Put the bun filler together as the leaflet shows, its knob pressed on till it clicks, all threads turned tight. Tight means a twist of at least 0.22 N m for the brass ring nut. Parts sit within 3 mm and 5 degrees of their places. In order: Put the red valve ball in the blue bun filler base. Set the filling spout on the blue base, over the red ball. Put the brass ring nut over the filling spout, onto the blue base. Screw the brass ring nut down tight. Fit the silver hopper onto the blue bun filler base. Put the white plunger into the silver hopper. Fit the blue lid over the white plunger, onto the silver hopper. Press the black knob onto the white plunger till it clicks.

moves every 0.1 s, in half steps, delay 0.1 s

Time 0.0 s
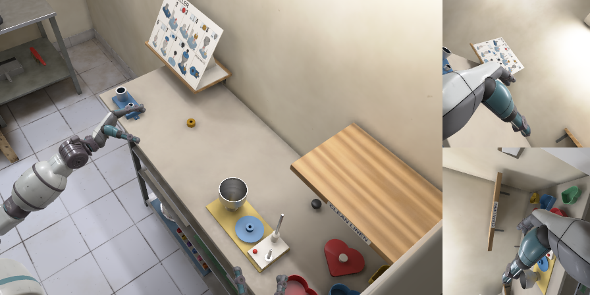C552 R535759337508485598590543499119t521486652i530630654m506630655e414807237 L431767480600497500501512401119t521513652i530370654m506370654e296818387

hold
Li499500500m500502500
Li497500500m500524498
Li494500500m500554482
Li493500499m502567454
Lm503550448
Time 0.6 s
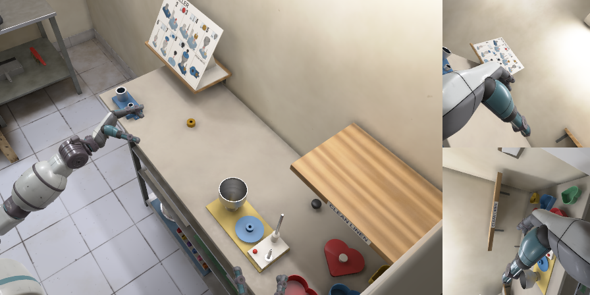C552 R535759338508485598590543499119t521486652i530630654m506630655e414807237 L431767480600497500501512401103t521514652i526371653m505410646e296818387

Lm502523462
Lm501506484
Lm500502492
Lm500500494
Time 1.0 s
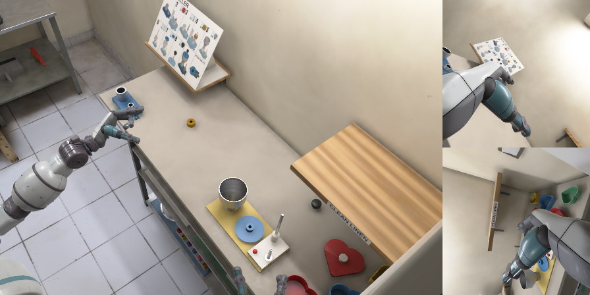C552 R535759338508485598590543499119t521486652i530630654m506630655e414807237 L431767480600497500501512401083t521514652i522375654m508446599e296818387

Re505486477
Re514464444
Re522448424
Re526442423
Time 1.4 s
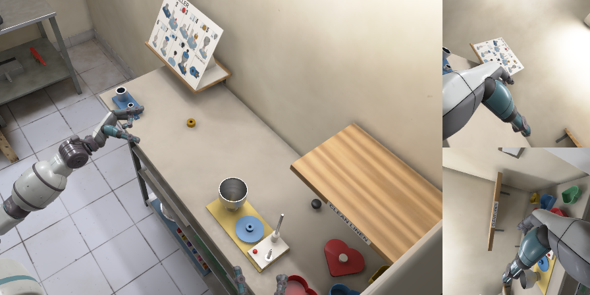C552 R535759338508485598591542499119t521486652i530630654m506630655e415803231 L431767480600497500501512401083t521514652i522375654m508445593e296818387

R500500500e527440427
Re528440435
Re528440441
Re526442446
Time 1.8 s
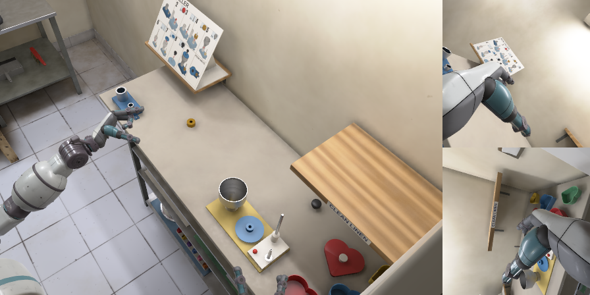C552 R535759337508485598590543499119t521486652i530630654m506630655e421791216 L431767480600497500501512401083t521514652i522375654m508445593e296818387

R500500500e526444453
hold
hold
hold
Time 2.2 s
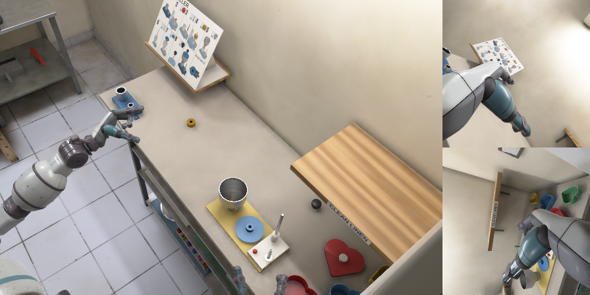C552 R535759338509485598590543499119t521486652i530630654m506630655e423786211 L431767480600497500501512401083t521514652i522375654m508445593e296818388

hold
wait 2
B505502496
B515507489
B527512482
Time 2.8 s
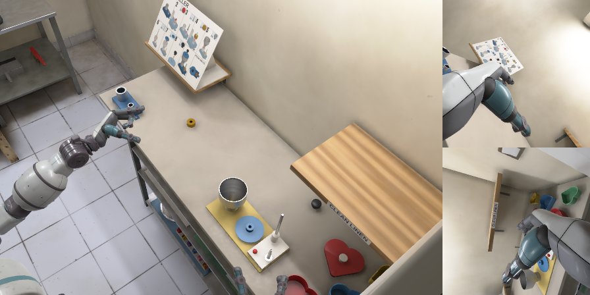C552 R535759336509484598591542498119t521486652i530630654m506630655e423786212 L433766480600497499500512401083t521514652i522375654m508445593e297818388

R502502512500500500500 B538516475
B548520467
B555522462
B559523460
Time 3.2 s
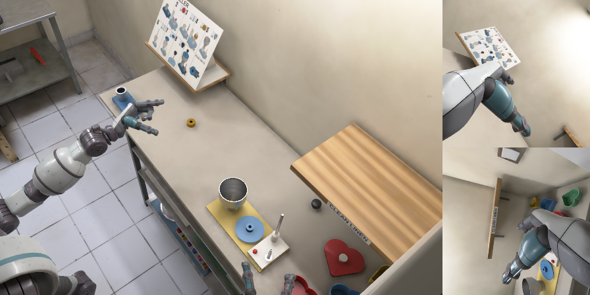C552 R541759340518484597590542491119t521486652i530630654m506630655e419786222 L451767491600497491492512401083t521514652i522375654m508445593e307818407

B560524459
B559524459
B555522462
B549519466
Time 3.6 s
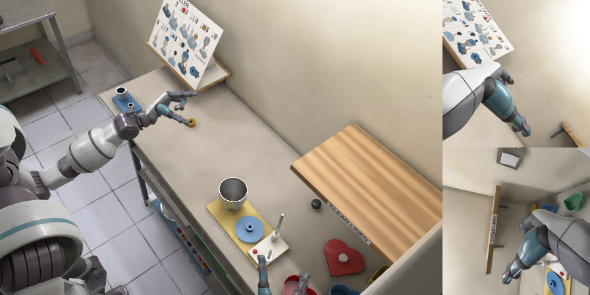C552 R552759343529484594588542480119t521486652i530630654m506630655e416786241 L481767504598497479480512403083t521514652i522375654m508445593e327818438

B540516472
B530513479
B518508487
hold
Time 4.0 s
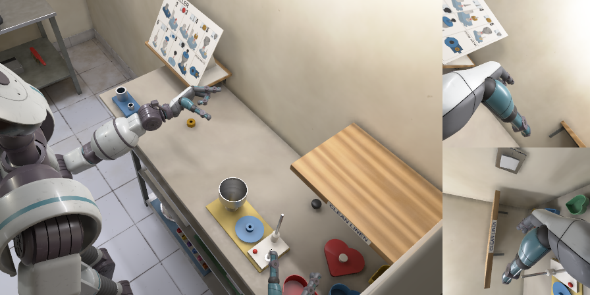C552 R559760344536484592586543473119t521486652i530630654m506630655e415786254 L501768510596497472472511405083t521514652i522375654m508445593e343818459

hold
hold
hold
hold
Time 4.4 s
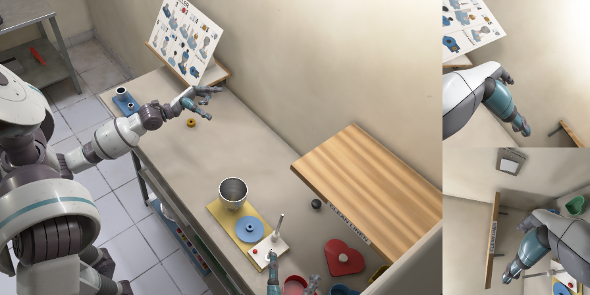C552 R558759343537484592586542473119t521486652i530630654m506630655e415786255 L500767509596497471472512405083t521514652i522375654m508445593e345818460

hold
hold
hold
L499494498i499500500
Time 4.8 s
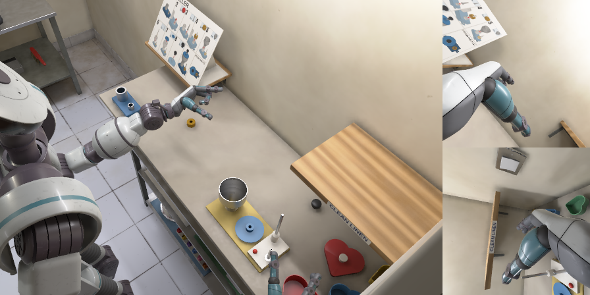C552 R559759344537484592586542473119t521486652i530630654m506630655e415786255 L501767510596497471472512405083t521514652i522375654m508445593e345818460

L499478498506500504500t500497501i499504500
L501456496512500511500t500493501i500507500
L505428483519500517500t500490501i500510500
L507412466524500521500t500489501i500510500
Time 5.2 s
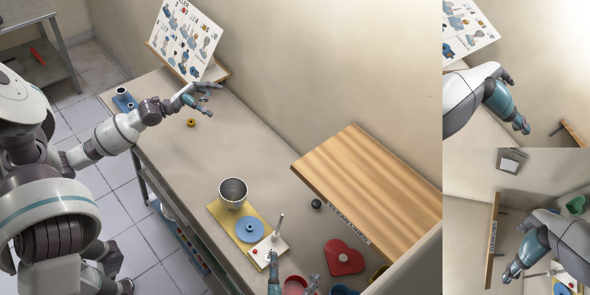C552 R559759343537484592586542473119t521486652i530630654m506630655e415786255 L501761509596503471471516406075t522509653i521381655m508445593e346818463

L512418438527500522500t500490500i500510500e546488541
L519440415529502522500t500489500i500511499e551492524
L525468402530502519500t500489500i500511494e547498502
L527494395530502519500t500490499i501511488e542504487
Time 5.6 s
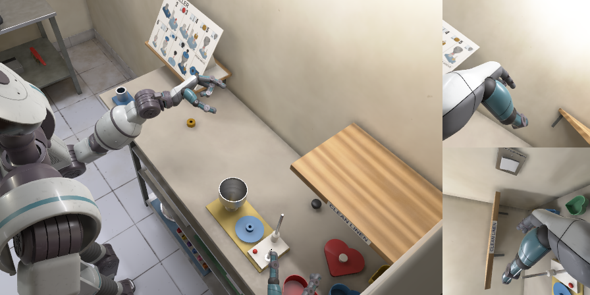C552 R559759343537484592586542473119t521486652i530630654m506630655e415786255 L504747495593524474467530410055t522496653i522394654m508445593e356816470

L527514395530504519500t500490493i502510484e532504482
L528530399528506518500t501489486i503509486e525504481
L529538403528508518500t502490482i502509492e524502485
L530548405527508522500i502509498e525502491
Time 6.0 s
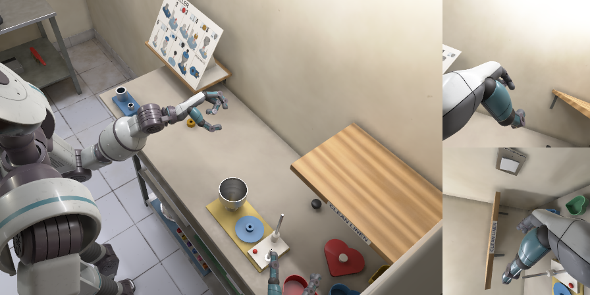C552 R559759343537484592586542473119t521486652i530630654m506630655e415786255 L510751473588542479460543419034t523481644i524409636m508445593e364817465

L529548407527510522500t501494493i501505500
L529550409525512523500t500492497i500505500e529492515
L530558411523512524500t500490499e530484538
L529558413521512522500t500499501i500505498m500500498e537484532
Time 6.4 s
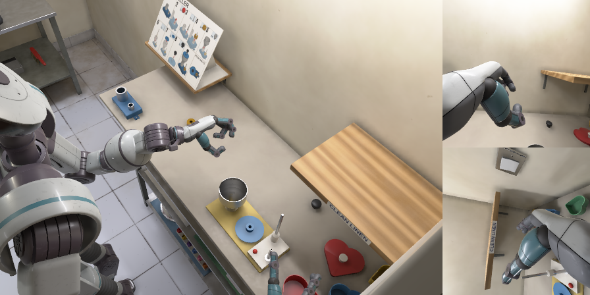C552 R559759343537484592586543473119t521486652i530630654m506630655e415786255 L516763453579559483447551432021t524473634i525416635m508446593e369817464

L529562415521514522500t500501500i500501500m500500499e539492509
L531564415519514523500t500499499e547486517
L530560417518514526500t501495499m500500501e559476534
L530558424516514528500t501495498i501504498m500500499e573464544
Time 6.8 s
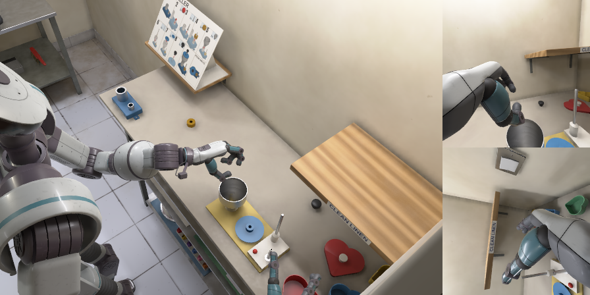C552 R559759343537484592586542473119t521486652i530630654m506630655e415786255 L522777435566574487433550445018t524470633i526418635m508446592e378814468

L530562428513514531500t500499500i500499500m500500501e581462537
L530558430512514534500t500499500i500501500e582468511
L530556428512514534500i499497501e581476482
L529558426510514535500
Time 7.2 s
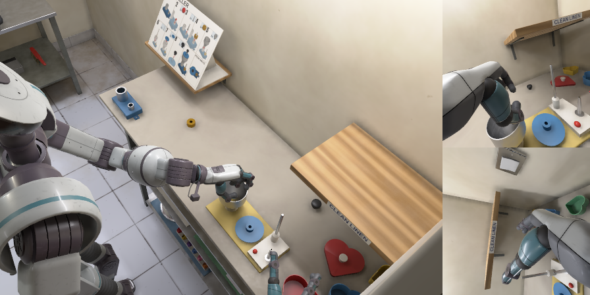C552 R559759344537484592586542473119t521486652i530630654m506630655e415786255 L527791420546588490418538457014t524467633i526419635m508446593e394807474

L531562425511514536500i500499500
L533562425510514535500
L535564424509514533500e573476449
L536566422509514531500e574470451
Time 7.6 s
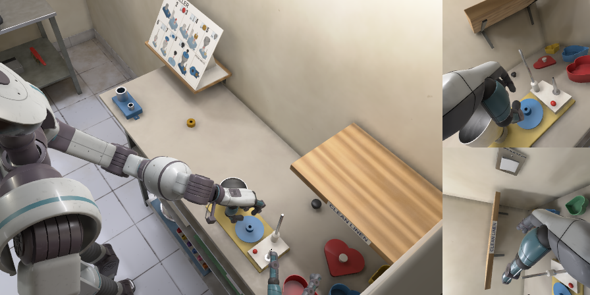C552 R559759343537484592586542473119t521486652i530630654m506630655e415786255 L533805403522597494407519468014t524466633i526417635m508446593e410803464

L535564420507512527500e582454473
L531558425506510523500e583438496
L524550447503508516500e568442508
L516538469501504508500e544458510
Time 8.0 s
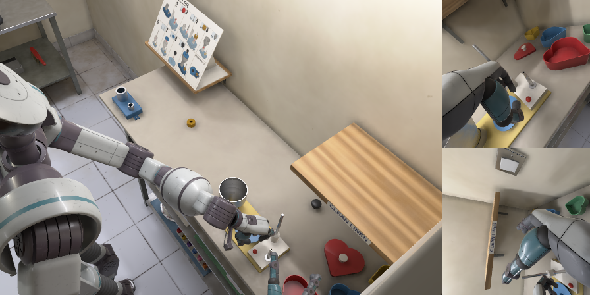C552 R559759343537484592586542473119t521486652i530630654m506630655e415786255 L539818388502600500403502477014t524466633i526417635m508446593e427794458

L506522487499502504500e520480508
L501504497
hold
hold
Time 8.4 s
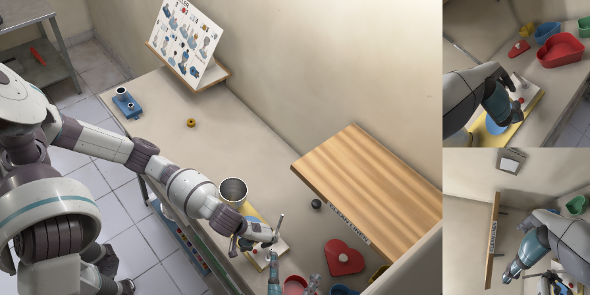C552 R559759343537484592586542473119t521486652i530630654m506630655e415786255 L541822385499600500402499478014t524466633i526417635m508446593e434788459

hold
L500502500
L500506500e503496508
L499508498e507490514
L501510497e508486516
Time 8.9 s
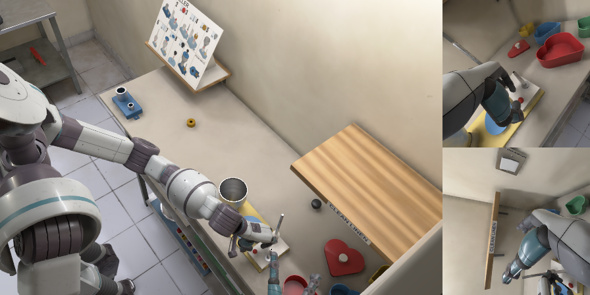C552 R559759343537484592586542473119t521486652i530630654m506630655e415786255 L541823385499600500402499478014t524466633i526417635m508446593e434788460

L501510497499502498500e507486514
L499510498e507488514
L499512498498500501500e507488514
L499512498e509486514
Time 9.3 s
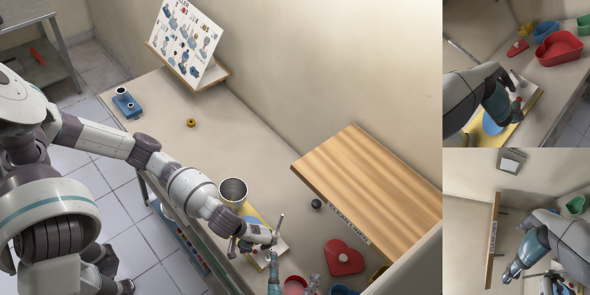C552 R559759343537484592586542473119t521486652i530630654m506630655e415786255 L541825384500600500402500479014t524466633i526417635m508446593e435785463

L502510499e509484514
L500512500e508486512
L500510500e508486512
L500510500e508486512
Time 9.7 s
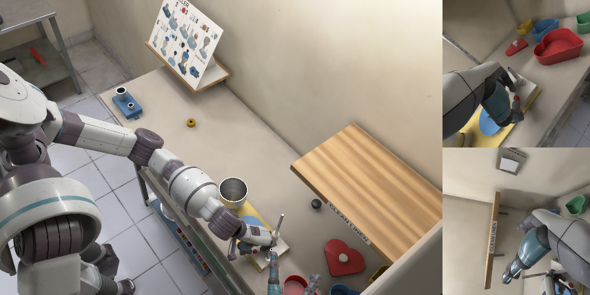C552 R559759343537484592586542473119t521486652i530630654m506630655e415786255 L541828384500600500402500479014t524466633i526417635m508446593e437782465

L500512500e508486512
hold
hold
hold
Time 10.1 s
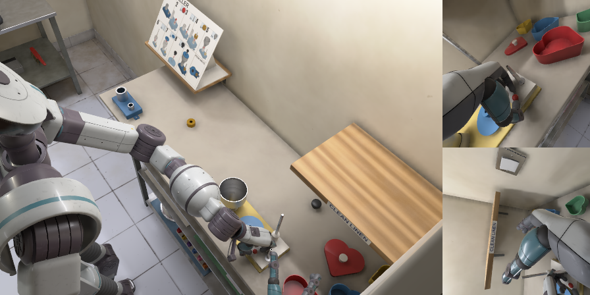C552 R559759343537484592586542473119t521486652i530630654m506630655e415786255 L541829384500600500402500479014t524466633i526418635m508446593e439779467

L500500500
hold
Li500499501
hold
Li499499501
hold
Lt500497500i500503500
Lt500495500i501505500
hold
Li501505500
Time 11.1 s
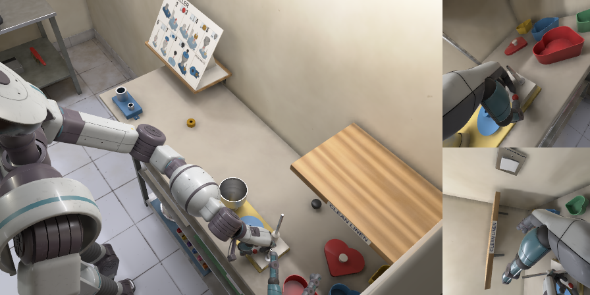C552 R559759343537484592586542473119t521486652i530630654m506630655e415786255 L541829384500600499402500479011t525464633i526420635m508446593e439779467

Lt499503500i500504500
Lt500504500i500504500
Li500504500
Li500504500
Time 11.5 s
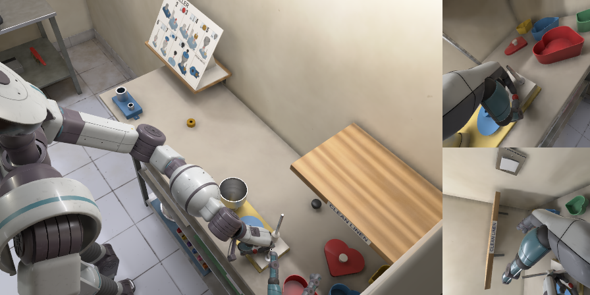C552 R559759343537484592586542473119t521486652i530630654m506630655e415786255 L541829384500600499402500479008t524464633i527425635m508446593e439779467

Li501504500
Lt500499500i500499500
Lt500497499i500501499m500500498
Lt500496499i500501499m500501496
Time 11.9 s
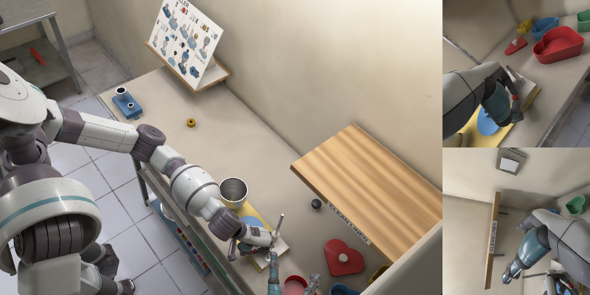C552 R559759343537484592586542473119t521486652i530630654m506630655e415786255 L541829384500600499402500479008t524465633i527428635m508446593e439779467

Li500503499
Lt500497499i500503499m500500496
Li501504499m500500496
L500502500m500500496
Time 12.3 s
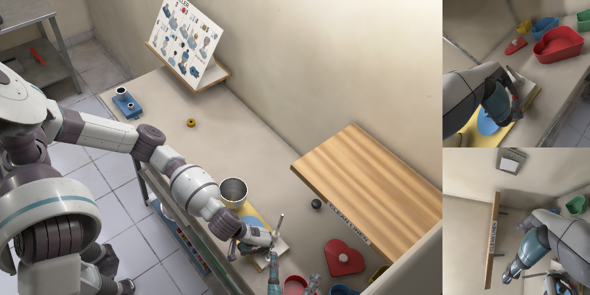C552 R559759343537484592586542473119t521486652i530630654m506630655e415786255 L541829384500600499402500479005t524462632i527429634m508446589e439779467

L500504500t500497500m500500496
Lm501500496
hold
L500504500m500499497
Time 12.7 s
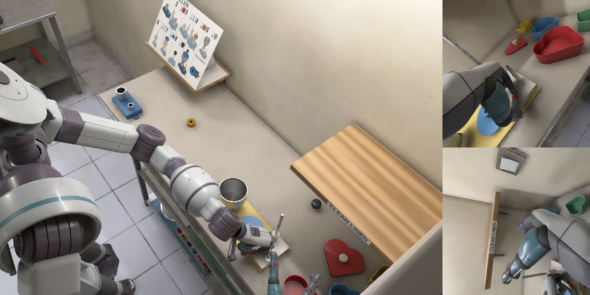C552 R559759343537484592586542473119t521486652i530630654m506630655e415786255 L541829384500600499402500479004t524462633i528429635m508446584e439779467

hold
hold
hold
hold
L498478501500504500500e512480515
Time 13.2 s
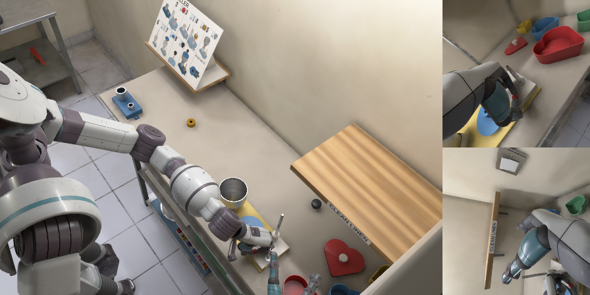C552 R559759343537484592586542473119t521486652i530630654m506630655e415786255 L541829384500600499402500479004t524462633i528429634m509445581e439779467

L494454502501506497500e516468528
L491428512501512496500e508464542
L480418522499520496500e497468556
L468414541499524492500e482468581
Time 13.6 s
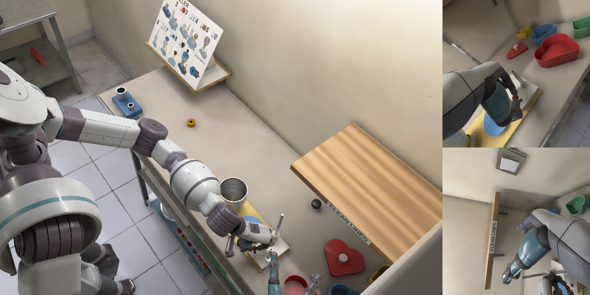C552 R559759343537484592586543473119t521486652i530630654m506630655e415786255 L540821385501600500401501483005t524462633i528429635m509445581e441774472

L455422554499526490500
L446436568500528487500
L439446575500528487500
L435460580502530487500e422472615
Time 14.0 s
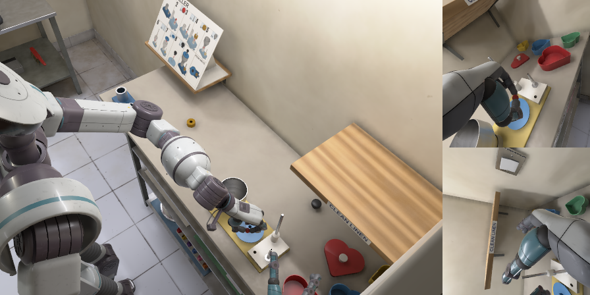C552 R559759343537484592586542473119t521486652i530630654m506630655e415786255 L531804395509600499400509502005t524462633i528429635m509445581e434769491

L434466583503530484500e411466614
L431476586505530483500e401466609
L430482584507530483500e392464602
L430486584509532482500e389458594
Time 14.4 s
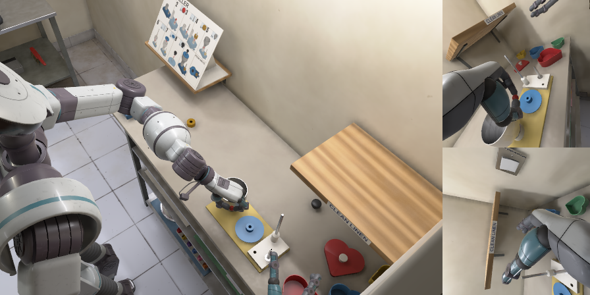C552 R559759343537484592586542473119t521486652i530630654m506630655e415786255 L518797413521598498405521524005t524462633i528429635m509445581e415763515

L431488586511532483500e387448589
L429496587514530491500e393436582
L431496586516530497500e403420573
L433498585515532501500t502497498i500503499e411408566
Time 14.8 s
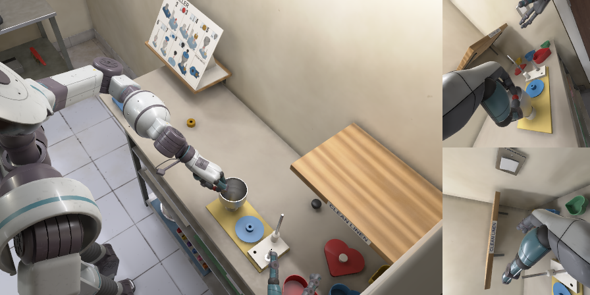C552 R559759343537484592586542473119t521486652i530630654m506630655e415786255 L503794431532595501416528546005t524462633i528429635m509445581e392752533

L435500587516532503500e414404558
L433502587516532503500e417402548
L433502587517530505500e420400539
L433506585517530507500e426404530
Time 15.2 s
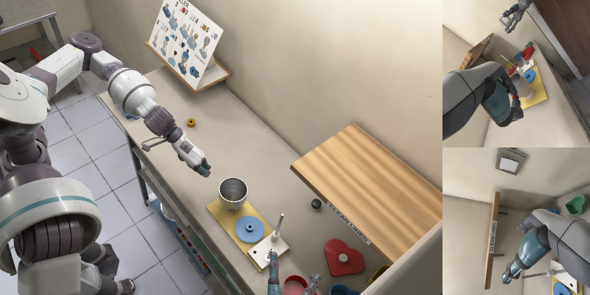C552 R559759343537484592586542473119t521486652i530630654m506630655e415786255 L489794449533594505429522567005t525462633i527429635m509445581e373733545

L435506585517530507500
L435508585517530507500
L435508587517530507500
L435510587518530509500
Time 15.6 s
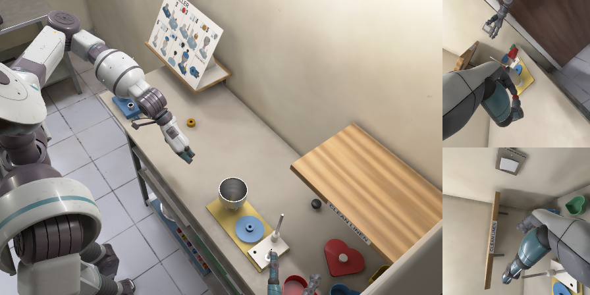C552 R559759343537484592586542473119t521486652i530630654m506630655e415786255 L474795467532594510445510583005t526462632i527429635m509445581e357716550

L433512587517530511500
L435512587515528514500
L435512587514528516500e448480497
L437512586511528519500
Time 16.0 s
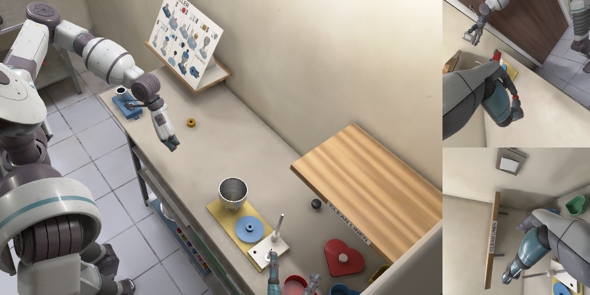C552 R559759343537484592586542473119t521486652i530630654m506630655e415786255 L460798485529595514464497593005t526462632i527429635m509445581e342710550

L437514586507528521500t499497500
L438516588504528522500
L438516590502526523500
L438516588499526522500e489494498
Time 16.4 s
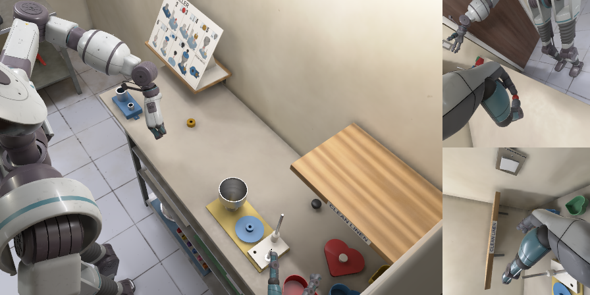C552 R559759343537484592586542473119t521486652i530630654m506630655e415786255 L446801503520597514486489598005t525462633i527429635m509445581e333708549

L436518588497526520500e493494498
L438520590496526518500
L436522588495524517500
L436522588495524515500
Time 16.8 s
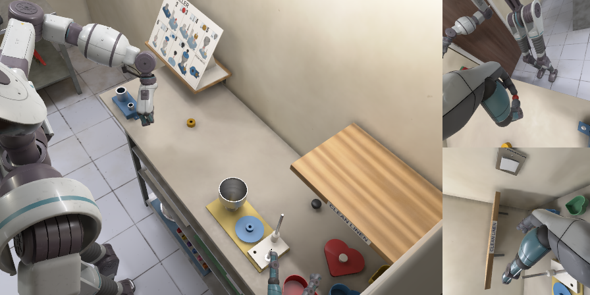C552 R559759343537484592586542473119t521486652i530630654m506630655e415786255 L432804521509599508506491599005t524462633i527429635m509445581e330708548

L436522588496522512500
L435524587495522510500e497500499
L437524586496520508500e497498499
L442524582498518505500e497502499
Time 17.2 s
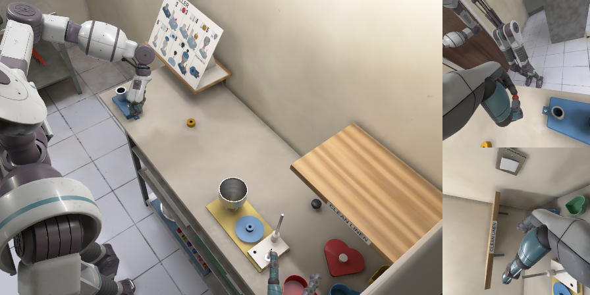C552 R559759343537484592586542473119t521486652i530630654m506630655e415786255 L417809539503600502523497597005t524462633i527429635m509445581e327709547

L445528573498516505500e500506500
L458528555499512504500
L475526537501508504500
L490516519503506501500
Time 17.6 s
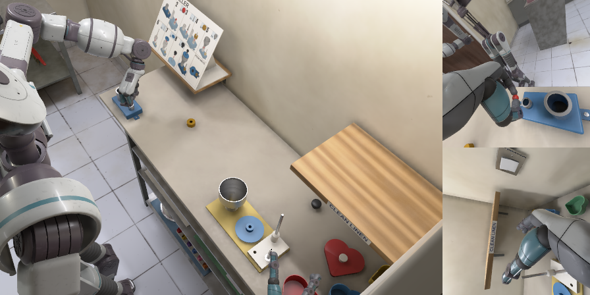C552 R559759343537484592586543473119t521486652i530630654m506630655e415786255 L406814553500600499534501594005t524462633i527429635m509445581e327710547

hold
hold
hold
hold
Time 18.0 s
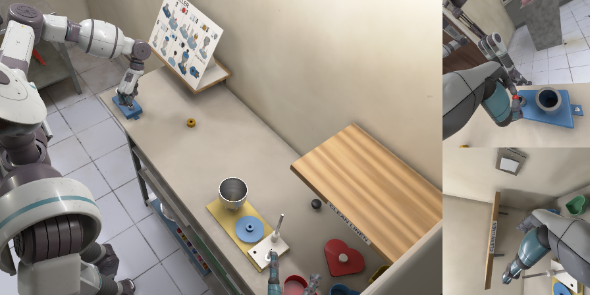C552 R559759343537484592586542473119t521486652i530630654m506630655e415786255 L405816555500600500537500593005t524462633i527429635m509445581e328710547

hold
L499510496
L499518492498500501500
L499522492
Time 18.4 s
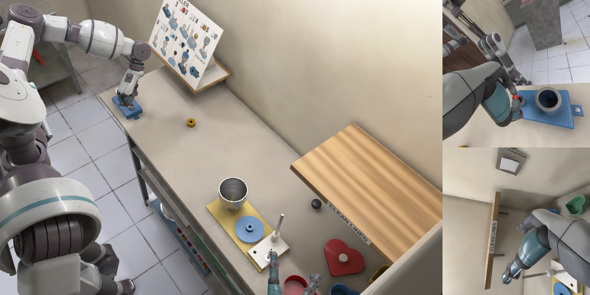C552 R559759343537484592586542473119t521486652i530630654m506630655e415786255 L404818555500600500537500593005t524462633i527429635m509445581e328710547

L501518497
L500512500
hold
hold
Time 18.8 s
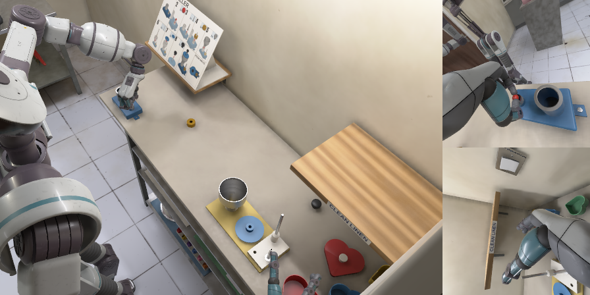C552 R559759343537484592586542473119t521486652i530630654m506630655e415786255 L404821554499600499536501593005t524462633i527429635m509445581e329712547

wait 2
Lt500498499i500501499
Lt500501500i500501500
Li500499500
Lt500501500
Lt500501500i500498500
Lt500502500
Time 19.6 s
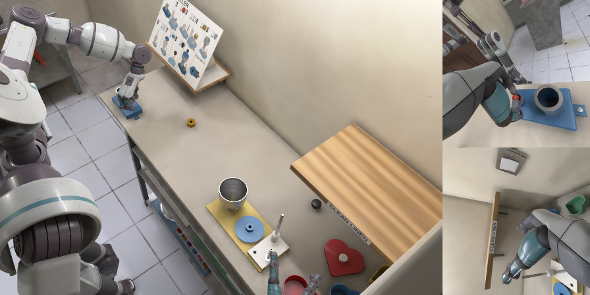C552 R559759343537484592586542473119t521486652i530630654m506630655e415786255 L405821554500600499537501593007t524463633i527428635m509445581e329712547

Lt500505500i499495500m500500501
Li499491500m500501506
Lt500502500m500500507
Lt500498500m500500508
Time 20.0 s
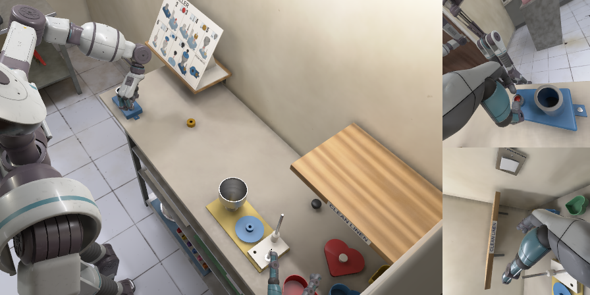C552 R559759343537484592586542473119t521486652i530630654m506630655e415786255 L405821554500600499537501593014t524468633i526421635m509446584e329712547

Lm500500506
hold
Lm500500503
hold
hold
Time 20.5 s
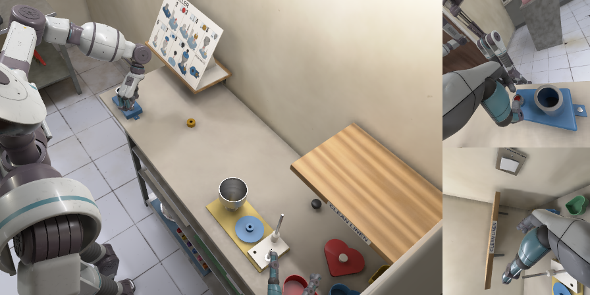C552 R559759343537484592586542473119t521486652i530630654m506630655e415786255 L405821554500600499537501593014t524466633i526418635m508446592e329712547

L500478500
L503454497
L519438481
L533438463502498499500
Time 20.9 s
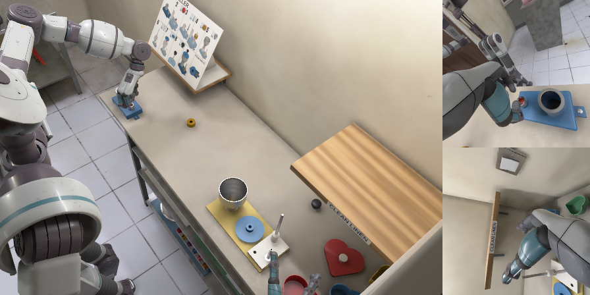C552 R559759343537484592586542473119t521486652i530630654m506630655e415786255 L405814554500600500536501593014t524466633i526418635m508446593e327710547

L555444445503498497500e510484503
L564458430502498495500e524486507
L572468421502498495500e532490508
L571474418504498492500
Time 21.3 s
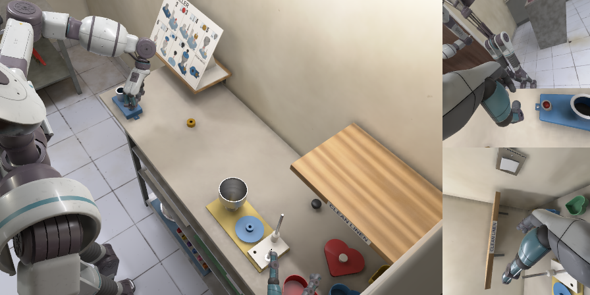C552 R559760343537484592586543473119t521486652i530630654m506630655e415786255 L417804541502600502535497593014t524466633i526418635m508446593e329707548

L572476417505498490500
L568484416502498489500
L570486416502498487500e541496507
L570488416504498486500e542494506
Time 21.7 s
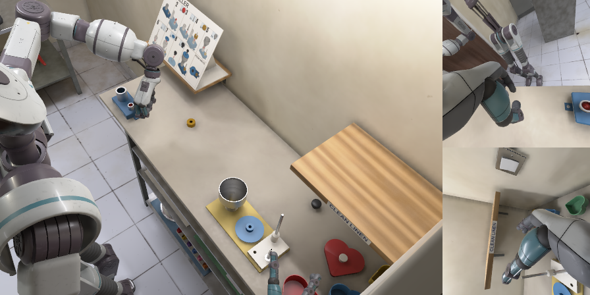C552 R559759343537484592586542473119t521486652i530630654m506630655e415786255 L433799524509599506534491594014t524466633i526418635m508446593e336707549

L569488414504498486500e546498505
L569490414503498484500e546502503
L567494415500496483500e549502502
L567494415498498482500e554504502
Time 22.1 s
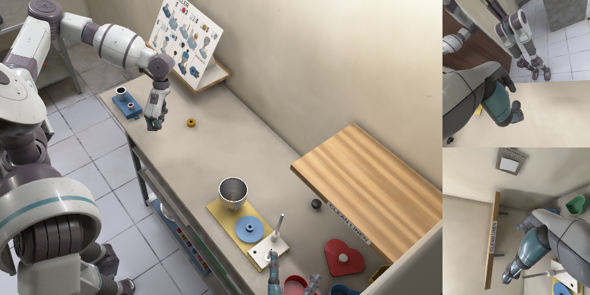C552 R559759343537484592586542473119t521486652i530630654m506630655e415786255 L448797506518598510531485594014t524466633i526418635m508446593e347706550

L569494414496498482500e558506501
L570496416495498485500e565508498
L571494418494498489500e573508495
L570496416491498493500e580512493
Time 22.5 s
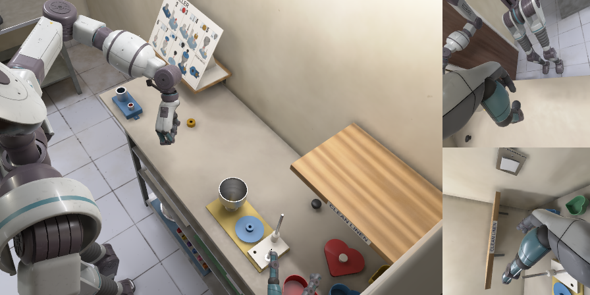C552 R559759343537484592586542473119t521486652i530630654m506630655e415786255 L463795488528596508527483595014t524466633i526418635m508446593e360707550

L571498413490498495500e585514489
L572498415490498497500e588514484
L572498415490498497500e588514479
L571498413492498496500e589514475
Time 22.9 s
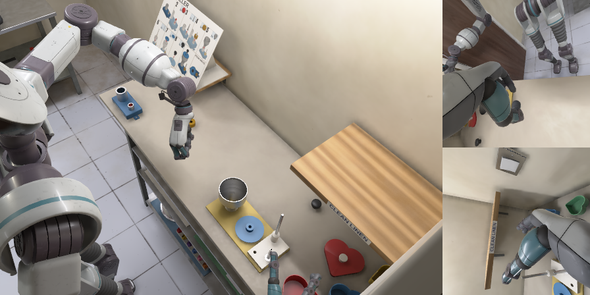C552 R559759343537484592586542473119t521486652i530630654m506630655e415786255 L478794469530595503526489596014t524466633i526418635m508446593e379709548

L571500413492498496500e589514470
L571500413492498496500e588512467
L570502416493498498500e589514464
L569502414493496498500e590514460
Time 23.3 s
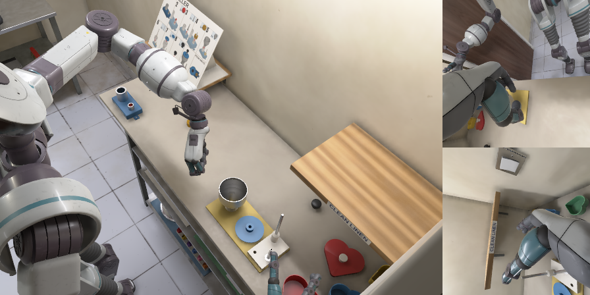C552 R559759343537484592586542473119t521486652i530630654m506630655e415786255 L493794451531595499524493597014t524466633i526418635m508446593e398711542

L571504413e588514454
L571500413495498498500e586512448
L571502413496498499500e586514442
L571506413496496501500e586514438
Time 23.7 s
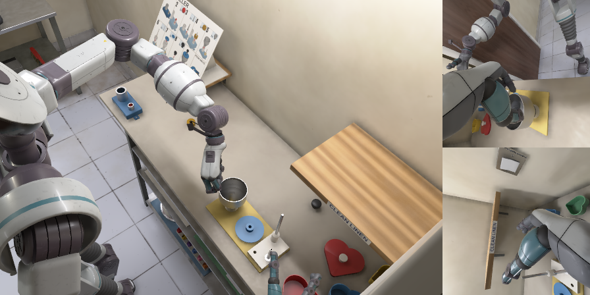C552 R559759343537484592586542473119t521486652i530630654m506630655e415786255 L508794432531595496522497597014t524466633i526418635m508446593e417714532

L573504413497496503500e584512432
L571506413e581512429
L571506413497496499500e576512426
L571508413497496499500e571514424
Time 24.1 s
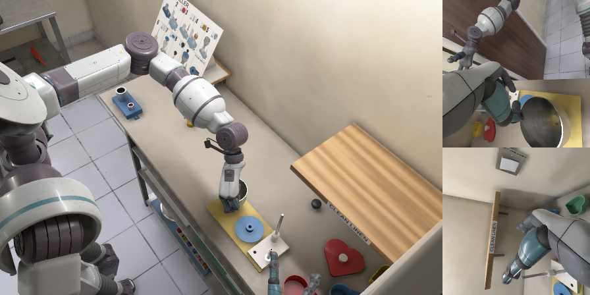C552 R559759343537484592586543473119t521486652i530630654m506630655e415786255 L523795413529596495520499598014t524466633i526418635m508446593e436716518

L571508413e567514419
L571512413499498496500e564516416
L572516415499496496500e557520414
L571520418499496496500e551522412
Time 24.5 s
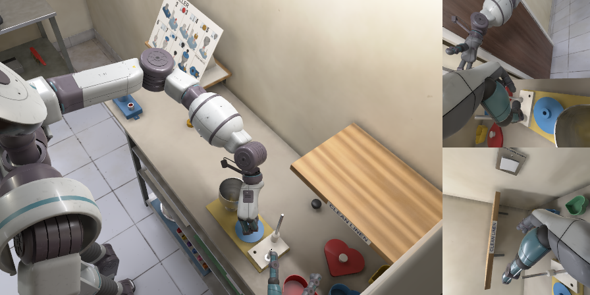C552 R559759343537484592586543473119t521486652i530630654m506630655e415786255 L538797395529595495518500598014t524466633i526418635m508446593e451719500

L568528423498498494500e545526412
L561538432498498494500e535546418
L543542453e515562442
L524542477501498496500e500562464
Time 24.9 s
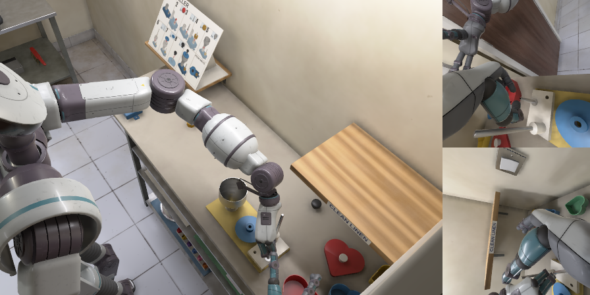C552 R559759343537484592586543473119t521486652i530630654m506630655e415786255 L552804379531595494517501599014t524466633i526418635m508446593e460726482

L511528496e495538487
Le495514498
hold
hold
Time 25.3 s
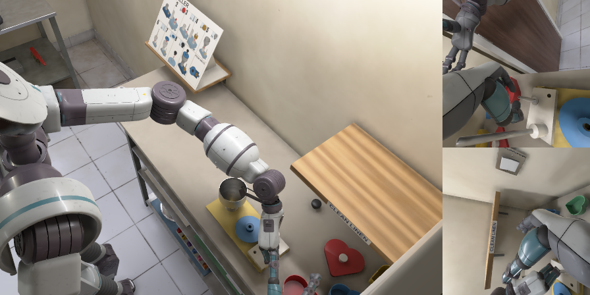C552 R559759343537484592586542473119t521486652i530630654m506630655e415786255 L554808378532594494516500599014t524466633i526418635m508446593e461735477

hold
hold
L500500500
hold
L499502498
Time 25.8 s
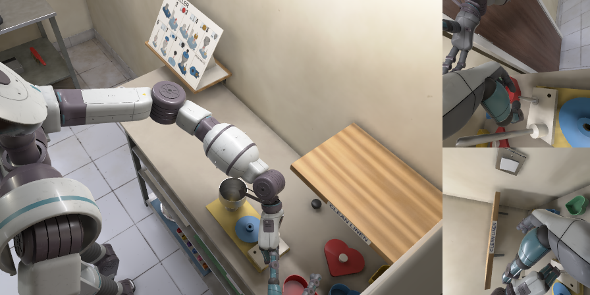C552 R559759343537484592586542473119t521486652i530630654m506630655e415786255 L554808378533594495516500599014t524466633i526418635m508446593e460735477

L497518497e494524496
L497534497e488546491
L497542499
L500536500
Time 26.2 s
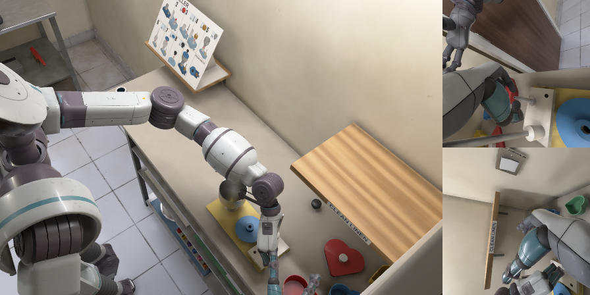C552 R559760343537484592586543473119t521486652i530630654m506630655e415786255 L553813377532595494516500599014t524466633i526418635m508446593e459740476

L502520499
hold
L500500500
hold
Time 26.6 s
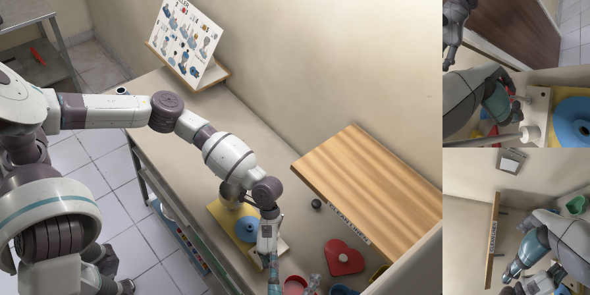C552 R559759343537484592586542473119t521486652i530630654m506630655e415786255 L554817377533594494516500599014t524466633i526418635m508446593e459743474

hold
hold
Lt500498500i500502500
Lt500495500i500505500
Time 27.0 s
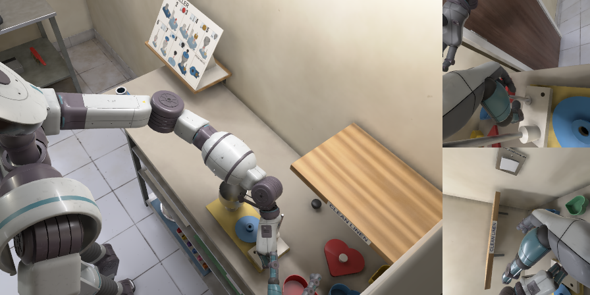C552 R559759343537484592586542473119t521486652i530630654m506630655e415786255 L553817377533594495516500599014t524466633i526418635m508446593e459743474

hold
Li501505500
Li501505500
Lt500499500i501505500
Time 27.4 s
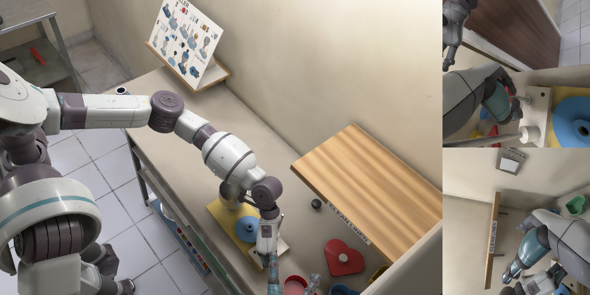C552 R559759343537484592586542473119t521486652i530630654m506630655e415786255 L553817377533594495516500599006t524461634i527424635m509446593e459743474

Lt500498500i500505500
Lt500496500i500505500
Lt500496500i500505500
Lt500495500i501505500
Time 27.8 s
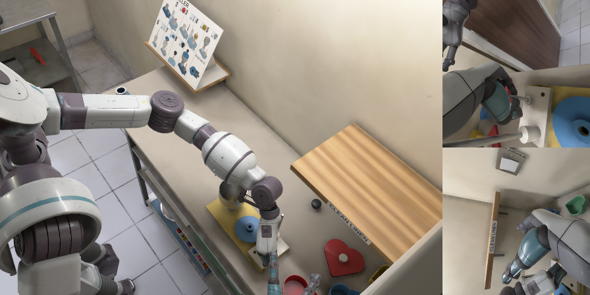C552 R559759343537484592586542473119t521486652i530630654m506630655e415786255 L554817377533594495516500599001t524459634i527430636m509446593e459743474

Lt500500499i500501499
L500500500t501498498i501502498m500500498
Lt501496497i501504497m500501496
hold
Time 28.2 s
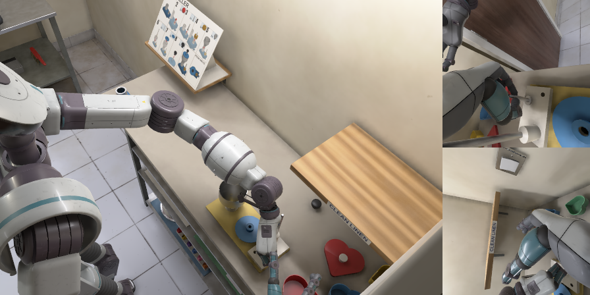C552 R559759343537484592586542473119t521486652i530630654m506630655e415786255 L553817377532594495516500599000t524458633i528431635m509446592e459743474

L500496500t500495498i500505498m500500496
L498478501m500500496
L496454506500498500500m500500496
L487432517500496500500i501504498m500500496e497458539
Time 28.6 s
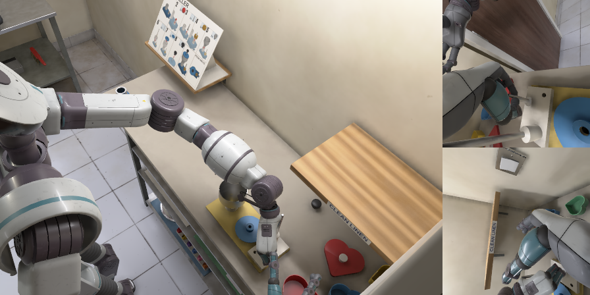C552 R559759343537484592586543473119t521486652i530630654m506630655e415786255 L553814377533594495516500599000t524457633i527432635m509446587e459743475

L474424528499494503500e490450556
L461422546499492503500m500500496e477448574
L449430559499490503500e466454584
L441438568499488503500m500500496e456458590
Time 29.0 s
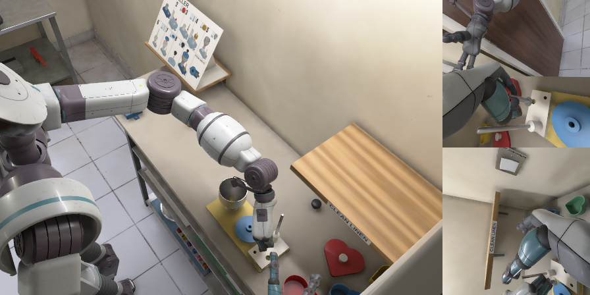C552 R559759343537484592586542473119t521486652i530630654m506630655e415786255 L547798385532595496510500599000t524457633i528432635m509446582e456733486

L436448571498488505500e449462590
L436456576499488504500m500499498e444464588
L434462577499488504500e438468583
L434468577499486504500e433472581
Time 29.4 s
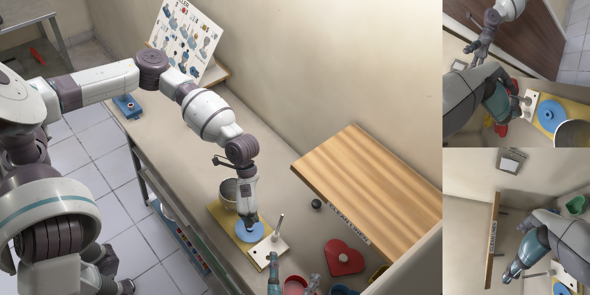C552 R559759343537484592586542473119t521486652i530630654m506630655e415786255 L533787400531595499501501600000t524457633i528432635m509445579e446724506

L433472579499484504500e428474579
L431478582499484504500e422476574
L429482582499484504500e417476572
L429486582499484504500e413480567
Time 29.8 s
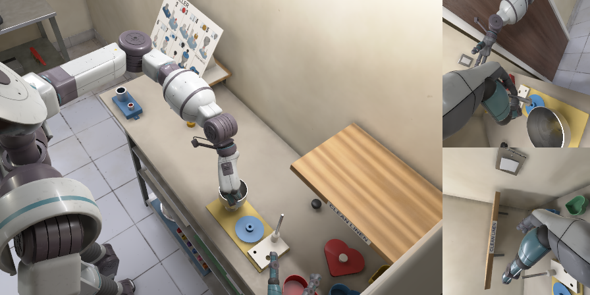C552 R559759343537484592586542473119t521486652i530630654m506630655e415786255 L519781417529596502489501599000t524457633i528432635m509445579e430718523

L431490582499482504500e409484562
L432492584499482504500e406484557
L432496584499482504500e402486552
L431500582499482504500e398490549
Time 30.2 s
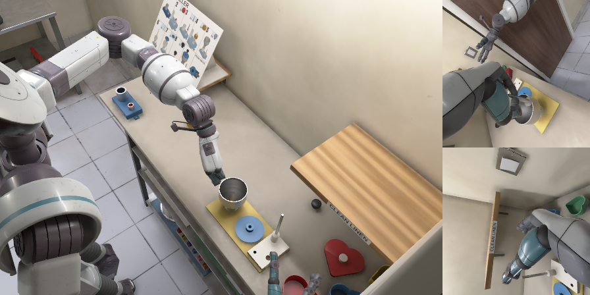C552 R559759343537484592586542473119t521486652i530630654m506630655e415786255 L504779435527596505476502597000t524457633i528432635m509445579e410714536

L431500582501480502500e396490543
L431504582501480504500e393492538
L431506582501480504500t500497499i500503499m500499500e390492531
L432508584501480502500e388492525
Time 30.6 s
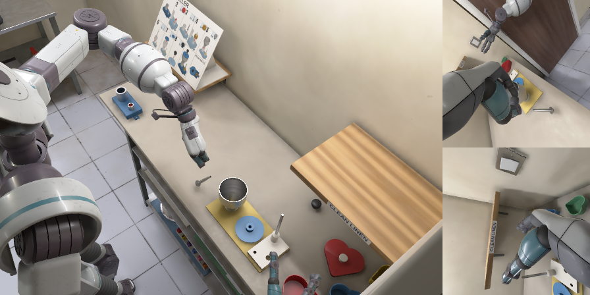C552 R559759343537484592586542473119t521486652i530630654m506630655e415786255 L489779453525597509462501593000t524454631i528435633m509445579e387712546

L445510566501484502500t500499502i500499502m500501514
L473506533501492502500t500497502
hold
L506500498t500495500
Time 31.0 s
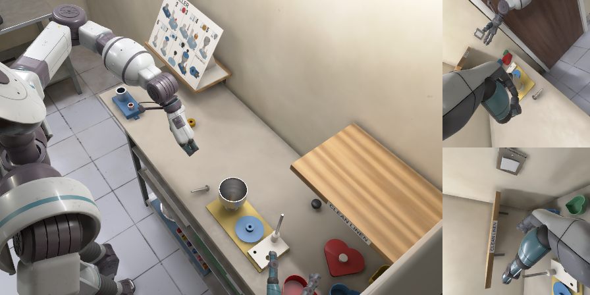C552 R558759344537484592586542473119t521486652i530630654m506630655e415786255 L479780464523597511454501589000t524452633i528434635m509446591e368711550

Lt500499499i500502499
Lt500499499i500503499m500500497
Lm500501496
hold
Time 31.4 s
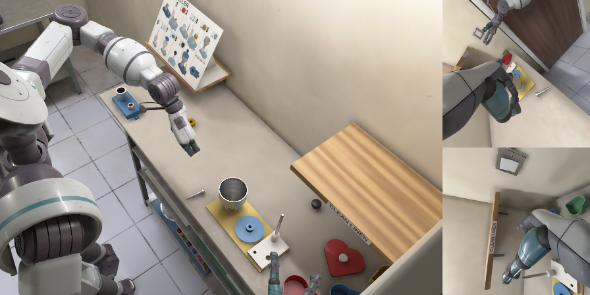C552 R559759343537484592586542473119t521486652i530630654m506630655e415786255 L480781463523597511454500589000t524452633i528435635m509446591e369711549

Lm500500496
Li500501500m500500498
Lt501505507i498492509m500499499
Lt499524518i495470519m500500502
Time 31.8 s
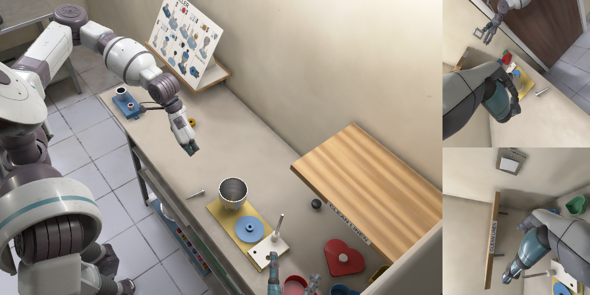C552 R559759343537484592586543473119t521486652i530630654m506630655e415786255 L480781463523597511454500589000t524452633i528435636m509446587e369711549

Lt497545520i494453518m500500503
Lt496551512i496448508m500500505
Lt498537502
Lt500521497
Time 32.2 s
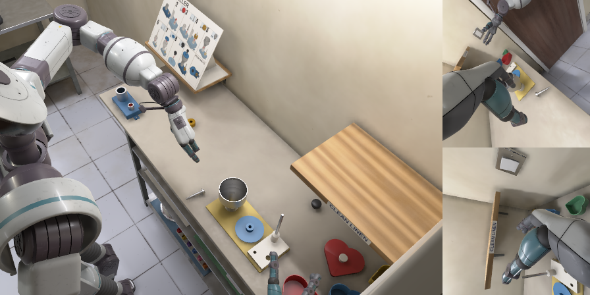C552 R559759343537484592586542473119t521486652i530630654m506630655e415786255 L479781463523597511454500589065t521499655i521382656m509446591e369711549

Lt501509498i500494498
hold
Lt500502500i500497499
Lt500501500
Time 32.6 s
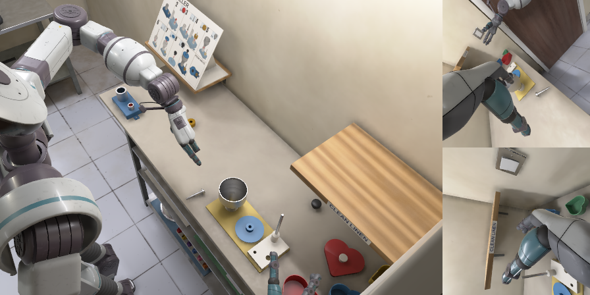C552 R559759343537484592586542473119t521486652i530630654m506630655e415786255 L480781463523597511454500589084t521513652i521372653m509446592e369711549

hold
hold
L503518497501500497500t500498501i500502501
L510538492504500492500t500494502i500506502
L514560485506500487500t500491501i500509502
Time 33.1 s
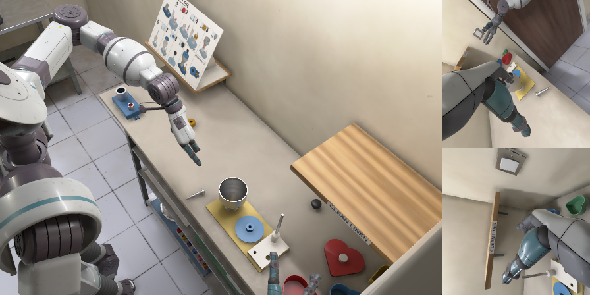C552 R559759343537484592586542473119t521486652i530630654m506630655e415786255 L480782463524596512454500589085t521514652i521370653m509446592e369712549

L518572479509500482500t500489501i500510501
L520580467511500477500t500489500i500510500
L520582455513500472500t500490500i500510500
L513578442515500469500t500490500i500510500
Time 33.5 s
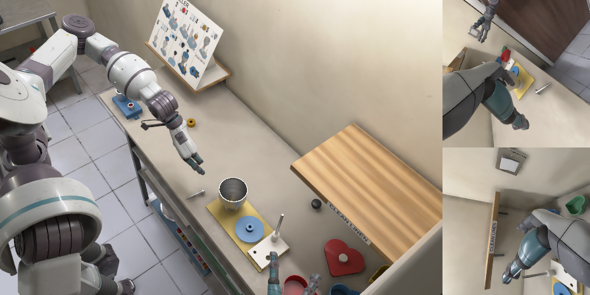C552 R559759343537484592586543473119t521486652i530630654m506630655e415786255 L484796459535592518454500589066t522501654i521383655m509446592e373722548

L505574437515500469500t500489500i500510500
L498572446513500472500t500490500i500510500
L490572459513500476500t500490500i500511500e482598466
L491562475509500482500t500491500i500511500e477572472
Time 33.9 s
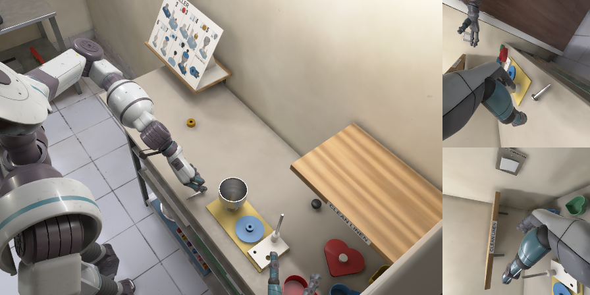C552 R559759343537484592586543473119t521486652i530630654m506630655e415786255 L487812448552581527454500589047t522489654i521396655m509446592e375745541

L494548489506500487500t500491500i501511500e478550480
L497526497t500491500i501511500
Lt500491500i501506500
Lt500491500i500505500
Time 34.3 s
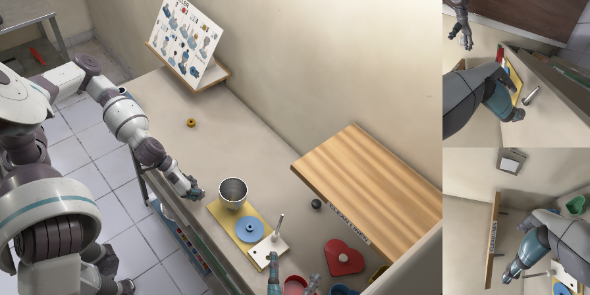C552 R559759343537484592586543473119t521486652i530630654m506630655e415786255 L486822445559575530454500589030t522478654i522409655m509446592e371756537

Lt500498499i500505499
Li500502500
Lt500499500i500501500
Lt500497500i500501500
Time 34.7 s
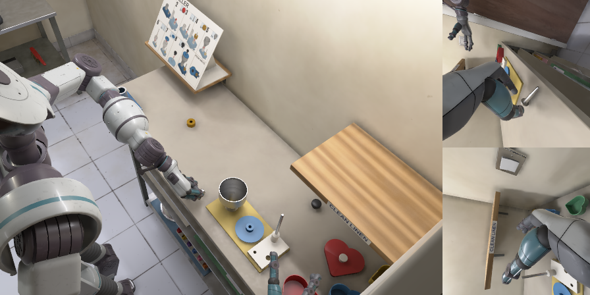C552 R559759343537484592586542473119t521486652i530630654m506630655e415786255 L486822445559575530454500589021t521472653i523415654m509446592e371756537

Lt501493499i501506499m500500497
Lt500499500i499500500m500500501
L500504500i500499500
L502510499t499502501
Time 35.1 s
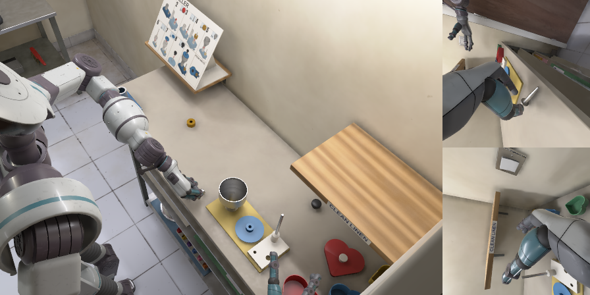C552 R559759343537484592586542473119t521486652i530630654m506630655e415786255 L486822445559575530454500589015t522468653i523418654m509446591e371756537

L502512499i500499500
L500510500
L500510500
L500512500
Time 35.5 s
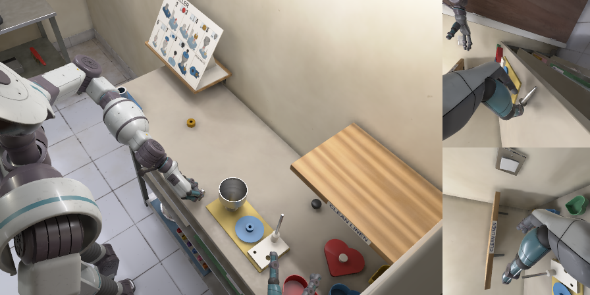C552 R559759343537484592586542473119t521486652i530630654m506630655e415786255 L486824445559575530454500589019t521470653i523415655m509446593e371757536

L499512498
L500510500
L500510500
L500512500
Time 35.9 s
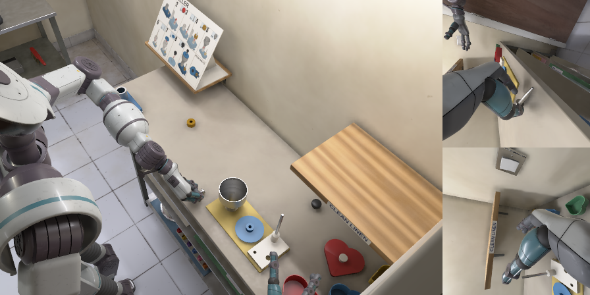C552 R559759343537484592586542473119t521486652i530630654m506630655e415786255 L486827444559575530454500589019t521470654i523415655m509446593e371759535

L500512500
L500510500
L500510500
L500512500
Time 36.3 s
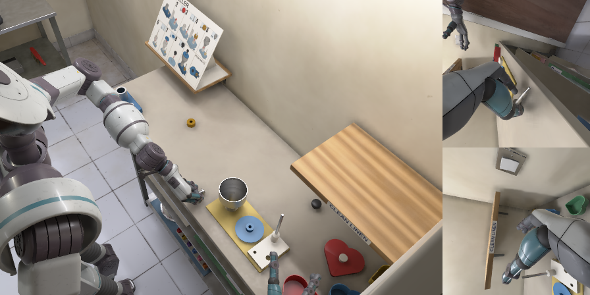C552 R559759343537484592586542473119t521486652i530630654m506630655e415786255 L486829444559575530454500589019t521470654i523415655m509446593e370760535

L500512500
L500510500
L500500500
hold
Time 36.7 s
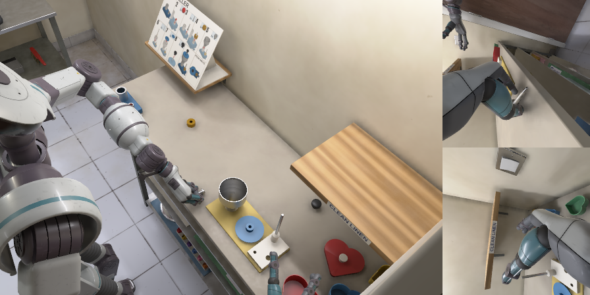C552 R559759343537484592586542473119t521486652i530630654m506630655e415786255 L486831444560574530454500589019t521470653i523415654m509446593e370761534

hold
hold
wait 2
Lt501497500
Lt500494500i500504500
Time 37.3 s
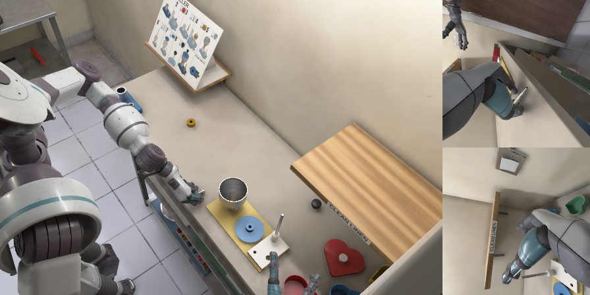C552 R559759343537484592586542473119t521486652i530630654m506630655e415786255 L486831444559575530454500589019t521470653i523415655m509446593e370761534

Lt500494500
Lt500495500i500504500
Lt500495500i500505500
Lt500495500
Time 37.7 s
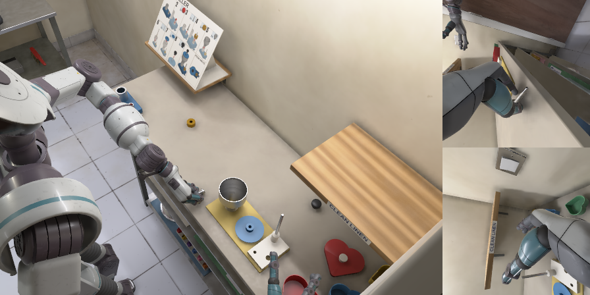C552 R559759343537484592586542473119t521486652i530630654m506630655e415786255 L486831444559575530454500589011t521463654i523418655m509446593e370761534

Lt500495500i501505500
Lt500495500i501506500
Lt500495500i501506500
Lt500495500i501506500
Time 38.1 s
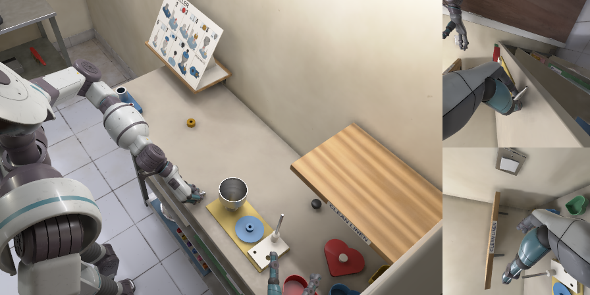C552 R559759343537484592586542473119t521486652i530630654m506630655e415786255 L486830444559575530454500589003t521457654i523422655m509446593e370761534

Lt500495500i501507500
Lt500497500i501508500
Lt500497498i501506498m500500499
Lt501493497i502508496m500500497
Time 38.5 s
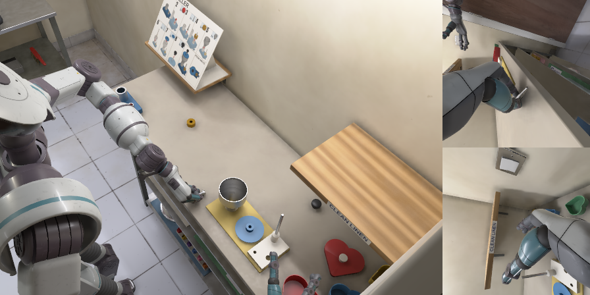C552 R559759343537484592586542473119t521486652i530630654m506630655e415786255 L486830444559575530454501589000t521455654i524426657m509446593e370761534

L501502502t502489496i502510495m500501496
L501488502500498500500t501490497m500501496
L501472502497494499500m500500496
L501460508491486493500t501494498i501507498m500500496
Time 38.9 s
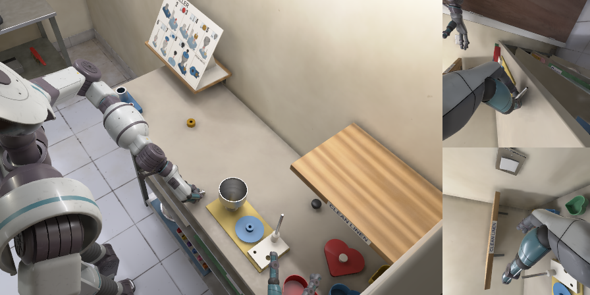C552 R559759343537484592586543473119t521486652i530630654m506630655e415786255 L486829444559575531453501588000t521454653i524427655m509447589e370761534

L500462517486478490500t500496499i500504499m500500496
L493466528481474488500i501505499m500500496
L486470537480472486500t501494499i501506499
L479480543480472486500t501493498i501507498m500499497
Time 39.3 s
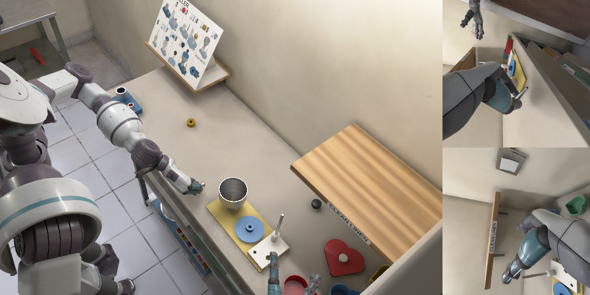C552 R559759343537484592586542473119t521486652i530630654m506630655e415786255 L485821449559574532440514579000t521455653i524426655m509446584e361764533

L477484544481472483500t501492498i501508498m500499497
L477486542481472483500t501491497i501509497m500499497e416526479
L474488541479470484500i501510497m500499497e421524475
L474490541479470484500
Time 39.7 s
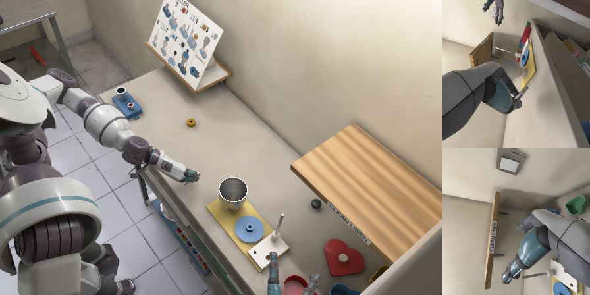C552 R559759343537484592586542473119t521486652i530630654m506630655e415786255 L481817458560573533428532561000t521454653i524427655m509445581e344769530

L472494542481472483500t501491497
L472494542481472483500
L472494540481472483500
L472494540481472483500
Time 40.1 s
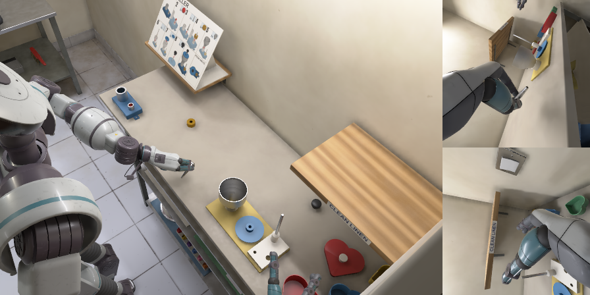C552 R559759343537484592586542473119t521486652i530630654m506630655e415786255 L475815467561571535422548539000t521454653i524427655m509445579e328773524

L472496540479472484500e443516465
L472496540479472484500e450514467
L472496540481470483500e451516464
L471496538481472483500
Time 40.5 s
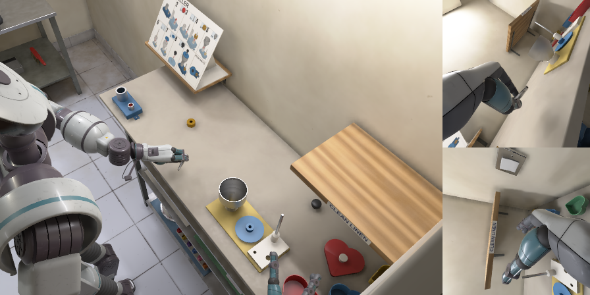C552 R559759343537484592586542473119t521486652i530630654m506630655e415786255 L469814476562570536422561515000t521454653i524427655m509445579e315776517

L471496538479472484500
L471500538480472486500
L471498538479472484500
L471496538479472484500
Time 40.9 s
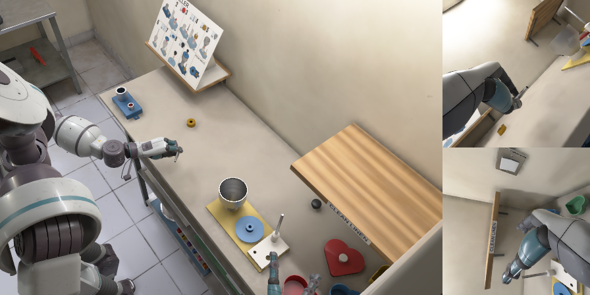C552 R559759343537484592586542473119t521486652i530630654m506630655e415786255 L462813484562568538429570489000t521454653i524427655m509445579e306779510

L469498539479472484500e472510470
L469498539479472484500e475510473
L469498539479472484500e477512470
L469498539479472484500e476512468
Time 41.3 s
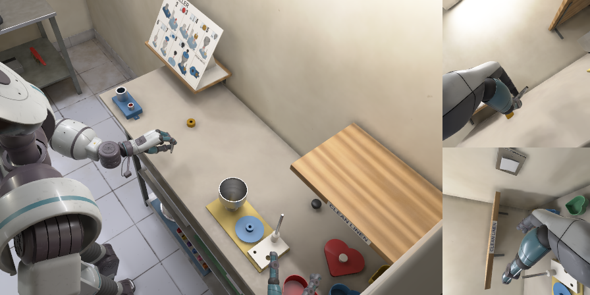C552 R559759343537484592586543473119t521486652i530630654m506630655e415786255 L456812492563567539443574465000t521454653i524427655m509445579e299780504

L469496539481472481500e478512468
L469500539479474482500
L467500539479474484500
L468496541479474484500
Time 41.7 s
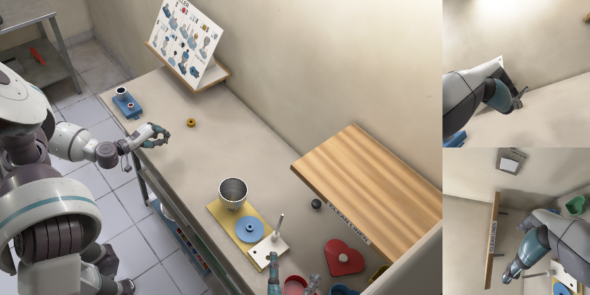C552 R559759343537484592586543473119t521486652i530630654m506630655e415786255 L449811501564565541461573444000t521454653i524427655m509445579e294782498

L468498541479472482500
L466498542479472482500e487512471
L466498542479474482500
L466498542479476484500
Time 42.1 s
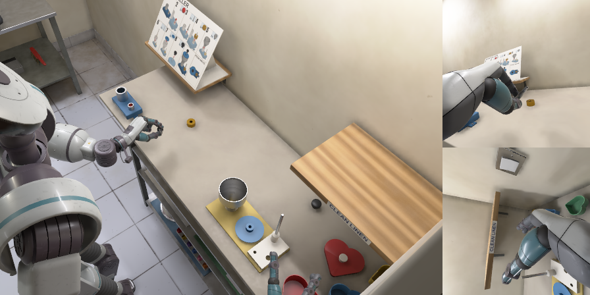C552 R559759343537484592586542473119t521486652i530630654m506630655e415786255 L441811510565563543483567427000t521454653i524427655m509445579e290783492

L464498542477474483500
L462498543477474483500e485506476
L461498546479474482500e487502481
L462498548479474482500
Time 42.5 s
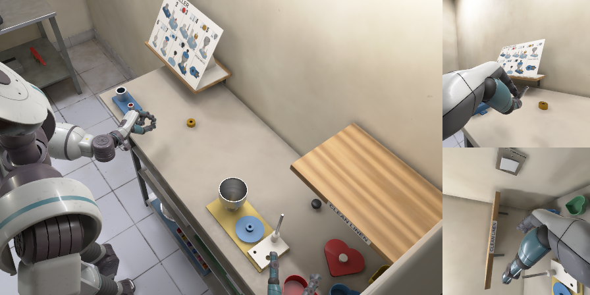C552 R559759343537484592586543473119t521486652i530630654m506630655e415786255 L433810519565562544505554416000t521454653i524427655m509445579e286784487

L460498548477474483500
L458500549477476483500e484500480
L456496550479476482500e484496484
L455496552479476482500e483496483
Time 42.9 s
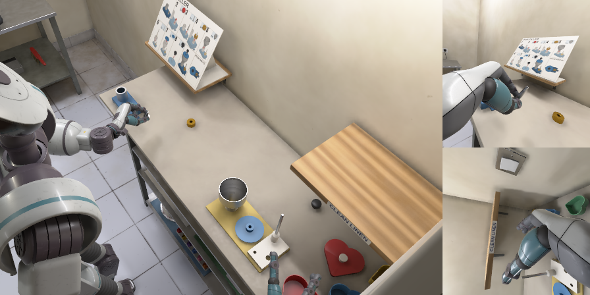C552 R559760343537484592586543473119t521486652i530630654m506630655e415786255 L424809530566560546527537411000t521454653i524427655m509445579e282783482

L454494555479476482500e483496483
L448496557477476483500e481492483
L447496559476476481500e481492483
L445494562479476482500e480490486
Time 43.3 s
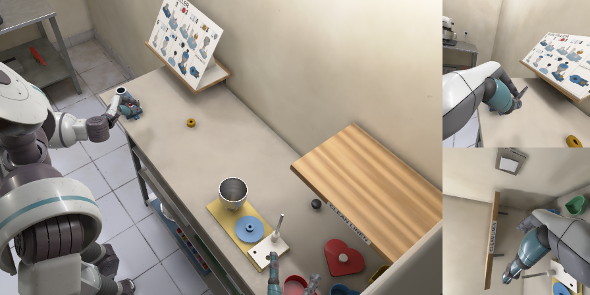C552 R559759343537484592586542473119t521486652i530630654m506630655e415786255 L414808542566558547546517413000t521454653i524427655m509445579e278781479

L445500560482478485500e479488488
L456498550486484486500
L466510535488488491500
L481506519494492496500t502492498i501508498
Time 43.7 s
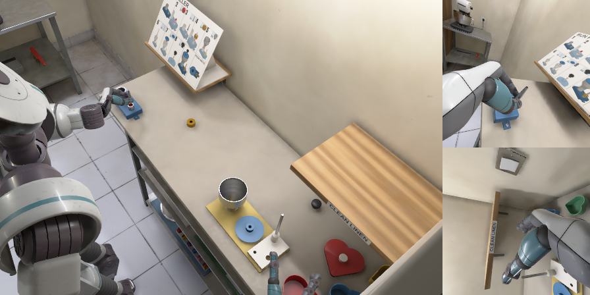C552 R559759343537484592586543473119t521486652i530630654m506630655e415786255 L404808553567557548558501418000t521454653i524427655m509445579e274778476

Lt502495499i501505499
Lt502496499i501504499m500500501
Lt501496499m500500502
Lm500501503
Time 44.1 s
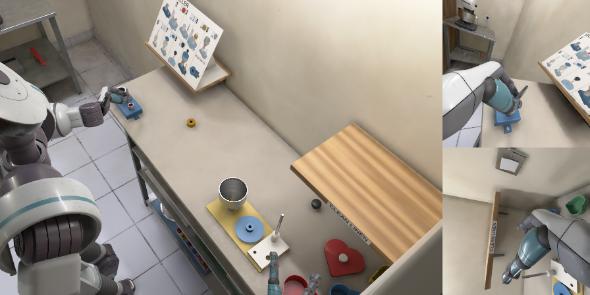C552 R559759343537484592586542473119t521486652i530630654m506630655e415786255 L402809555566557549561498420000t522454653i524426655m509445579e273779475

Lm500501503
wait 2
L500502500
L501506497502500499500
L501510497e499502496
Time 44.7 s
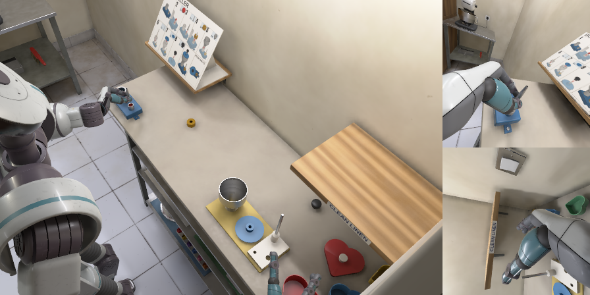C552 R559759343537484592586542473119t521486652i530630654m506630655e415786255 L402809555566557549561498421000t522454653i524426655m509446583e273779475

L501512497504500499500e499502496
L501510497e500504494
L501512497504500499500
L502508499
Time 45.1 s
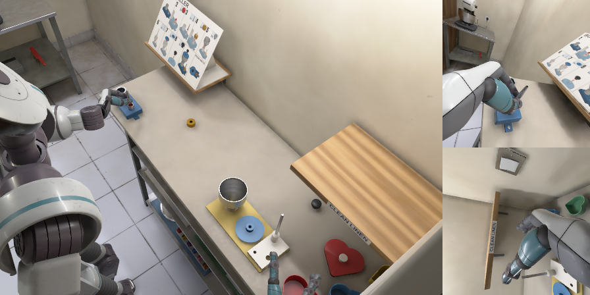C552 R559760343537484592586543473119t521486652i530630654m506630655e415786255 L402811554566555550561499421000t522454653i524426655m509446583e274780473

L501514497502500499500
L501510497
L499510498502500499500
L500510500
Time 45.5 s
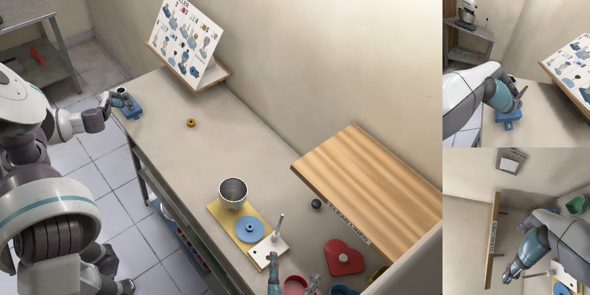C552 R559759343537484592586542473119t521486652i530630654m506630655e415786255 L402813554567554551561500420000t522454653i524426655m509446583e274782471

L500510500
L500510500i500505499m500500501
L500498500t500494498i500507498m500499500
L501496502m500499499
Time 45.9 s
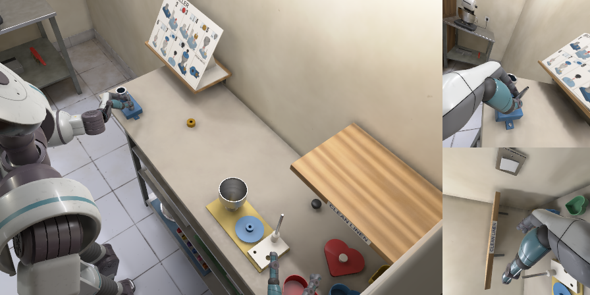C552 R559759343537484592586542473119t521486652i530630654m506630655e415786255 L402815554567553552561501420000t523455653i524426655m509446583e274783470

Lm500499498
Lm500500498
hold
hold
L498498501496500499500t500495499i501504499
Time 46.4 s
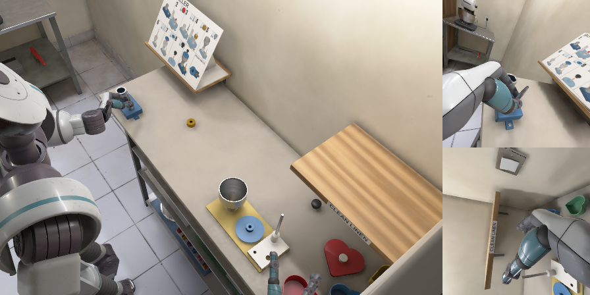C552 R559759343537484592586542473119t521486652i530630654m506630655e415786255 L402815554567554552561501420000t522455653i524427655m509445581e275783470

L499496503486500496500m500500501e493486515
L501496502481500494500m500500502
L500502500i501506498
L500508500496500499500i500505499
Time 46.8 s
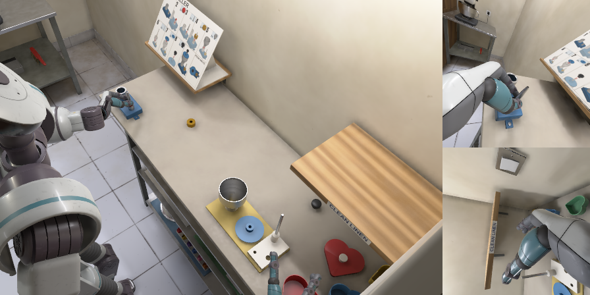C552 R559759343537484592586542473119t521486652i530630654m506630655e415786255 L402814554568556547561493421000t522455653i524426655m509445582e274781472

L500510500
L500508500m500500501
Lt500496499i501505498
hold
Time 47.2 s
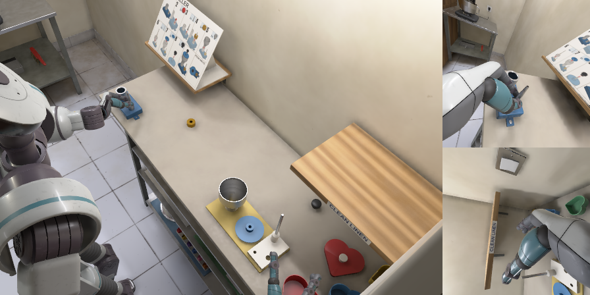C552 R559759343537484592586542473119t521486652i530630654m506630655e415786255 L402816554568557546560491421000t522454653i524426656m509445583e274781472

hold
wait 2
Lt500497499i501503499
Lt500499500i500501500
Lt500501500i500499500
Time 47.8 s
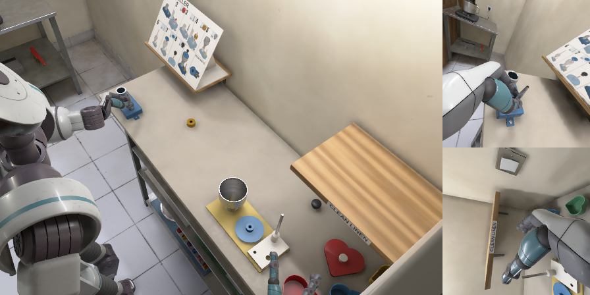C552 R559759343537484592586542473119t521486652i530630654m506630655e415786255 L402816554568556546561491421000t522455654i524425655m509445584e274781472

hold
Lt500501500i500499500
Lt500501500i500499500
Lt500505500i499496500
L500496500t500509500i499493500m500500503
L500476500t500510500i499492500e496488514
L500452500t499507500i499495500e495482521
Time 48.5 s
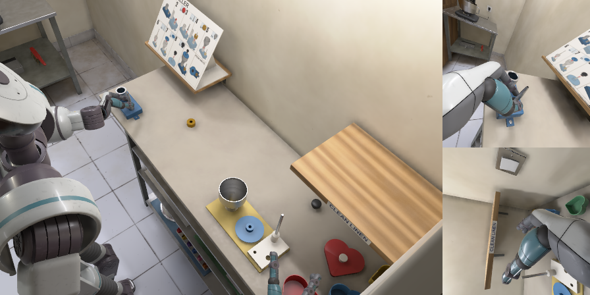C552 R559759343537484592586542473119t521486652i530630654m506630655e415786255 L402815554568557546561491421009t522462654i523420655m509445585e274781472

L500438500m500500503e492478524
L499440498e495482521
L502460499m500500503e500492513
Lm499500503e502498506
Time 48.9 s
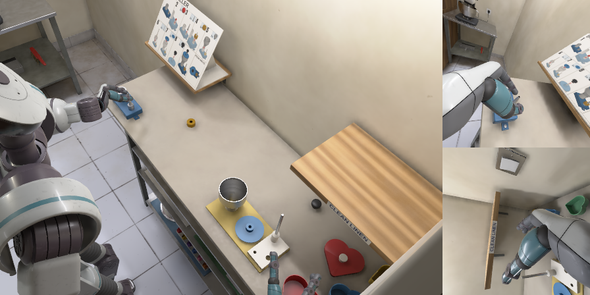C552 R559759343537484592586543473119t521486652i530630654m506630655e415786255 L402803554568557546560491421016t521467654i523417655m509445588e273777476

L501498502
Lm500500502
Lm500500502
Lt500505501i500493501m500500506
Lt500519502i503478502m499498524
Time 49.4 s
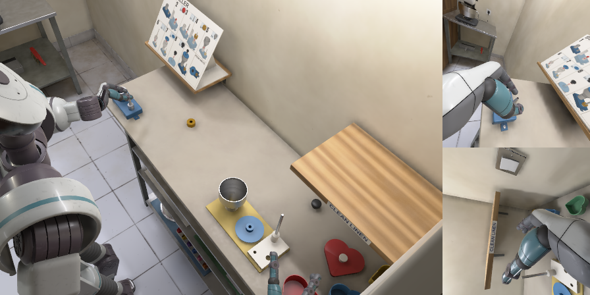C552 R559759343537484592586542473119t521486652i530630654m506630655e415786255 L402802554568557546561491421016t521467654i523416655m509445591e273777477

Lt500531501i506466501m498473551
Lt500540498i506465498m497434555
Lt500530496i507478497m501435537
Li506487497m503452512
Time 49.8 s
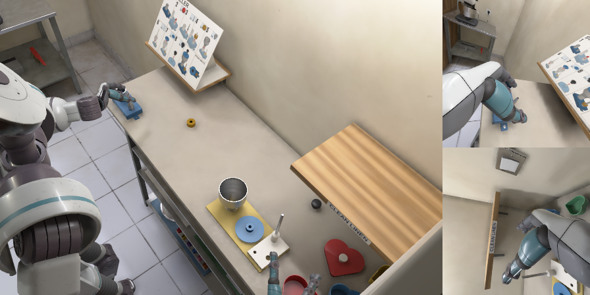C552 R559759343537484592586542473119t521486652i530630654m506630655e415786255 L402802554568557546561491421073t521496655i527384657m506422643e273777477

Lm503478500
Li502496499
hold
Lm500498500
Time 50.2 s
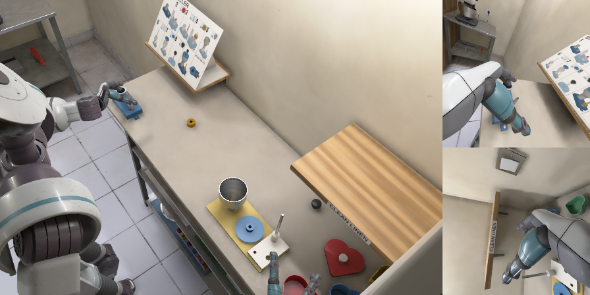C552 R559759343537484592586542473119t521486652i530630654m506630655e415786255 L402802554568557546561491421119t521513652i533371654m509371654e273777477

hold
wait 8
L511492500504504505500t500492501i500505501m500503500
L524486502508510512500t500489501i500509501m500506500
L537484504510514518500t500487501i500511501m500509500e519482555
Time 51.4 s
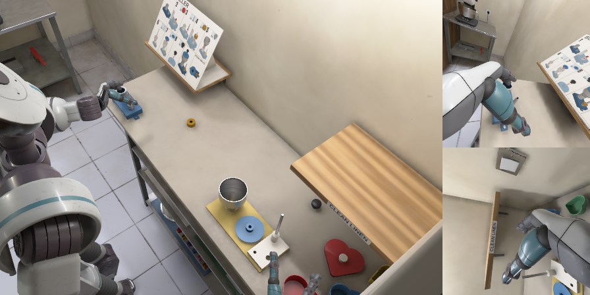C552 R559759343537484592586542473119t521486652i530630654m506630655e415786255 L403802554568557546560493420119t521512652i533371654m509370654e273777478

L546484505514516521500t500488501i500511500m500510500e527480565
L548486504515520524500t500489500i500510500m500511500e526474567
L547490502516522526500t500488500i500510500m500511500e525472563
L545488501517522524500t500488500i500510500m500511500e524468562
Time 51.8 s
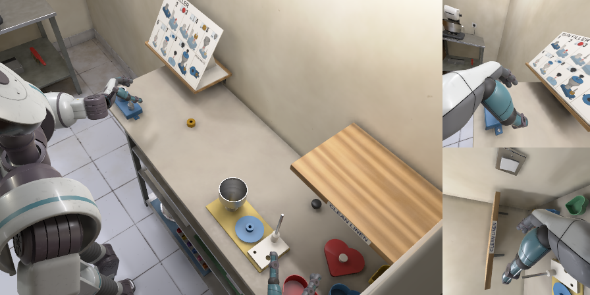C552 R559759343537484592586543473119t521486652i530630654m506630655e415786255 L412799555564563544550509414092t521496653i533386655m509382654e278772491

L542490498519522523500t500488500i500511500m500511500e519468555
L539496497519524523500t500490500i500511500m500511500e519468548
L540494499518524521500t500498500i500510500m500512500e520468546
L537498497518524521500t500499500i500505500m500505500e520466544
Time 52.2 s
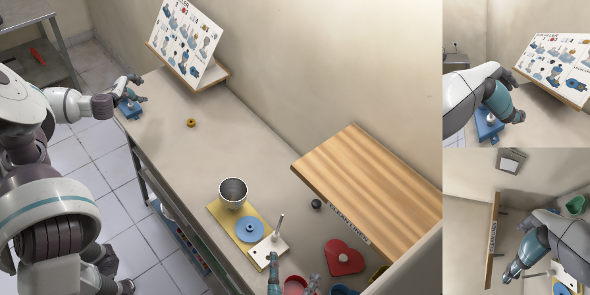C552 R559759343537484592586542473119t521486652i530630654m506630655e415786255 L421797555559568542531529410065t521482653i533399655m509395654e283766503

L537498497518524521500t500499500i500503500m500505500
L537500496518526521500t500499500m501500500
L537500496518526521500t500496500i500503500m500503500
L534500494516526520500t500499500i501500500
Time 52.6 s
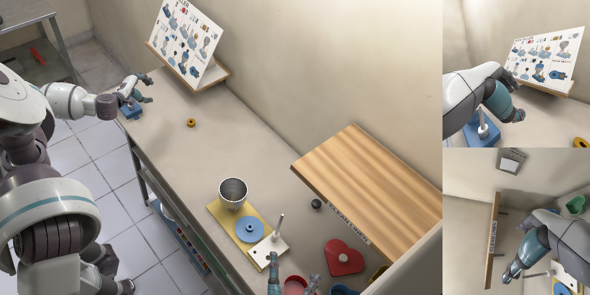C552 R559759343537484592586542473119t521486652i530630654m506630655e415786255 L429797554555572542509545411057t521481653i533404655m509403654e287760511

L532502495516526520500t500498500i500501500e519462536
L532502495516526520500t500501500i500499500e517460536
L534502494514526521500t500501500
L534502494512528521500t500501500
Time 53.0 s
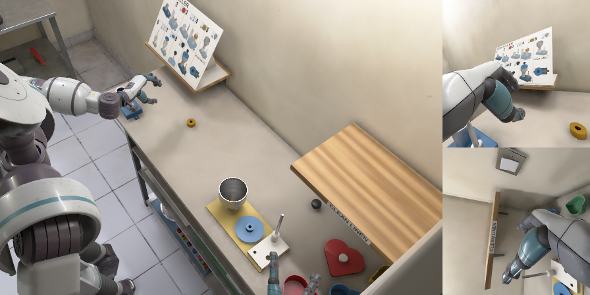C552 R559759343537484592586542473119t521486652i530630654m506630655e415786255 L436798553551575541485555418054t521479653i533405655m509404654e291753519

L531502493512528521500t500499500
L531506493512528521500t500499500
L531506493512528521500
L531506493511530519500
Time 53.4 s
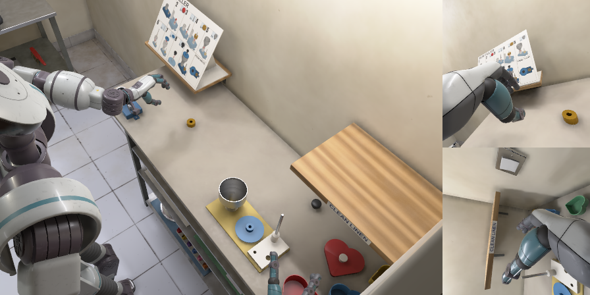C552 R559759343537484592586542473119t521486652i530630654m506630655e415786255 L443799552547580538460558429054t521479653i533405655m509405654e294746525

L531506491511530519500
L531508491511530519500
L531508491509530518500
L531510491509530518500
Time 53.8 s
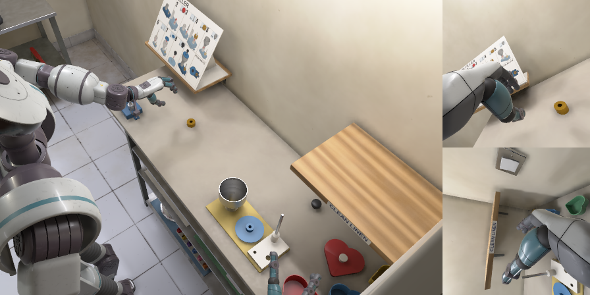C552 R559759343537484592586542473119t521486652i530630654m506630655e415786255 L450800550542583536437555445054t521479653i533405655m509405654e298742529

L531510491509530520500
L531510491505530521500
L531510491501530521500
L530510489499530522500
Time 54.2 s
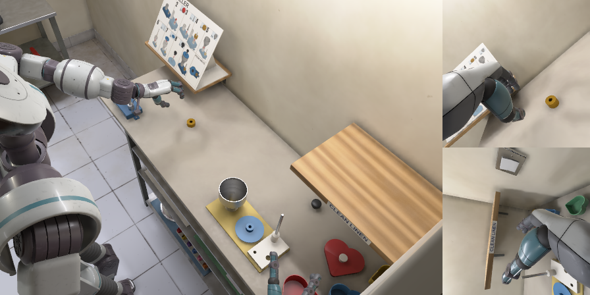C552 R559759343537484592586542473119t521486652i530630654m506630655e415786255 L456803548537587533419547464054t521479653i533405655m509405654e303739533

L528512490497530522500
L529510492495530523500
L529512492493530522500
L529512492493530522500
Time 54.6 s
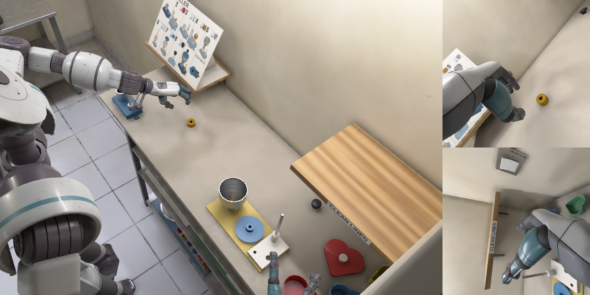C552 R559759343537484592586542473119t521486652i530630654m506630655e415786255 L462806545528593524407532483054t521479653i533405655m509405654e311736537

L529514492493530522500
L528516490490530520500
L528518490490530520500
L530522489490530520500
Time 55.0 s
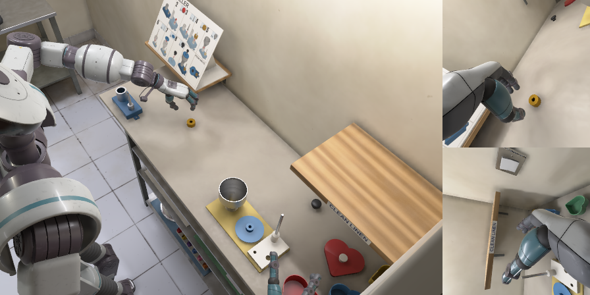C552 R559759343537484592586542473119t521486652i530630654m506630655e415786255 L467809544519597516402519501054t521479653i533405655m509405654e322734541

L529524487490530520500
L528528488490530519500
L525530491490528514500
L515530495491522512500e549518500
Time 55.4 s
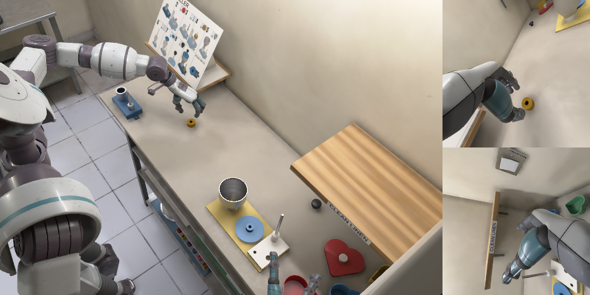C552 R559759343537484592586542473119t521486652i530630654m506630655e415786255 L473814540505600505403504525054t521479653i533405655m509405654e335739543

L508524497494516508500e534510501
L503510501497510503500
hold
L498500501
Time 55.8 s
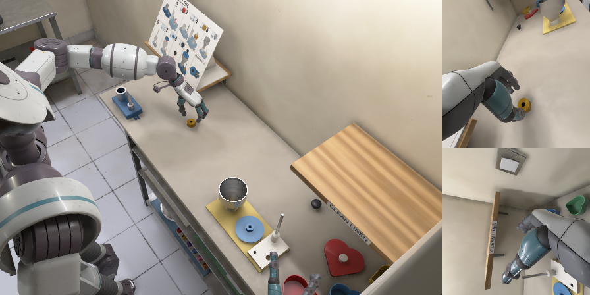C552 R559760343537484592586543473119t521486652i530630654m506630655e415786255 L476819539500600499407500537054t521479653i533405655m509405654e343742543

hold
hold
hold
hold
hold
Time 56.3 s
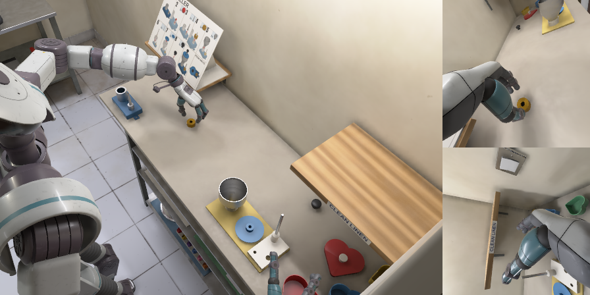C552 R559759343537484592586542473119t521486652i530630654m506630655e415786255 L475819539500600499407500537054t521479653i533405655m509405654e343742543

hold
L500502500
hold
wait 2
L500520500
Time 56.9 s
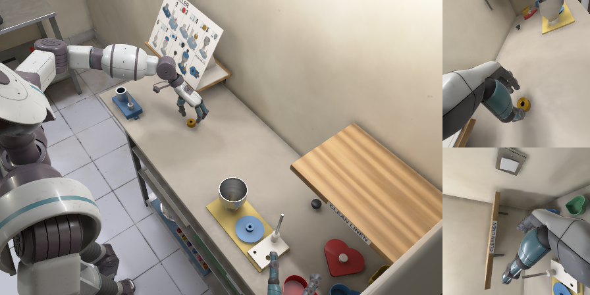C552 R559759343537484592586542473119t521486652i530630654m506630655e415786255 L475820539500600499407500537054t521479653i533405655m509405654e343742543

L498540501500498500500
L497550499
L500540500
L500526500
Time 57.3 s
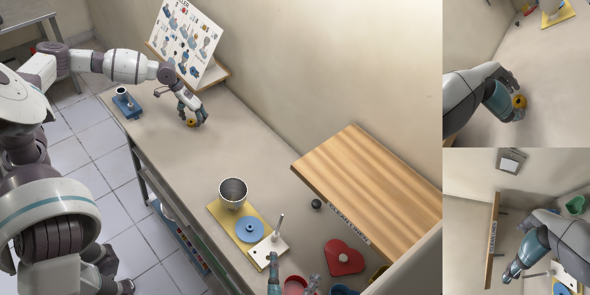C552 R559759343537484592586542473119t521486652i530630654m506630655e415786255 L475827539500600499407500537054t521479653i533405655m509405654e343745542

hold
hold
hold
hold
Lt500498500i500502500m500501500
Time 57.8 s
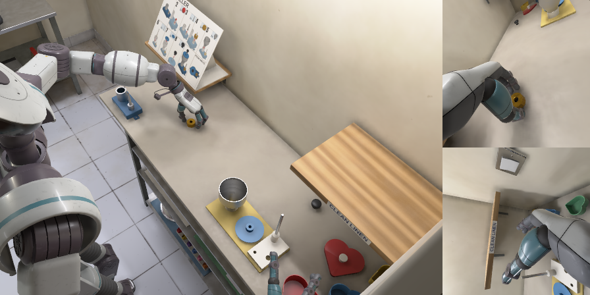C552 R559759343537484592586542473119t521486652i530630654m506630655e415786255 L475830539500600499407500537054t521479653i533405655m509405654e344746542

Lt500495500i500505500m500505500
Li500505500
Lt500496500i500505500m500505500
Lt500496500i500505500m500505500
Lt500496500i500505500
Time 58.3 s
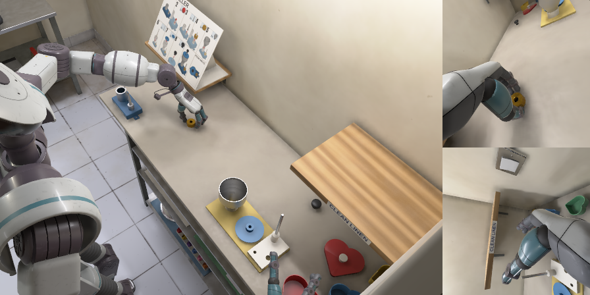C552 R559759343537484592586542473119t521486652i530630654m506630655e415786255 L475830539500600499407500537044t522474653i533411655m509410654e344746542

Lt500496500i500505500m500504500
Lt500496500i500505500m500504500
Lt500496500i500505500m500504500
Lt500501500i500502500m500504500
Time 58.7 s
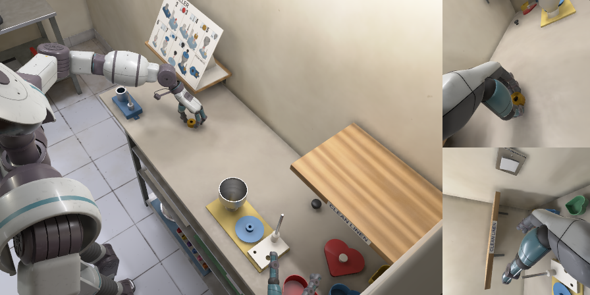C552 R559759343537484592586542473119t521486652i530630654m506630655e415786255 L475830539500600499407500537034t522471653i533416655m509415654e344746542

Lt500501500i500500499m500504500
Lt500498499i500502499m501500500
Lt501489498i500505499m500502499
Lt501482496i499509498m500504498
L500496500t501485497i499508498
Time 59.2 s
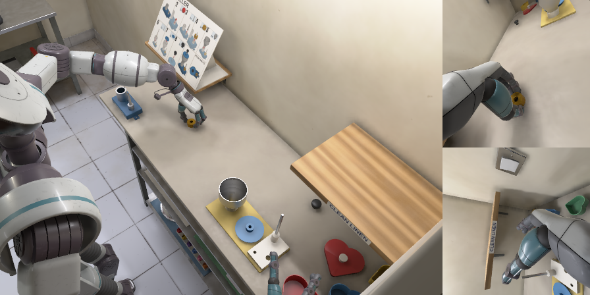C552 R559759343537484592586542473119t521486652i530630654m506630655e415786255 L475830539500600499407500537033t522470653i534418654m509417654e344746542

L498478501t501485497i499508498m500506498
L494456502504498499500i499509498
L480432505508494493500t501484497m500507498
L462420507512490485500t501483496i498510498
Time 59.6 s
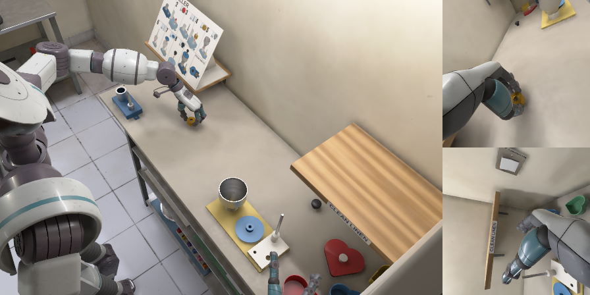C552 R559759343537484592586542473119t521486652i530630654m506630655e415786255 L475825540500600501407500536030t522468653i534418654m509418654e342744542

L445420511518488479500t502481495i498511497m499509497
L434430511522488477500t502480495i498512497
L427440511522488477500
L424444514519488481500
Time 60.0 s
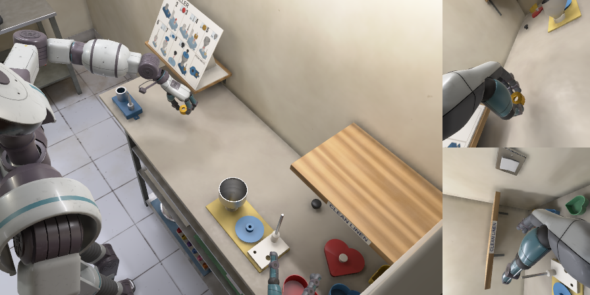C552 R559759343537484592586542473119t521486652i530630654m506630655e415786255 L465809543513598514405508529029t522468653i534418655m509418654e324731543

L419448516511488490500
L411452519503486497500
L406456523500484500500
L404460523499482503500
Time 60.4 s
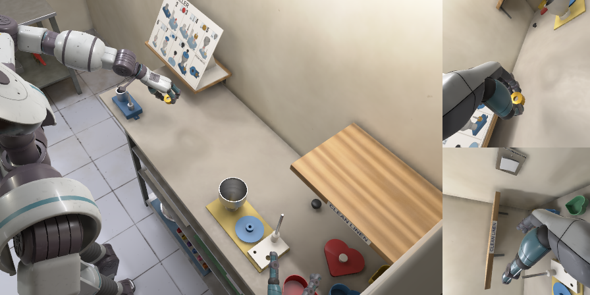C552 R559759343537484592586542473119t521486652i530630654m506630655e415786255 L447797546520595525403515520029t522468653i534419655m508418654e304713539

L408466522490484508500
L412472523481486513500
L416480526474486518500e460442472
L416488527473488518500
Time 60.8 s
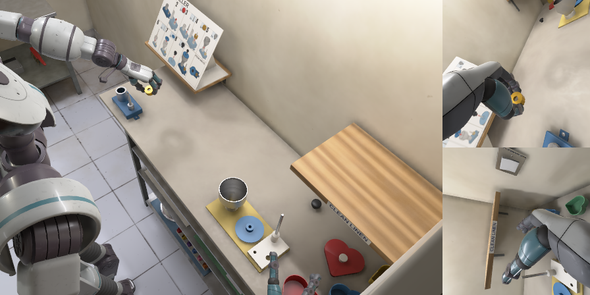C552 R559759343537484592586542473119t521486652i530630654m506630655e415786255 L427790551513597521401511508029t522468653i534419655m508418654e291694532

L418498527474490516500
L421512524477490512500
L444528516484492508500
L471534508491494503500
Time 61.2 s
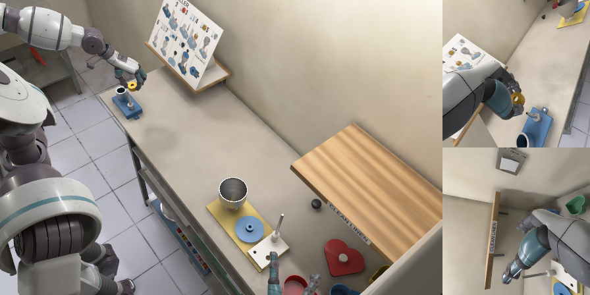C552 R559759343537484592586542473119t521486652i530630654m506630655e415786255 L409789555501600503400501498029t522468653i534419655m508418654e285685527

L491526503
hold
L500500500501500502500
hold
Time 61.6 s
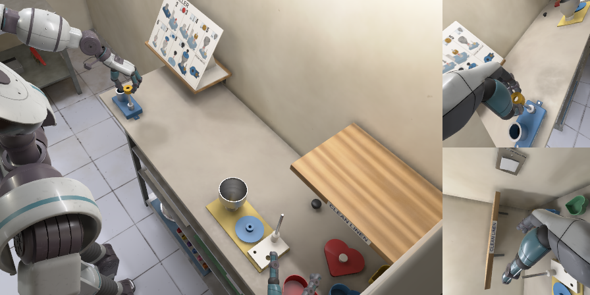C552 R559759343537484592586542473119t521486652i530630654m506630655e415786255 L405794556500600499400500495029t522468653i534419655m508418654e285685527

hold
hold
hold
hold
hold
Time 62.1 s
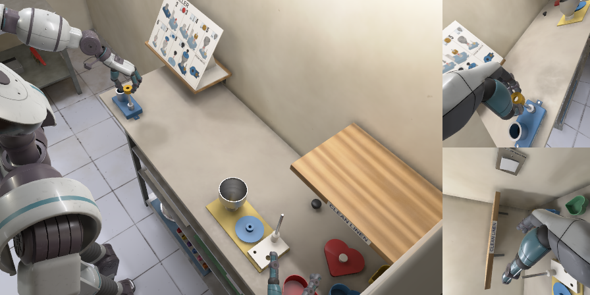C552 R559759343537484592586542473119t521486652i530630654m506630655e415786255 L405794556499600499400499495029t522468653i534419655m508418654e285685527

L497518497
L497540497499500498500
L497556497
L500558500
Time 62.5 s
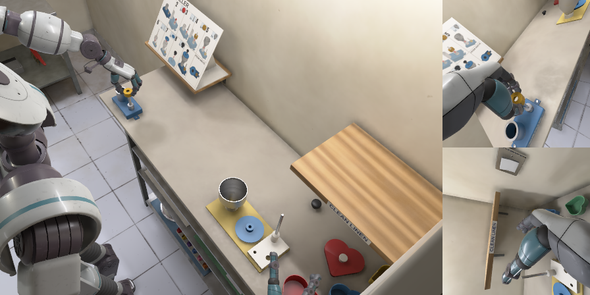C552 R559759343537484592586543473119t521486652i530630654m506630655e415786255 L404800556500600499400500495029t522468653i534419655m508418654e286686528

L500560500
L500560500
L500550500
L499538498
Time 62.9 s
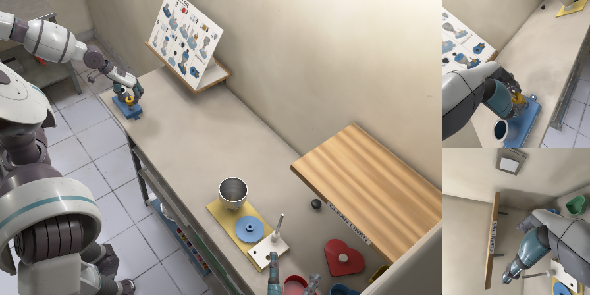C552 R559759343537484592586542473119t521486652i530630654m506630655e415786255 L405813556500600499400500495029t522468653i534419655m508418654e289692531

L500520500
hold
hold
hold
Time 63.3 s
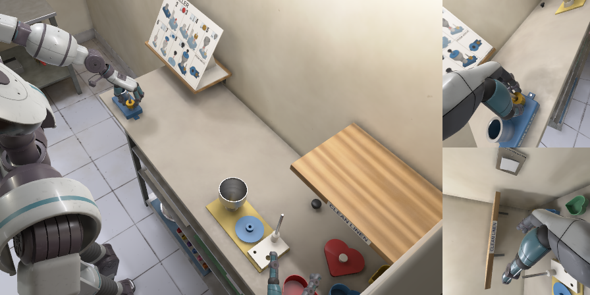C552 R559759343537484592586542473119t521486652i530630654m506630655e415786255 L404816556500600499400500495029t522469653i534420655m508419654e291695532

hold
L500500500500518500500t502470490i498515495m500510496
L501500502500534500500t502468490i497516495m500511496
L501500502500542500500t502466489i497518494m500514495
L501500502501550502500i497518494
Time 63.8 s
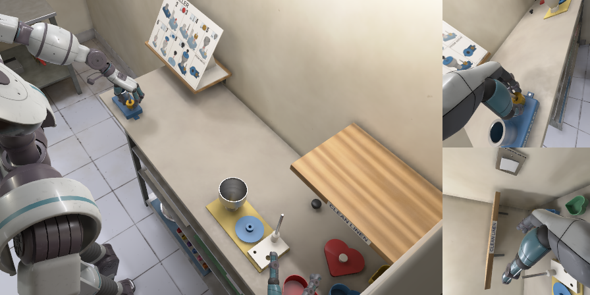C552 R559759343537484592586542473119t521486652i530630654m506630655e415786255 L404816556500600499401500511028t522468653i534420655m508420653e291697532

L503500501501566502500
L501500502500578500500
L501502502500590500500
L501502502501602502500
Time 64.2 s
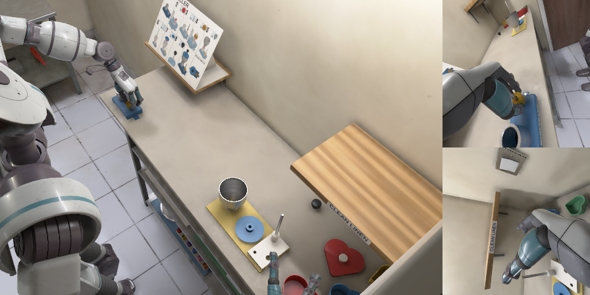C552 R559759343537484592586542473119t521486652i530630654m506630655e415786255 L404816555501600500419501558028t522468653i534420654m508420654e296704535

L501502502501608502500
L503502501501608502500
L503502501501608504500e583560524
L503502503501608504500
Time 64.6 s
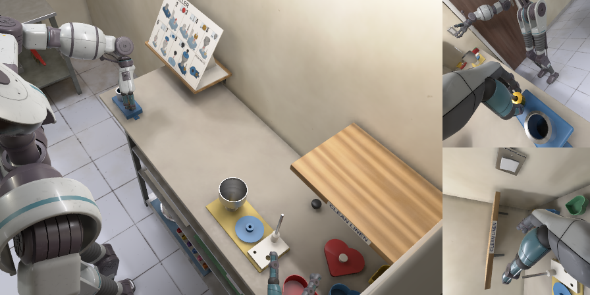C552 R559759343537484592586542473119t521486652i530630654m506630655e415786255 L404816555502600499483501599028t522468653i534420654m508420654e309718540

L503502503503608503500
L503502501503608503500
L503502501503608503500
L503502503503608503500e541512507
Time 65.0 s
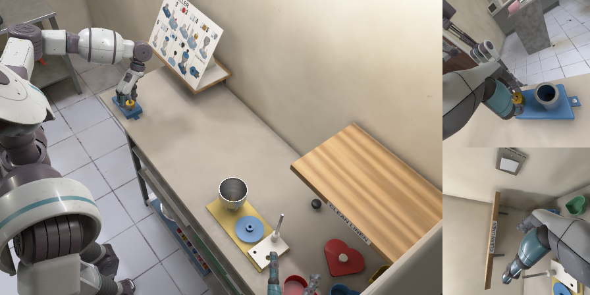C552 R559759343537484592586542473119t521486652i530630654m506630655e415786255 L404817555501600498559501581028t522468653i534420654m508420654e323727544

L503502501504600501500
L503502501504586501500
L503500501503556501500
hold
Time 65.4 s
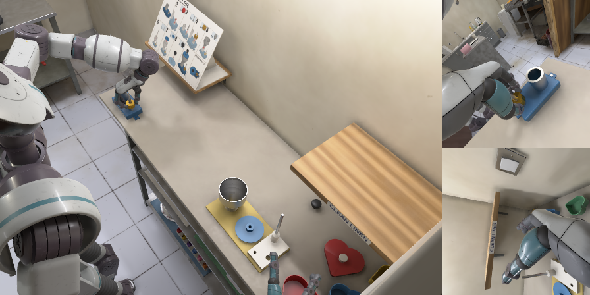C552 R559759343537484592586542473119t521486652i530630654m506630655e415786255 L404817556500600498597500526028t522468653i534420655m509420654e328728545

hold
hold
R500498500 L500500500500500500500
hold
hold
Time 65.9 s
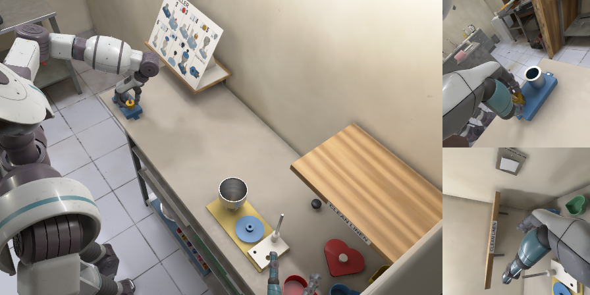C552 R559759343537484592586542473119t521486652i530630654m506630655e415786255 L404817555499600498598501521028t522468653i534420655m509420654e329728545

hold
Lt501468490m500512496
L502500499502498499500t500484496i499509498m500506498
L503502501504496499500t500501500i500500501m500501500
L503502501504494499500i500499500m500499500
L503502501502488499500t500501500
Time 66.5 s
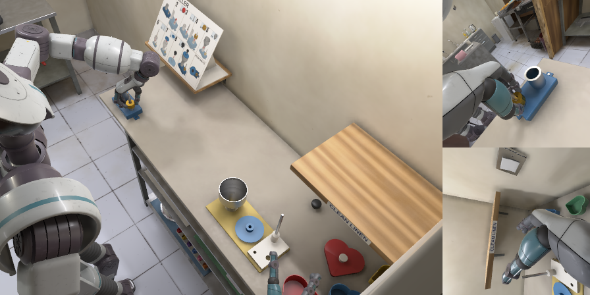C552 R559759343537484592586542473119t521486652i530630654m506630655e415786255 L404817556499600498597501523030t522469653i535419655m509419654e329728545

L503502501502466499500i499500499
L501500502502442499500t500501500i499499500m500499500
L501500502500420500500t500505499i499495499m500496499
L499500503500406500500i499494499m500493499
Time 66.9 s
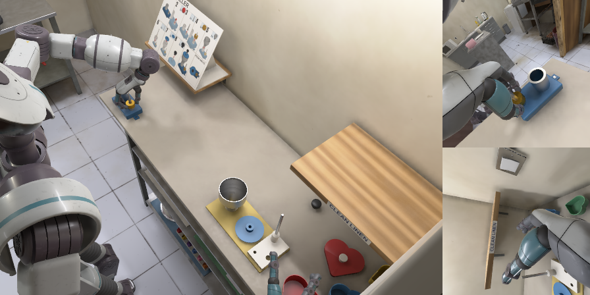C552 R559759343537484592586542473119t521486652i530630654m506630655e415786255 L404817555500600500589500545033t522470654i534416655m509417654e329729545

L499500503500400500500t499503500i499494499m500493500
L498500501500400500500t499500500i500498500m500497500
L498500501499400498500m500500501e446466492
L496498501499398498500
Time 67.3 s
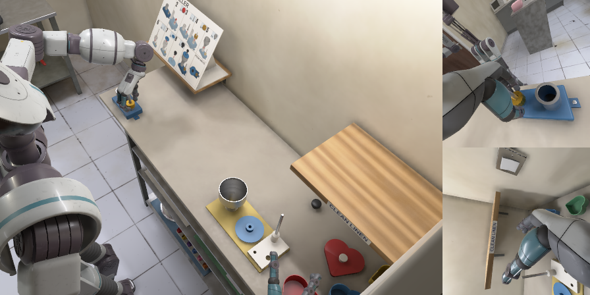C552 R559759343537484592586542473119t521486652i530630654m506630655e415786255 L405817555499600500539500592044t522474653i533410654m509409654e323727543

L496496501499398498500
L498500501497400499500m500501500
L499498503499400498500
L498498501499400498500
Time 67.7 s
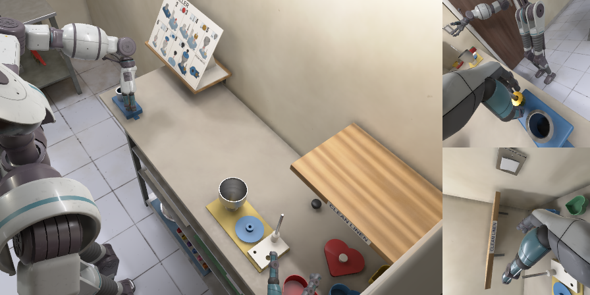C552 R559759343537484592586542473119t521486652i530630654m506630655e415786255 L405817556499600500467500594042t521473653i534411654m509411655e309718540

L497498499501398497500
L497500499501402497500
L497498499501414496500
L497498499501428496500
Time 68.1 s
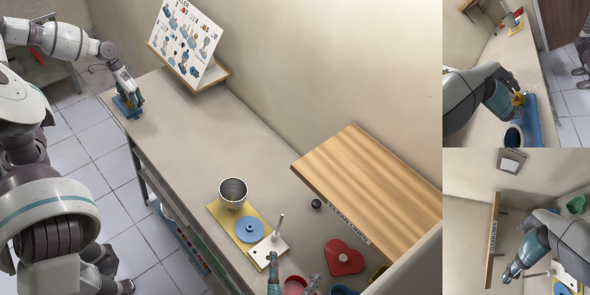C552 R559759343537484592586542473119t521486652i530630654m506630655e415786255 L405817556498600500412499548042t521473653i534411654m509411655e296704535

L498500501501448497500
L500500500499474498500
hold
hold
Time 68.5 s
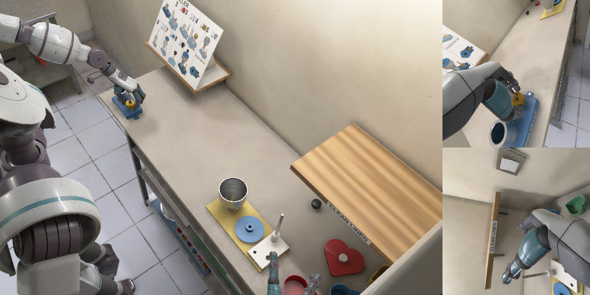C552 R559759343537484592586542473119t521486652i530630654m506630655e415786255 L404817556499600499401500511042t521473653i534411654m509411655e292697533

hold
Lt500498500i500502500m500503500
Lt500496500i500504500m500505500
Lm500505500
Lt500496500i500504500m500505500
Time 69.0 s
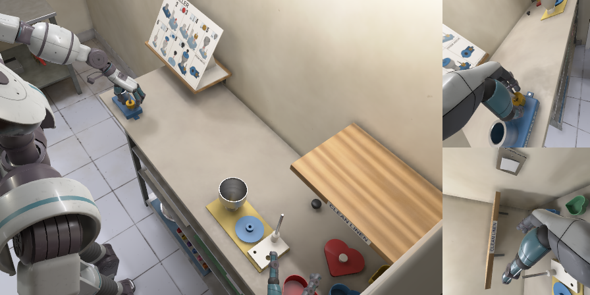C552 R559759343537484592586542473119t521486652i530630654m506630655e415786255 L404817556500600499401500511039t521472653i534412654m509413655e292697533

Lt500502500i500504500m500505500
L500500500500504500500i500504500m500505500
L500500500500526500500i500504500m500501500
L500502500500550500500i500504500
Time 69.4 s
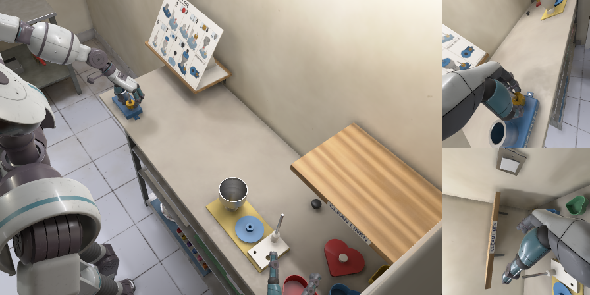C552 R559759343537484592586542473119t521486652i530630654m506630655e415786255 L404817556500600499401500512034t521472653i534417654m509419655e292697533

L500502500500570500500t501492499i500502499m500504498
L500500500500586500500t502479496i499507498m500510496
R500500500 L498502501500596500500t503468492i498513496m500516494
L500500500501600502500t502469490i498515495m499516493
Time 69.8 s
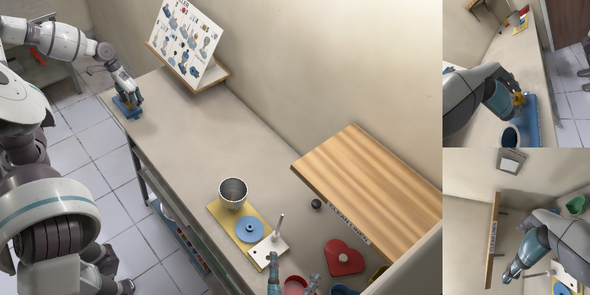C552 R559759343537484592586542473119t521486652i530630654m506630655e415786255 L405817556501600500418501557031t522470653i534418654m509419654e297706536

L500500500501600502500t502469490i498517495m499517493e571566526
L500502500501600502500
L500500500501600504500
L501500502501600504500
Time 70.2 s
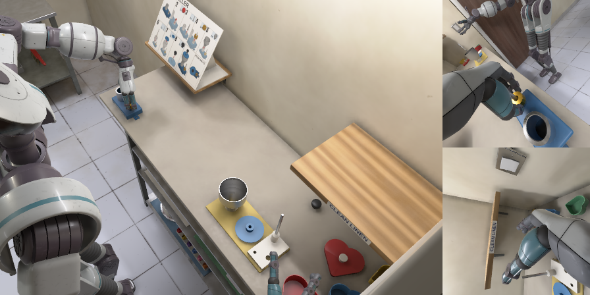C552 R559759343537484592586543473119t521486652i530630654m506630655e415786255 L405817555502600499478501598029t522469653i534418654m508420654e310719541

L501502502503598503500
L501502502503598503500e557526512
L501502502503600503500
L501502504503600501500
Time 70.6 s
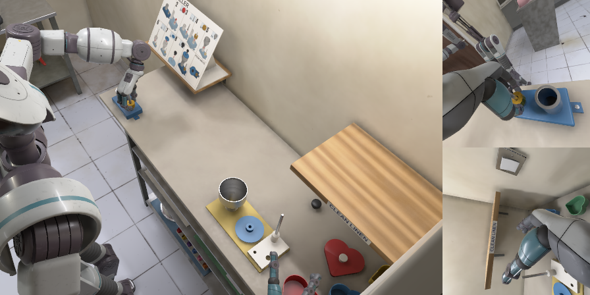C552 R559759343537484592586542473119t521486652i530630654m506630655e415786255 L404817555501600499549501587029t522469653i534418654m508420654e323727544

L501500504503594501500
L501500504504588501500
L501500504504562501500
L501500504504528501500
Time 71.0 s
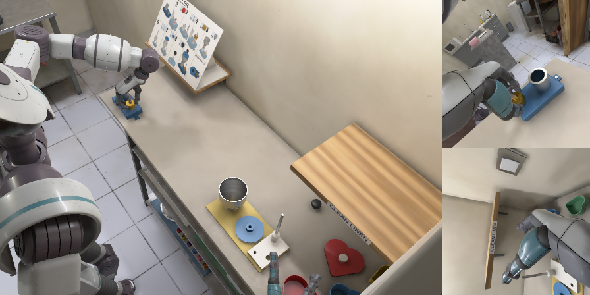C552 R559759343537484592586542473119t521486652i530630654m506630655e415786255 L404817555500600498593501535029t522468653i534418654m508420654e329729545

hold
L501500504502500499500
L500500500500500500500
hold
hold
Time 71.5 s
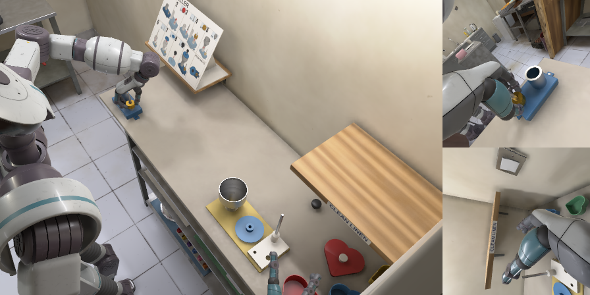C552 R559759343537484592586542473119t521486652i530630654m506630655e415786255 L404817555499600498597501523029t522469653i534418654m508420654e329729545

hold
hold
L501502504502498499500t501483496i498509498m500509497
L501502504502496499500t500498500i500501500m500501500
L501502504501494497500t500501500i500499500m500499500
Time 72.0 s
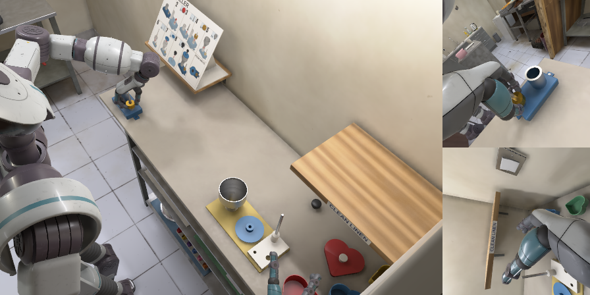C552 R559759343537484592586542473119t521486652i530630654m506630655e415786255 L404817555499600499597501524030t522469653i534418655m508419655e329730545

L501502504499488498500
L501502504500466500500t500501500i500499500
L501502502500442500500m500500499
L501502502500420500500t501504500i500496500m500497500
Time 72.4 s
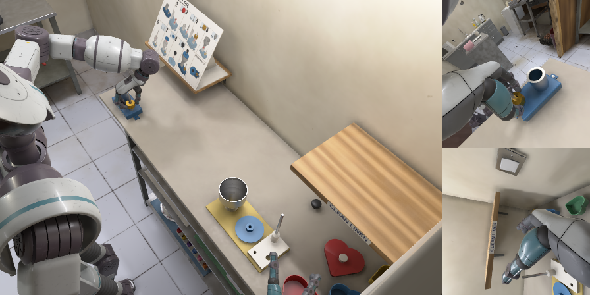C552 R559759343537484592586542473119t521486652i530630654m506630655e415786255 L404817556500600499591501541034t521471653i535416655m508417655e329730545

L501500502500406500500t500503500i500495500m500493500
L500500500500400500500t500502500i499496500m501493500
L500500500499398498500m501496499
L498500501497398499500m501500500e444464492
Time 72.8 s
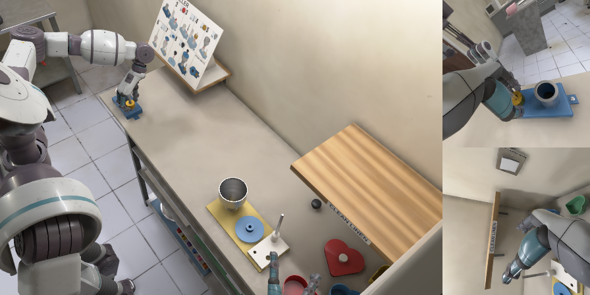C552 R559759343537484592586542473119t521486652i530630654m506630655e415786255 L405817556499600500545500589042t522474653i534412655m509410655e325729544

L498498501497398499500t500499500m500501500
L500498500499398498500
L500498500499398498500
L500498500499398496500
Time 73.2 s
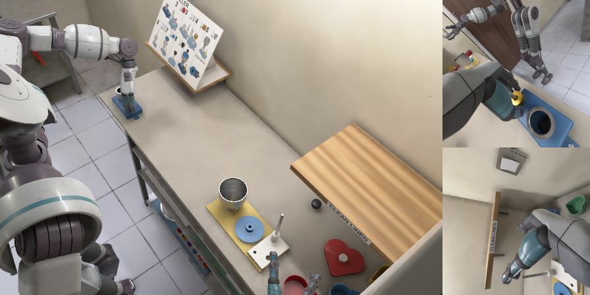C552 R559759343537484592586542473119t521486652i530630654m506630655e415786255 L404818556498600500473500596042t522473653i534412655m509411655e312721541

L500498500499398496500
L497498499501398497500
L497498499501402497500
L499498498501418496500
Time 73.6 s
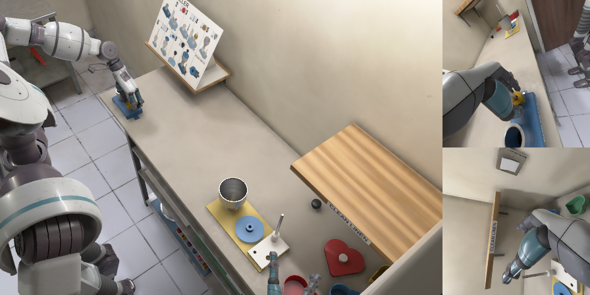C552 R559759343537484592586542473119t521486652i530630654m506630655e415786255 L404818556498600500415499552041t522473653i534411655m509411655e298707537

L500500500499434498500
L502500499499446498500
L502498499501468497500
hold
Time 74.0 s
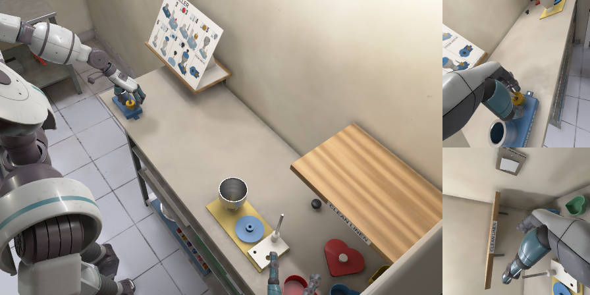C552 R559759343537484592586542473119t521486652i530630654m506630655e415786255 L404817556499600499400499509041t522473653i534411655m509411655e293697533

hold
hold
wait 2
L502498499
hold
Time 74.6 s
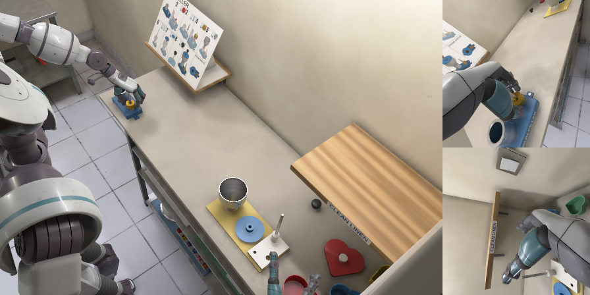C552 R559759343537484592586542473119t521486652i530630654m506630655e415786255 L404817556499600499400499507041t522473653i534411655m509411655e292696533

hold
Li500501500
Lt500497500i500504500m500504500
Lt500495500i500505500m500505500
Li500505500m500505500
Lt500501500i500505500m500505500
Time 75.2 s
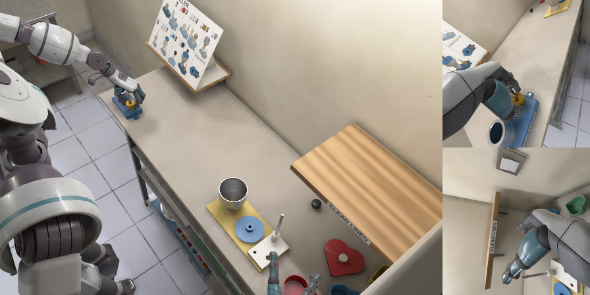C552 R559759343537484592586542473119t521486652i530630654m506630655e415786255 L405817556499600500400499507037t522472653i534415655m509414655e292696533

Li500505500m500505500
L500500500500504500500i500506500m500505500
L500502500500524500500t500499500i500501500m500501500
L498502501500546500500t501486497i499505498m500504498
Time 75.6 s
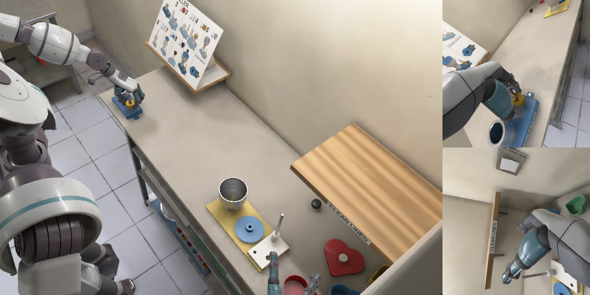C552 R559759343537484592586542473119t521486652i530630654m506630655e415786255 L405817556500600500400500508033t522473653i534420655m509419655e292696533

L498502501500564500500t502474493i498511496m499509495
L500502500498580501500t503466490i498516495m499515494
L501500502498594501500t502468490i498516495m499515494
L501500502500602500500i498517494
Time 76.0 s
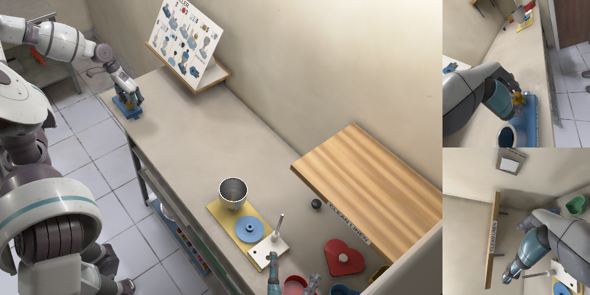C552 R559759343537484592586542473119t521486652i530630654m506630655e415786255 L404817555500600500414500551029t522469653i534420655m508419654e296704536

L503500501501604502500
L503500501501604502500e574570523
L503500501501602502500
L503500501501604504500
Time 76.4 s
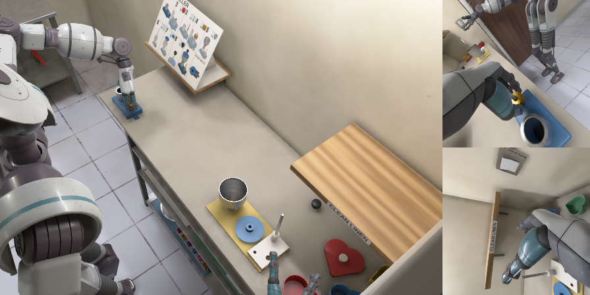C552 R559759343537484592586542473119t521486652i530630654m506630655e415786255 L404817555501600499472501596028t521469653i535420654m508420654e309719540

L503500501503604503500e571544515
L503500501503604503500
L503500501503604503500
L503500501503604501500
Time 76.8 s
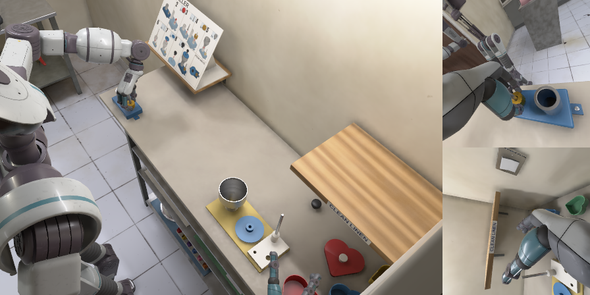C552 R559759343537484592586543473119t521486652i530630654m506630655e415786255 L404817555501600498547501588028t522468653i535420654m508420654e323728543

L503500501503600501500e529506505
L503500501504592501500
L504500501504572501500
L504500501503538501500
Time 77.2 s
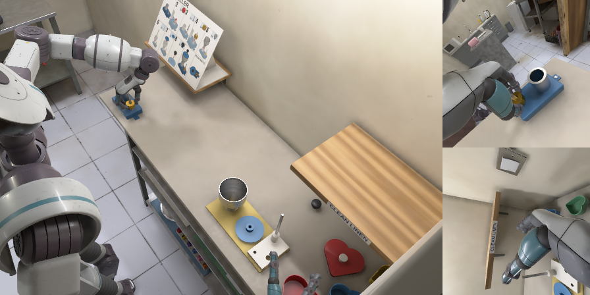C552 R559759343537484592586542473119t521486652i530630654m506630655e415786255 L404817555500600498594500535028t521468653i535420654m508420654e328730544

hold
L503500501
hold
R502498499 L500500500500500500500
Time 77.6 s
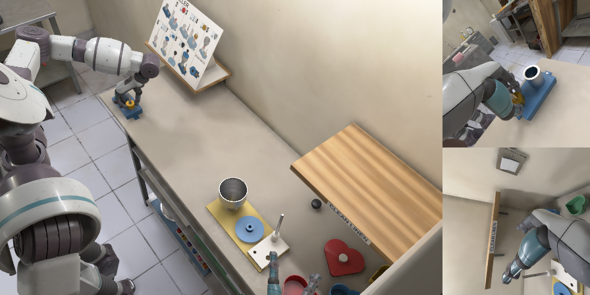C552 R559759343537484592586542473119t521486652i530630654m506630655e415786255 L404817555499600498598501518028t521468653i535420654m508420654e329730544

hold
hold
hold
R500498500 L500500500500500500500t504470490i496518494
hold
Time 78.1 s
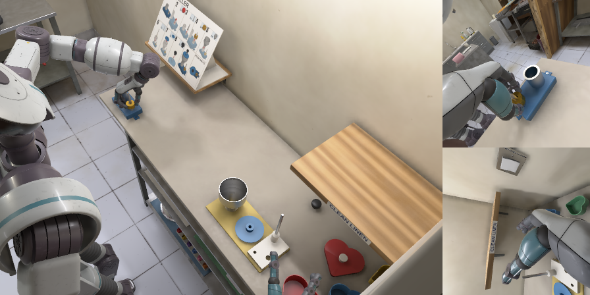C552 R559759343537484592586542473119t521486652i530630654m506630655e415786255 L404817555499600498598501518028t521468653i535420654m508420654e329730544

R500500500
hold
Lt503475493i497515496m500512496
L502498499502498499500t501490498i499506499m500505499
L503498501504496499500t500501500i500499500m500499500
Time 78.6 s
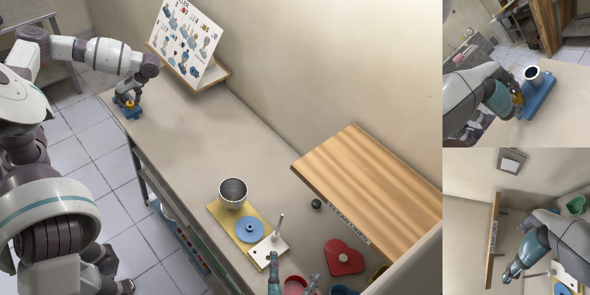C552 R559759343537484592586542473119t521486652i530630654m506630655e415786255 L404817556499600498598502518028t521468653i534420655m508420654e329730544

L503498501503494497500
L503500501501488497500t500501500
L503500501500468500500t500501500i500500499m500500499
L503500501500446500500t500503500i500498500m500499500
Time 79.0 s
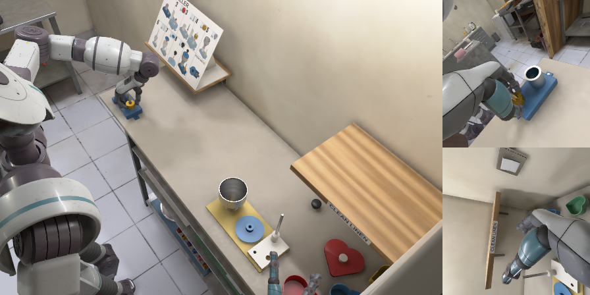C552 R559759343537484592586542473119t521486652i530630654m506630655e415786255 L404817556500600499597500526033t521470653i535417655m508417655e328730544

L503500501500424500500t500505500i499494500m500495500
L500500500498408501500t500503500i499494500m501494500
L500500500498400501500i499495499m501495499
L498500501500398500500t500499500i500499500m501498500
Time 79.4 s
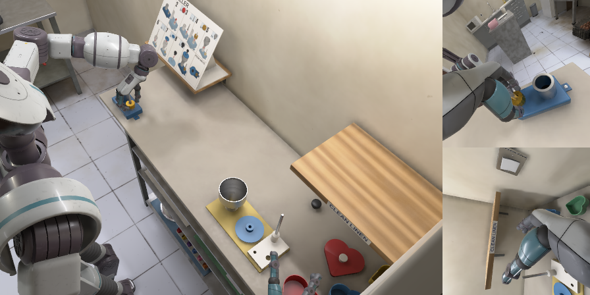C552 R559759343537484592586543473119t521486652i530630654m506630655e415786255 L405817556499600500566501575042t521474653i534411655m509411654e327731544

L498500501499398498500e444464492
L496498501499398498500m500501500
L498498501497398499500m500501500
L500498500497400497500
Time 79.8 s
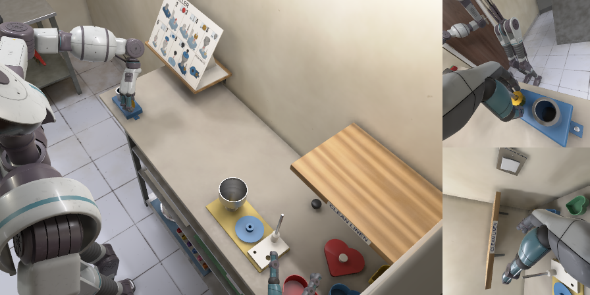C552 R559759343537484592586542473119t521486652i530630654m506630655e415786255 L405817556499600500498500600042t521473653i534411655m509411654e317725542

L498498501499400496500
L498498501501398497500
L498498501501398497500
L499498498499400496500
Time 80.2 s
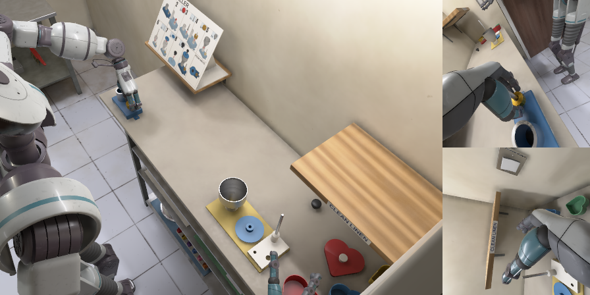C552 R559759343537484592586542473119t521486652i530630654m506630655e415786255 L405817556498600500431499572041t521473653i534411655m509411654e303713538

L499498498499412496500
L497500499501426497500
L500500500501446497500
L502498499501472496500
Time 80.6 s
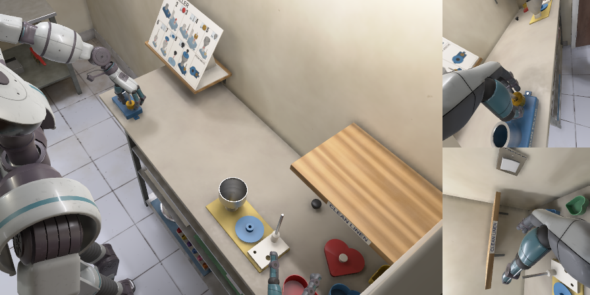C552 R559759343537484592586542473119t521486652i530630654m506630655e415786255 L404817556499600499402499520041t521473653i534411655m509411654e294699534

hold
hold
L500500500500500500500
L500500500
hold
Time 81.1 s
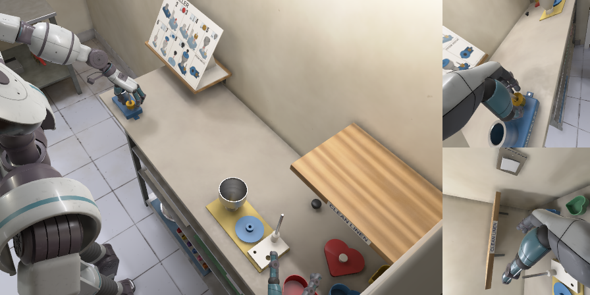C552 R559759343537484592586542473119t521486652i530630654m506630655e415786255 L405817556500600499401500513041t521473653i534411655m509411654e293697533

Lt500498500i500503500m500503500
Lt500496500i500505500m500505500
Li500505500
Lt500502500i500505500m500505500
Lt500502500i500505500m500505500
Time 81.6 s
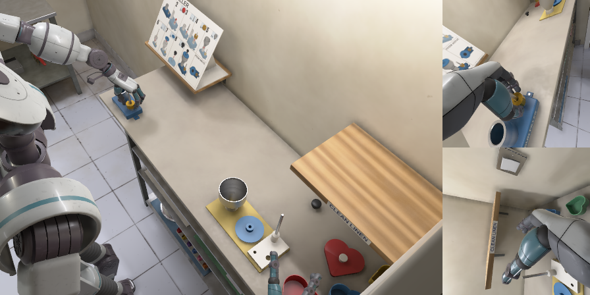C552 R559759343537484592586542473119t521486652i530630654m506630655e415786255 L404817556500600499401500513036t521471653i534415655m509415654e293697533

Li500505500m500505500
L500500500500512500500i500506500m500505500
L498502501500538500500t501490499i499505499m500504499
L498502501500562500500t502477495i498510497m499509496
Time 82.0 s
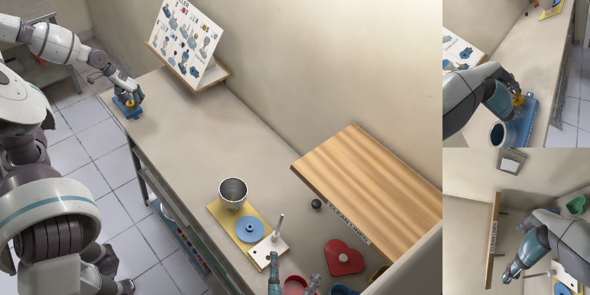C552 R559759343537484592586542473119t521486652i530630654m506630655e415786255 L405817556500600499401500516033t521473653i534420655m509420655e293697533

L498502501500580500500t503467490i497515494m499513493
L500502500501592502500t503469491m499514494
L501502502501598502500t503468490i498518494m499516493
L501500502501600502500m499516494
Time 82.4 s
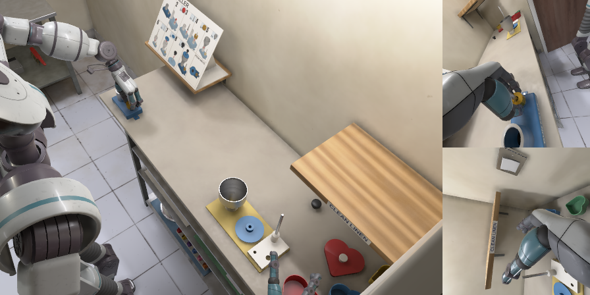C552 R559759343537484592586542473119t521486652i530630654m506630655e415786255 L404817555501600500425501566028t522469653i534420654m509421654e299708537

L501500502501600502500e572568523
L501502502501600502500
L501502504501600504500
L501502504501600504500
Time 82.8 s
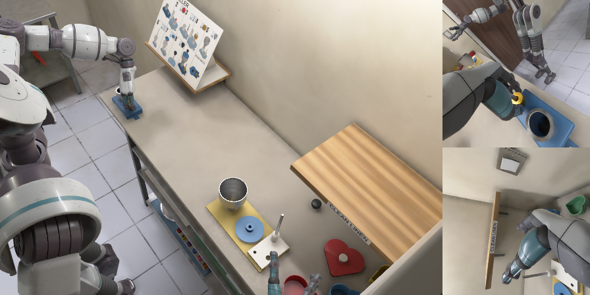C552 R559759343537484592586543473119t521486652i530630654m506630655e415786255 L404817555502600499489501599028t522469653i535420655m508421654e312722541

L501502504503598503500e563534511
L503502503503598503500t501469490
L503502503503600503500
L503502503503598501500
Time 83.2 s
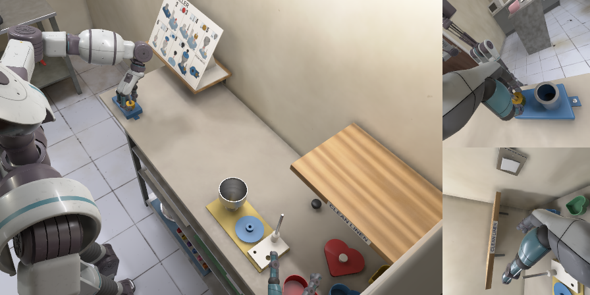C552 R559758343537484592586542473119t521486652i530630654m506630655e415786255 L404817555501600498558501582028t522468653i535420655m508421654e324729543

L503502503504592501500
L503502503504578501500
L503502503504544501500
L505500502502516499500
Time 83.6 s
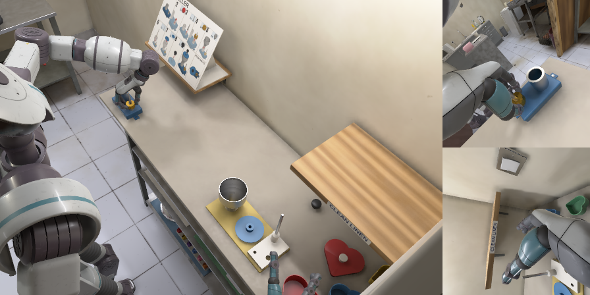C552 R559759343537484592586542473119t521486652i530630654m506630655e415786255 L404817555500600498596501528028t521468653i535420655m508421654e328731544

L505500502502502499500
hold
hold
R502498499 L502500499500500500500
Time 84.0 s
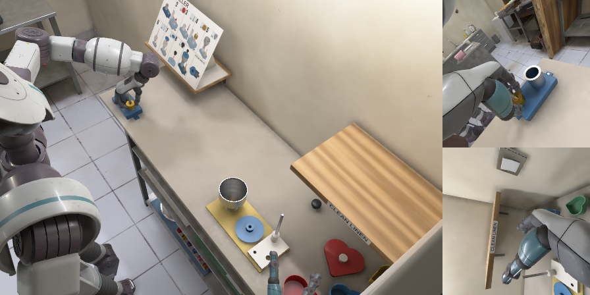C552 R559759343537484592586542473119t521486652i530630654m506630655e415786255 L404817555499600498598501522028t521468653i535420655m508421654e329731544

hold
hold
hold
R500498500501500497500 L500500500500500500500
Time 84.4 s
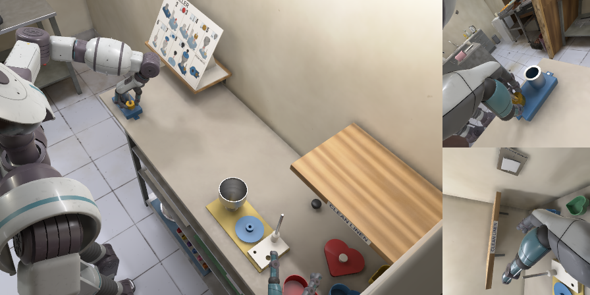C552 R559758343537484592586542473119t521486652i530630654m506630655e415786255 L404817555499600498598502522028t521469653i535420655m508421654e329731544

hold
hold
hold
L503500501502498499500t502472492i496516495m500514494
L504500501503496497500t501487497i498507498m500507497
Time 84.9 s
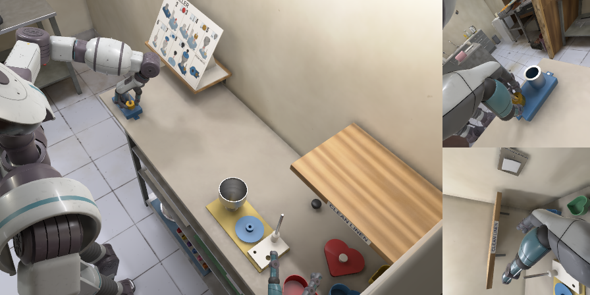C552 R559758343537483592587542473119t521486652i530630654m506630655e415786255 L404817555498600498598502521028t521469653i535421655m508421654e329731544

L504500501503494497500t500501500i501500500m500501500
L504500501501486497500i501500500m499500500
R500500500 L505500502502466499500t500501500i501500500m500500499
L503500503500442500500i499500500m500500499
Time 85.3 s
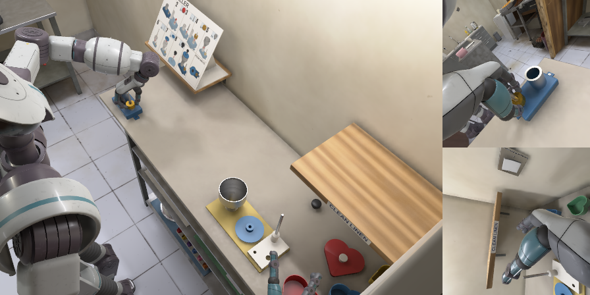C552 R559758343536483592587542473119t521486652i530630654m506630655e415786255 L404817555500600499596501527031t520470653i536419655m508419655e328731544

L503502501500420500500t500502500i499499499m500500499
L502502499500406500500t501505500i499494499m500496499
L500500500499398498500i499492499m501493499
L501500502499396498500t501502501i498493500m502493500
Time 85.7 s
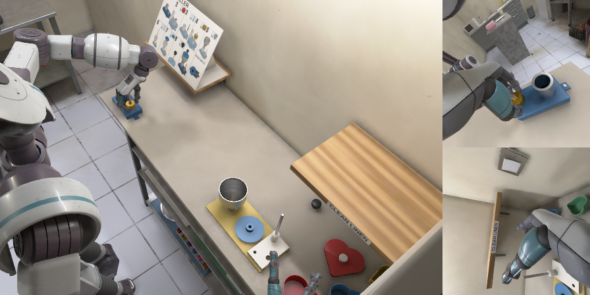C552 R559758343536483592587542473119t521486652i530630654m506630655e415786255 L405818555499600500569501572036t520472653i535415655m507416654e327732543

L499498503499396498500t500499500i499497500m501497500e444462492
L498498501497398499500i499501500
L498498501499398498500t500499500i500502500m500501500
L498500501499398498500
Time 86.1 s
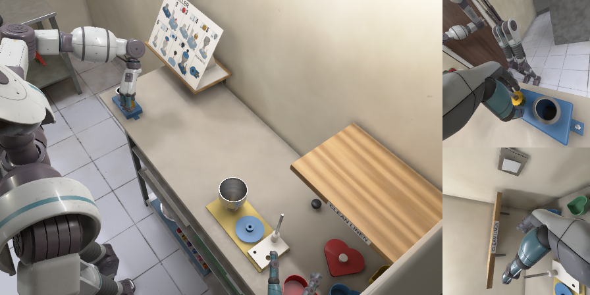C552 R559758343536483592587542473119t521486652i530630654m506630655e415786255 L405817556499600500501500600043t521473653i534410654m509410654e316725542

L499498503499396496500
L498498501499396496500
L497498499499398498500
L498498501501400497500
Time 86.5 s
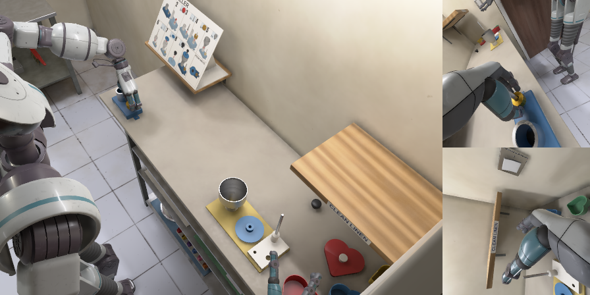C552 R559758343536483592587542473119t521486652i530630654m506630655e415786255 L405818556499600500432499573042t521473653i534411654m509411654e301712538

L500498500501416496500
L498498501501434496500
L500500500499448498500
L502498499499468498500
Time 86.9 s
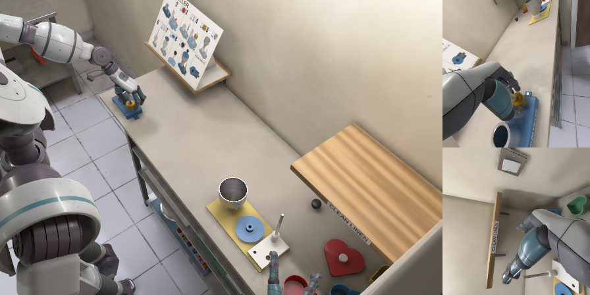C552 R559758343537483592587542473119t521486652i530630654m506630655e415786255 L405818556499600499402499521042t521473653i534411654m509411654e294698534

hold
L500500500
hold
hold
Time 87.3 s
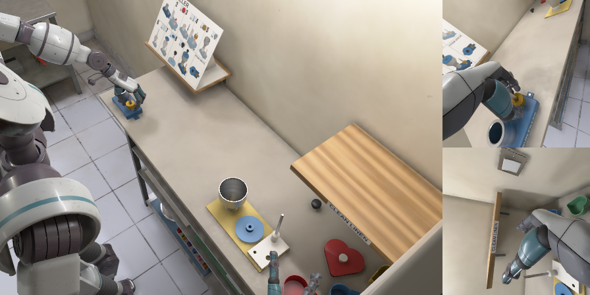C552 R559758343537483592587542473119t521486652i530630654m506630655e415786255 L405817556500600499400500507042t521473653i534411654m509411654e293696533

Lt501499500
L498502501
hold
L500502500t500499500
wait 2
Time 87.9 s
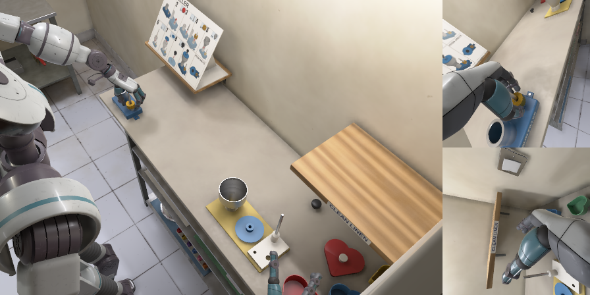C552 R559758343537483592587542473119t521486652i530630654m506630655e415786255 L405818556500600499400500507042t522473653i534411654m509411654e293696533

hold
Li500503500m500503500
Li500504500m500504500
Li500504500m500504500
Li500504500m500504500
Li500504500m500504500
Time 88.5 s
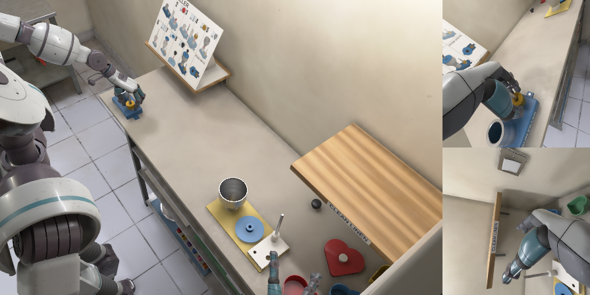C552 R559758343537483592587542473119t521486652i530630654m506630655e415786255 L405818556500600499400500507038t522473653i534415654m509415654e293696533

L500500500500504500500i500504500m500504500
L498502501500524500500i500504500m500504500
L498502501500544500500i500505500m500499500
L500500500500560500500t500490498i499504499m500503499
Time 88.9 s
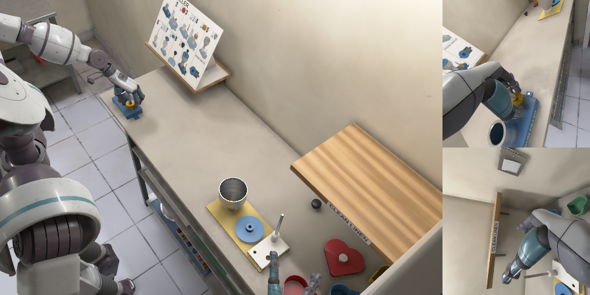C552 R559758343537483592587542473119t521486652i530630654m506630655e415786255 L404818556500600499402500518034t522473653i534418655m509418654e293697534

L500500500500578500500t501478495i498510497m500509497
L501500502500592500500t503468490i498515494m499515494
L501500502500600500500i498516495
L501500502501604502500t502469490i498517494m499515494e566578523
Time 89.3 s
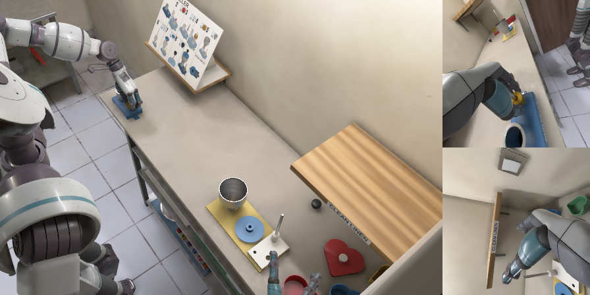C552 R558758343536483592587542473119t521486652i530630654m506630655e415786255 L404818555501600500429501571029t522468653i534419654m509419654e299708537

L503500501501604502500t502470491i498517495
L503500501501604504500
L503500501501604504500
L503500501503604503500
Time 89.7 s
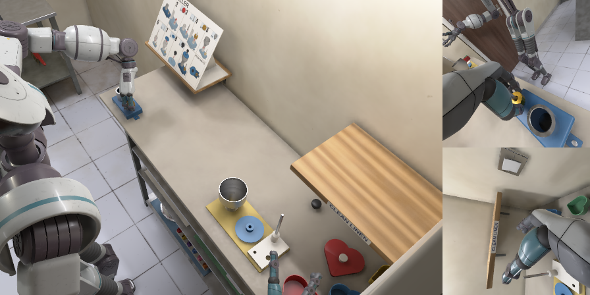C552 R559758343537483592587542473119t521486652i530630654m506630655e415786255 L404818555501600499498501600028t522468653i535420654m508420654e312723541

L503500501503604503500e563534511
L503500501503604503500
L503500501503602503500
L503500501503600501500
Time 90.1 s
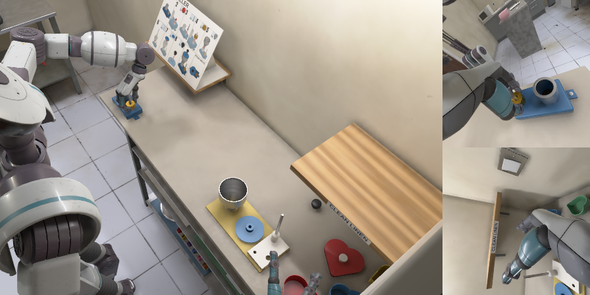C552 R559758343537483592587542473119t521486652i530630654m506630655e415786255 L404818555501600498568501573028t522468653i535420654m508420654e325731543

L503500501503592501500
L503500501504576501500
L503500501504542501500
L503500501502514499500
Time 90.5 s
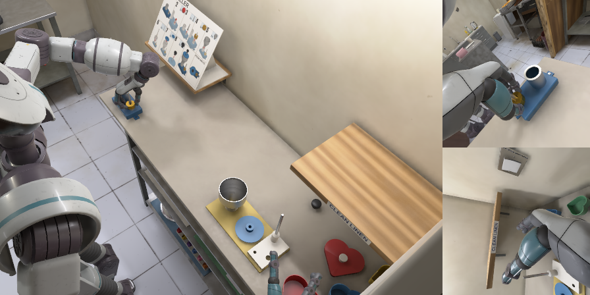C552 R559758343537483592587542473119t521486652i530630654m506630655e415786255 L404818555500600499598500521028t523468653i535420654m508420654e328732544

hold
hold
L503500501502498499500t500480495i498511497m500510497
L503500501502496499500t500495499i499503499m500502499
L503500501502494499500t500501500i500499500m500499500
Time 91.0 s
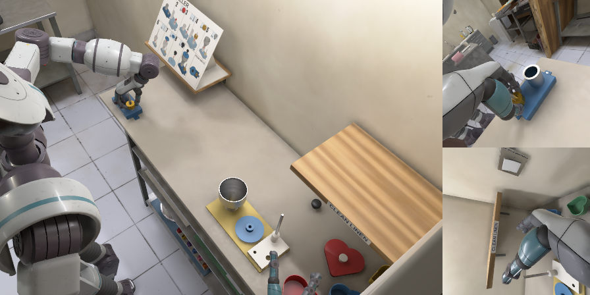C552 R559758343537483592587542473119t521486652i530630654m506630655e415786255 L404818555500600499598501519028t522468653i535420654m508420654e328732544

L503500501502486499500
L503500501500466500500t500501500
L503500501500442500500i500499500m500500499e498496501
L503500501500420500500t501504500i500497500m500497500
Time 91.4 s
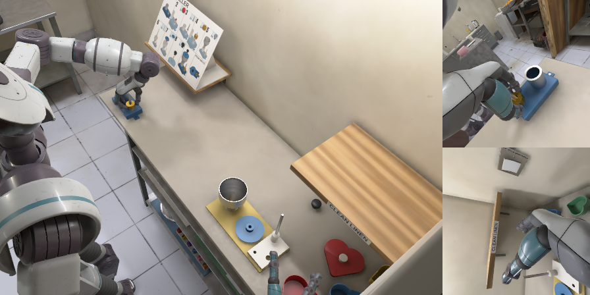C552 R559758343537483592587542473119t521486652i530630654m506630655e415786255 L404818556500600499595501532032t522470653i535418655m508417654e328732544

L501500502500406500500t500505500i499493500m500494500
L500500500499400498500t500503500i498493499m500495500
L498500501499398498500t499500500i498495499
L496498501497398499500i499499500m500499500
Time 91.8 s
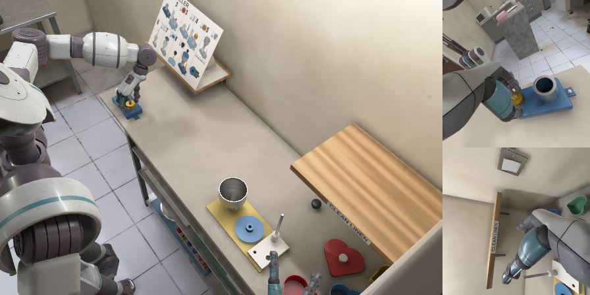C552 R559758343537483592587542473119t521486652i530630654m506630655e415786255 L405818556500600500556500583042t522474653i534411655m508412654e325731543

L496500501497396499500i500501500
L498500501499396498500
L500498500499398498500i500501500
L498498501499398498500
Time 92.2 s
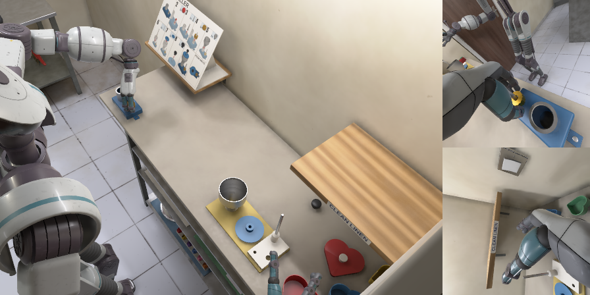C552 R559758343536483592587542473119t521486652i530630654m506630655e415786255 L405819556499600500484500599042t521473653i533410654m509411654e312724541

L498498501499398498500
L497498499501398497500
L497498499501402496500
L497498499501416496500
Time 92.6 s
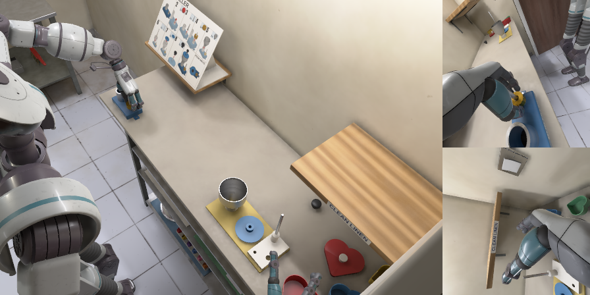C552 R559758343536483592587542473119t521486652i530630654m506630655e415786255 L405818556498600499421499561042t521473653i533411654m508411654e299708537

L497498499501430497500e473452484
L499500498501448497500
L502498499501472497500
hold
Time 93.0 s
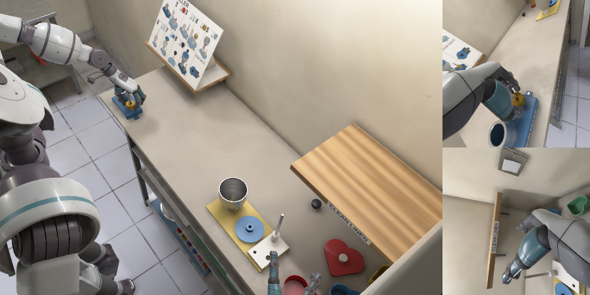C552 R559757343536483592587541473119t521486652i530630654m506630655e415786255 L405818556499600499401500513042t521473653i533411654m508411654e293698533

hold
hold
Lt500498500i500502500m501502500
Lt500496500i500504500m501505500
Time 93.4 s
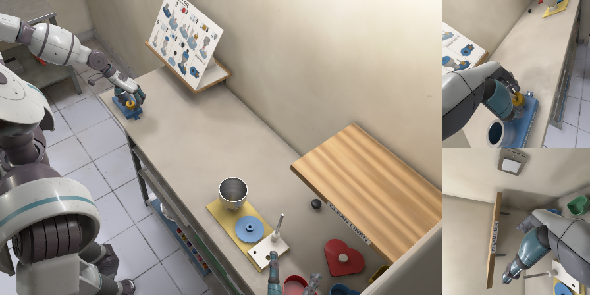C552 R559758343537483592587542473119t521486652i530630654m506630655e415786255 L405818556500600499400500509042t521473653i533411654m509411654e293697533

hold
Lt500501500i500504500m500505500
Li500504500m500505500
L500500500500504500500i500504500m500505500
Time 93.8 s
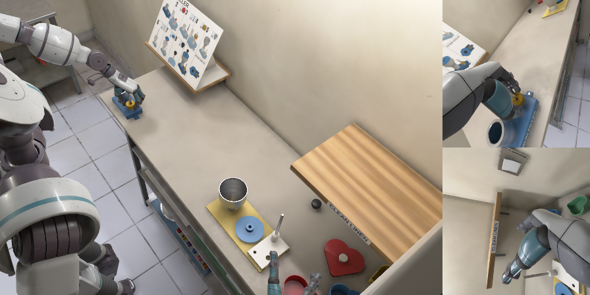C552 R559758343536483592587542473119t521486652i530630654m506630655e415786255 L404818556500600500400500509035t521472653i533416654m509416654e293697533

L500502500500524500500i500504500m500505500
L500502500500548500500i500504500m499500500
L498502501500566500500t500493499i500502499m499503499
L498500501500582500500t501481496i499507497m499508496
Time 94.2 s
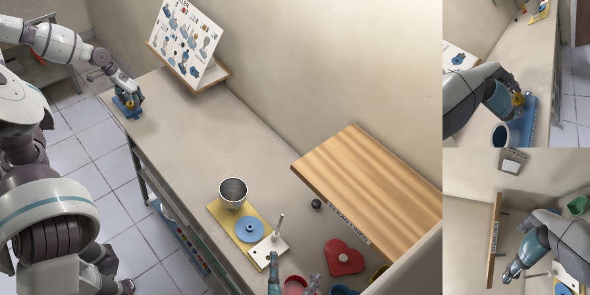C552 R559758343537483592587542473119t521486652i530630654m506630655e415786255 L405818556500600500405500533034t521473653i533419655m509419655e294700534

L498500501498592501500t503470492i498513496m500514494
L501500502499594503500t503469491i498515495m500516493
L501500502501596502500i498516496
L500500500501596502500i498516495m499517494e567566521
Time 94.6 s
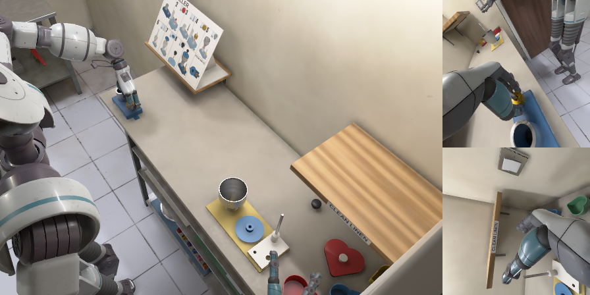C552 R559758344537483592587542473119t521486652i530630654m506630655e415786255 L404818556501600499446501584029t522469653i534419654m509420654e302713538

L501500502501596502500
L501500502501594504500t503470491
R500496500500500500500 L501500502503594503500
L501502502503596503500
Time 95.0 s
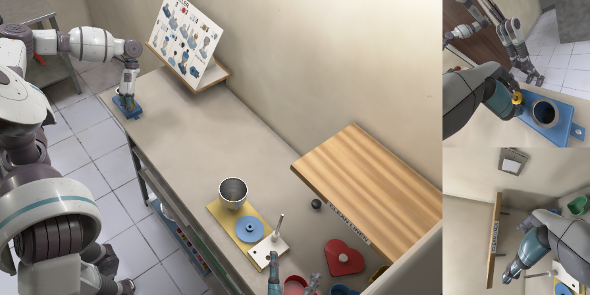C552 R559758343536483592587542473119t521486652i530630654m506630655e415786255 L404818555501600499514501599029t522469653i534419654m509420655e315726542

L501502504503596501500e554524508
L501502504503596501500
L503502503505592502500
L503502503505586502500
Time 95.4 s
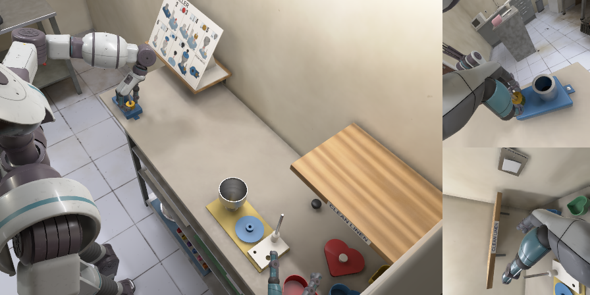C552 R559758343537483592587542473119t521486652i530630654m506630655e415786255 L404818555501600498575501566029t522469653i534419654m509420655e326731543

L503500503503564501500
L503500503503532501500
hold
hold
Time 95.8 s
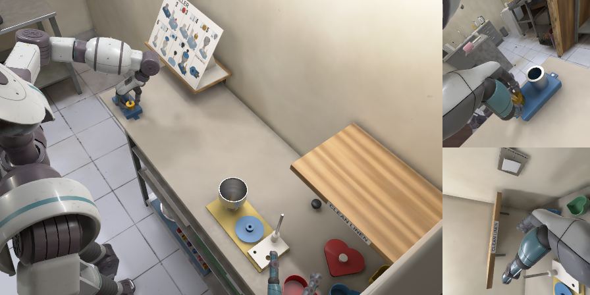C552 R559758343537483592587542473119t521486652i530630654m506630655e415786255 L404818555499600498594501534029t522469653i534419654m509420655e329732544

R500494500 L500500500500500500500
hold
hold
hold
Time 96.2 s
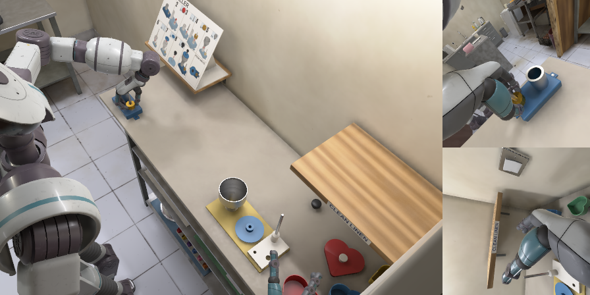C552 R559757343537484592587542473119t521486652i530630654m506630655e415786255 L404818555499600498594502534029t522469653i534419654m509420655e329732544

L503498503502498499500t502474492i498513496m500514494
L503498503504496499500t501489498i499506499m500506498
L503498503503494497500t500501500i500499500m500501500
L503498503502488499500m499500500
L503498503500466500500t501501500
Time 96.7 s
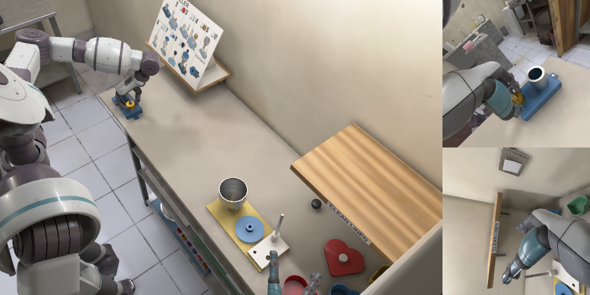C552 R558757343537483592587542473119t521486652i530630654m506630655e415786255 L404818555500600499593500536031t521469653i534418655m509419655e328732544

R503502501 L503500503500442500500t500501500i500500499m500500499
L501502502500426500500t500503500i500499500m500499499
L502502499500420500500t500505500i499495500m501495499
L502500499499416498500t500503500i499494500m501494499
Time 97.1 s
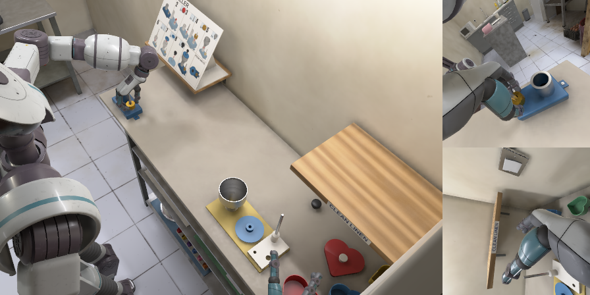C552 R559757343537483592587542473119t521486652i530630654m506630655e415786255 L404818556500600500574500567035t522471653i534416654m508416655e327733543

L500500500499414498500t500501500i499495500m501494499
L499498503499414498500i500498500m500498499
L498498501497416499500t500499500i500501500m500501500e449460493
L498498501497416499500
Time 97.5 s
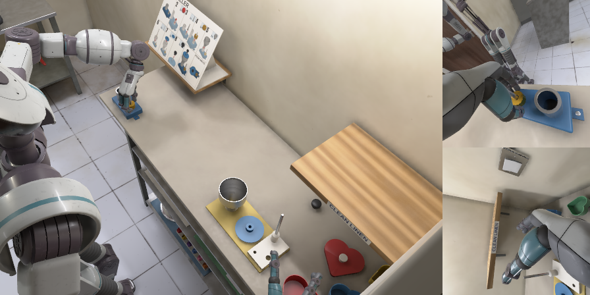C552 R559757343537484592587542473119t521486652i530630654m506630655e415786255 L405818556500600500522500598044t521474653i533410654m509410654e319729542

L498500501499422498500
L498500501499452498500
L498498501499482498500
L500500500499496498500
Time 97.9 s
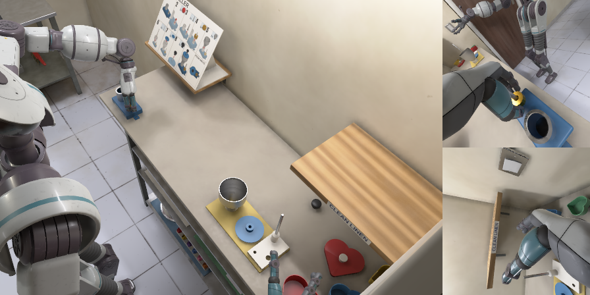C552 R559757343537483592587542473119t521486652i530630654m506630655e415786255 L405818556499600500472500596041t522473653i533411654m509411654e310721540

hold
Lt500499500i500501500m500501500
Lt500496500i500504500m500505500
hold
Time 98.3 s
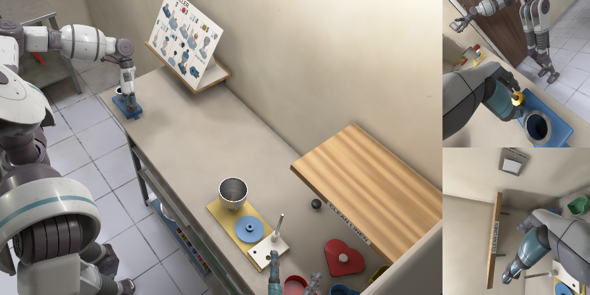C552 R559757343537484592587542473119t521486652i530630654m506630655e415786255 L405818556500600500470500595041t522473653i533412654m509412654e309721540

Lt500496500i500504500m500505500
Lt500501500i500504500m500505500
Li500501500m500505500
L500500500500506500500t500495499i500502499m500502499
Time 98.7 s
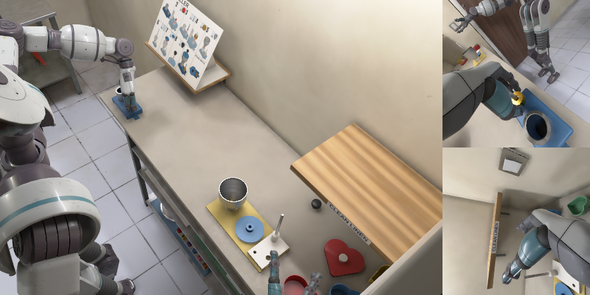C552 R559757343537483592587542473119t521486652i530630654m506630655e415786255 L405818556500600500470500595034t522471653i534416655m509418655e309721540

L501500502500532500500t501481496i499507498m499506497
L501502502500558500500t503470492i498513497m499512495
L501502502500572500500t503469490i498515496m499514494
L500500500501578502500t502470490i498517495m499515494
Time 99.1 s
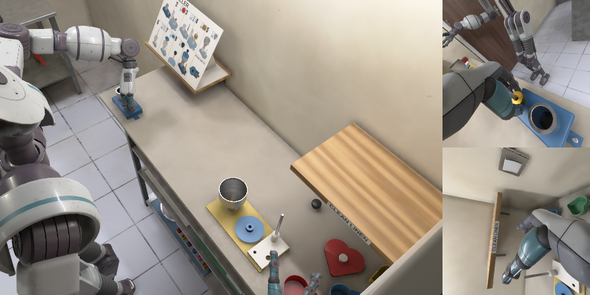C552 R559757343537484592587542473119t521486652i530630654m506630655e415786255 L405818556501600499498501600029t522467653i533416654m509419654e313725541

L500500500503578501500
L500500500503578501500e546520509
L500500500503578501500m500515494
L501500502503578501500
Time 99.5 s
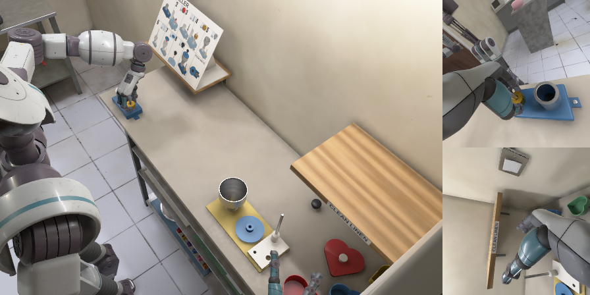C552 R559757343537484592587542473119t521486652i530630654m506630655e415786255 L405818556501600499553500585028t523466653i534417654m508419654e323731542

L501500502503580501500
L501500502503574501500
L501500502503546501500
L501500502501518502500
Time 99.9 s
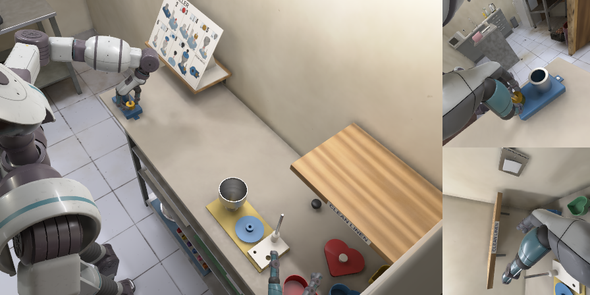C552 R559757343537483592587542473119t521486652i530630654m506630655e415786255 L405818555501600499589500545028t523466653i534417654m508419654e328733543

hold
Lt500471490
R500496500502500499500 L500500500500500500500
hold
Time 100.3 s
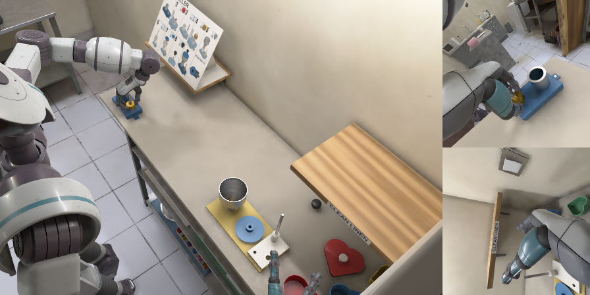C552 R559757343537483592587542473119t521486652i530630654m506630655e415786255 L405818555500600499591501541028t522466653i534417654m508419654e328733543

hold
hold
L501500502502498499500t500475492i498514496m500513495
L499502503502496499500t500489498i499506499m500506499
L499502503502492499500t500501500i500499500m500501500
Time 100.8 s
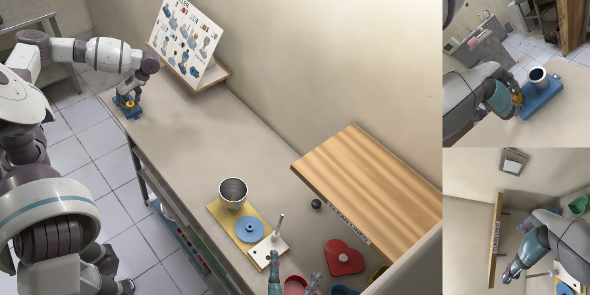C552 R559756343537483591587542473119t521486652i530630654m506630655e415787255 L405818555500600499591500542028t522466653i534417654m508419654e328733543

L501502502500486500500m500499500
L501502502500466500500t501500500i500499500
L501502502500442500500t501500500i500499500m500499500
L501502502499422498500t501502500i500498500m500499500
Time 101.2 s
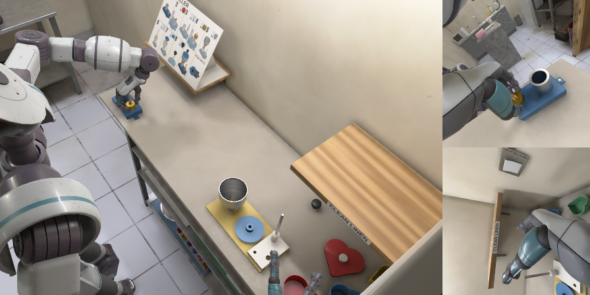C552 R559757343537483591587542473119t521486652i530630654m506630655e415786255 L405818556500600500581500558033t521469653i534415654m508416654e328733543

L500502500499410498500t501504499i500496499m500497499
L498500501497406499500i500496500m500497499
L498498501497404499500t500502500i500498500
L498498501499404498500
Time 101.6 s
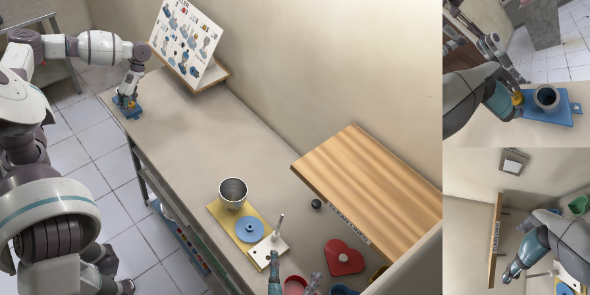C552 R559756343536483591587542473119t521486652i530630654m506630655e415786255 L405819556499600500530500596040t522472652i534411654m508413654e322732542

L500498500499406498500t499500501i500501501m501499501
L499498498499410498500
L500498500499420496500i500501500
L498498501499450496500
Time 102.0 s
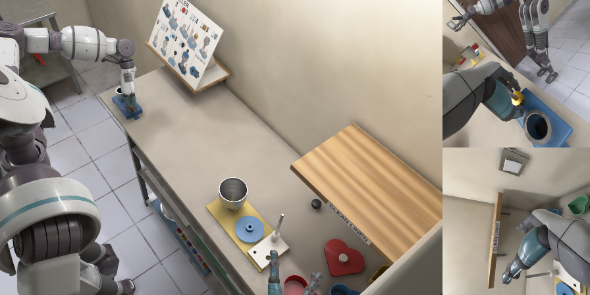C552 R559756343536483591587542473119t521486652i530630654m506630655e415786255 L405819556499600500464499593041t521473653i534411655m509412655e309723540

L498500501
hold
hold
Lt500499500i500501500m500502500
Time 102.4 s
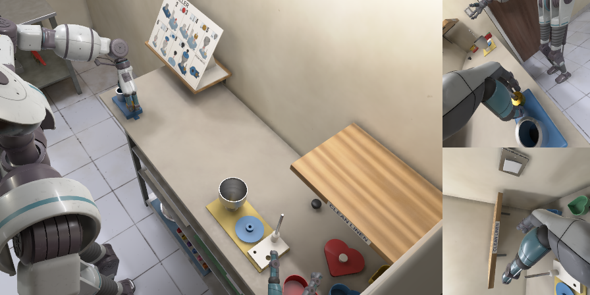C552 R559757343537483591587542473119t521486652i530630654m506630655e415786255 L405819556500600500450500587041t521473653i534412654m509412655e305717539

Lt500495500i500504500m500505500
Lm500505500
Lt500496500i500504500m500505500
Lt500501500i500505500m500505500
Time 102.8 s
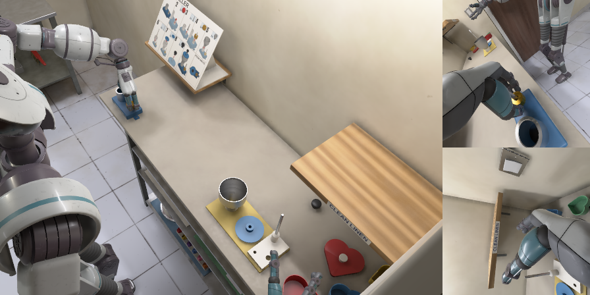C552 R559756343537483591587542473119t521486652i530630654m506630655e415787255 L404818556500600500451500587034t521469653i534415654m509416655e305717539

Li499500500m500505500
Lt500493499i499502500m500503499
Lt502479495i499507498m500507496
Lt503470491i499513496m500511494
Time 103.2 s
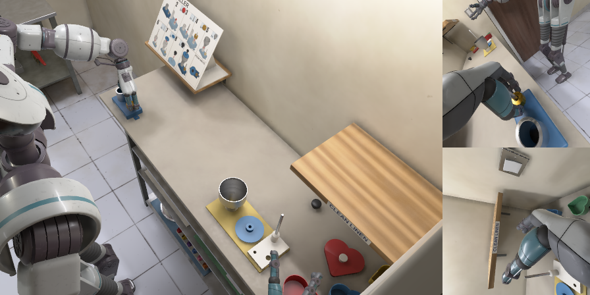C552 R559756343537483591587542473119t521486652i530630654m506630655e415787255 L405818556500600500451500587032t521469653i533416655m509419655e305717539

Lt502477494i499511497m500510496
Lt502477494i498512497m499511496
hold
L501500497500502500500t502476493m499512496
L502500499500516500500t502475493
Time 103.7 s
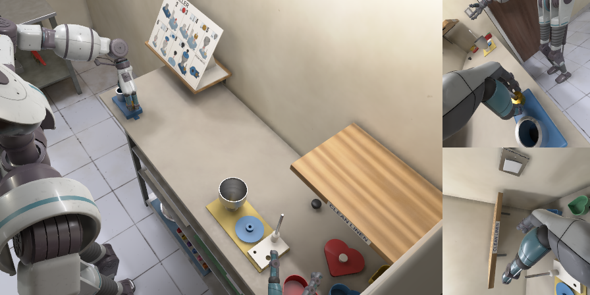C552 R559756343537483591587542473119t521486652i530630654m506630655e415787255 L404819556500600500451500587029t521467653i534417654m508419654e305717539

L502500499500530500500t503473492i499513497e522518507
L502500499500538500500t503470491i498515496m500514495
L500500500500540500500t503468489i498516495m500515494
L500500500500540500500
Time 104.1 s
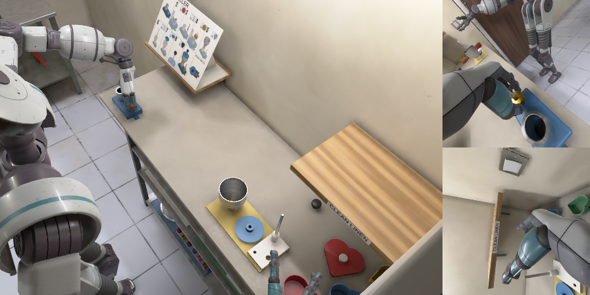C552 R559756343537483591587542473119t521486652i530630654m506630655e415787255 L405818556501600500471501596028t522467653i534417655m508419654e308721540

L500500500501540502500
L500500500501538502500
R500500500 L500500500501538502500
L500500500501540502500
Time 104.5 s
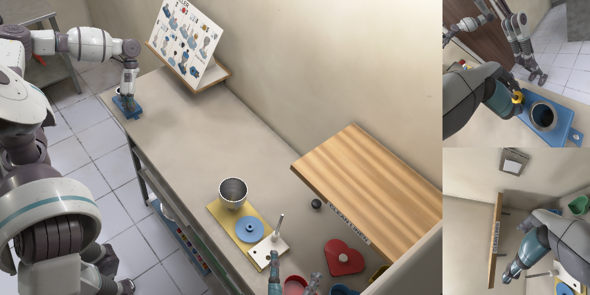C552 R559756343537483591587542473119t521486652i530630654m506630655e415787255 L405819556501600499499501600028t522467653i534417654m509419654e314726541

L500500500501540502500
L500500500500540500500
L498500501500538500500
L498500501501538502500e523506505
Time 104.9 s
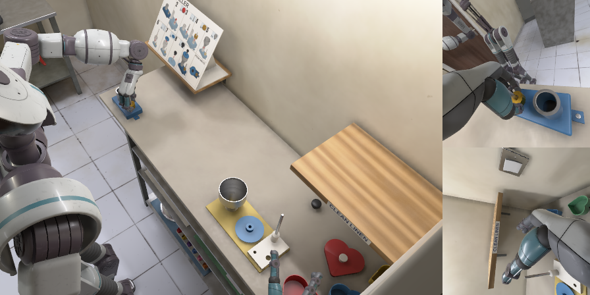C552 R559756343537483591587542473119t521486652i530630654m506630655e415787255 L405819556501600499529501596028t522466653i534417654m509419654e319730542

L500500500503538501500
L500500500503540501500
L499500503500540500500t501469490
L499500503500538500500
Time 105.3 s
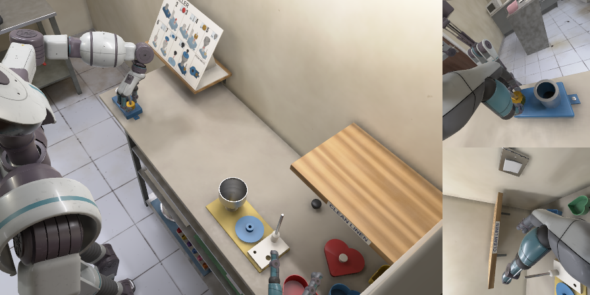C552 R559756343537483591587542473119t521486652i530630654m506630655e415787255 L405819555500600499555500584028t522466653i534417654m509419654e324732543

L499500503503538501500
L499500503503538501500
L501500502500538500500
L501500502500538500500
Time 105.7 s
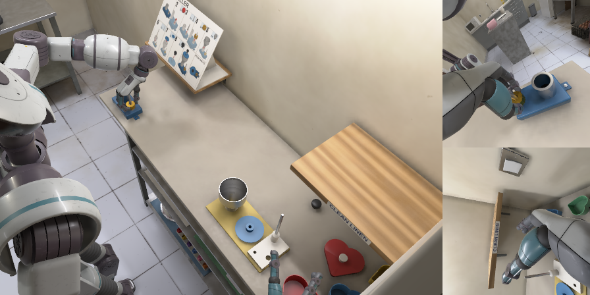C552 R559756343537483591587542473119t521486652i530630654m506630655e415787255 L405819555500600499576500565028t521466653i534417654m509419655e327734543

L501500502502540499500
L501500502502540499500
L501500502502538499500
L501500502502538499500e503488503
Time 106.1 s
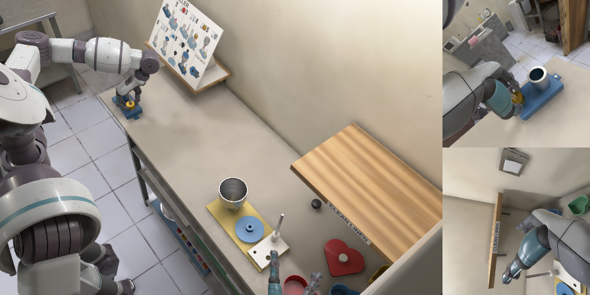C552 R559756343537482591587542473119t521486652i530630654m506630655e415787255 L405819555500600499592500540028t521466653i534417654m509419655e328734543

L501500502502536499500e505478507
L501500504500524500500
hold
hold
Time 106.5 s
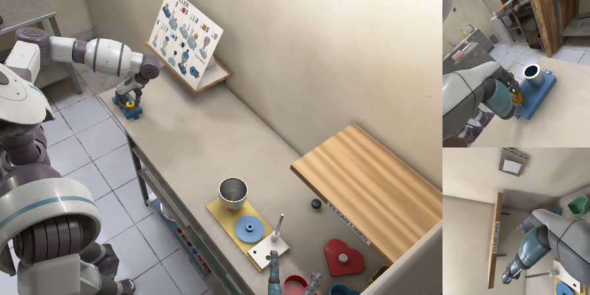C552 R559757343537483591587542473119t521486652i530630654m506630655e415787255 L404819555500600499598501519028t520466653i534417654m509419655e329731544

hold
R501498502 L500500500500500500500
hold
R500500500 Lt504469489
hold
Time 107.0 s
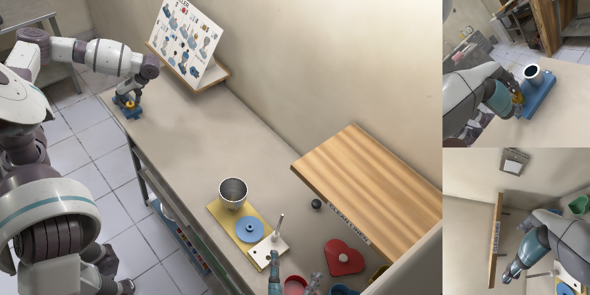C552 R559756343537483591587542473119t521486652i530630654m506630655e416787255 L404819555499600499598501519028t520466653i534417654m509419655e329732544

R500498500499500498500 L500500500500500500500
hold
hold
hold
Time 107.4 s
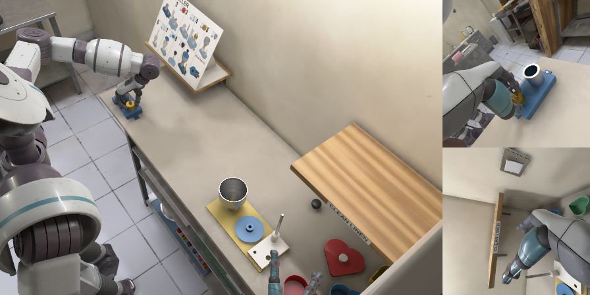C552 R559756343536483591587541473119t521486652i530630654m506630655e416787255 L405819555499600499598501519028t521466653i534417654m509419655e329732544

Lt504471491i498515496m499515494
L499502503502498499500t502486496i499507498m500507497
L499502503502496499500t499500500i499500500m501500500
L499502503502492499500t500501500i500499500m500499500
L501502504500486500500i500499500
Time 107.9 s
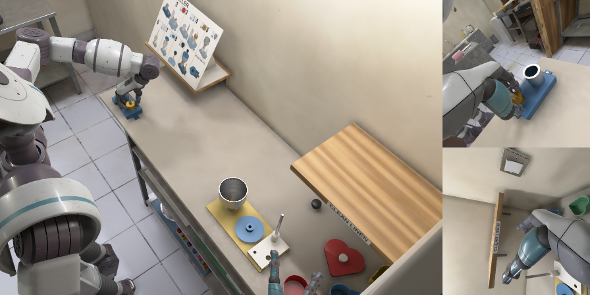C552 R559756343536482591587541473119t521486652i530630654m506630655e416787255 L404819555500600499598501521031t520468653i534416654m509418655e329732544

L501502502500466500500t501500500i500499500m500499500
L500502500500444500500t501501500i500498500m500499500
L500502500499428498500t501505500i500494500m500495500
L500502500497422499500t501505500m500494499
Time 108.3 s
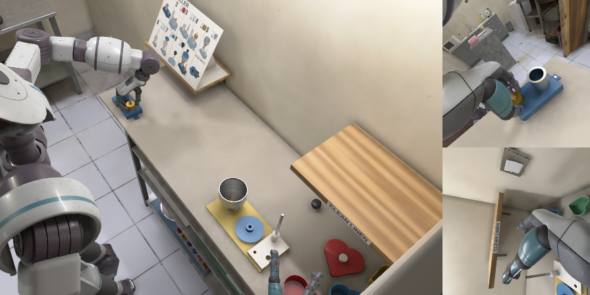C552 R559756343536483592587541473119t521486652i530630654m506630655e416787255 L404819556500600500587500549035t520470653i534414655m509415655e329732544

L498498501498420501500t501503500i499497500m500495499
L498498501500418500500i499501500m501499500
L500498500499418498500t500499500
L500500500499424498500i500501500
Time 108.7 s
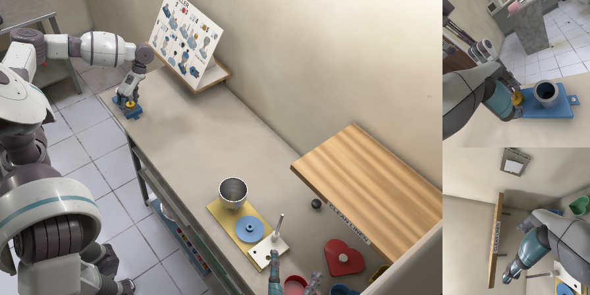C552 R559756343536483592587541473119t521486652i530630654m506630655e416786255 L404819556499600500544500590043t521474653i534411655m509410654e324731543

L498500501497452499500e473478497
hold
L501498502499498498500
hold
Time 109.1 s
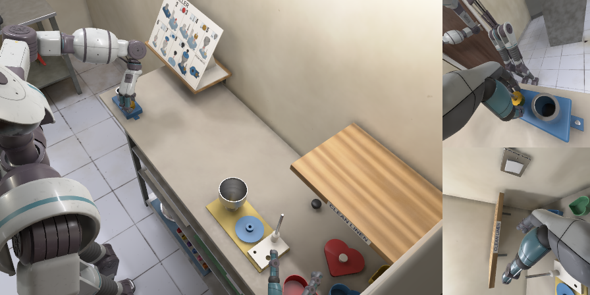C552 R559756343536482591587541473119t521486652i530630654m506630655e416786255 L404819556499600499517501599041t521473653i534411655m509411655e319728542

L500500500
hold
Lt500497500i500503500m500504500
Lt500495500i500505500m500506500
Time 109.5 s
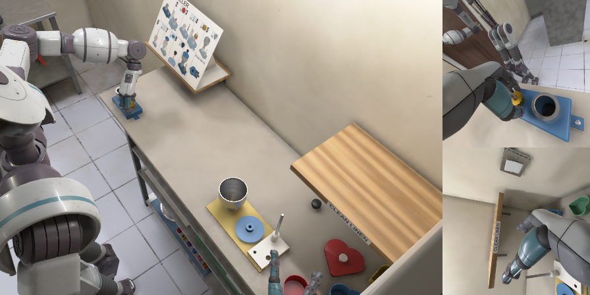C552 R559756343536483591587541473119t521486652i530630654m506630655e416786255 L404819556500600499517501599041t521473653i534412655m509411655e319728542

hold
Lt500496500i500505500m500506500
Lt500499500i500501500m500501500
Lt501488497i499506498m499506497
Lt502476493i498511497m499511495
Lt503468489i498515495m499515493
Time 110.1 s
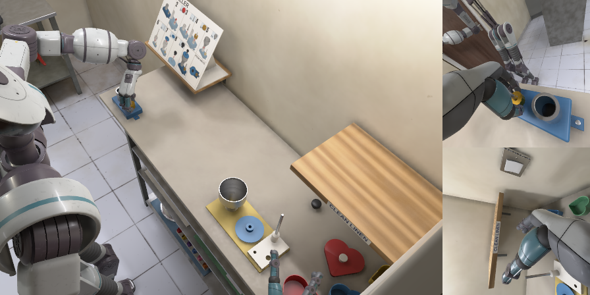C552 R559756343536482591587541473119t521486652i530630654m506630655e416786255 L404819556500600499517501599033t521469653i534416655m509417655e319727542

Lt503469490
Li498516495m499515494
L502498499500508500500i498516496
L502498499500522500500
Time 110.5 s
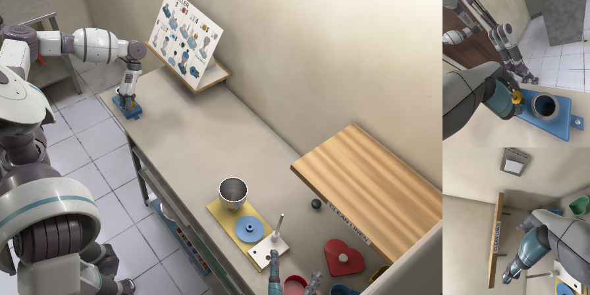C552 R559756343536483592587541473119t521486652i530630654m506630655e416786255 L404819556500600499517501599029t522467653i534417654m509418654e319728542

L502500499500532500500
L500500500500536500500
L500500500500536500500
L500500500500536500500
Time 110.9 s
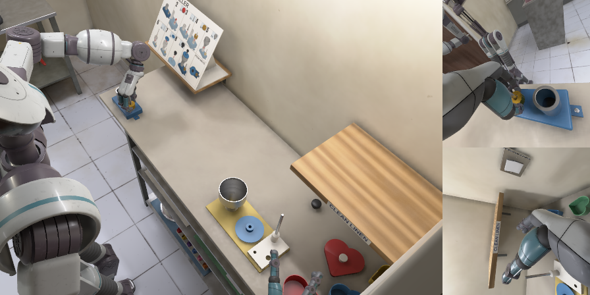C552 R559756343536483591587541473119t521486652i530630654m506630655e416787255 L404819556500600499537501593029t523467653i534417654m508418654e322730543

L500500500500538500500
L500500500500538500500
L500500500500536500500
L500500500503536501500t500470490
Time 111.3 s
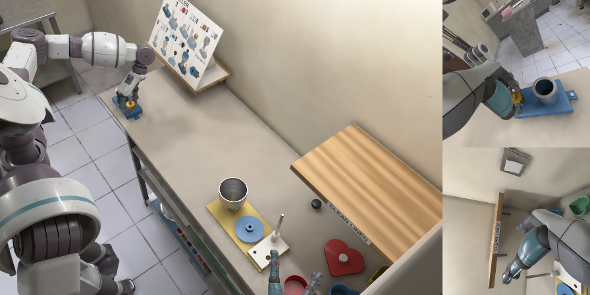C552 R559756343536483591587541473119t521486652i530630654m506630655e416787255 L404819556500600499561501579029t523467653i534417654m508418654e325732543

L500500500503536501500
L500500500500536500500
L500500500500536500500
L500500500500536500500
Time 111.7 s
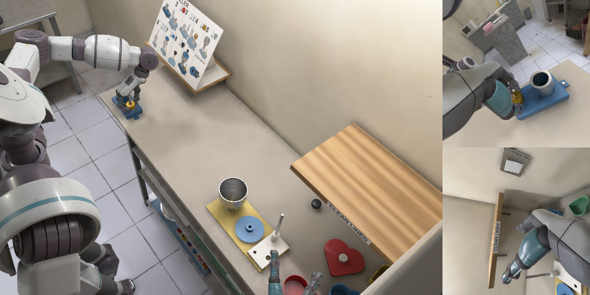C552 R559756343536483591587541473119t521486652i530630654m506630655e416787255 L404819556500600499580501561029t522467653i534417654m508418654e328733543

L500500500500536500500
L500500500500536500500
L500500500502528499500
L498500501502514499500
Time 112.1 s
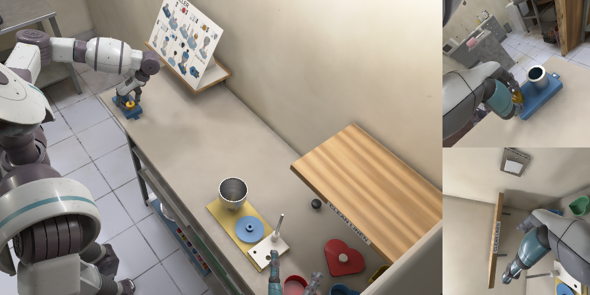C552 R559756343536483591587541473119t521486652i530630654m506630655e416787255 L405819555500600499593500538028t524466653i534417654m508419654e329733543

L499500503t496471490m501513496e503492503
hold
hold
L499500503500502500500
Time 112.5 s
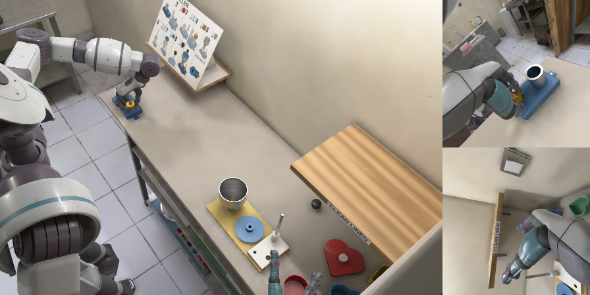C552 R559756343536483591587541473119t521486652i530630654m506630655e416787255 L405819555500600500595500532028t525466653i534417655m508419654e329732544

R498494501 L500500500500500500500t495470490
hold
hold
Lt494470490
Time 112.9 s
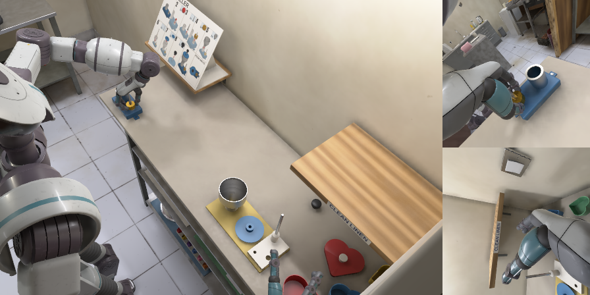C552 R559755343536483592587541473119t521486652i530630654m506630655e416787255 L405819555500600499594500533028t525466653i534417655m508419654e329732544

R500496500502500499500 L500500500500500500500
hold
hold
R500500500
Lt496479494i498512497m500509497
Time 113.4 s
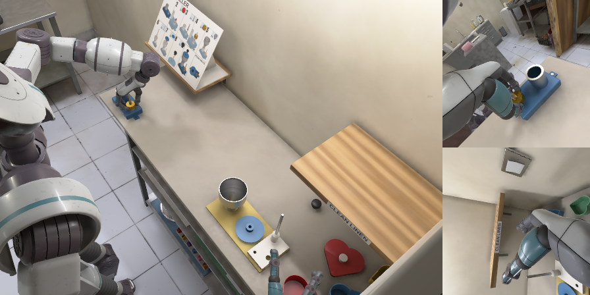C552 R559755343536482591587541474119t521486652i530630654m506630655e416787255 L405819555500600499594500534028t523467653i534417655m508419654e329732544

L501498502t499494498i500503499m500503499
L499498504t500501500i500499500m500499500
L499498504502498499500
L499498503502488499500t500501500i500499500m500499500
L501500502500464500500
L501500502498442501500t500503500i500497500m500498500
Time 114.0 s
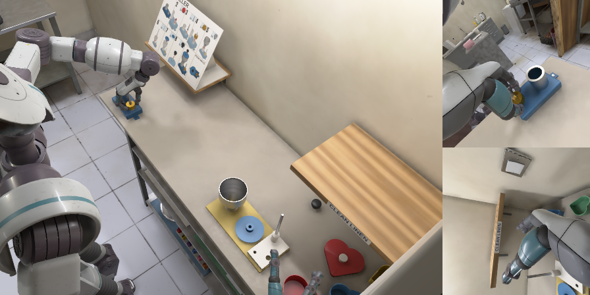C552 R559754343536482591587541474119t521486652i530630654m506630655e416787255 L404819556500600500592500540033t523469653i534415655m508416655e329732544

L501500502497428499500t500505500i500495500m501495499
L500500500499422498500t499505500m501494499
L500500500500420500500t499502500i500498500m501495499
L498498501500418500500i500501500m500499500
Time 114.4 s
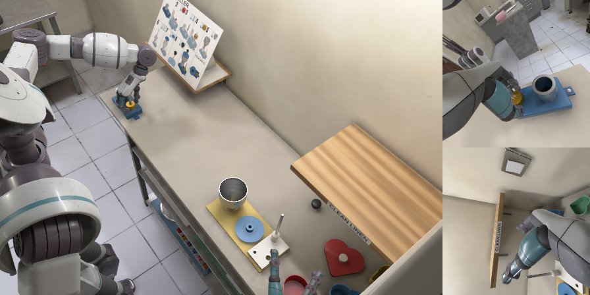C552 R559755343536482591587541474119t521486652i530630654m506630655e416787255 L405819556500600500559500581043t522473653i534410655m509411654e326732543

L498498501497418499500
L500498500497426499500
L500500500499456498500
L500500500499484498500
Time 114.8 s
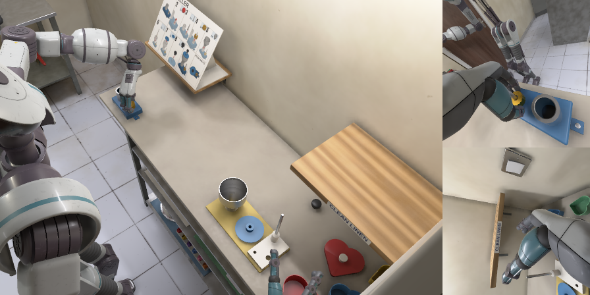C552 R559754343536482591587541474119t521486652i530630654m506630655e416787255 L404819556499600500508500600042t522473653i534412655m509411654e318728542

L500500500
hold
hold
hold
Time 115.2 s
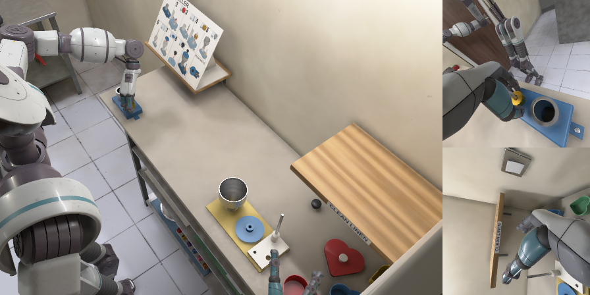C552 R559755343536482591587541473119t521486652i530630654m506630655e416787255 L405819556500600499505501600042t522473653i534412655m509411654e316727541

L497502499
Le501492502
hold
hold
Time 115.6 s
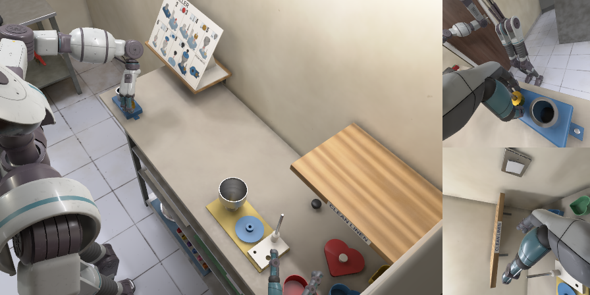C552 R559754343536482591587541473119t521486652i530630654m506630655e416787255 L404819556500600499505501600042t522473653i534412655m509411654e316727542

hold
Lt499499500i500503500m500501500
Lt499496500i500506500m500504500
hold
Lt500496500i500506500m500504500
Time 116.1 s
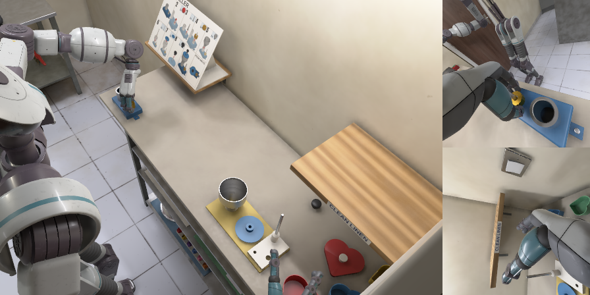C552 R559754343536482591587541473119t521486652i530630654m506630655e416787255 L404819556500600499505501600037t521471653i534415655m509413654e316726542

Lt500497500i499501499m500504500
Lt500501500m500504500
Lm500504500
Lt501494499i500504499m500502499
Lt502481496i499510498m500507497
Lt503471492i498514497m500512495
Lt502478494i498511497m500510496
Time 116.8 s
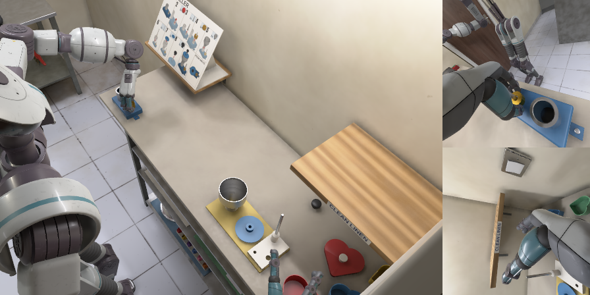C552 R559755343536482591587541473119t521486652i530630654m506630655e416787255 L404819556500600499505501600030t521468653i534417654m509418654e316726542

Li498512497
L500500500500502500500t502477494i499513497m499511497
L500500500500516500500t502479494i499512497m499510496
L500500500500530500500m499510497
L500500500500538500500t502477493m500510496
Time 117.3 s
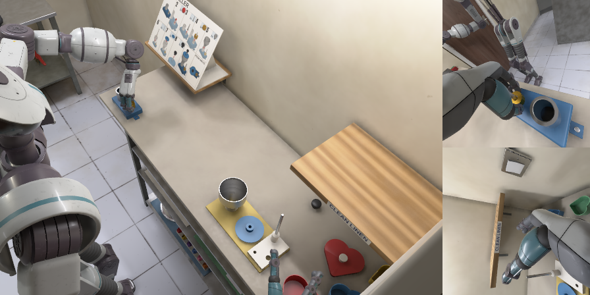C552 R559754343536482591587541473119t521486652i530630654m506630655e416787255 L404819556500600499510501600029t522467653i534418654m508418654e317727542

L500500500502538499500t500474492i498514496m500511496
L498500501502538499500t498471490i497516495m500512495
L498500501500536500500t496470490i497518495
L498500501501528502500i497517495
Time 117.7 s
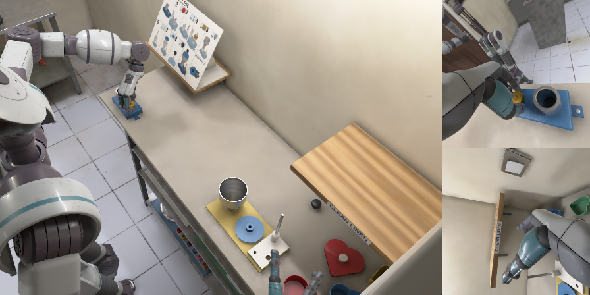C552 R559755343536482591587541473119t521486652i530630654m506630655e416787255 L405819556501600500536500593028t526467653i534417654m508420654e321730542

L500500500501520502500
L500500500500514500500
L498500501500514500500
L498500501500514500500
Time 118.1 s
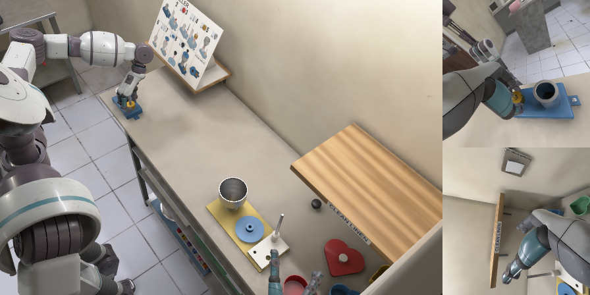C552 R559755343536482591587541473119t521486652i530630654m506630655e416787255 L404819556500600499550501587028t525467653i534418654m507420654e324731543

L498500501500516500500t496470490
L498500501502526499500
L498500501502532499500
L500500500500500500500
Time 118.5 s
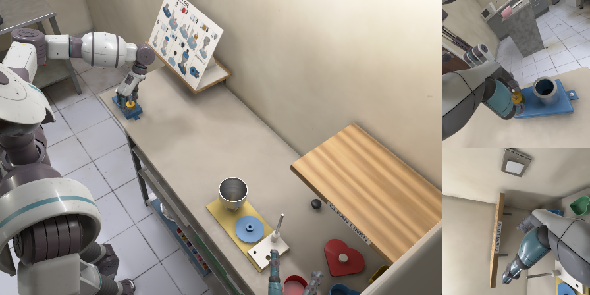C552 R559755343536482591587541473119t521486652i530630654m506630655e416787255 L404819556501600499561500580028t525467653i533417655m507420654e325732543

Lt493470490m501511496
hold
hold
hold
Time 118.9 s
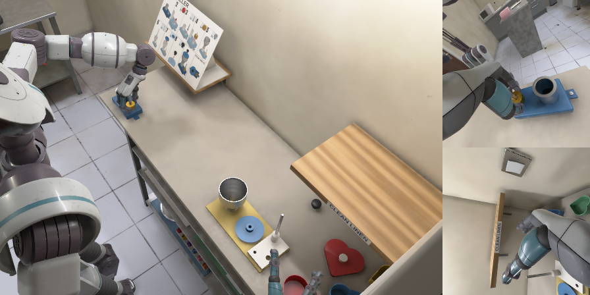C552 R559754343536482591587541474119t521486652i530630654m506630655e416787255 L404819556501600499560500580028t525467653i533417655m507420654e325732543

Lt497472491
L500498500t496486496i499508498m501505498
L501496502t499500500i499500500m499500500
Lt500501500i500499500m500499500
L500496500
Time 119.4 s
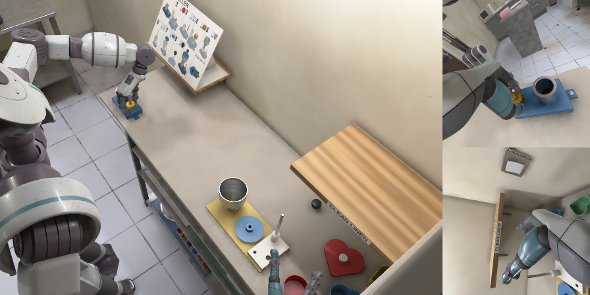C552 R559755343536482591587541473119t521486652i530630654m506630655e416787255 L405819556500600499560501580029t525467653i533416655m508419654e325732543

Lt500501500i500500499m501500500
L500494500t500501500i500499500m500499500
L500476500t499505500i500495500m500495500
L500452500t498509500i500491500m501489500
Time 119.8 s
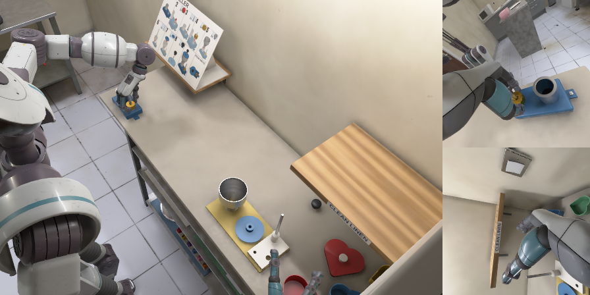C552 R559754343536482591587541474119t521486652i530630654m506630655e416787255 L405818556501600499560500580033t525469653i533415654m508417654e325732543

L500426500t497510500i500489500m501486500
L500410500t498511500i500489500m501488500
L501408497503496497500t498510500i500490500m501490500
L507420489506492494500t499511500i500490500m501490500
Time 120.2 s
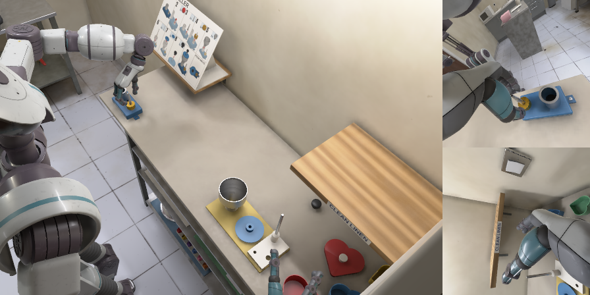C552 R559754343536482591587541474119t521486652i530630654m506630655e416787255 L405804556501600500561500580056t522479653i534403655m508403655e322727543

L523438469512486487500t499511500i500489500m500489500
L543458447516482479500t500512500i500489500m500489500
L559476426515480478500t500512500i500489500m500489500
L568488416513480476500t500512500i500489500m500489500
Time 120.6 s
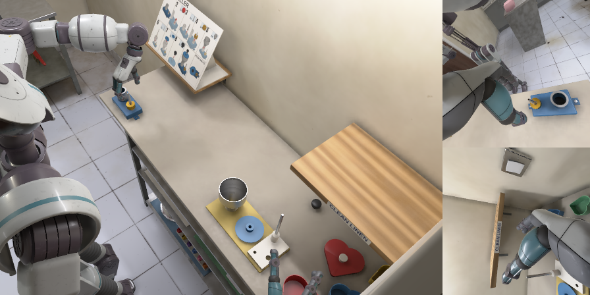C552 R559754343536482591587541474119t521486652i530630654m506630655e416787255 L410790550510599509552487584082t521493653i534390655m509391655e316720543

L572496415507482476500t500511500i500489500m500489500e507500502
L572498417497484480500t500511499m500489500e518508504
L574500416490486484500t500510499i500491499m500489500
L574504416487486488500m500493500
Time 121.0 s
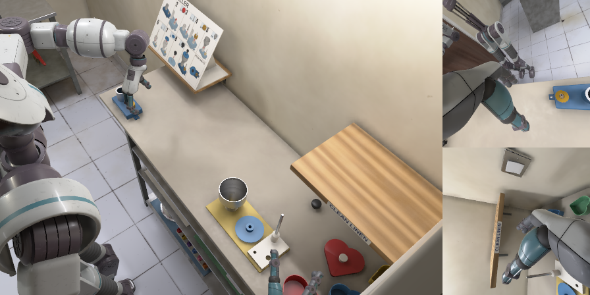C552 R559754343536482591587541474119t521486652i530630654m506630655e416787255 L425788533522596518537475589111t521508653i534376655m509377655e318721543

L574506416486486490500
L576504416484488491500
L576506416487488492500
L574506416487488494500e562542501
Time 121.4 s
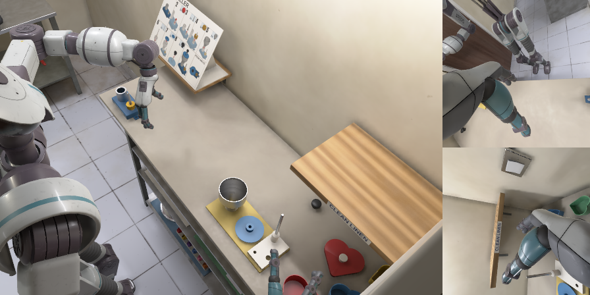C552 R559755343536482591587541473119t521486652i530630654m506630655e416787255 L441788515528595512526481594119t521514652i534370654m509370655e328729544

L574506416488488496500e568540499
L574504416490490495500
L576504416490490497500
L576506416489490500500
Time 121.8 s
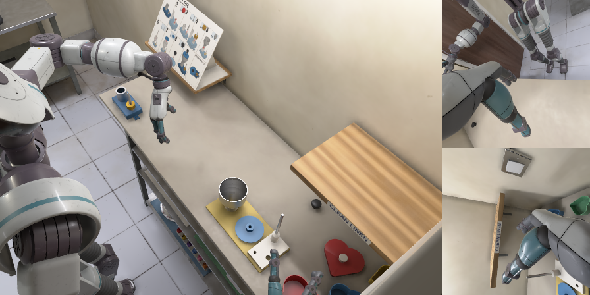C552 R559754343536482591587541473119t521486652i530630654m506630655e416787255 L457789497530595507517487598119t521514652i534370654m509370655e343738544

L576504416489490500500
L575502418491490499500
L575502418494490500500e586532480
L574500416496492499500e589528477
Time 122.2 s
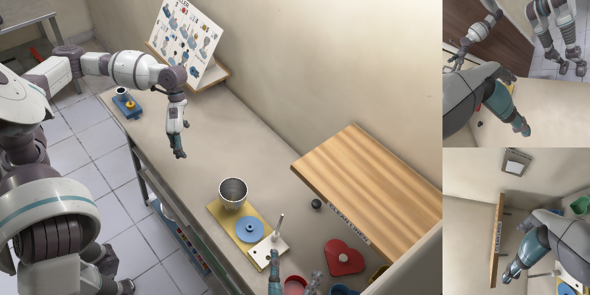C552 R559755343536482591587541473119t521486652i530630654m506630655e416787256 L474790479529596503510494599119t521514652i534370654m509370655e362748541

L574500416495492498500e590528472
L576500416495492498500e589526469
L574500416497492497500
L575496418497494497500
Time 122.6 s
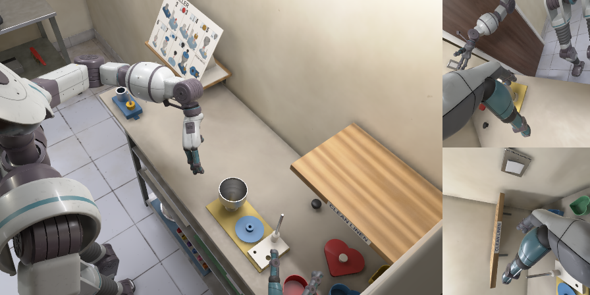C552 R559755343536482591587541473119t521486652i530630654m506630655e416787255 L490790461528596501503498600119t521514652i534370654m509370655e381754535

L574498416497494497500
L575496418499494496500
L572498421499494496500
L568500427499494496500
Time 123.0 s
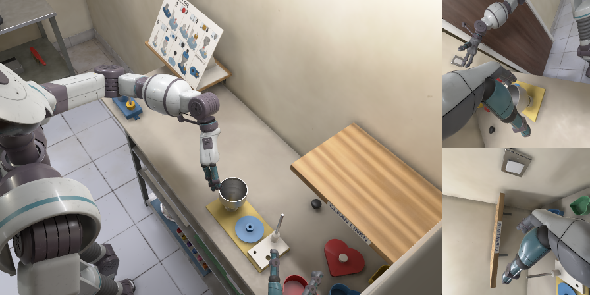C552 R559755343536482591587541473119t521486652i530630654m506630655e416787255 L506790444529596501498499600119t521514652i534370654m509370655e401758526

L552510443499496496500
L534516465499498496500
L516514484
hold
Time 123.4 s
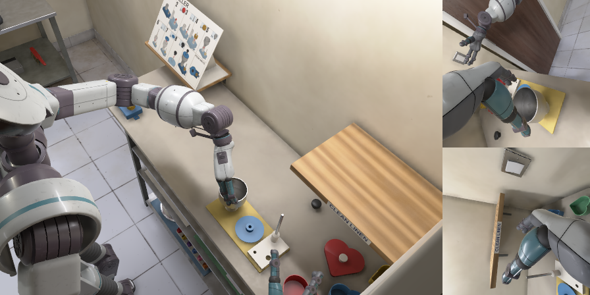C552 R559755343536482591587541473119t521486652i530630654m506630655e416787255 L518791431530595501495500600119t521514652i534370654m509370655e413761517

hold
hold
hold
hold
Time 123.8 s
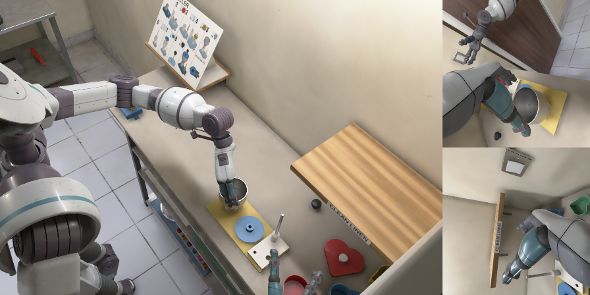C552 R559754343536482591587541473119t521486652i530630654m506630655e416787255 L518792431531595501495500600119t521514652i534370654m509370655e413761517

hold
hold
L503502501
hold
hold
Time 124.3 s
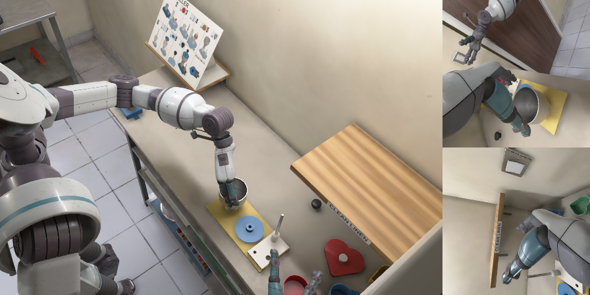C552 R559754343536482591587541473119t521486652i530630654m506630655e416787255 L518792431531595501495500600119t521514652i534370654m509370655e413761517

hold
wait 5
L504510505500498500500
L506520511
L505530507500498500500e494504500
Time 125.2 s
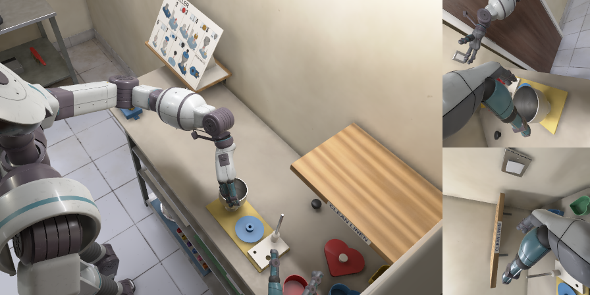C552 R559754343536482591587541474119t521486652i530630654m506630655e416787255 L519793431531595501494500600119t521514652i534370654m509370655e413761516

L503532503
L501534502
L500530500
L499518498
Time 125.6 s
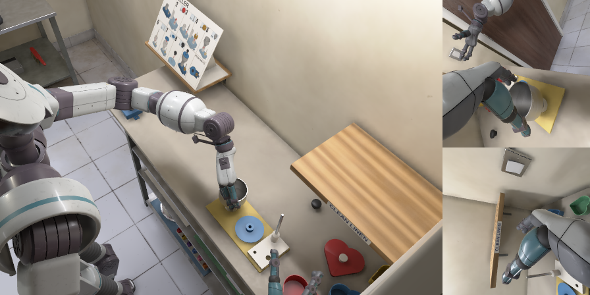C552 R559755343536482591587541473119t521486652i530630654m506630655e416787255 L519800432531595502494500600119t521514652i534370654m509370655e412763516

hold
hold
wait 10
Lt500493502i500504501m500502500
Lt500490502i500507501m500505500
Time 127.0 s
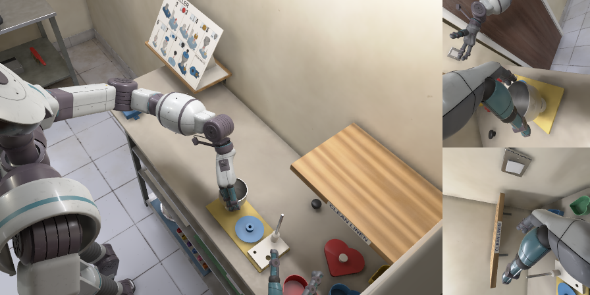C552 R559755343536482591587541473119t521486652i530630654m506630655e416787255 L519802432531595502494500600119t521514652i534370654m509370655e411764516

Lt500491501i500507501
Li500505500m500504500
Lt500502500i500504500m500504500
Lt500503500i500504500m500504500
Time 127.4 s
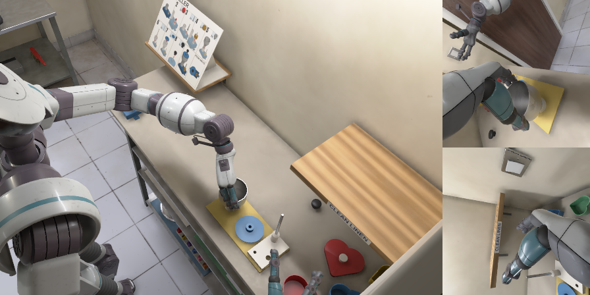C552 R559755343536482591587541473119t521486652i530630654m506630655e416787255 L519802432531595502494500600107t521505653i534379655m509375655e411764516

L500500500i500504500m500504500
Li500504500m500505500
Li500499500m500505500
Lm500505500
Li500501500m500499500
Lt500491502i500506501m500503500
Lt500483503i500510501m500508500
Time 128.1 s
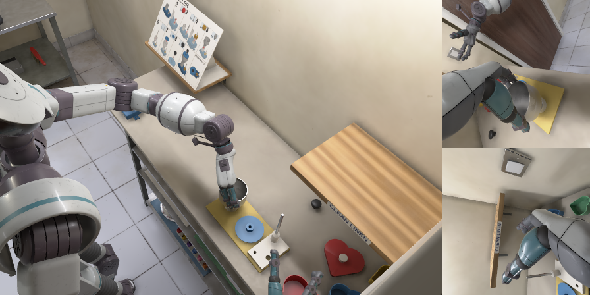C552 R559754343536482591587541473119t521486652i530630654m506630655e416787255 L519802432531595502494500600106t522507653i534381655m509382655e411764516

Lt500477503i499512501m500511500
L500494500
L500476500t500480502m500511500
L497452503
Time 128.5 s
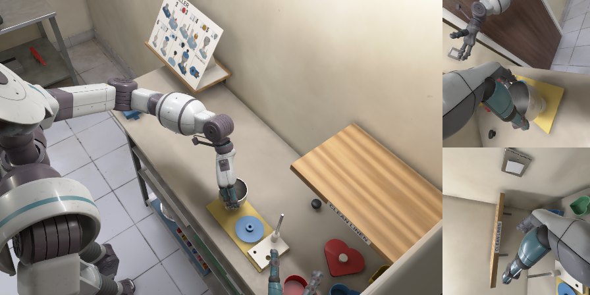C552 R559755343536482591587541473119t521486652i530630654m506630655e416787255 L519801432531595502494500600100t521503654i534383655m509383655e411764516

L486436515500496500500
L473432531501494502500t500481502
L453442553499492503500
L436458571499490503500
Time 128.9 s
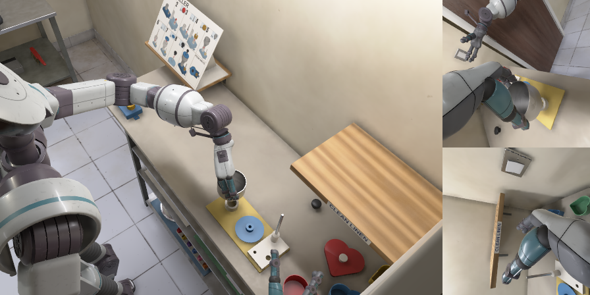C552 R559755343536482591587541474119t521486652i530630654m506630655e416787255 L517790435531595503492500600100t522503654i534383655m509383655e410759520

L427472581499488503500
L428474583499486503500
L429476582499484503500e405474550
L429480580499484504500e402470547
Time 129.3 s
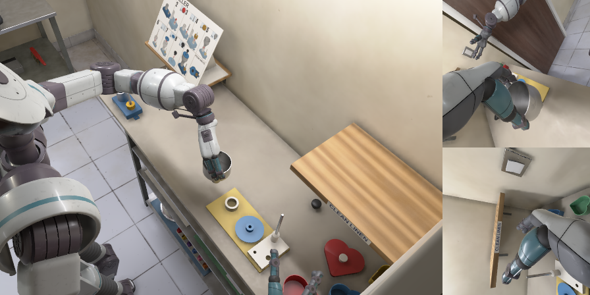C552 R559754343536482591587541474119t521486652i530630654m506630655e416786255 L502782452529595505483501599100t522503654i534383655m509383655e392755531

L429482580499484504500e400470540
L429478582499482503500e396466535
L428480583499482503500e394462531
L427480581499480504500e393460527
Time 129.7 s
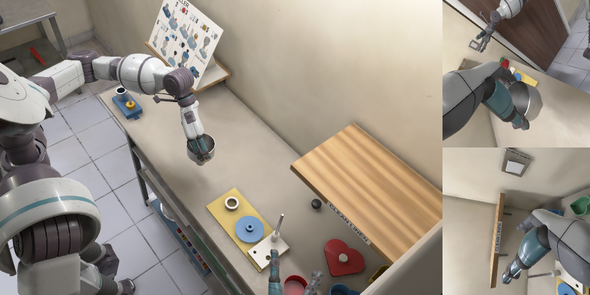C552 R559754343536482591587541474119t521486652i530630654m506630655e416786255 L487778469527596508470501596100t522503654i534383655m509383655e370749540

L429478580501480502500e393456521
L429478580501480502500e391448515
L429480580499478503500e391444511
L429478580499478503500e391438505
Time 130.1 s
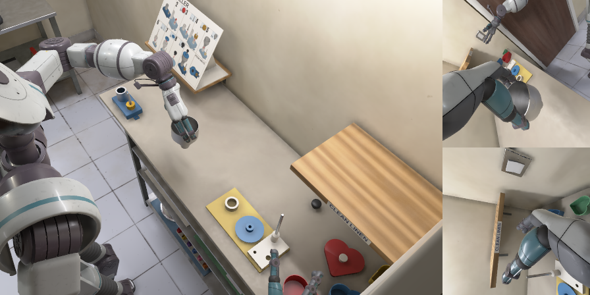C552 R559755343536482591587541474119t521486652i530630654m506630655e416787255 L471774487525596511457501590100t522503654i534383655m509383655e346739544

L429480580501478502500
L429476580503476501500
L426480579501476504500
L429478580501476502500
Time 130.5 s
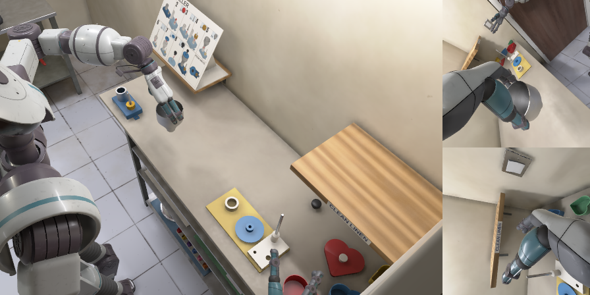C552 R559754343536482591587541474119t521486652i530630654m506630655e416787255 L455770504521597515442500581100t522503654i534383655m509383655e323725544

L429480580501476502500
L426482579503476501500
L426482579502476499500
L426484579502478499500
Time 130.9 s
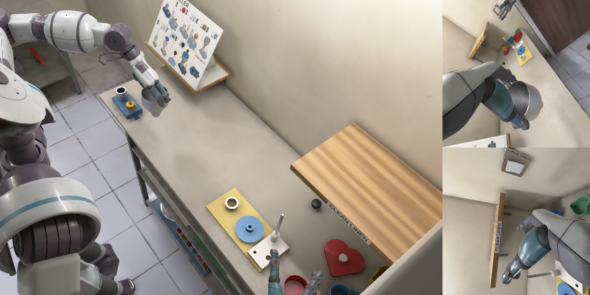C552 R559755343536482591587541474119t521486652i530630654m506630655e416787255 L440766522517597519428499570100t522503654i534383655m509383655e302706538

L426486579503478501500
L427488581503478501500e442424455
L425492582504478499500e445434452
L424498580504478499500
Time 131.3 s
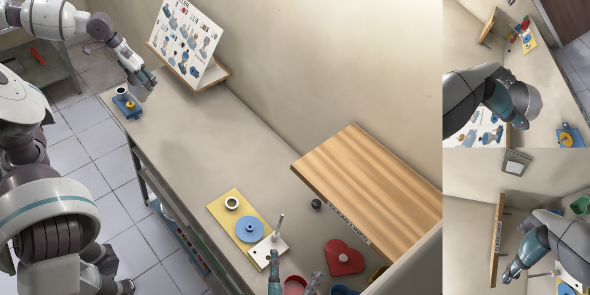C552 R559755343536482591587541474119t521486652i530630654m506630655e416787255 L423763539514596523418498557100t522503654i534383655m509383655e287687529

L424504580504478499500
L426512577504480499500
L426522577504482499500
L430534572502482499500
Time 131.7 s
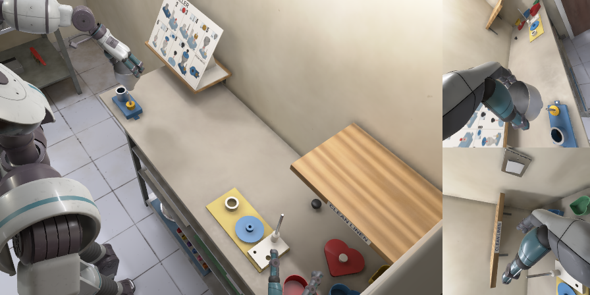C552 R559755343536482591587541474119t521486652i530630654m506630655e416787255 L407764556512596527410499543100t522503654i534383655m509383655e278677519

L437550563502484499500
L452560549504486499500
L470558530504490501500
L487546511503494501500t499481502
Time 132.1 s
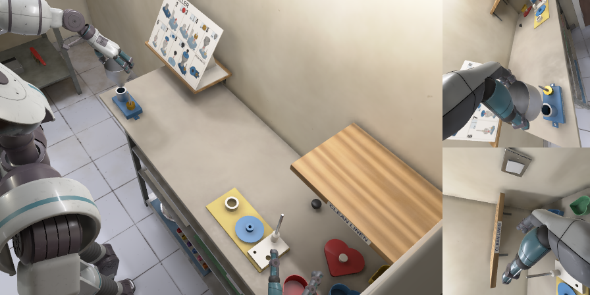C552 R559755343536482591587541474119t521486652i530630654m506630655e416787255 L393774570510595530405500532100t522503654i534383655m509383655e275676516

L496524501
hold
hold
hold
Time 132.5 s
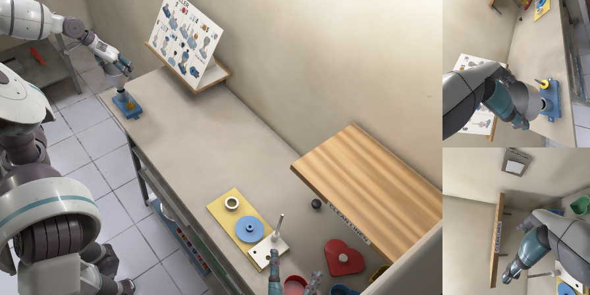C552 R559754343536482591587541473119t521486652i530630654m506630655e416787255 L392781572508595531404499529100t522503654i534383655m509383655e275677517

hold
hold
hold
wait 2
L501496497499500498500
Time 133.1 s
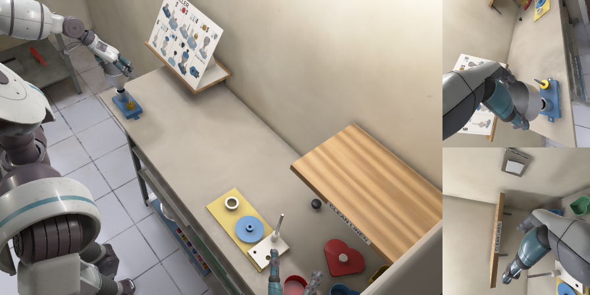C552 R559755343536482591587541473119t521486652i530630654m506630655e416787255 L392780572508595531404499529100t521503654i534383655m509383655e275677517

hold
hold
hold
L500502500
L500506500
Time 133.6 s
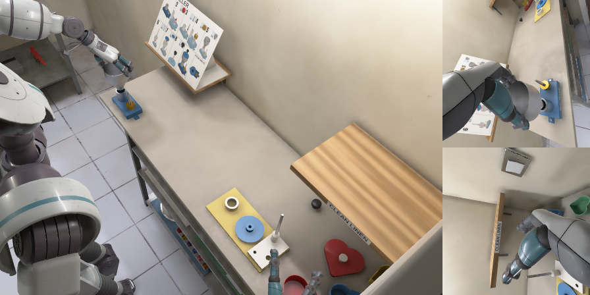C552 R559754343536482591587541473119t521486652i530630654m506630655e416787255 L392780571509595531404500529100t521503654i534383655m509383655e275677517

L502508499
L502508499
L502508499
L499508498
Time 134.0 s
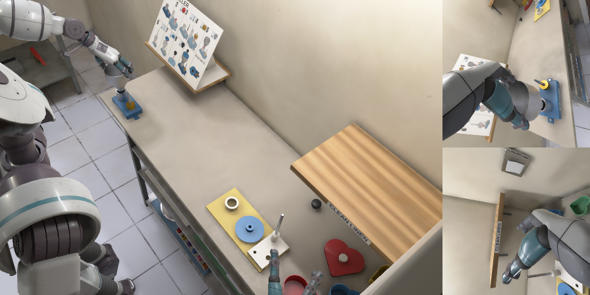C552 R559755343536482591587541473119t521486652i530630654m506630655e416787255 L392782571509595531404500529100t521503654i534383655m509383655e276678518

L499508498
L499508498
L500510500
L500510500
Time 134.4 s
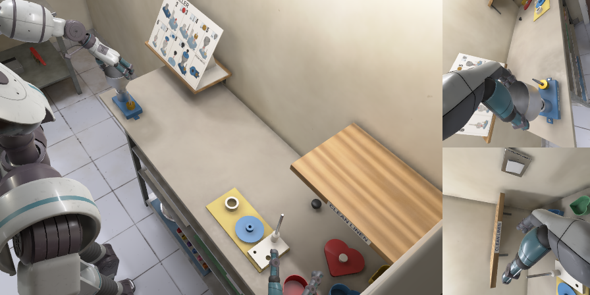C552 R559754343536482591587541473119t521486652i530630654m506630655e416787255 L392784571509595531404500529100t521503654i534383655m509383655e276678518

L500510500
L500508500
L502508499
L501508497
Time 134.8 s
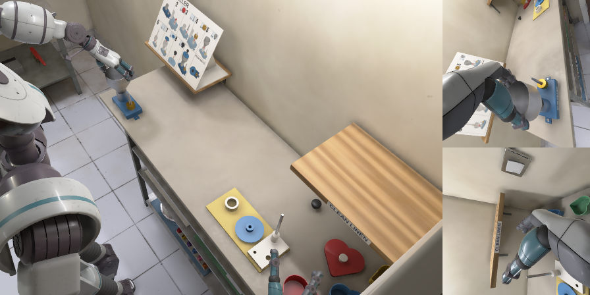C552 R559755343536482591587541473119t521486652i530630654m506630655e416787255 L392787572509595531404500529100t521503654i534383655m509383655e277679519

L499508498
L499508498
L500506500
L500498500
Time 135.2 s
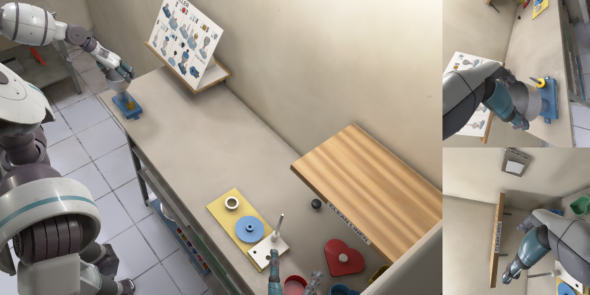C552 R559754343536482591587541473119t521486652i530630654m506630655e416787255 L392789571509595531404500529100t521504654i534383655m509383655e277680520

hold
hold
hold
hold
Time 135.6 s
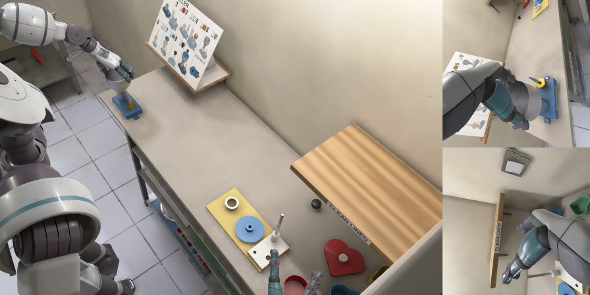C552 R559755343536482591587541473119t521486652i530630654m506630655e416787255 L392789571509595531404500529100t521504654i534383655m509383655e277680520

hold
L500496500t500483502i499510501m500509500
Lt500493501i500505501m500504500
L500496500t500501500i500499500m500499500
hold
Li500499500m500499500
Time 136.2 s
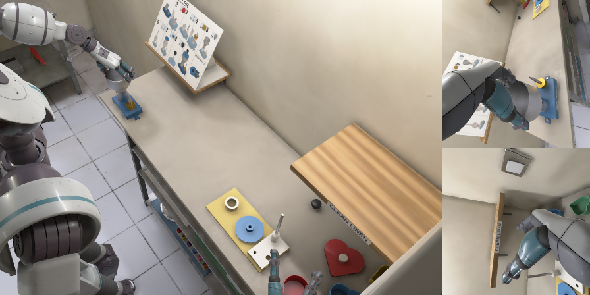C552 R559754343536482591587541473119t521486652i530630654m506630655e416787255 L392789572509595531404500529102t521505654i534383655m509382655e277680520

L501496497t499500500i500499500m500499500
L502484499t500501500i500498500m500498500
L500470500t500505499i500494500m500493500
L500460500t500507498i499494500m500489500
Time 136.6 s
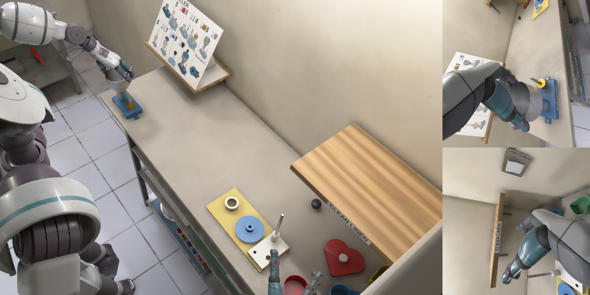C552 R559755343536482591587541473119t521486652i530630654m506630655e416787255 L392787571509595531404500529106t521507654i534381655m509381655e277679519

L500460500
L498476501i500495499
L500492500
hold
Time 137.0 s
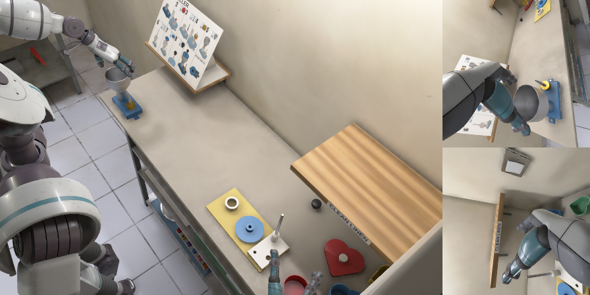C552 R559755343536482591587541474119t521486652i530630654m506630655e416787255 L392780571509595531404500529119t521513652i533374655m509370655e275677517

hold
hold
hold
L498500501
hold
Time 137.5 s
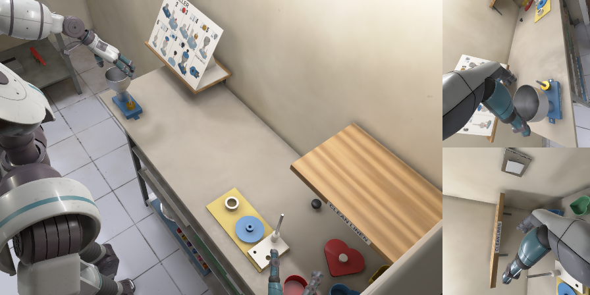C552 R559755343536482591587541473119t521486652i530630654m506630655e416787255 L392780571509595531404500529119t521514652i534371654m509370655e275677517

hold
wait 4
Li498500500m499509500
Li494500499m498543490
Li491500499m498568463
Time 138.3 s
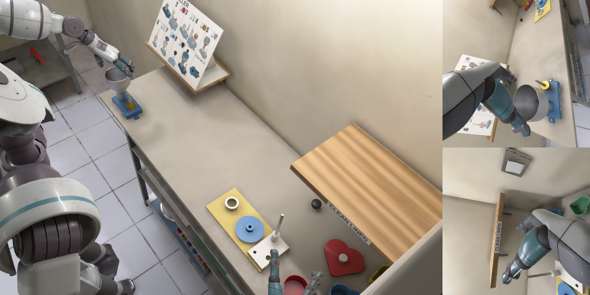C552 R559755343536482591587541473119t521486652i530630654m506630655e416787255 L392780571509595531404500529119t521514652i533370654m508375655e275677517

Li492500499m500562443
Li493499499m501533449
Li497500500m501509478
Li498500500m501502492
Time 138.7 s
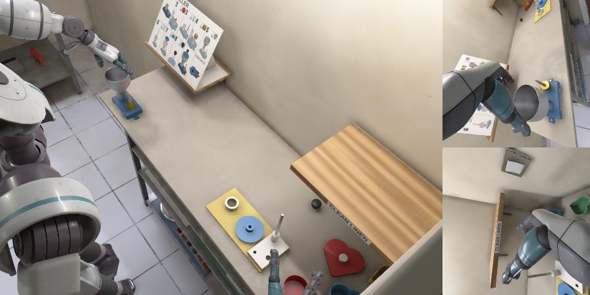C552 R559755343536482591587541473119t521486652i530630654m506630655e416787255 L392780571509595531404500529086t521514652i523370652m508445598e275677517

Lm500500496
hold
Lm500500498
hold
hold
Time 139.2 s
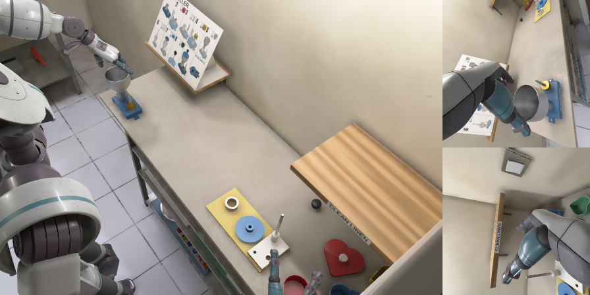C552 R559755343536482591587541473119t521486652i530630654m506630655e416787255 L392780571509595531404500529085t521514652i522370653m508446593e275677517

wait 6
L514494485500502500500t500493502i499509502
L531490468500506500500t500490502i499512502
L549490447498510501500t501487501i500514501
L563494433498512501500t500488500i500512500
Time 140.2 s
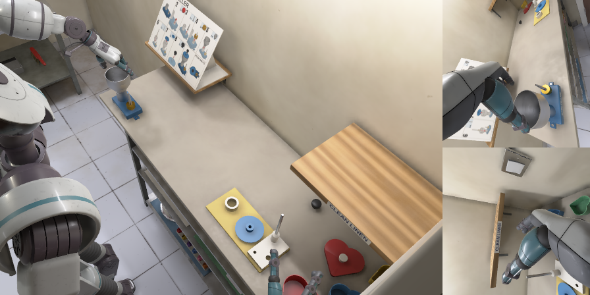C552 R558754343536482591587541473119t521486652i530630654m506630655e416787255 L396778567510595530405500532073t521506654i521380655m508446593e276677517

L571498424498512501500t500490500i500510500
L574498423498514501500t500491500i500510500
L574500421498516501500t500490500i500511500
L574500421496516501500t500490500i500511500
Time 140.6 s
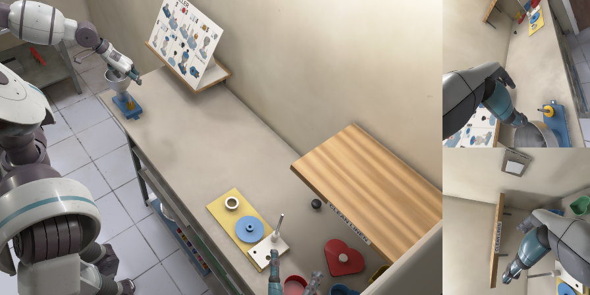C552 R559755343536482591587541473119t521486652i530630654m506630655e416787255 L412778551512595528409499541053t521494654i521394654m508446593e281680523

L574500421496516501500t500490500i500511500
L576502420498518501500t500490500i501511500
L576502420498518501500t500490500i501511500
L574500421498518501500t500491500i501505500
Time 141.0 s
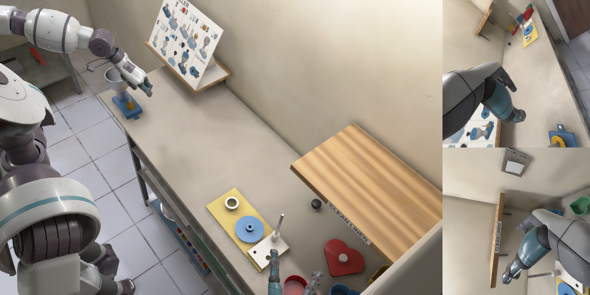C552 R559754343536482591587541473119t521486652i530630654m506630655e416787255 L428778534514596525415499552034t521481653i522407655m508446593e290692531

L574500421498520501500t500490500i500504500
L574500421498520501500t500500499i500502500
L574502421498520501500t501494499i501510499m500500498
L576502420497520499500t500499500i500502500m500499500
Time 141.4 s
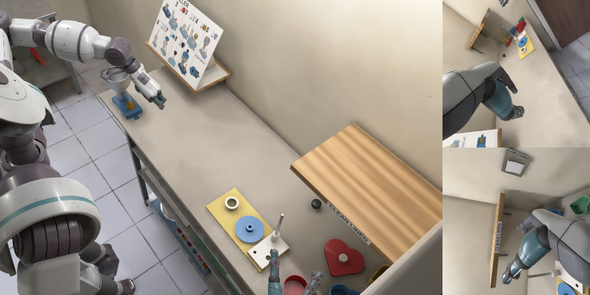C552 R559754343536482591587541473119t521486652i530630654m506630655e416787255 L444778517516596522423499564024t521474653i522413655m508446593e304711539

L576502420497520499500t500496500m500500501
L574500421498520501500t500499500i500501500m500500501e603576515
L574500421498520501500t500492498i501509498m500500498
L574500421500522500500t500499500i500499500m500499500
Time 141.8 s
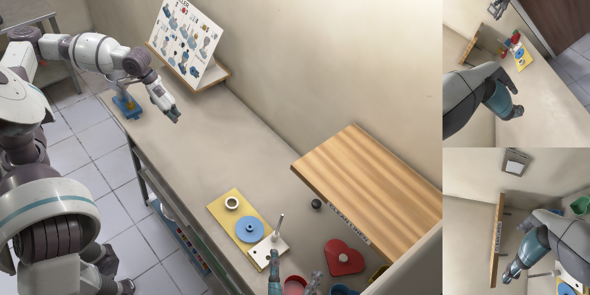C552 R559754343536482591587541473119t521486652i530630654m506630655e416787256 L460779499519597518434499575019t522470653i523416654m508446593e325729543

L574504421499522498500t500496500i500502500m500500499
L574500421499520498500t500503501i499494501m500500502
L574498421499520498500
L573500419499520498500m500500501
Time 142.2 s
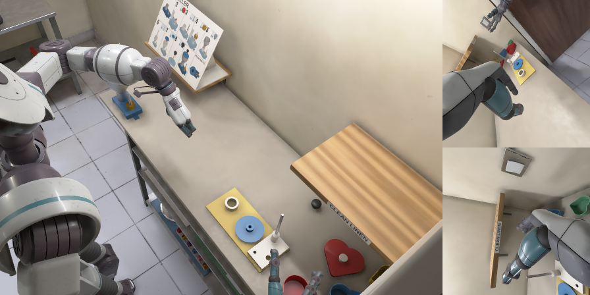C552 R559754343536482591587541473119t521486652i530630654m506630655e416787256 L476779482522597514446500584016t522468653i523417654m509446593e349743543

L574500421499520498500e613530479
L574500421499520498500
L574496421499520498500
L574498421499520498500
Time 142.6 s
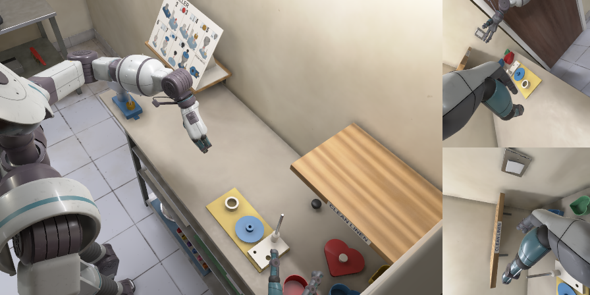C552 R559755343536482591587541473119t521486652i530630654m506630655e416787256 L492779465525596510460501591019t522469653i523415654m509445593e373750539

L574498421501520497500
L574498421501518496500
L574496421501518496500
L574496421499518498500
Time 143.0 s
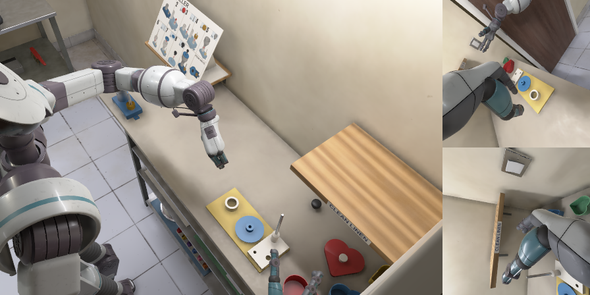C552 R559755343536482591587541473119t521486652i530630654m506630655e416787256 L509778448527596506473501596019t522469653i523415654m509445593e397754530

L574496421501518497500
L574496421501516496500e591492445
L574494421501516496500
L572492421501516496500
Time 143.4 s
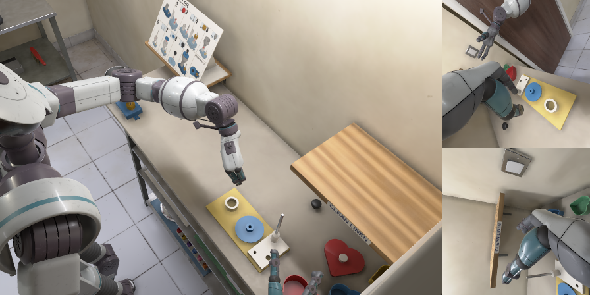C552 R559755343536482591587541473119t521486652i530630654m506630655e416787256 L523778433529596504485501599019t522469653i523415654m509445593e418754518

L574492421501516496500
L574492421501514496500
L574490421501512496500
L572490421501512496500
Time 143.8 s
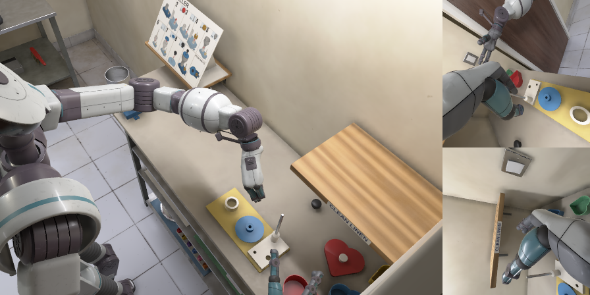C552 R559755343536482591587541473119t521486652i530630654m506630655e416787256 L541776414531595500498501600019t522469653i523415654m509445593e436751503

L568488427501512496500
L561488434501510497500e558470431
L550488448501506497500
L534492465501504496500
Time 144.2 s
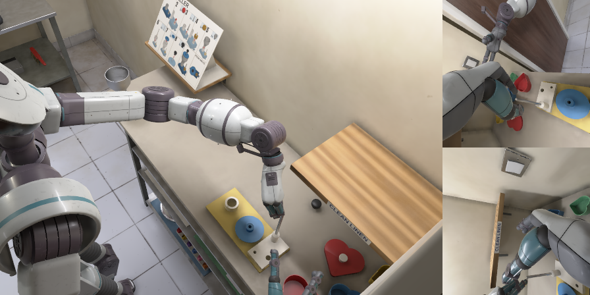C552 R559755343536482591587541473119t521486652i530630654m506630655e416787255 L555773398532595498506500600019t522469653i523415654m509445593e451746486

L516496484
hold
hold
L501500502500500500500
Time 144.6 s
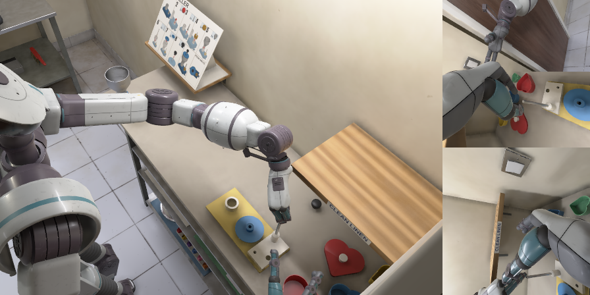C552 R559754343536482591587541474119t521486652i530630654m506630655e416787255 L558772395534594498507500600019t522469653i523415654m509445593e455744481

hold
hold
hold
hold
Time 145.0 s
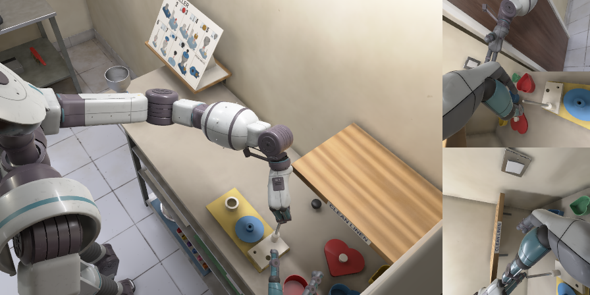C552 R559755343536482591587541474119t521486652i530630654m506630655e416787255 L559773395534594498507500600019t522469653i523415654m509445593e455744481

hold
hold
L500502500
hold
L501502502
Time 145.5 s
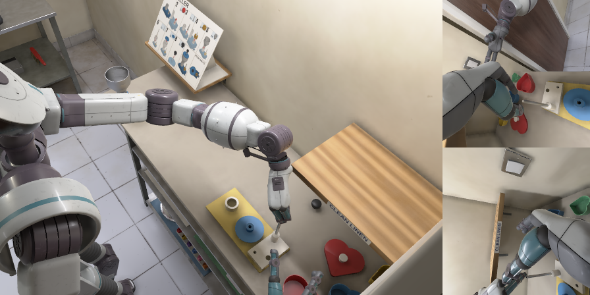C552 R559755343536482591587541473119t521486652i530630654m506630655e416787255 L558773395534594498507500600019t522469653i523415654m509445593e455744481

hold
hold
hold
L498522501
L499542503
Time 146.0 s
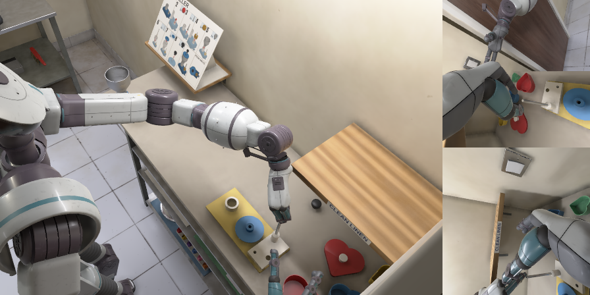C552 R559754343536482591587541473119t521486652i530630654m506630655e416787255 L559773395534594498507500600019t522469653i523415654m509445593e455744481

L501550502
L503540501
L500526500
hold
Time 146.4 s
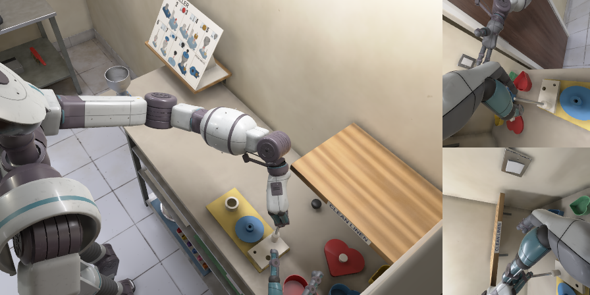C552 R559754343536482591587541473119t521486652i530630654m506630655e416787255 L559782396534594498507500600019t522469653i523415654m509445593e453749480

hold
hold
hold
Lt500498500
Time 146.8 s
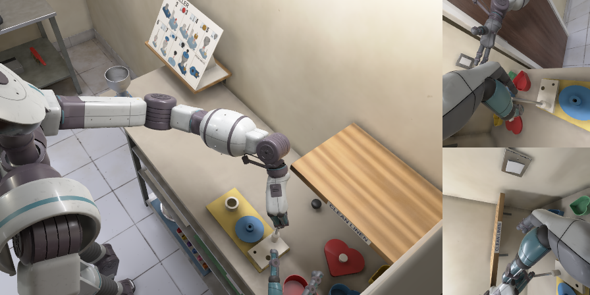C552 R559755343536482591587541473119t521486652i530630654m506630655e416787255 L558783396534594498507500600019t522469653i523415654m509445593e453749480

Lt500495500i501504500
hold
Lt499496500i500503500
Lt500497500i500503500
Lt500497500i500503500
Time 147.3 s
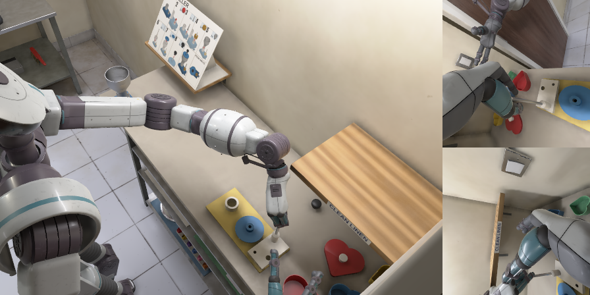C552 R559754343536482591587541473119t521486652i530630654m506630655e416787255 L558783396534594498507500600012t521464653i523418654m509445593e453749480

Lt500497500i500504500
Lt500496500i500504500
Li500504500
Lt500496500i501504500
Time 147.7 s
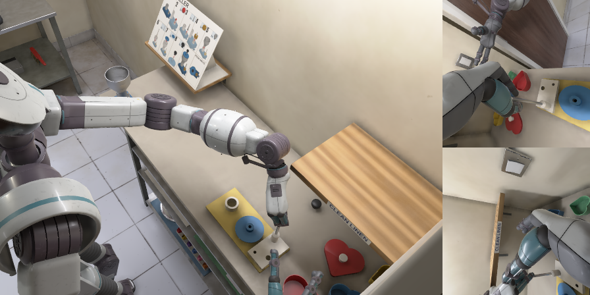C552 R559755343536482591587541473119t521486652i530630654m506630655e416787255 L558783396534594498507500600006t522461653i523423655m509445593e453749480

Lt500496500i501504500
Li501504500
Lt500496500i500504500
Lt500496500i500504500
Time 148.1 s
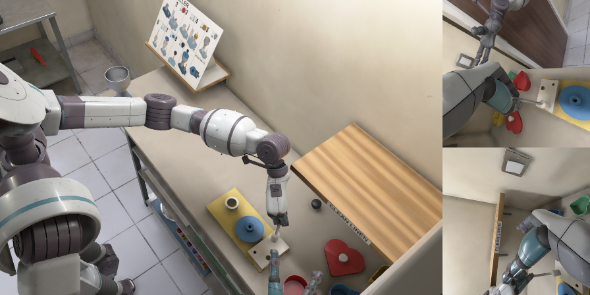C552 R559755343536482591587541473119t521486652i530630654m506630655e416787255 L558783396534594498507500600000t522457653i525427655m509445593e453749480

Lt500501500i499500500
Lt500497499i500503499m500500499
Lt500492497i501508497m500501496
Lt501488496i502511496
L500496500m500500496
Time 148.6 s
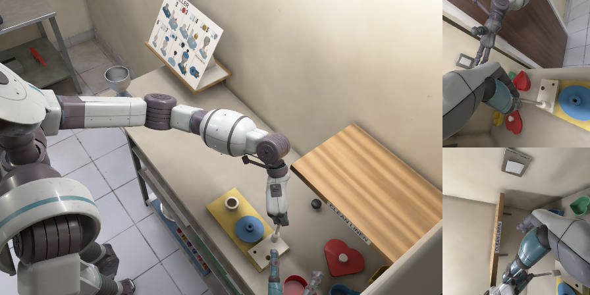C552 R559755343536482591587541473119t521486652i530630654m506630655e416787255 L558783396534594498507500600000t521455653i524429654m509446591e453749480

L500476500m500500496
L497454503498498501500m500500496
L483444519499496503500m500500496e495474529
L465448538499492503500m500500496
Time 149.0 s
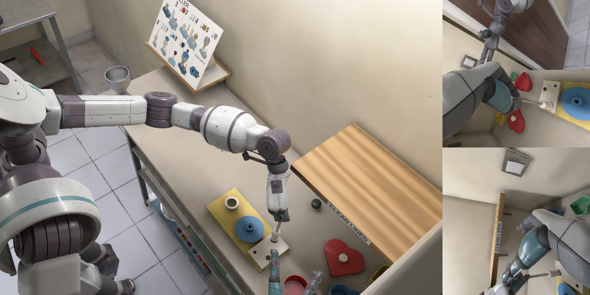C552 R559754343536482591587541474119t521486652i530630654m506630655e416787255 L558777396533594497506501600000t521454653i525430654m509446586e453747481

L447454559501490502500
L433462575499488503500m500500496
L427468581499486504500
L425474582499484504500
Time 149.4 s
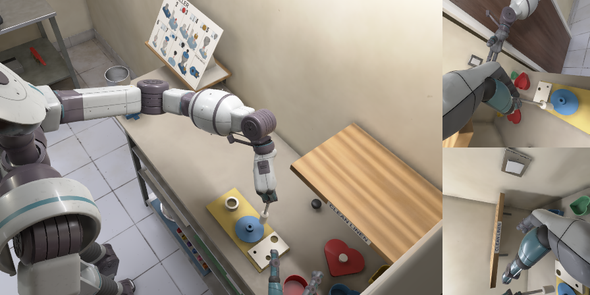C552 R559755343536482591587541474119t521486652i530630654m506630655e416787255 L546768409532595500498501600000t521454652i525430654m509446582e446746495

L427474581498484505500m500499498e429498580
L427478581498484505500e426496577
L425478582499484504500e424496574
L425480582499482504500e422498568
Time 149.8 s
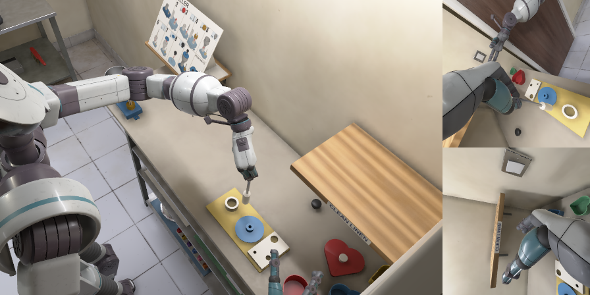C552 R559754343536482591587541474119t521486652i530630654m506630655e416786255 L530762427530595503486501599000t521454652i525430654m509445579e431746512

L425478582499482504500e419494565
L424476580499482504500e416490562
L424480580499480504500e413488559
L427480581499480504500
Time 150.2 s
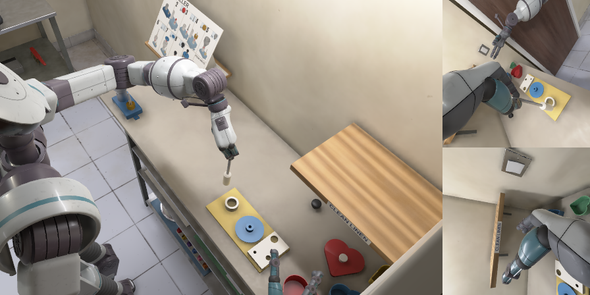C552 R559755343536482591587541474119t521486652i530630654m506630655e416786255 L514758444528596507473501596000t521454652i525430654m509445579e413745526

L427478581499480504500
L425478582499478504500
L425478582499478504500
L427478581501480504500
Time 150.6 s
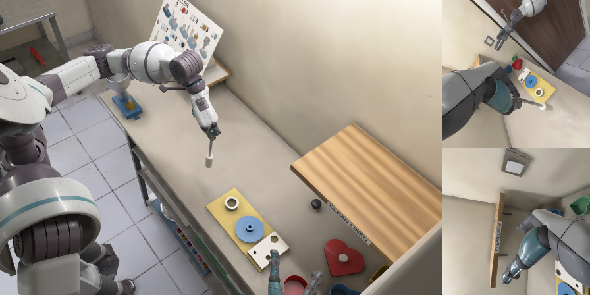C552 R559755343536482591587541474119t521486652i530630654m506630655e416786255 L497753462524596510457501591000t521454652i525430654m509445579e392742537

L426480579501480502500
L426478579501478502500
L424478580501478502500
L424478580501478504500e388456520
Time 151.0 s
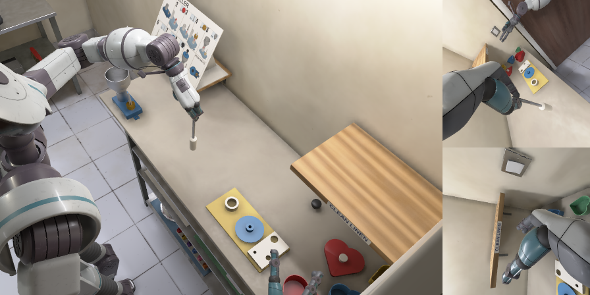C552 R559755343536482591587541474119t521486652i530630654m506630655e416786255 L481748479522597514444500583000t521454652i525430654m509445579e369737544

L424478580501478504500e386452515
L426476579503478501500e384452507
L426480579503480501500e382450502
L426478579503480501500
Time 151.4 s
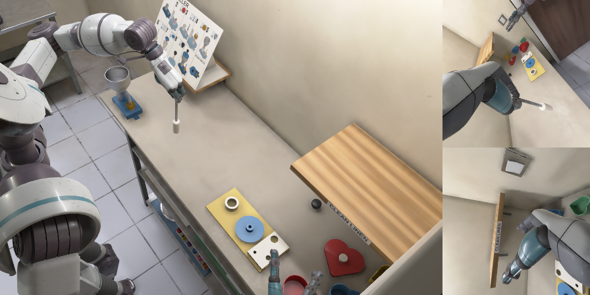C552 R559755343536482591587541474119t521486652i530630654m506630655e416786255 L465744496518597519431499573000t521454652i525430654m509445579e344727547

L426478579500478500500
L424478580502478499500
L424480580503480501500
L424480578503480501500
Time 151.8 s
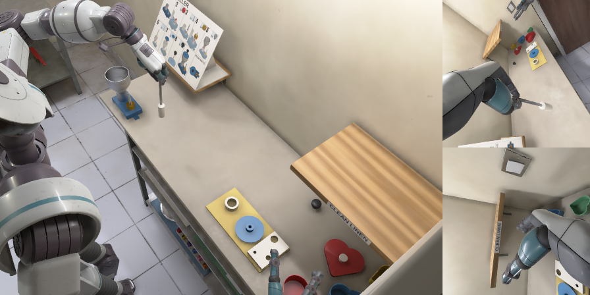C552 R559754343536482591587541474119t521486652i530630654m506630655e416786255 L448739513515596522421499561000t521454652i525430654m509445579e318714544

L424480578502480499500
L424480578502482499500
L424480580502482499500
L424482580504482499500e417428440
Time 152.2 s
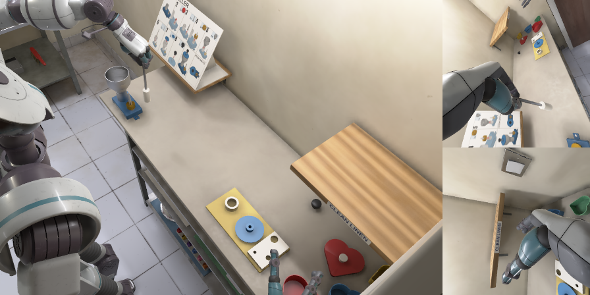C552 R559754343536482591587541474119t521486652i530630654m506630655e416787255 L432735530512596525413498549000t521454652i525430654m509445579e295696534

L424484580504482499500
L424484580502482499500
L424486578502484499500
L422490579504484499500t502490497
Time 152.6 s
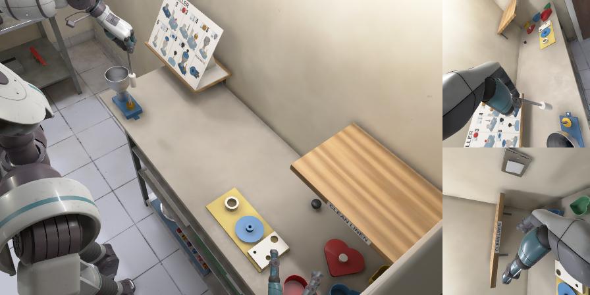C552 R559755343536482591587541474119t521486652i530630654m506630655e416787255 L415732548510595529407499537000t521454652i525430654m509445579e279682521

L422494579504486501500
L424498578504486501500
L430512572502488499500
L440526559502490499500
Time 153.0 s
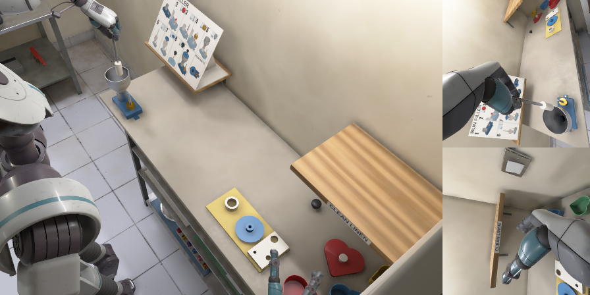C552 R559755343536482591587541474119t521486652i530630654m506630655e416787255 L398731564508594532404499527000t522454653i525430654m509445579e269675511

L464548536502494499500
L484564514503496501500
L497564503
L502552499
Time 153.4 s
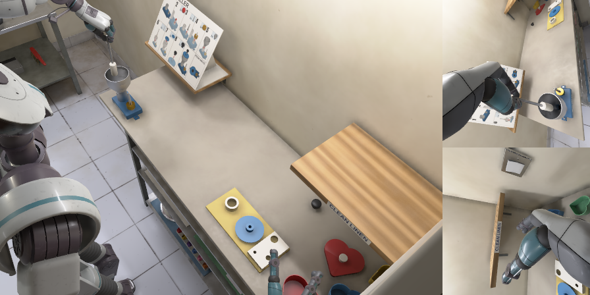C552 R558755343536482591587541473119t521486652i530630654m506630655e416787255 L391742571507594533403499523000t522454653i525430654m509445579e266675507

L501530497500500500500
hold
hold
hold
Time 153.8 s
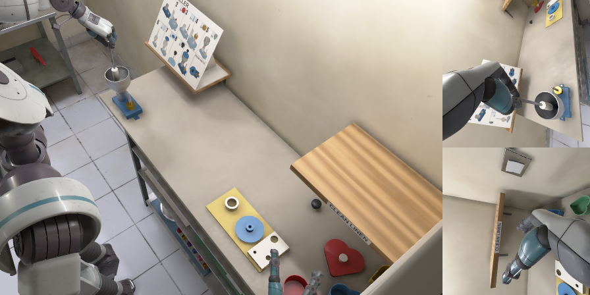C552 R559754343536482591587541474119t521486652i530630654m506630655e416787255 L391748571507594533403499523000t522454653i525430654m509445579e267675508

hold
hold
hold
hold
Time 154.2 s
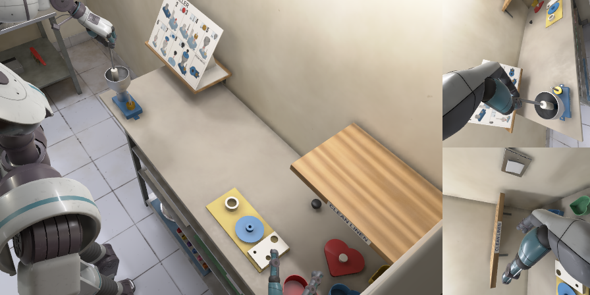C552 R559755343536482591587541473119t521486652i530630654m506630655e416787255 L391748571507594533403499523000t522454653i525430654m509445579e267675508

L500498500
hold
L502498499
hold
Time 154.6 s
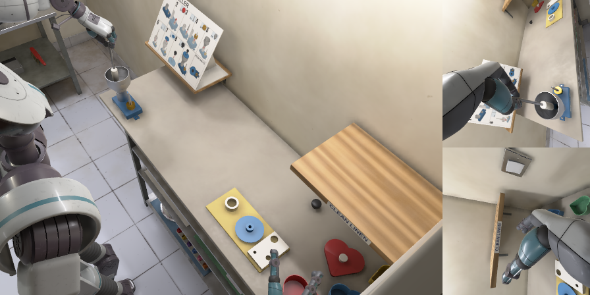C552 R559754343536482591587541473119t521486652i530630654m506630655e416787255 L391747571507594533403499523000t522454653i525430654m509445579e267675508

hold
L501520502499500498500
L501540504497500497500
L499556504496500495500
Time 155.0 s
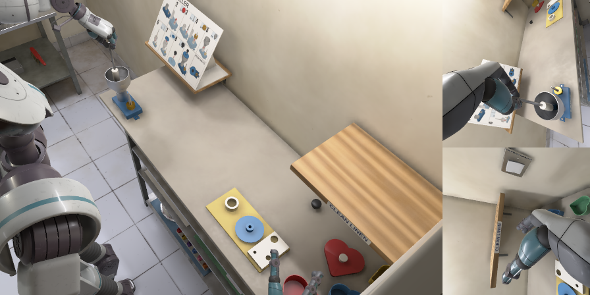C552 R559755343536482591587541474119t521486652i530630654m506630655e416787255 L392750571507594532403500523000t522454653i525430654m509445579e267675508

L499560504498500494500
L501564502
L502564499
L502564499
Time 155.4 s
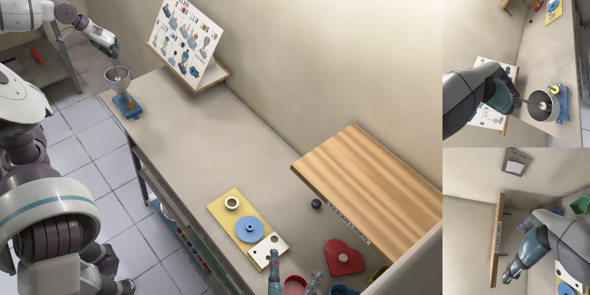C552 R559754343536482591587541473119t521486652i530630654m506630655e416787255 L392764572510595531403503523000t522454653i525430654m509445579e268678511

L500562500
L500552500
L500540500
L499520498
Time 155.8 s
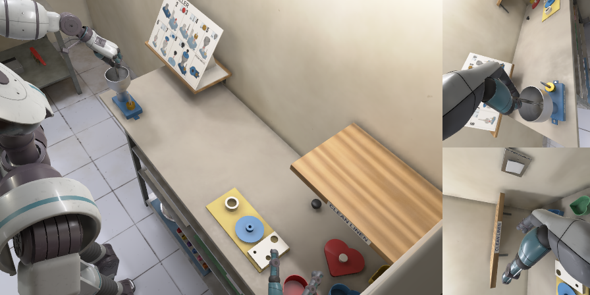C552 R559755343536482591587541473119t521486652i530630654m506630655e416787255 L392776572510595531403503523000t522454653i525430654m509445579e271681514

L499506498
hold
hold
hold
Lt502493498i501508498
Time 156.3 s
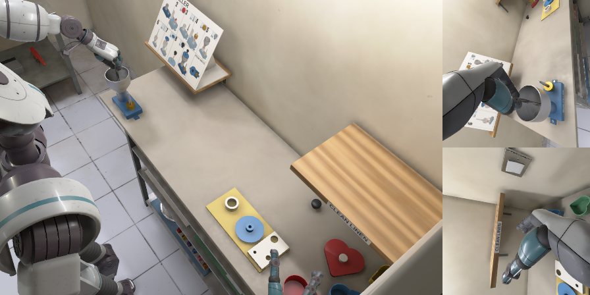C552 R559754343536482591587541474119t521486652i530630654m506630655e416787255 L392778572510594531403503523000t522454653i525430654m509445579e271682515

Lt500498499i500503499
Lt500501500i500499500
hold
Li500499500
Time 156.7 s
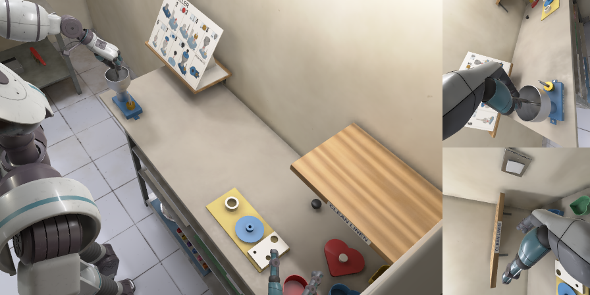C552 R559755343536482591587541473119t521486652i530630654m506630655e416787255 L392778572510595531403503523000t522456653i524428655m509445579e271682515

L500496500t500501500i500499500
L500478500t500503500i500497500
L502458499498502501500t500508500i499492500m500500502
L509450495498510501500t500511500i498489500m500500505
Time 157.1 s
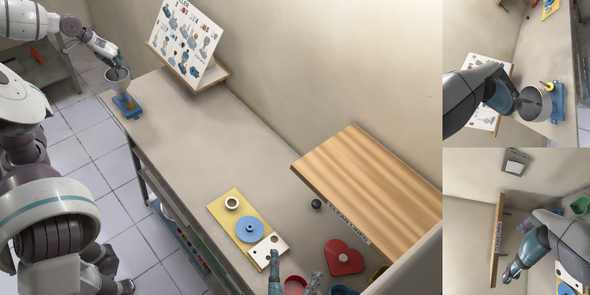C552 R559755343536482591587541473119t521486652i530630654m506630655e416787255 L392775572510595531403503523002t522458653i524426655m509445579e271681514

L521458486497518503500t500512500i498488500m500501505
L542474470495528504500t500512500i498488500m500501509
L562490455496534506500t500510500i499491500m500500506
L577500441496536506500m500499505
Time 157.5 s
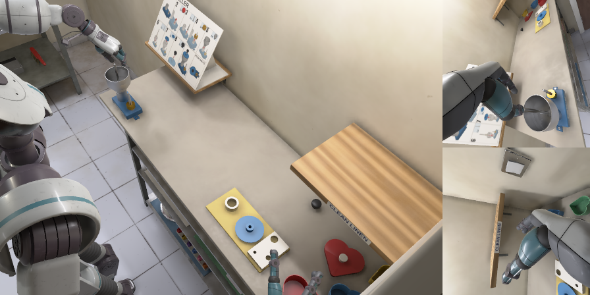C552 R558754343536482591587541474119t521486652i530630654m506630655e416787255 L399767567513595527408502539023t522472653i522412655m509446587e272683516

L580504433497534503500m500500503
L580506427496532501500m500500503
L578508426496532501500
L575512425497530503500m500500502
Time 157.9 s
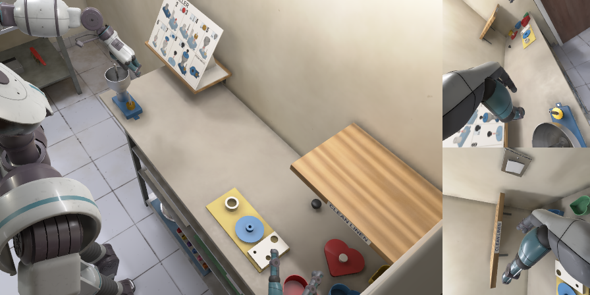C552 R559755343536482591587541473119t521486652i530630654m506630655e416787255 L416768552516596521420501560029t521476653i522408655m509446591e282691526

L575514425498528501500
L574518423498526501500
L573518423498526501500
L570520422498526501500
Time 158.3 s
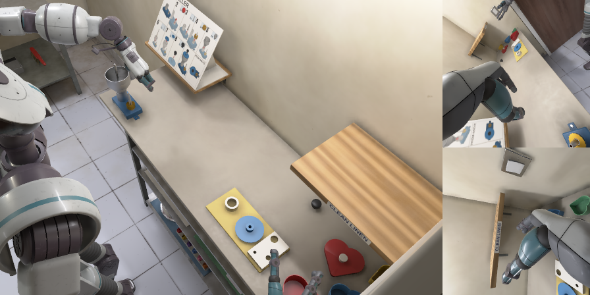C552 R559754343536482591587541473119t521486652i530630654m506630655e416787255 L432771536519597516434500575029t521477653i522408655m509446593e296701535

L569520420497524499500
L569522418497522499500
L569524420499522498500e583544526
L567524419499522498500
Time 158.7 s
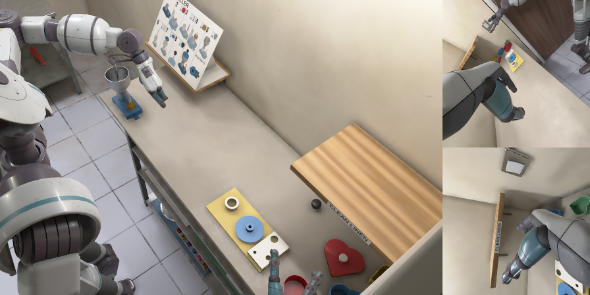C552 R559754343536482591587541473119t521486652i530630654m506630655e416787255 L447776518522597511449502586029t521477653i522408655m509446593e312712542

L567522419499522498500
L566528417499520498500
L565526420499518498500
L565526420499518498500e593542505
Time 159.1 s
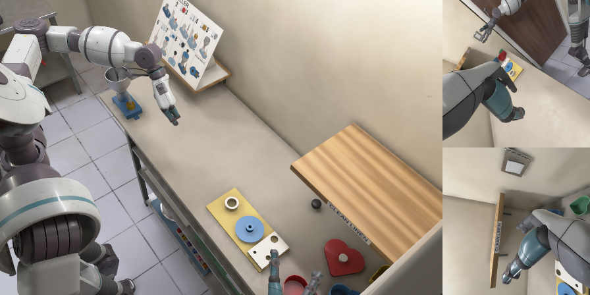C552 R559755343536482591587541473119t521486652i530630654m506630655e416787255 L462782501524597508463502593029t521477653i522408655m509446593e331722546

L564526418499518498500e596538502
L564526418501518497500
L564528418501516497500
L564528416499516498500
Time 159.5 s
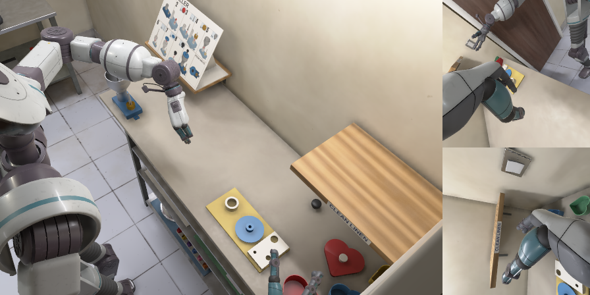C552 R559755343536482591587541473119t521486652i530630654m506630655e416787255 L476787483526597505476502597029t521477653i522408655m509446593e352732547

L562528417499516498500e595536481
L562528418501516496500e594532477
L562528418501514496500e592532472
L562530417501514497500e592534465
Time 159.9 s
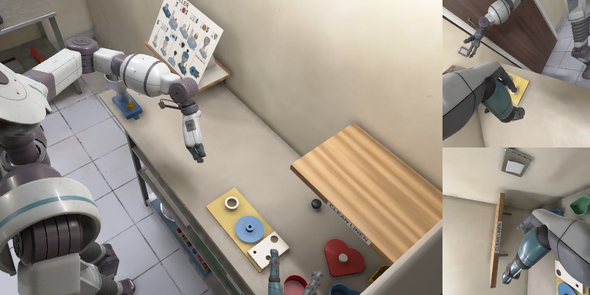C552 R559754343536482591587541473119t521486652i530630654m506630655e416787255 L490794466527596501487502599029t521477653i522408655m509446593e373740543

L562528417501512497500e592530461
L562530417501512497500e589530458
L562530417499512496500e588528454
L562530417499512496500
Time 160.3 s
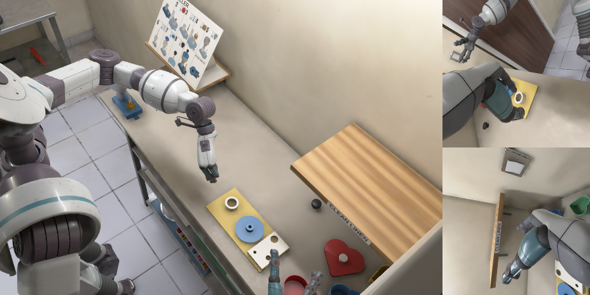C552 R559755343536482591587541473119t521486652i530630654m506630655e416787256 L503800448528596499497502600029t521477653i522408655m509446593e394747534

L562530417501510497500
L559530415501510497500
L562530417501510496500e579520440
L562530417501508496500e577516437
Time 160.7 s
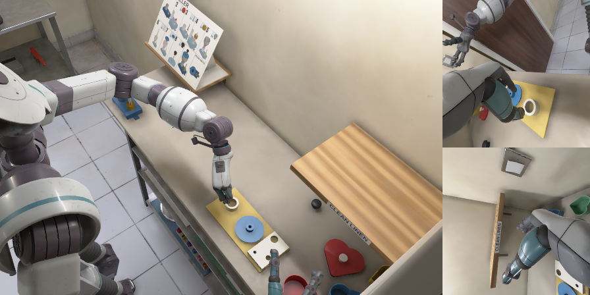C552 R559755343536482591587541473119t521486652i530630654m506630655e416787255 L517807430529596497505502600029t521477653i522408655m509446593e412752523

L560530419501508497500e573516432
L557528422501508497500e566514430
L553528428501506497500e559514432
L543522442499504498500e546512443
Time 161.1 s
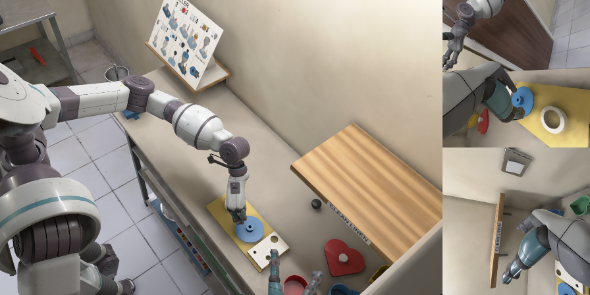C552 R559754343536482591587541473119t521486652i530630654m506630655e416787255 L530813412530595496511501599029t521477653i522408655m509446593e428756508

L530516460499504498500e530508460
L516508479
hold
hold
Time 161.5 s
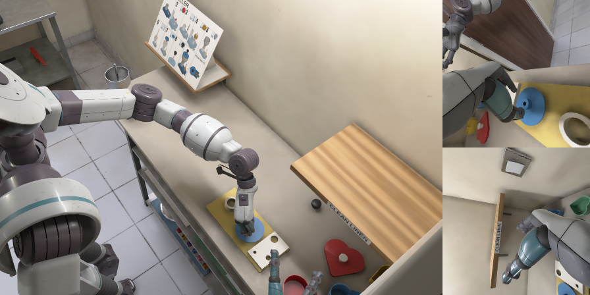C552 R559755343536482591587541473119t521486652i530630654m506630655e416787255 L535816405531595495514501599029t521477653i522408655m509446593e436757498

hold
hold
hold
hold
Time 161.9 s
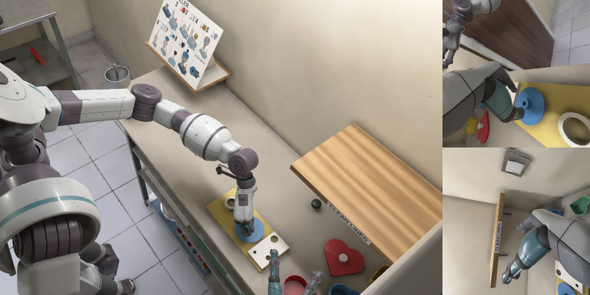C552 R559755343536482591587541473119t521486652i530630654m506630655e416787255 L535816405531595495513501599029t521477653i522408655m509446593e436757499

hold
L498500501
hold
L500502500
hold
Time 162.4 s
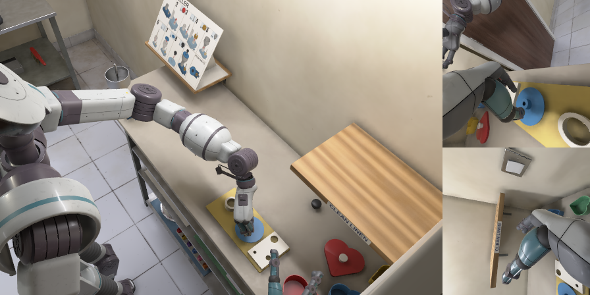C552 R559754343536482591587541473119t521486652i530630654m506630655e416787255 L535816405531595495513501599029t521477653i522408655m509446593e436757499

hold
L503514503502500499500
L506530504
L503538503
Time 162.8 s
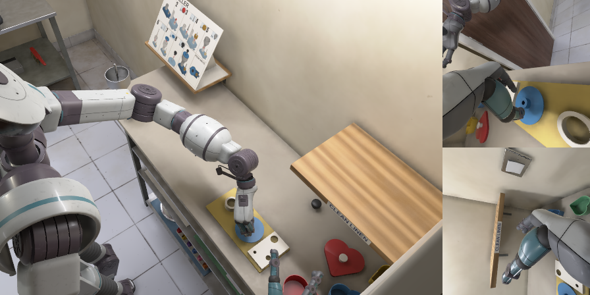C552 R559754343536482591587541473119t521486652i530630654m506630655e416787255 L536818405531595496513500599029t521477653i522408655m509446593e436758498

L501534502
L500522500
hold
hold
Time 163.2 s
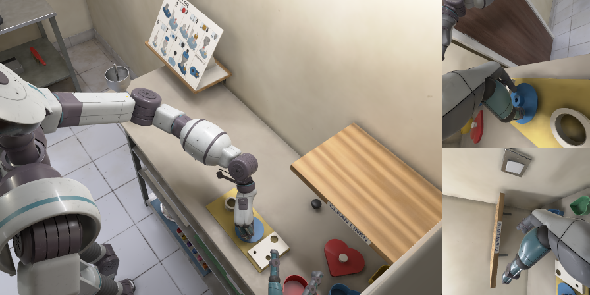C552 R559755343536482591587541473119t521486652i530630654m506630655e416787255 L536824406531595496513500599029t521477653i522408655m509446593e435761497

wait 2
Lt500497500i500503500
Lt500496500i500505500
hold
Lt500497500i501505500
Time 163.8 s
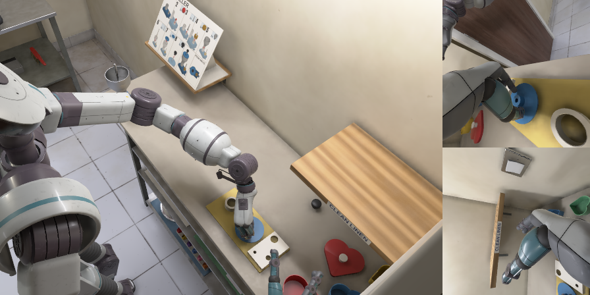C552 R559755343536482591587541473119t521486652i530630654m506630655e416787255 L536824406531595496513500599026t522475653i522410655m509446593e435761496

Lt500497500i501505500
hold
Lt500497500i500504500
Lt500497500i500504500
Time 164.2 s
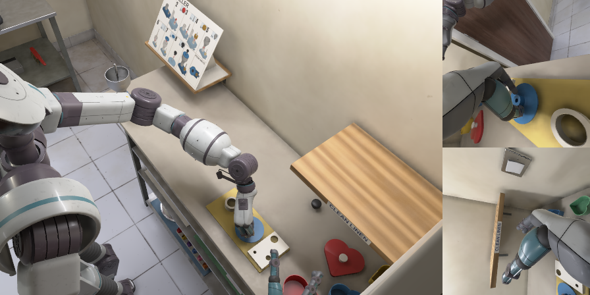C552 R559755343536482591587541473119t521486652i530630654m506630655e416787255 L536824406531595496513500599020t522471653i523416655m509446593e435761497

Lt500497500i500504500
Lt499496500i500505500
Lt500502500i501504500
Li501505500
Lt500497499i500503499
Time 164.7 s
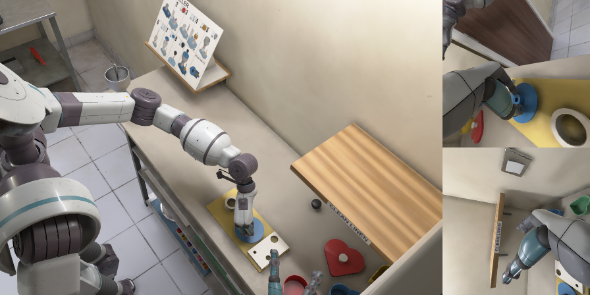C552 R559755343536482591587541473119t521486652i530630654m506630655e416787255 L536824406531595496513500599015t521468653i523421655m509446593e435761497

Lt501490499i501507498m500500497
Lt501485497i502511496m500501496
Lt501486497i502512496
L498490501t501486497i502513496m500500496
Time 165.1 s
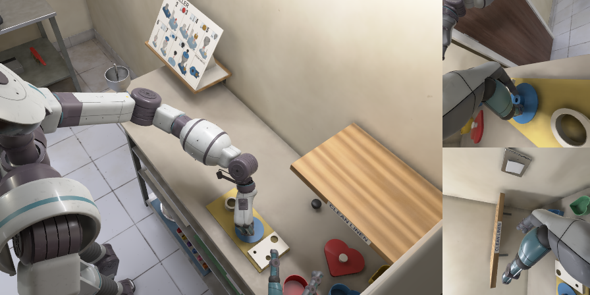C552 R559755343536482591587541473119t521486652i530630654m506630655e416787255 L536824406531595496513500599013t522468653i524423655m509446591e435761497

L495468504500498500500m500500496
L483448519500494500500i502513496m500500496e489474536
L464442542501490502500m500500496e470470559
L446446564499486503500e449474573
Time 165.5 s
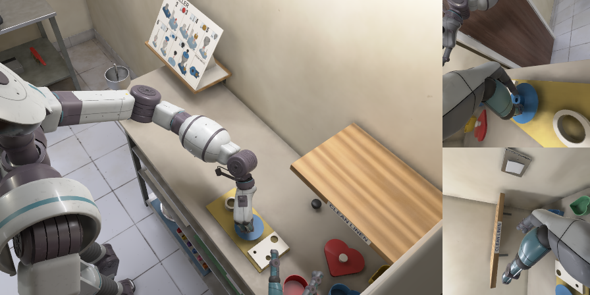C552 R559755343536482591587541474119t521486652i530630654m506630655e416787255 L534818407532595497511500599012t521467653i524423654m509446586e434758500

L439452573497486503500m500500496e434478577
L434458577497484503500
L432464577498482505500m500500497
L432468577499482504500
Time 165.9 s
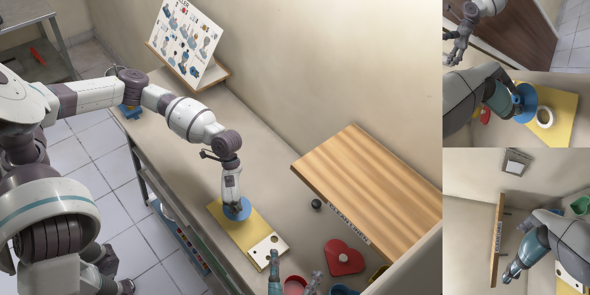C552 R559754343536482591587541474119t521486652i530630654m506630655e416787255 L522807422531595499501501600012t521467653i524423654m509446581e421753516

L433470579499482504500m500499498
L431472580499480504500e411472561
L431472580499480504500e408468558
L431472582499480504500e406470552
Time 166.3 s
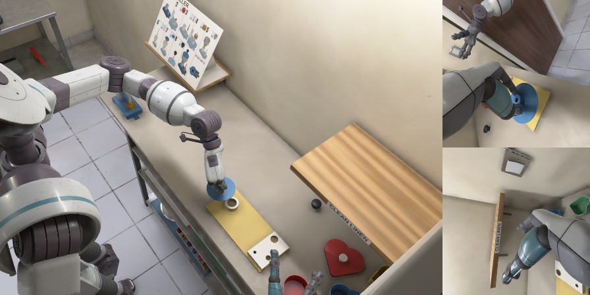C552 R559755343536482591587541474119t521486652i530630654m506630655e416786255 L507801438528596503486501599013t521467653i524423654m509445579e402749530

L431474580499480504500e402474547
L431476580499478504500e398470542
L433474579499478504500e396466537
L431474580499478503500e394464531
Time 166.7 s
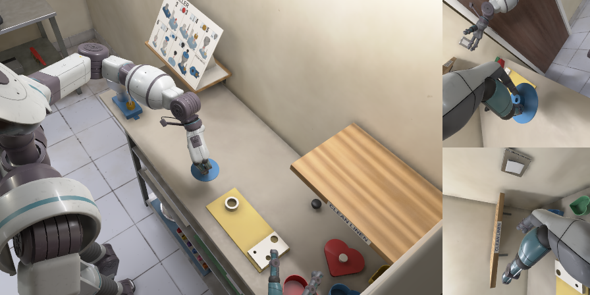C552 R559755343536482591587541474119t521486652i530630654m506630655e416787255 L492795456525597507471501596013t521467653i524423654m509445579e380743540

L431476580499476503500e393462527
L431474582501476502500e393458521
L433474581501476504500e395456514
L433476579501476502500e393454508
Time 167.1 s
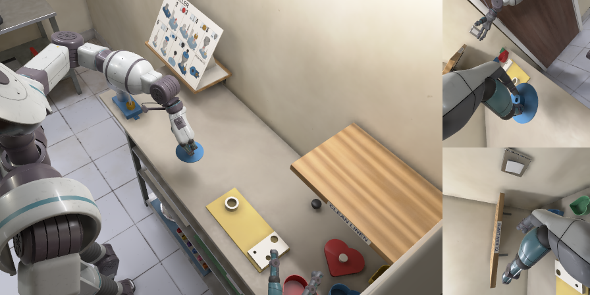C552 R559755343536482591587541474119t521486652i530630654m506630655e416787255 L476789473523597510455501589013t521467653i524423654m509445579e357734546

L431476580501478502500e393452502
L431476580501478502500e392450496
L431474580503476501500e395446491
L431476580503476501500
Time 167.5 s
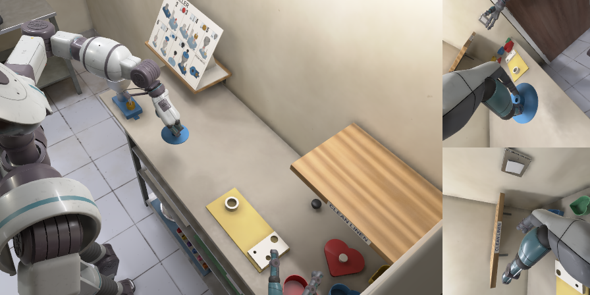C552 R559754343536482591587541474119t521486652i530630654m506630655e416787255 L462784491520597514440500580013t521467653i524423654m509445579e333724547

L431476580503478501500
L433472581502478499500
L433476579502478499500
L431476580502478499500
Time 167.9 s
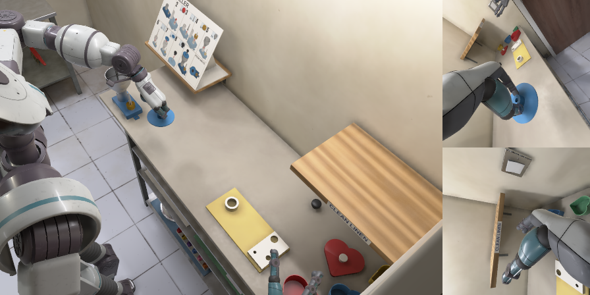C552 R559754343536482591587541474119t521486652i530630654m506630655e416787255 L446779508517597519427499568013t521467653i524423654m509445579e311712542

L431476580503478501500
L431474582503478501500
L433474581502480499500
L431474582502480499500e435454455
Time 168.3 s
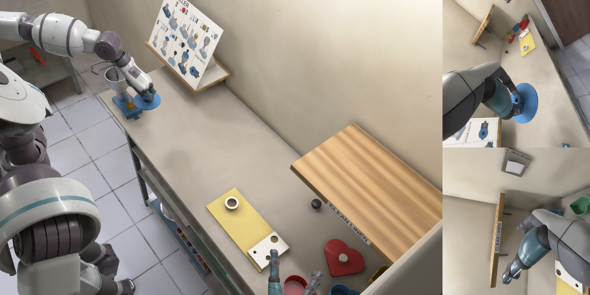C552 R559754343536482591587541474119t521486652i530630654m506630655e416787255 L431773525514596523417499555013t521467653i524423654m509445579e293700534

L431476582504480499500e439462454
L431476582504482499500
L431478580502482499500
L431476582502482499500
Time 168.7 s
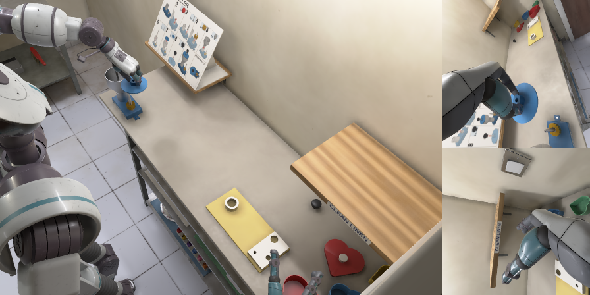C552 R559755343536482591587541474119t521486652i530630654m506630655e416787255 L416768543511596526410499543013t521467653i524423654m509445579e280691524

L431478582504484499500
L433482581504486499500
L436486578502486499500
L447496566502488499500e477498478
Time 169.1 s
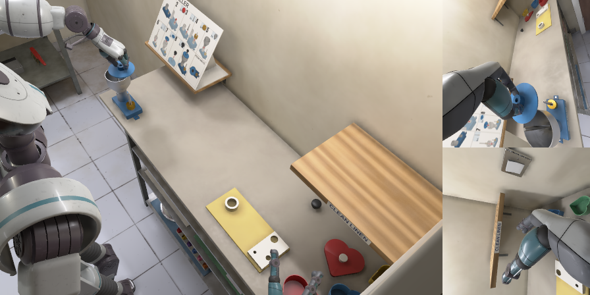C552 R559754343536482591587541474119t521486652i530630654m506630655e416787255 L401763560509595529405500532013t521467653i524423654m509445579e271685515

L462510548502492499500
L476514528502496499500
hold
L499500503
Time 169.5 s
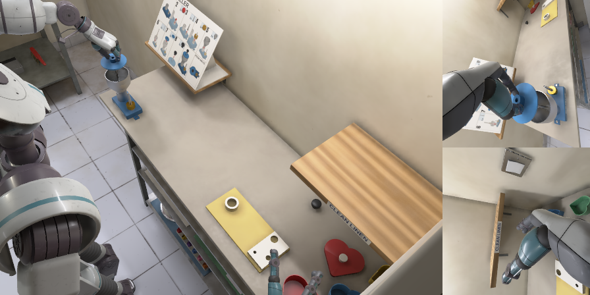C552 R559755343536482591587541473119t521486652i530630654m506630655e416787255 L392764571509595530404500526013t521467653i524423654m509445579e268685512

hold
hold
hold
hold
hold
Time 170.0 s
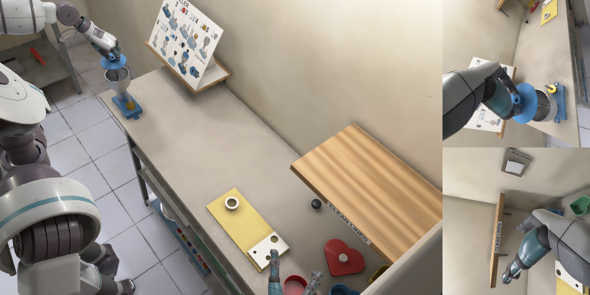C552 R559754343536482591587541473119t521486652i530630654m506630655e416787255 L392764571508595531403500526013t521467653i524423654m509445579e268684512

L502498499
hold
hold
hold
L503514503499498503500
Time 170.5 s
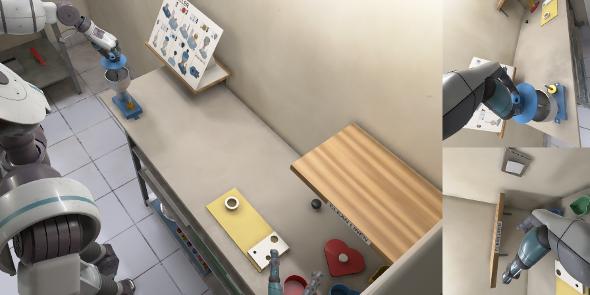C552 R559755343536482591587541473119t521486652i530630654m506630655e416787255 L392764571508595531403500526013t521467653i524423654m509445579e268684512

L508528506499498504500
L508538504499500504500
L503542501
L500544500
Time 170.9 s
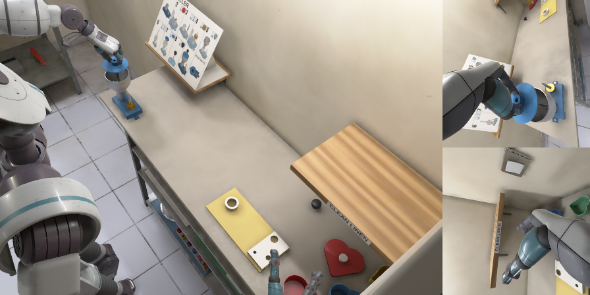C552 R559755343536482591587541473119t521486652i530630654m506630655e416787255 L393770572506595530403498525013t521467653i524423654m509445579e270685515

L499542498t502486497i501512497m500499500
L499536498
L500528500
L501518504
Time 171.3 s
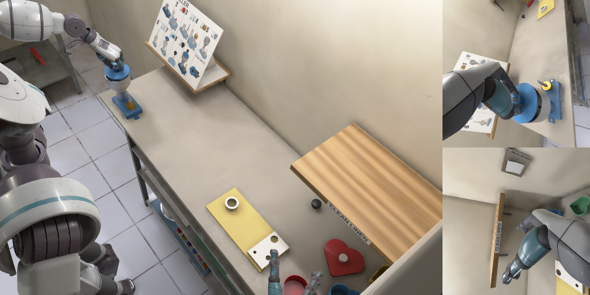C552 R559754343536482591587541473119t521486652i530630654m506630655e416787255 L393779572506595530403498525013t522467653i523423655m509444579e272686517

L503510503
L499504503
L494504500
L495504498
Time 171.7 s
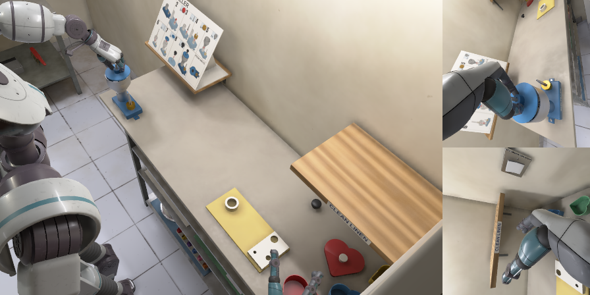C552 R559755343536482591587541474119t521486652i530630654m506630655e416787255 L393780572506595530403498526013t522467653i523423655m509444579e273687517

L499506496
L503506497
L506506498
L503508501
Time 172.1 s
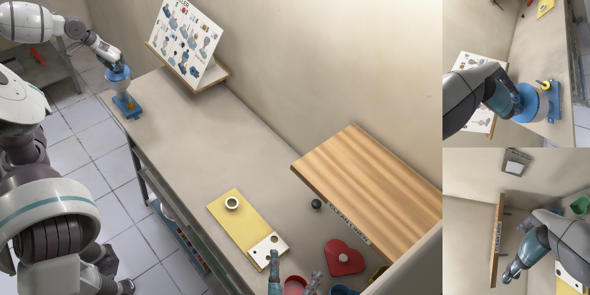C552 R559755343536482591587541474119t521486652i530630654m506630655e416787255 L393781571506595530403498525013t522467653i523423655m509444579e272686517

L499510504
L497512503
L499514503
hold
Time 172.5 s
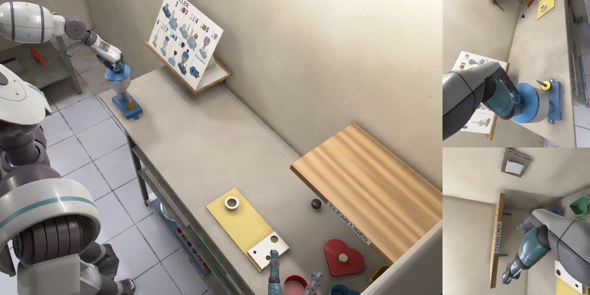C552 R559755343536482591587541474119t521486652i530630654m506630655e416787255 L393781572507595530403499525013t522467653i523423655m509444579e273687517

L499514503
hold
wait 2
L496512501
L496510501499502504500
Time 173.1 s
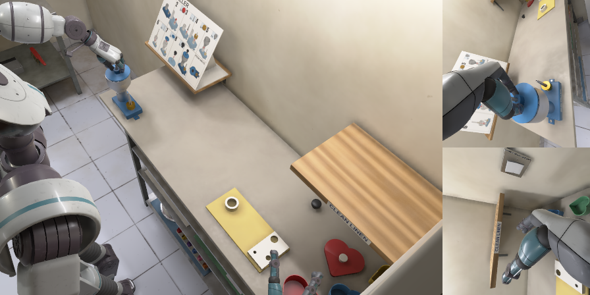C552 R559755343536482591587541474119t521486652i530630654m506630655e416787255 L393781572507595530403499525013t522467653i523423655m509444579e273687517

L499512503
L501514504
L497516503
L494516502
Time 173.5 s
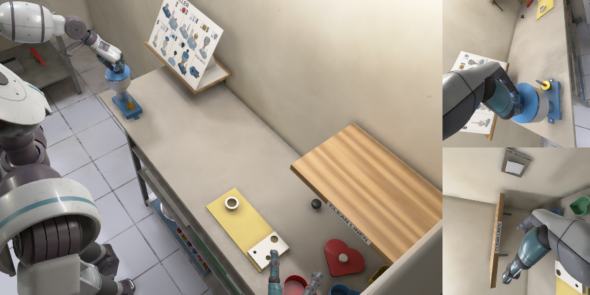C552 R559755343536482591587541474119t521486652i530630654m506630655e416787255 L393781572506595530403498526013t522467653i523423655m509444579e273687517

L494516500
L497518497
L501518497
L502520499
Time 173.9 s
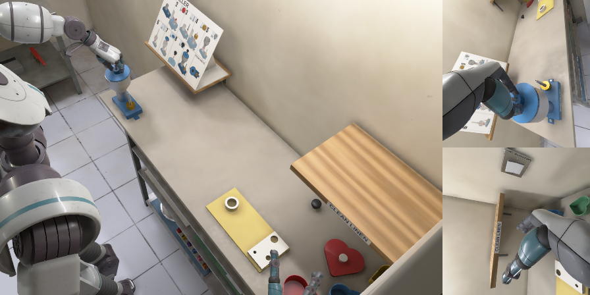C552 R559755343536482591587541474119t521486652i530630654m506630655e416787255 L393781571507595530403499526013t522467653i523423655m509444579e272686517

L501520502
L497522503
L495526504
hold
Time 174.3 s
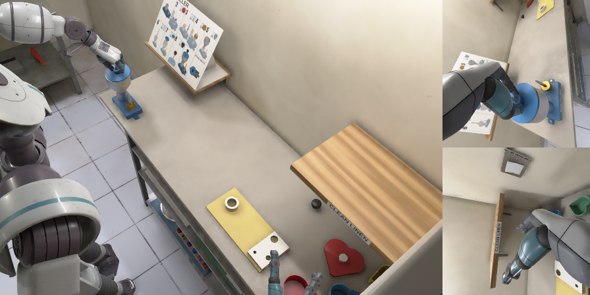C552 R559755343536482591587541474119t521486652i530630654m506630655e416787255 L393781571507595530403499526013t522467653i524423655m509444579e273687517

L497528503
hold
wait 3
L494526502498502507500
L494524502
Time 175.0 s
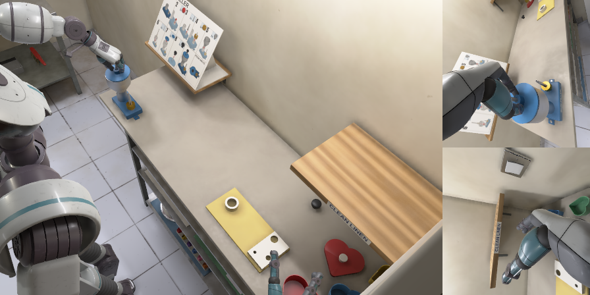C552 R559755343536482591587541474119t521486652i530630654m506630655e416787255 L393781571507595530403499526013t522468653i524424654m509444579e273687517

L497526503498500507500
L498528505
L493528505
L491530503
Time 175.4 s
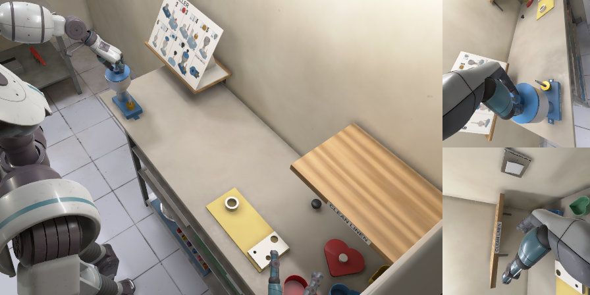C552 R559755343536482591587541474119t521486652i530630654m506630655e416787255 L393781571506595530403498526013t522468653i524424654m509444579e273687517

L492530501
L495530498
L497532497
L500532500
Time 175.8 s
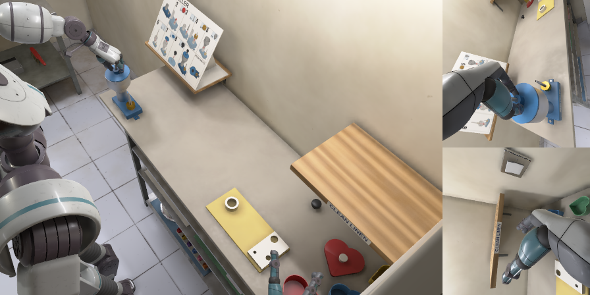C552 R559755343536482591587541474119t521486652i530630654m506630655e416787255 L393781571507595530403499526013t522468653i524424654m509444579e273686517

L497534503
L493536505
L492538503
L492540503
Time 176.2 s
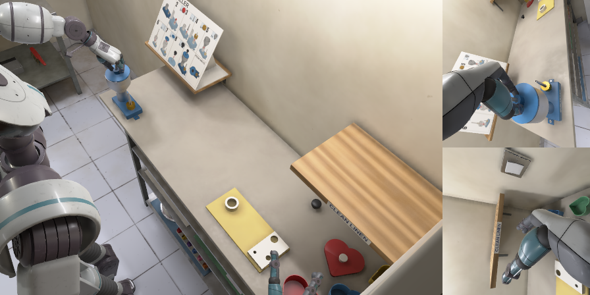C552 R559755342536481591587541474119t521486652i530630654m506630655e416787255 L393781571507595530403499526013t522468653i524424654m509444579e273687517

hold
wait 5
L495534504
L495526504
L495518504
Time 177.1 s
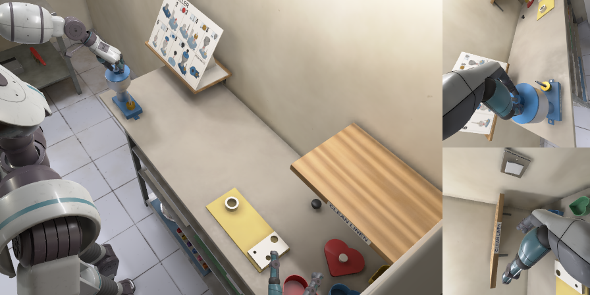C552 R559755342536482591587541474119t521486652i530630654m506630655e416787255 L393781571507595530403499526013t522468653i524424654m509444579e273686517

L497510503
L496504501
L498498501
hold
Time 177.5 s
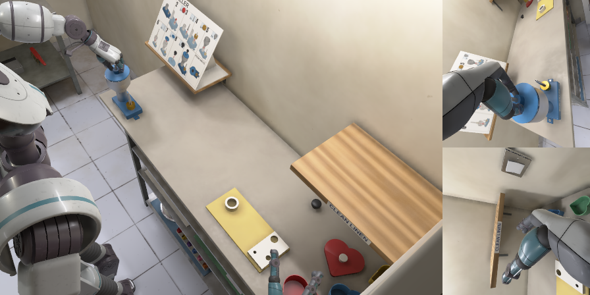C552 R559754343536482591587541474119t521486652i530630654m506630655e416787255 L393781571505595530403497526013t522468653i524423655m509444579e273686517

Lt500486497i502513496
hold
hold
hold
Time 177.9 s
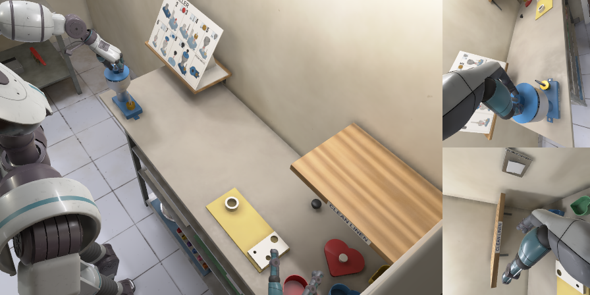C552 R559754343536481591587541474119t521486652i530630654m506630655e416787255 L393780571505595530404496526013t521467653i524423655m509444579e273686517

hold
hold
L500506500
hold
hold
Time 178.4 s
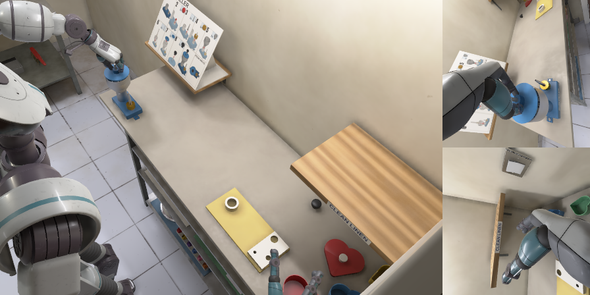C552 R559754343536481591587541474119t521486652i530630654m506630655e416787255 L393780571504595530404496526013t521467653i524423655m509444579e273686517

L497504499
hold
hold
L500502500
L500500500
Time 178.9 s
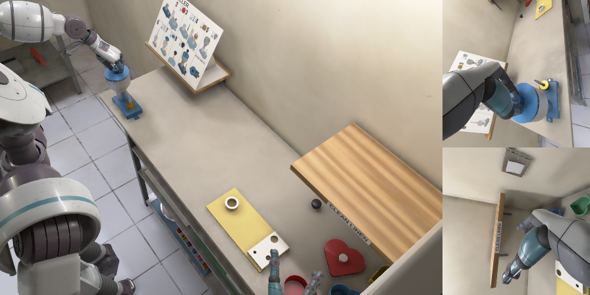C552 R559754343536482591587541474119t521486652i530630654m506630655e416787255 L392780571505595530404496526013t521467653i524423655m509444579e273686517

L497500499
hold
L500504500
L500506500t503486497
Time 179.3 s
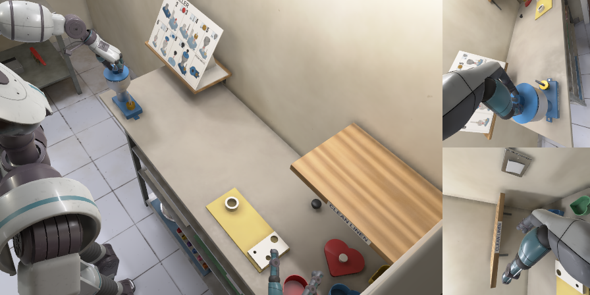C552 R559754343536482591587541474119t521486652i530630654m506630655e416787255 L392780571504595530404496526013t521467653i524423655m509444579e273686517

L500508500
L500508500
L500508500
L500508500
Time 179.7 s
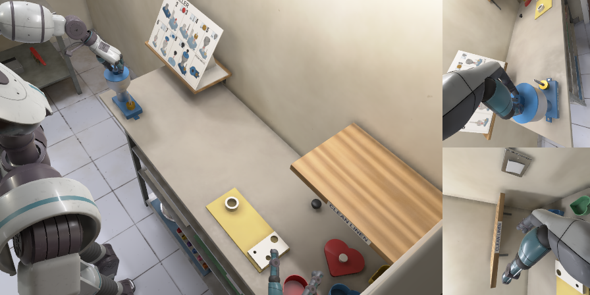C552 R559754343536482591587541474119t521486652i530630654m506630655e416787255 L392781571504595530404496526013t522467653i524423655m509444579e273686517

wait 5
Lt501493498i501506498
Lt500501500i500501500
Li500499500
hold
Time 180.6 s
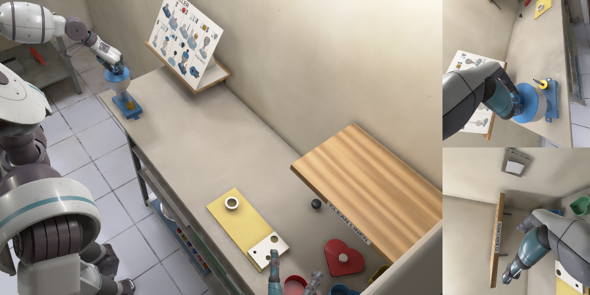C552 R559754343536482591587541474119t521486652i530630654m506630655e416787255 L392782571504595530404496526015t522469653i523423655m509444579e273686517

Lt500501500i500499500
L498500501i500499500
L500488500t500505500i499494500m500500501
L500474500t500507500i498488500m500499504
L500458500t500505500i499490500m500501508
L500448500t500501500m500500507e487498488
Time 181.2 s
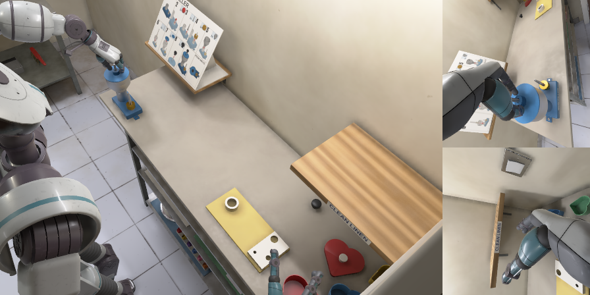C552 R559754343536482591587541473119t521486652i530630654m506630655e416787255 L392780571504595530404496526023t522473653i523416655m509444580e273686517

L500450500t500498500i500499500m500500507
L500460500m500501506
L500476500m500501505
Lm500500502
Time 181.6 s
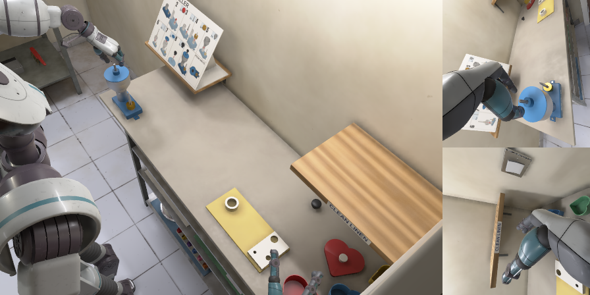C552 R559754343536482591587541474119t521486652i530630654m506630655e416787255 L392769571504595530404496526026t522474653i522410655m509445589e270685514

Lm500500502
hold
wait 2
L502500499
L502498499
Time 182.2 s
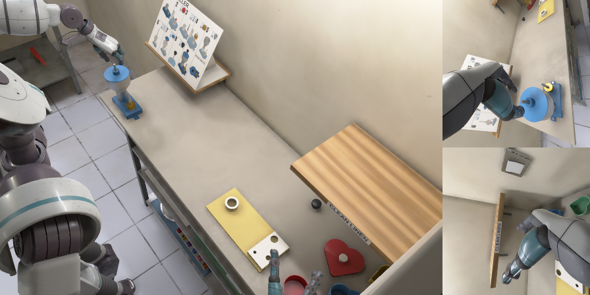C552 R559754343536482591587541474119t521486652i530630654m506630655e416787255 L392768571504595530404496526025t522473653i522411655m509446593e270685514

hold
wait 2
Lt499501500i500498501m499500501
Lt499510502i501488502m499500513
Lt499524502i504476502m498483541
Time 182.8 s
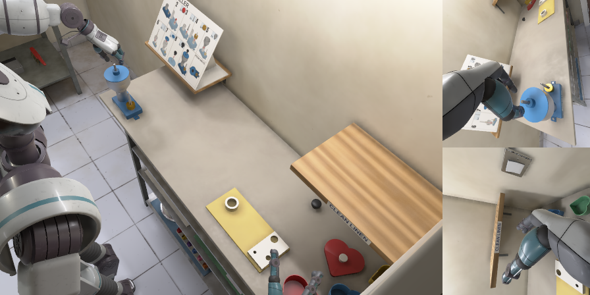C552 R559754343536482591587541474119t521486652i530630654m506630655e416787255 L392768571504595530404496526026t521474653i522409655m508446594e270685514

Lt500532500i508468499m499455556
Lt501530497i509473497m500431546
Lt501519496i508484497m502448523
Li504493498m502468503
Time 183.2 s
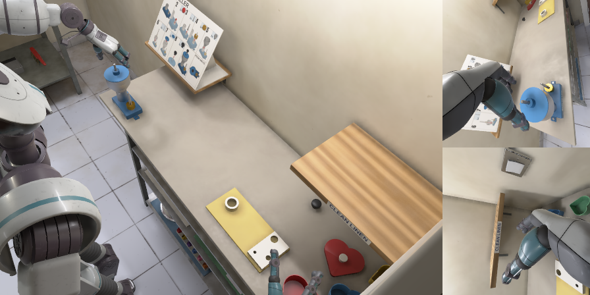C552 R559754343536482591587541473119t521486652i530630654m506630655e416787255 L392768571504595530404496526103t521508654i531375655m507394654e270685514

Li502497499m501485499
hold
hold
hold
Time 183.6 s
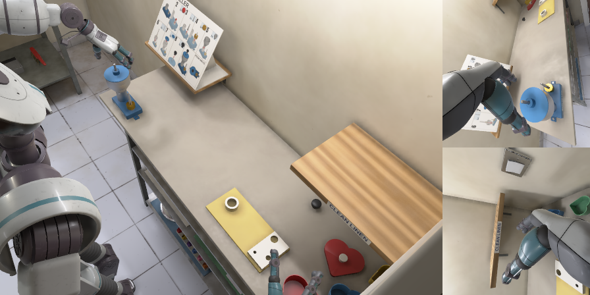C552 R559754343536482591587541473119t521486652i530630654m506630655e416787255 L392768571504595530404496526119t522513652i534370654m509371654e270685514

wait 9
L515490488500502500500t500493501i500505501m500502500
L534482475500504500500t500489501i500508501m500505500
L557488458500504500500t500487501i500511501m500509500
L574498444500504500500t499488500i500510500m500510500
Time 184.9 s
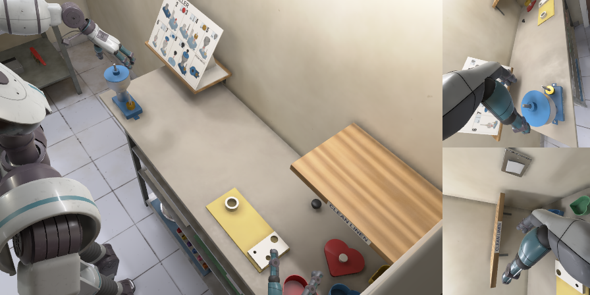C552 R558754343536482591587541473119t521486652i530630654m506630655e416787255 L396766569505595529404496528114t522508653i534375654m509372654e271685515

L584508436502506499500t499489500i500510500m500511500
L587512433501506497500t500489500i500510500m500511500
L587518433499506498500t500489500i500511500m500511500
L585520434499508498500i500511500m500511500
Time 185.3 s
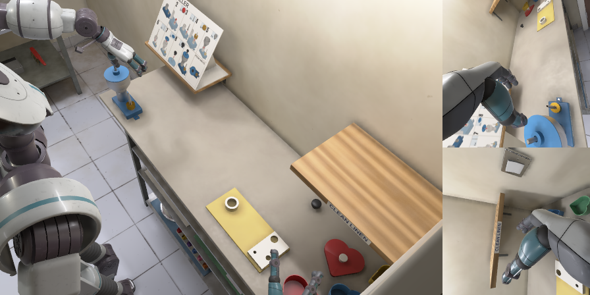C552 R559755343536482591587541473119t521486652i530630654m506630655e416787255 L413767556506595530405496531086t521493653i533388655m509386654e279689523

L585522436501508497500t500495500i500511500m500511500
L587524435501508497500t500496500i500505500m500510500
L587524435501508497500i500504500m501505500
L587526435501508497500t500496500m501504500
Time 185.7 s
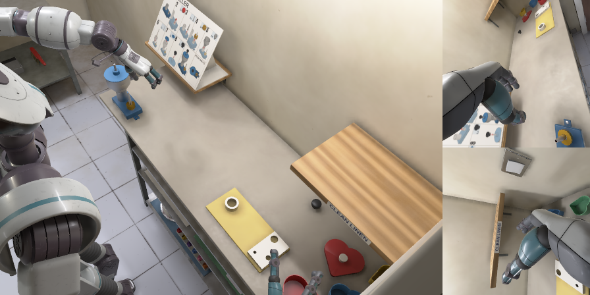C552 R559754343536482591587541473119t521486652i530630654m506630655e416787255 L431772542508595530407497536065t521485653i533401655m509399654e293699533

L585526436501508497500t500499500i500502500m500501500
L585526436501506497500t500494500i500504500m500503500e584554534
L585528436501508497500t500499500i500501500m500501500
L588526437501508497500t500496500i500502500m500502500
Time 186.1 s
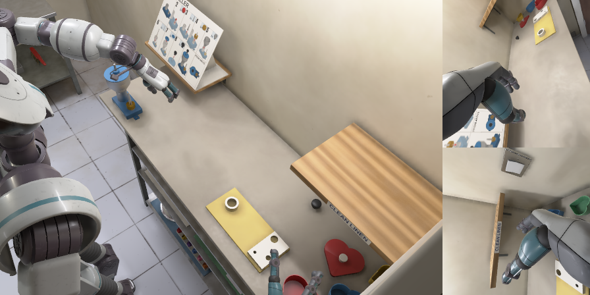C552 R559754343536482591587541473119t521486652i530630654m506630655e416787255 L450778528511595530409498541059t521482653i533403655m509402654e310712542

L586530438499508498500t500501500i500498500m500499500
L586528438501508497500
L587528440501508497500m500499500
L588528437501508497500e601550503
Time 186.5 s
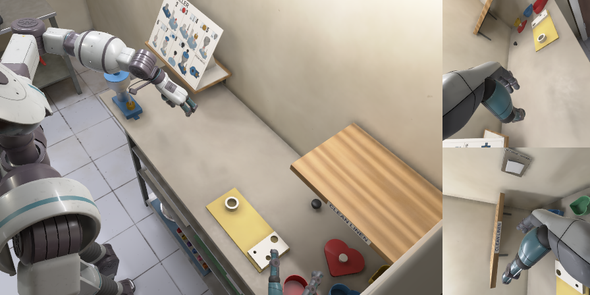C552 R559755343536482591587541473119t521486652i530630654m506630655e416787255 L469784515514594530411498546057t521480653i533403655m509403654e332724546

L589526439503508497500e601546498
L589526439502508495500e601546492
L587528440501508497500
L587526441501508497500
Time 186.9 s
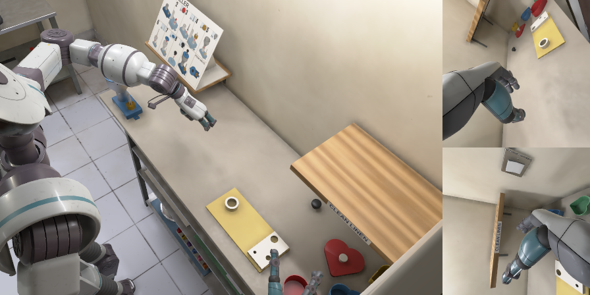C552 R559755343536482591587541473119t521486652i530630654m506630655e416787256 L489790502517594530414499551058t521481653i533403655m509403654e354735546

L589524441501508497500
L589526439501508497500
L589524441503506497500
L589524441503506497500e594526465
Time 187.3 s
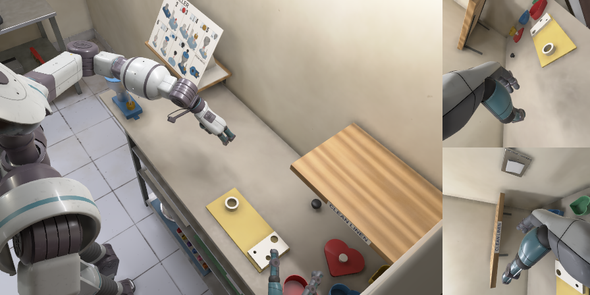C552 R559754343536482591587541473119t521486652i530630654m506630655e416787255 L508795489519593530417499556058t521481653i533403655m509403654e376744541

L590524443503508497500e593520463
L591524445501508497500e591520457
L590526443501508497500e589520452
L592522442502506495500e588516448
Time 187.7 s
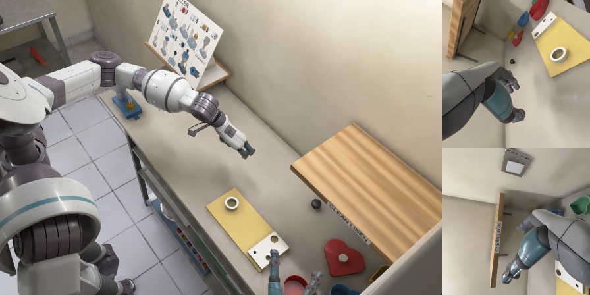C552 R559755343536482591587541473119t521486652i530630654m506630655e416787255 L527801477522593530420499560058t521481653i533403655m509403654e397749532

L593520444502506495500
L591524445501506497500
L593522444501506497500
L593520446503508497500
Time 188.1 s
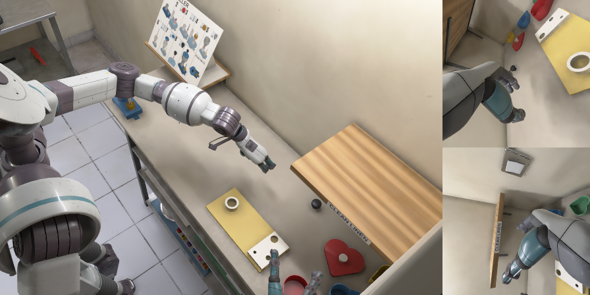C552 R559755343536482591587541473119t521486652i530630654m506630655e416787256 L547805465525592530423500564058t521481653i533403655m509403654e416752520

L593520446
L593520446501506497500
L593520446501506497500e578492421
L594518448502506495500e576488416
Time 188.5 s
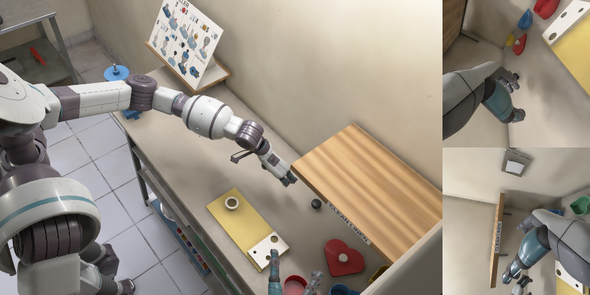C552 R559755343536482591587541473119t521486652i530630654m506630655e416787256 L568810453526592530426499567058t521481653i533403655m509403654e434752504

L596518447
L595518450501504497500
L591520451501504497500e572472392
L583522454501504497500e569456391
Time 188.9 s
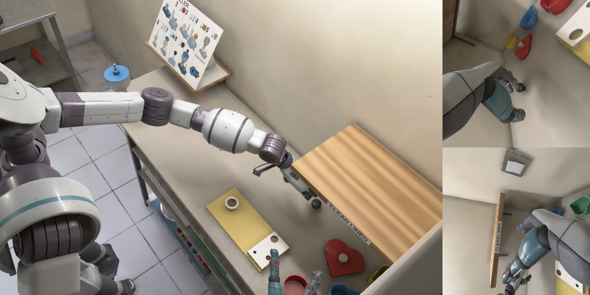C552 R559754343536482591587541473119t521486652i530630654m506630655e416787256 L588814441528591530428499570058t521481653i533403655m509403654e451749483

L566518466e556458400
L548514481502502495500e536476415
L525510493e517494452
hold
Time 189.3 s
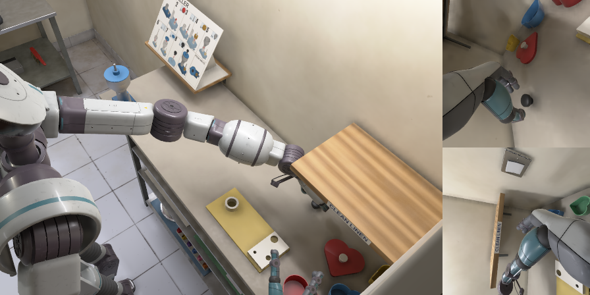C552 R559755343536482591587541473119t521486652i530630654m506630655e416787255 L603818433530590531430499571058t521481653i533403655m509403654e463742461

L500502506
hold
hold
hold
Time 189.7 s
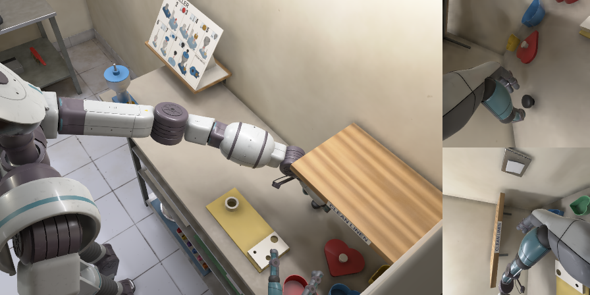C552 R559754343536482591587541473119t521486652i530630654m506630655e416787255 L604818433531590531430500572058t521481653i533403655m509403654e463742460

hold
hold
hold
hold
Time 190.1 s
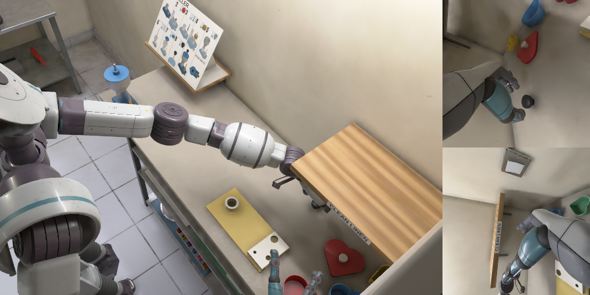C552 R559754343536482591587541474119t521486652i530630654m506630655e416787255 L604818433531590531430500572058t521481653i533403655m509403654e463742460

L498502501
L498504501
hold
hold
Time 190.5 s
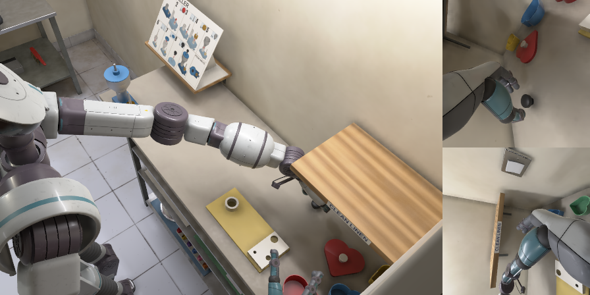C552 R559755343536482591587541473119t521486652i530630654m506630655e416787255 L603819433531590531430500571058t521481653i533403655m509403654e463742460

hold
L500520500499500503500
L500538500499498503500
L500546500
L502536499
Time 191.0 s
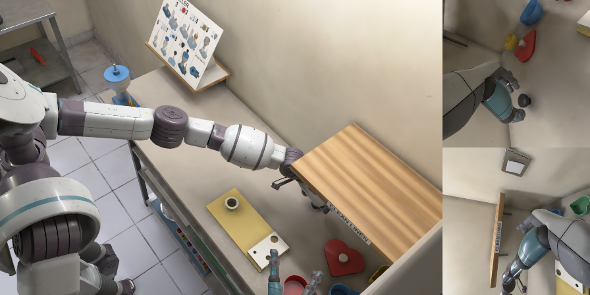C552 R559755343536482591587541473119t521486652i530630654m506630655e416787255 L603823433530591530430499571058t521481653i533403655m509403654e464744456

L501522502500500500500
hold
hold
hold
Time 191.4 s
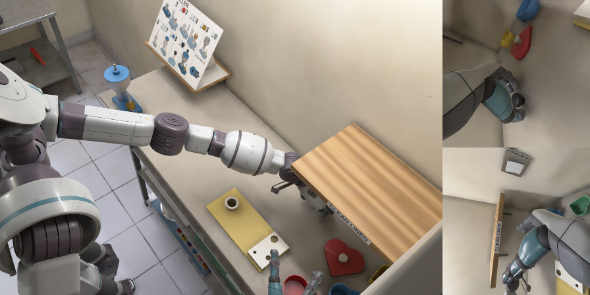C552 R559754343536482591587541474119t521486652i530630654m506630655e416787255 L604828433530591530430500571058t521481653i533403655m509403654e464745451

hold
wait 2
Lt500498500i500502500m500502500
Lt500495500i500505500m500505500
hold
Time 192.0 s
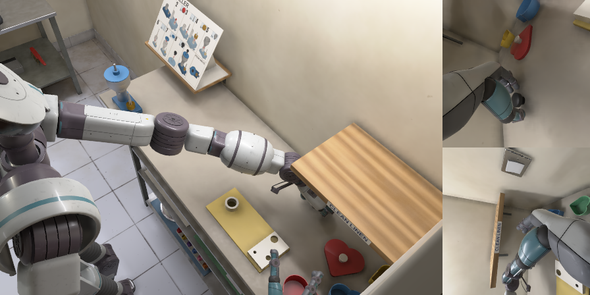C552 R559755343536482591587541473119t521486652i530630654m506630655e416787255 L603828433530591530430499571056t521480653i533403655m509404654e464745452

Lt500496500i500505500m500505500
Lt500497500i500505500m500505500
Lt500497500i500505500m500505500
Lt500497500i500505500m500505500
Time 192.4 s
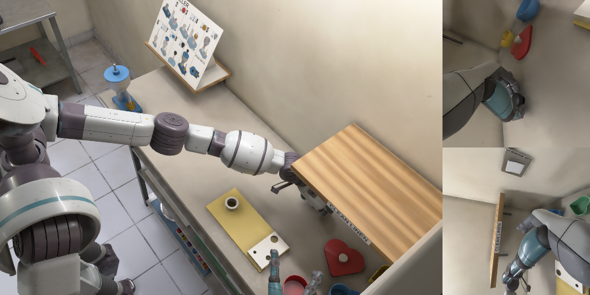C552 R559755343536482591587541473119t521486652i530630654m506630655e416787255 L603828433530591530430499571045t522475653i533410655m509410654e464745452

Lt500497500i500505500m500505500
Lt500497500i500505500m500505500
Lt500496500i500506500m500505500
Lt500496500i500506500m500505500
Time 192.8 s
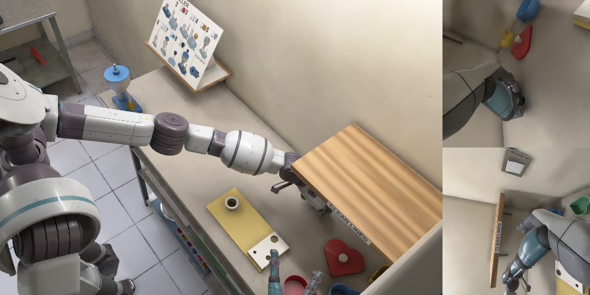C552 R559755343536482591587541473119t521486652i530630654m506630655e416787255 L603828433530591530430499571036t522472653i533416655m509416654e464745452

Lt500501500i500503500m500505500
Lt501489498i499505498m500504498
Lt502476494i499510497m499509496
L500498500t503465489i498514495m499512494
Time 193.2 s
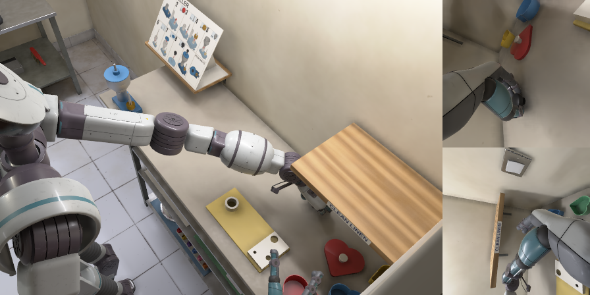C552 R559755343536482591587541473119t521486652i530630654m506630655e416787255 L603828433530591530430499571032t522472653i533419654m509419654e464745452

L495484504t503468490
L488468513t503468490i498516495m499515494
L467462533i498517495
L447468548e459494629
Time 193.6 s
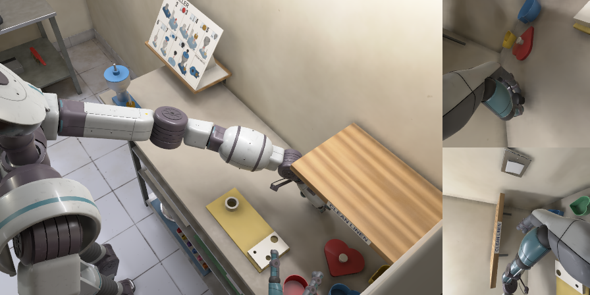C552 R559755343536482591587541474119t521486652i530630654m506630655e416787255 L602823435530590531429499571029t522469653i534419654m508419654e463745458

L429474563498498501500
L420474569
L416476568499498503500
L415478566499498503500
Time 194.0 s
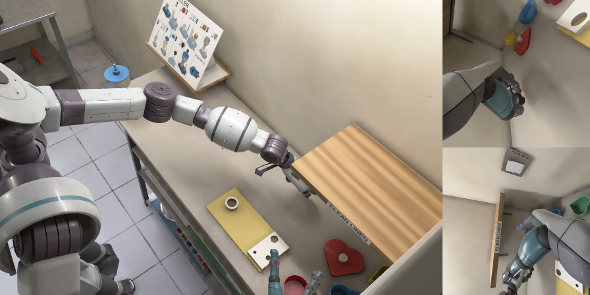C552 R559754343536482591587541474119t521486652i530630654m506630655e416786255 L587817448530590531429500570029t521469653i534420654m508420654e452744486

L417478565e429490599
L415480566497496503500e427488594
L415480564e424490586
L412484563499496503500e420492579
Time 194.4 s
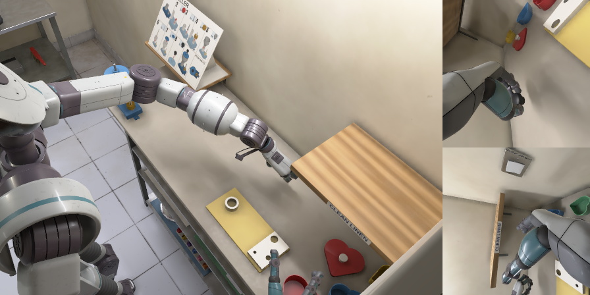C552 R559755343536482591587541474119t521486652i530630654m506630655e416786255 L569813462529591531427500568029t521469653i534420654m508420654e436743508

L412482563501496502500e418490574
L411480561499496503500e416488568
L411482561499496503500e414488562
L411480561499494503500e413484559
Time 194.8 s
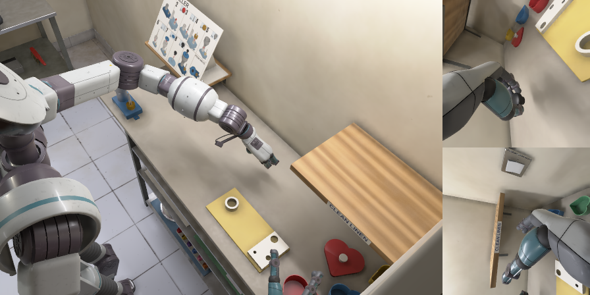C552 R559755343536482591587541474119t521486652i530630654m506630655e416787255 L550809475528591532425500566029t521469653i534420654m508420654e418741524

L411480561499494503500e411484555
L411482559499494503500e409484549
L411480559498494501500e408480545
L411478559500494500500
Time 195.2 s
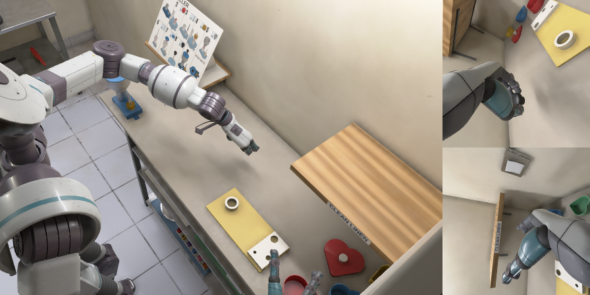C552 R559755343536482591587541474119t521486652i530630654m506630655e416786255 L530804487526591532422500563029t521469653i534420654m508420654e399738536

L410480557501494502500
L410478557499494503500
L410478557499492503500
L410480557499492503500
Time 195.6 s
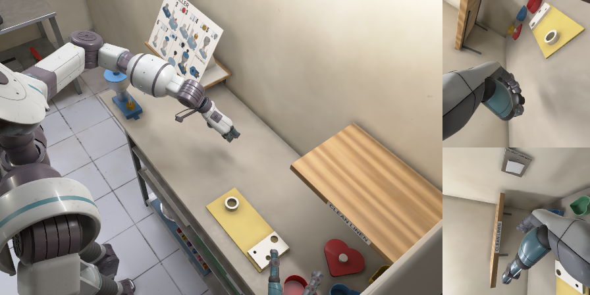C552 R559754343536482591587541474119t521486652i530630654m506630655e416787255 L511800500525591533420500560029t521469653i534420654m508420654e378734544

L412478557499492503500e403466520
L410476557501492502500e402462516
L410476557500492500500e400462510
L409478555500492500500
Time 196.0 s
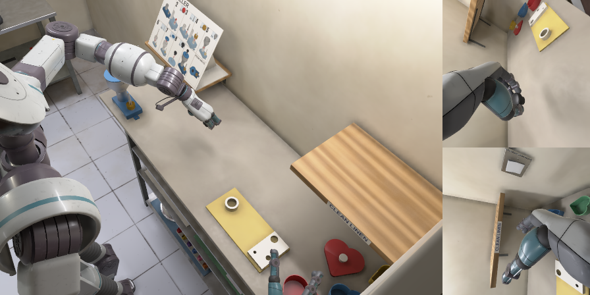C552 R559755343536482591587541474119t521486652i530630654m506630655e416787255 L491795511522591535416499555029t521469653i534420654m508420654e357727548

L411476555501492502500
L411476555499492503500
L411476555499492503500
L411476555500492500500m500514495
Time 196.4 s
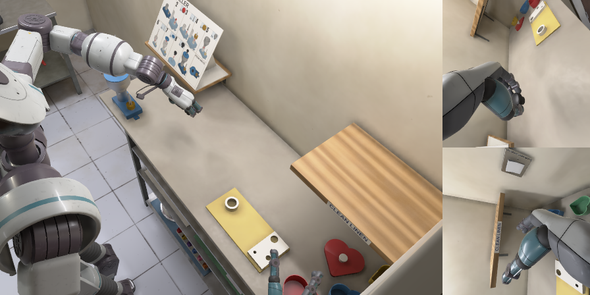C552 R559755343536482591587541474119t521486652i530630654m506630655e416787255 L472790523520591536413500550029t521469653i534420654m508420654e335719548

L411476553500492500500
L411474553501490502500
L411472555501490502500
L411474555500492500500
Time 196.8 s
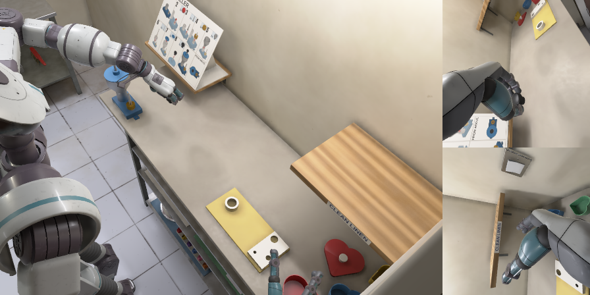C552 R559754343536482591587541474119t521486652i530630654m506630655e416787255 L452784535518591537410499544029t521469653i534420654m509420654e313711543

L411474553500492500500
L411474553501492502500
L411472555501492502500
L411472555500492500500e425468450
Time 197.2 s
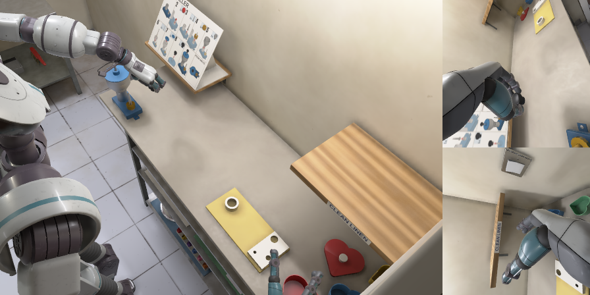C552 R559754343536482591587541474119t521486652i530630654m506630655e416787255 L433778546516591539408499539029t521469653i534420654m509420654e294702534

L411472555500492500500
L411472555500492500500
L411474555501492502500
L413472554501492502500
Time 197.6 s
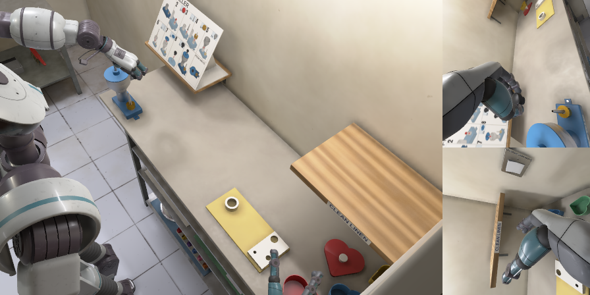C552 R559755343536482591587541474119t521486652i530630654m506630655e416787255 L414772558514591539406500534029t521469653i534420654m509420654e278695523

L417472553500494500500e451484452
L424474548500496500500e457492456
L437480539500496500500e469496466
L455490529
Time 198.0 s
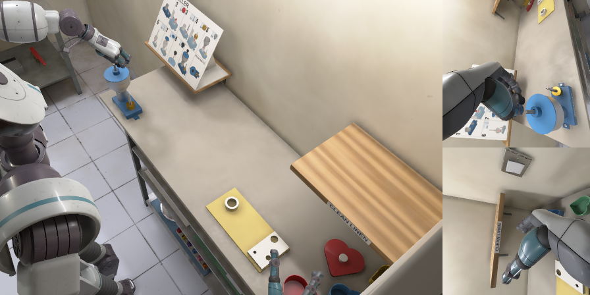C552 R559754343536482591587541474119t521486652i530630654m506630655e416787255 L396766568513591540405500530029t521469653i534420654m509420654e267691512

L478494516501498502500
hold
hold
L500500500
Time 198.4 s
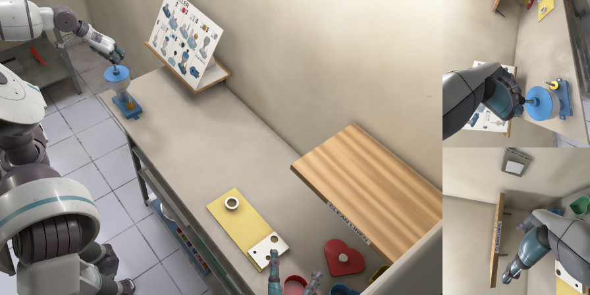C552 R559755343536482591587541473119t521486652i530630654m506630655e416787255 L392765571512591540404499529029t521469653i534420654m509420654e264690509

hold
hold
hold
hold
hold
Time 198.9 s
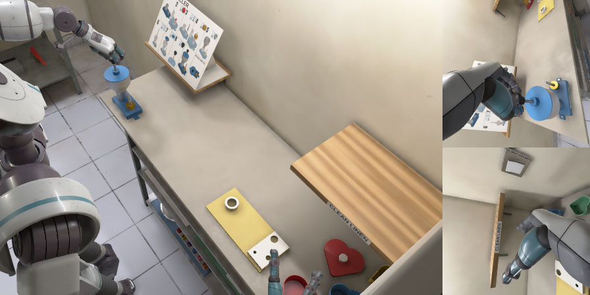C552 R559754343536482591587541473119t521486652i530630654m506630655e416787255 L392765571511591540404499529029t521469653i534420654m509420654e264690509

hold
L502498499
L502496499
L502496499
hold
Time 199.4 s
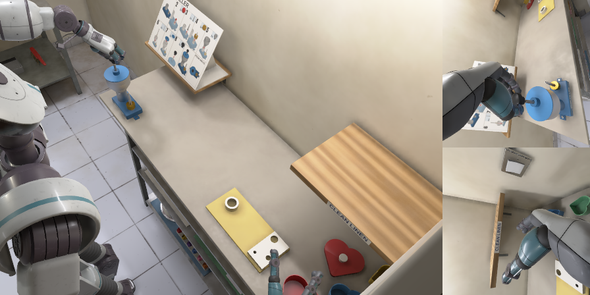C552 R559754343536482591587541473119t521486652i530630654m506630655e416787255 L392765571511591540404499529029t521469653i534420654m509420654e264690509

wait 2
L500502500
L498506501499500503500
L496510499
L497510499499500503500
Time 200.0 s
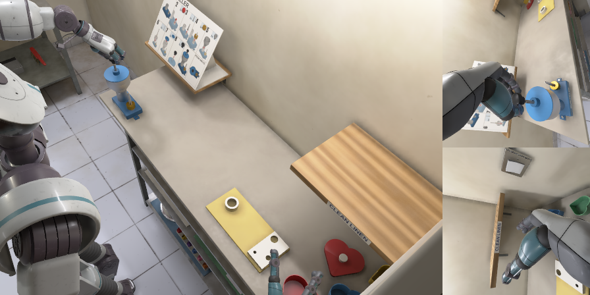C552 R559754343536482591587541474119t521486652i530630654m506630655e416787255 L392765571511591540404499529029t521469653i534420654m509420654e265690509

L497510499
L499510498501500502500
L500512500t504467490
L500510500
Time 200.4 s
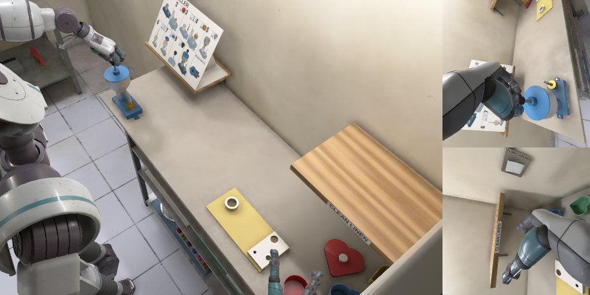C552 R559755343536482591587541473119t521486652i530630654m506630655e416787255 L391767571509591540404497529029t521469653i534420654m509420654e265690510

L500510500
L500510500
L500512500
L500512500
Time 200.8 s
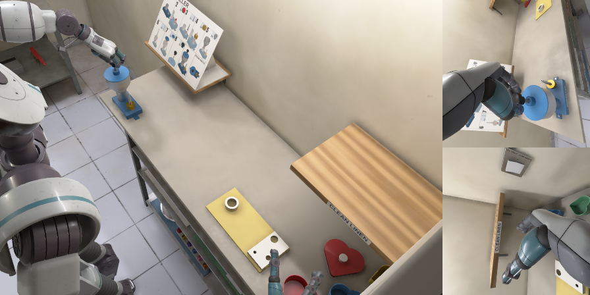C552 R559755343536482591587541473119t521486652i530630654m506630655e416787255 L391770571509591540404497529029t522469653i534420655m509419654e265690510

L500510500
L500514500
L498520501
L498524501
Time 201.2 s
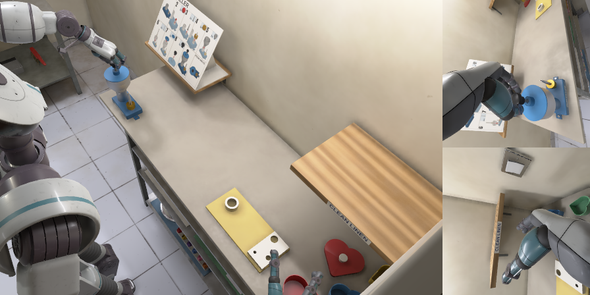C552 R559755343536482591587541474119t521486652i530630654m506630655e416787255 L392771571510591540404497529029t521469653i534420654m509419654e266690511

L499526503t504468490
L499528503
L499532503
R500500506 L499502504500500500500
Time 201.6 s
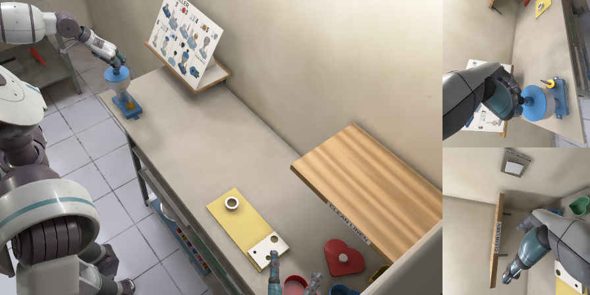C552 R559755343536482591587541474119t521486652i530630654m506630655e416787255 L392771570510591541404497528029t519469653i534421654m508419654e266690511

L499496504498500501500
hold
hold
hold
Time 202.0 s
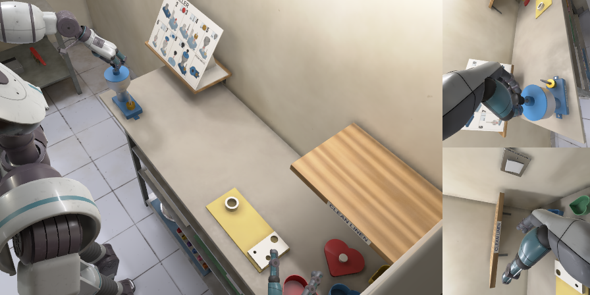C552 R559755344536482591587541473119t521486652i530630654m506630655e415787256 L392771571509591541404497528029t520469653i534421654m509419654e266689510

hold
L500490500
R500500500 L500486500497502499500
hold
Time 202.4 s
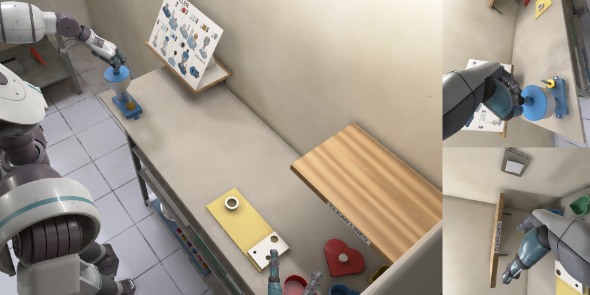C552 R559755343536482591587541474119t521486652i530630654m506630655e416787255 L392770571509591541404497528029t520469653i534421654m509419654e266689510

L500498500
hold
Lt503468490
hold
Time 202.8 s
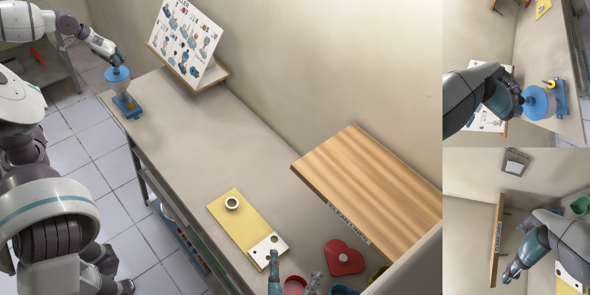C552 R559755343536482591587541474119t521486652i530630654m506630655e415787255 L391769571510591540404498529029t520469653i534421654m509419654e265689510

hold
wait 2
L499502498
L497506499
hold
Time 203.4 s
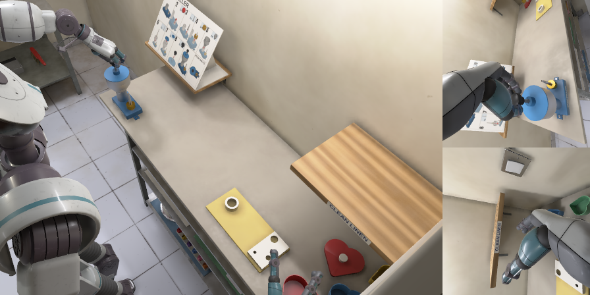C552 R559755343536482591587541474119t521486652i530630654m506630655e415787255 L392770571510591540404498529029t519469653i534421654m509419654e265689510

hold
hold
L499502498t502480495i498509497m500509497
L501506497t500497500i500502500m500502500
Lt500501500i500499500m500499500
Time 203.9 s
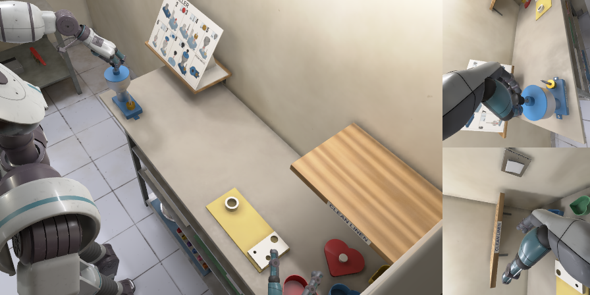C552 R559755343536482591587541473119t521486652i530630654m506630655e415787255 L391770571510591540404498529029t519469653i534421654m509419654e265689510

L500502500
Lt500500499i500499500m500499500
Li500499500m500499500
Lt500503500i500496500m500496500
L500498500t501506500i499489499m500491500
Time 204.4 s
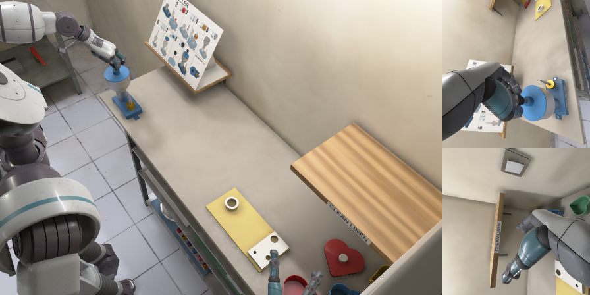C552 R559755343536482591587541474119t521486652i530630654m506630655e415787255 L391771571510591540404498529034t519472653i535419655m509417654e265689510

L500482500t502508501i499487500m500488500
L500462500t502504500i499491500m500493500
L502440499t501501500
L502424499501500502500t501499500
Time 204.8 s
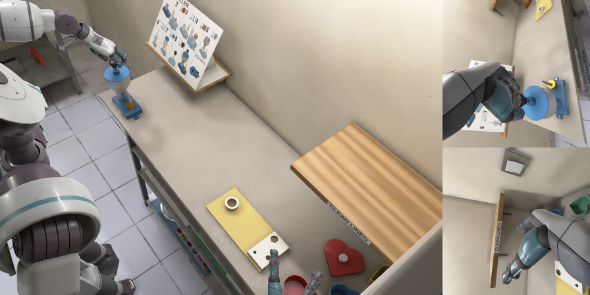C552 R559755343536482591587541473119t521486652i530630654m506630655e415787255 L391767571510591540404498529052t521479653i534407655m509406654e265689509

L502414499
L503410501e494504496
L501418502
L499432503
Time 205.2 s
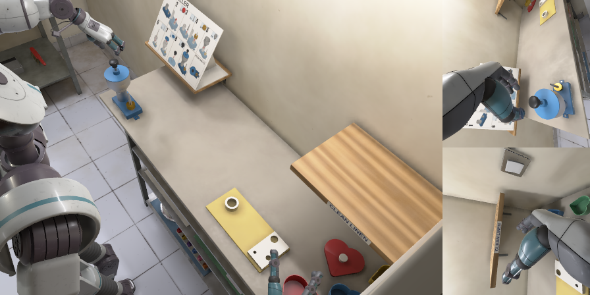C552 R559755343536482591587541474119t521486652i530630654m506630655e415787255 L392749570510591540404497529051t521478653i533406655m509406654e263688508

L500454500
L500470500
L500486500
hold
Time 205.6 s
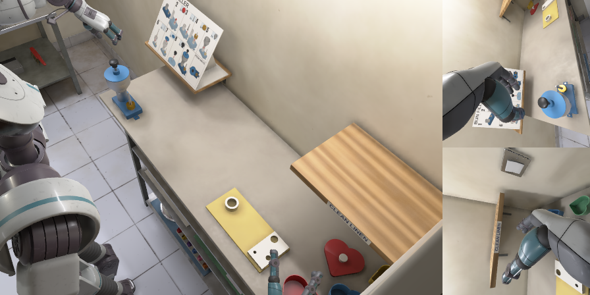C552 R559755343536482591587541473119t521486652i530630654m506630655e415787255 L392738571510591540404497529051t521478653i533406655m509406654e263689508

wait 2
L500500500
L503500501
L503500503
hold
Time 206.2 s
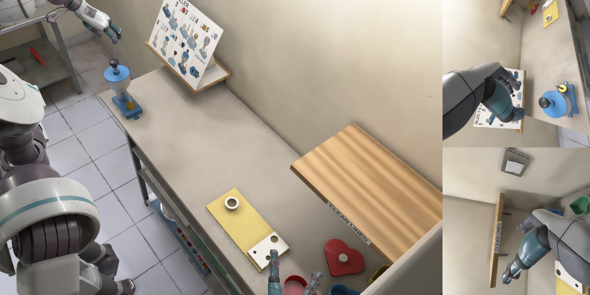C552 R558755343536482591587541474119t521486652i530630654m506630655e415787255 L392738571510591540404497529051t521478653i533406655m509406654e263689508

hold
hold
hold
hold
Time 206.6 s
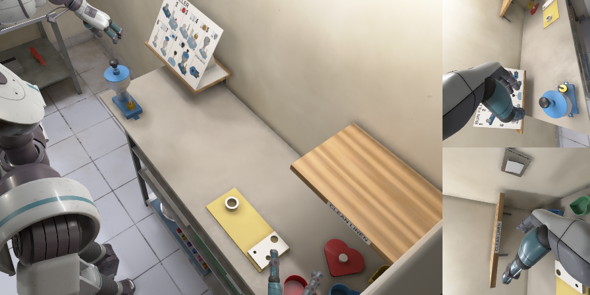C552 R559755343536482591587541473119t521486652i530630654m506630655e415787255 L392738571510591540404497529051t521478653i533406655m509406654e264689508

hold
hold
hold
hold
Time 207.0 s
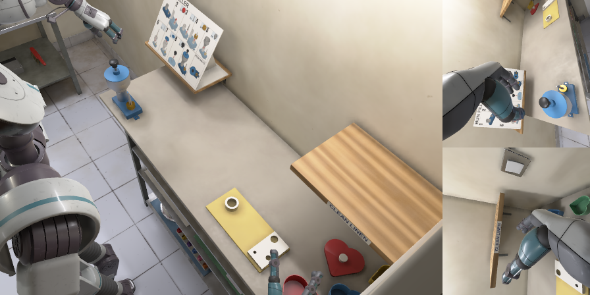C552 R559755343536482591587541473119t521486652i530630654m506630655e415787255 L392738571510591540404497529051t521478653i533406655m509406654e264689508

done
